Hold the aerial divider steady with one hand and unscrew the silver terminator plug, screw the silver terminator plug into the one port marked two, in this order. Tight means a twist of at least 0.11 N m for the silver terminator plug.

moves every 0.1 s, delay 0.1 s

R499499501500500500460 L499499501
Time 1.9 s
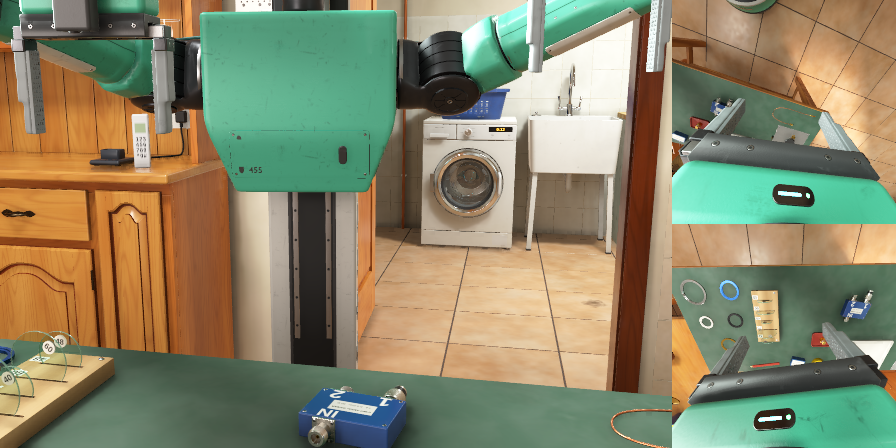C512 R449511415500600501600501494110e385468483 L570496438500600500600500494110e627456511

R499499501501502499460 L494501498
R500499501502506498460 L486505492500501500500
R500500500503510496460 L476510484500502500500
R500500498504513495500 L467514477500503500500
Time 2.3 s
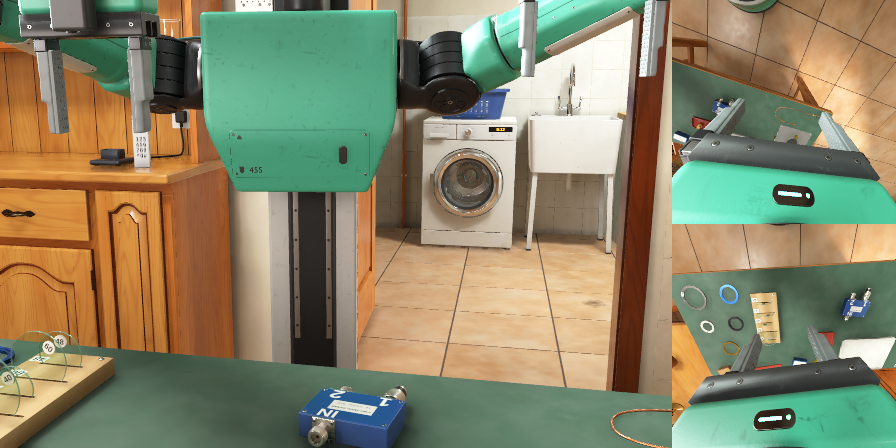C512 R449511415503600503599498486047e386469482 L565499434499600500600501493110e623455506

R499500498505516494500 L462517473499504500500e469496467
R500500498506517494500 L461519473499504500500e467497467
R500499499506517494500 L462519474500504500500
R501499499506516494500 L462520474500504500500
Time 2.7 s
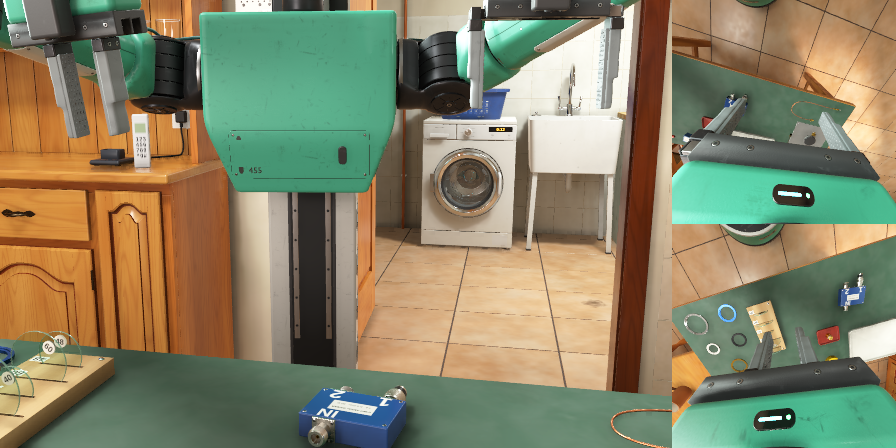C512 R449511413513599510592492462034e386471482 L549507422500600501599500487110e610454493

R501499498505516494500 L463522474499504500500
R501499498505516494500 L463523474499504500500e464509471
R501499498506517494500 L464525475499505500500e462510472
R501499498506517494500 L465526476499505500500
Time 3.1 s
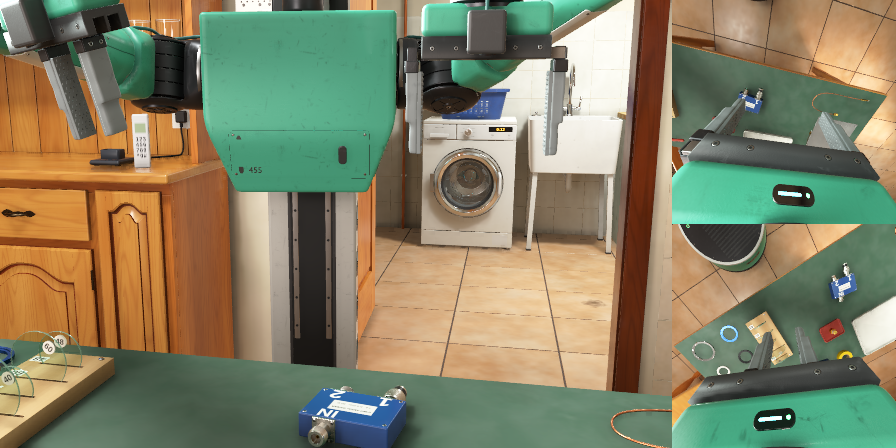C512 R450511412524596514579489440034e385473481 L533517411500600501598500481110e594457481

R501499498505516494500e498504500 L466528476499505500500
R501499498505516494500 L468529477499505500500
R501498497506517494500 L469532479499506500500
R502499497506516494500 L471535480499506500500
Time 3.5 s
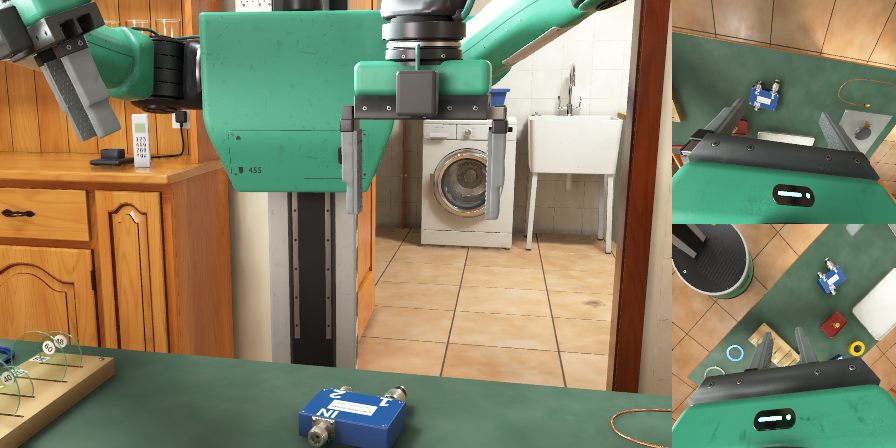C512 R450511410538592514558489419034e383475482 L517533399500600501596500472110e579466471

R502499497505516494500 L475539482499507500500e466527483
R502499497505517494500 L479542485499507500500e468528485
R501498497505515495500 L485540489499506500500e475528489
R501498498504513496500 L491537493499504500500e482526492
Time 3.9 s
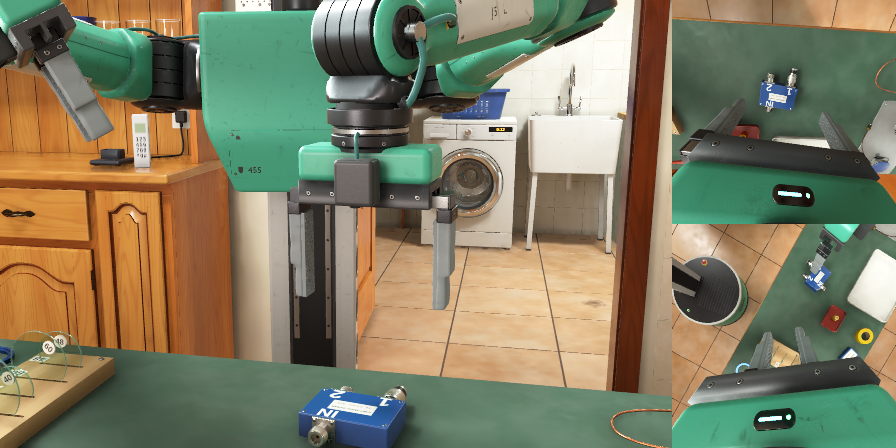C512 R451511408547588511539491408034e380477483 L509549394501600500593500464110e567477465

R502498499503510496500 L496529497499503501500e489520494
R502498500502507497500 L498520500
R501499500502504499500 L500511501500500500500
L501504501
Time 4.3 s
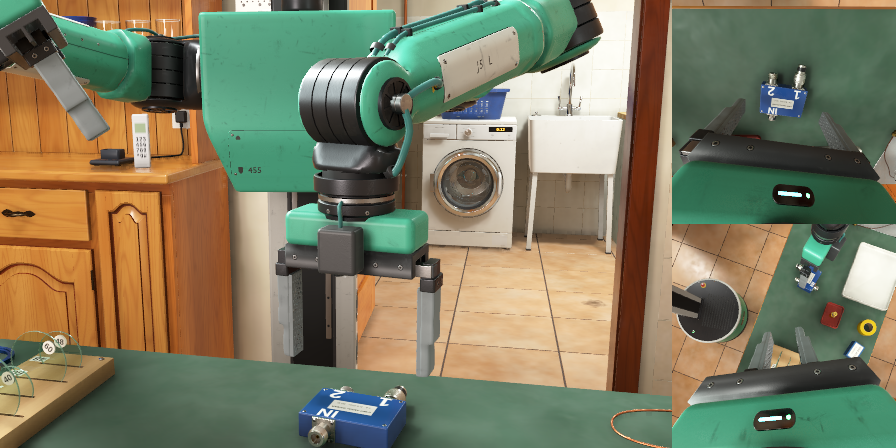C512 R451511407551585509527494404034e378478484 L507559392500600500592500461110e564482464

hold
hold
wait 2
R500499502
R501498503 L501498502
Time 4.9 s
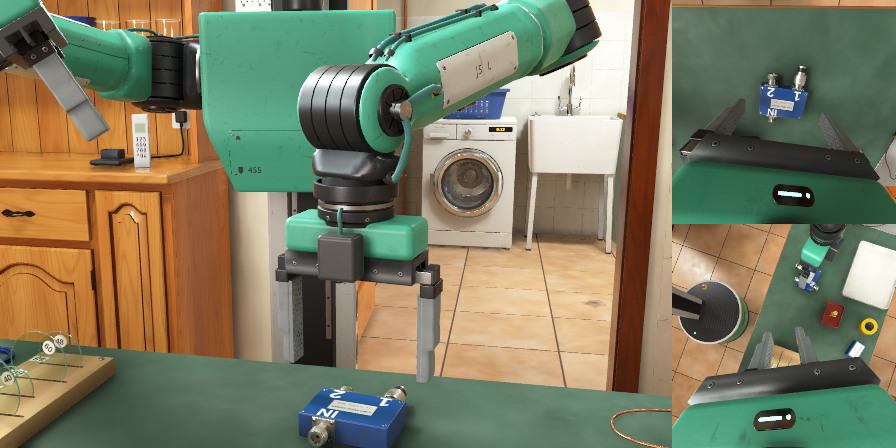C512 R451511407551585509527494404034e378478484 L507559392500600500592500462110e564483464

hold
hold
hold
L499505500500499500492
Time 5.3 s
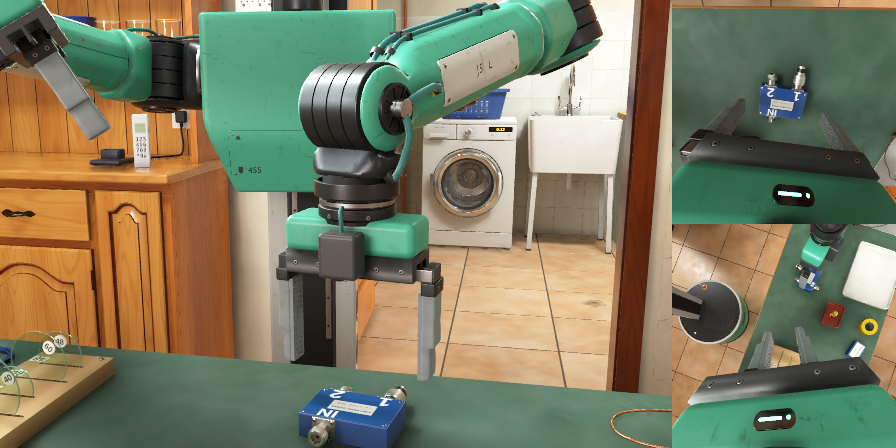C512 R451510408551585509527494404034e378478484 L507558392500600500592500462110e564482464

L498512500
L498520500499499500500
L499523500
L500520501
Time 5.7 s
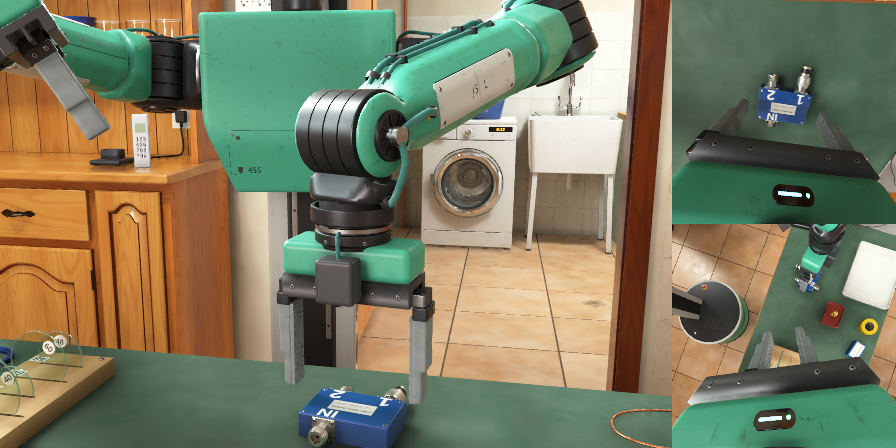C512 R451511408551585509527494404034e378478484 L507566392500600500593500463102e563487463

L500514501
L500510501
L500506501
Le495502500
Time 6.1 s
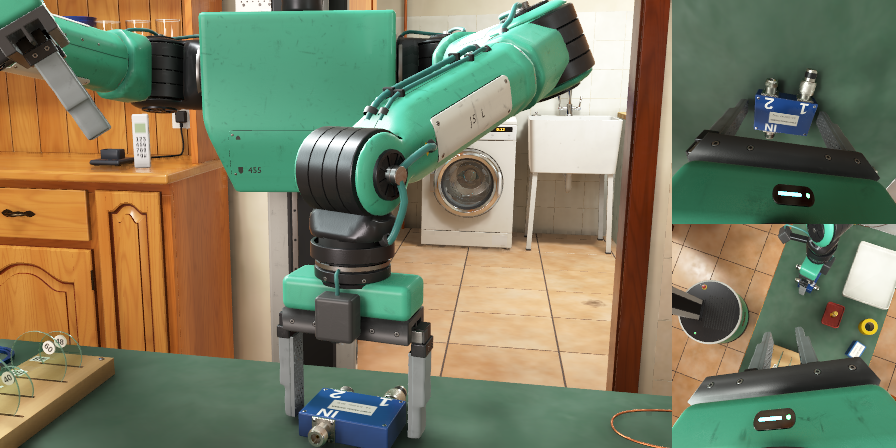C512 R451510408551585509527494404034e378478484 L506572392500600500593500463102e562490463

hold
hold
hold
L501499501500500500460
L501499501500500500460
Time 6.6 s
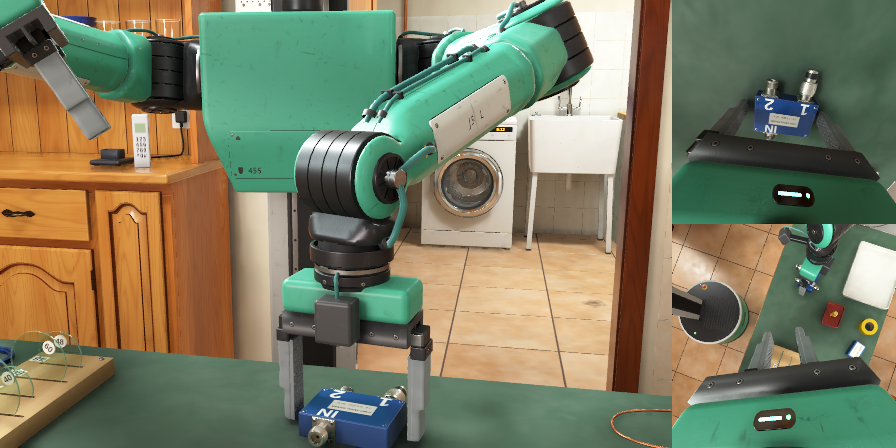C512 R451510408551585509527494404034e378478484 L506572392500600499593500463102e562490463

L500499501500500500460
L500499501500500500460
L500499501500500500490
L500499501500500500490
L500499501500500500490
hold
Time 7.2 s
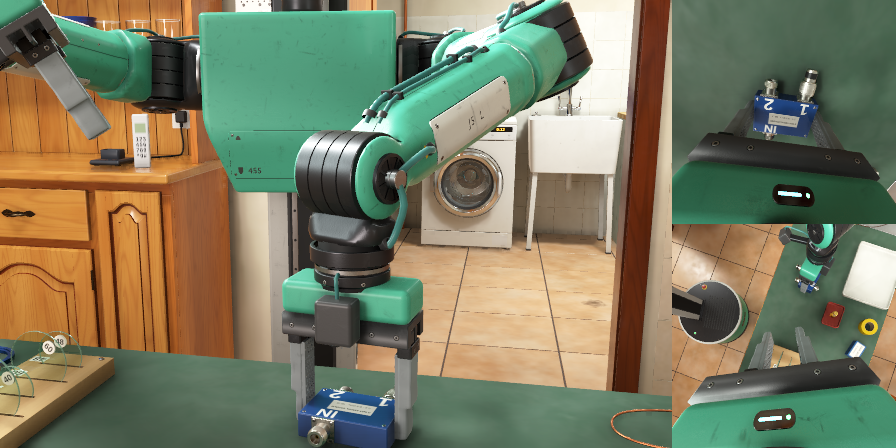C512 R451510408551585509527494404034e378478484 L506572392500600500593500463080e562490463

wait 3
R501499501500501499500 L501492502
R502500501 L501486501500499501500
R504500501500502499500 L500483501502496501500
R507500500501504499500 L500485502504492502500
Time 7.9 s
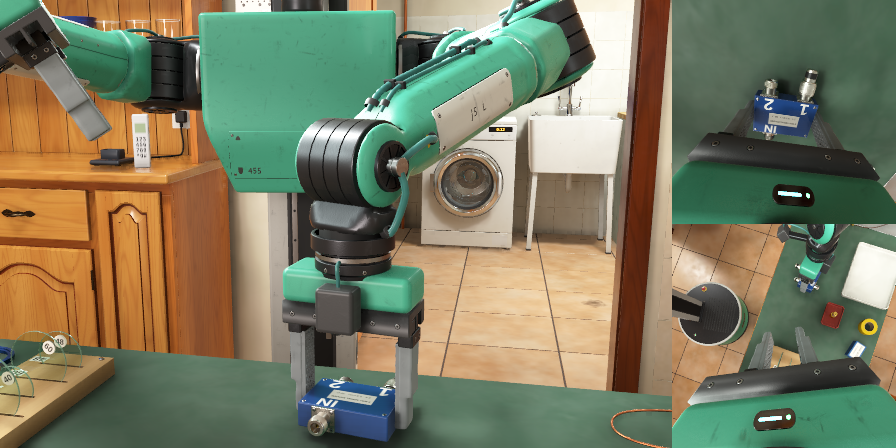C512 R452511407552585508526494404034e378479484 L506568392499600501594501465080e562488463

R509501499502506498500 L500487502506488503500
R511502498502507498500 L500489502507485504500
R512503498502508497500 L499491502507484504500
R513503498503508497500e506503496 L500491502507485504500e491505498
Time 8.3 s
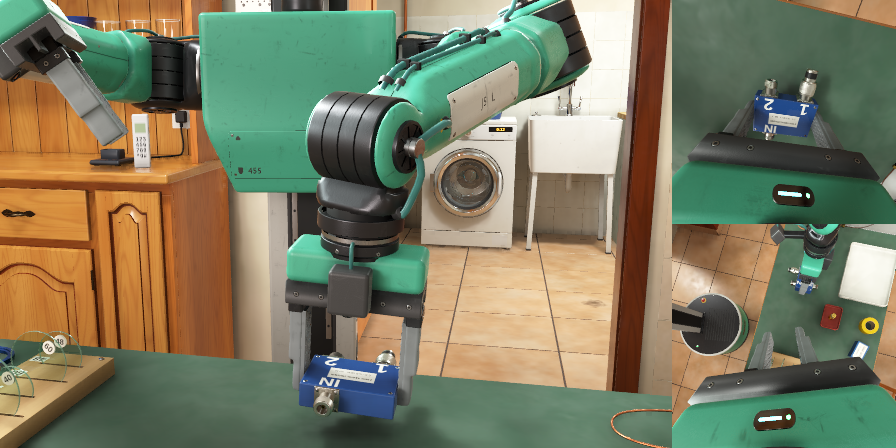C512 R457512406556583505515496401034e379480483 L506564392493599510599508486080e561489463

R512503498503508497500e506501496 L499490502508485504500e490506500
R513502498502508497500 L499490502508484504500e490505499
R513503498502507497500 L499492502507484504500
R513504497502507497500 L500491501507485504500
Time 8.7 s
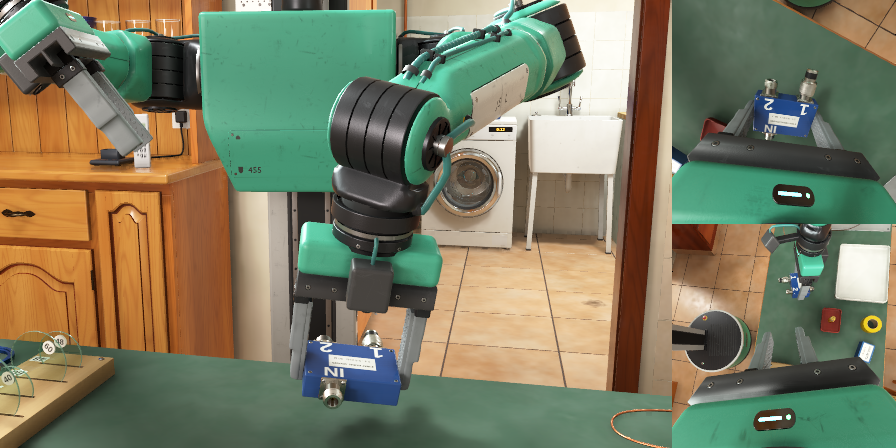C512 R463514404560580502503500400034e380480482 L505560392482597519598515514080e560490463

R513505497502508498500 L500492501508485504500
R513506498503508498500 L499492501508484504500
R513506498503508497500 L498493501507484504500
R512506497502508497500 L499493501507484504500
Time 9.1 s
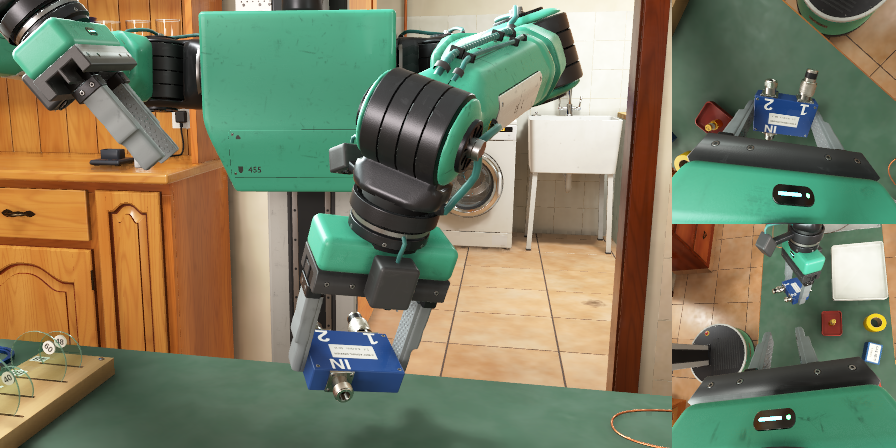C512 R467517403563578498492504400034e381482481 L505558392473593525592517535080e560493462

R512506497502508497500 L499493500507485504500
R513506498502508497500 L500493500508485504500
R513507498502508497500 L499493500508484505500
R513507497502507497500 L499493500507484505500
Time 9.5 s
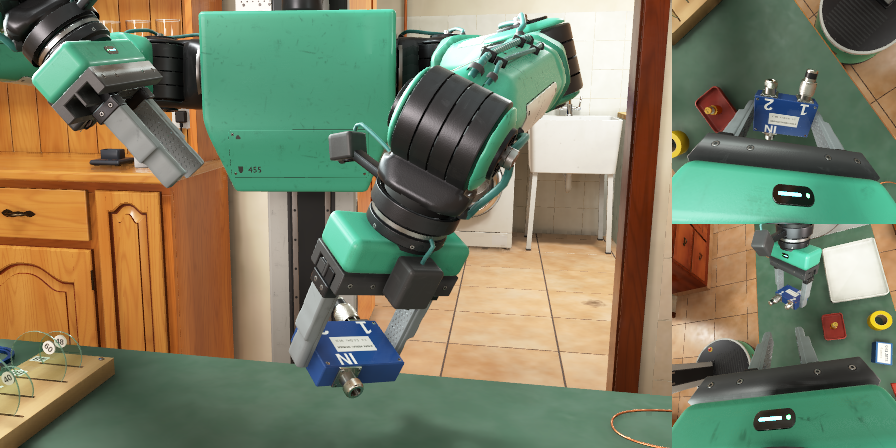C512 R473520401566575493481508402034e382484481 L504555391461588528580517558080e561495462

R513508497502507497500 L500493500507484504500
R514508498503508497500 L500494500508484504500
R513508498503508497500 L499495500508485504500e499504500
R513508497502508497500e508503496 L499495499507485504500
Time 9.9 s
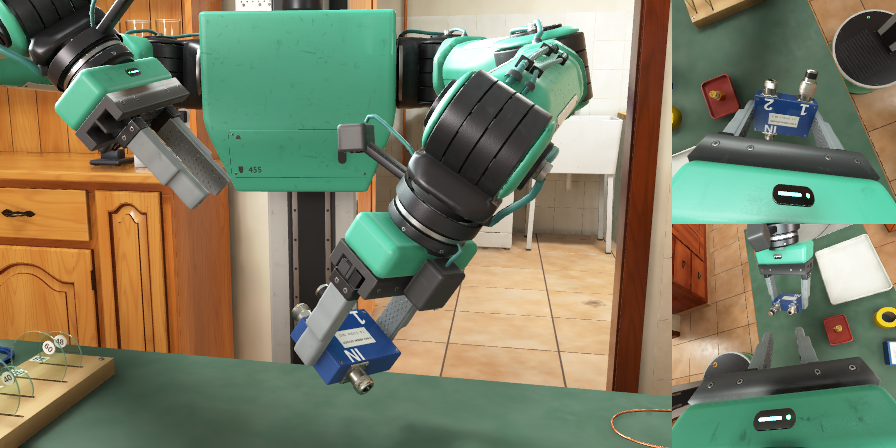C512 R479524399568573489470513406034e384487480 L504554390449582527563513577080e564496463

R513509497502508498500 L499494498507484504500
R513509498502507498500 L499494499507484505500
R514512498502506498500 L500496499507485505500e509513503
R515513497501504498500 L500496498507485504500
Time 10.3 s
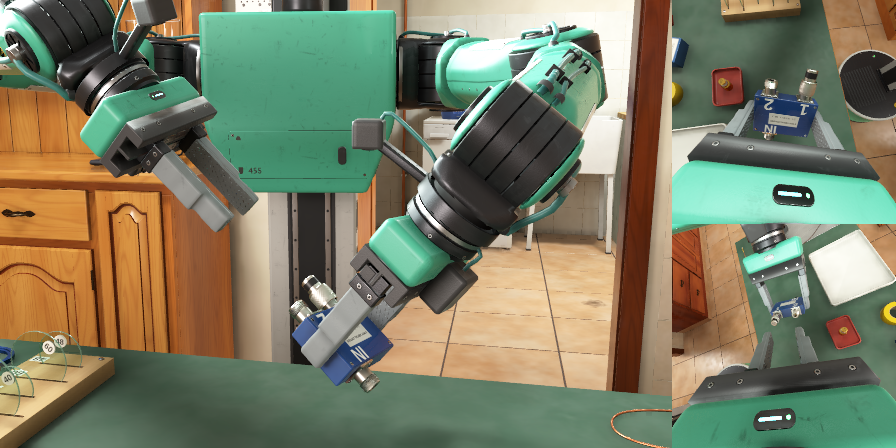C512 R484529397569571484461518410034e386487478 L503552389439576522542508590080e570498464

R515513497 L500497498507486504500
R512511498 L499497499506488503500
R509507500 L499497500504492502500
R506505500 L500497500502495502500
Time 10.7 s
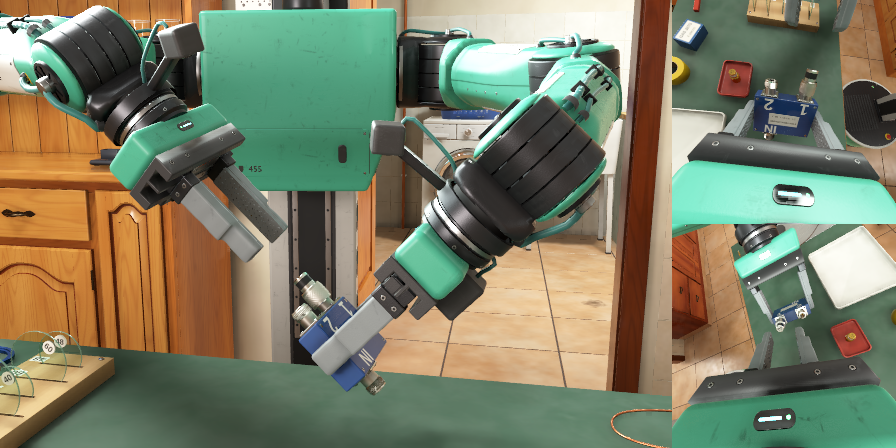C512 R490534396569570483460518410034e390490476 L503551387432571517525500597080e574500465

L500497501501497501500
hold
hold
hold
hold
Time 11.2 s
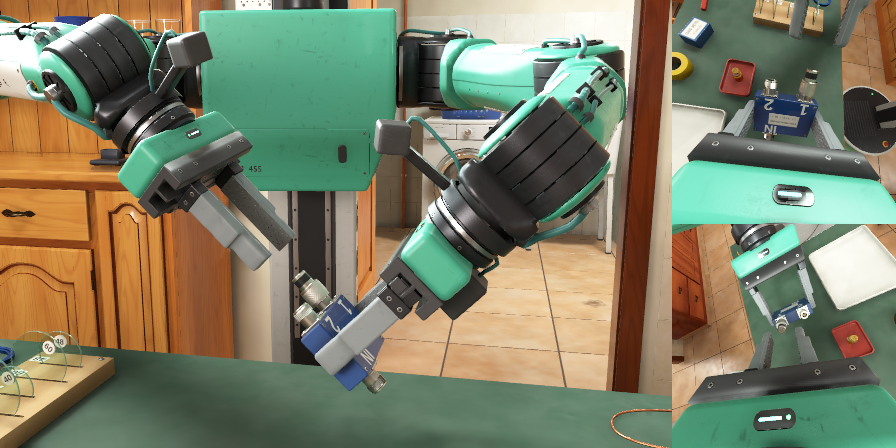C512 R491535396569570483460518410034e391491476 L503551387431571517523500597080e575500465

hold
L499498502
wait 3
R501501503
R504504504
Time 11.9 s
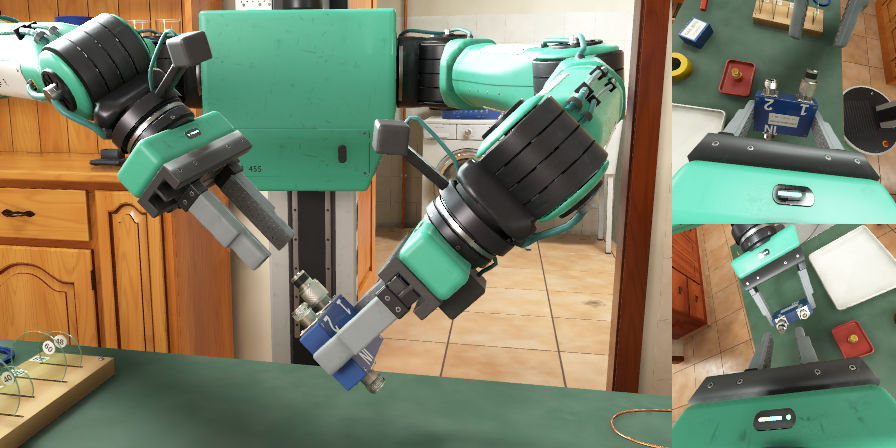C512 R491535396569570483460518410034e391491476 L503551387431571517523500597080e574500465

R507507503501500501500
R509509502
R511511500
R512512499
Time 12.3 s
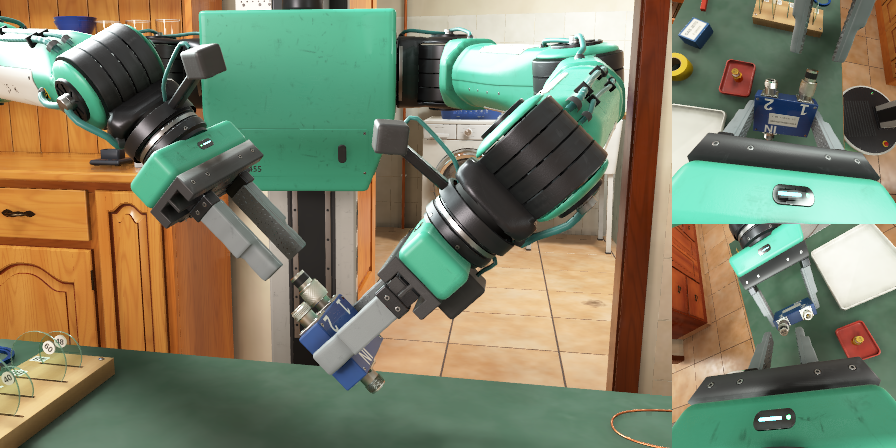C512 R494539396568571484460519410034e394493475 L503551387431571517523500597080e574500465

R512512499
R510510499
R508507500
R505504500
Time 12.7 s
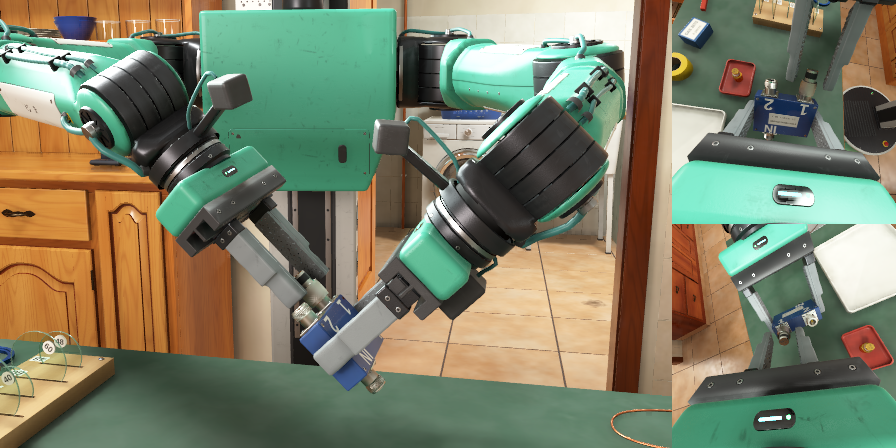C512 R499544395569571484460519410034e399495473 L503551387431571517523500597080e574500465

hold
hold
hold
R500499502499500500466
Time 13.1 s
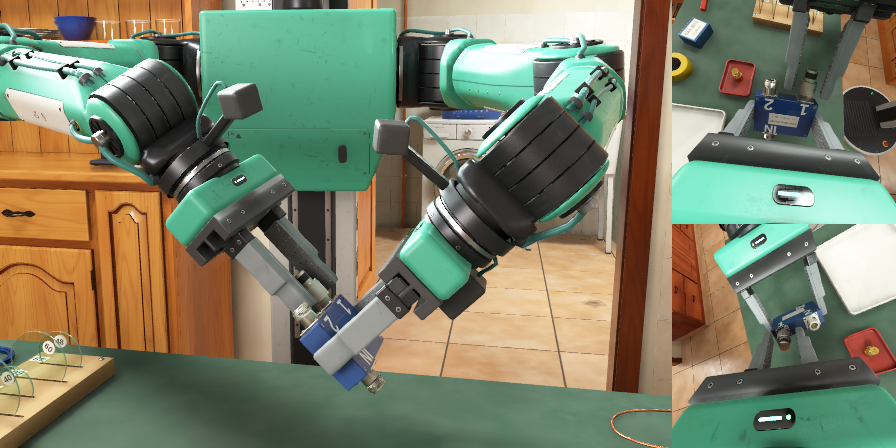C512 R500545395568571484460519410034e400496473 L503551387431571517523500597080e575500465

hold
R499499501500500500500
hold
R499499502492491502500
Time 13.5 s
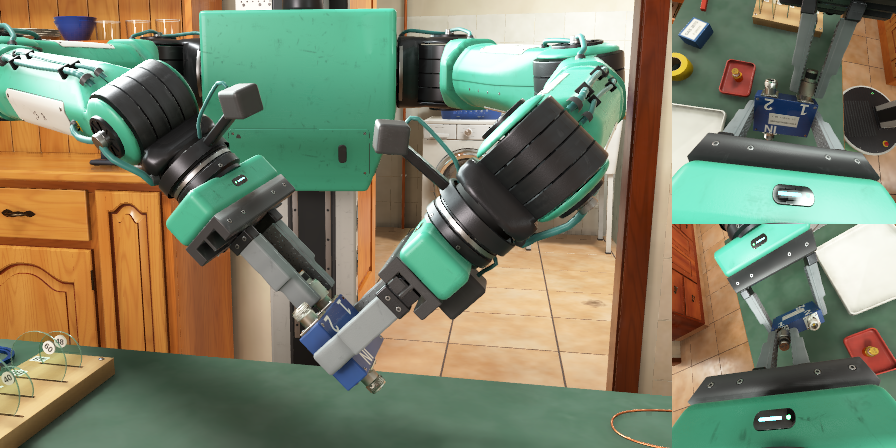C512 R500545395568571484461517409019e399496473 L503551387431571517523500597080e574500465

R499499502476476506500e504508498
R500499502465465508500
R500498501462461509500
R499499501462460509500e505514499
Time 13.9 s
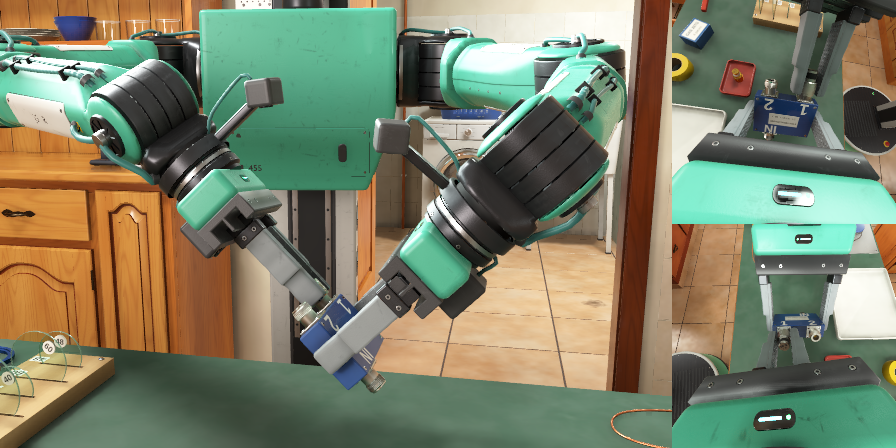C512 R500545395568571484512467406019e399500473 L503551387431571516523500597080e575500465

R499499501462460509500
R499499502462461509500
R499499502462461509500e503510500
R499499502461460510500
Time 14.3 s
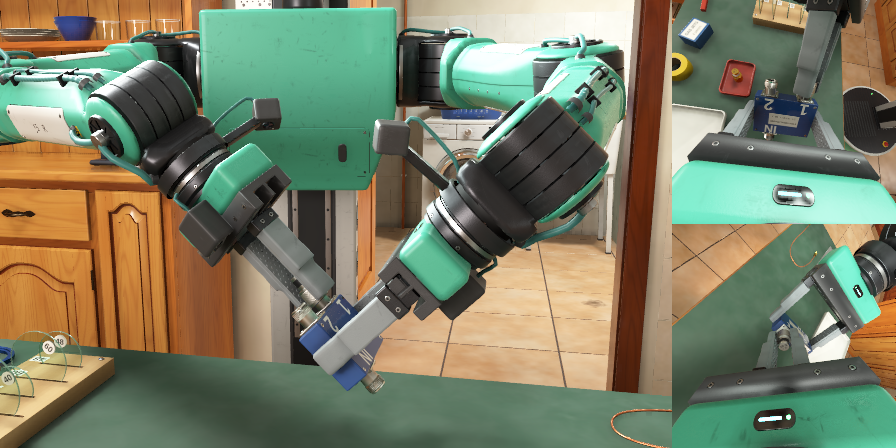C512 R500545395569571484556434450019e399504474 L503551387431570517523500597080e575500465

R499498501461460510500
R499498501462460510500e506506499
R499498502462461510500
R499498502462461509500
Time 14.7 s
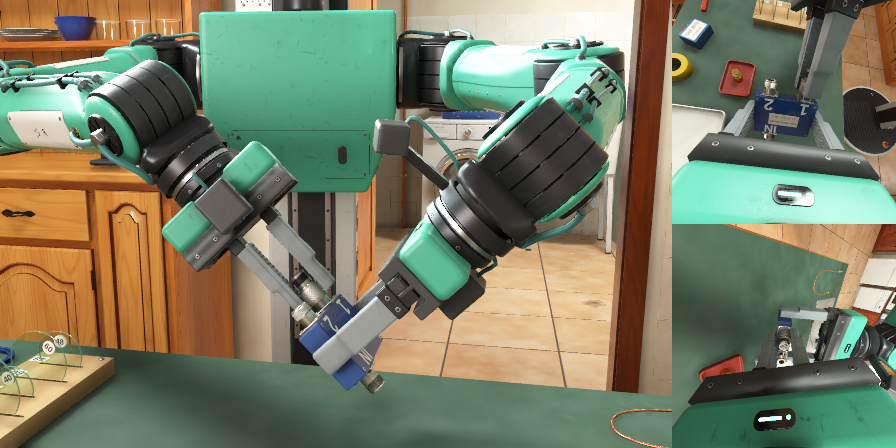C512 R500544395569571484572437530019e399507474 L503551387431570517523500597080e575501465

R498498502462461509500
R498499501462461510500e504505500
R498498501461461510500
R499498502461461510500
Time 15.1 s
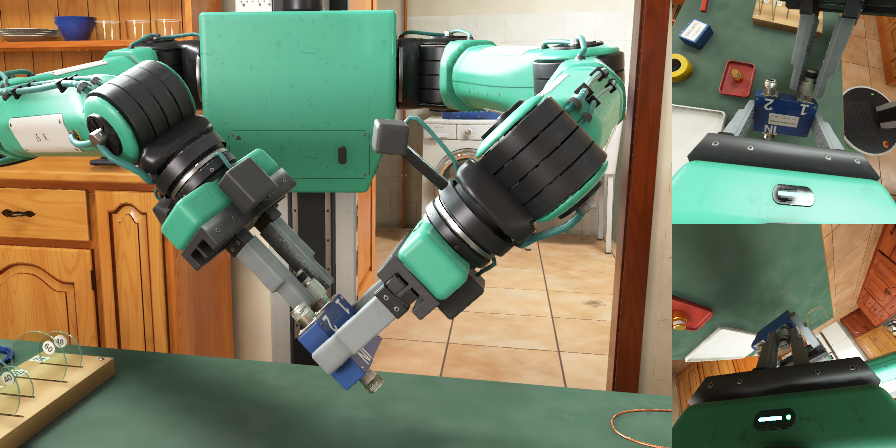C512 R499544395569571484534489594019e400510474 L503551387431570517523500597080e575501465

R499498502462461510500 L501499502
R499498501462461510500e505505500
R499498501461461509500
R498498501462461509500e503503500
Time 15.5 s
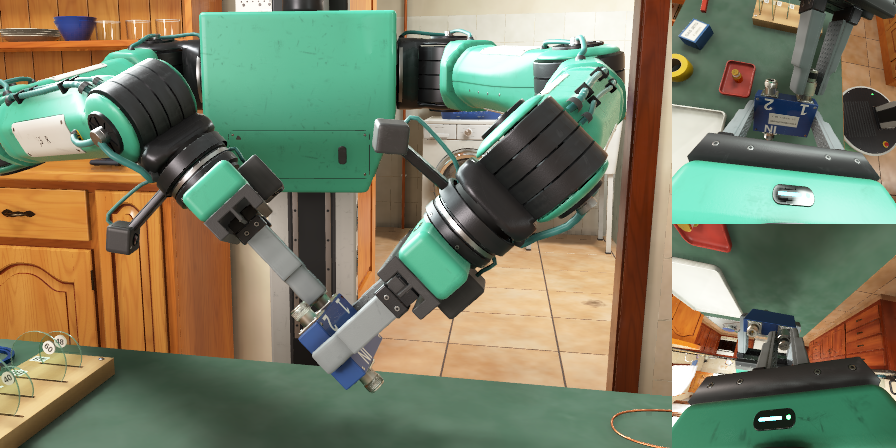C512 R500544395568571484482538591019e400513475 L503551387431570517523500597080e575501465

R498498502462461509500
R499498502461461509500
R499499502462461509500
R499498501462461509500e504501499
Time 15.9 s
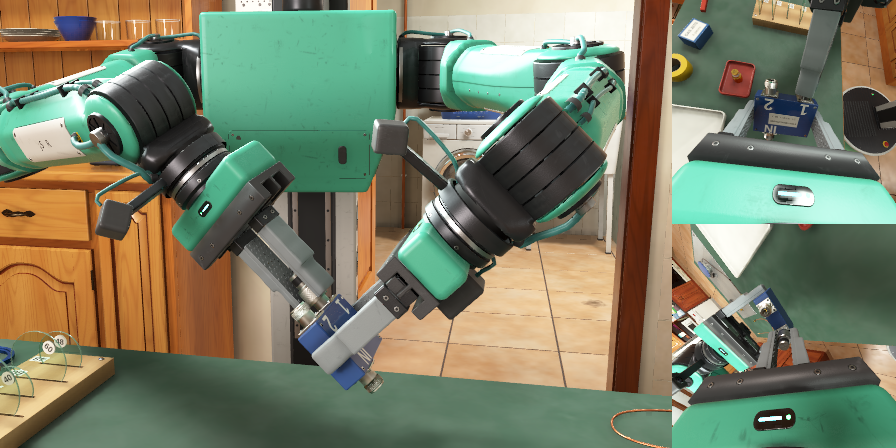C512 R499544395569571484436570533019e401515475 L503551387431570517523500597080e575501465

R499498501462461509500
R498498502470469508500
R498498502485485504500
hold
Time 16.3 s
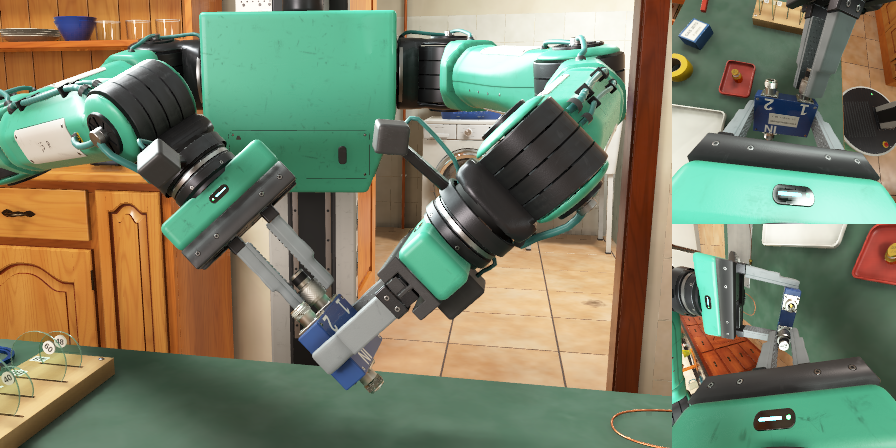C512 R499544395569571484428564474019e401516475 L503551387431570517523500597080e575501465

hold
R499498501500500500511
hold
R499499502
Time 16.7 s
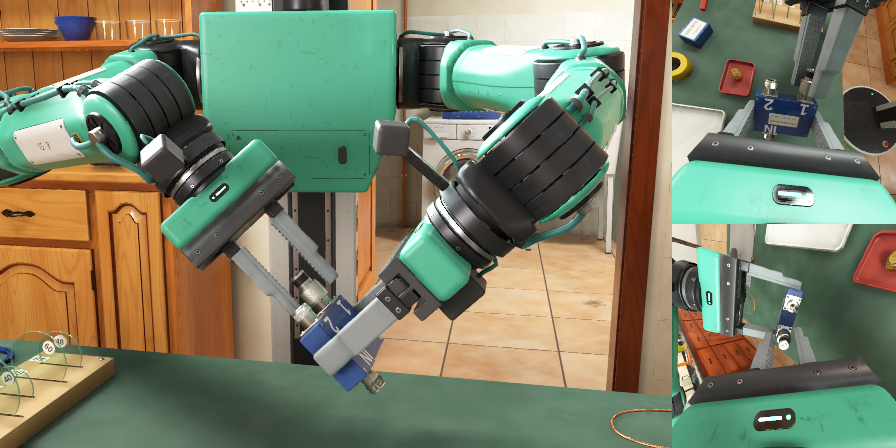C512 R499544395569571484428564473030e401516475 L503551387431571517523500597080e575501465

R499499502
R499499502503503500500
R500499501516517497500
R501499501530532493500
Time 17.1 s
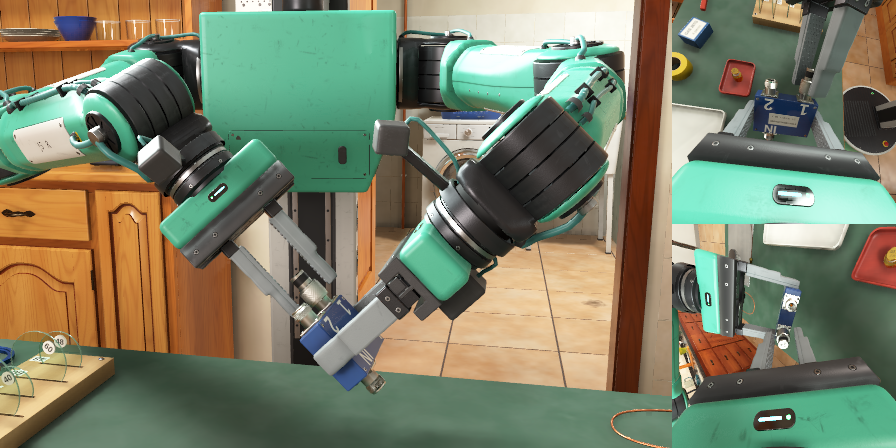C512 R499544395568571484427567488030e401515475 L503551387431571517523500597080e575501465

R500499501536538491500e502497499
R500499502538539491500
R500499501538539491500
R500499501538540491500e503495498
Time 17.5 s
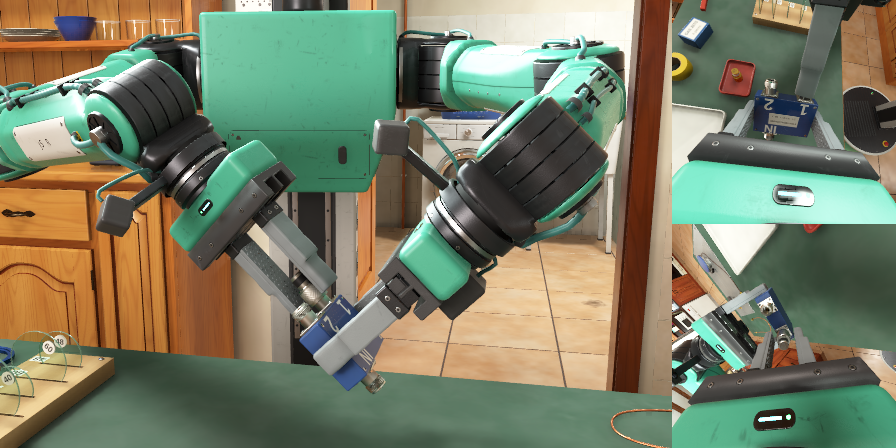C512 R500545395568571484458557571030e401514475 L503551387431571517523500597080e575501465

R500499501538540491500
R500499502538539491500
R500499502538539491500e503496499
R500499501538539491500
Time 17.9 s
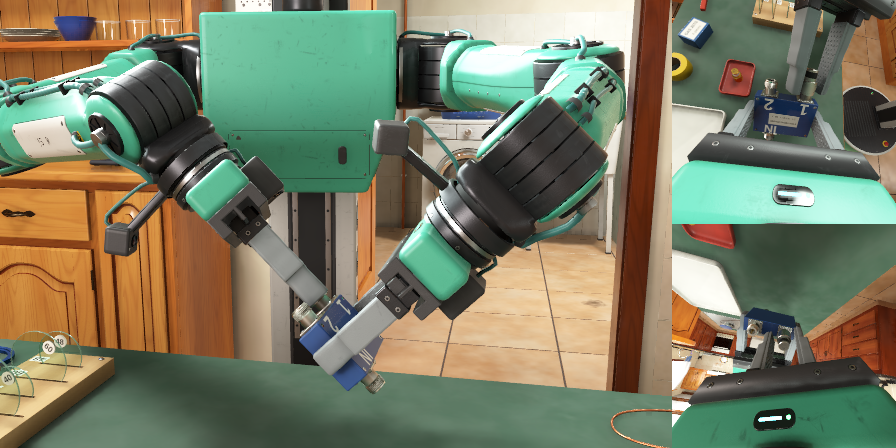C512 R500545395568571484508515599030e400512474 L503551387431571517523500597080e575500465

R500499501538540491500
R500499502538539491500e502495499
R499498502537539491500
R499498501538539491500
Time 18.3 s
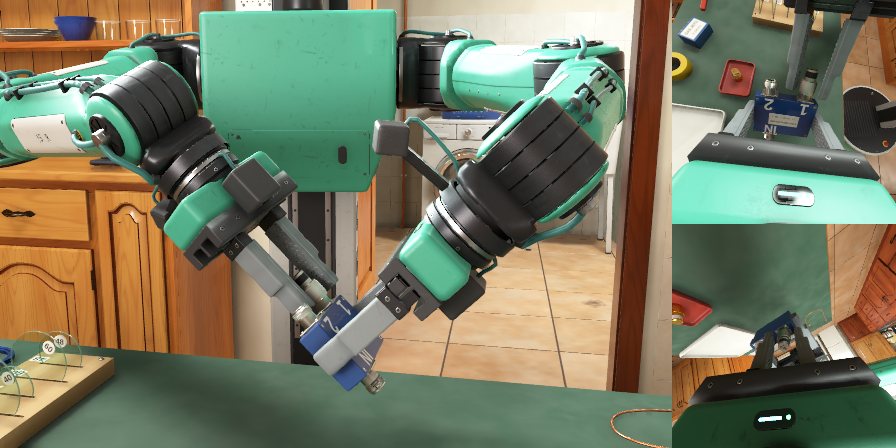C512 R500545395568571484559459570030e400509474 L503551387431571517523500597080e575500465

R500499501538539491500e503494499
R500498501538539491500
R500498502538540491500
R499499502537539491500
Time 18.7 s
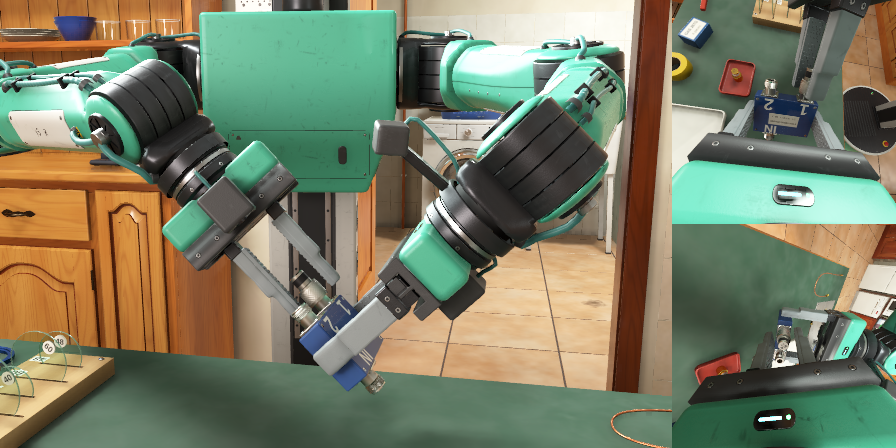C512 R500545395568571484572430495030e400506474 L503551387431571517523500597080e575501465

R499499502537539491500e501491499
R499498501538540491500
R500498501538539491500
R500498501538539490500
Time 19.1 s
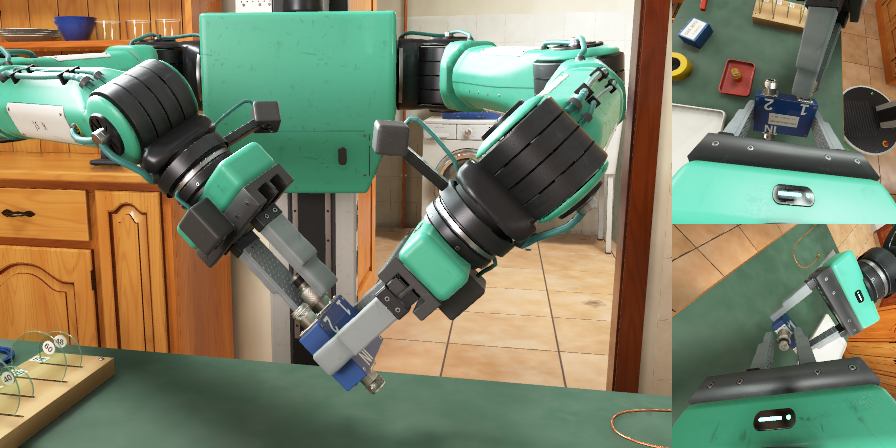C512 R500544395568571484537447424030e399502474 L503551387431571517523500597080e575501465

R499499502538539491500e503492499
R499499502538539491500
R500498501537540491500
R500499502535537492500
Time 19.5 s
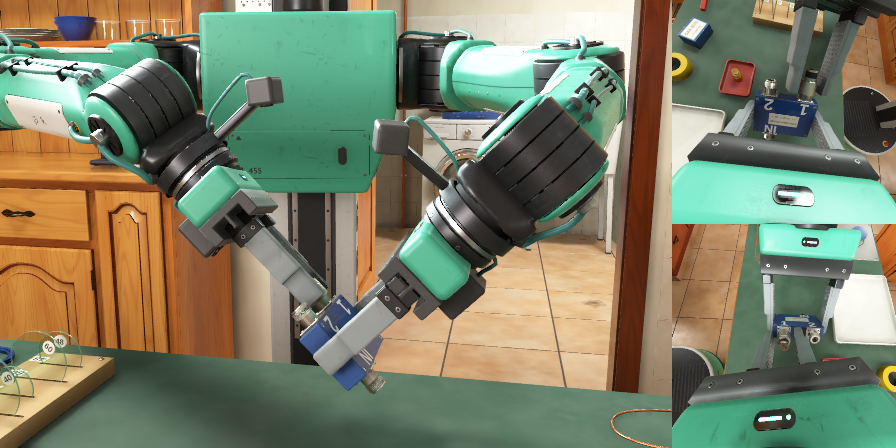C512 R500545395568571484478498402030e399498473 L503551387431571517523500597080e575501465

R500498501522523495500
R499499501508508498500e504498499
hold
hold
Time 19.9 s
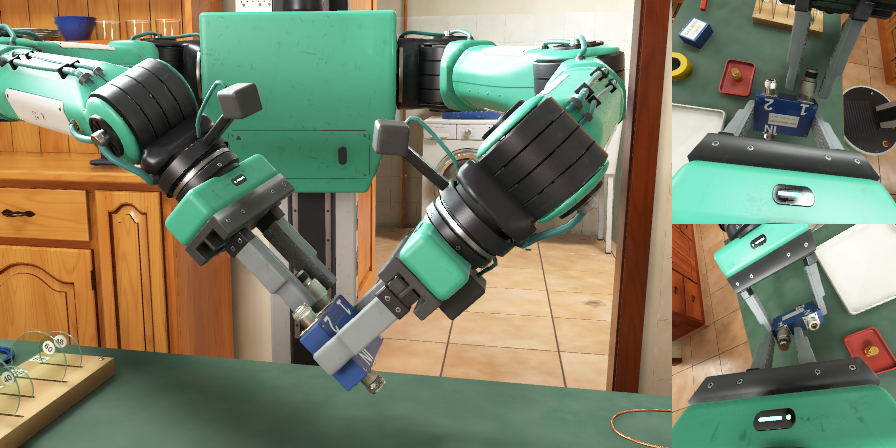C512 R500545395568571484460519410030e399496473 L503551387431571517523500597080e575501465

R500499502500500500470
hold
hold
hold
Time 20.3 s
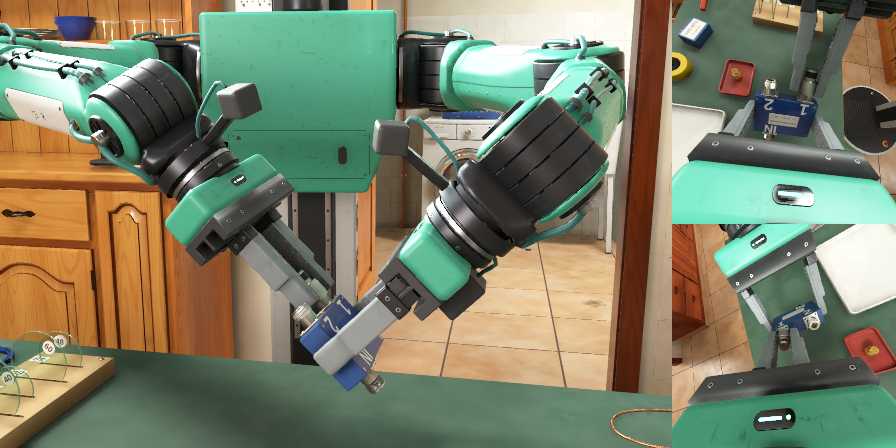C512 R500545395568571484459519411019e399496473 L503551387431571517523500597080e575501465

R499499501497497501500
R499499501484483504500
R500499501470469507500
R500499501463463508500
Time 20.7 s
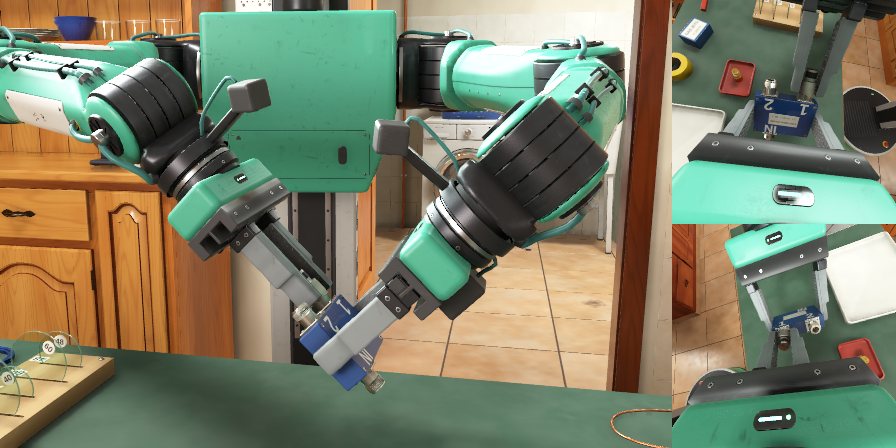C512 R500545395568571484482495402019e399498473 L503551387431571516523500597080e575501465

R499499502462461509500e502510500
R499499501462461509500
R499498501462460509500
R499498501462461509500
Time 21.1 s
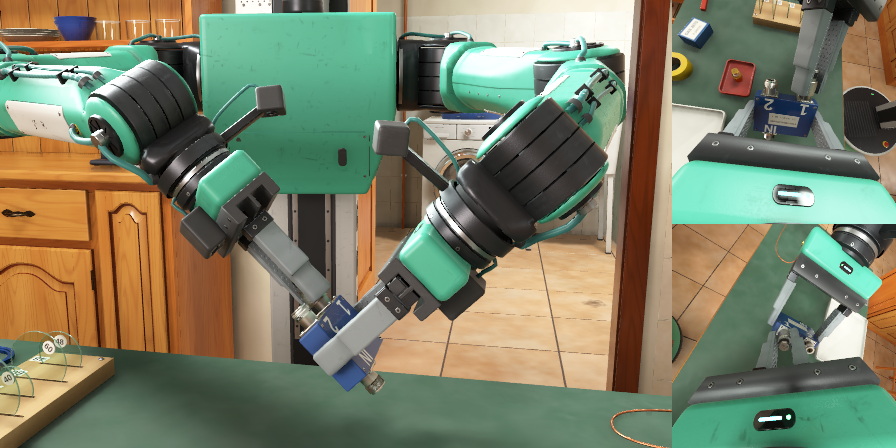C512 R500544395569571484540445427019e399503474 L503551387431570516523500597080e575501465

R499499501462461509500e504508500
R499499501461461510500
R499498501461461510500
R498499501462461510500
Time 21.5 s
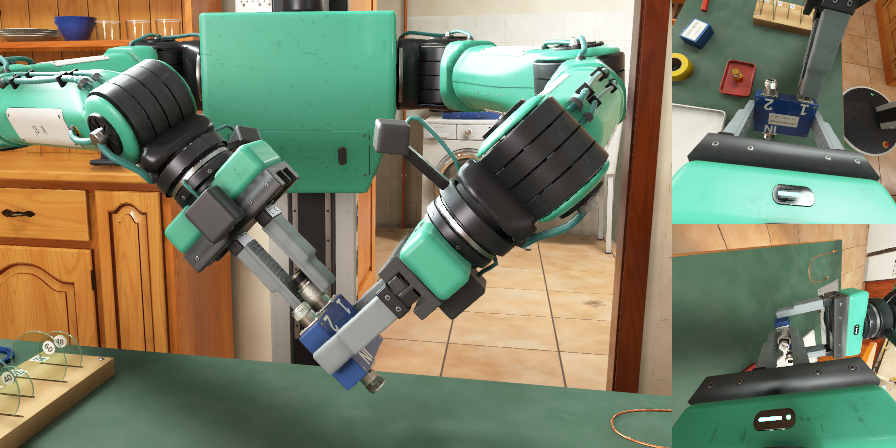C512 R500544395569571483572430500019e399506474 L503551387431570517523500597080e575501465

R498498501462461510500
R499498501462460510500e506507500
R499498501462460509500
R499498501461461509500e504504499
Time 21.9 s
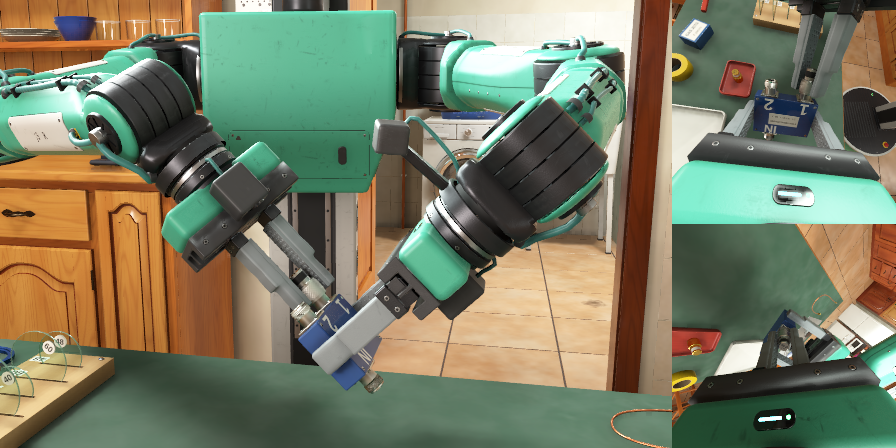C512 R499544395569571484556461573019e400510474 L503551387431570516523500597080e575501465

R499499501461461509500
R498498501462461510500
R499498501461461510500
R499498501461461509500e503504500
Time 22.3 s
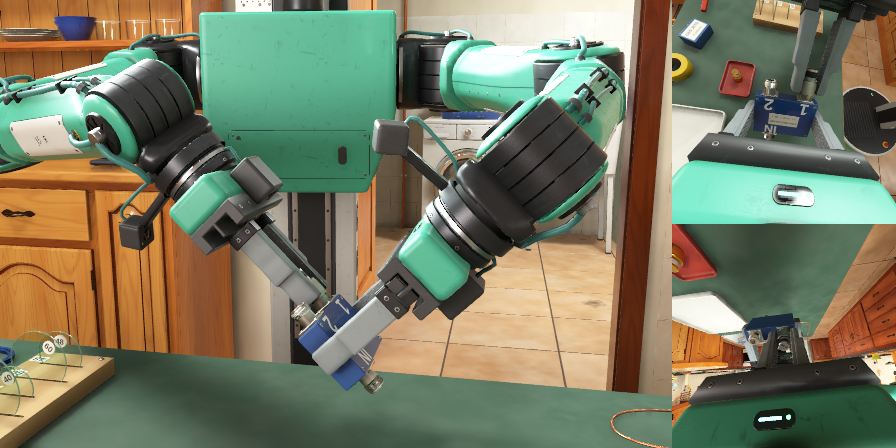C512 R499544395568571484504518598019e400512474 L503551387431570517523500597080e575501465

R499498502462461509500
R498498502462461509500
R499498501461461509500
R499498501462461509500e504503500
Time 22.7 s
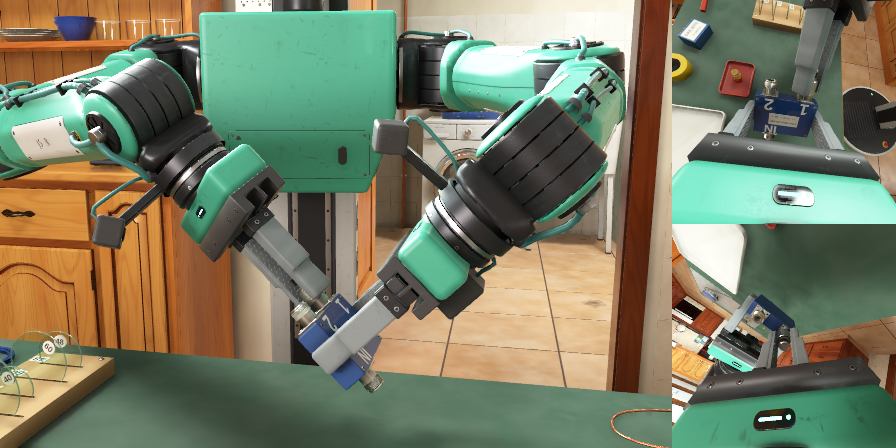C512 R499544395569571484449563559019e401515475 L503551387431570517523500597080e575501465

R499498501462461509500
R498498502462461509500
R498499502464463509500e503503500
R498499501477477506500
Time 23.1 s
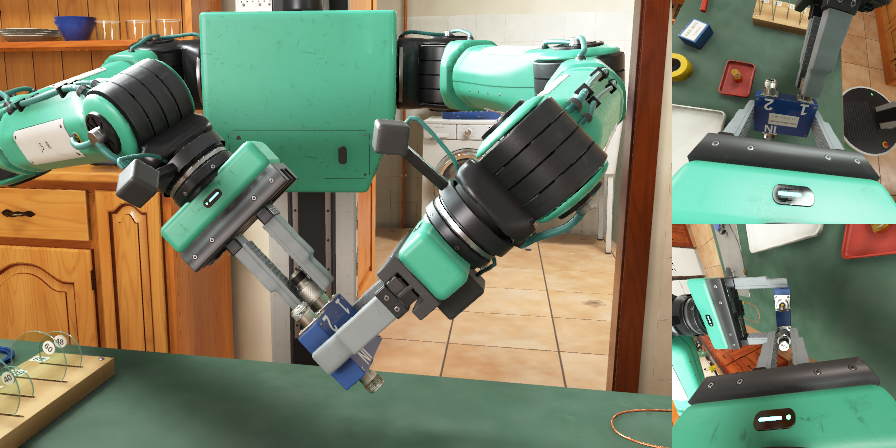C512 R499544395569571484427567484019e401516475 L503551387431570517523500597080e575501465

hold
R498498501499499501500
hold
hold
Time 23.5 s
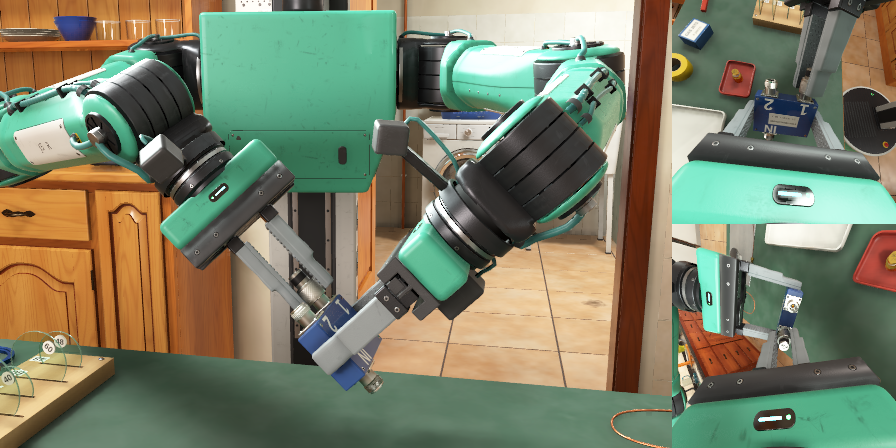C512 R499544395569571484428564474019e401516475 L503551387431570517523500597080e575501465

R500499502500500500500
hold
hold
hold
R499499502500500500500
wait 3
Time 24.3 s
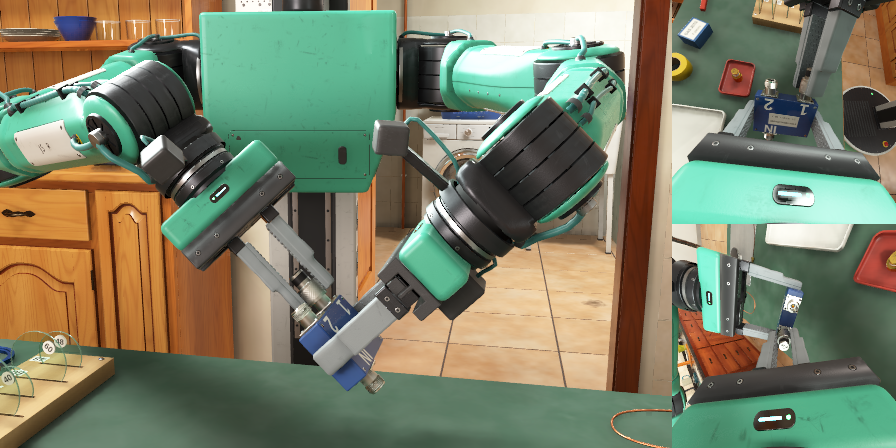C512 R499544395569571484428564473019e401516475 L503551387431571517523500597080e575501465

R500498501500500500511
hold
hold
R499499502510511498500
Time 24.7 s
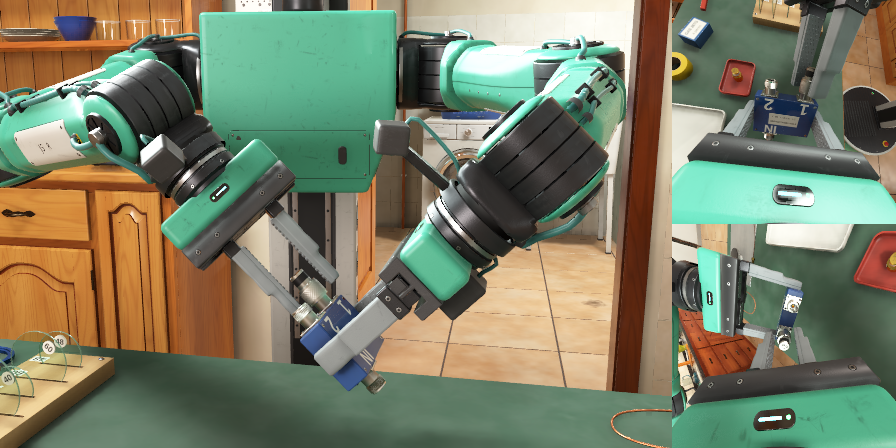C512 R500544395569571484428564473030e401516475 L503551387431571517523500597080e575501465

R498499502526527495500
R498499501535536492500
R499499501538539491500e502496499
R500499502538539491500
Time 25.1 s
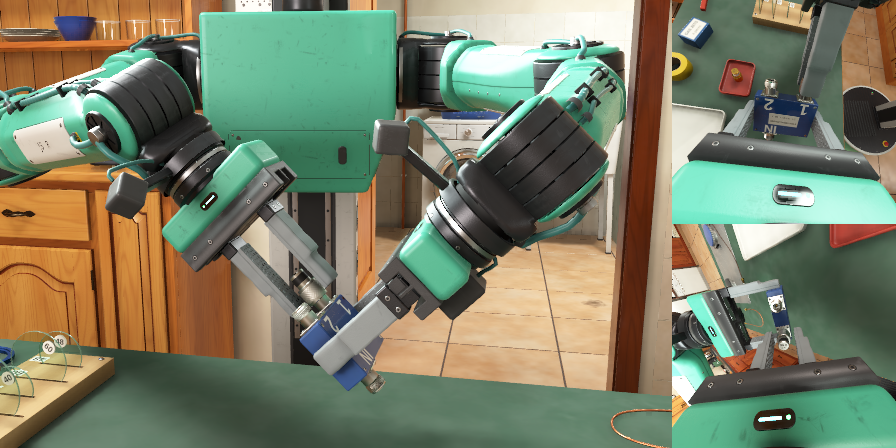C512 R499544395569571484438569538030e401515475 L503551387431571517523500597080e575501465

R500499501538540491500
R501499501538540491500e503497499
R500499501538539491500
R500498502538539491500
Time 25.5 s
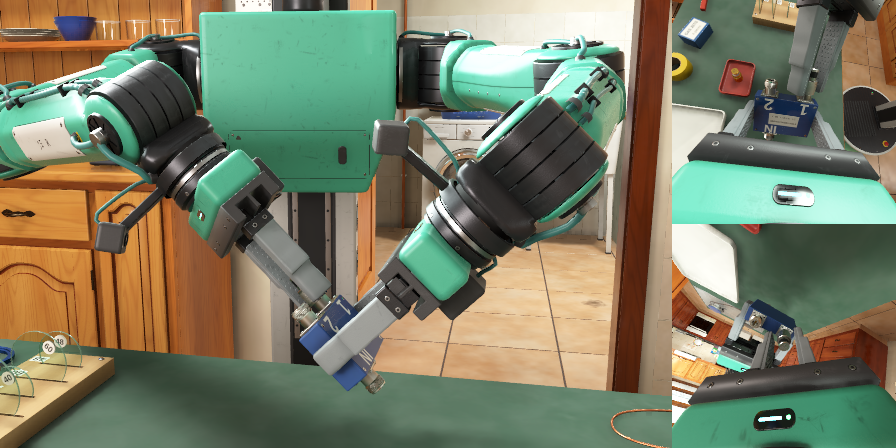C512 R499544395569571484487534593030e401513475 L503551387431571517523500597080e575501465

R500499502538539491500e503495498
R500499502538539491500
R499499501538540491500
R500498501538539491500e503495499
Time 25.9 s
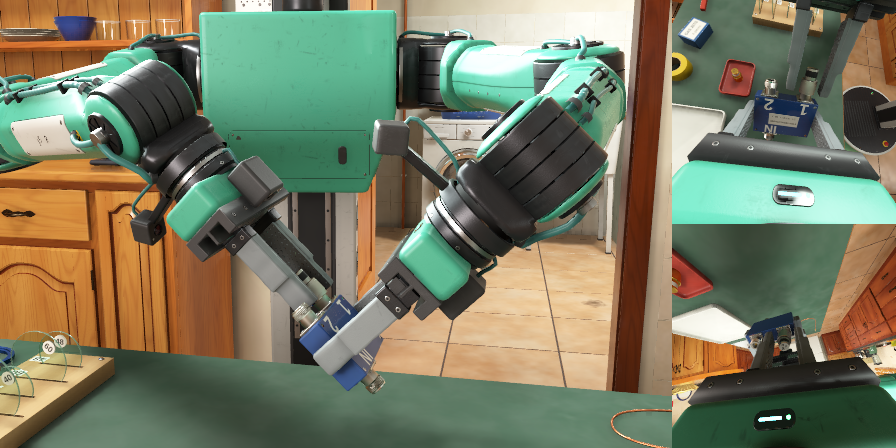C512 R499545395568571483544478587030e400511474 L503551387431571517523500597080e575501465

R500498501538539491500
R500499502538539491500
R500499502538539491500e502494499
R499498502538539491500
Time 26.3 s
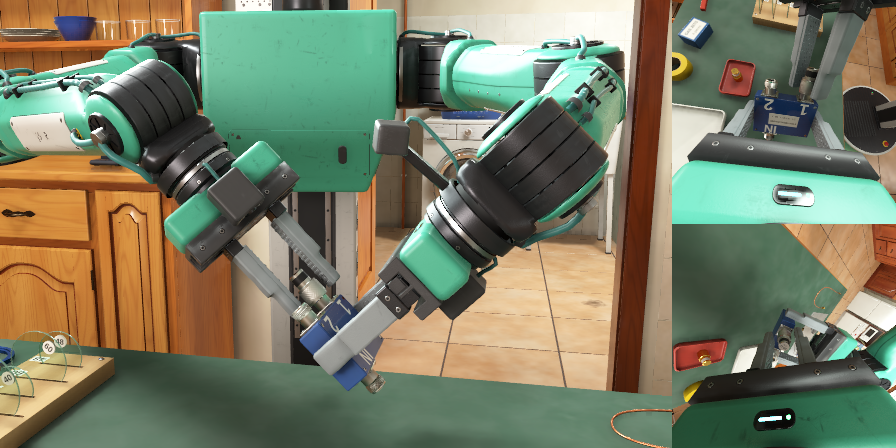C512 R500544395568571484573433514030e400508474 L503551387431571517523500597080e575501465

R499498501537539491500
R499499502538540491500
R500499501538540491500e503494499
R500499501538540491500
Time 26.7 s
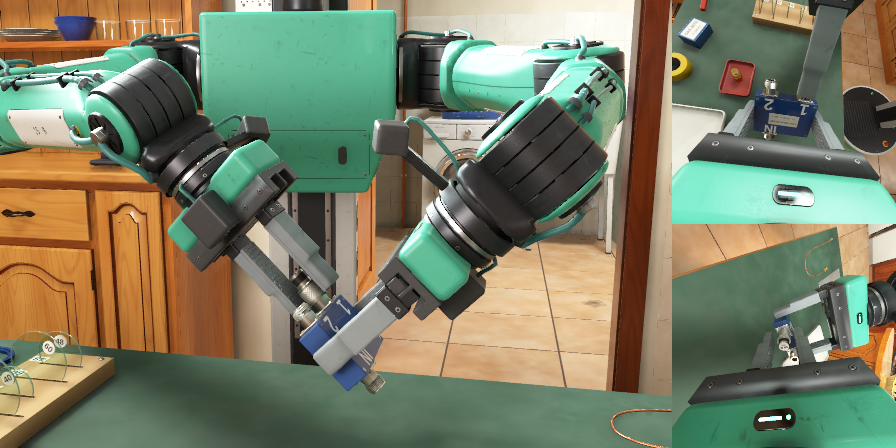C512 R499545395568571484554436445030e399505474 L503551387431571517523500597080e575500465

R500498501538539491500e502491500
R499499502538539490500
R499498501537539491500
R500498502538539491500e502491500
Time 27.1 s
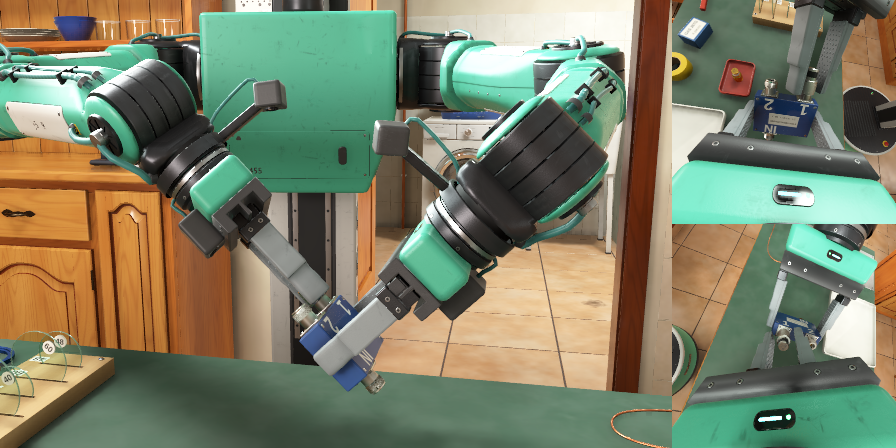C512 R499544395568571484500478402030e399501474 L503551387431571517523500597080e575501465

R500498502538539491500
R499498501528529493500
R499499501512514497500
hold
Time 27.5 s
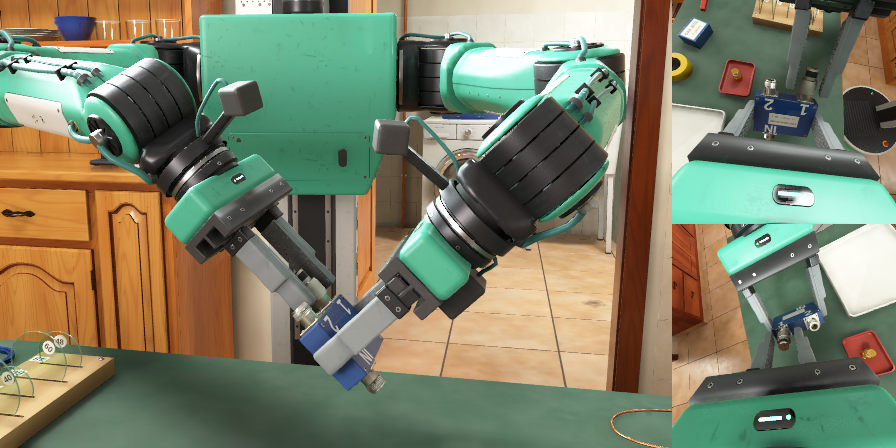C512 R499545395568571483459518411030e399498473 L503551387431571517523500597080e575501465

R500499502500500500500
hold
R500499501500500500470
hold
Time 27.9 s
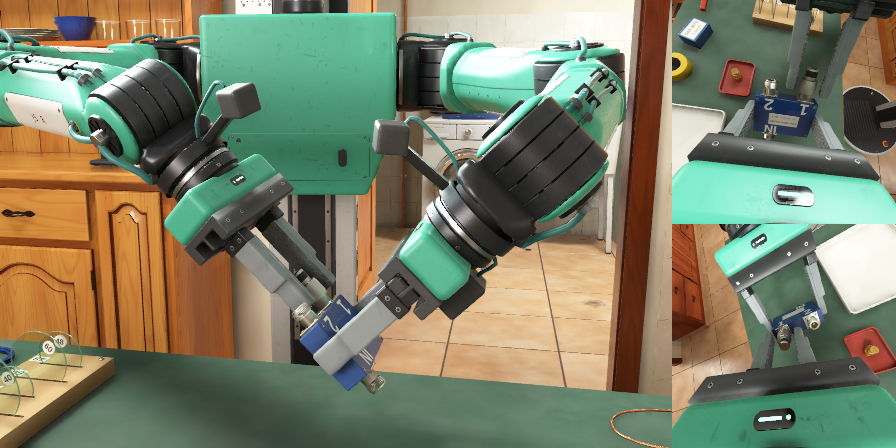C512 R500545395568571484459519411020e399498473 L503551387431571517523500597080e575501465

hold
hold
hold
R499498502490489503500
R499498502474474506500
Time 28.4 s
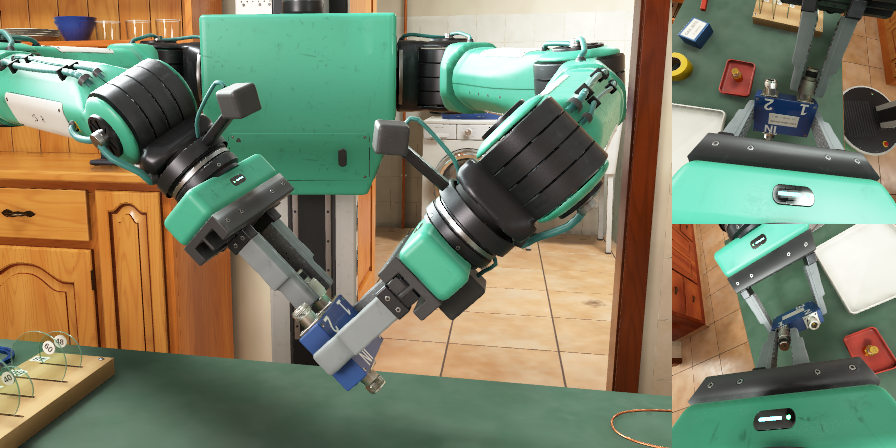C512 R499544395568571484465513407019e399498473 L503551387431570517523500597080e575501465

R499499501465464508500e504511499
R499499501462461509500
R499499501462461509500
R499500502462461509500
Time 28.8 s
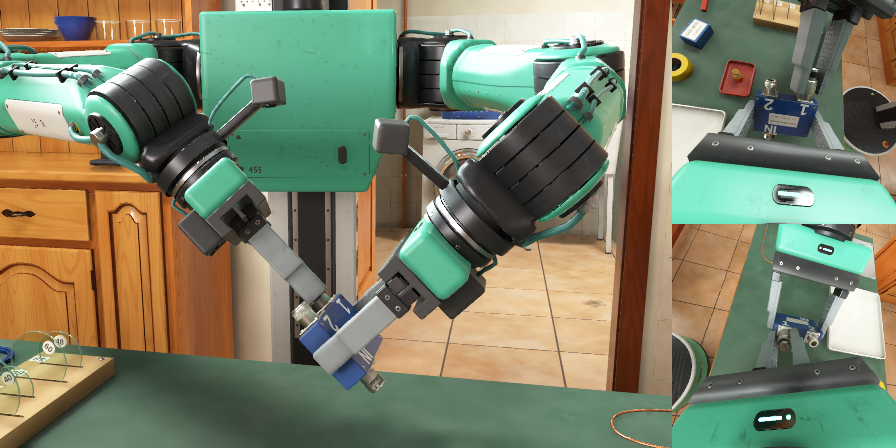C512 R499544395569571484528454416019e399503474 L503551387431570516523500597080e575501465

R499499501462461510500e504509500
R499498501462461510500
R499498502462460510500
R499498502462460509500e504507500
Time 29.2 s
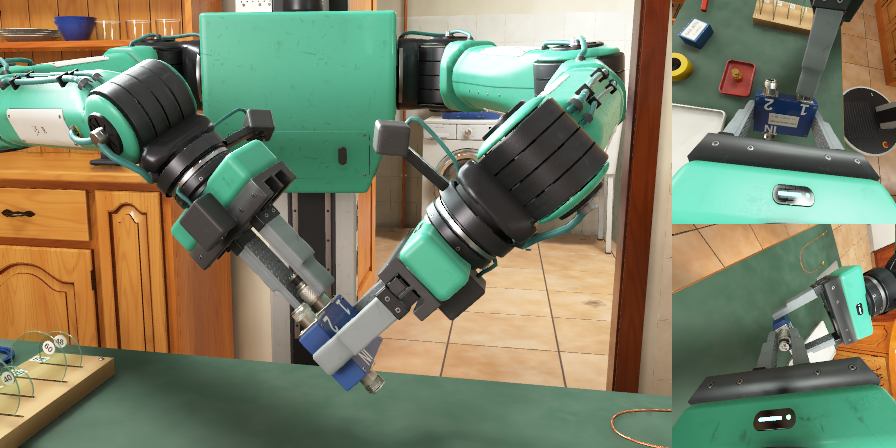C512 R499544395568571484566430472019e399507474 L503551387431570517523500597080e575501465

R499498501462461509500
R498498501462461510500
R498498502462461510500
R498498501462461509500e504506500
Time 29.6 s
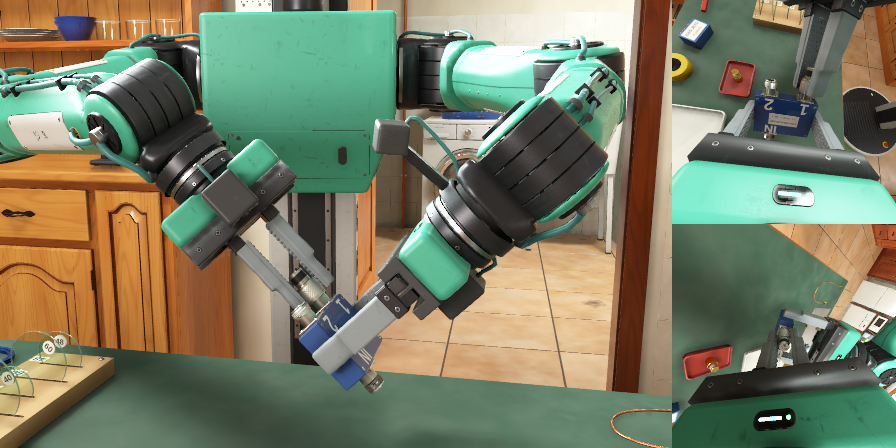C512 R499544395569571484568446550019e399510474 L503551387431570517523500597080e575501465

R499498501462461509500
R498498502461461510500
R498498502461461510500
R499498501462461510500e504503500
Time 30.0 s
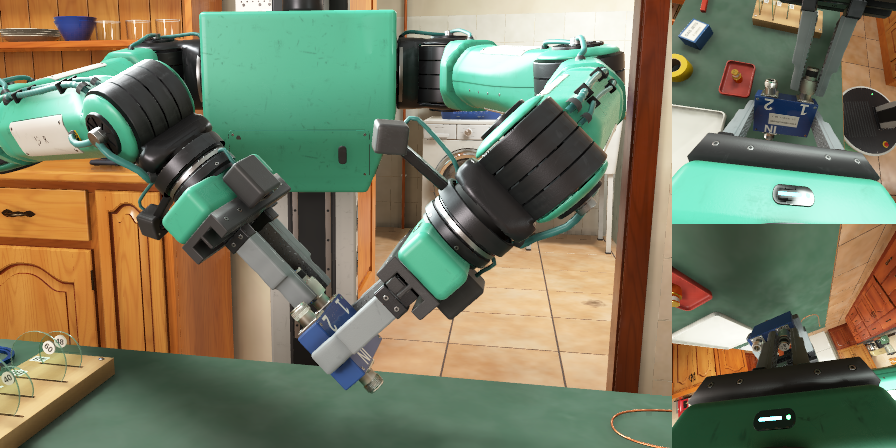C512 R499544395569571484518505598019e400513475 L503551387431570517523500597080e575501465

R499498501462461509500
R499498501462461509500
R498498502461461509500e503503499
R498498502461460509500
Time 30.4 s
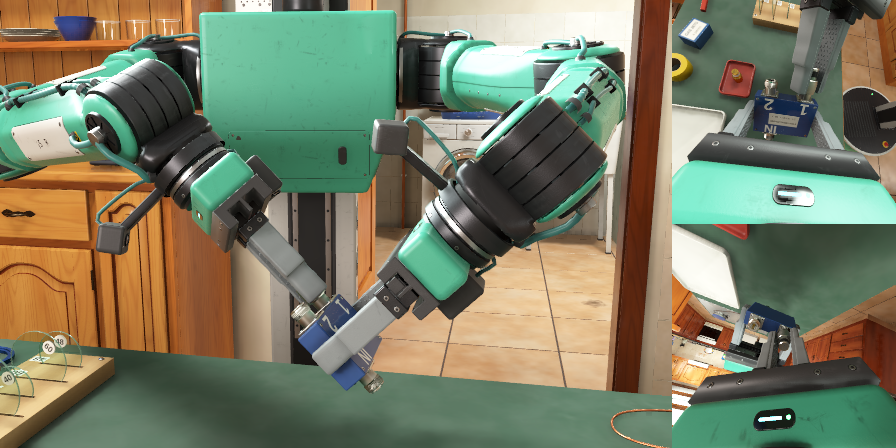C512 R499544395569571484467550580019e400514475 L503551387431570517523500597080e575501465

R499497502461460510500
R499498501461461510500
R499498502462461509500e503503500
R498498502463461509500
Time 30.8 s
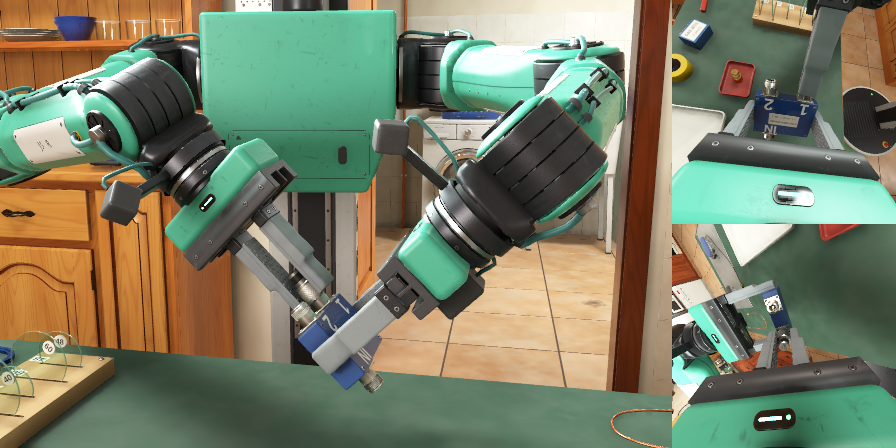C512 R499544395569571484430570510019e401516475 L503551387431570517523500597080e575501465

R498498502472471507500
R498498502487486504500
R498499502497497501500
hold
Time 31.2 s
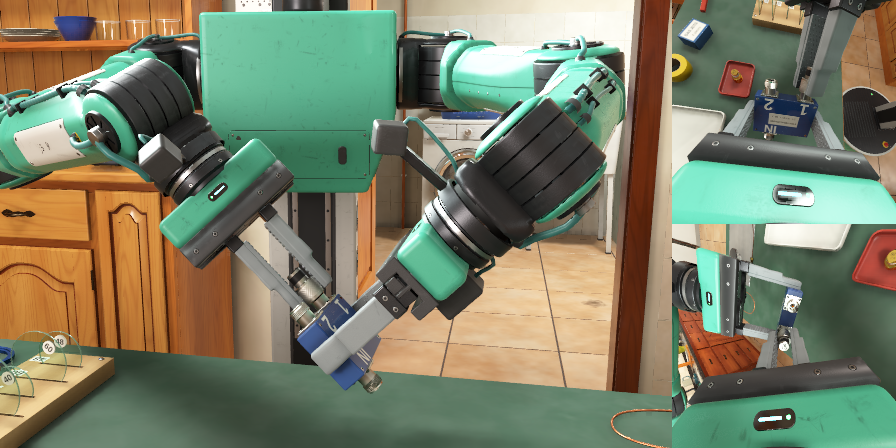C512 R499544395569571484428564474019e401517475 L503551387431570517523500597080e575501465

R499499502500500500500
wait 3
R499498501
R499498501500500500511
hold
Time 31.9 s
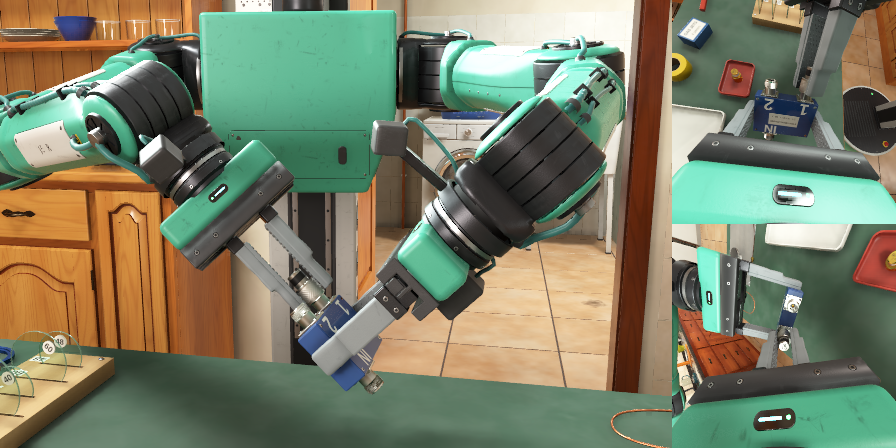C512 R499544395569571484428564473027e401517475 L503551387431571517523500597080e575501465

hold
hold
R500499502508508499500
R500499502523524495500
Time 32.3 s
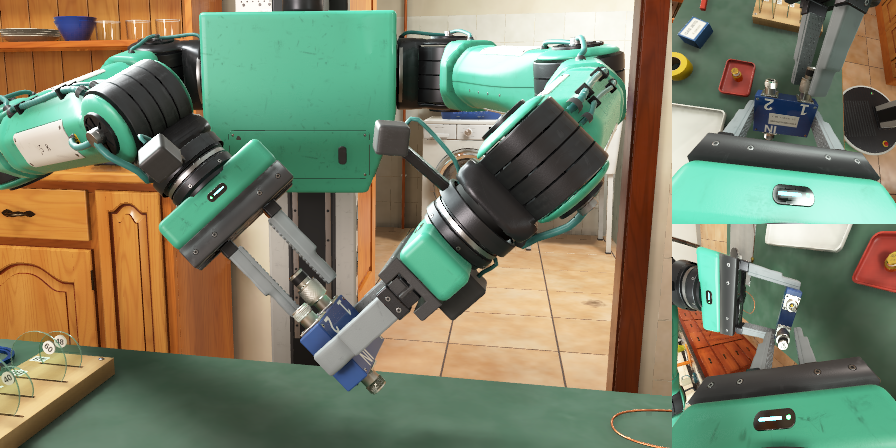C512 R499544395569571484427566479030e401517475 L503551387431571517523500597080e575501465

R500498501534535492500
R499499501537539491500e501496499
R500499501538539491500
R500499502538539491500
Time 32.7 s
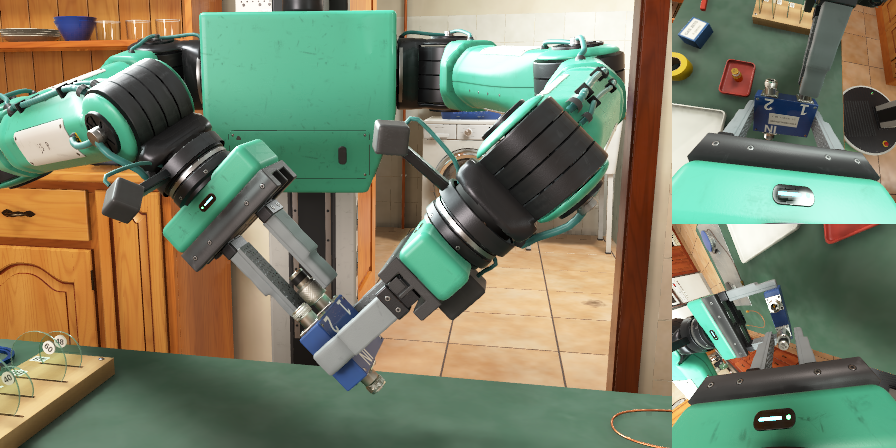C512 R499544395569571483441568544030e401515475 L503551387431571517523500597080e575501465

R500499502538540491500
R500499501538540491500e502496499
R500499501538539491500
R500499501538539491500
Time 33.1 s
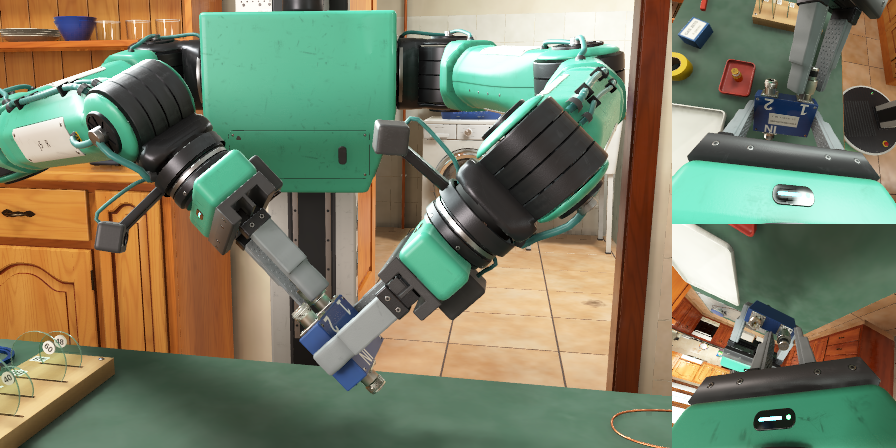C512 R499544395568571483491531595030e400514475 L503551387431571517523500597080e575500465

R500499502538539491500e503496498
R500499502538540491500
R499498502538539491500
R500498502538539490500e502496499
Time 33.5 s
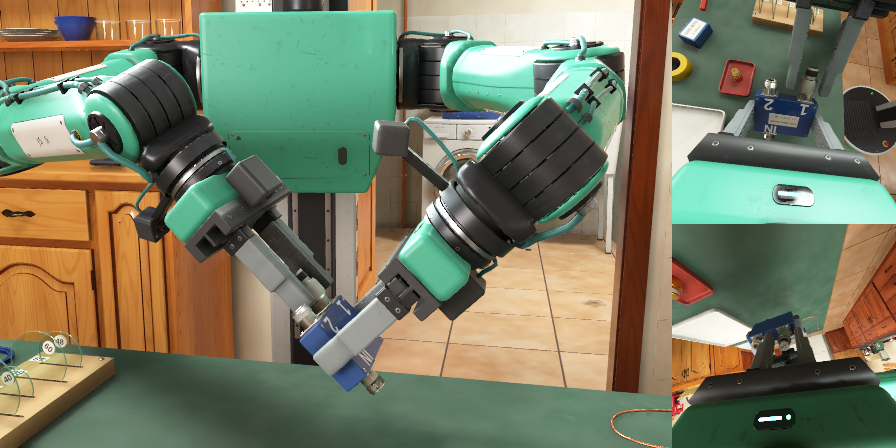C512 R499544395568571483548474584030e400512474 L503551387431571517523500597080e575501465

R500499501538539491500
R499499501538539491500
R499499502538539491500e502496499
R500499502538539491500
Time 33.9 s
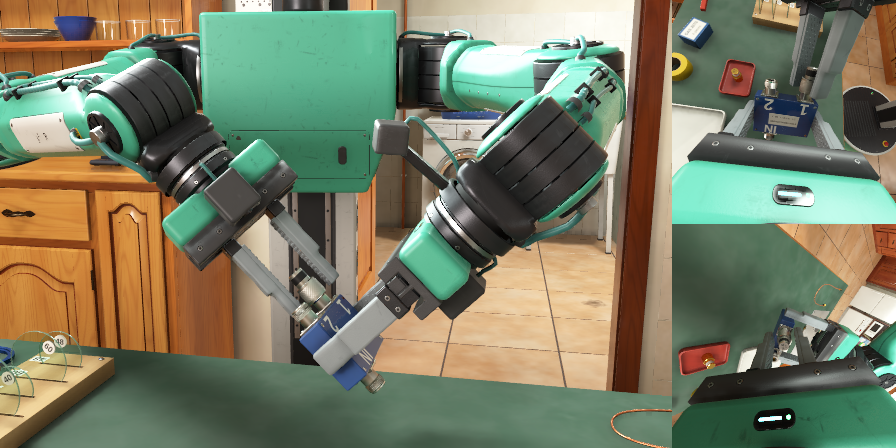C512 R499544395568571484573432508030e399510474 L503551387431571517523500597080e575501465

R500498501538540491500
R500499501538540491500e502493499
R499498501537539491500
R499498502538539491500
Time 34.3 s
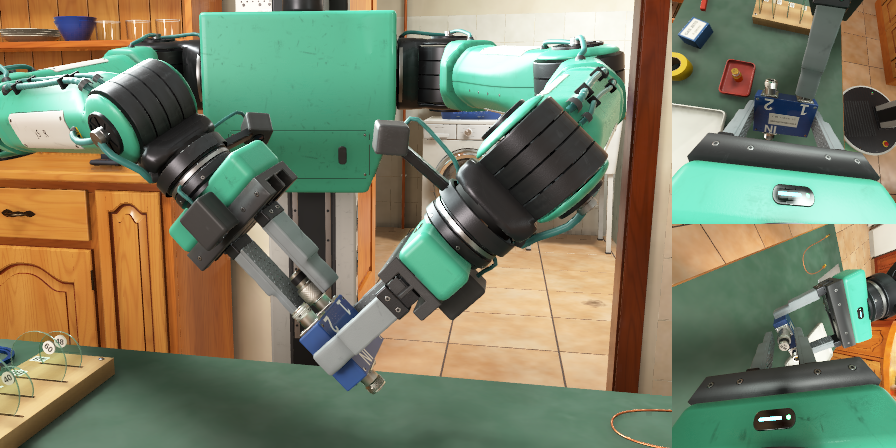C512 R499544395568571484551438440030e399506474 L503551387431571517523500597080e575501465

R500498502538539490500
R500498501537540491500e502492499
R499499501538540491500
R499499501538539491500
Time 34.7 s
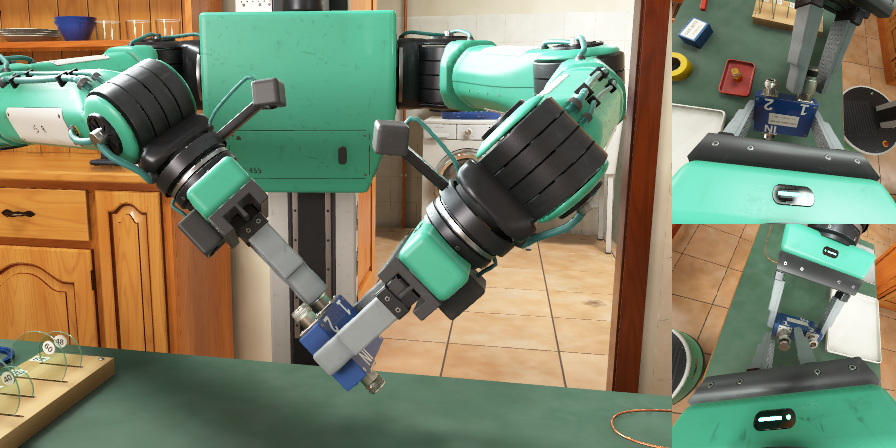C512 R499544395568571483495482402030e399503474 L503551387431571517523500597080e575500465

R499499501530531493500e502493500
R500498501515516496500
R500499502504505499500
hold
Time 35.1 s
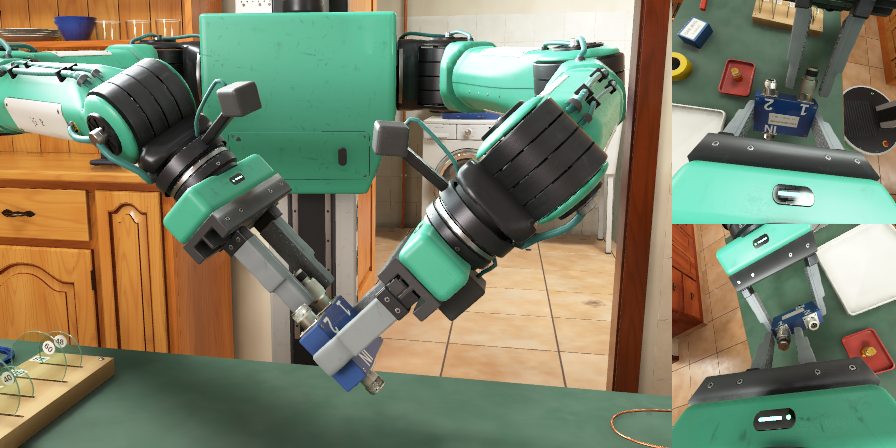C512 R499544395569571484460518410030e399500474 L503551387431571517523500597080e575501465

R499498502500500500500
hold
R499499501500500500470
hold
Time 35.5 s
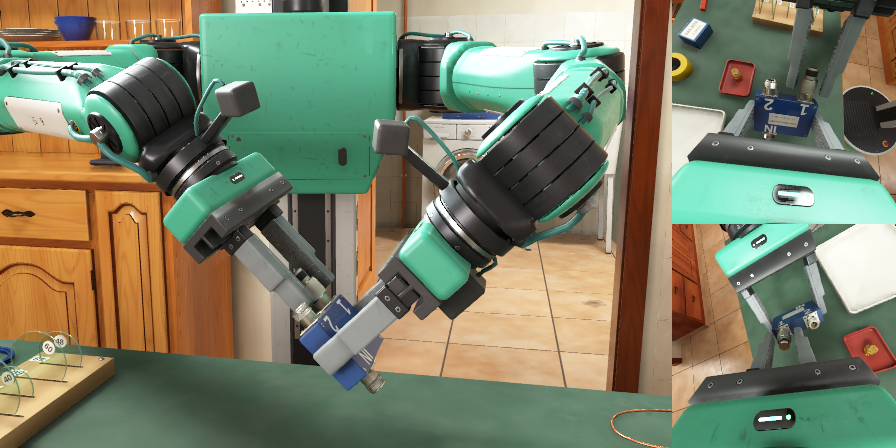C512 R499544395568571484459519411029e399500474 L503551387431571517523500597080e575501465

hold
hold
R500499501492492502500
R500499501478477505500
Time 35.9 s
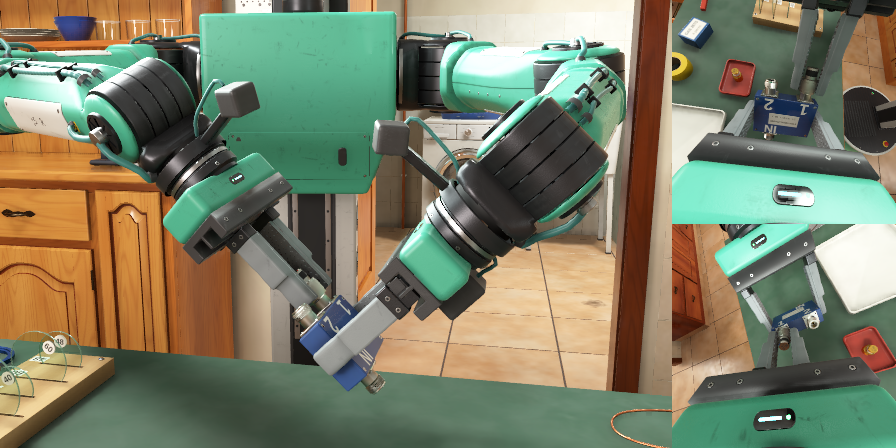C512 R499544395568571484461517410019e399501474 L503551387431571517523500597080e575501465

R500499501467465508500
R499499501462461509500e504511500
R499499501462461509500
R499499502462461509500
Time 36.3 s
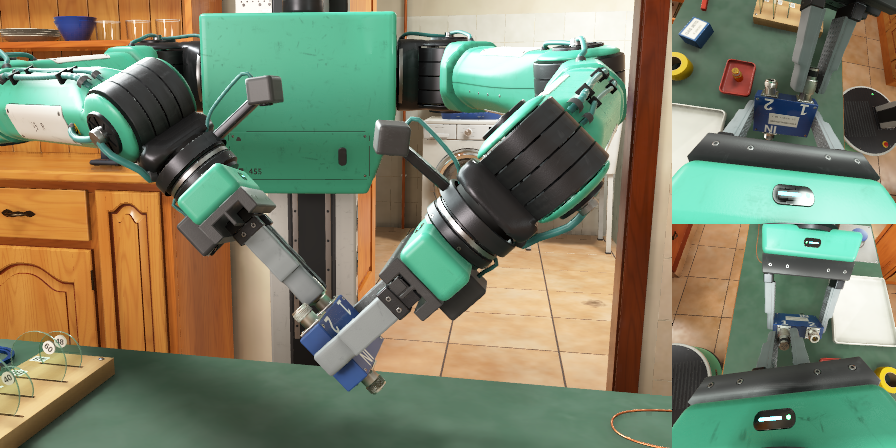C512 R499544395568571484511468406019e399505474 L503551387431571516523500597080e575501465

R500500502462461509500e505508499
R500499501462460509500
R499498501462460510500
R499499501462461510500
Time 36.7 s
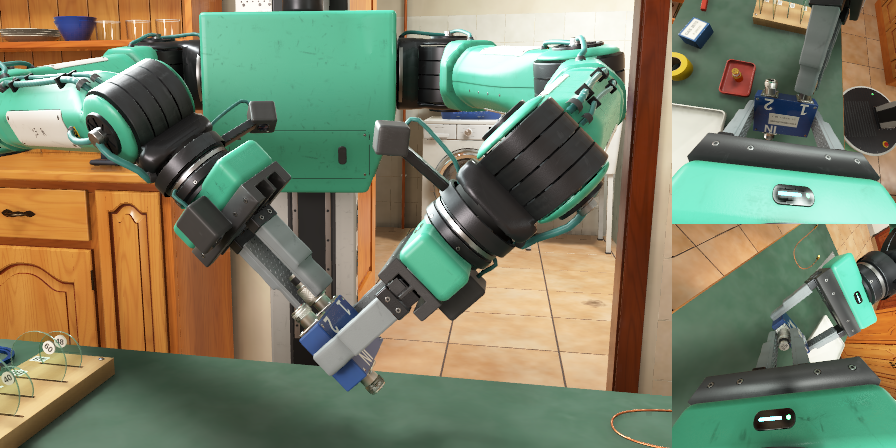C512 R499544395569571484560432458019e399508474 L503551387431570517523500597080e575501465

R499499501462461509500
R499498501462461509500e504505500
R499498501462461510500
R499498501461461510500
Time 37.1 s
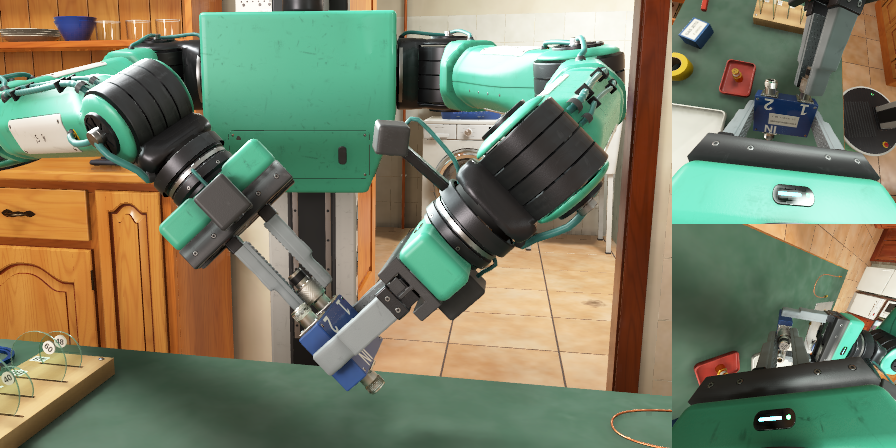C512 R499544395569571484568444547019e400511474 L503551387431570517523500597080e575501465

R499499501461461509500
R498498501462461509500e503502500
R498498501461461510500
R499498501461461510500
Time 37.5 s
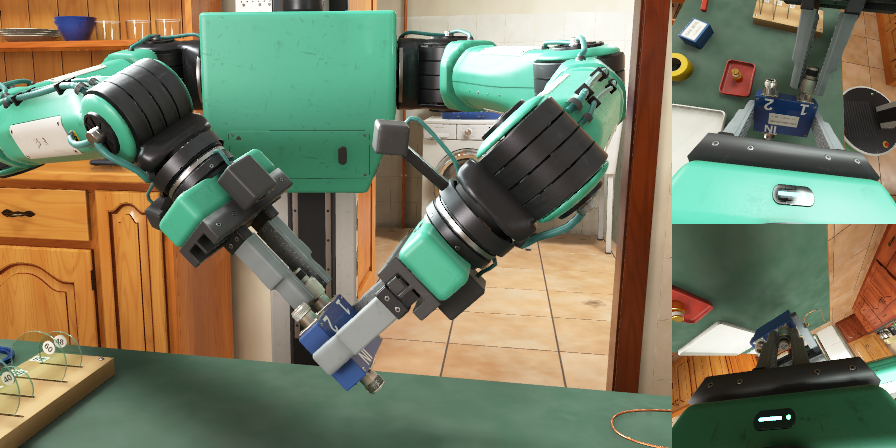C512 R499544395569571484535487593019e400513475 L503551387431570516523500597080e575501465

R499499501461461510500
R499498501462461509500
R499498501462461509500e503502500
R499498501462461509500
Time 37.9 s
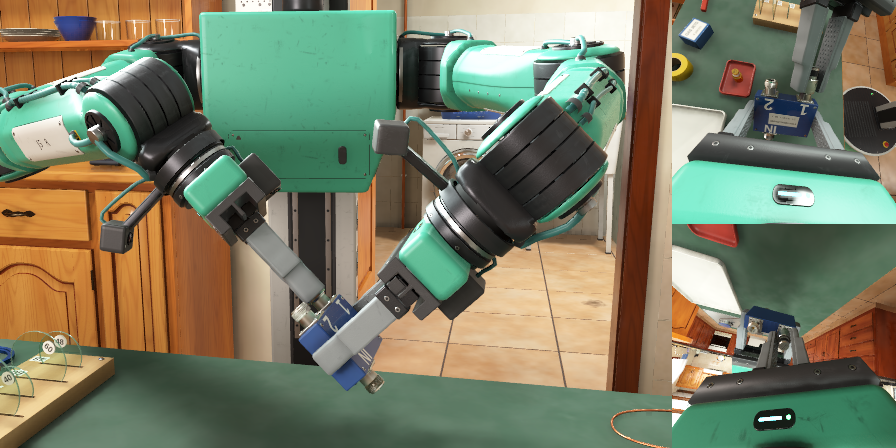C512 R499544395569571484469548582019e401515475 L503551387431570517523500597080e575501465

R498498501461461509500
R499498501461461509500
R499498501462461509500e504502500
R499498501462461509500
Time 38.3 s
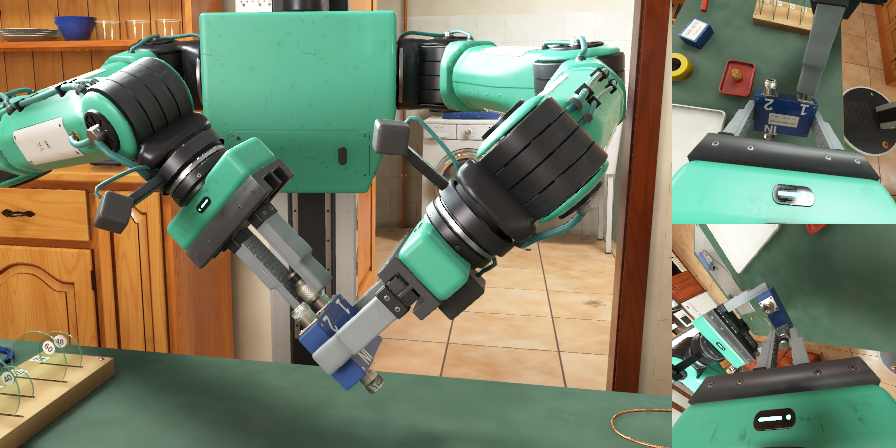C512 R499544395569571484433570525019e401516475 L503551387431570517523500597080e575501465

R498498501469468508500
R498499501484484504500
R498499501495496501500
hold
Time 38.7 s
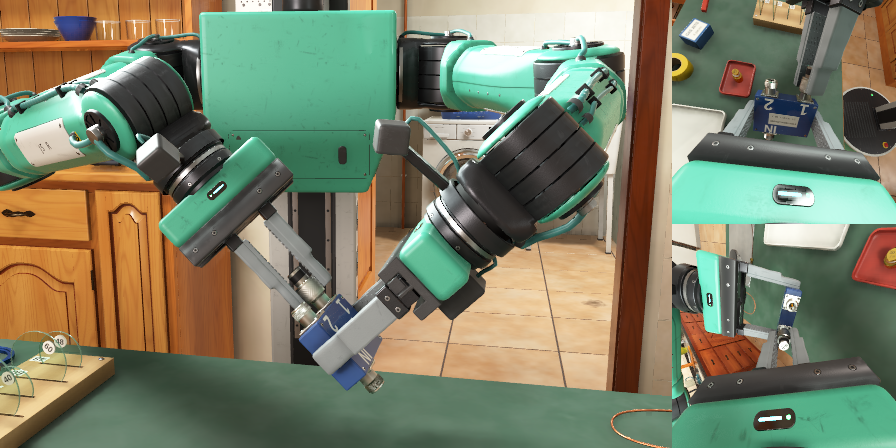C512 R499544395569571484428564474019e401517475 L503551387431570516523500597080e575501465

hold
R499498501500500501511
hold
hold
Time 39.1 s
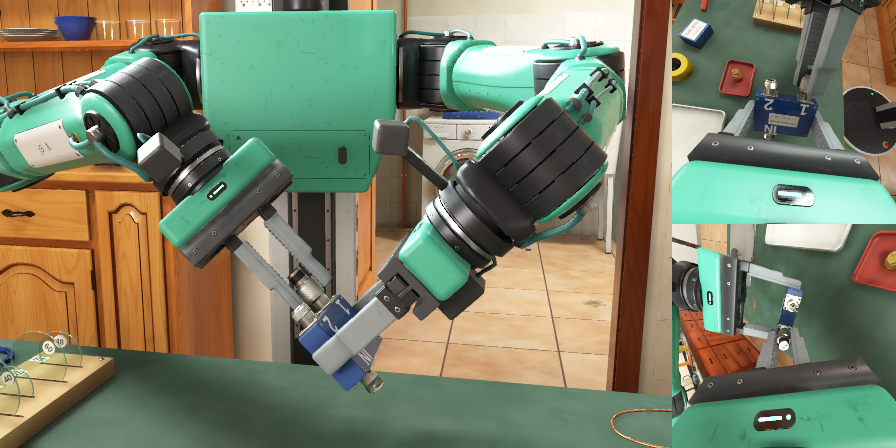C512 R499544395569571484428564473030e402517475 L503551387431571517523500597080e575501465

hold
R499499502507508498500
R500499502522523495500e502497499
R500499501534535492500
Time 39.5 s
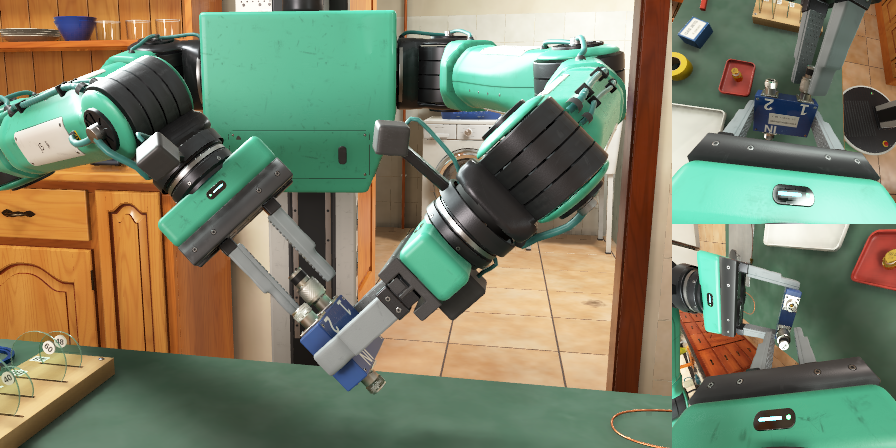C512 R499544395568571484427567486030e401516475 L503551387431571517523500597080e575501465

R500499501537539491500
R500500502538539491500e503499499
R500499502538540491500
R500499501538540491500e501494499
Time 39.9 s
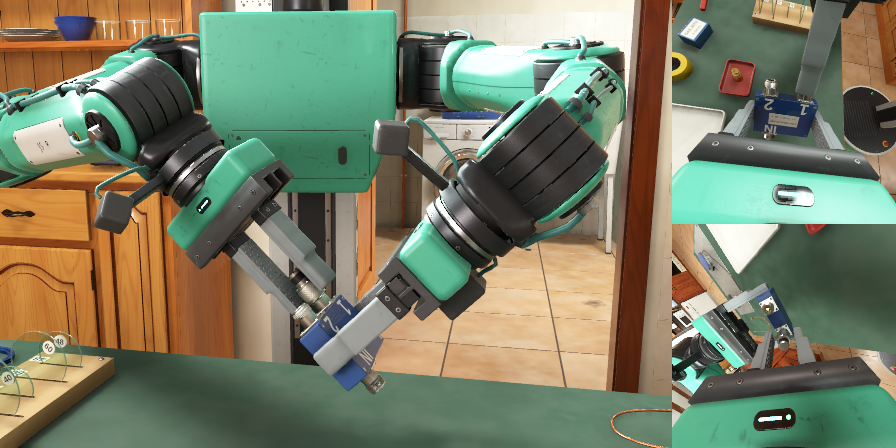C512 R499544395568571484451561562030e401515475 L503551387431571517523500597080e575501465

R500499501538539491500
R500499501538539491500
R500499502538539491500
R500499502538539491500
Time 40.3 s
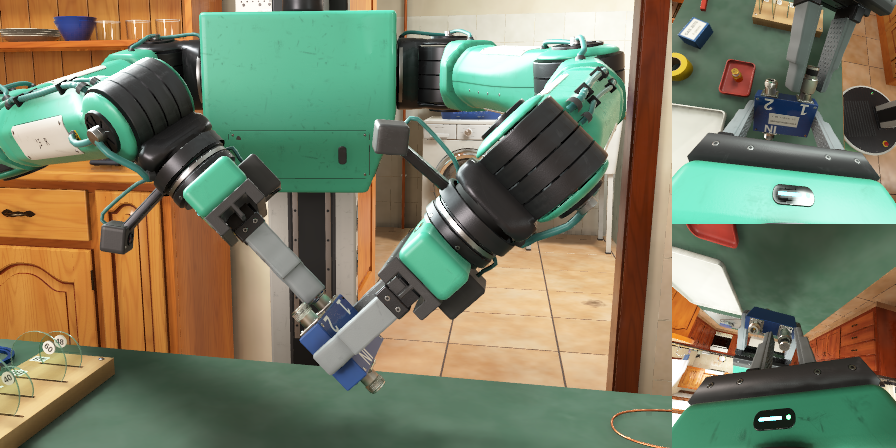C512 R499544395568571484506516598030e401514475 L503551387431571517523500597080e575501465

R500498501538539491500e502494499
R500498501537539491500
R499498502538539491500
R499499502538539491500
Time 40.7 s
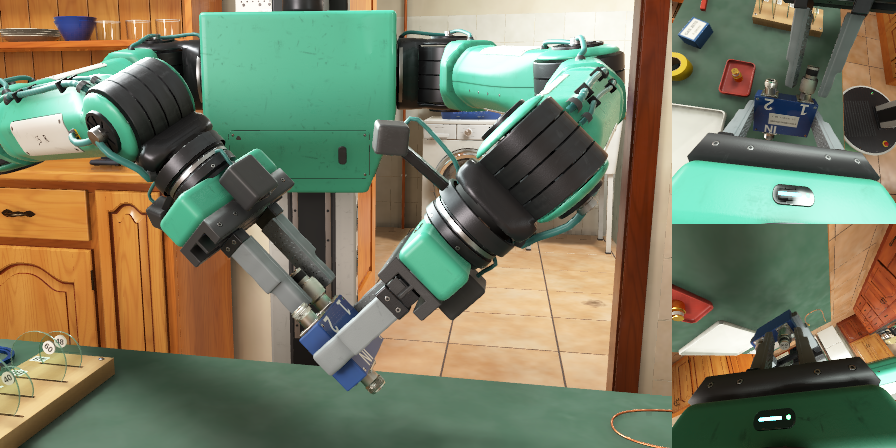C512 R499544395569571484562454564030e400512474 L503551387431571517523500597080e575501465

R500499501538539491500e503496499
R500499502538539491500
R500498502538539491500
R499499502538540491500e502494498
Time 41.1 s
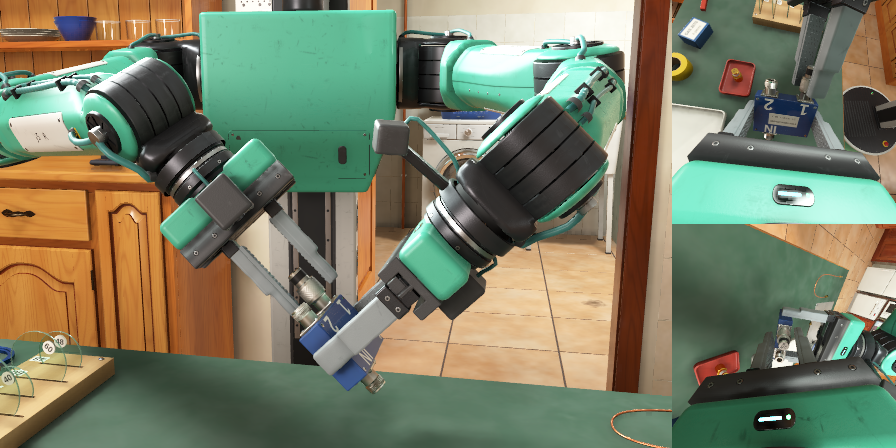C512 R499544395568571484572430498030e400509474 L503551387431571517523500597080e575501465

R499499501538540491500
R499498501538540491500
R500499502538539491500e503495499
R500499502537539491500
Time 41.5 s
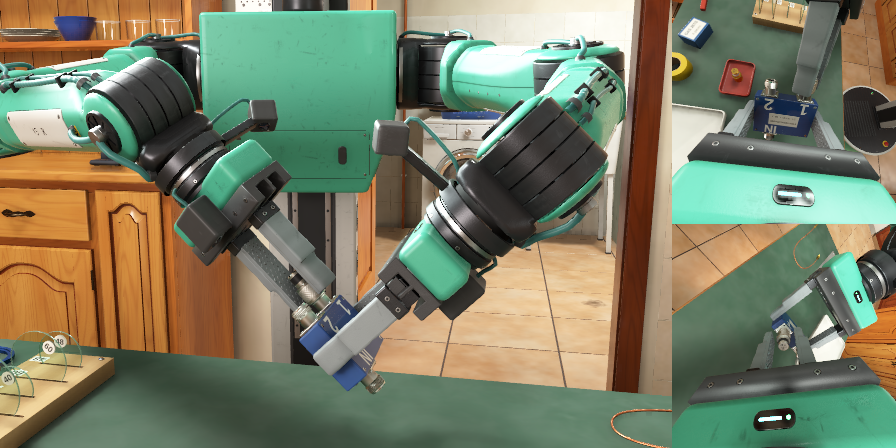C512 R499544395568571484538446425030e399506474 L503551387431571517523500597080e575500465

R499498501537539491500e502493499
R499498501538539491500
R499499501538539491500e504493498
R500499502531532492500
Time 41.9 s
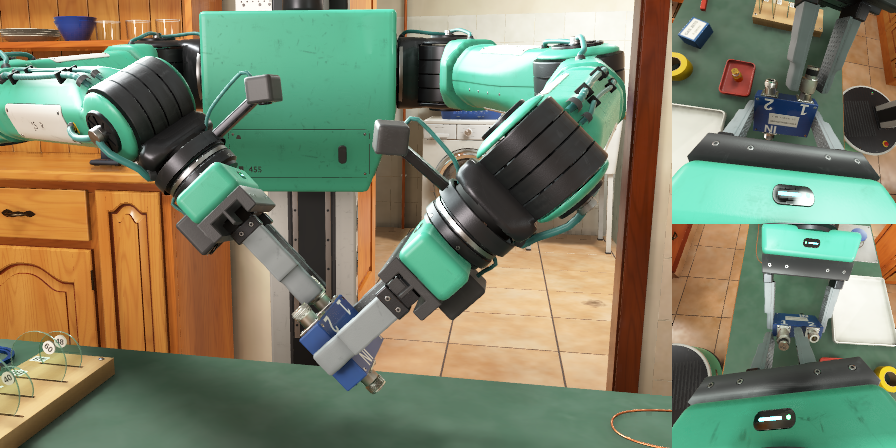C512 R499544395568571484481497402030e399502474 L503551387431571517523500597080e575501465

R500498501516517496500
hold
hold
R499499502
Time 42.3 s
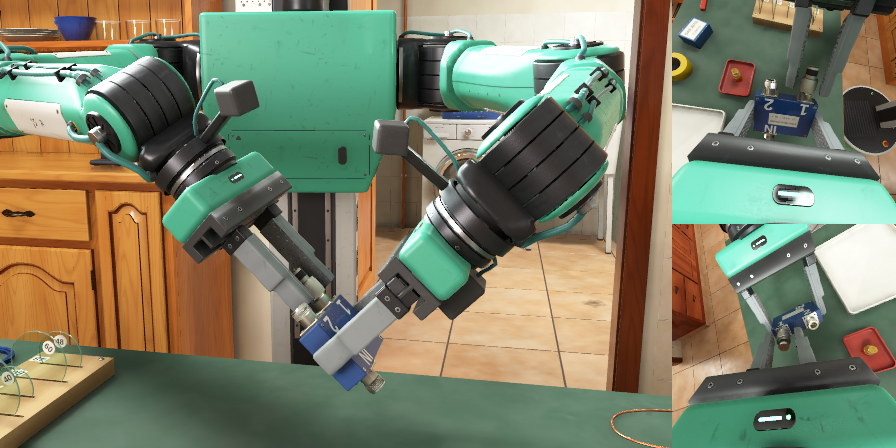C512 R499544395568571484460519410030e399501474 L503551387431571517523500597080e575501465

R499499502500500500470
hold
hold
hold
R500499501492493502500
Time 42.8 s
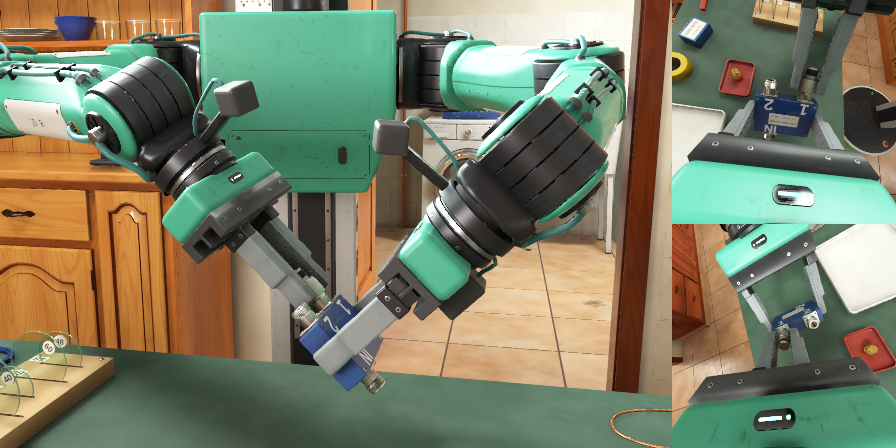C512 R499544395568571484460519410019e399501474 L503551387431571517523500597080e575501465

R500499501477477505500
R499499502466465508500e504509499
R499499501463462509500
R500499501462461509500
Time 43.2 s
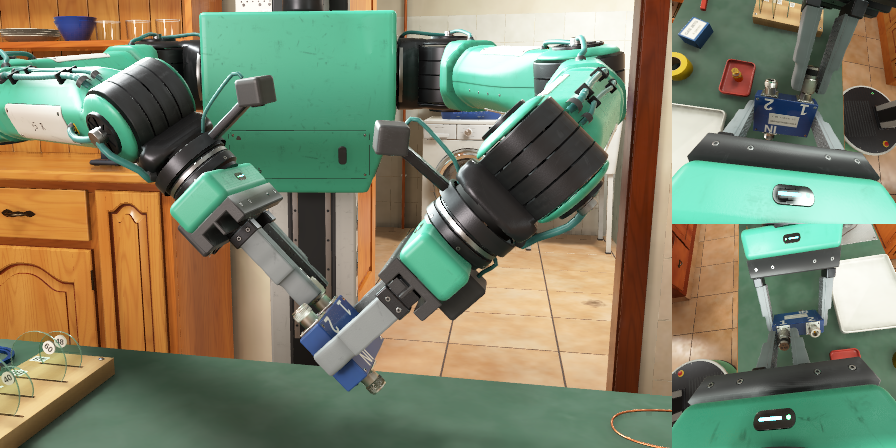C512 R499544395568571484503475403019e399504474 L503551387431571517523500597080e575501465

R500499501462461509500e505510500
R499499501462461509500
R499499501461460509500
R499499502462460510500e505508500
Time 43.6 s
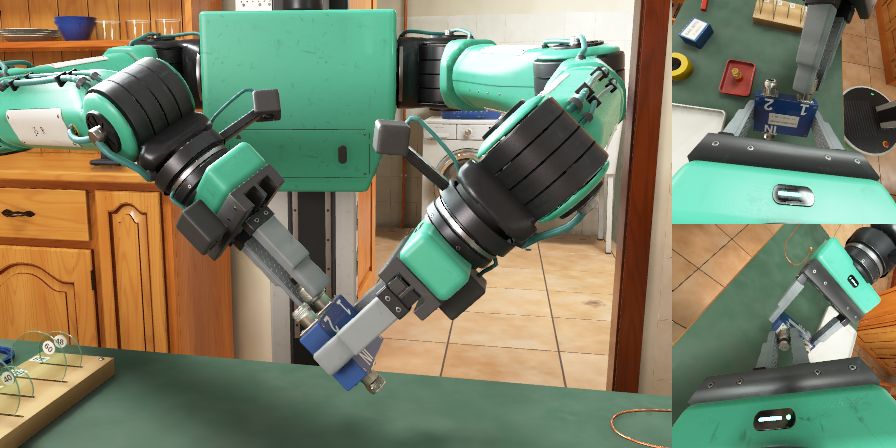C512 R499544395569571484550437440019e399508474 L503551387431571516523500597080e575500465

R499498501462461510500
R499498501462461509500e505505499
R499498501462461509500
R499498502462461510500
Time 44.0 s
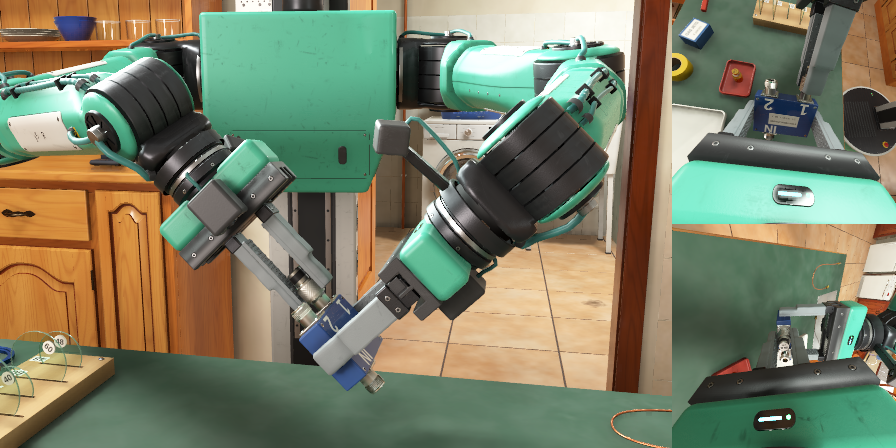C512 R499544395569571484572434518019e399511474 L503551387431570516523500597080e575501465

R499498502462461510500
R499498501462461509500e505504499
R499498501461461509500
R499498501461461509500
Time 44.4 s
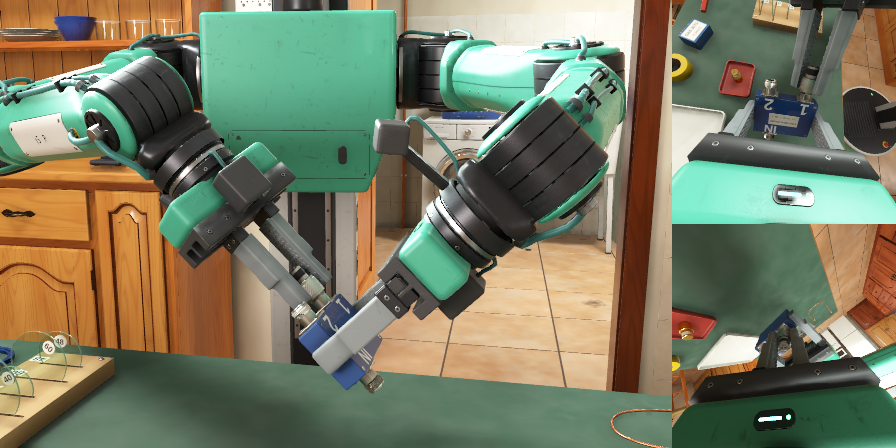C512 R499544395569571484547473584019e400513475 L503551387431570517523500597080e575501465

R499498502462461510500e504503500
R499498501461461510500
R499498501461461509500
R499499502462461509500e504503499
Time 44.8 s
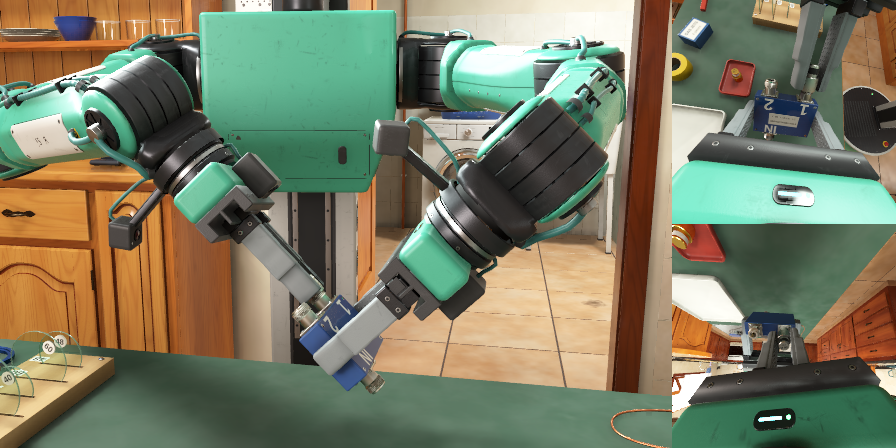C512 R499543395568571484491530595019e400515475 L503551387431571516523500597080e575501465

R499499502462461509500
R499498501462461509500
R500499501462460509500
R500499501462460509500e504502500
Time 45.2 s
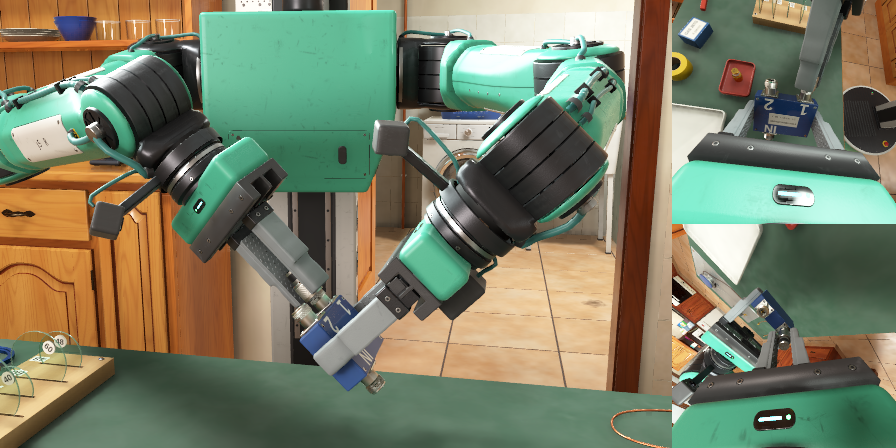C512 R499543395568571484440567544019e401516475 L503551387431571517523500597080e575501465

R500499502462461509500
R499498502469469507500
R499499502484483503500
R499499501495495501500
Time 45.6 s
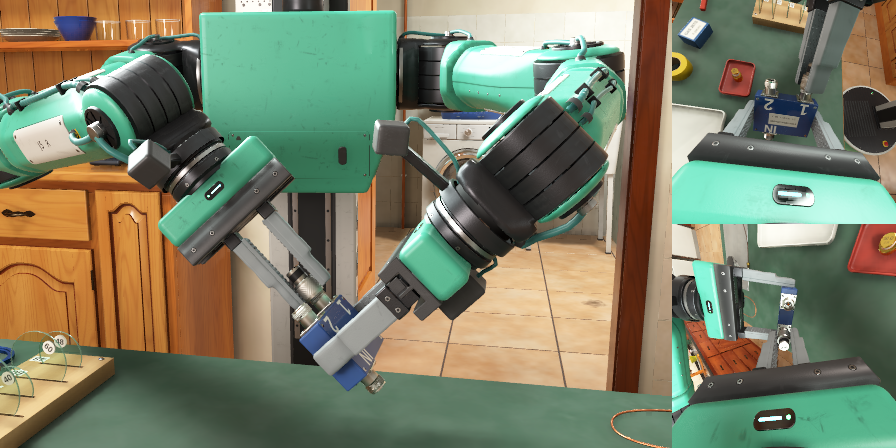C512 R499543395568571484427564476019e401517475 L503551387431571517523500597080e575501465

hold
hold
R498497502
R497496502
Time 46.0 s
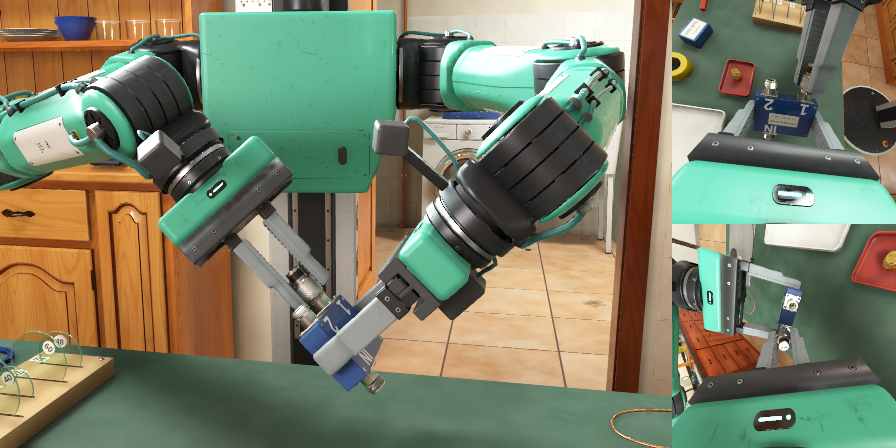C512 R498543395568571484427564474019e401517475 L503551387431571517523500597080e575501465

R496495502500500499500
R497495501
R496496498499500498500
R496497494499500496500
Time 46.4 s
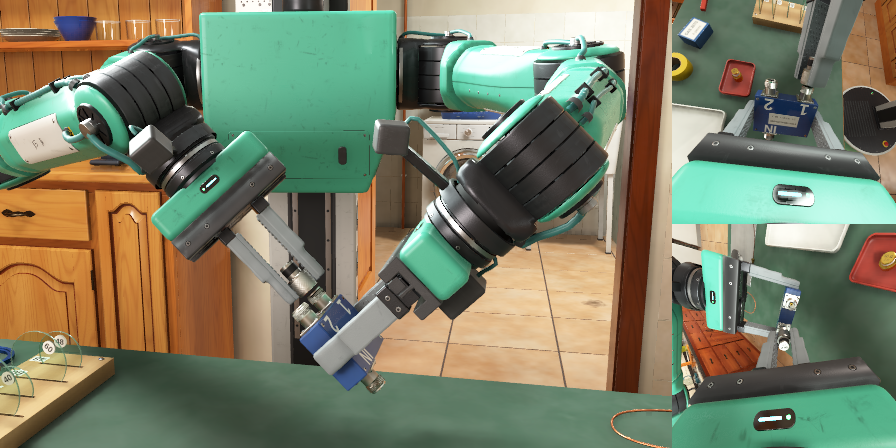C512 R497542395569570484428564474019e400517475 L503551387431571517523500597080e575501465

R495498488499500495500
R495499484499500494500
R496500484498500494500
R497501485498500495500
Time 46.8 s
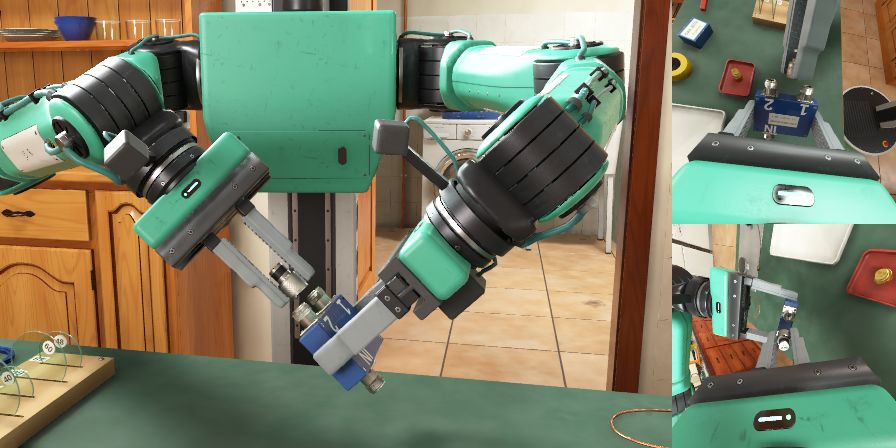C512 R495542389574565483433569473020e403520475 L503551387431571517523500597080e575501465

R499501490499500497500
R500501494500501498500
hold
R500499501499500499500
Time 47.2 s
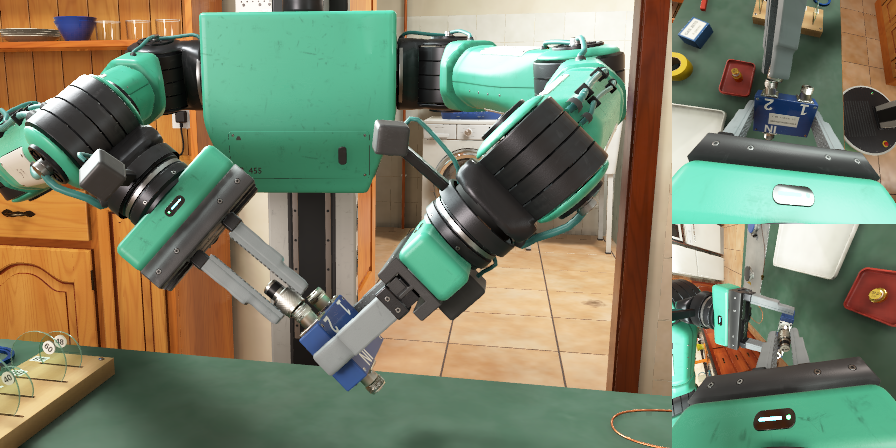C512 R495543384577561482436572472019e405520475 L503551387431571517523500597080e575501465

hold
hold
R502500501
R503501501
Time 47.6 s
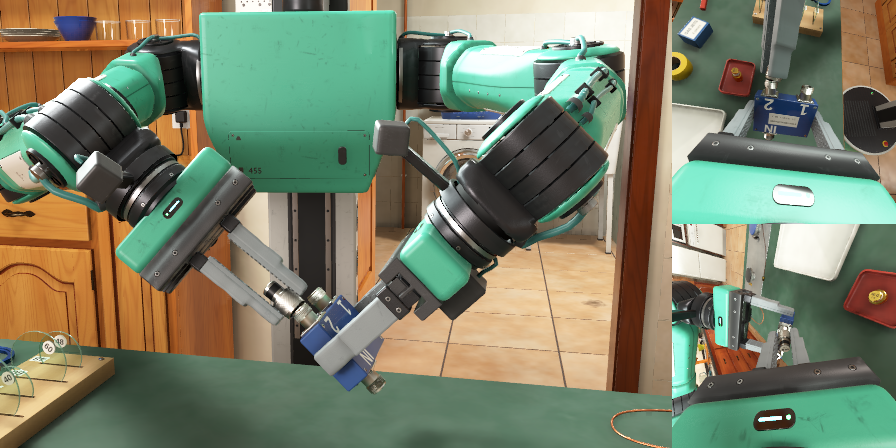C512 R495543384577560481437572472019e405521475 L503551387431571517523500597080e575501465

R504501501
R504501501501501500500
R505500501506505499500e509495496
R506498501513510497500e509493496
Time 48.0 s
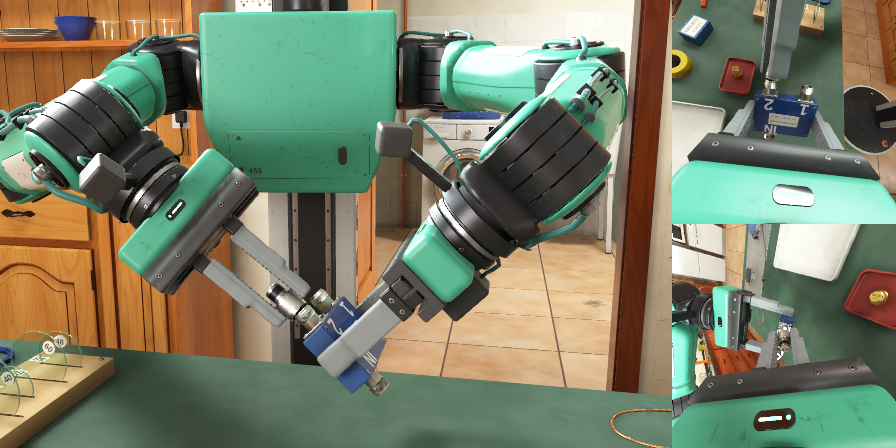C512 R495543384577561482436573474019e406520475 L504552387432571516523499597080e575501465

R506498501521516498500
R505500502529523501500
R504501502535529501500
R503501502538535499500
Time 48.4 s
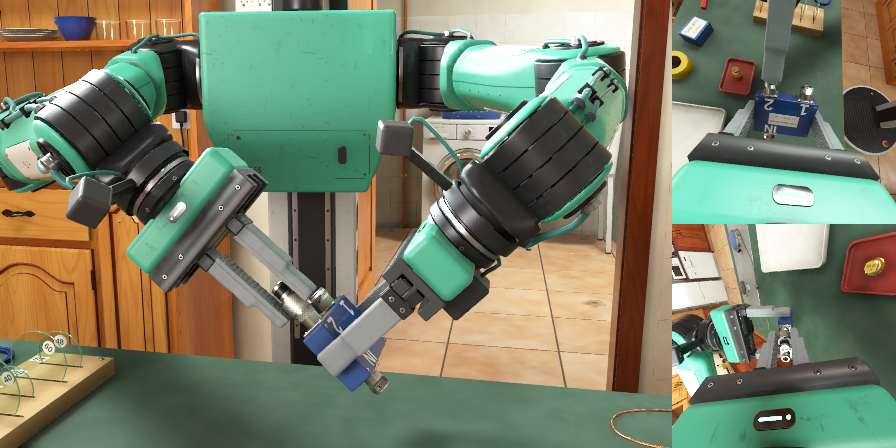C512 R496543384572567483436574519019e409515473 L504551387431571517523500597080e575501465

R502501503539538496500e509490497
R501502503539539493500
R502502502539540491500
R503502502539540491500e508498498
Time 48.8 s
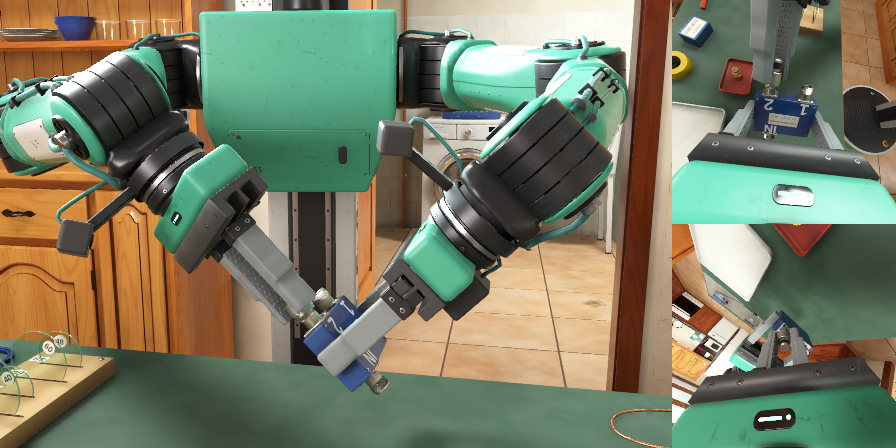C512 R496544384568571484471547583019e410512472 L504551387431571517523500597080e575501465

R503501502539540491500
R503501502538540491500
R503501502538540491500e506496498
R502501502538540491500
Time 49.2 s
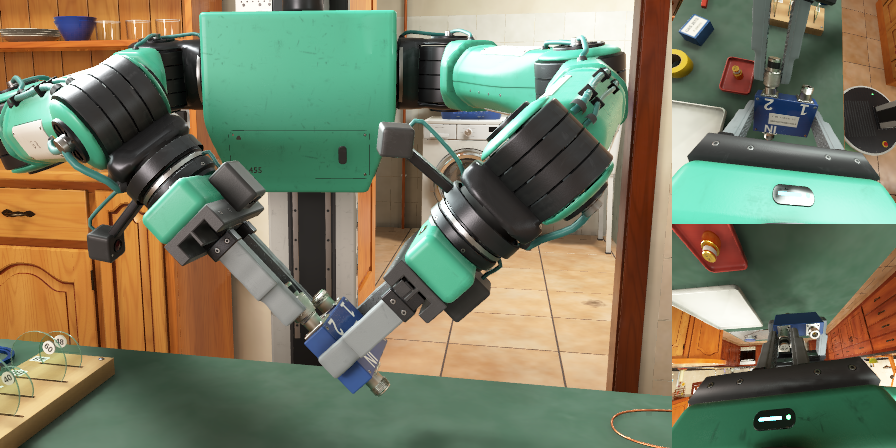C512 R497544384569571484537485592019e409511472 L504552387431571516522499597080e575501465

R502500502538539491500
R502501501539540491500
R502501501539540491500e508495497
R502501501538540491500
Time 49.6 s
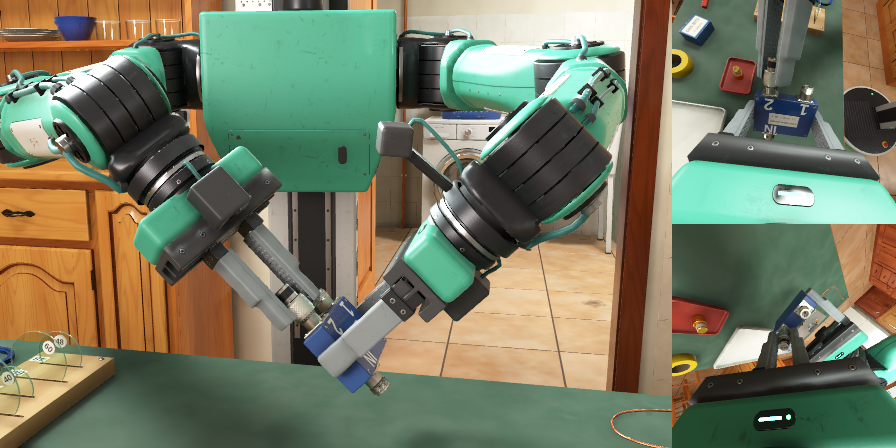C512 R497544384569571484569443544019e409509472 L504552387431571516522499598080e575501465

R501500501538540491500
R500500501538540491500
R500500501538540491500e504496499
R500500501538540491500
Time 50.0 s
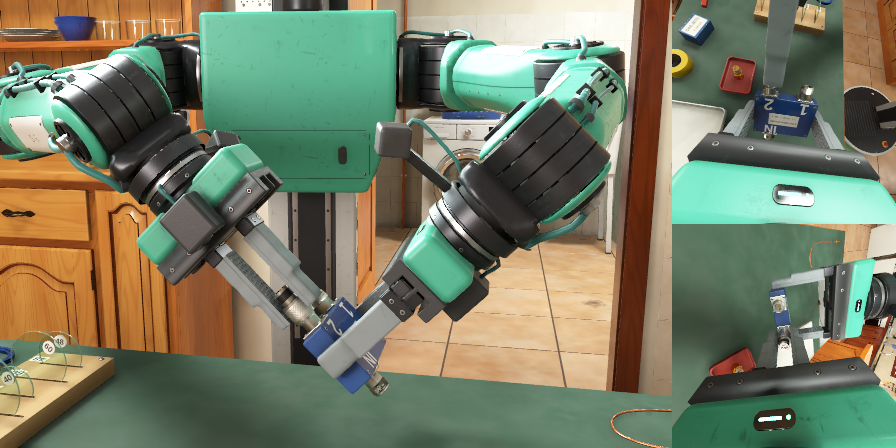C512 R497544384569571484563431465019e408507472 L504552387432571516522499597080e575501465

R499499500538540492500
R499499500538540491500e504493499
R499499501538540491500
R498499501537540492500
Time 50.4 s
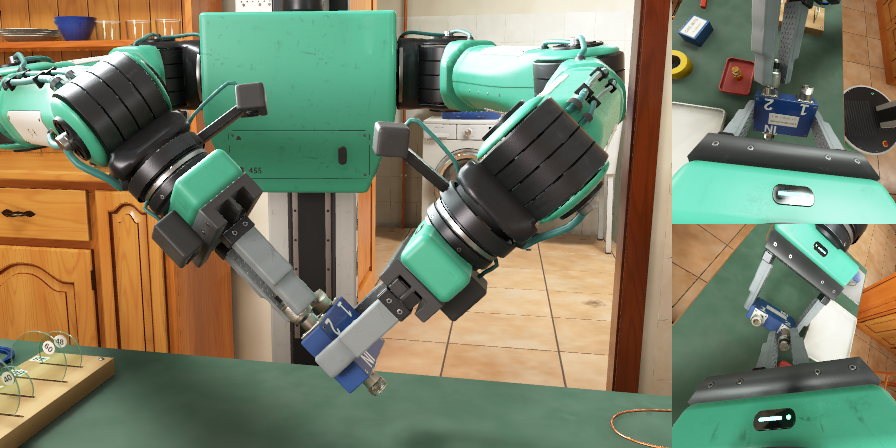C512 R497544384569571485517464408019e408503472 L503552387432571516523500597080e575501465

R498499501538540492500
R499499501535538492500
R499500501522524495500
R499500502508509498500
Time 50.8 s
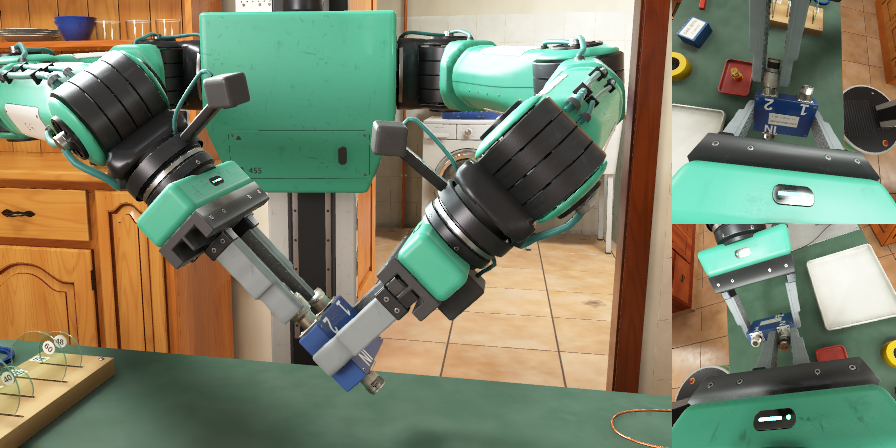C512 R496543384568571484463516408019e407502472 L503551387432571517524500597080e575501465

hold
hold
R499500502483485503500
R498501502467469507500e499507501
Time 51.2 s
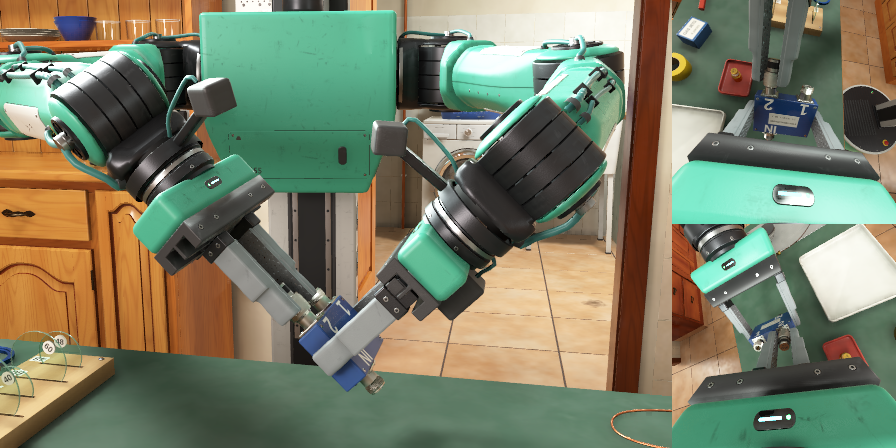C512 R496543384569571484467510406019e407502472 L503551387432571517524500597080e574501465

R497501502460462508500
R497500502460461508500
R498500502460461509500
R498499501459462509500e502507500
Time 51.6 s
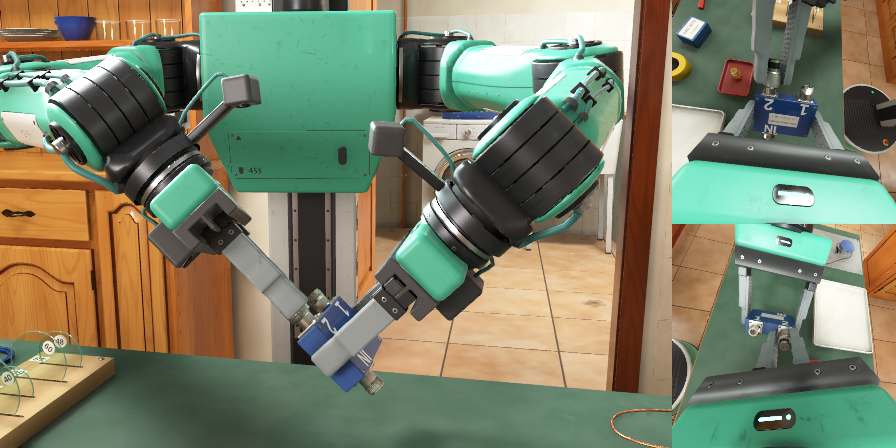C512 R496544385570569483518460410019e405506472 L503552387432571517524500597080e574500465

R498499501460462509500
R497499501459462509500
R497499501459462508500
R497498500459462508500
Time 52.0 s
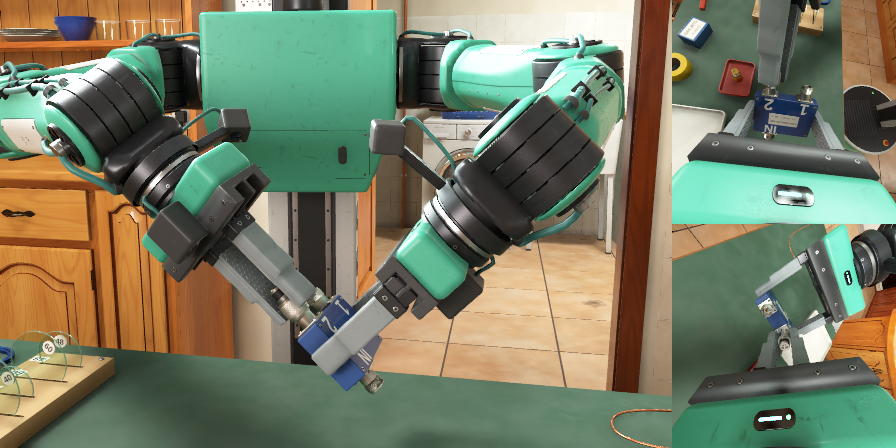C512 R496544385571568483562428470019e405509473 L503551387432571517524500597080e574500465

R497498501459463508500e502507500
R497498501459463508500
R497497501458463508500
R498497501458464508500
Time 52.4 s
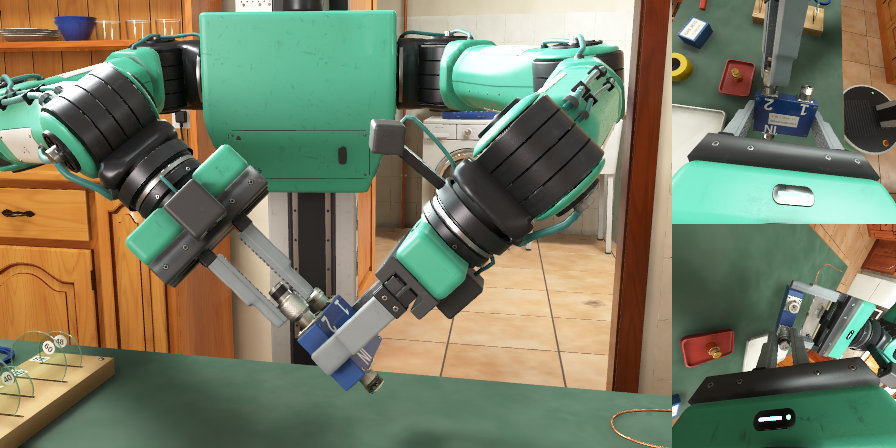C512 R496543385573566482562447557019e405513473 L503551387432571516523500597080e574500465

R498498501458463509500e503506501
R498498501458463509500
R499498501458464509500
R500499502458465509500
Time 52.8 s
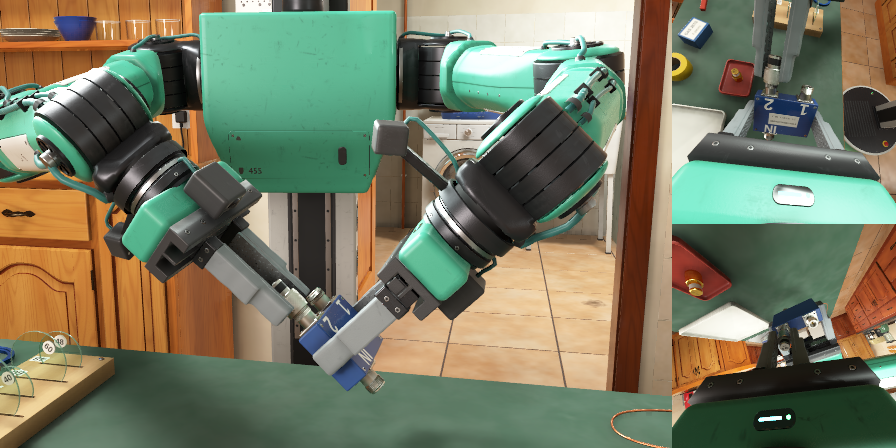C512 R495543385574565482527496596019e405516474 L503551387431571517523500597080e575501465

R500499502458465509500e504505500
R500499502458465509500
R499499502458465509500
R500499502458465509500
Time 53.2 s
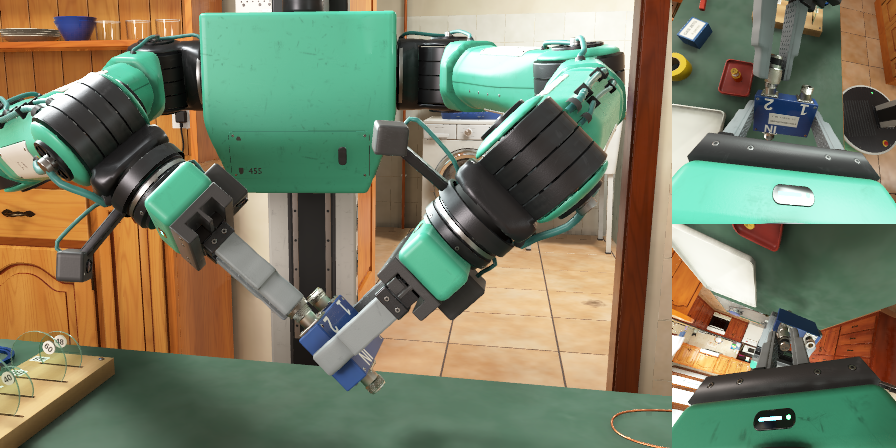C512 R495543384575563481474555579019e405519475 L503551387431571517524500597080e575501465

R500499502458466509500e505504500
R500500502457466509500
R499499503457466509500
R499500503460468509500
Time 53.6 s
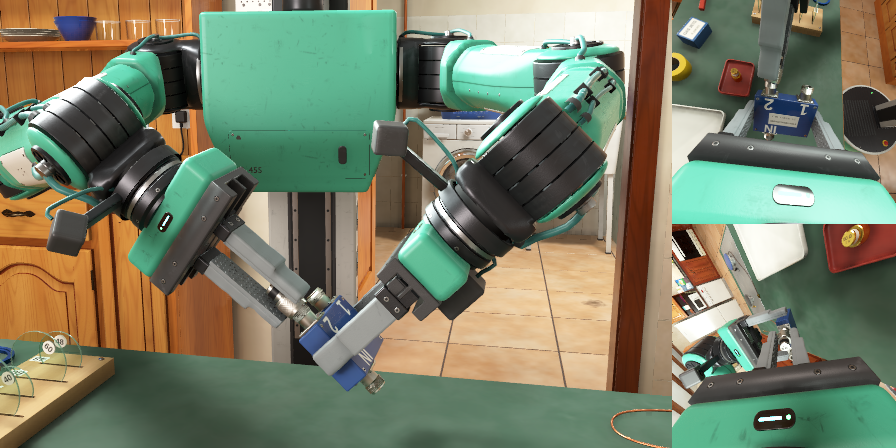C512 R495543384577561480440579511019e405521475 L503551387432571517524500597080e574501465

R500500503475480506500 L500497501500499501500
R500500502492493503500
hold
R500500503500500500500
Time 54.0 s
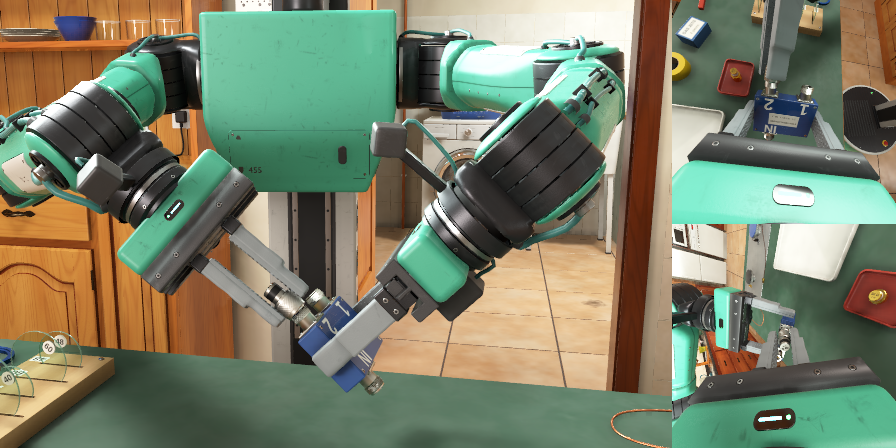C512 R495543384577560480436572472019e406522475 L503552387431571517523500597080e575501465

hold
hold
R501502503502499501500
R502504503503499501500
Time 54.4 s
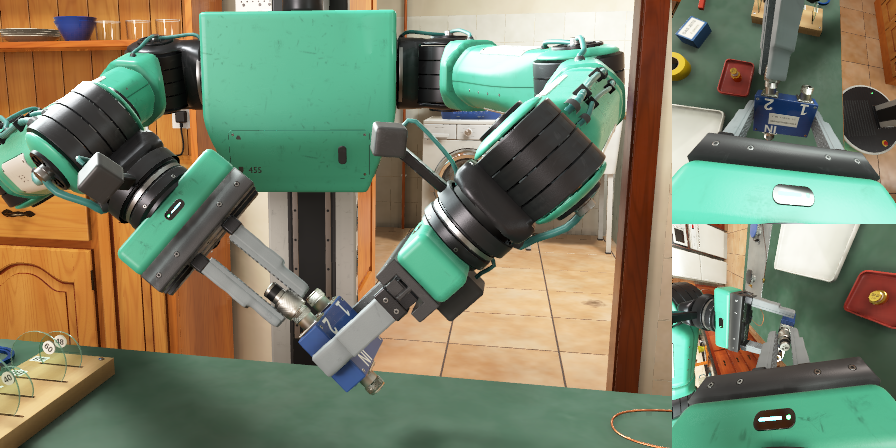C512 R495543384577560481437572472019e406522475 L503552388432571517524499597080e575501465

R503504503 L500496500
R503503503502500500500
R503501503507504499500e507496497
R504500503514510498500
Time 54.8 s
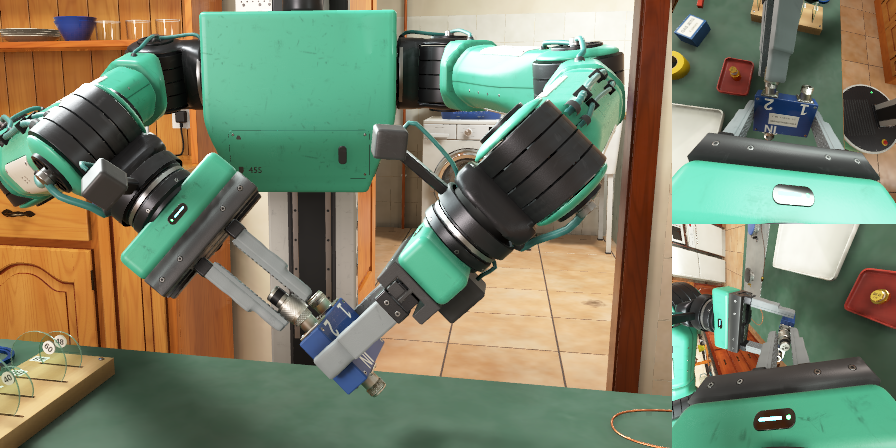C512 R496544384577561482437574477019e407521475 L503552387432571517524499597080e574501465

R504500503522517499500
R504500503529523501500
R503501503536529501500e514483494
R503502504539534499500
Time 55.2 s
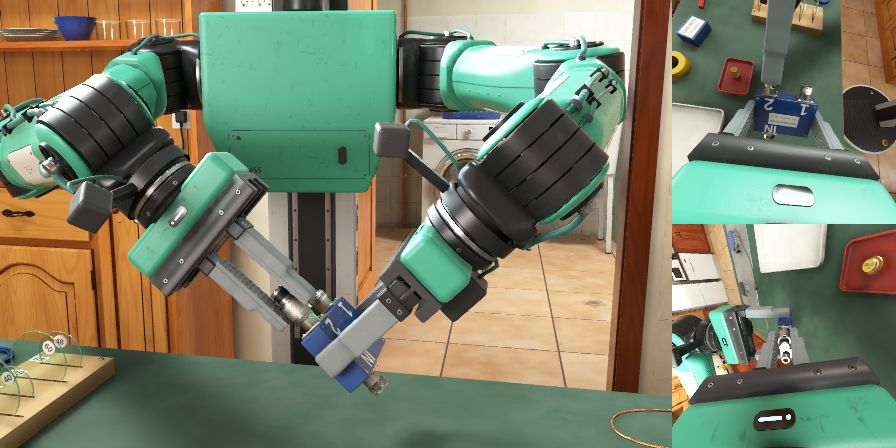C512 R496544384571568483437573528019e409516473 L504552387431571517523500597080e575501465

R502503504540537496500
R502503504540539494500
R502503504541540492500e507495498
R503503504540540491500e506496498
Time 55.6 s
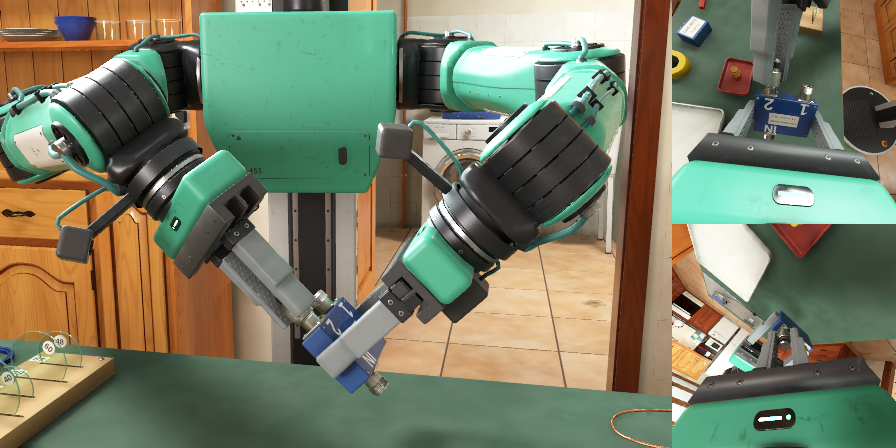C512 R496545384568571484471547584019e409514473 L504552387431571517523499597080e575501465

R503502503539540492500e507497499
R503502503539540492500
R503502503539540491500
R503502503539540491500e506497498
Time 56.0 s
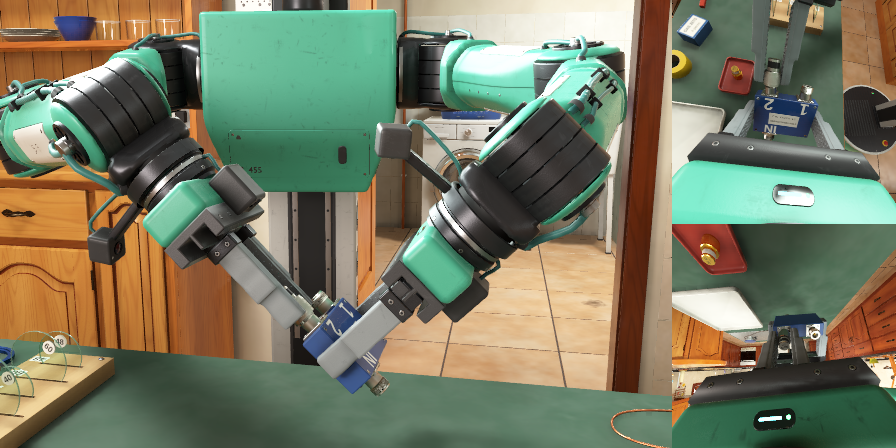C512 R497545384568571484536485592019e409513473 L504552387432571517523500597080e575501465

R502502502539540491500
R502502502538540492500
R502502502539541492500
R502502502539541492500e505496499
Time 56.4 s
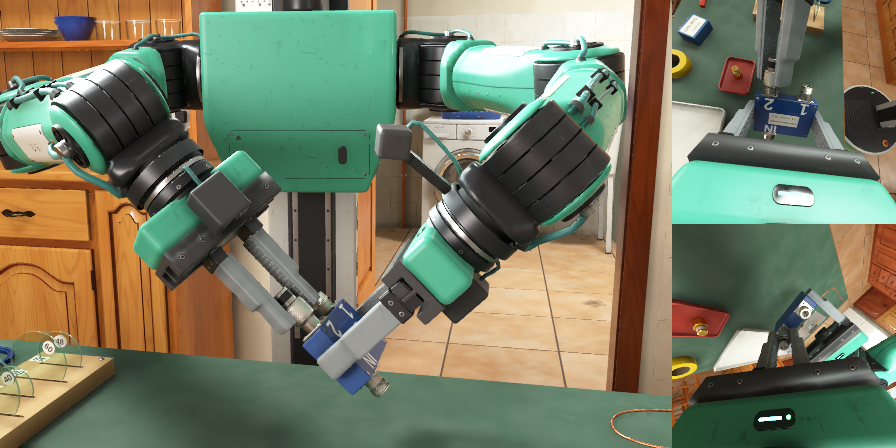C512 R497545384569571485571439535019e409511472 L504552387432571517523500597080e575501465

R501502502538540492500
R501501502538540493500
R500501502539541492500
R500501502539541492500e504495498
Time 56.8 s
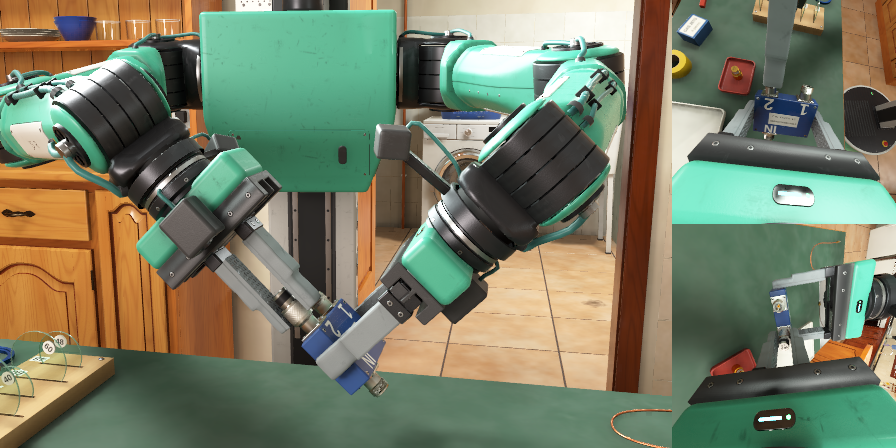C512 R497544385569571485559433456019e408509472 L503552387431571517523499597080e575501465

R500501502539540492500
R499501502539540492500
R499500502539540492500
R499501502539540492500e504495500
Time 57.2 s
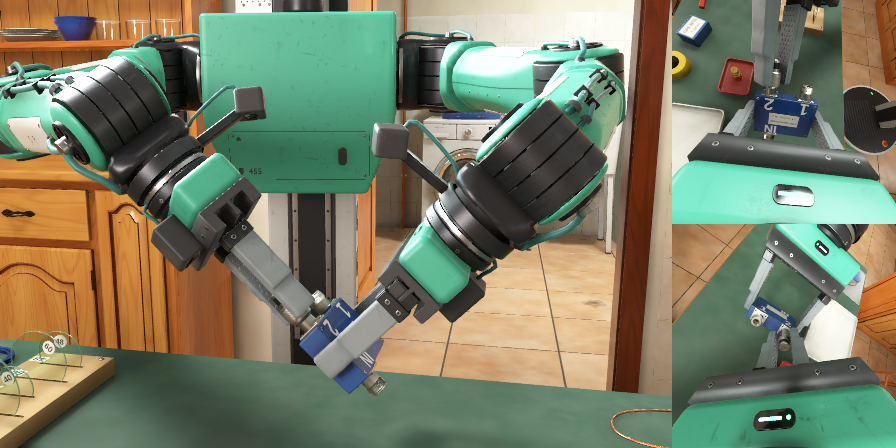C512 R496544384569571485517464408019e408507472 L503552387432571517523499597080e574501465

R499501502539541492500
R499501503536538493500
R500501503523524496500
R500501503509510498500
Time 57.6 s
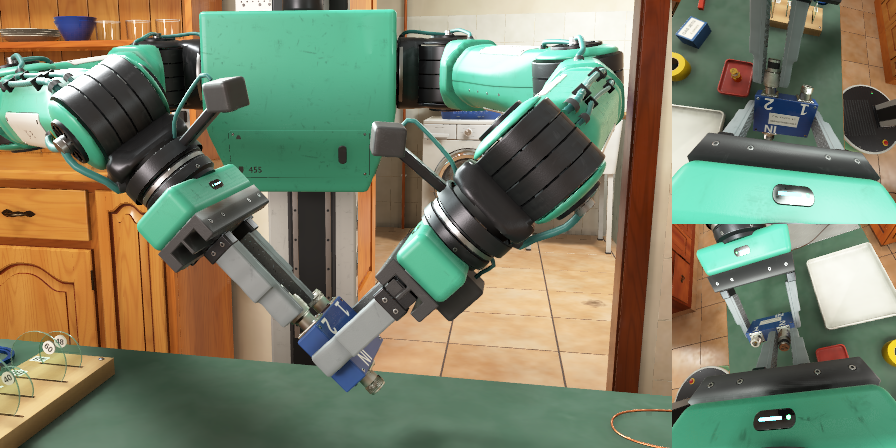C512 R496544384569571485463516408019e407505472 L503552387432571517524500597080e574501465

hold
hold
R499500503484485504500e503501498
R499500503468469507500
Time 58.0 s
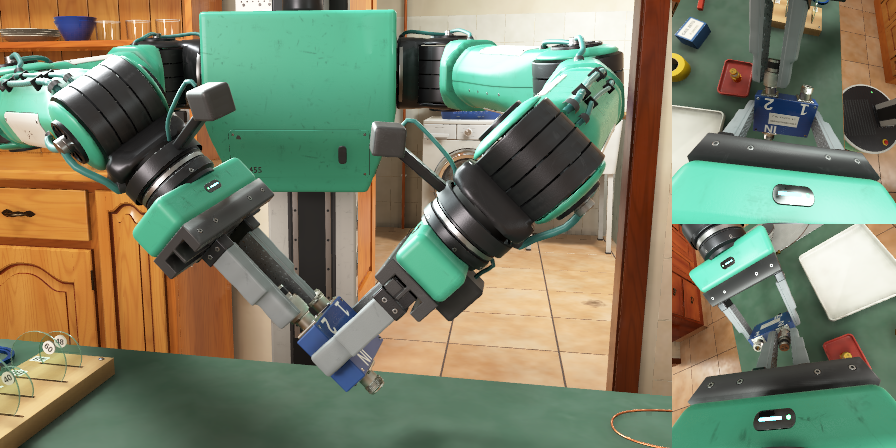C512 R496544384569571484462516409019e406505472 L503552387432571517524500597080e574501465

R499500503462462508500
R499500503461461508500
R499500502461461509500e504508501
R499500502461462508500
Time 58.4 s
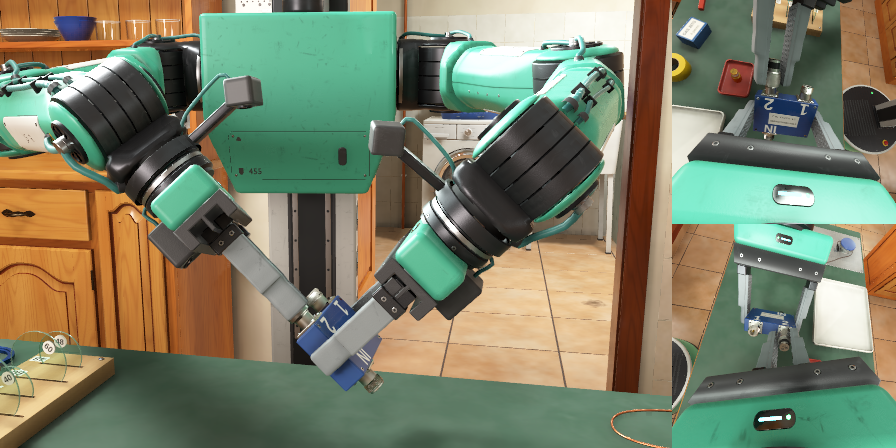C512 R496544385570570482517460410019e406508473 L503551387432571517524500597080e574501465

R498499503461461508500
R498500503461462509500e503507500
R498499502461462509500
R498499502460462508500
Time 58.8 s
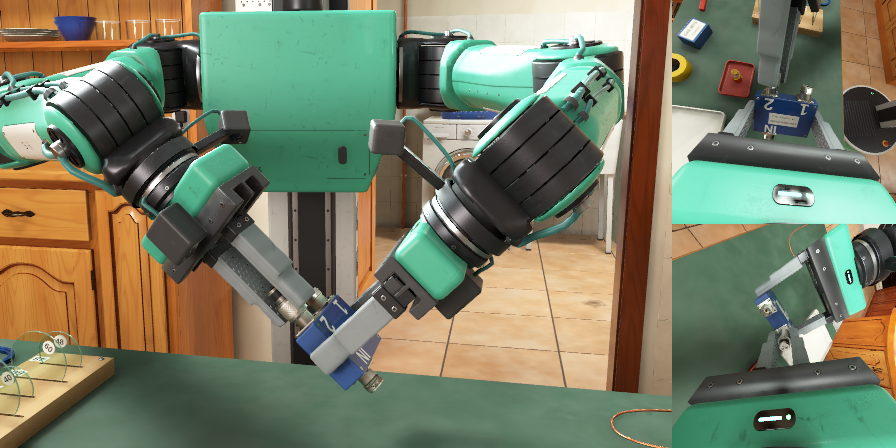C512 R496544385571568482562428469019e405511473 L503551387431571517524500597080e574501465

R498498502460462508500
R498498502459462508500e502506501
R499498502459463508500
R499498502459463508500
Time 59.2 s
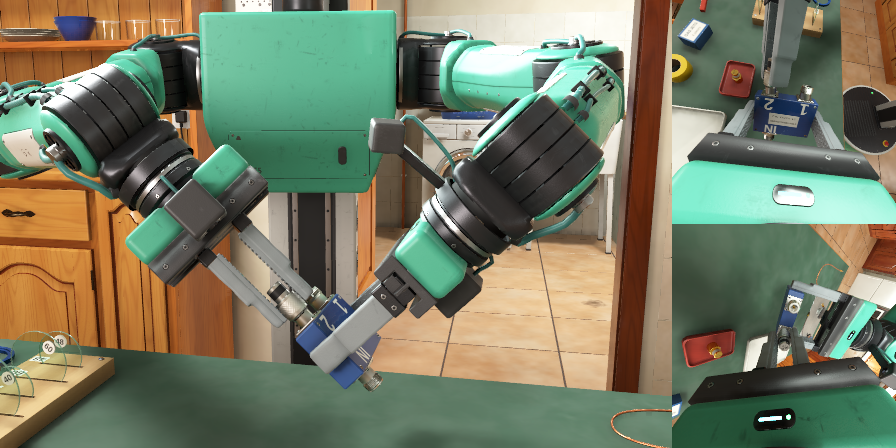C512 R496544385572567482566442549019e405514474 L502551387431571517524500597080e574500465

R499498502460463508500
R499498502459464509500
R499499503459464508500e502505501
R499499503458464508500
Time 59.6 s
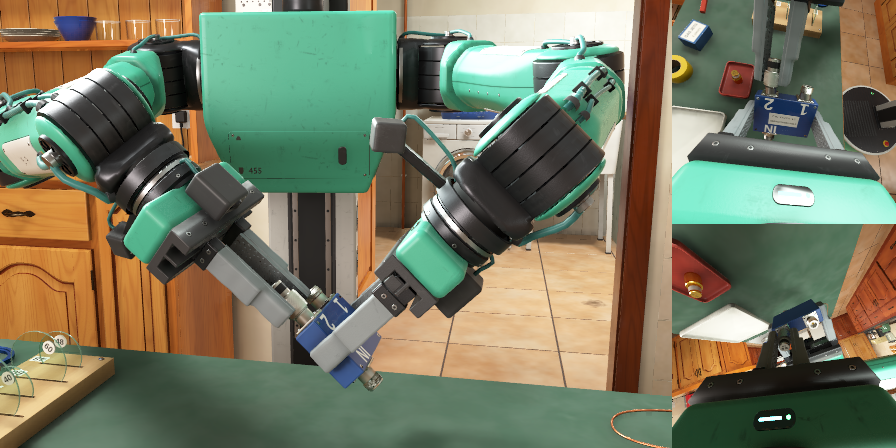C512 R495544385574565482528495596019e405517474 L503551387431570517524500597079e574501465

R499498502458464509500
R500498502458465509500
R500499502457465509500e502505501
R500499503457465508500
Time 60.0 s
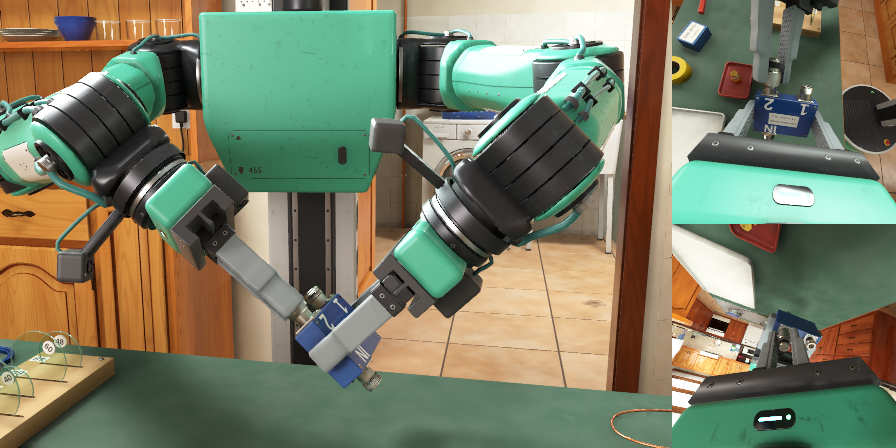C512 R495544385575564482474553581019e406519474 L503551388431571517525501597080e574501465

R499498503457465508500
R500498503457465508500
R500498503457466508500e502505501
R500499503459468508500
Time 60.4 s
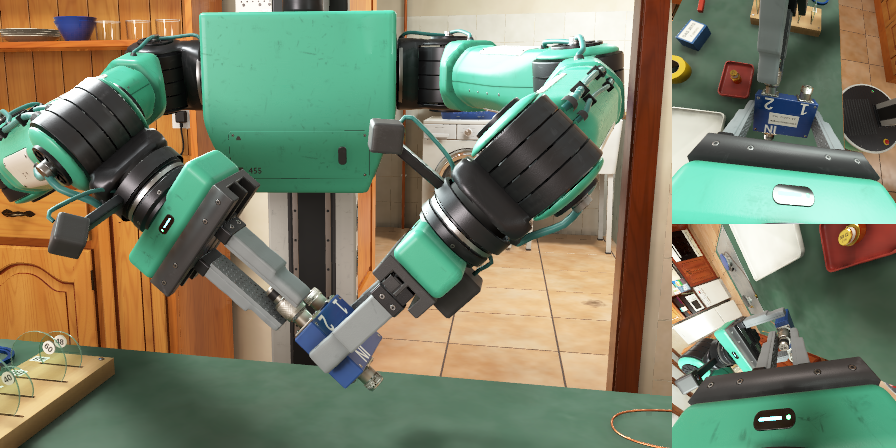C512 R495544385576562481439578512019e406521475 L503551388432571517525500597080e574500465

R500499503475480505500
R500500503492492502500
R500499503499498500500
hold
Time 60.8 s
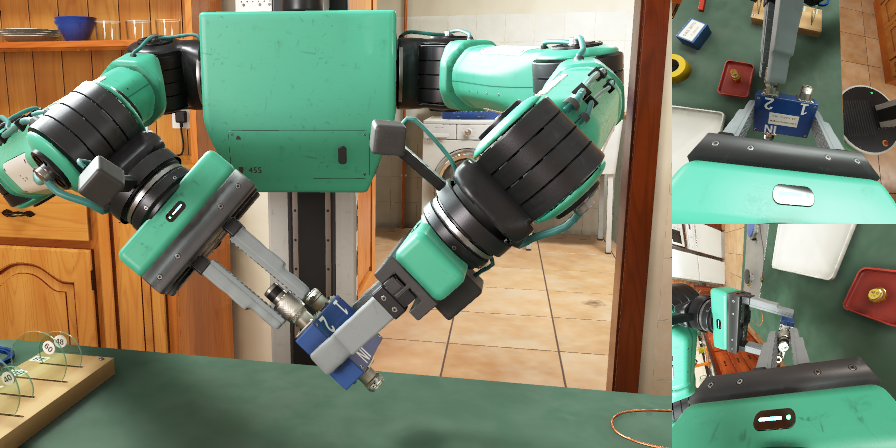C512 R495543384577561481436572473019e406522475 L503551387431571517524500597079e574501465

hold
R501499503
R502499503
R503500503
R503500503501500500500
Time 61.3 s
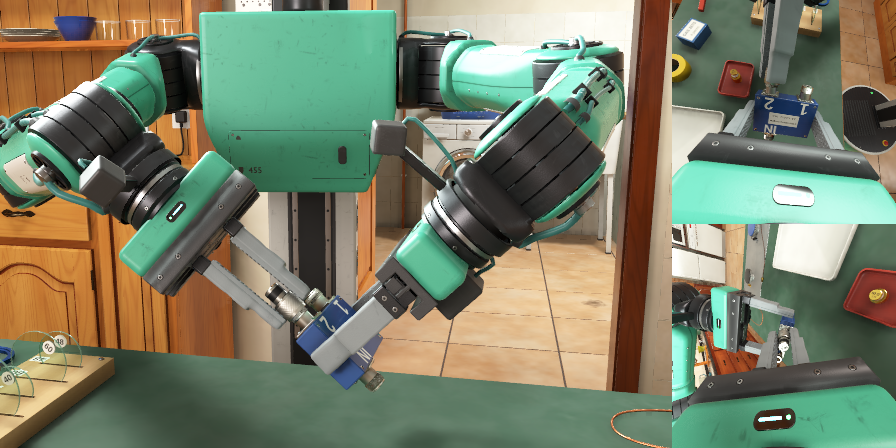C512 R496543384577561481436572473019e406522475 L503551387431571517524500597079e574501465

R503499503506504498500
R504498502513510497500
R505498502522517499500
R504498503530523500500e511484494
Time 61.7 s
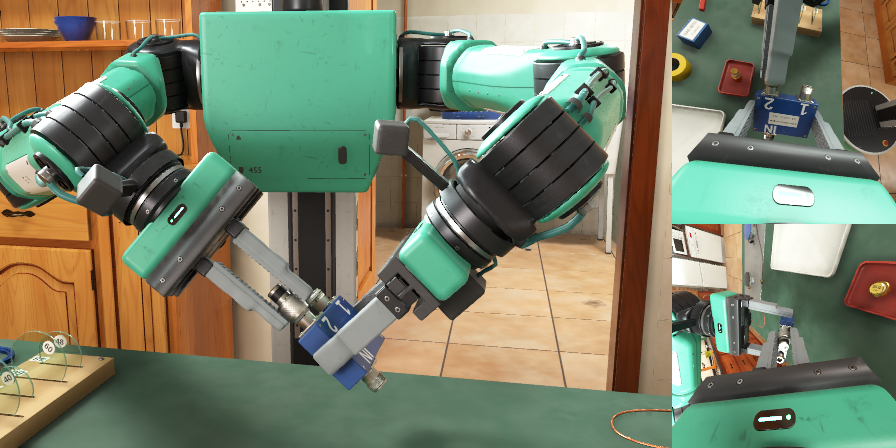C512 R496544384576561480436576489019e407521475 L503551387431571517524500597079e575501465

R504499504536529500500e512482494
R503500504539534499500e514485494
R503501504540537496500e512491496
R502502504540539493500e508496498
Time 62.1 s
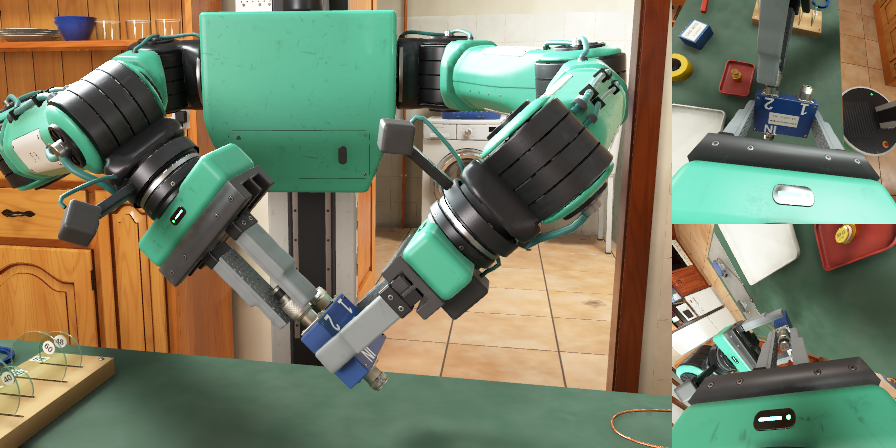C512 R496544384569570482448565555019e409515473 L504551387430570517523500597079e575501465

R503502504540540491500e507497498
R503501503540540490500e507497498
R504500503539539491500
R504500503539540491500
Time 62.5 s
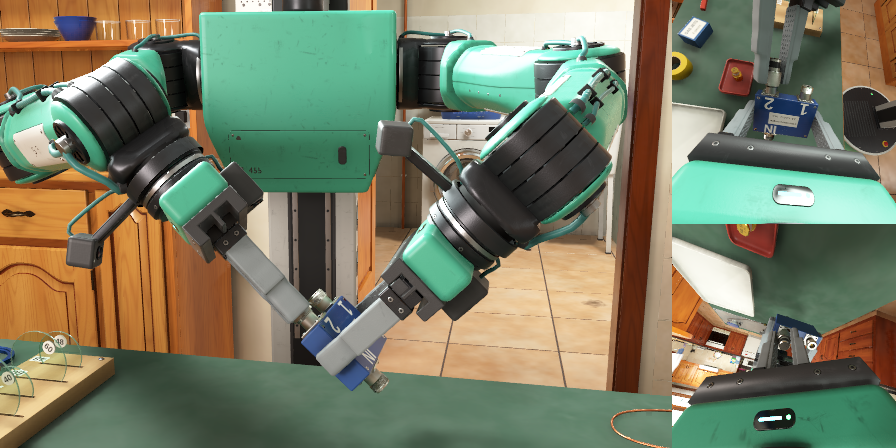C512 R496544384568571483502522598019e409514473 L504551387431571517523500597079e575501465

R503500503538540491500
R503500503538540490500e504498499
R503500503538540490500
R503500502538540491500
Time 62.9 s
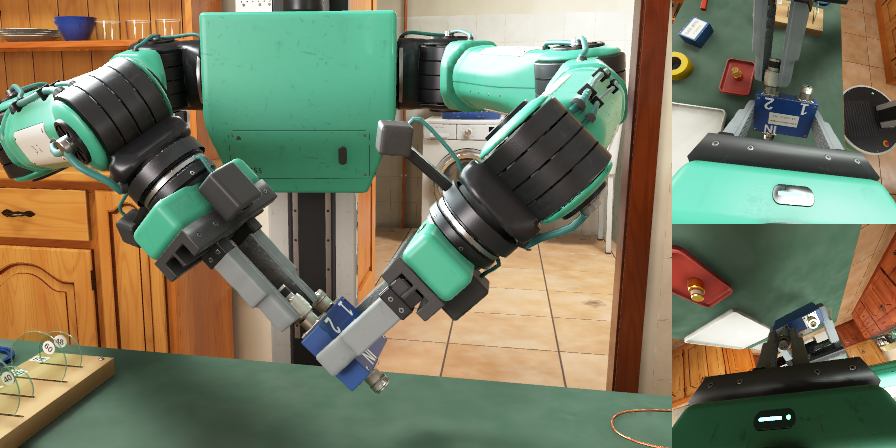C512 R496544384568571484555465576019e409513473 L504551387431571516523500597079e575501465

R503500502538540491500e505497499
R503501502539541491500
R502501502539541491500
R501500502539541491500e503495499
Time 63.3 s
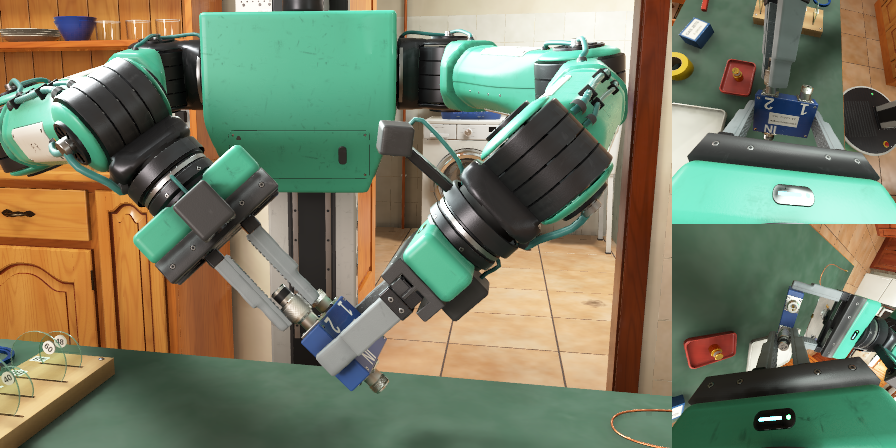C512 R497544384569571484571430495019e409512473 L503551387431570517523500597079e575501465

R501500502539541492500
R500499502539540492500
R500499502538540491500
R500499502539541491500
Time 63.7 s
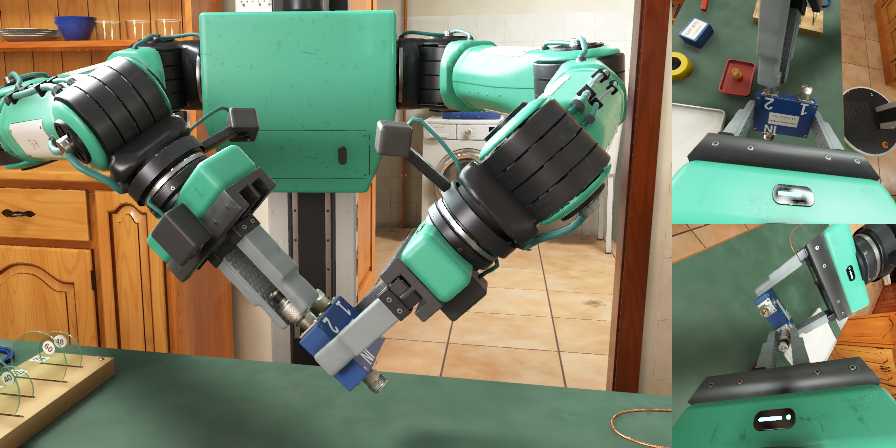C512 R496544384569571483543442431019e408510472 L503551387431570517523500597079e575501465

R499498503539540491500e503495499
R499498503538539491500
R500498503538540491500
R500499502536537491500e503494499
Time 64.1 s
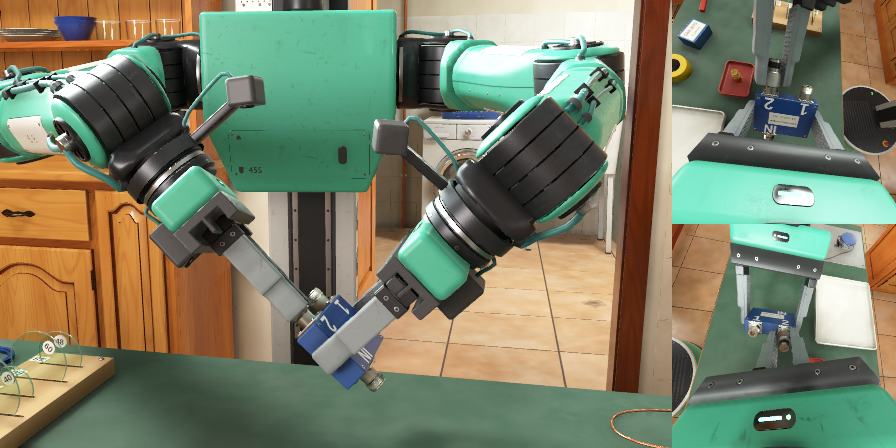C512 R496544385568571483486491401019e407508472 L503551387431570517524500597079e574501465

R500499502522523494500
R500498502508509498500
hold
hold
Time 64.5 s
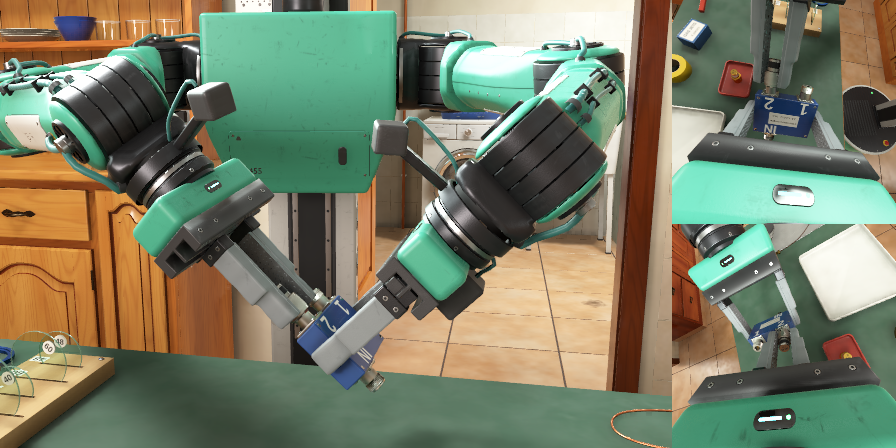C512 R496544384569571484459519411019e407506472 L503551387431570517524500597079e575501465

R501498502483485504500
R501497502467468508500
R500497502461461509500
R500498502461461508500
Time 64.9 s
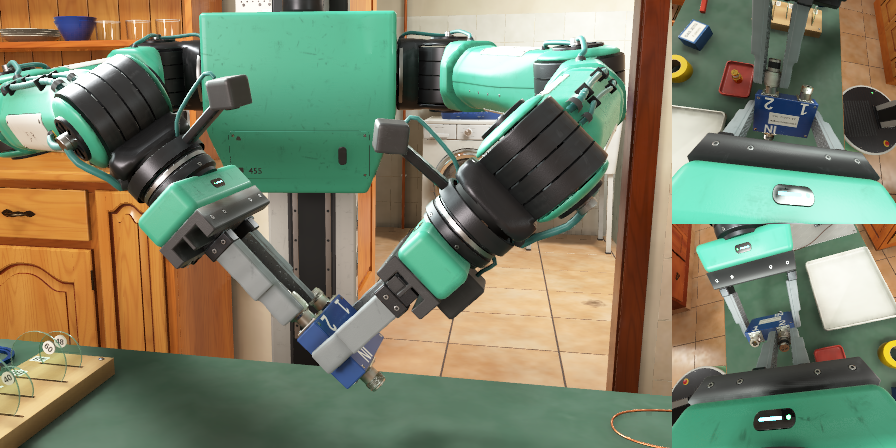C512 R496544384568571482495480402019e407508472 L503551387431570517523500597079e575501465

R499498503461461508500e502507500
R499497503461460509500
R499497503462461509500
R499497502462461509500
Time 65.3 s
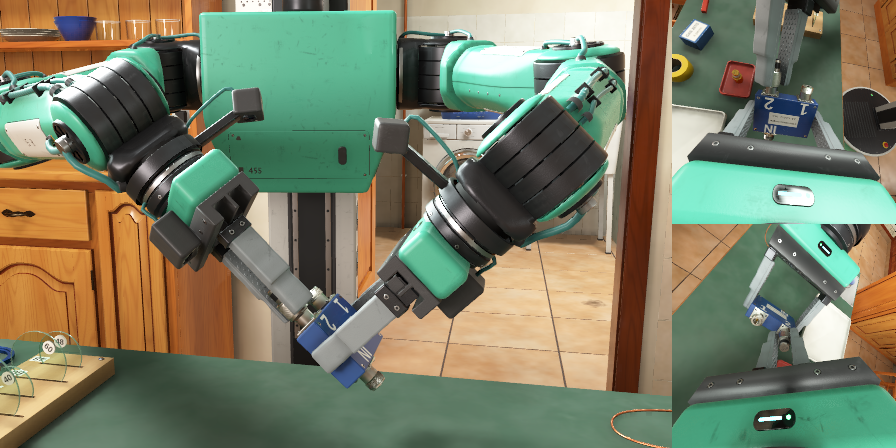C512 R496544385570569481549435442019e406512473 L503551387430570517523500597079e575501465

R499497502461461509500e505504500
R499497502460462509500
R498496502460462509500
R498496502460462509500
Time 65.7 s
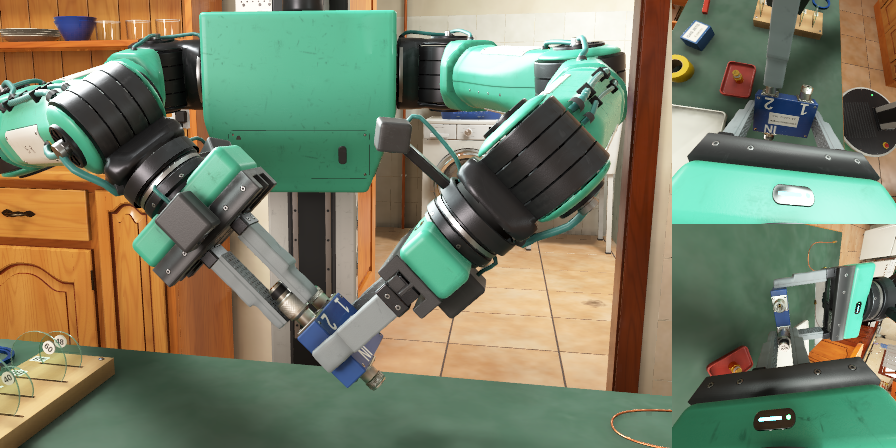C512 R496544385571568481570430510019e406514473 L503551387430570517523500597079e575501465

R499496502460463509500
R499496502459463508500e502505500
R499496502460463508500e502502500
R499496502459463509500
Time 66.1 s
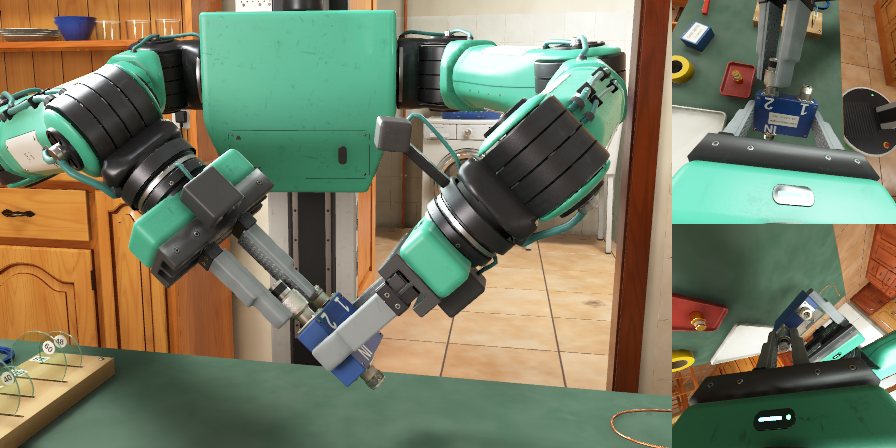C512 R496544385572566481551467579019e406516474 L503550387430570516523500597079e575501465

R499496502459463509500
R500496503459463508500
R500496503458464508500
R500496503458465508500e502505500
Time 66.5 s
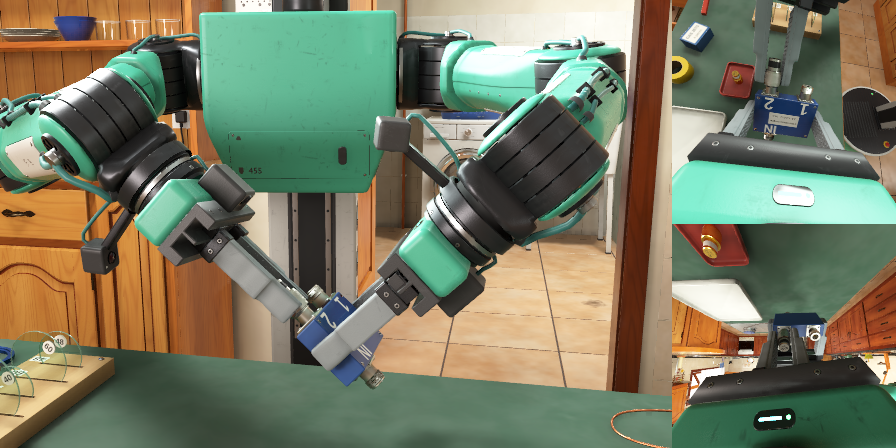C512 R496543384574565481494535594019e406519474 L503551387430570517524501597079e575501465

R499496502458464508500e502503501
R499496502458465508500e502503500
R500496503457465508500
R500496503457465508500
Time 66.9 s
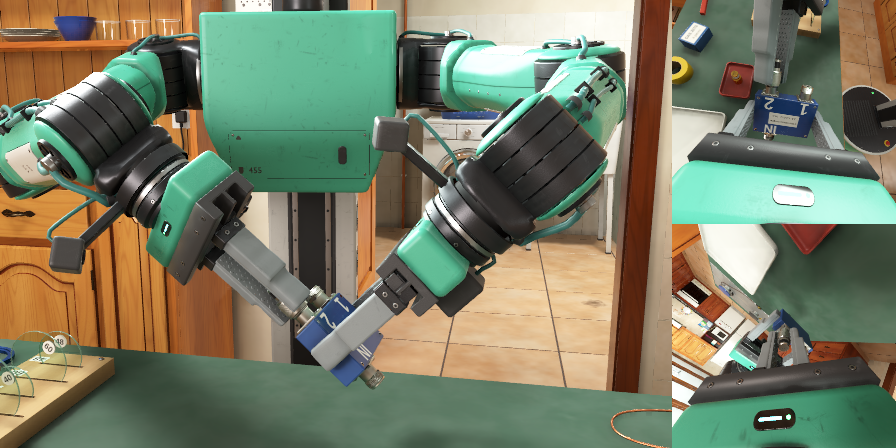C512 R496543384575564481452572550019e406520475 L503551387431570517525501597079e575501465

R500496503457465508500
R500497503460468507500
R499497503475480504500
R500498503490492501500
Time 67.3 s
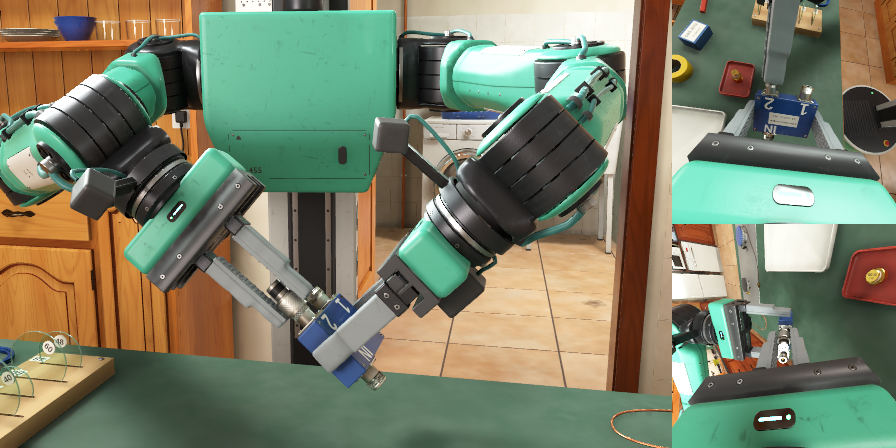C512 R496543384576562480435573477019e406523475 L503551387431570517524500597079e575501465

hold
hold
R500500501505504500500
R500500500510508499500e506493496
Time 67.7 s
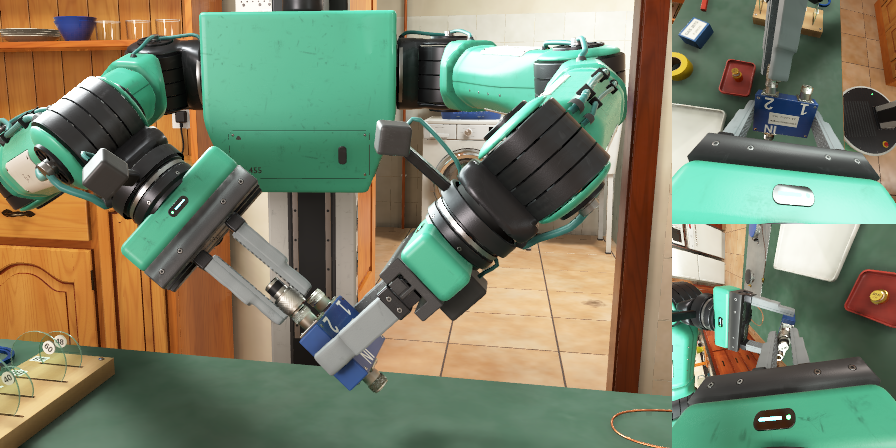C512 R496543385577561480436572473019e406523475 L503551387431570517523500597079e575501465

R500500500513511500500
R501500501515513501500
R501500502517515501500
R501501502519517500500
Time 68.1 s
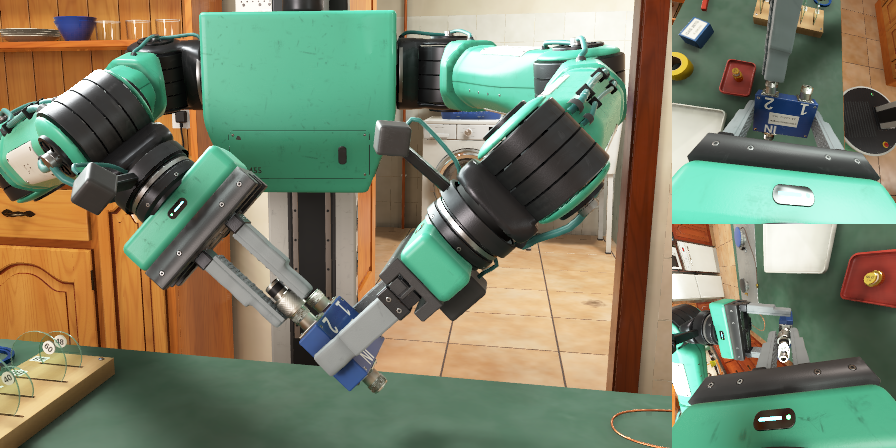C512 R496543384573566480433574500019e407519474 L503551387431570516523500597079e575501465

R501502501519518499500
R502503501518517498500
R502503501516516497500
R502502501513514497500
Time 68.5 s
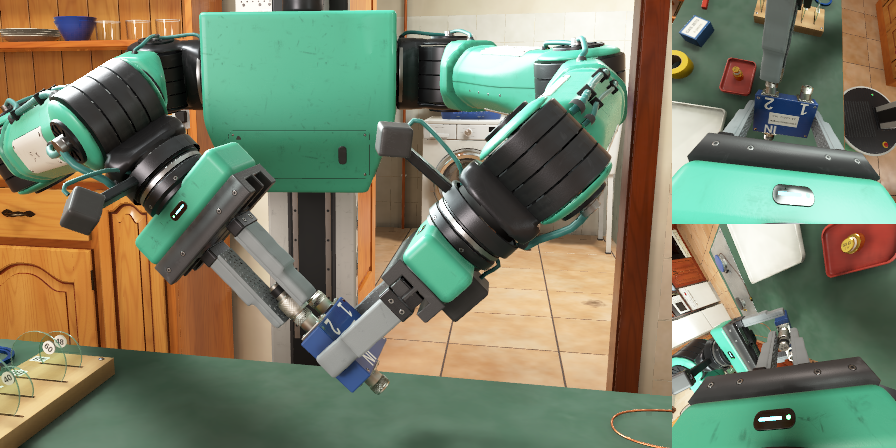C512 R496544384569570481439571536019e408518474 L504552387431571516522499597079e575501465

R502502501508508498500
hold
hold
R500500502
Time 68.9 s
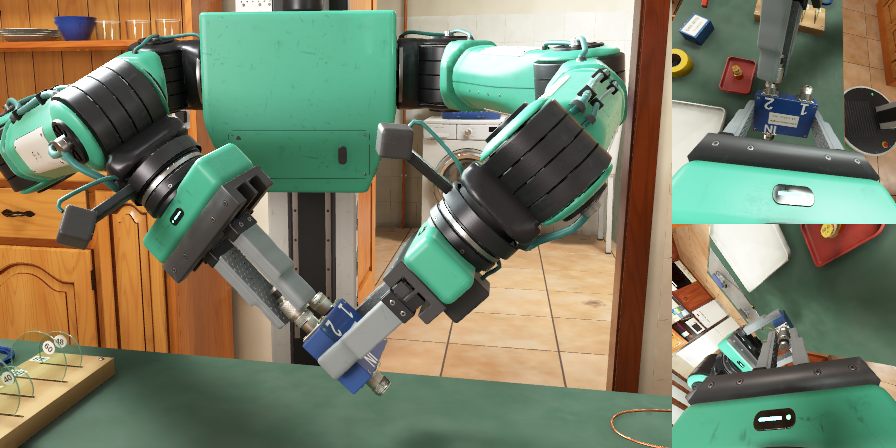C512 R496544384569570481445568549019e409518474 L504552387431571516522499598079e575501465

R498498502500501500500e502497498
R498498501503503500500e504495498
R499499500507506499500
R500500500509509498500
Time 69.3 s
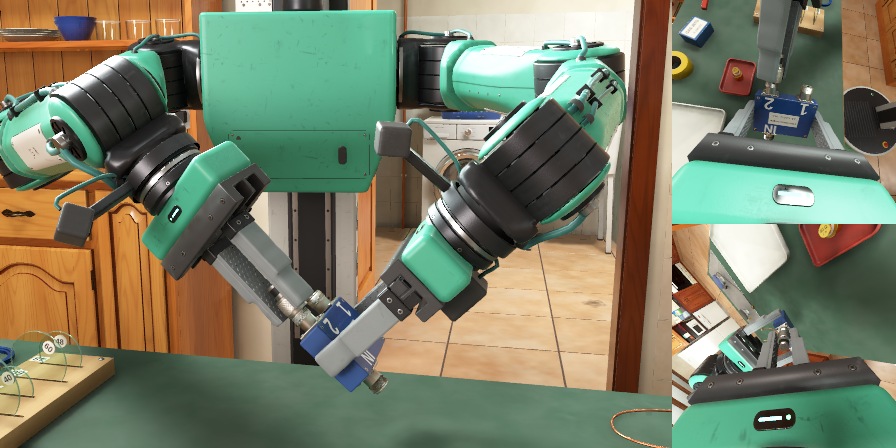C512 R495543384568570481448565555019e409516473 L503551387431571516523500597079e575501465

R501501501509510498500
R501501501510510498500
R501502502511511497500
R502502502511511497500
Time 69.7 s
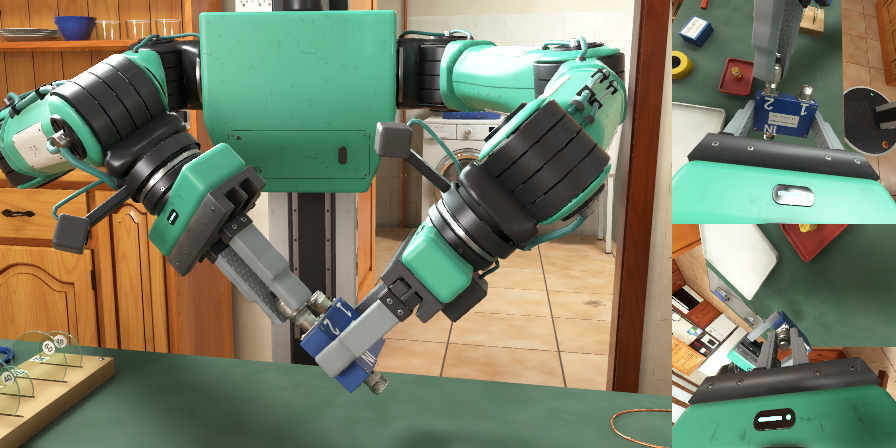C512 R495543384568571481458559569019e409516473 L503552387431571516522499597079e575501465

R502503502511511498500
R502502501507507499500
hold
hold
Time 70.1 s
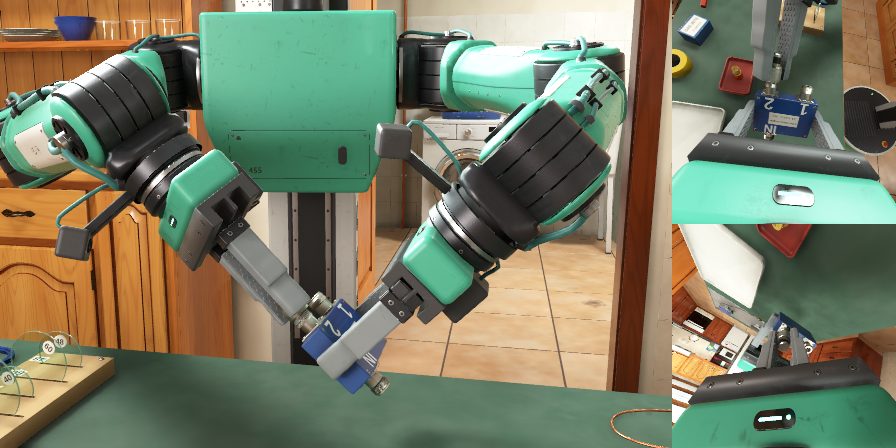C512 R496544384568571482469551580019e409516473 L504552387431571516522499597079e575501465

R499499502484486500500
R497497503468472501500e492512504
R497498503460467500500
R498499502461469499500
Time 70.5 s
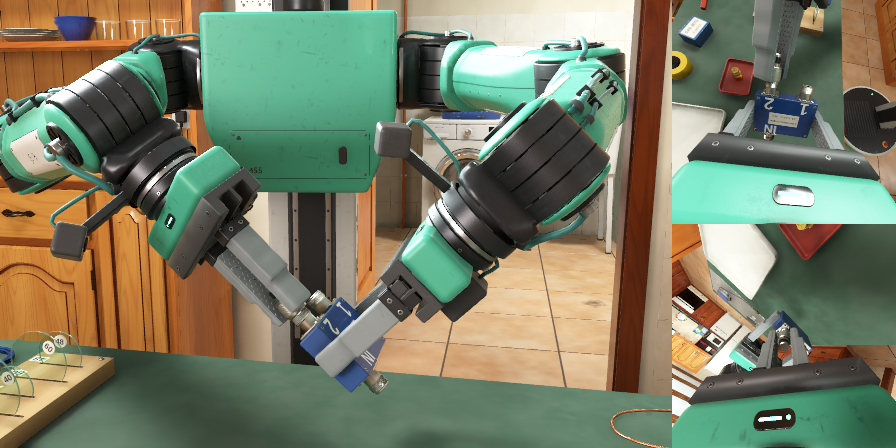C512 R495543384574564479447574542019e406521475 L503551387431570517523500597079e575501465

R500500501473480499500
R501500501486490500500
R502498501499499500500
R503497501509507499500e506493497
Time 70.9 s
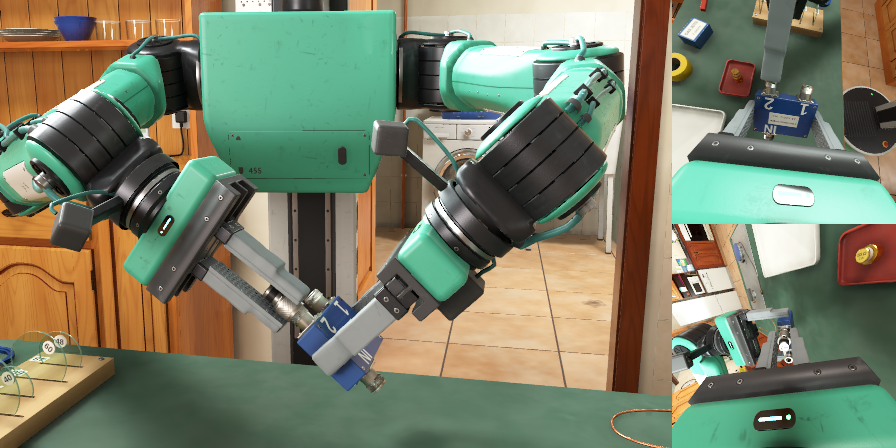C512 R495544384578558478443581511019e406525476 L503551387431571517523500597079e575501465

R502497501519515500500
R501498501528521501500
R501499501535528500500
R501499502539533499500e514481493
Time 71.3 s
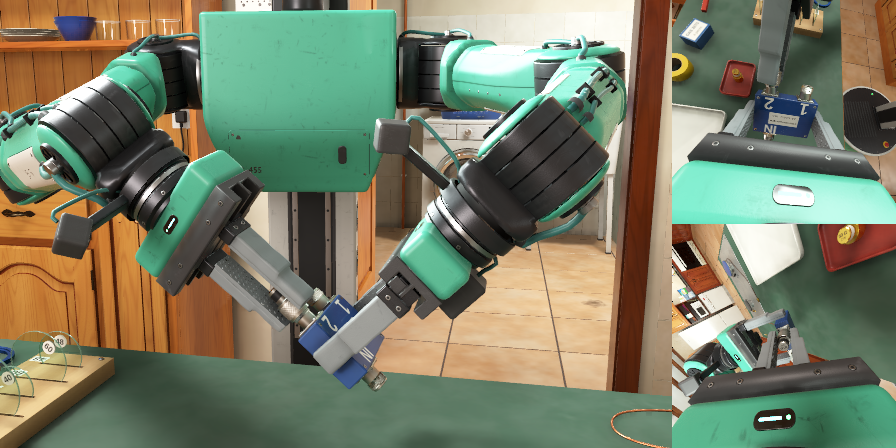C512 R496544384573566480450571550019e408519474 L503551387430570516523500597080e575501465

R500500502539535497500
R500500502537535494500
R500501503536534492500
R500500502532531493500
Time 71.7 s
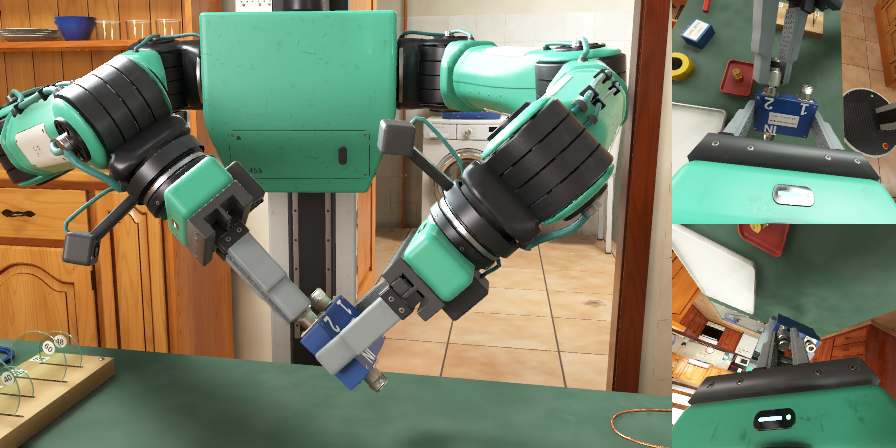C512 R496544384568572483493529595019e410515473 L503551387430570516523500597079e575501465

R501500502520519496500
hold
hold
hold
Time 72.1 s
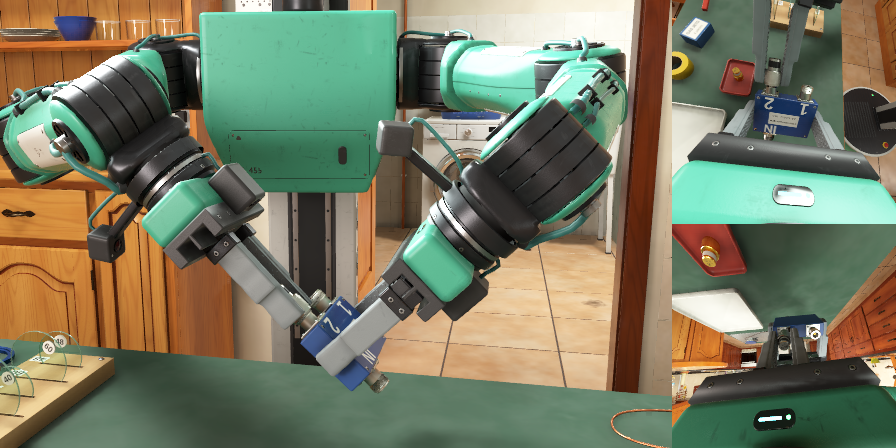C512 R496545384568572485517505598019e411515473 L503551387431570516523500597079e575501465

R500499502515515496500e505496498
R500500502531531493500
R500500502538537492500
R500500501538537492500
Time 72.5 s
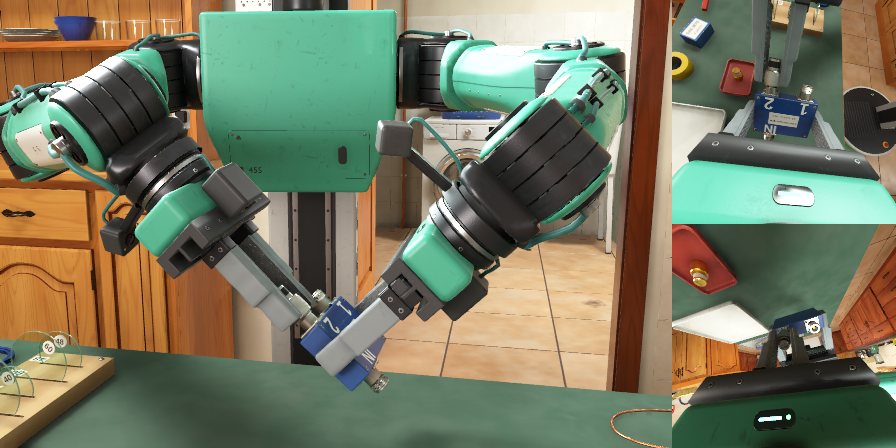C512 R496545384568572487543475587019e411514472 L503551387431570516523500597079e575501465

R500500501538537492500
R500500501538537492500e506498499
R499500501538538492500
R499500500538538492500
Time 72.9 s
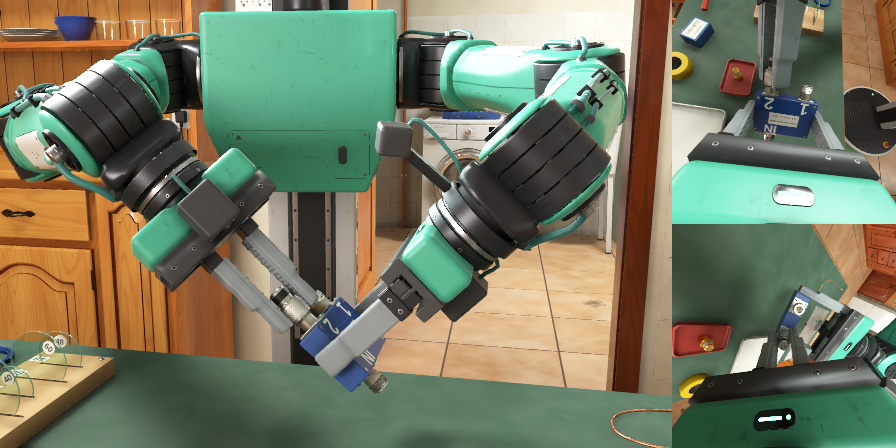C512 R496545384571570490569433527019e412513472 L503551387431570516523500597079e575501465

R499500500538537492500
R499500500538537492500e501499500
R499500500538538493500
R498500501538538493500
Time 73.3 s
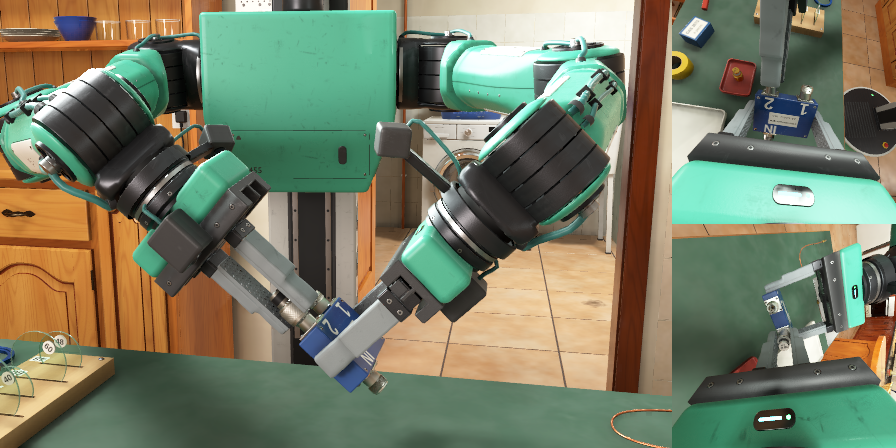C512 R497544384574566488549435442019e410514473 L503552387431570516522499597079e575501465

R498500501538537492500
R497499501538537492500
R497498501538537492500e495496500
R497498501538537492500
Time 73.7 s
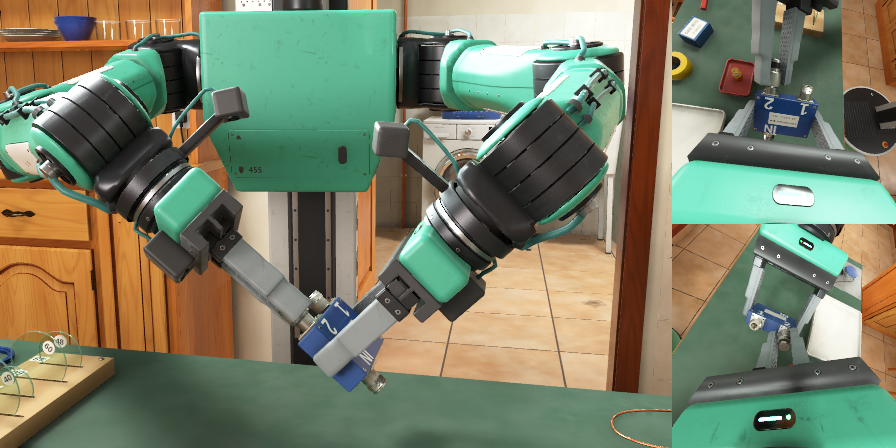C512 R496544384575565485498479402019e407513473 L503551387431570517523500597079e574501465

R497497501538537492500
R497498501535535493500
R497498502522522495500
R497498502508508498500
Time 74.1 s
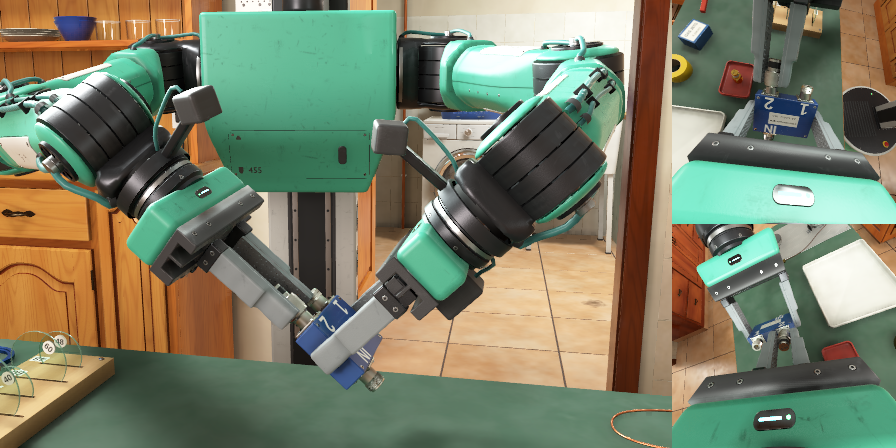C512 R496544384574565482455527415019e404512473 L503551387431570517524500597079e574501465

R498498501
hold
hold
R498498502499500500511
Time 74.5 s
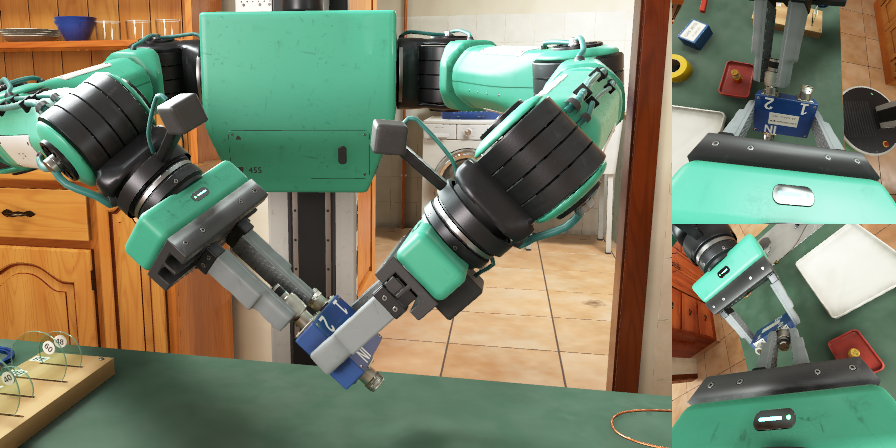C512 R496544384574565482454529416019e405512473 L503551387431570517524500597079e574501465

hold
hold
R499499501
R499499501497497501500e505496498
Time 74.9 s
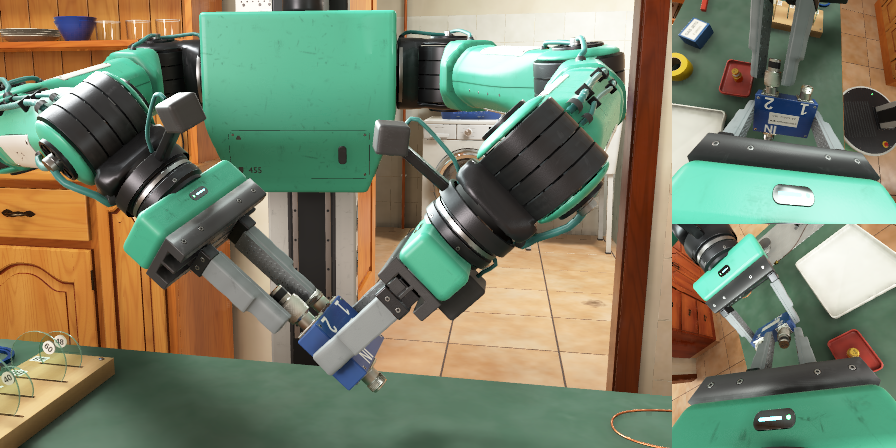C512 R496544384574565481454528416030e404512473 L503551387431570517523500597079e575501465

R500499502483485505500
R500499501468472508500
R500500502462466510500
R500500502460465510500
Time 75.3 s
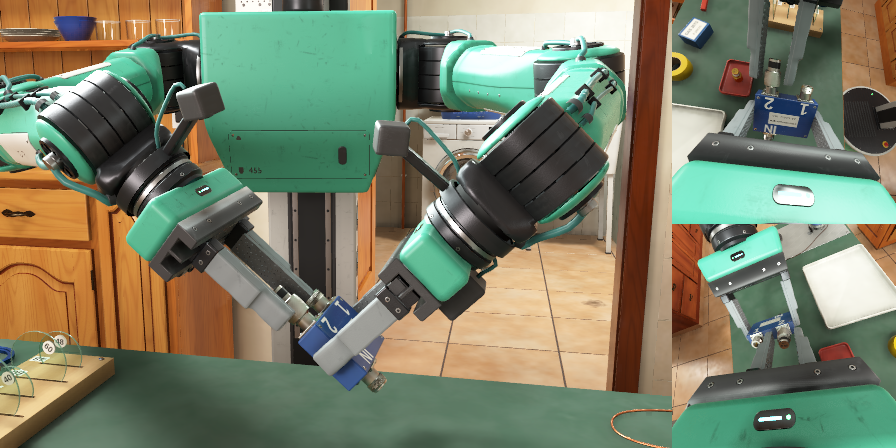C512 R496544384574565482479496402030e405513473 L503551387431570517523500597079e575501465

R501499501460464510500 L500498502
R501499501460464510500e508504500
R501499502460464510500
R500499502460464510500
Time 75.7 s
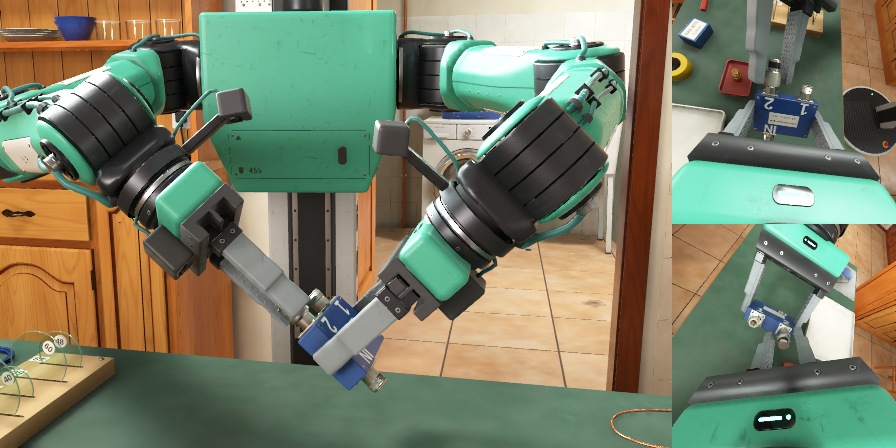C512 R496544384573565482533442425030e406515474 L503551387431570517523500597079e575501465

R500499501460464510500
R500499501460464510500e506501500
R500500502460465510500
R499499501460464510500
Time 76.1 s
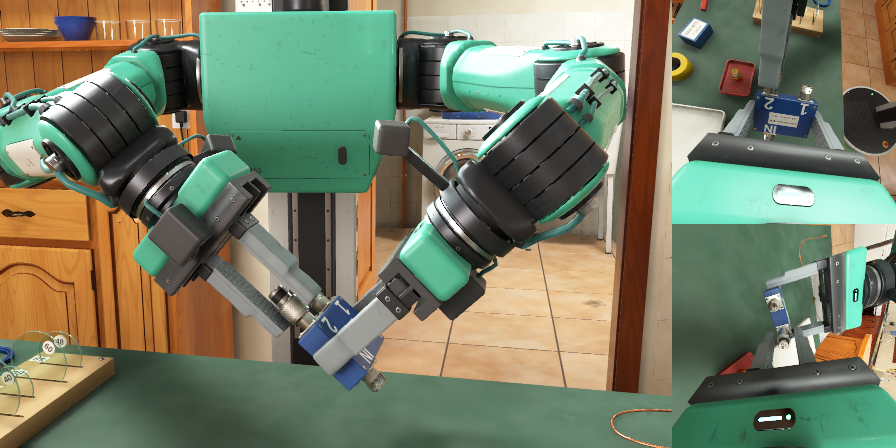C512 R496544384573566482566425496030e407516474 L503551387431570517523500597079e575501465

R499499502461464510500
R500498502460464510500
R499499502460464510500e505501499
R499499501460464510500
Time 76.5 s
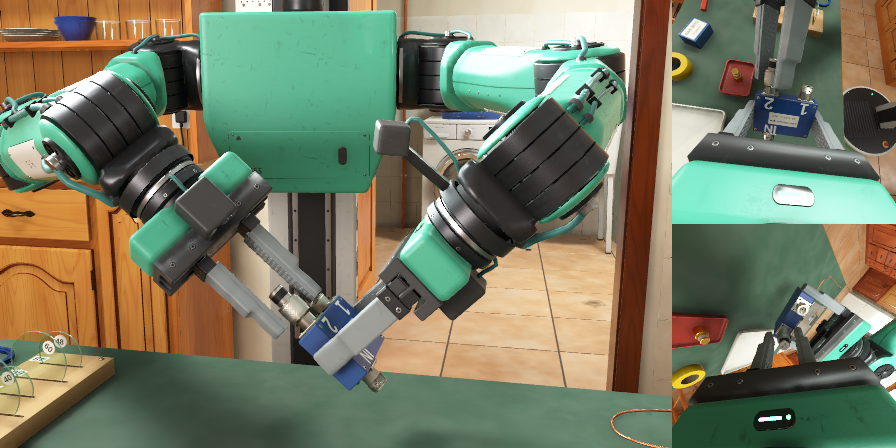C512 R496544384573566482557455569030e408517474 L503551387431570517523500597079e575501465

R499499501460464509500
R500499502460464509500
R500499502460464510500e505499499
R500498502460464510500
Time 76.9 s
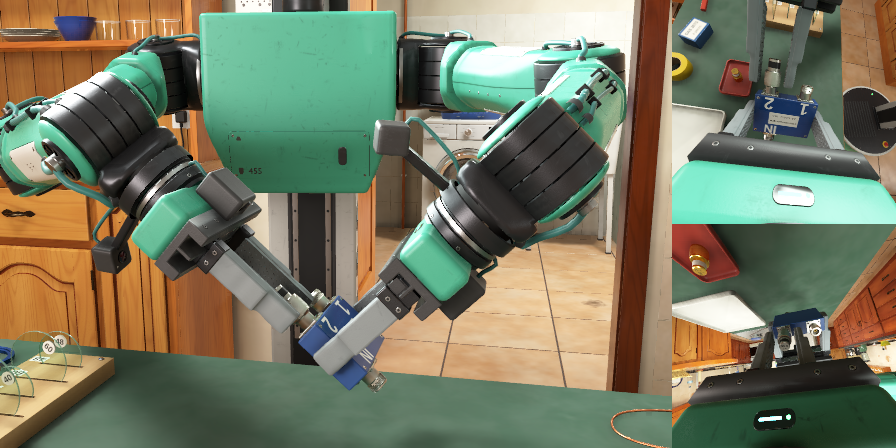C512 R496545384573566483511513598030e408518474 L503551387431570517523500597079e575501465

R499498501460464510500
R499500501461464510500
R499499501461464510500
R500499502460463509500e504499499
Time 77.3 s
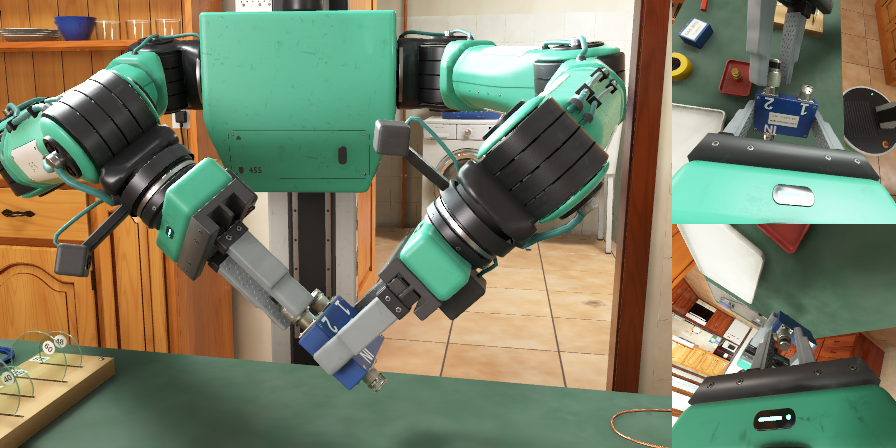C512 R496545384572567483458562566030e409519474 L503551387431570517523500597079e575501465

R500498502460463509500
R499498502463466509500
R500499502477479506500
hold
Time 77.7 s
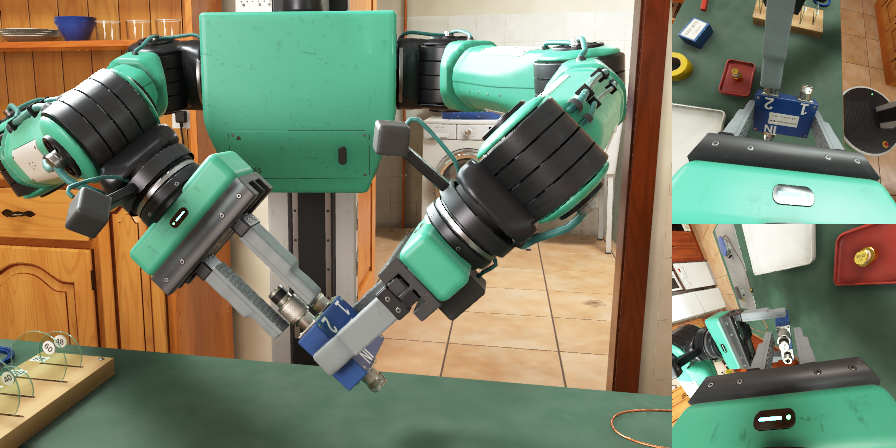C512 R496545384572567483432573497030e409519474 L503551387431570517523500597079e575501465

R499498501499499500500
hold
hold
R500499502500500500470
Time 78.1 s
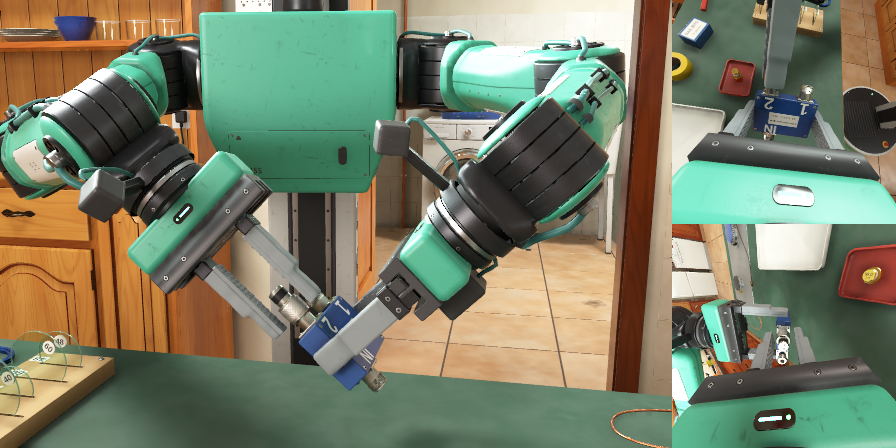C512 R496544384572567483431572493030e409519474 L503551387431570517523500597079e575501465

hold
hold
hold
R499499501502503499500
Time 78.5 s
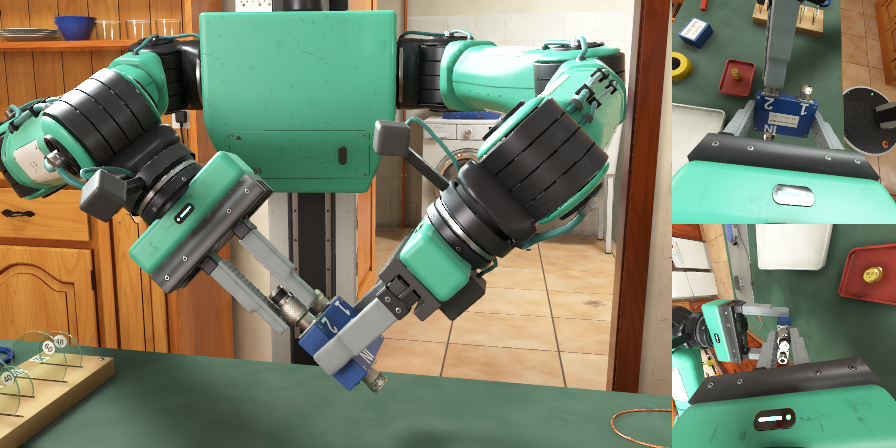C512 R496544384572567483431572493019e410519474 L503551387431570517523500597079e575501465

R499499501516516496500
R499499501532530493500
R499499501539536491500
R499499502539537491500e502496498
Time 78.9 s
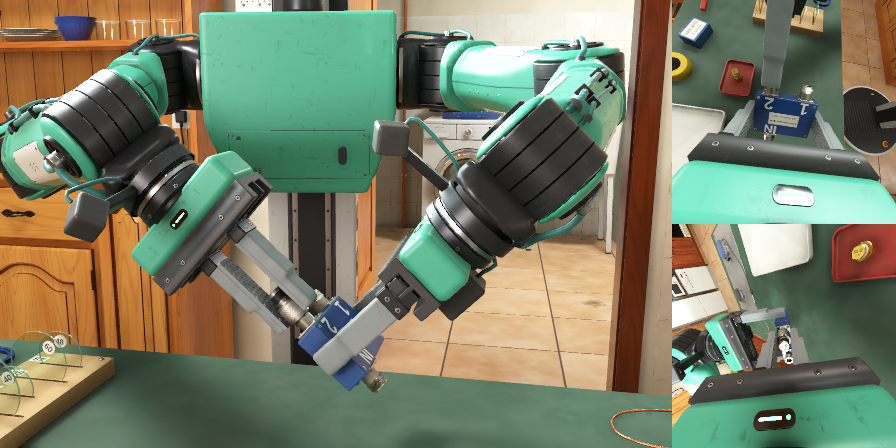C512 R496544384572567483445570545019e410520474 L503551387431570517523500597079e575501465

R499499502540537491500
R499498501540537491500
R500499501540538491500
R500499501540538491500e502496499
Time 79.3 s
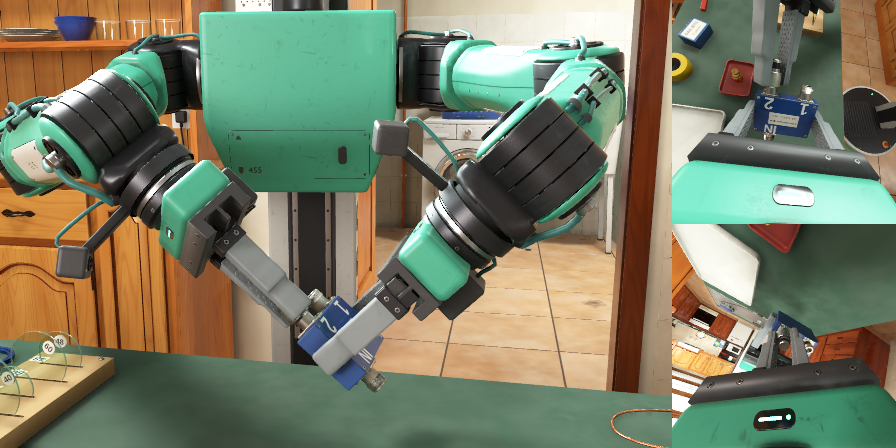C512 R496544384572567483494530595019e409518474 L503551387431570516523500597079e575501465

R499499502540538490500
R499498502539537491500
R499499501540537491500
R500499501540538490500e503496498
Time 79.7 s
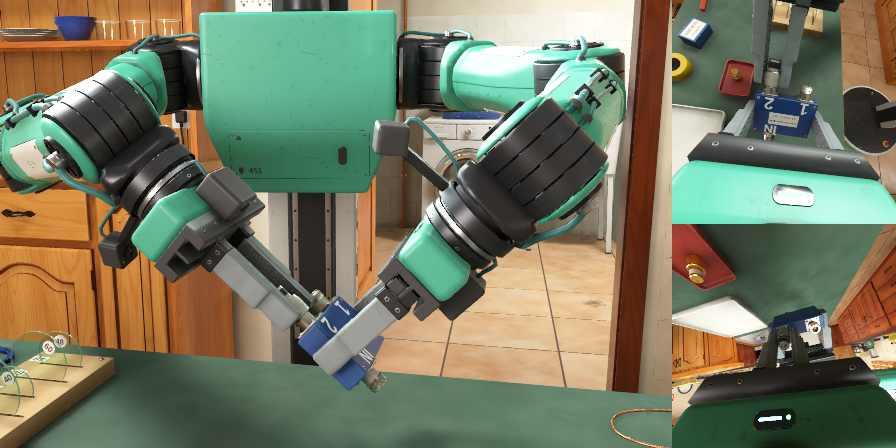C512 R496544384572567483547470583019e409517474 L503551387431570517523500597079e575501465

R500499501540538491500
R499498501540537491500
R499499502540537491500
R499499501538536491500e502497499
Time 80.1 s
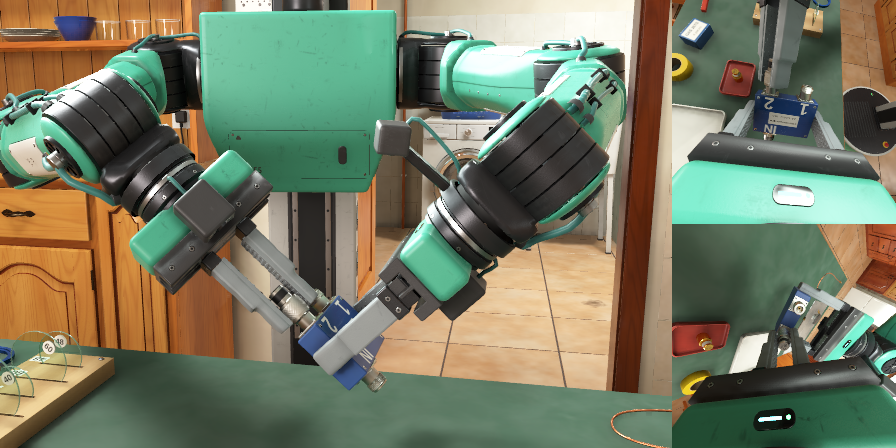C512 R496544384573567483568432526019e408516473 L503551387431570517523500597079e575501465

R499499501529528494500
R499498501519518496500
R499499502514513497500
R499499501513512497500
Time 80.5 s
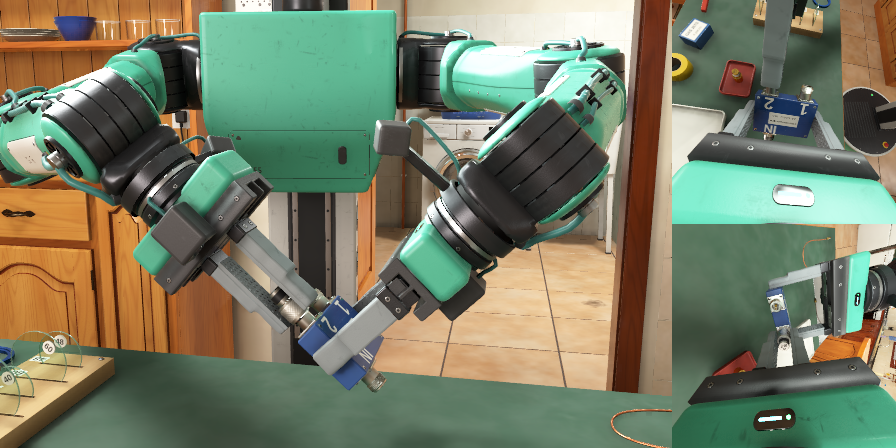C512 R496544384573567483562426473019e407515473 L503551387431570517523500597079e575501465

R499499501513513497500
R499499501515514497500
R499499502524522495500e503494498
R500499502534532493500
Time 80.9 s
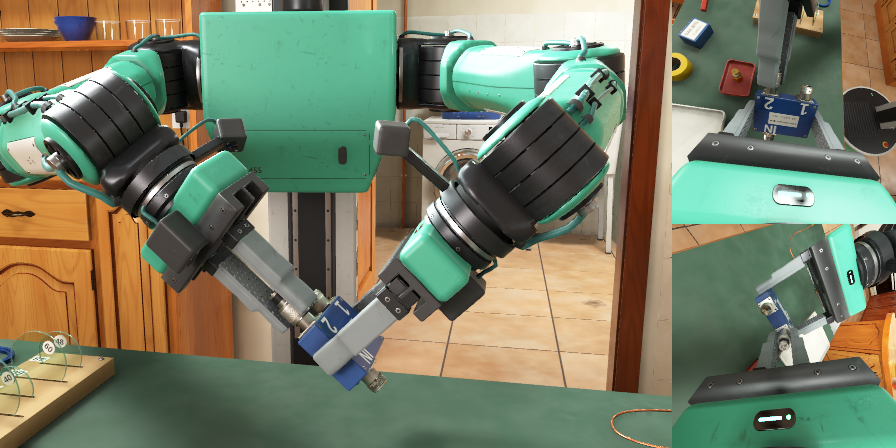C512 R496545384573567483549433445019e407514473 L503551387431570517523500597079e575501465

R500498502539537491500
R500498501538535491500
R499499501529527493500
R499499502519518496500
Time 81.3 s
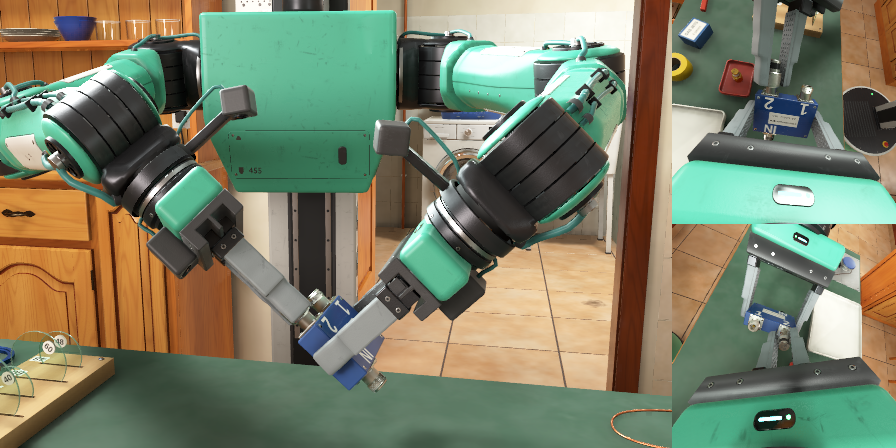C512 R496544384573567483502473404019e407513473 L503551387431570516523500597079e575501465

R499499502514514497500
R500498501513513497500
R500498501513512497500
R500498501514514497500e504495498
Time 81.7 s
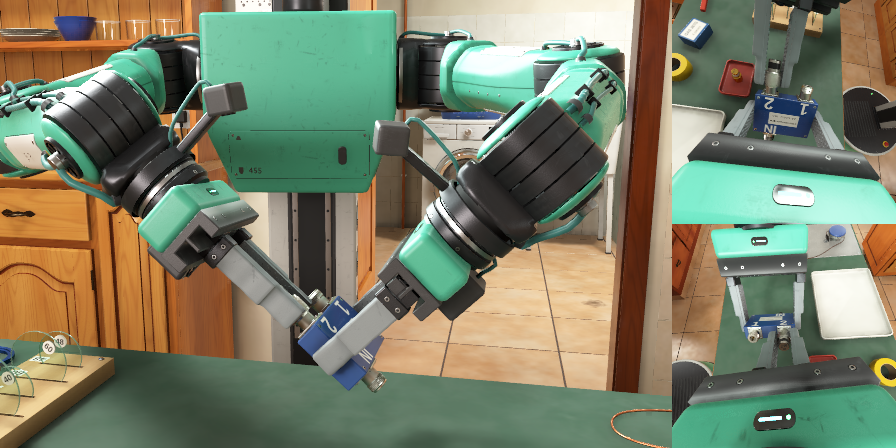C512 R496545384572567483481496402019e407513473 L503551387431570517523500597079e575501465

R499499502523522495500
R499499502531529493500
R499499501522520495500
R500498501508508498500
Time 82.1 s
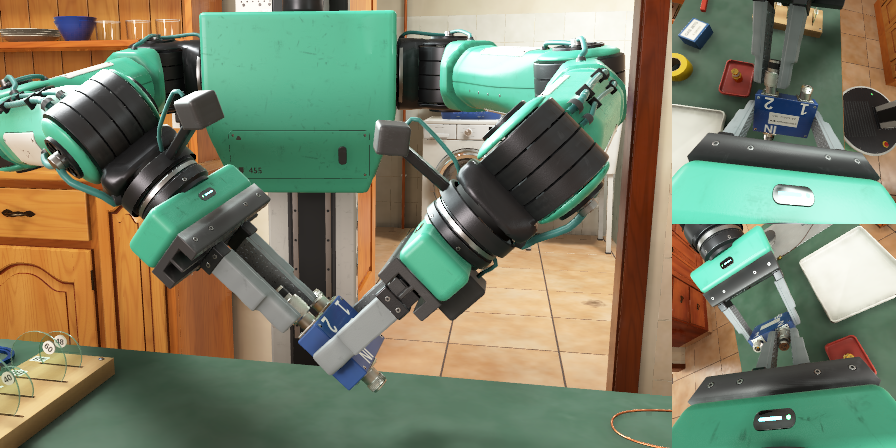C512 R496545384573567484451533420019e406511473 L503551387431570517523500597079e575501465

hold
hold
R499499502499500500511
hold
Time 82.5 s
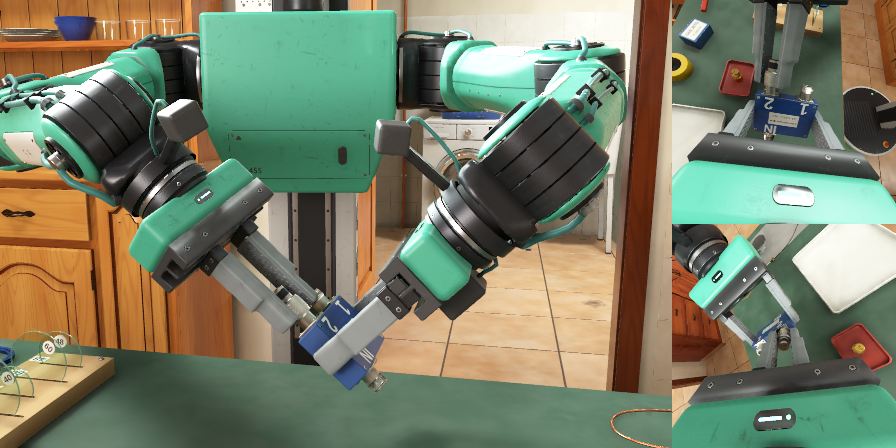C512 R497544384573567483450534421023e406511473 L503551387431570516523500597079e575501465

hold
hold
R500498501497498501500
R500498501483485504500
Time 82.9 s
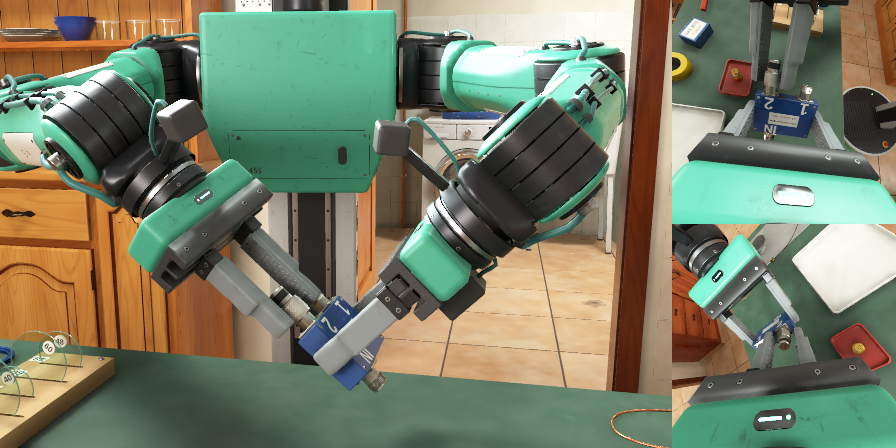C512 R496545384572567483450534420030e406511473 L503551387431570517523500597079e575501465

R500499502468471508500e505501499
R499500502461464509500
R499498501460463509500
R499499502460463510500
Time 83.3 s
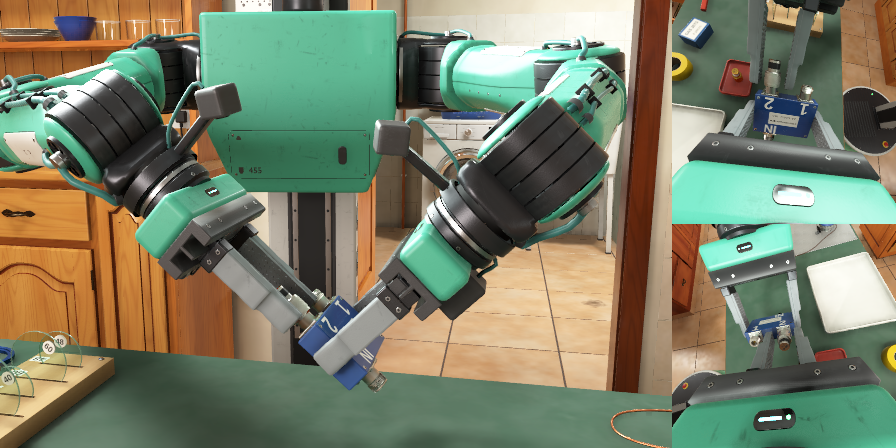C512 R496545384572567483488487402030e406513473 L503551387431570517523500597079e575501465

R500499502460463510500
R500499502460462510500
R499499501459462509500e506502499
R499499501460463509500
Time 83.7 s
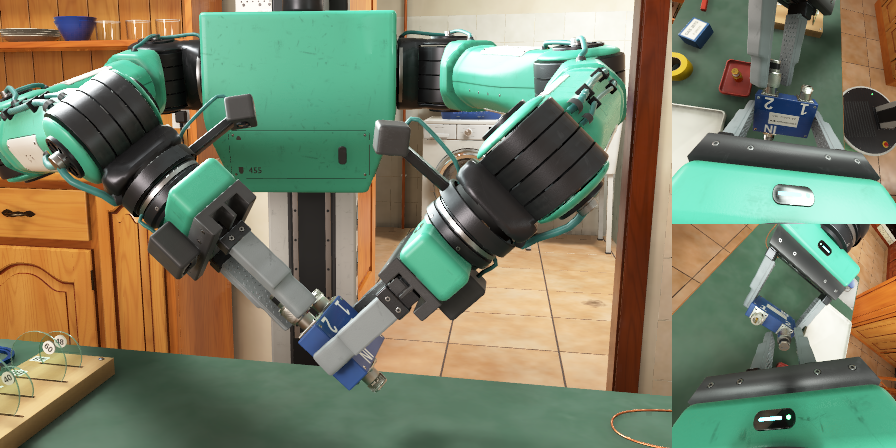C512 R497545384572567483548433443030e407514473 L503551387431570517523500597079e575501465

R499498501460463509500
R500499502460463510500
R499499502459463510500
R500499502459463509500
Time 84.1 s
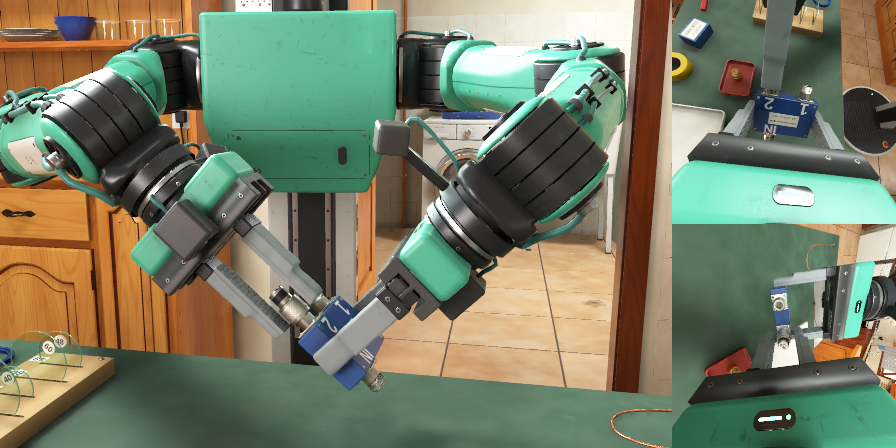C512 R496545384572567483569428511030e408516473 L503551387431570517523500597079e575501465

R499499501460463509500e506501499
R499499501460463510500
R499498502459463510500
R500499502459463509500
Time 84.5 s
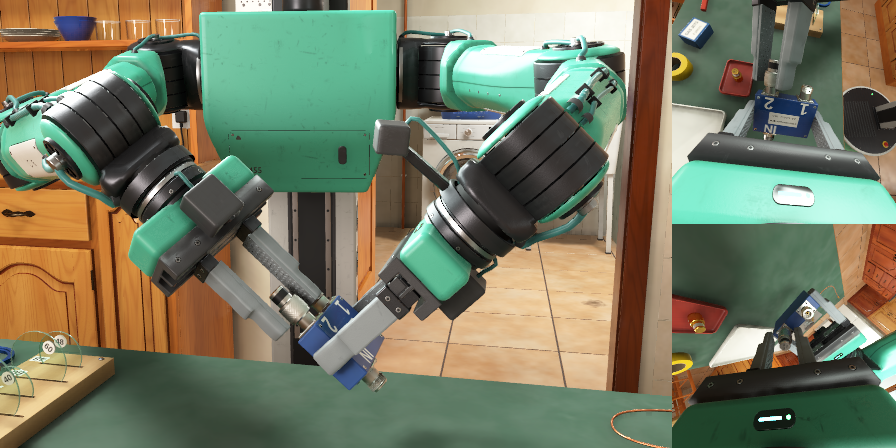C512 R496545384572567483545474585030e408517474 L503551387431570517523500597079e575501465

R500498501460463509500
R500499502460463510500e506499498
R500499502459463510500
R499499501459463510500
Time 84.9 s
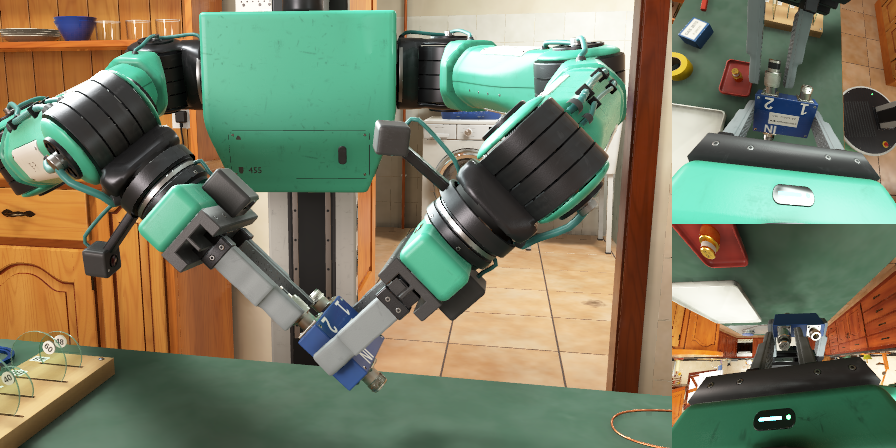C512 R496545384572567483491534594030e409518474 L503551387431570517523500597079e575501465

R499499502460463509500
R500499502460463509500
R500499502460463510500e505499499
R499498501459463510500
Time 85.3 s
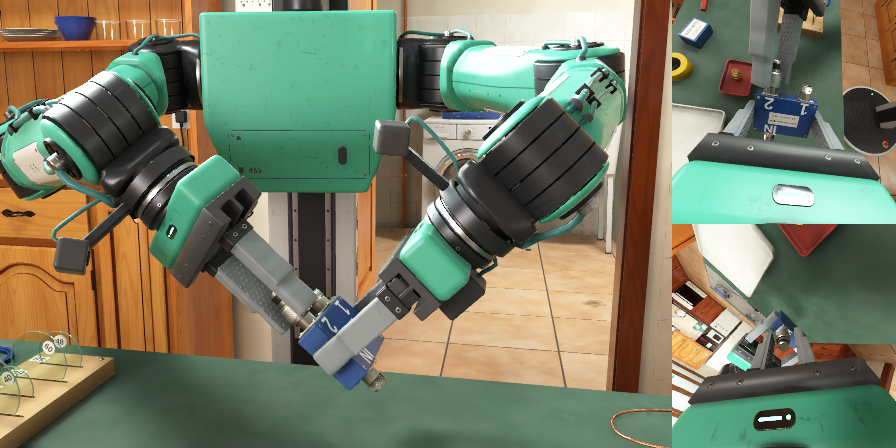C512 R496545384572567483448569550030e409519474 L503551387431570517523500597079e575501465

R499498501462465509500
R499499502476478505500
hold
R499499501499499500500
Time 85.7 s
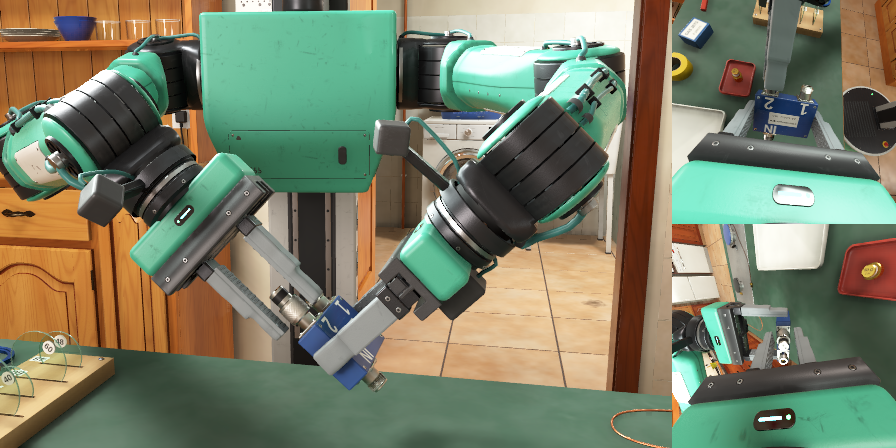C512 R496545384572567483431573493030e409520474 L503551387431570517523500597079e575501465

hold
hold
R500498502500500500470
hold
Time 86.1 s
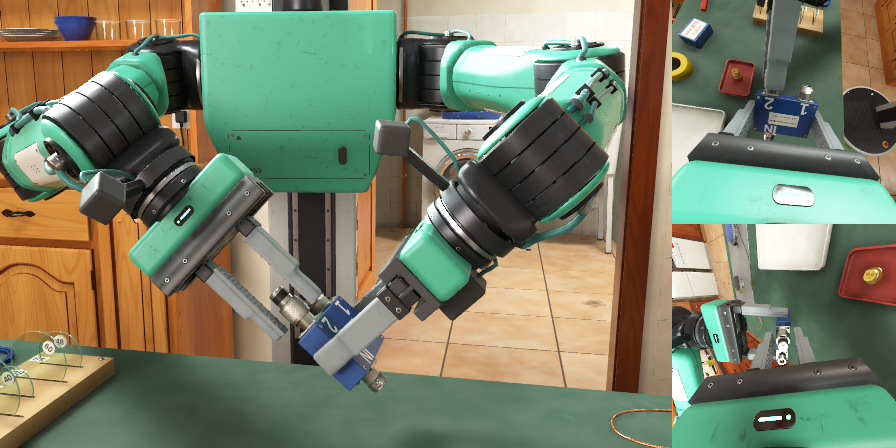C512 R496545384572567483431572493030e410520474 L503551387431570517523500597079e575501465

hold
hold
R499499501503503499500
R499499501517516496500
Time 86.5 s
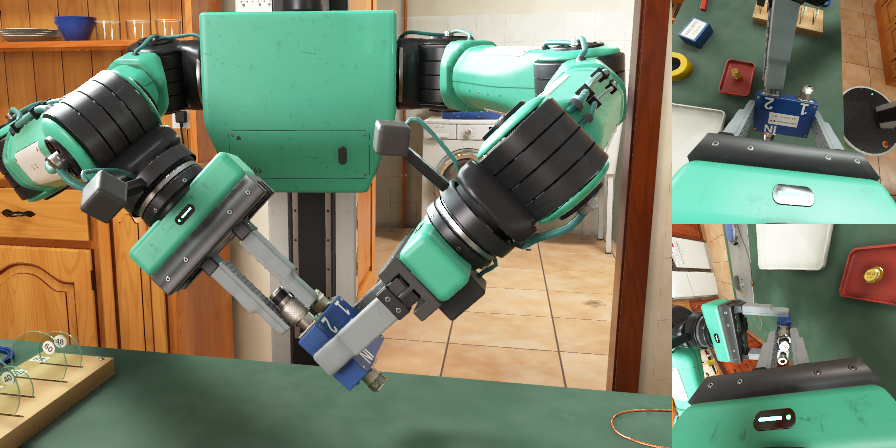C512 R496545384572567483432573494019e410520474 L503551387431570517523500597079e575501465

R499499502531530493500e501497499
R499499502538536491500
R499499501540537491500
R499499501540537491500
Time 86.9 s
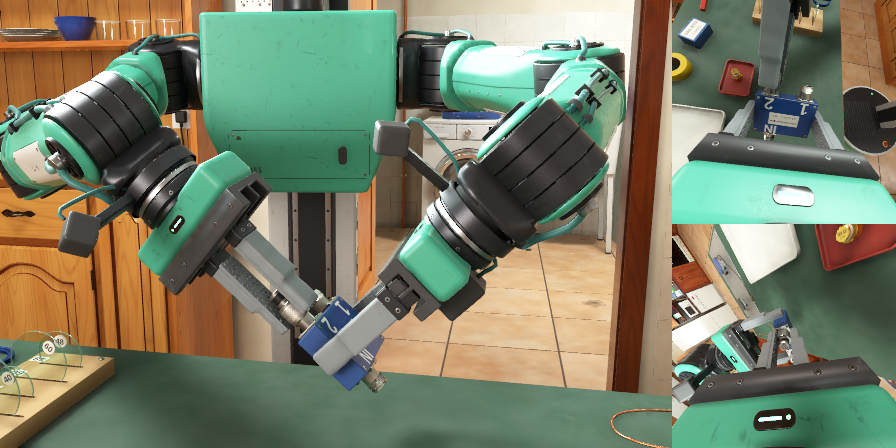C512 R496545384573567483450568554019e409519474 L503551387431571517523500597079e575501465

R499499501540537491500e502495499
R499499502540537491500
R499498502540537491500
R500499501540537491500
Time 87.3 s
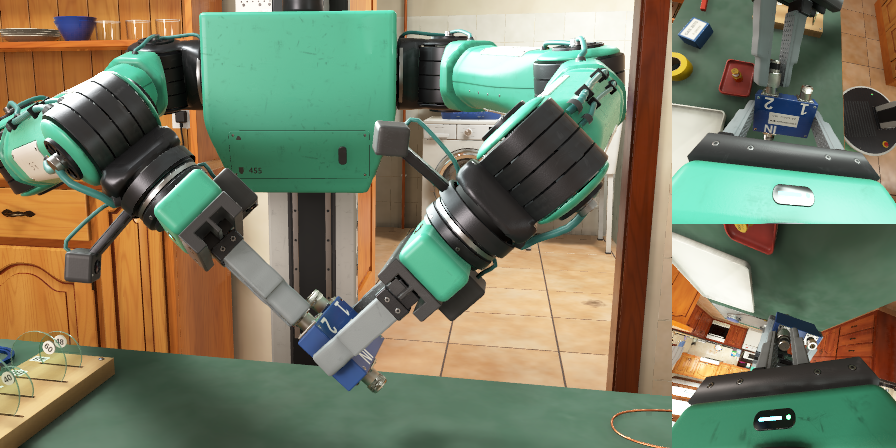C512 R496545384572567483502523597019e409518474 L503551387431570517523500597079e575501465

R500499501540538491500
R499499502540538491500e501496499
R499499502540538490500
R499499501540538490500
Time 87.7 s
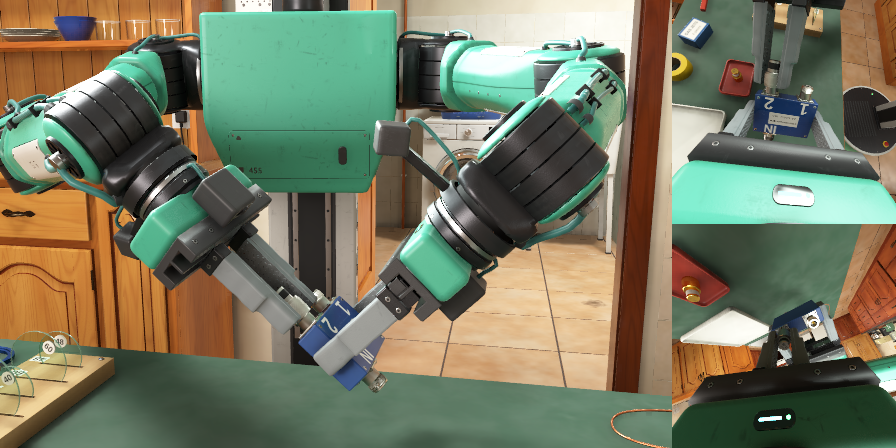C512 R497545384572567483552463577019e408517474 L503551387431570517524500597079e575501465

R499499501540537491500e503496499
R499499501540537491500
R499499501540538491500
R499498502540538491500
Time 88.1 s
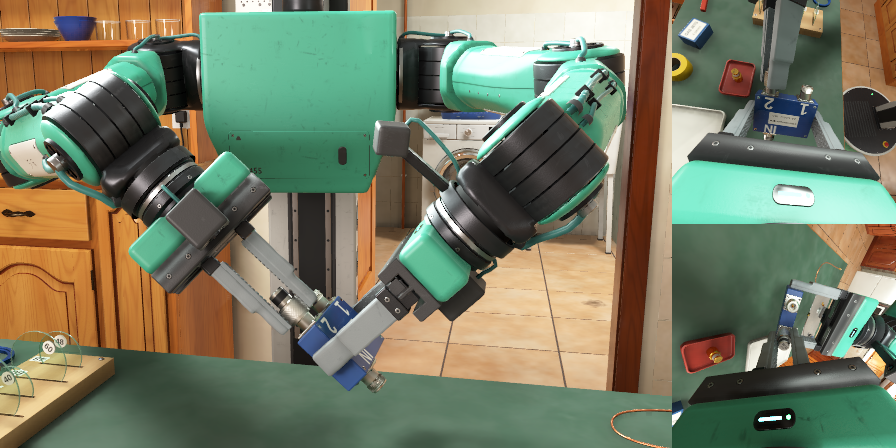C512 R497545384573567483568427506019e408516473 L503551387431570517523500597079e575501465

R499499502540537491500e502495499
R499499501540537491500
R499499501540537491500
R499499502540537491500
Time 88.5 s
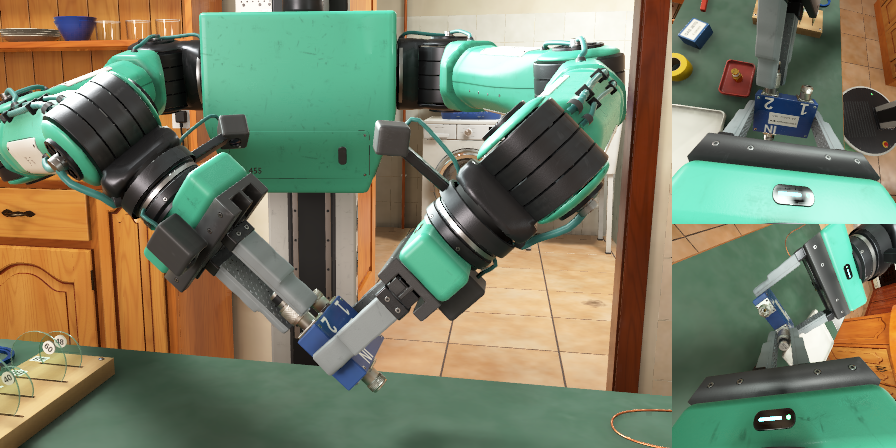C512 R497545384573567483540439431019e407514473 L503551387431570517523500597079e575501465

R499499502540538491500e502494498
R499498502540538491500
R499498501540537491500
R500499501540536491500
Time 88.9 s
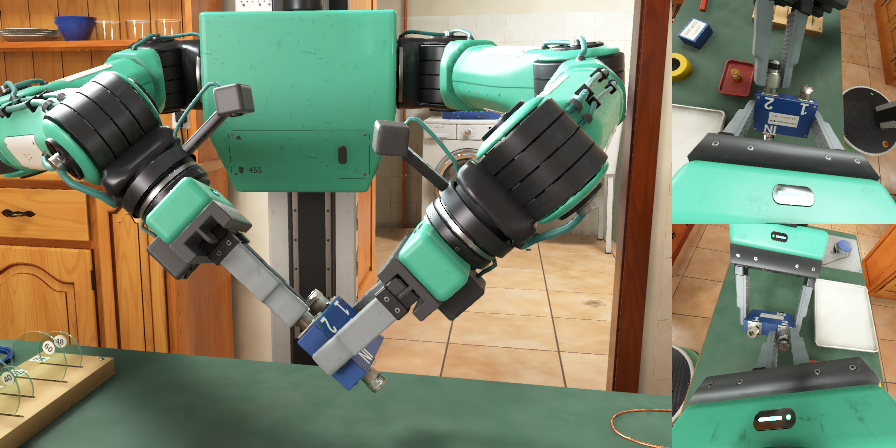C512 R496545384572567483485491402019e406512473 L503551387431570517524500597079e575501465

R500499501537534492500e504495499
R500499502523522495500
R499498502
hold
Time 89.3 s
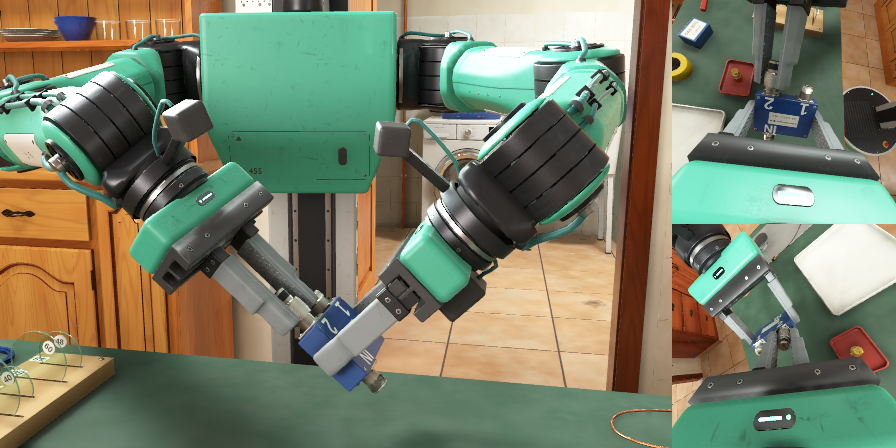C512 R497545384572567483450534420019e406511473 L503551387431570517523500597079e575501465

hold
R499499502499500500511
hold
hold
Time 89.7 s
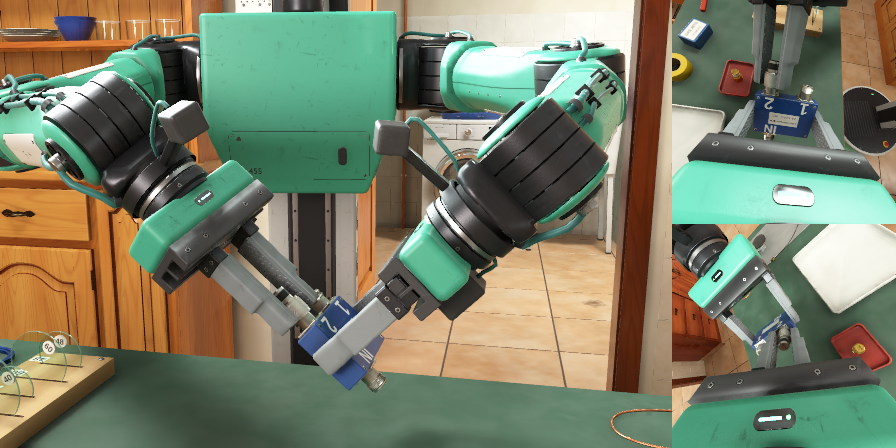C512 R496545384573567483450534420030e406511473 L503551387431570517523500597079e575501465

R500498501
R500498501497498501500
R500499501484485504500
R500499502469471507500
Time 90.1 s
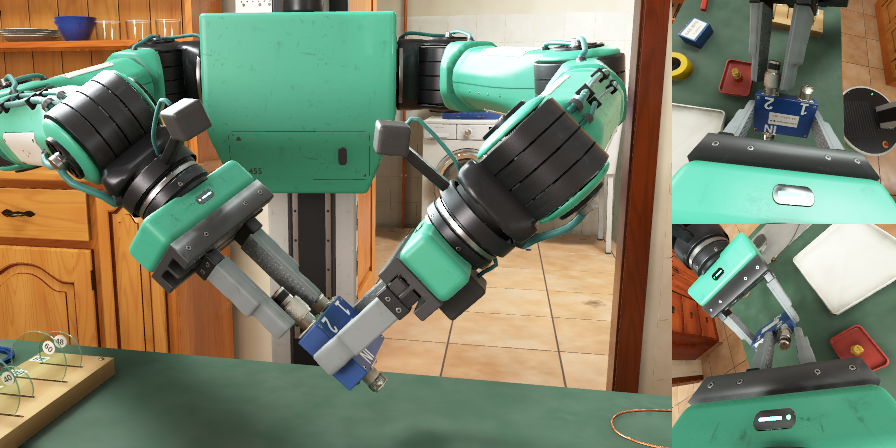C512 R497545384572567483462518409030e406511473 L503551387431570517523500597079e575501465

R500499502461464509500e506504500
R499498502460463510500
R499499501460463510500
R500500501460463509500
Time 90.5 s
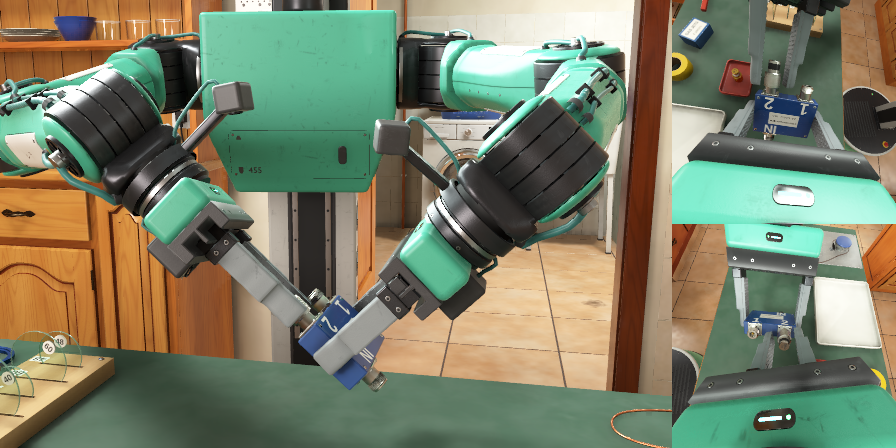C512 R496545384572567483510466407030e407513473 L503551387431570517523500597079e575501465

R500499502460463509500
R499498502460463509500e504502500
R499499502460463509500
R499499501459463510500
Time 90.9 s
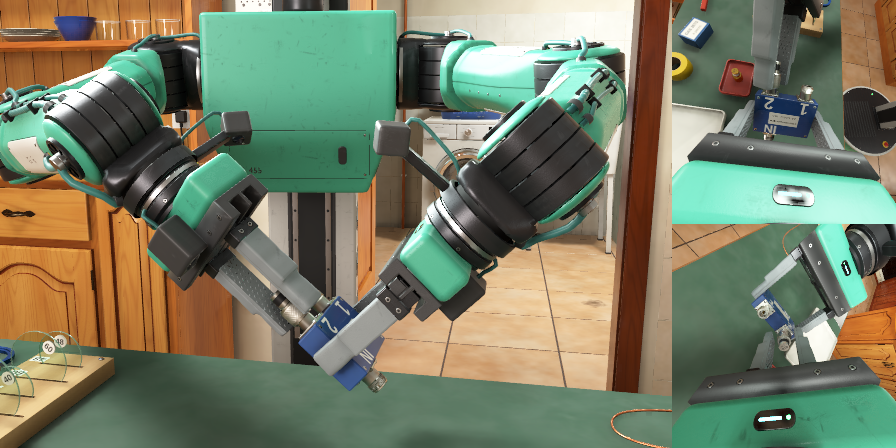C512 R497545384572567483561427470030e407515473 L503551387431570517523500597079e575501465

R500499501459463510500
R500498501460463509500
R499499502460463509500e505501499
R499499502460463510500
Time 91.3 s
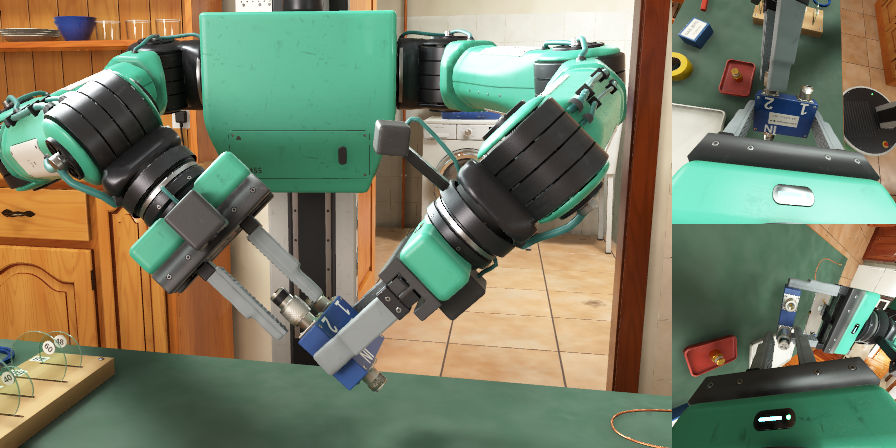C512 R497545384573567483567437540030e408517474 L503551387431570517523500597079e575501465

R499498502459463510500
R500499502460463509500
R499499501460463509500
R500499501460463510500
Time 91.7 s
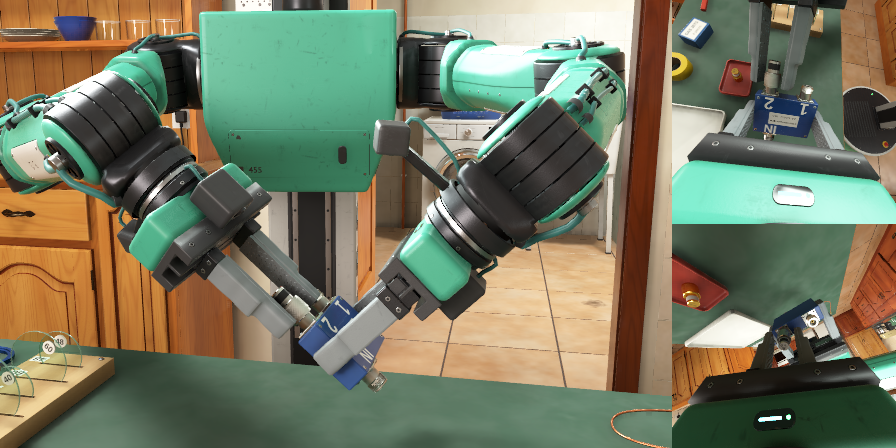C512 R496545384573567483533488594030e409518474 L503551387431570517523500597079e575501465

R500499502459463510500e504500499
R500499502459463510500
R499498501460463509500
R500498501460463509500
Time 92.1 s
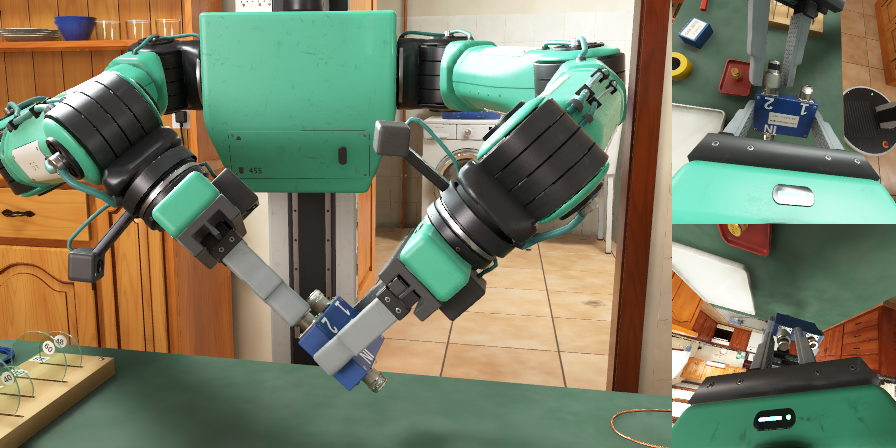C512 R496545384572567483471552580030e409519474 L503551387431570517523500597079e575501465

R500499502460463510500
R499499502459463510500e503499499
R499498501460463509500
R499498501463466508500
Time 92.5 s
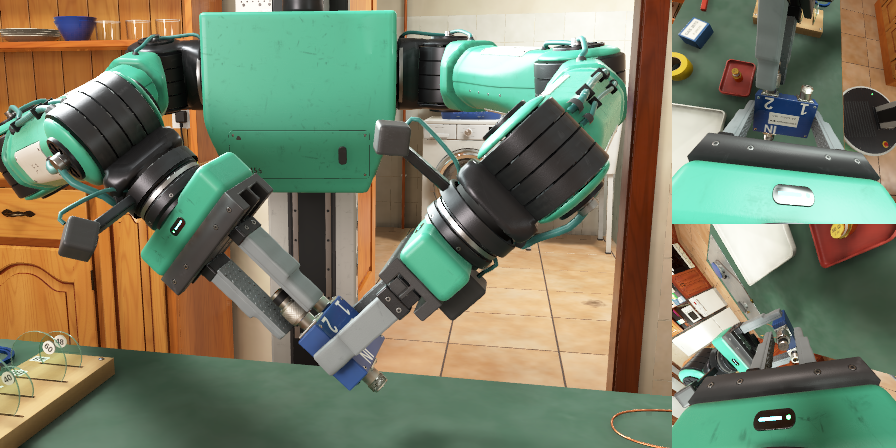C512 R496545384572567483434574513030e410519474 L503551387431570517523500597079e575501465

R500499502476478505500
R499499502491492502500
hold
hold
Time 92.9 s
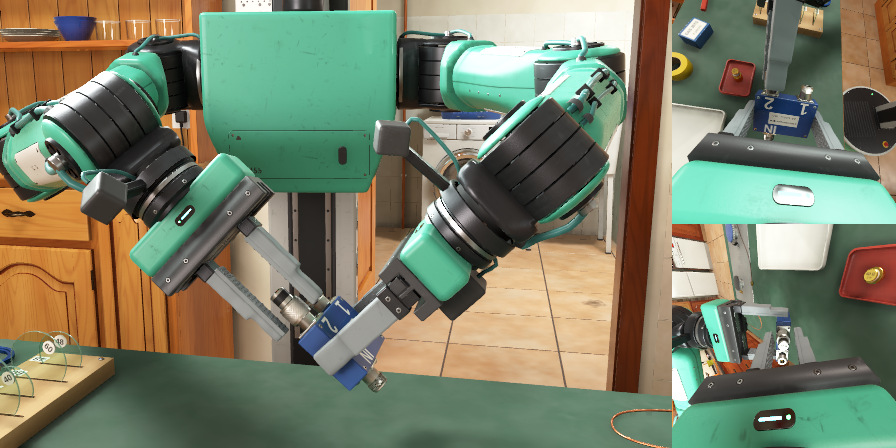C512 R496545384572567483431572493030e410520474 L503551387431570517523500597079e575501465

R500499501500500500470
hold
hold
hold
R499499502503503499500
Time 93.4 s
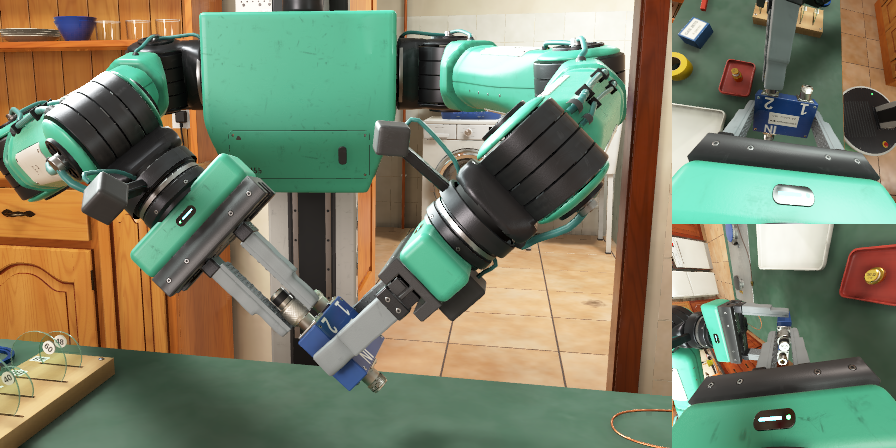C512 R497545384572567483431572493019e410520474 L503551387431570517523500597079e575501465

R499499502517516496500
R499498501532530493500
R499498501538536491500e502495498
R499499502540537491500
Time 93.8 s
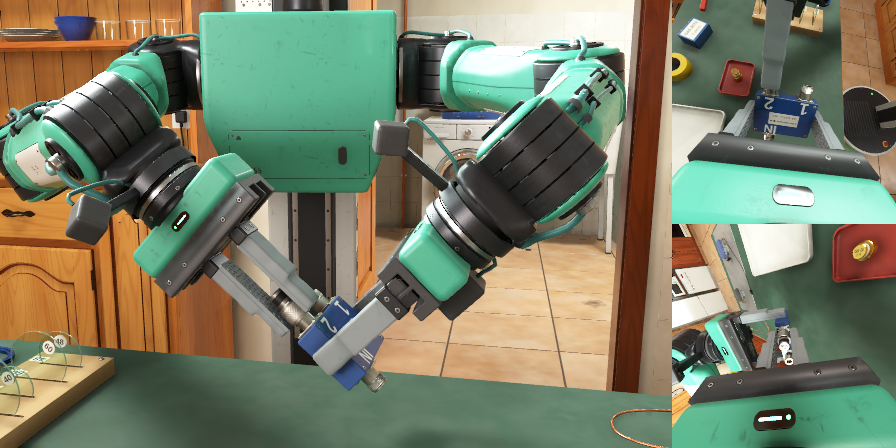C512 R497545384573567483446571545019e410519474 L503551387431570517523500597079e575501465

R499499502540537491500
R499499502540537491500
R500499501540537491500
R500499501540538491500e503495498
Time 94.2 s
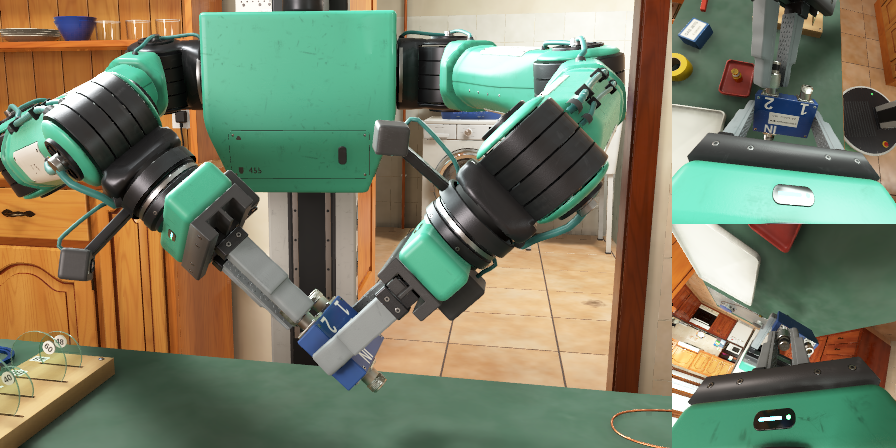C512 R497545384573567483487537592019e410519474 L503551387431570517523500597079e575501465

R499498502540538491500
R499498502540537491500
R499498501540537490500
R500499501540538490500e503496498
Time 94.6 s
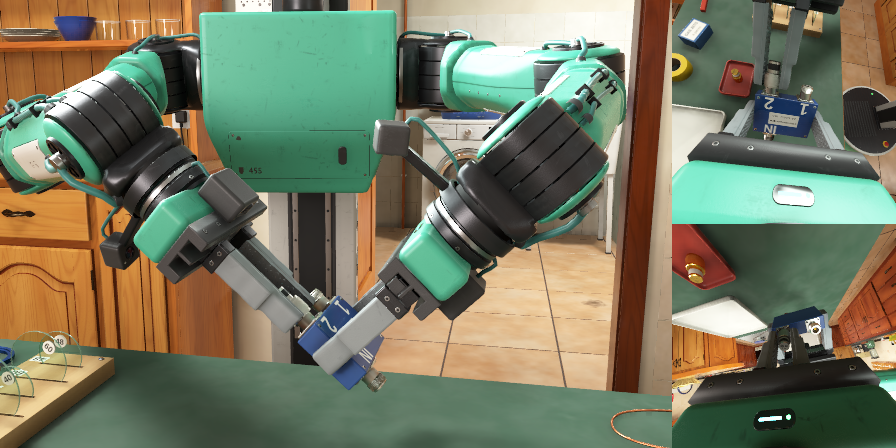C512 R497545384572567483547470583019e409518474 L503551387431570517523500597079e575501465

R499499501540538491500
R499498501540537491500
R499499501540537491500
R499499501540538491500e502496499
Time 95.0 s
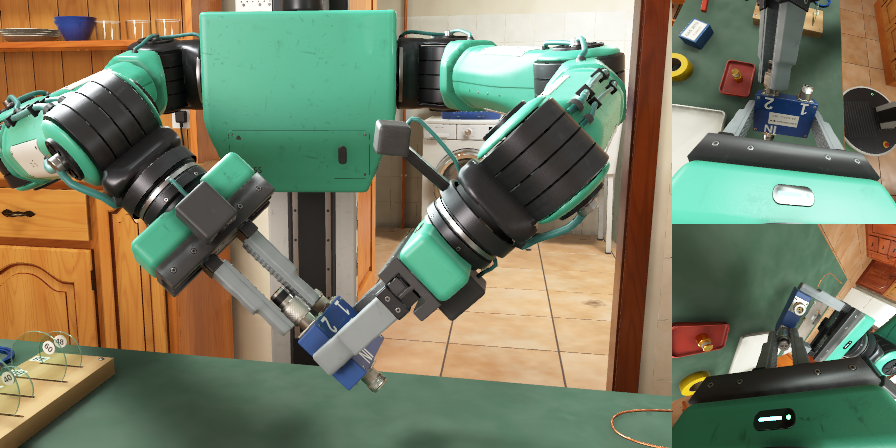C512 R497545384573567484569429516019e409517473 L503551387431570517523500597079e575501465

R499499502540538491500
R499498502540538491500
R499499501540538491500
R499499501540537491500e503494498
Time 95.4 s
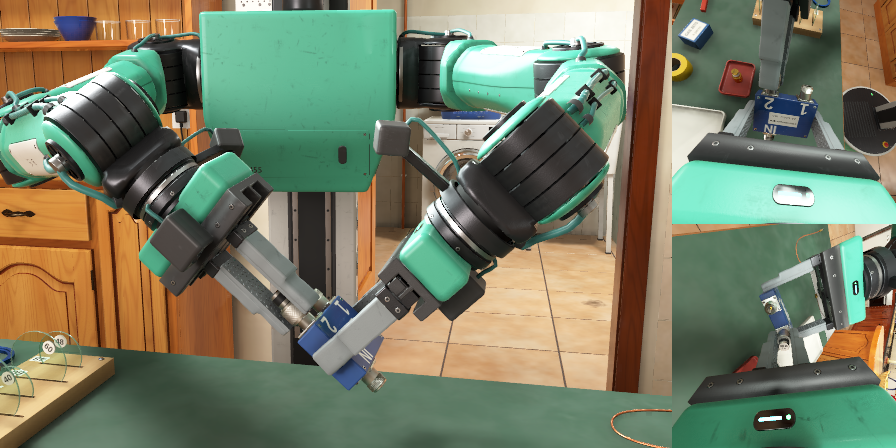C512 R497545384573567483550432447019e408515473 L503551387431570517523500597079e575501465

R499499501540537491500
R499498501540537491500
R499498502540537491500
R499498502540538491500e502494498
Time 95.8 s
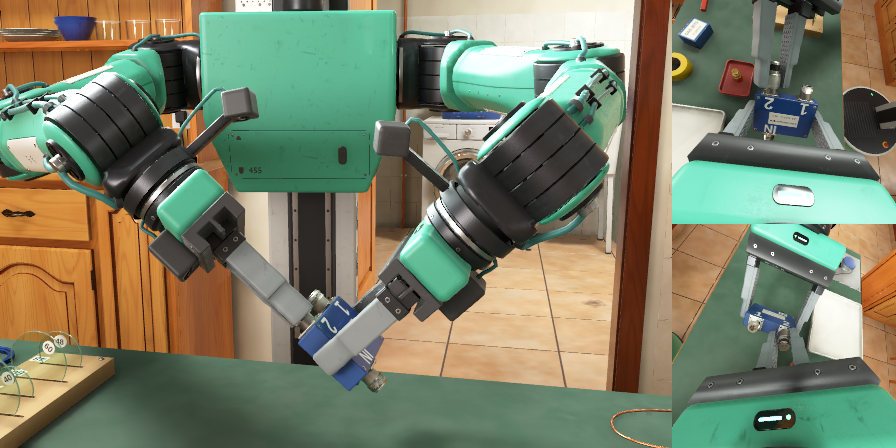C512 R497545384573567483499476403019e407513473 L503551387431570517523500597079e575501465

R499499502540537491500
R499499501537534491500
R499499501523521495500
R499498502508508499500
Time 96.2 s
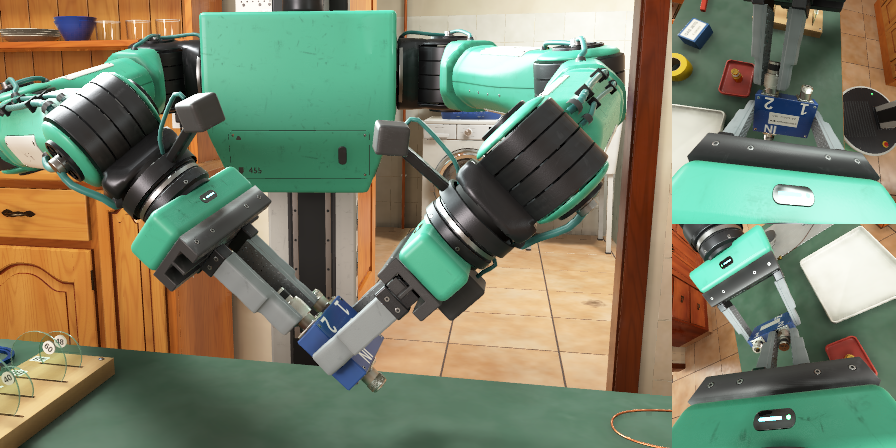C512 R497545384573566483452532418019e407512473 L503551387431570517523500597079e575501465

hold
hold
R499499501500500500511
hold
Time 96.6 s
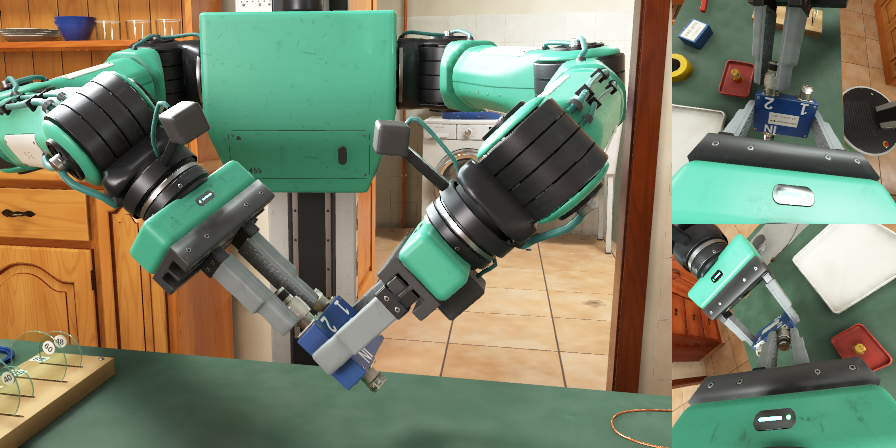C512 R497545384573567483450534420029e407512473 L503551387431570517523500597079e575501465

R500498502
hold
R500498502497498501500
R499499501483485504500
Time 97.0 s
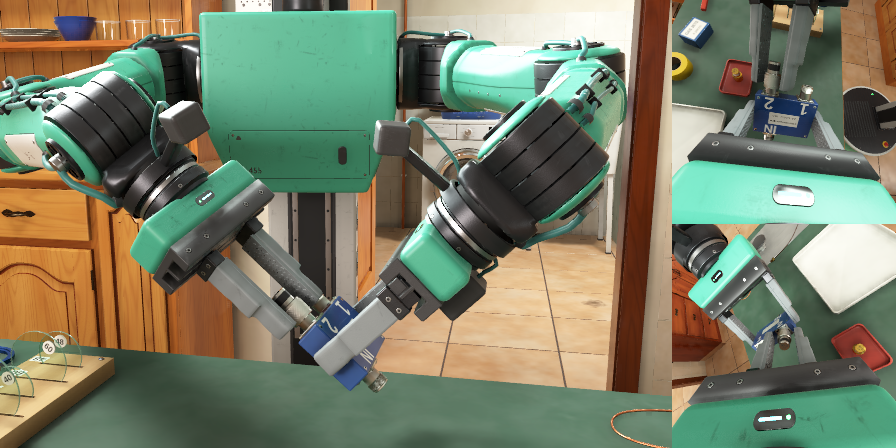C512 R497545384572567483451533419030e407512473 L503551387431570517523500597079e575501465

R499499501468471508500e505503500
R500500502461464509500
R500499502460463509500
R499499502460463509500
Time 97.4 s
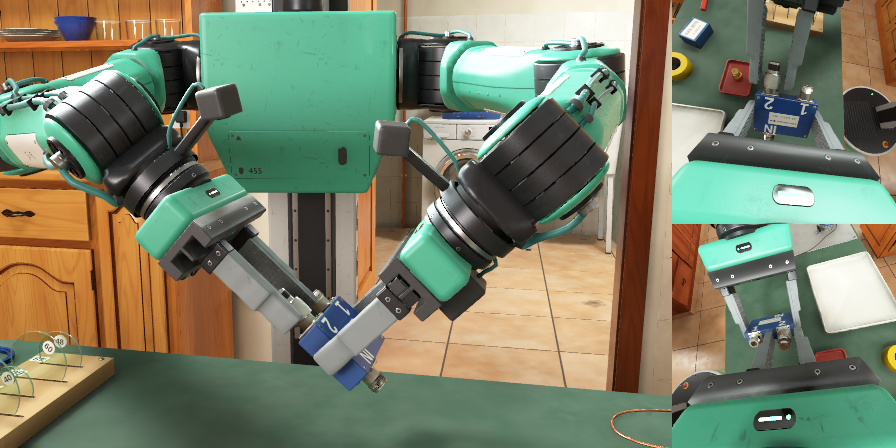C512 R497545384572567483488487401030e407514473 L503551387431570517523500597079e575501465

R499499502459463510500e505502499
R499499501459463510500
R499498501460463509500
R500499502460463509500
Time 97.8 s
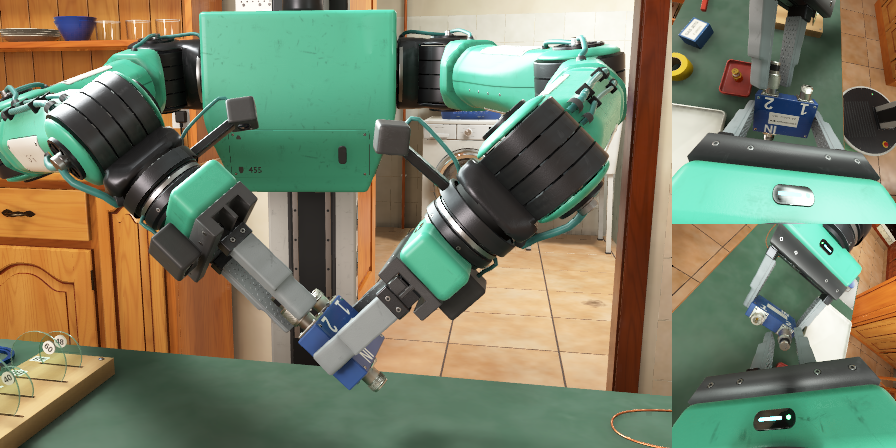C512 R497545384572567483548433443030e407515473 L503551387431570517523500597079e575501465

R500499501460463510500
R500499502460463510500e506501499
R499498502460463509500
R499498501459462509500
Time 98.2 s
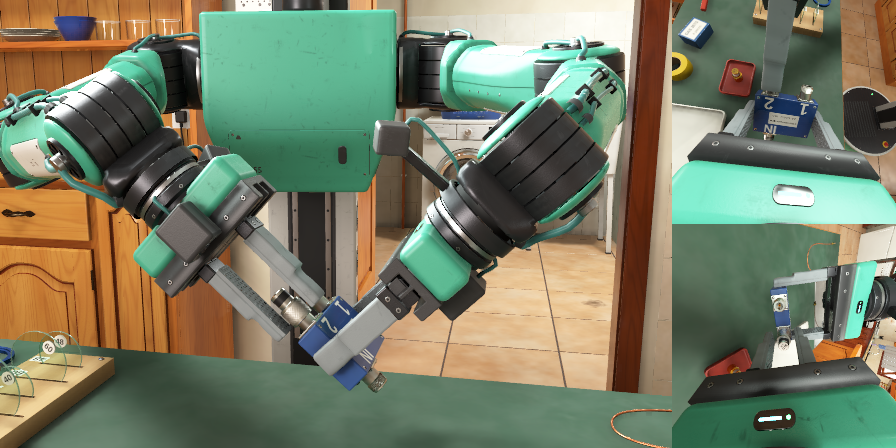C512 R497545384572567483569428510030e408516473 L503551387431570517523500597079e575501465

R499499501459463510500
R500499502460463510500e506500499
R500499502460463510500
R500499501460463509500
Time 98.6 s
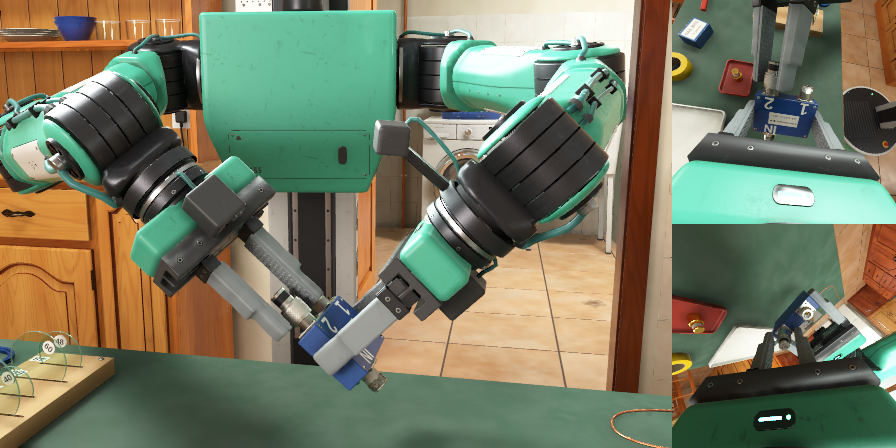C512 R497545384572567483550466580030e409517474 L503551387431570517523500597079e575501465

R500499502460463509500
R500499502459463510500
R499499502459463510500e504500499
R499499502460463509500
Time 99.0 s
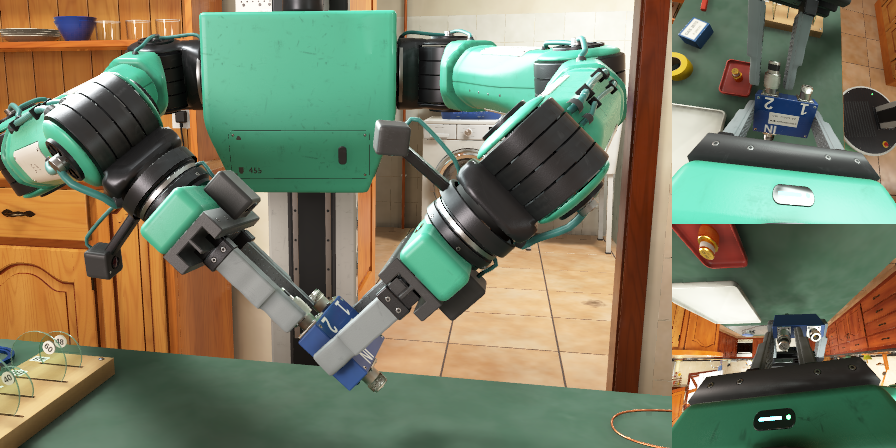C512 R497545384572567483492533594030e409519474 L503551387431570517523500597079e575501465

R499498501460463509500
R500499501459463510500
R500498501459463510500e505499499
R499498502460463509500
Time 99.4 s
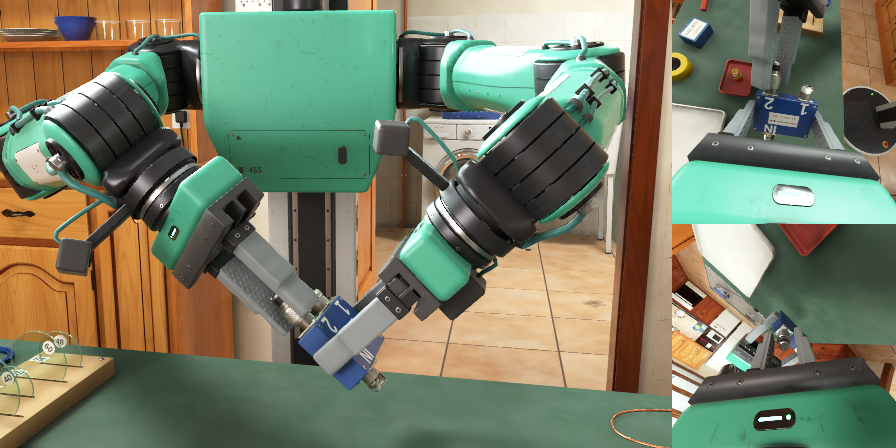C512 R497545384572567483448569550030e410519474 L503551387431570517523500597079e575501465

R499498502462465508500
R499499502476478505500
R500499501
hold
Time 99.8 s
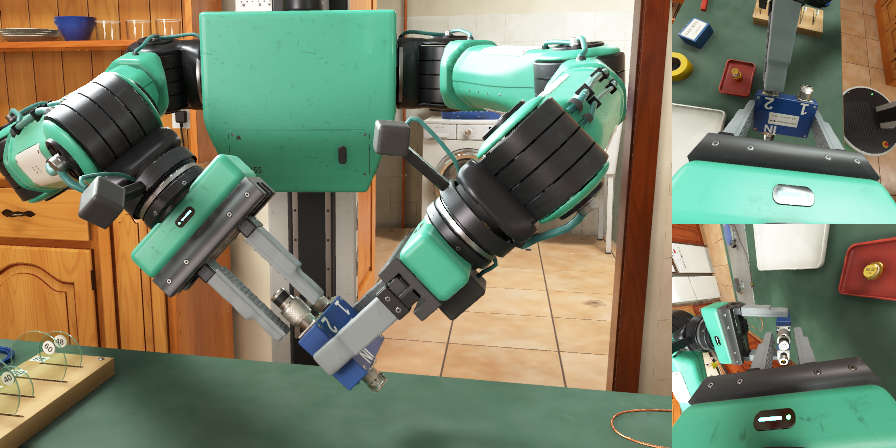C512 R497545384573567483432573493030e410520474 L503551387431570517523500597079e575501465

hold
R499498502500500500470
hold
hold
hold
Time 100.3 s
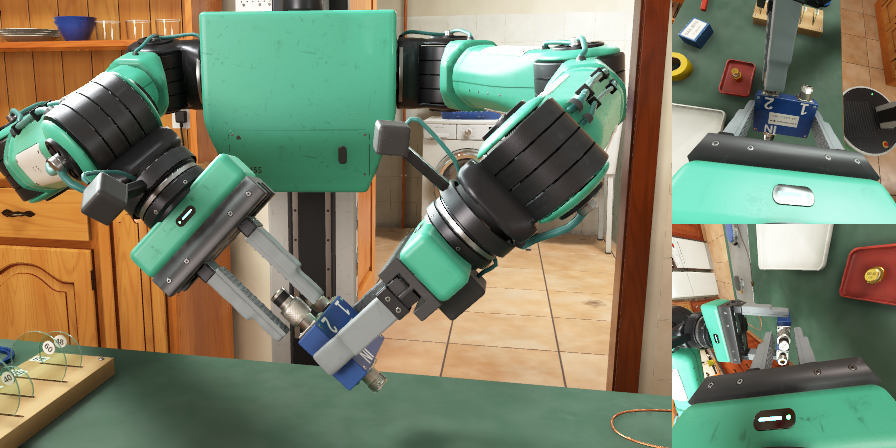C512 R497545384573567483432573493030e410520474 L503551387431570517523500597079e575501465

hold
hold
hold
hold
R499499501503503500500
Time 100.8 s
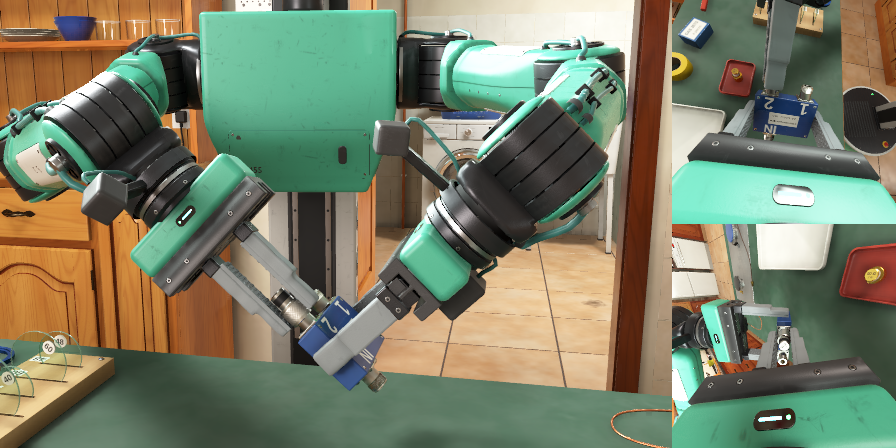C512 R497545384573567483432573493019e410520474 L503551387431570517523500597079e575501465

R499499501517516496500
R499499501531529493500e502496499
R499499501538536491500
R499499501540538491500
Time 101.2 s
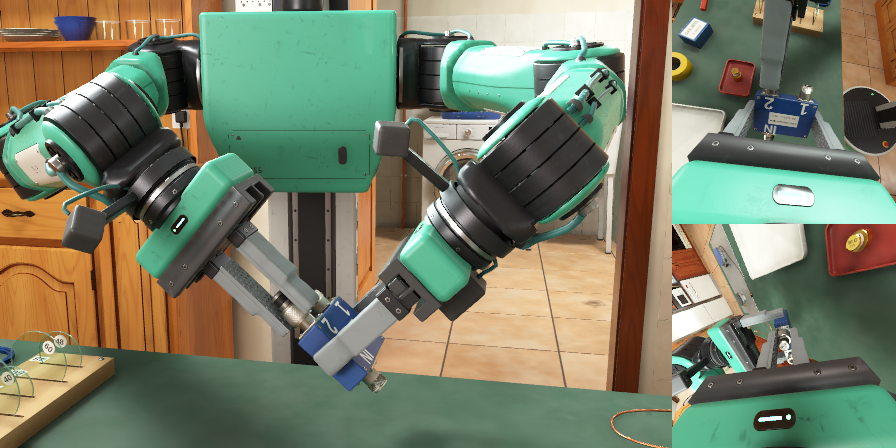C512 R497545384573567483446571545019e410519474 L503551387431570517523500597079e575501465

R500499502540538491500
R500499502540537491500e504496498
R500499501540537491500
R499499501540537491500
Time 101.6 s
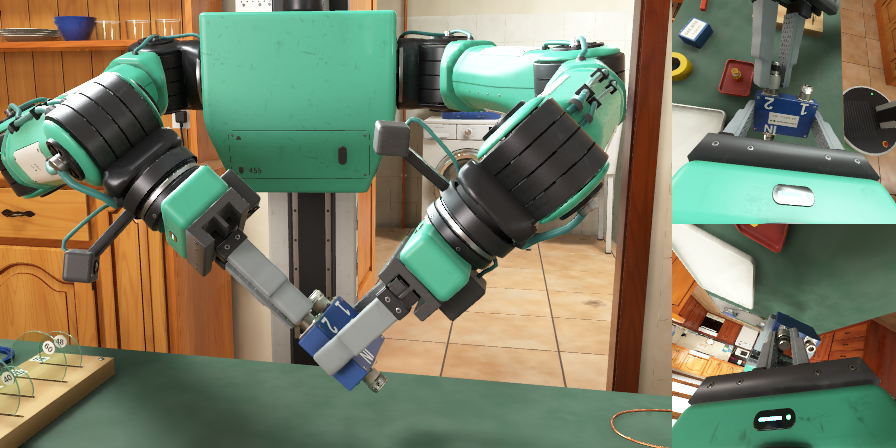C512 R497545384572567483502523597019e409518474 L503551387431570516523500597079e575501465

R499499501540537491500
R500499501540538490500e502497499
R500499501540538491500
R499499502538536491500
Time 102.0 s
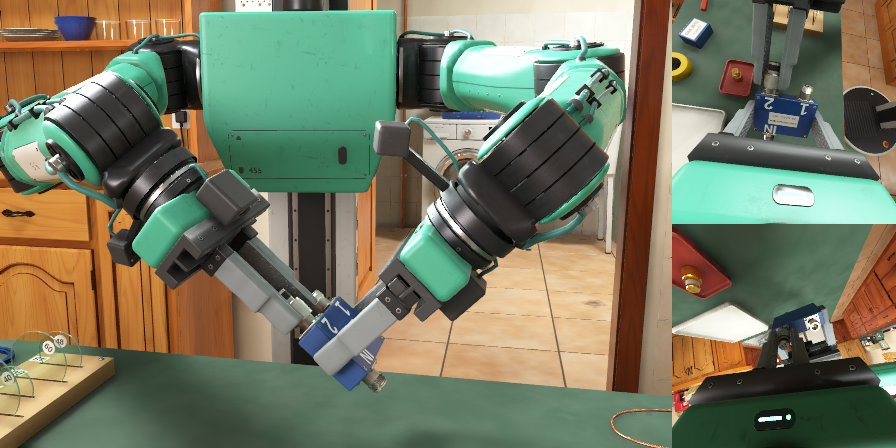C512 R497545384572567483547470583019e409517473 L503551387431570517523500597079e575501465

R500499502531529493500
R500499501523522495500
R500499501519519496500
R500499501518518496500e503497499
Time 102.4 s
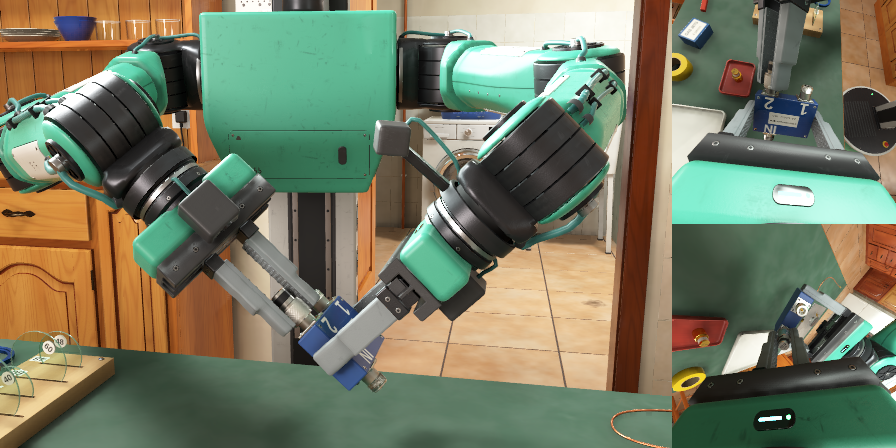C512 R497545384573567483566439543019e409517474 L503551387431570517523500597079e575501465

R499499501518517496500
R499499501518517496500
R499499501518517496500
R500499501518517496500
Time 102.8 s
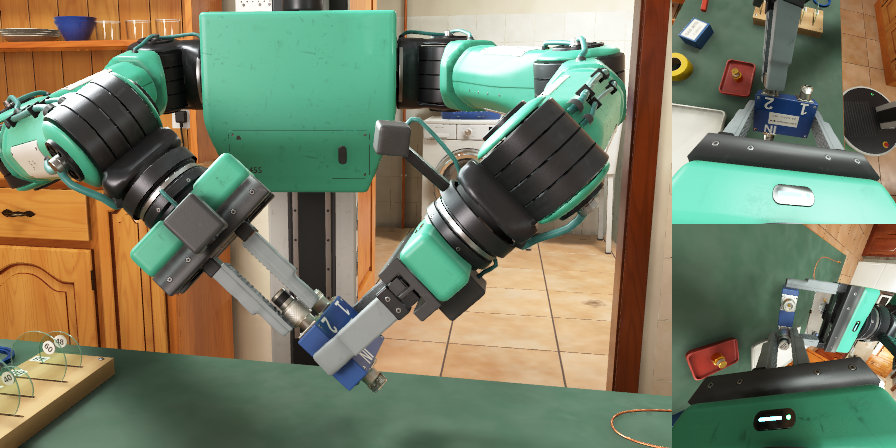C512 R497545384573567483568427507019e409517473 L503551387431570517523500597079e575501465

R500499501518517496500
R500499502518517496500e502495499
R499499502518518496500
R499498501518518497500
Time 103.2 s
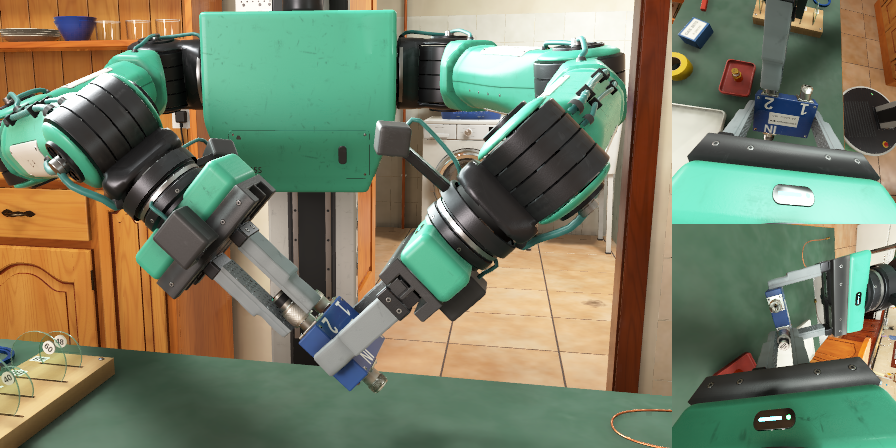C512 R497545384573566483560426469019e408515473 L503551387431570517523500597079e575501465

R499499501518517496500
R500499501518517496500
R499499501518517496500
R499499501518517496500
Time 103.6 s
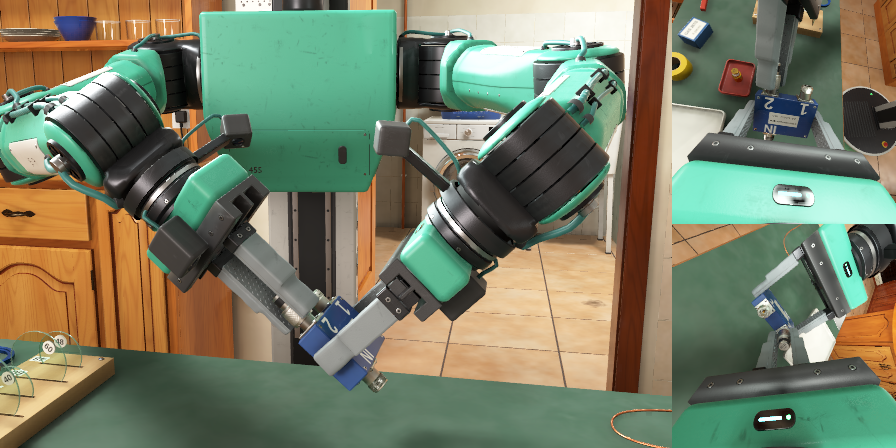C512 R497545384572567483544436437019e408515473 L503551387431570517523499597079e574501465

R500499502494494501500
hold
hold
L500498502501501500500
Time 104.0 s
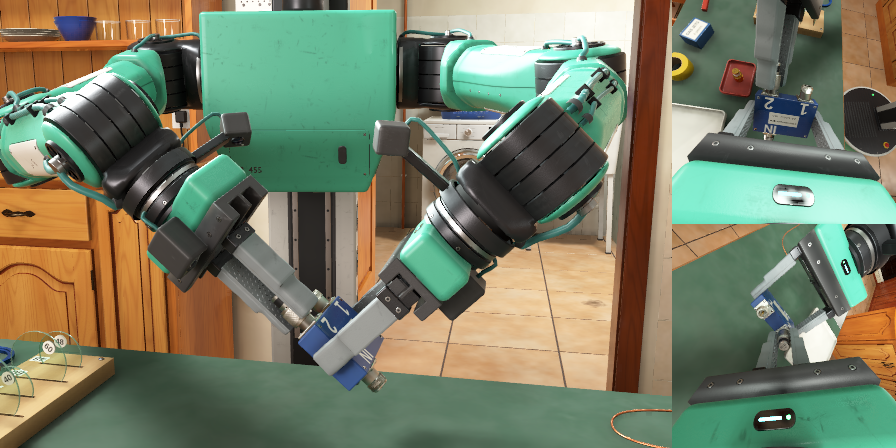C512 R497545384573567483548433443019e408516473 L503551387431570516523500597079e575501465

L500498502
R499499502499500500515
hold
hold
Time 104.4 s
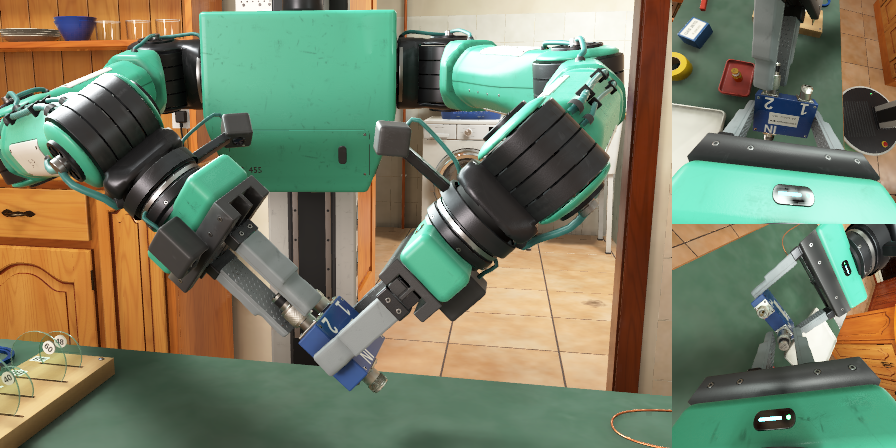C512 R497545384573566483548433443034e408516473 L503551387431570517524499597079e574501465

hold
R498497502
R495494502
R491490503
R485486505
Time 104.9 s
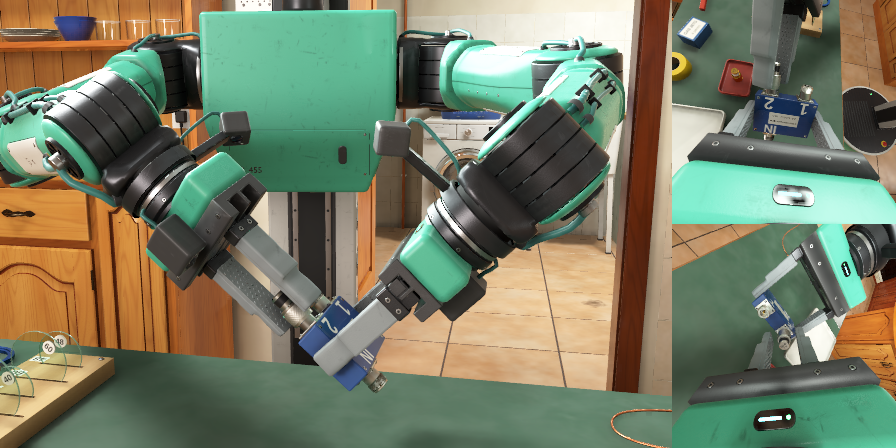C512 R496544384573567483548433443034e406515474 L503551387431570517523499597079e574501465

R480481507 L500498503499501500500
R474475507e481489502 L500499504497504499500
R472472508e479486503 L500499504496509498500
R470471508 L500500505494513497500
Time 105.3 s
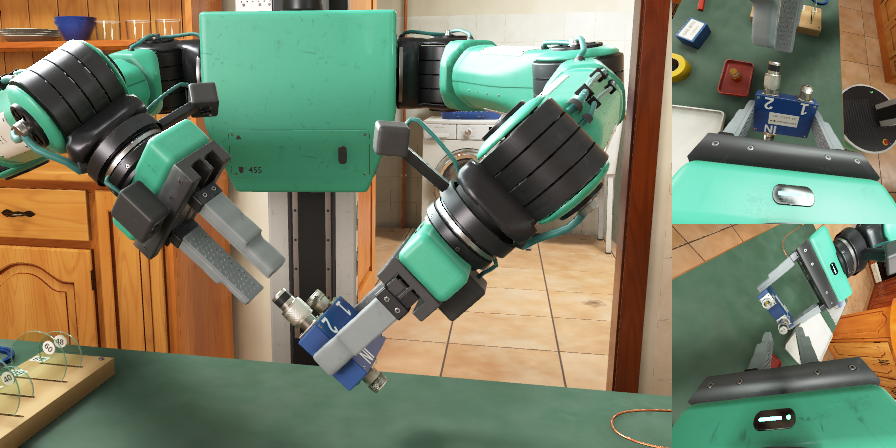C512 R485534387572567482548433443034e396511476 L503552388433572519530502595079e573501464

R470473508 L500501506493515497500
R471472508 L500502506493516496500
R473473508 L501502506493517496500
R476477507 L501502506493517496500
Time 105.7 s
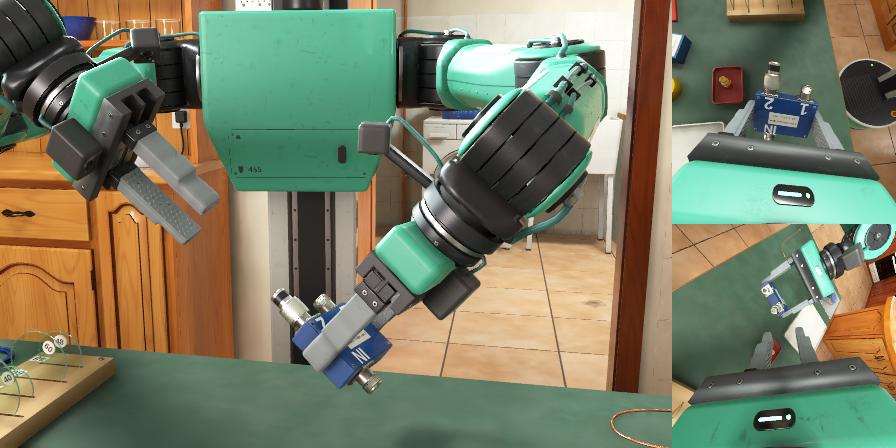C512 R474524390573566482548433443034e386507479 L503553389441577526549509587079e566500463

R481481506 L502502505493516496500
R487486504 L501502505492516496500
R492492503 L502503505492516496500
L502503505493516497500
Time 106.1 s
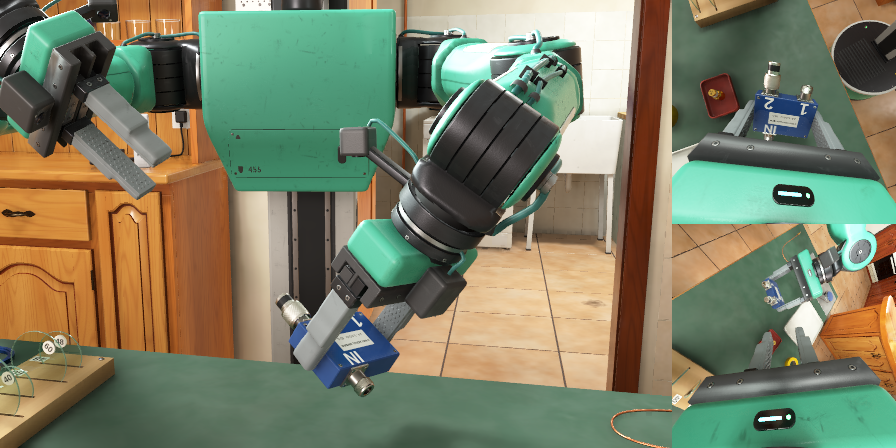C512 R466517391573566482548433443034e382505480 L504555391453583529569514571079e560499462

L502503504493516497500
L502503504493516496500
L501503505493516496500
L502503504493516496500e487495500
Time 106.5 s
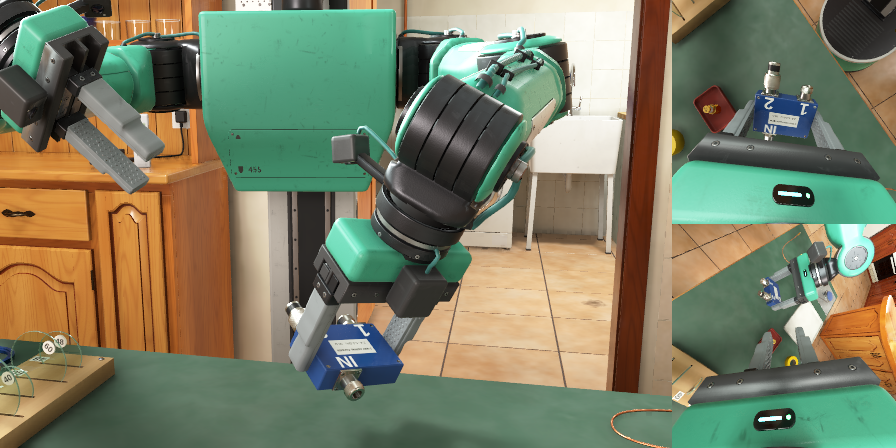C512 R466517391573567483548433443034e382504480 L504557391465589530585517550079e557498462

L503504503493516496500
L502503503492516496500
L501504504493517496500
L503504503493516497500
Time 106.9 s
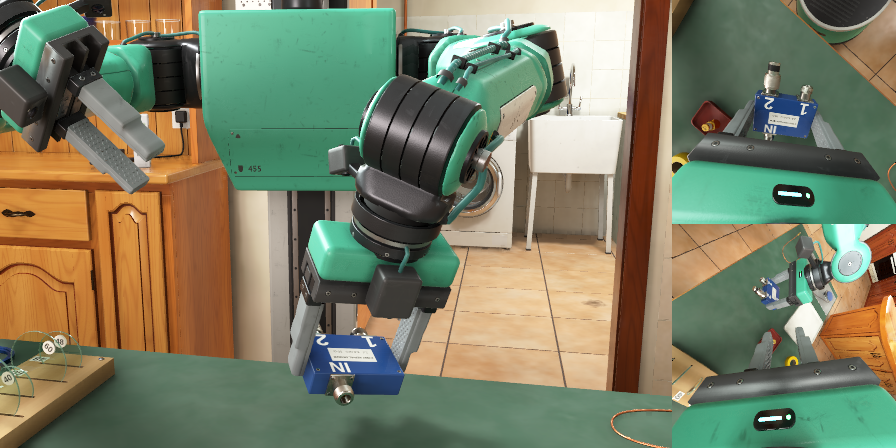C512 R466517392573567483548433443034e382504480 L505560392479594527596515522079e556495462

L502505503493516497500
L503504502493516496500
L502504502493516496500
L501504501493516497500
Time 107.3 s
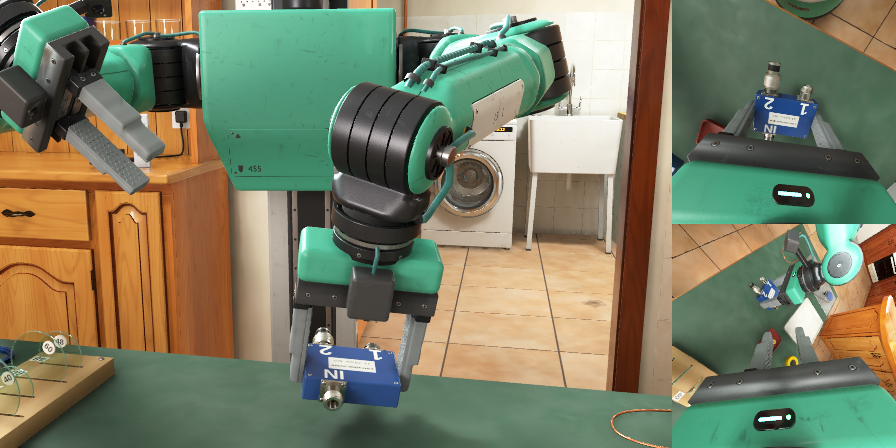C512 R466517391573567483548433443034e382504480 L506562392490597520599511497079e557494462

L502504501493516497500e498495501
L502505501492516496500e499494500
L502504501493515496500
L502504501494513497500
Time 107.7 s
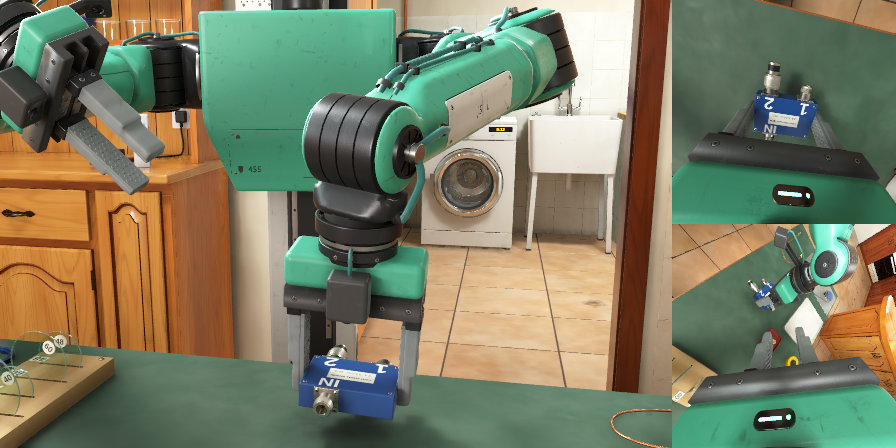C512 R466517392573567483548433443034e382504480 L506565392499599510596504472079e559492462

L501506501496510498500
L500511502
L500513503
L500510502
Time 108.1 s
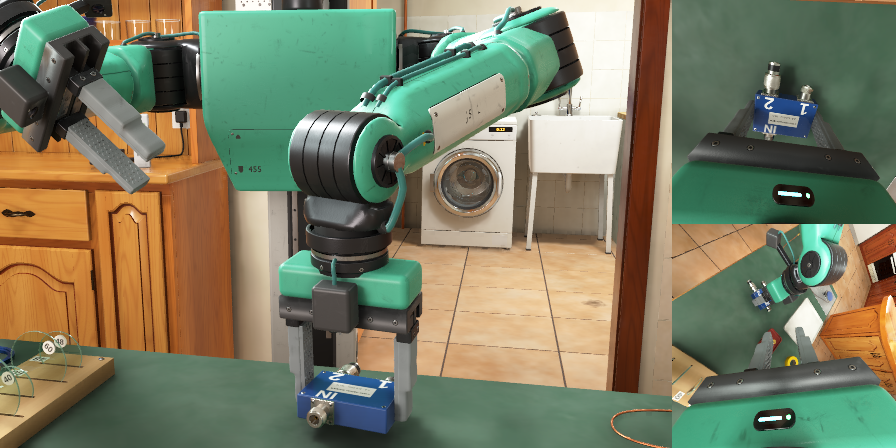C512 R466517392573567483548433443034e382504480 L506569392502600507593501464079e559493462

L500505501
hold
hold
hold
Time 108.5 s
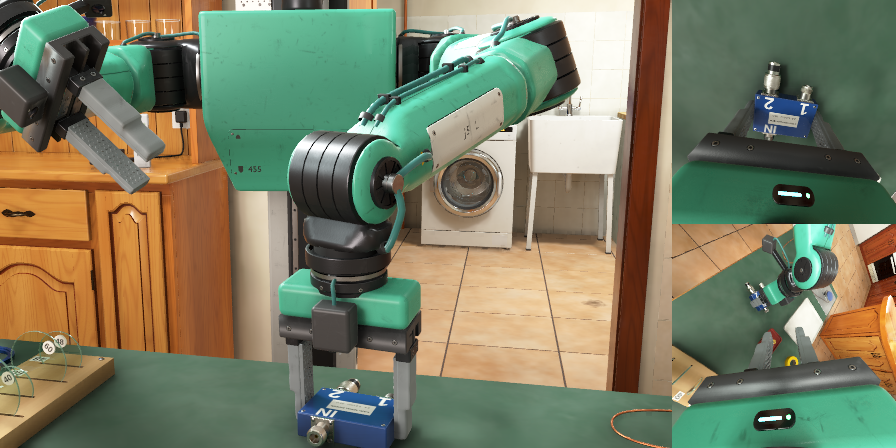C512 R466517392573567483548433443034e382504480 L506572392502600507593500464079e559494462

hold
hold
R501499501
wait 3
L501499502500500500526
hold
hold
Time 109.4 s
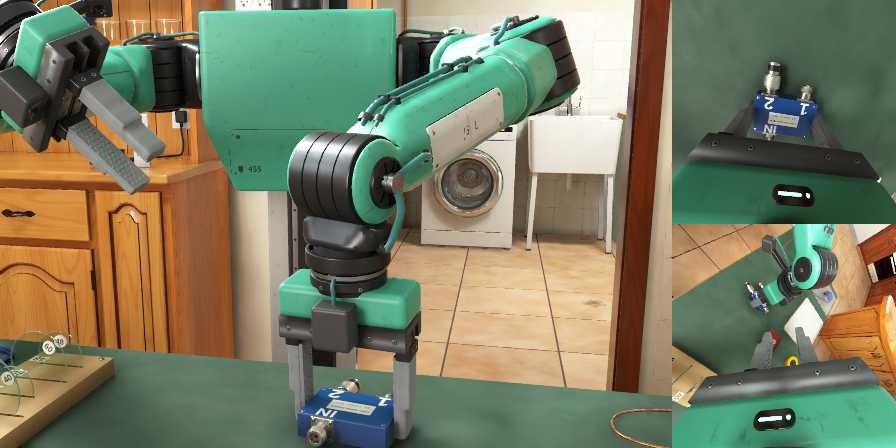C512 R466517391573567483548433443034e382504480 L506572392502600507593500464105e559494462

L500499501
L500498501
L500495502
L501489502
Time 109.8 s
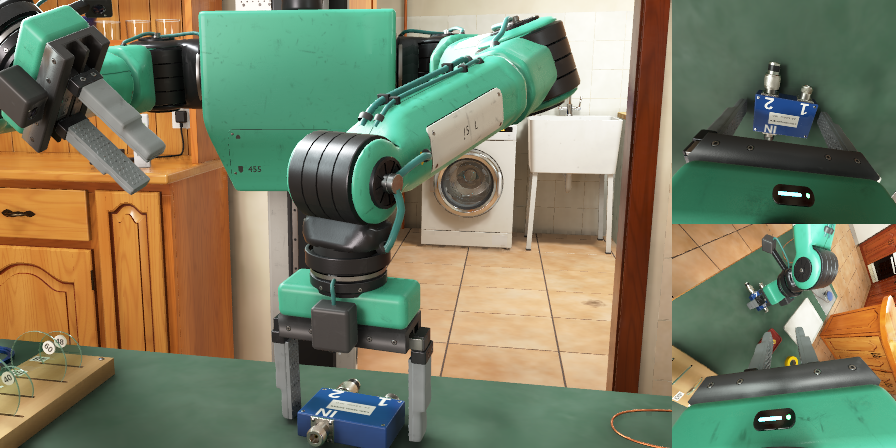C512 R466517391573567483548433443034e382504480 L506571392502600507593500464105e559494462

L501480501
L501471501
L501464502e498481501
L501462502
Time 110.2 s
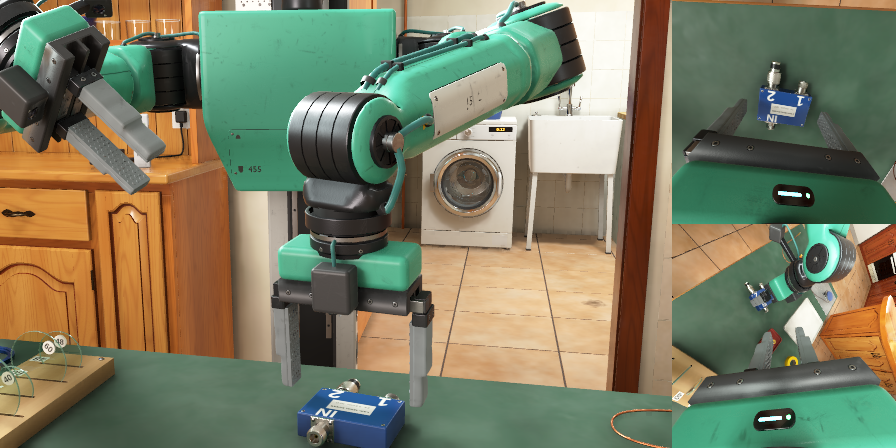C512 R466517391573567483548433443034e382505480 L506560392502600507593501464105e560488463

L501465501
L500472501
L501481501
L501488501
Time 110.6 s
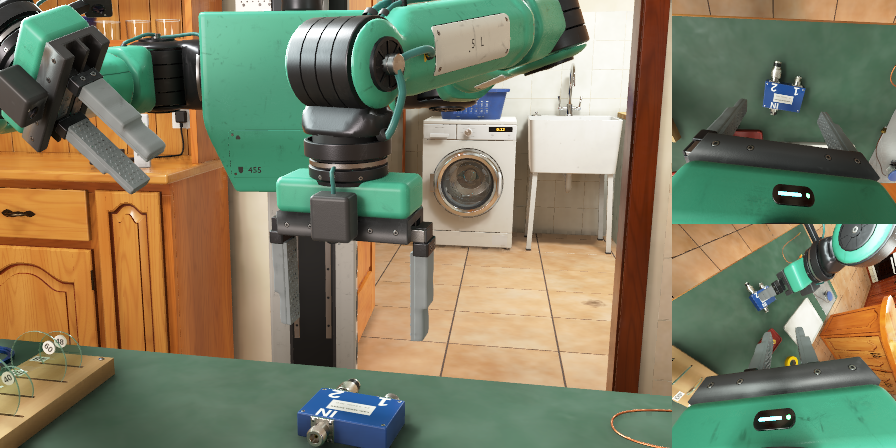C512 R466517391573567483548433443034e382505480 L506548392502600507593500464105e561482463

hold
hold
hold
hold
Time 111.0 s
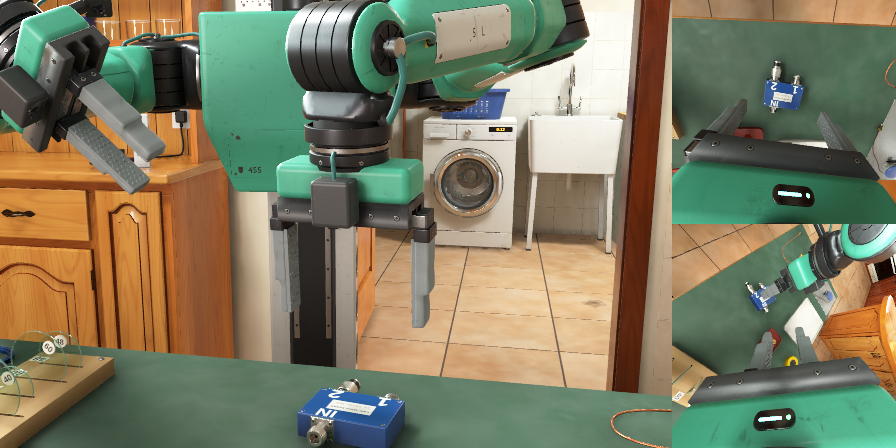C512 R466517391573567483548433443034e382505480 L506547392502600507593500464105e561481464

hold
L501499501
hold
hold
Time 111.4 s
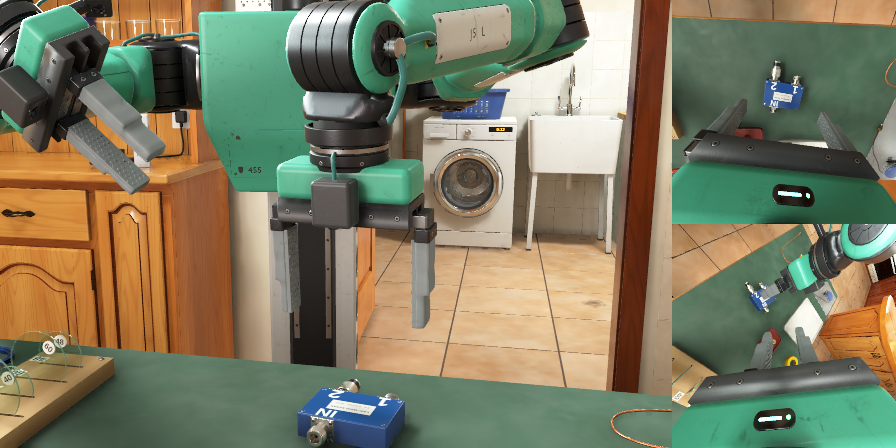C512 R466517391573567483548433443034e382505480 L507547392502600507593500464105e561481464

hold
hold
hold
hold
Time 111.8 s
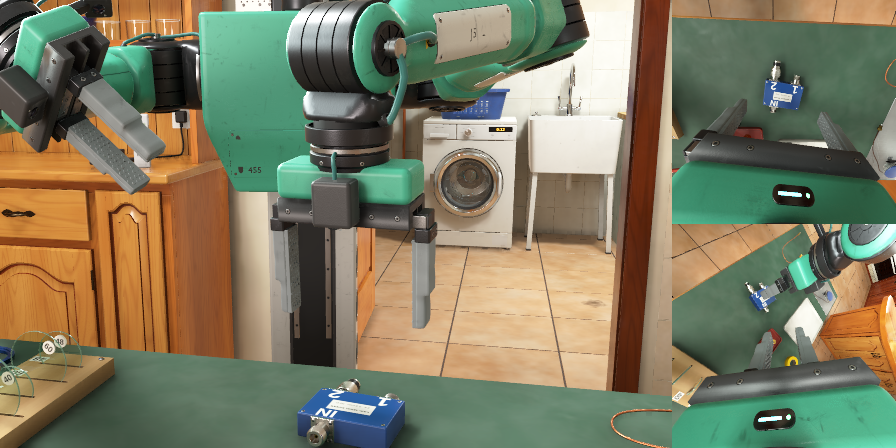C512 R466517391573567483548433443034e382505480 L507547392502600507593500464105e561481464

done
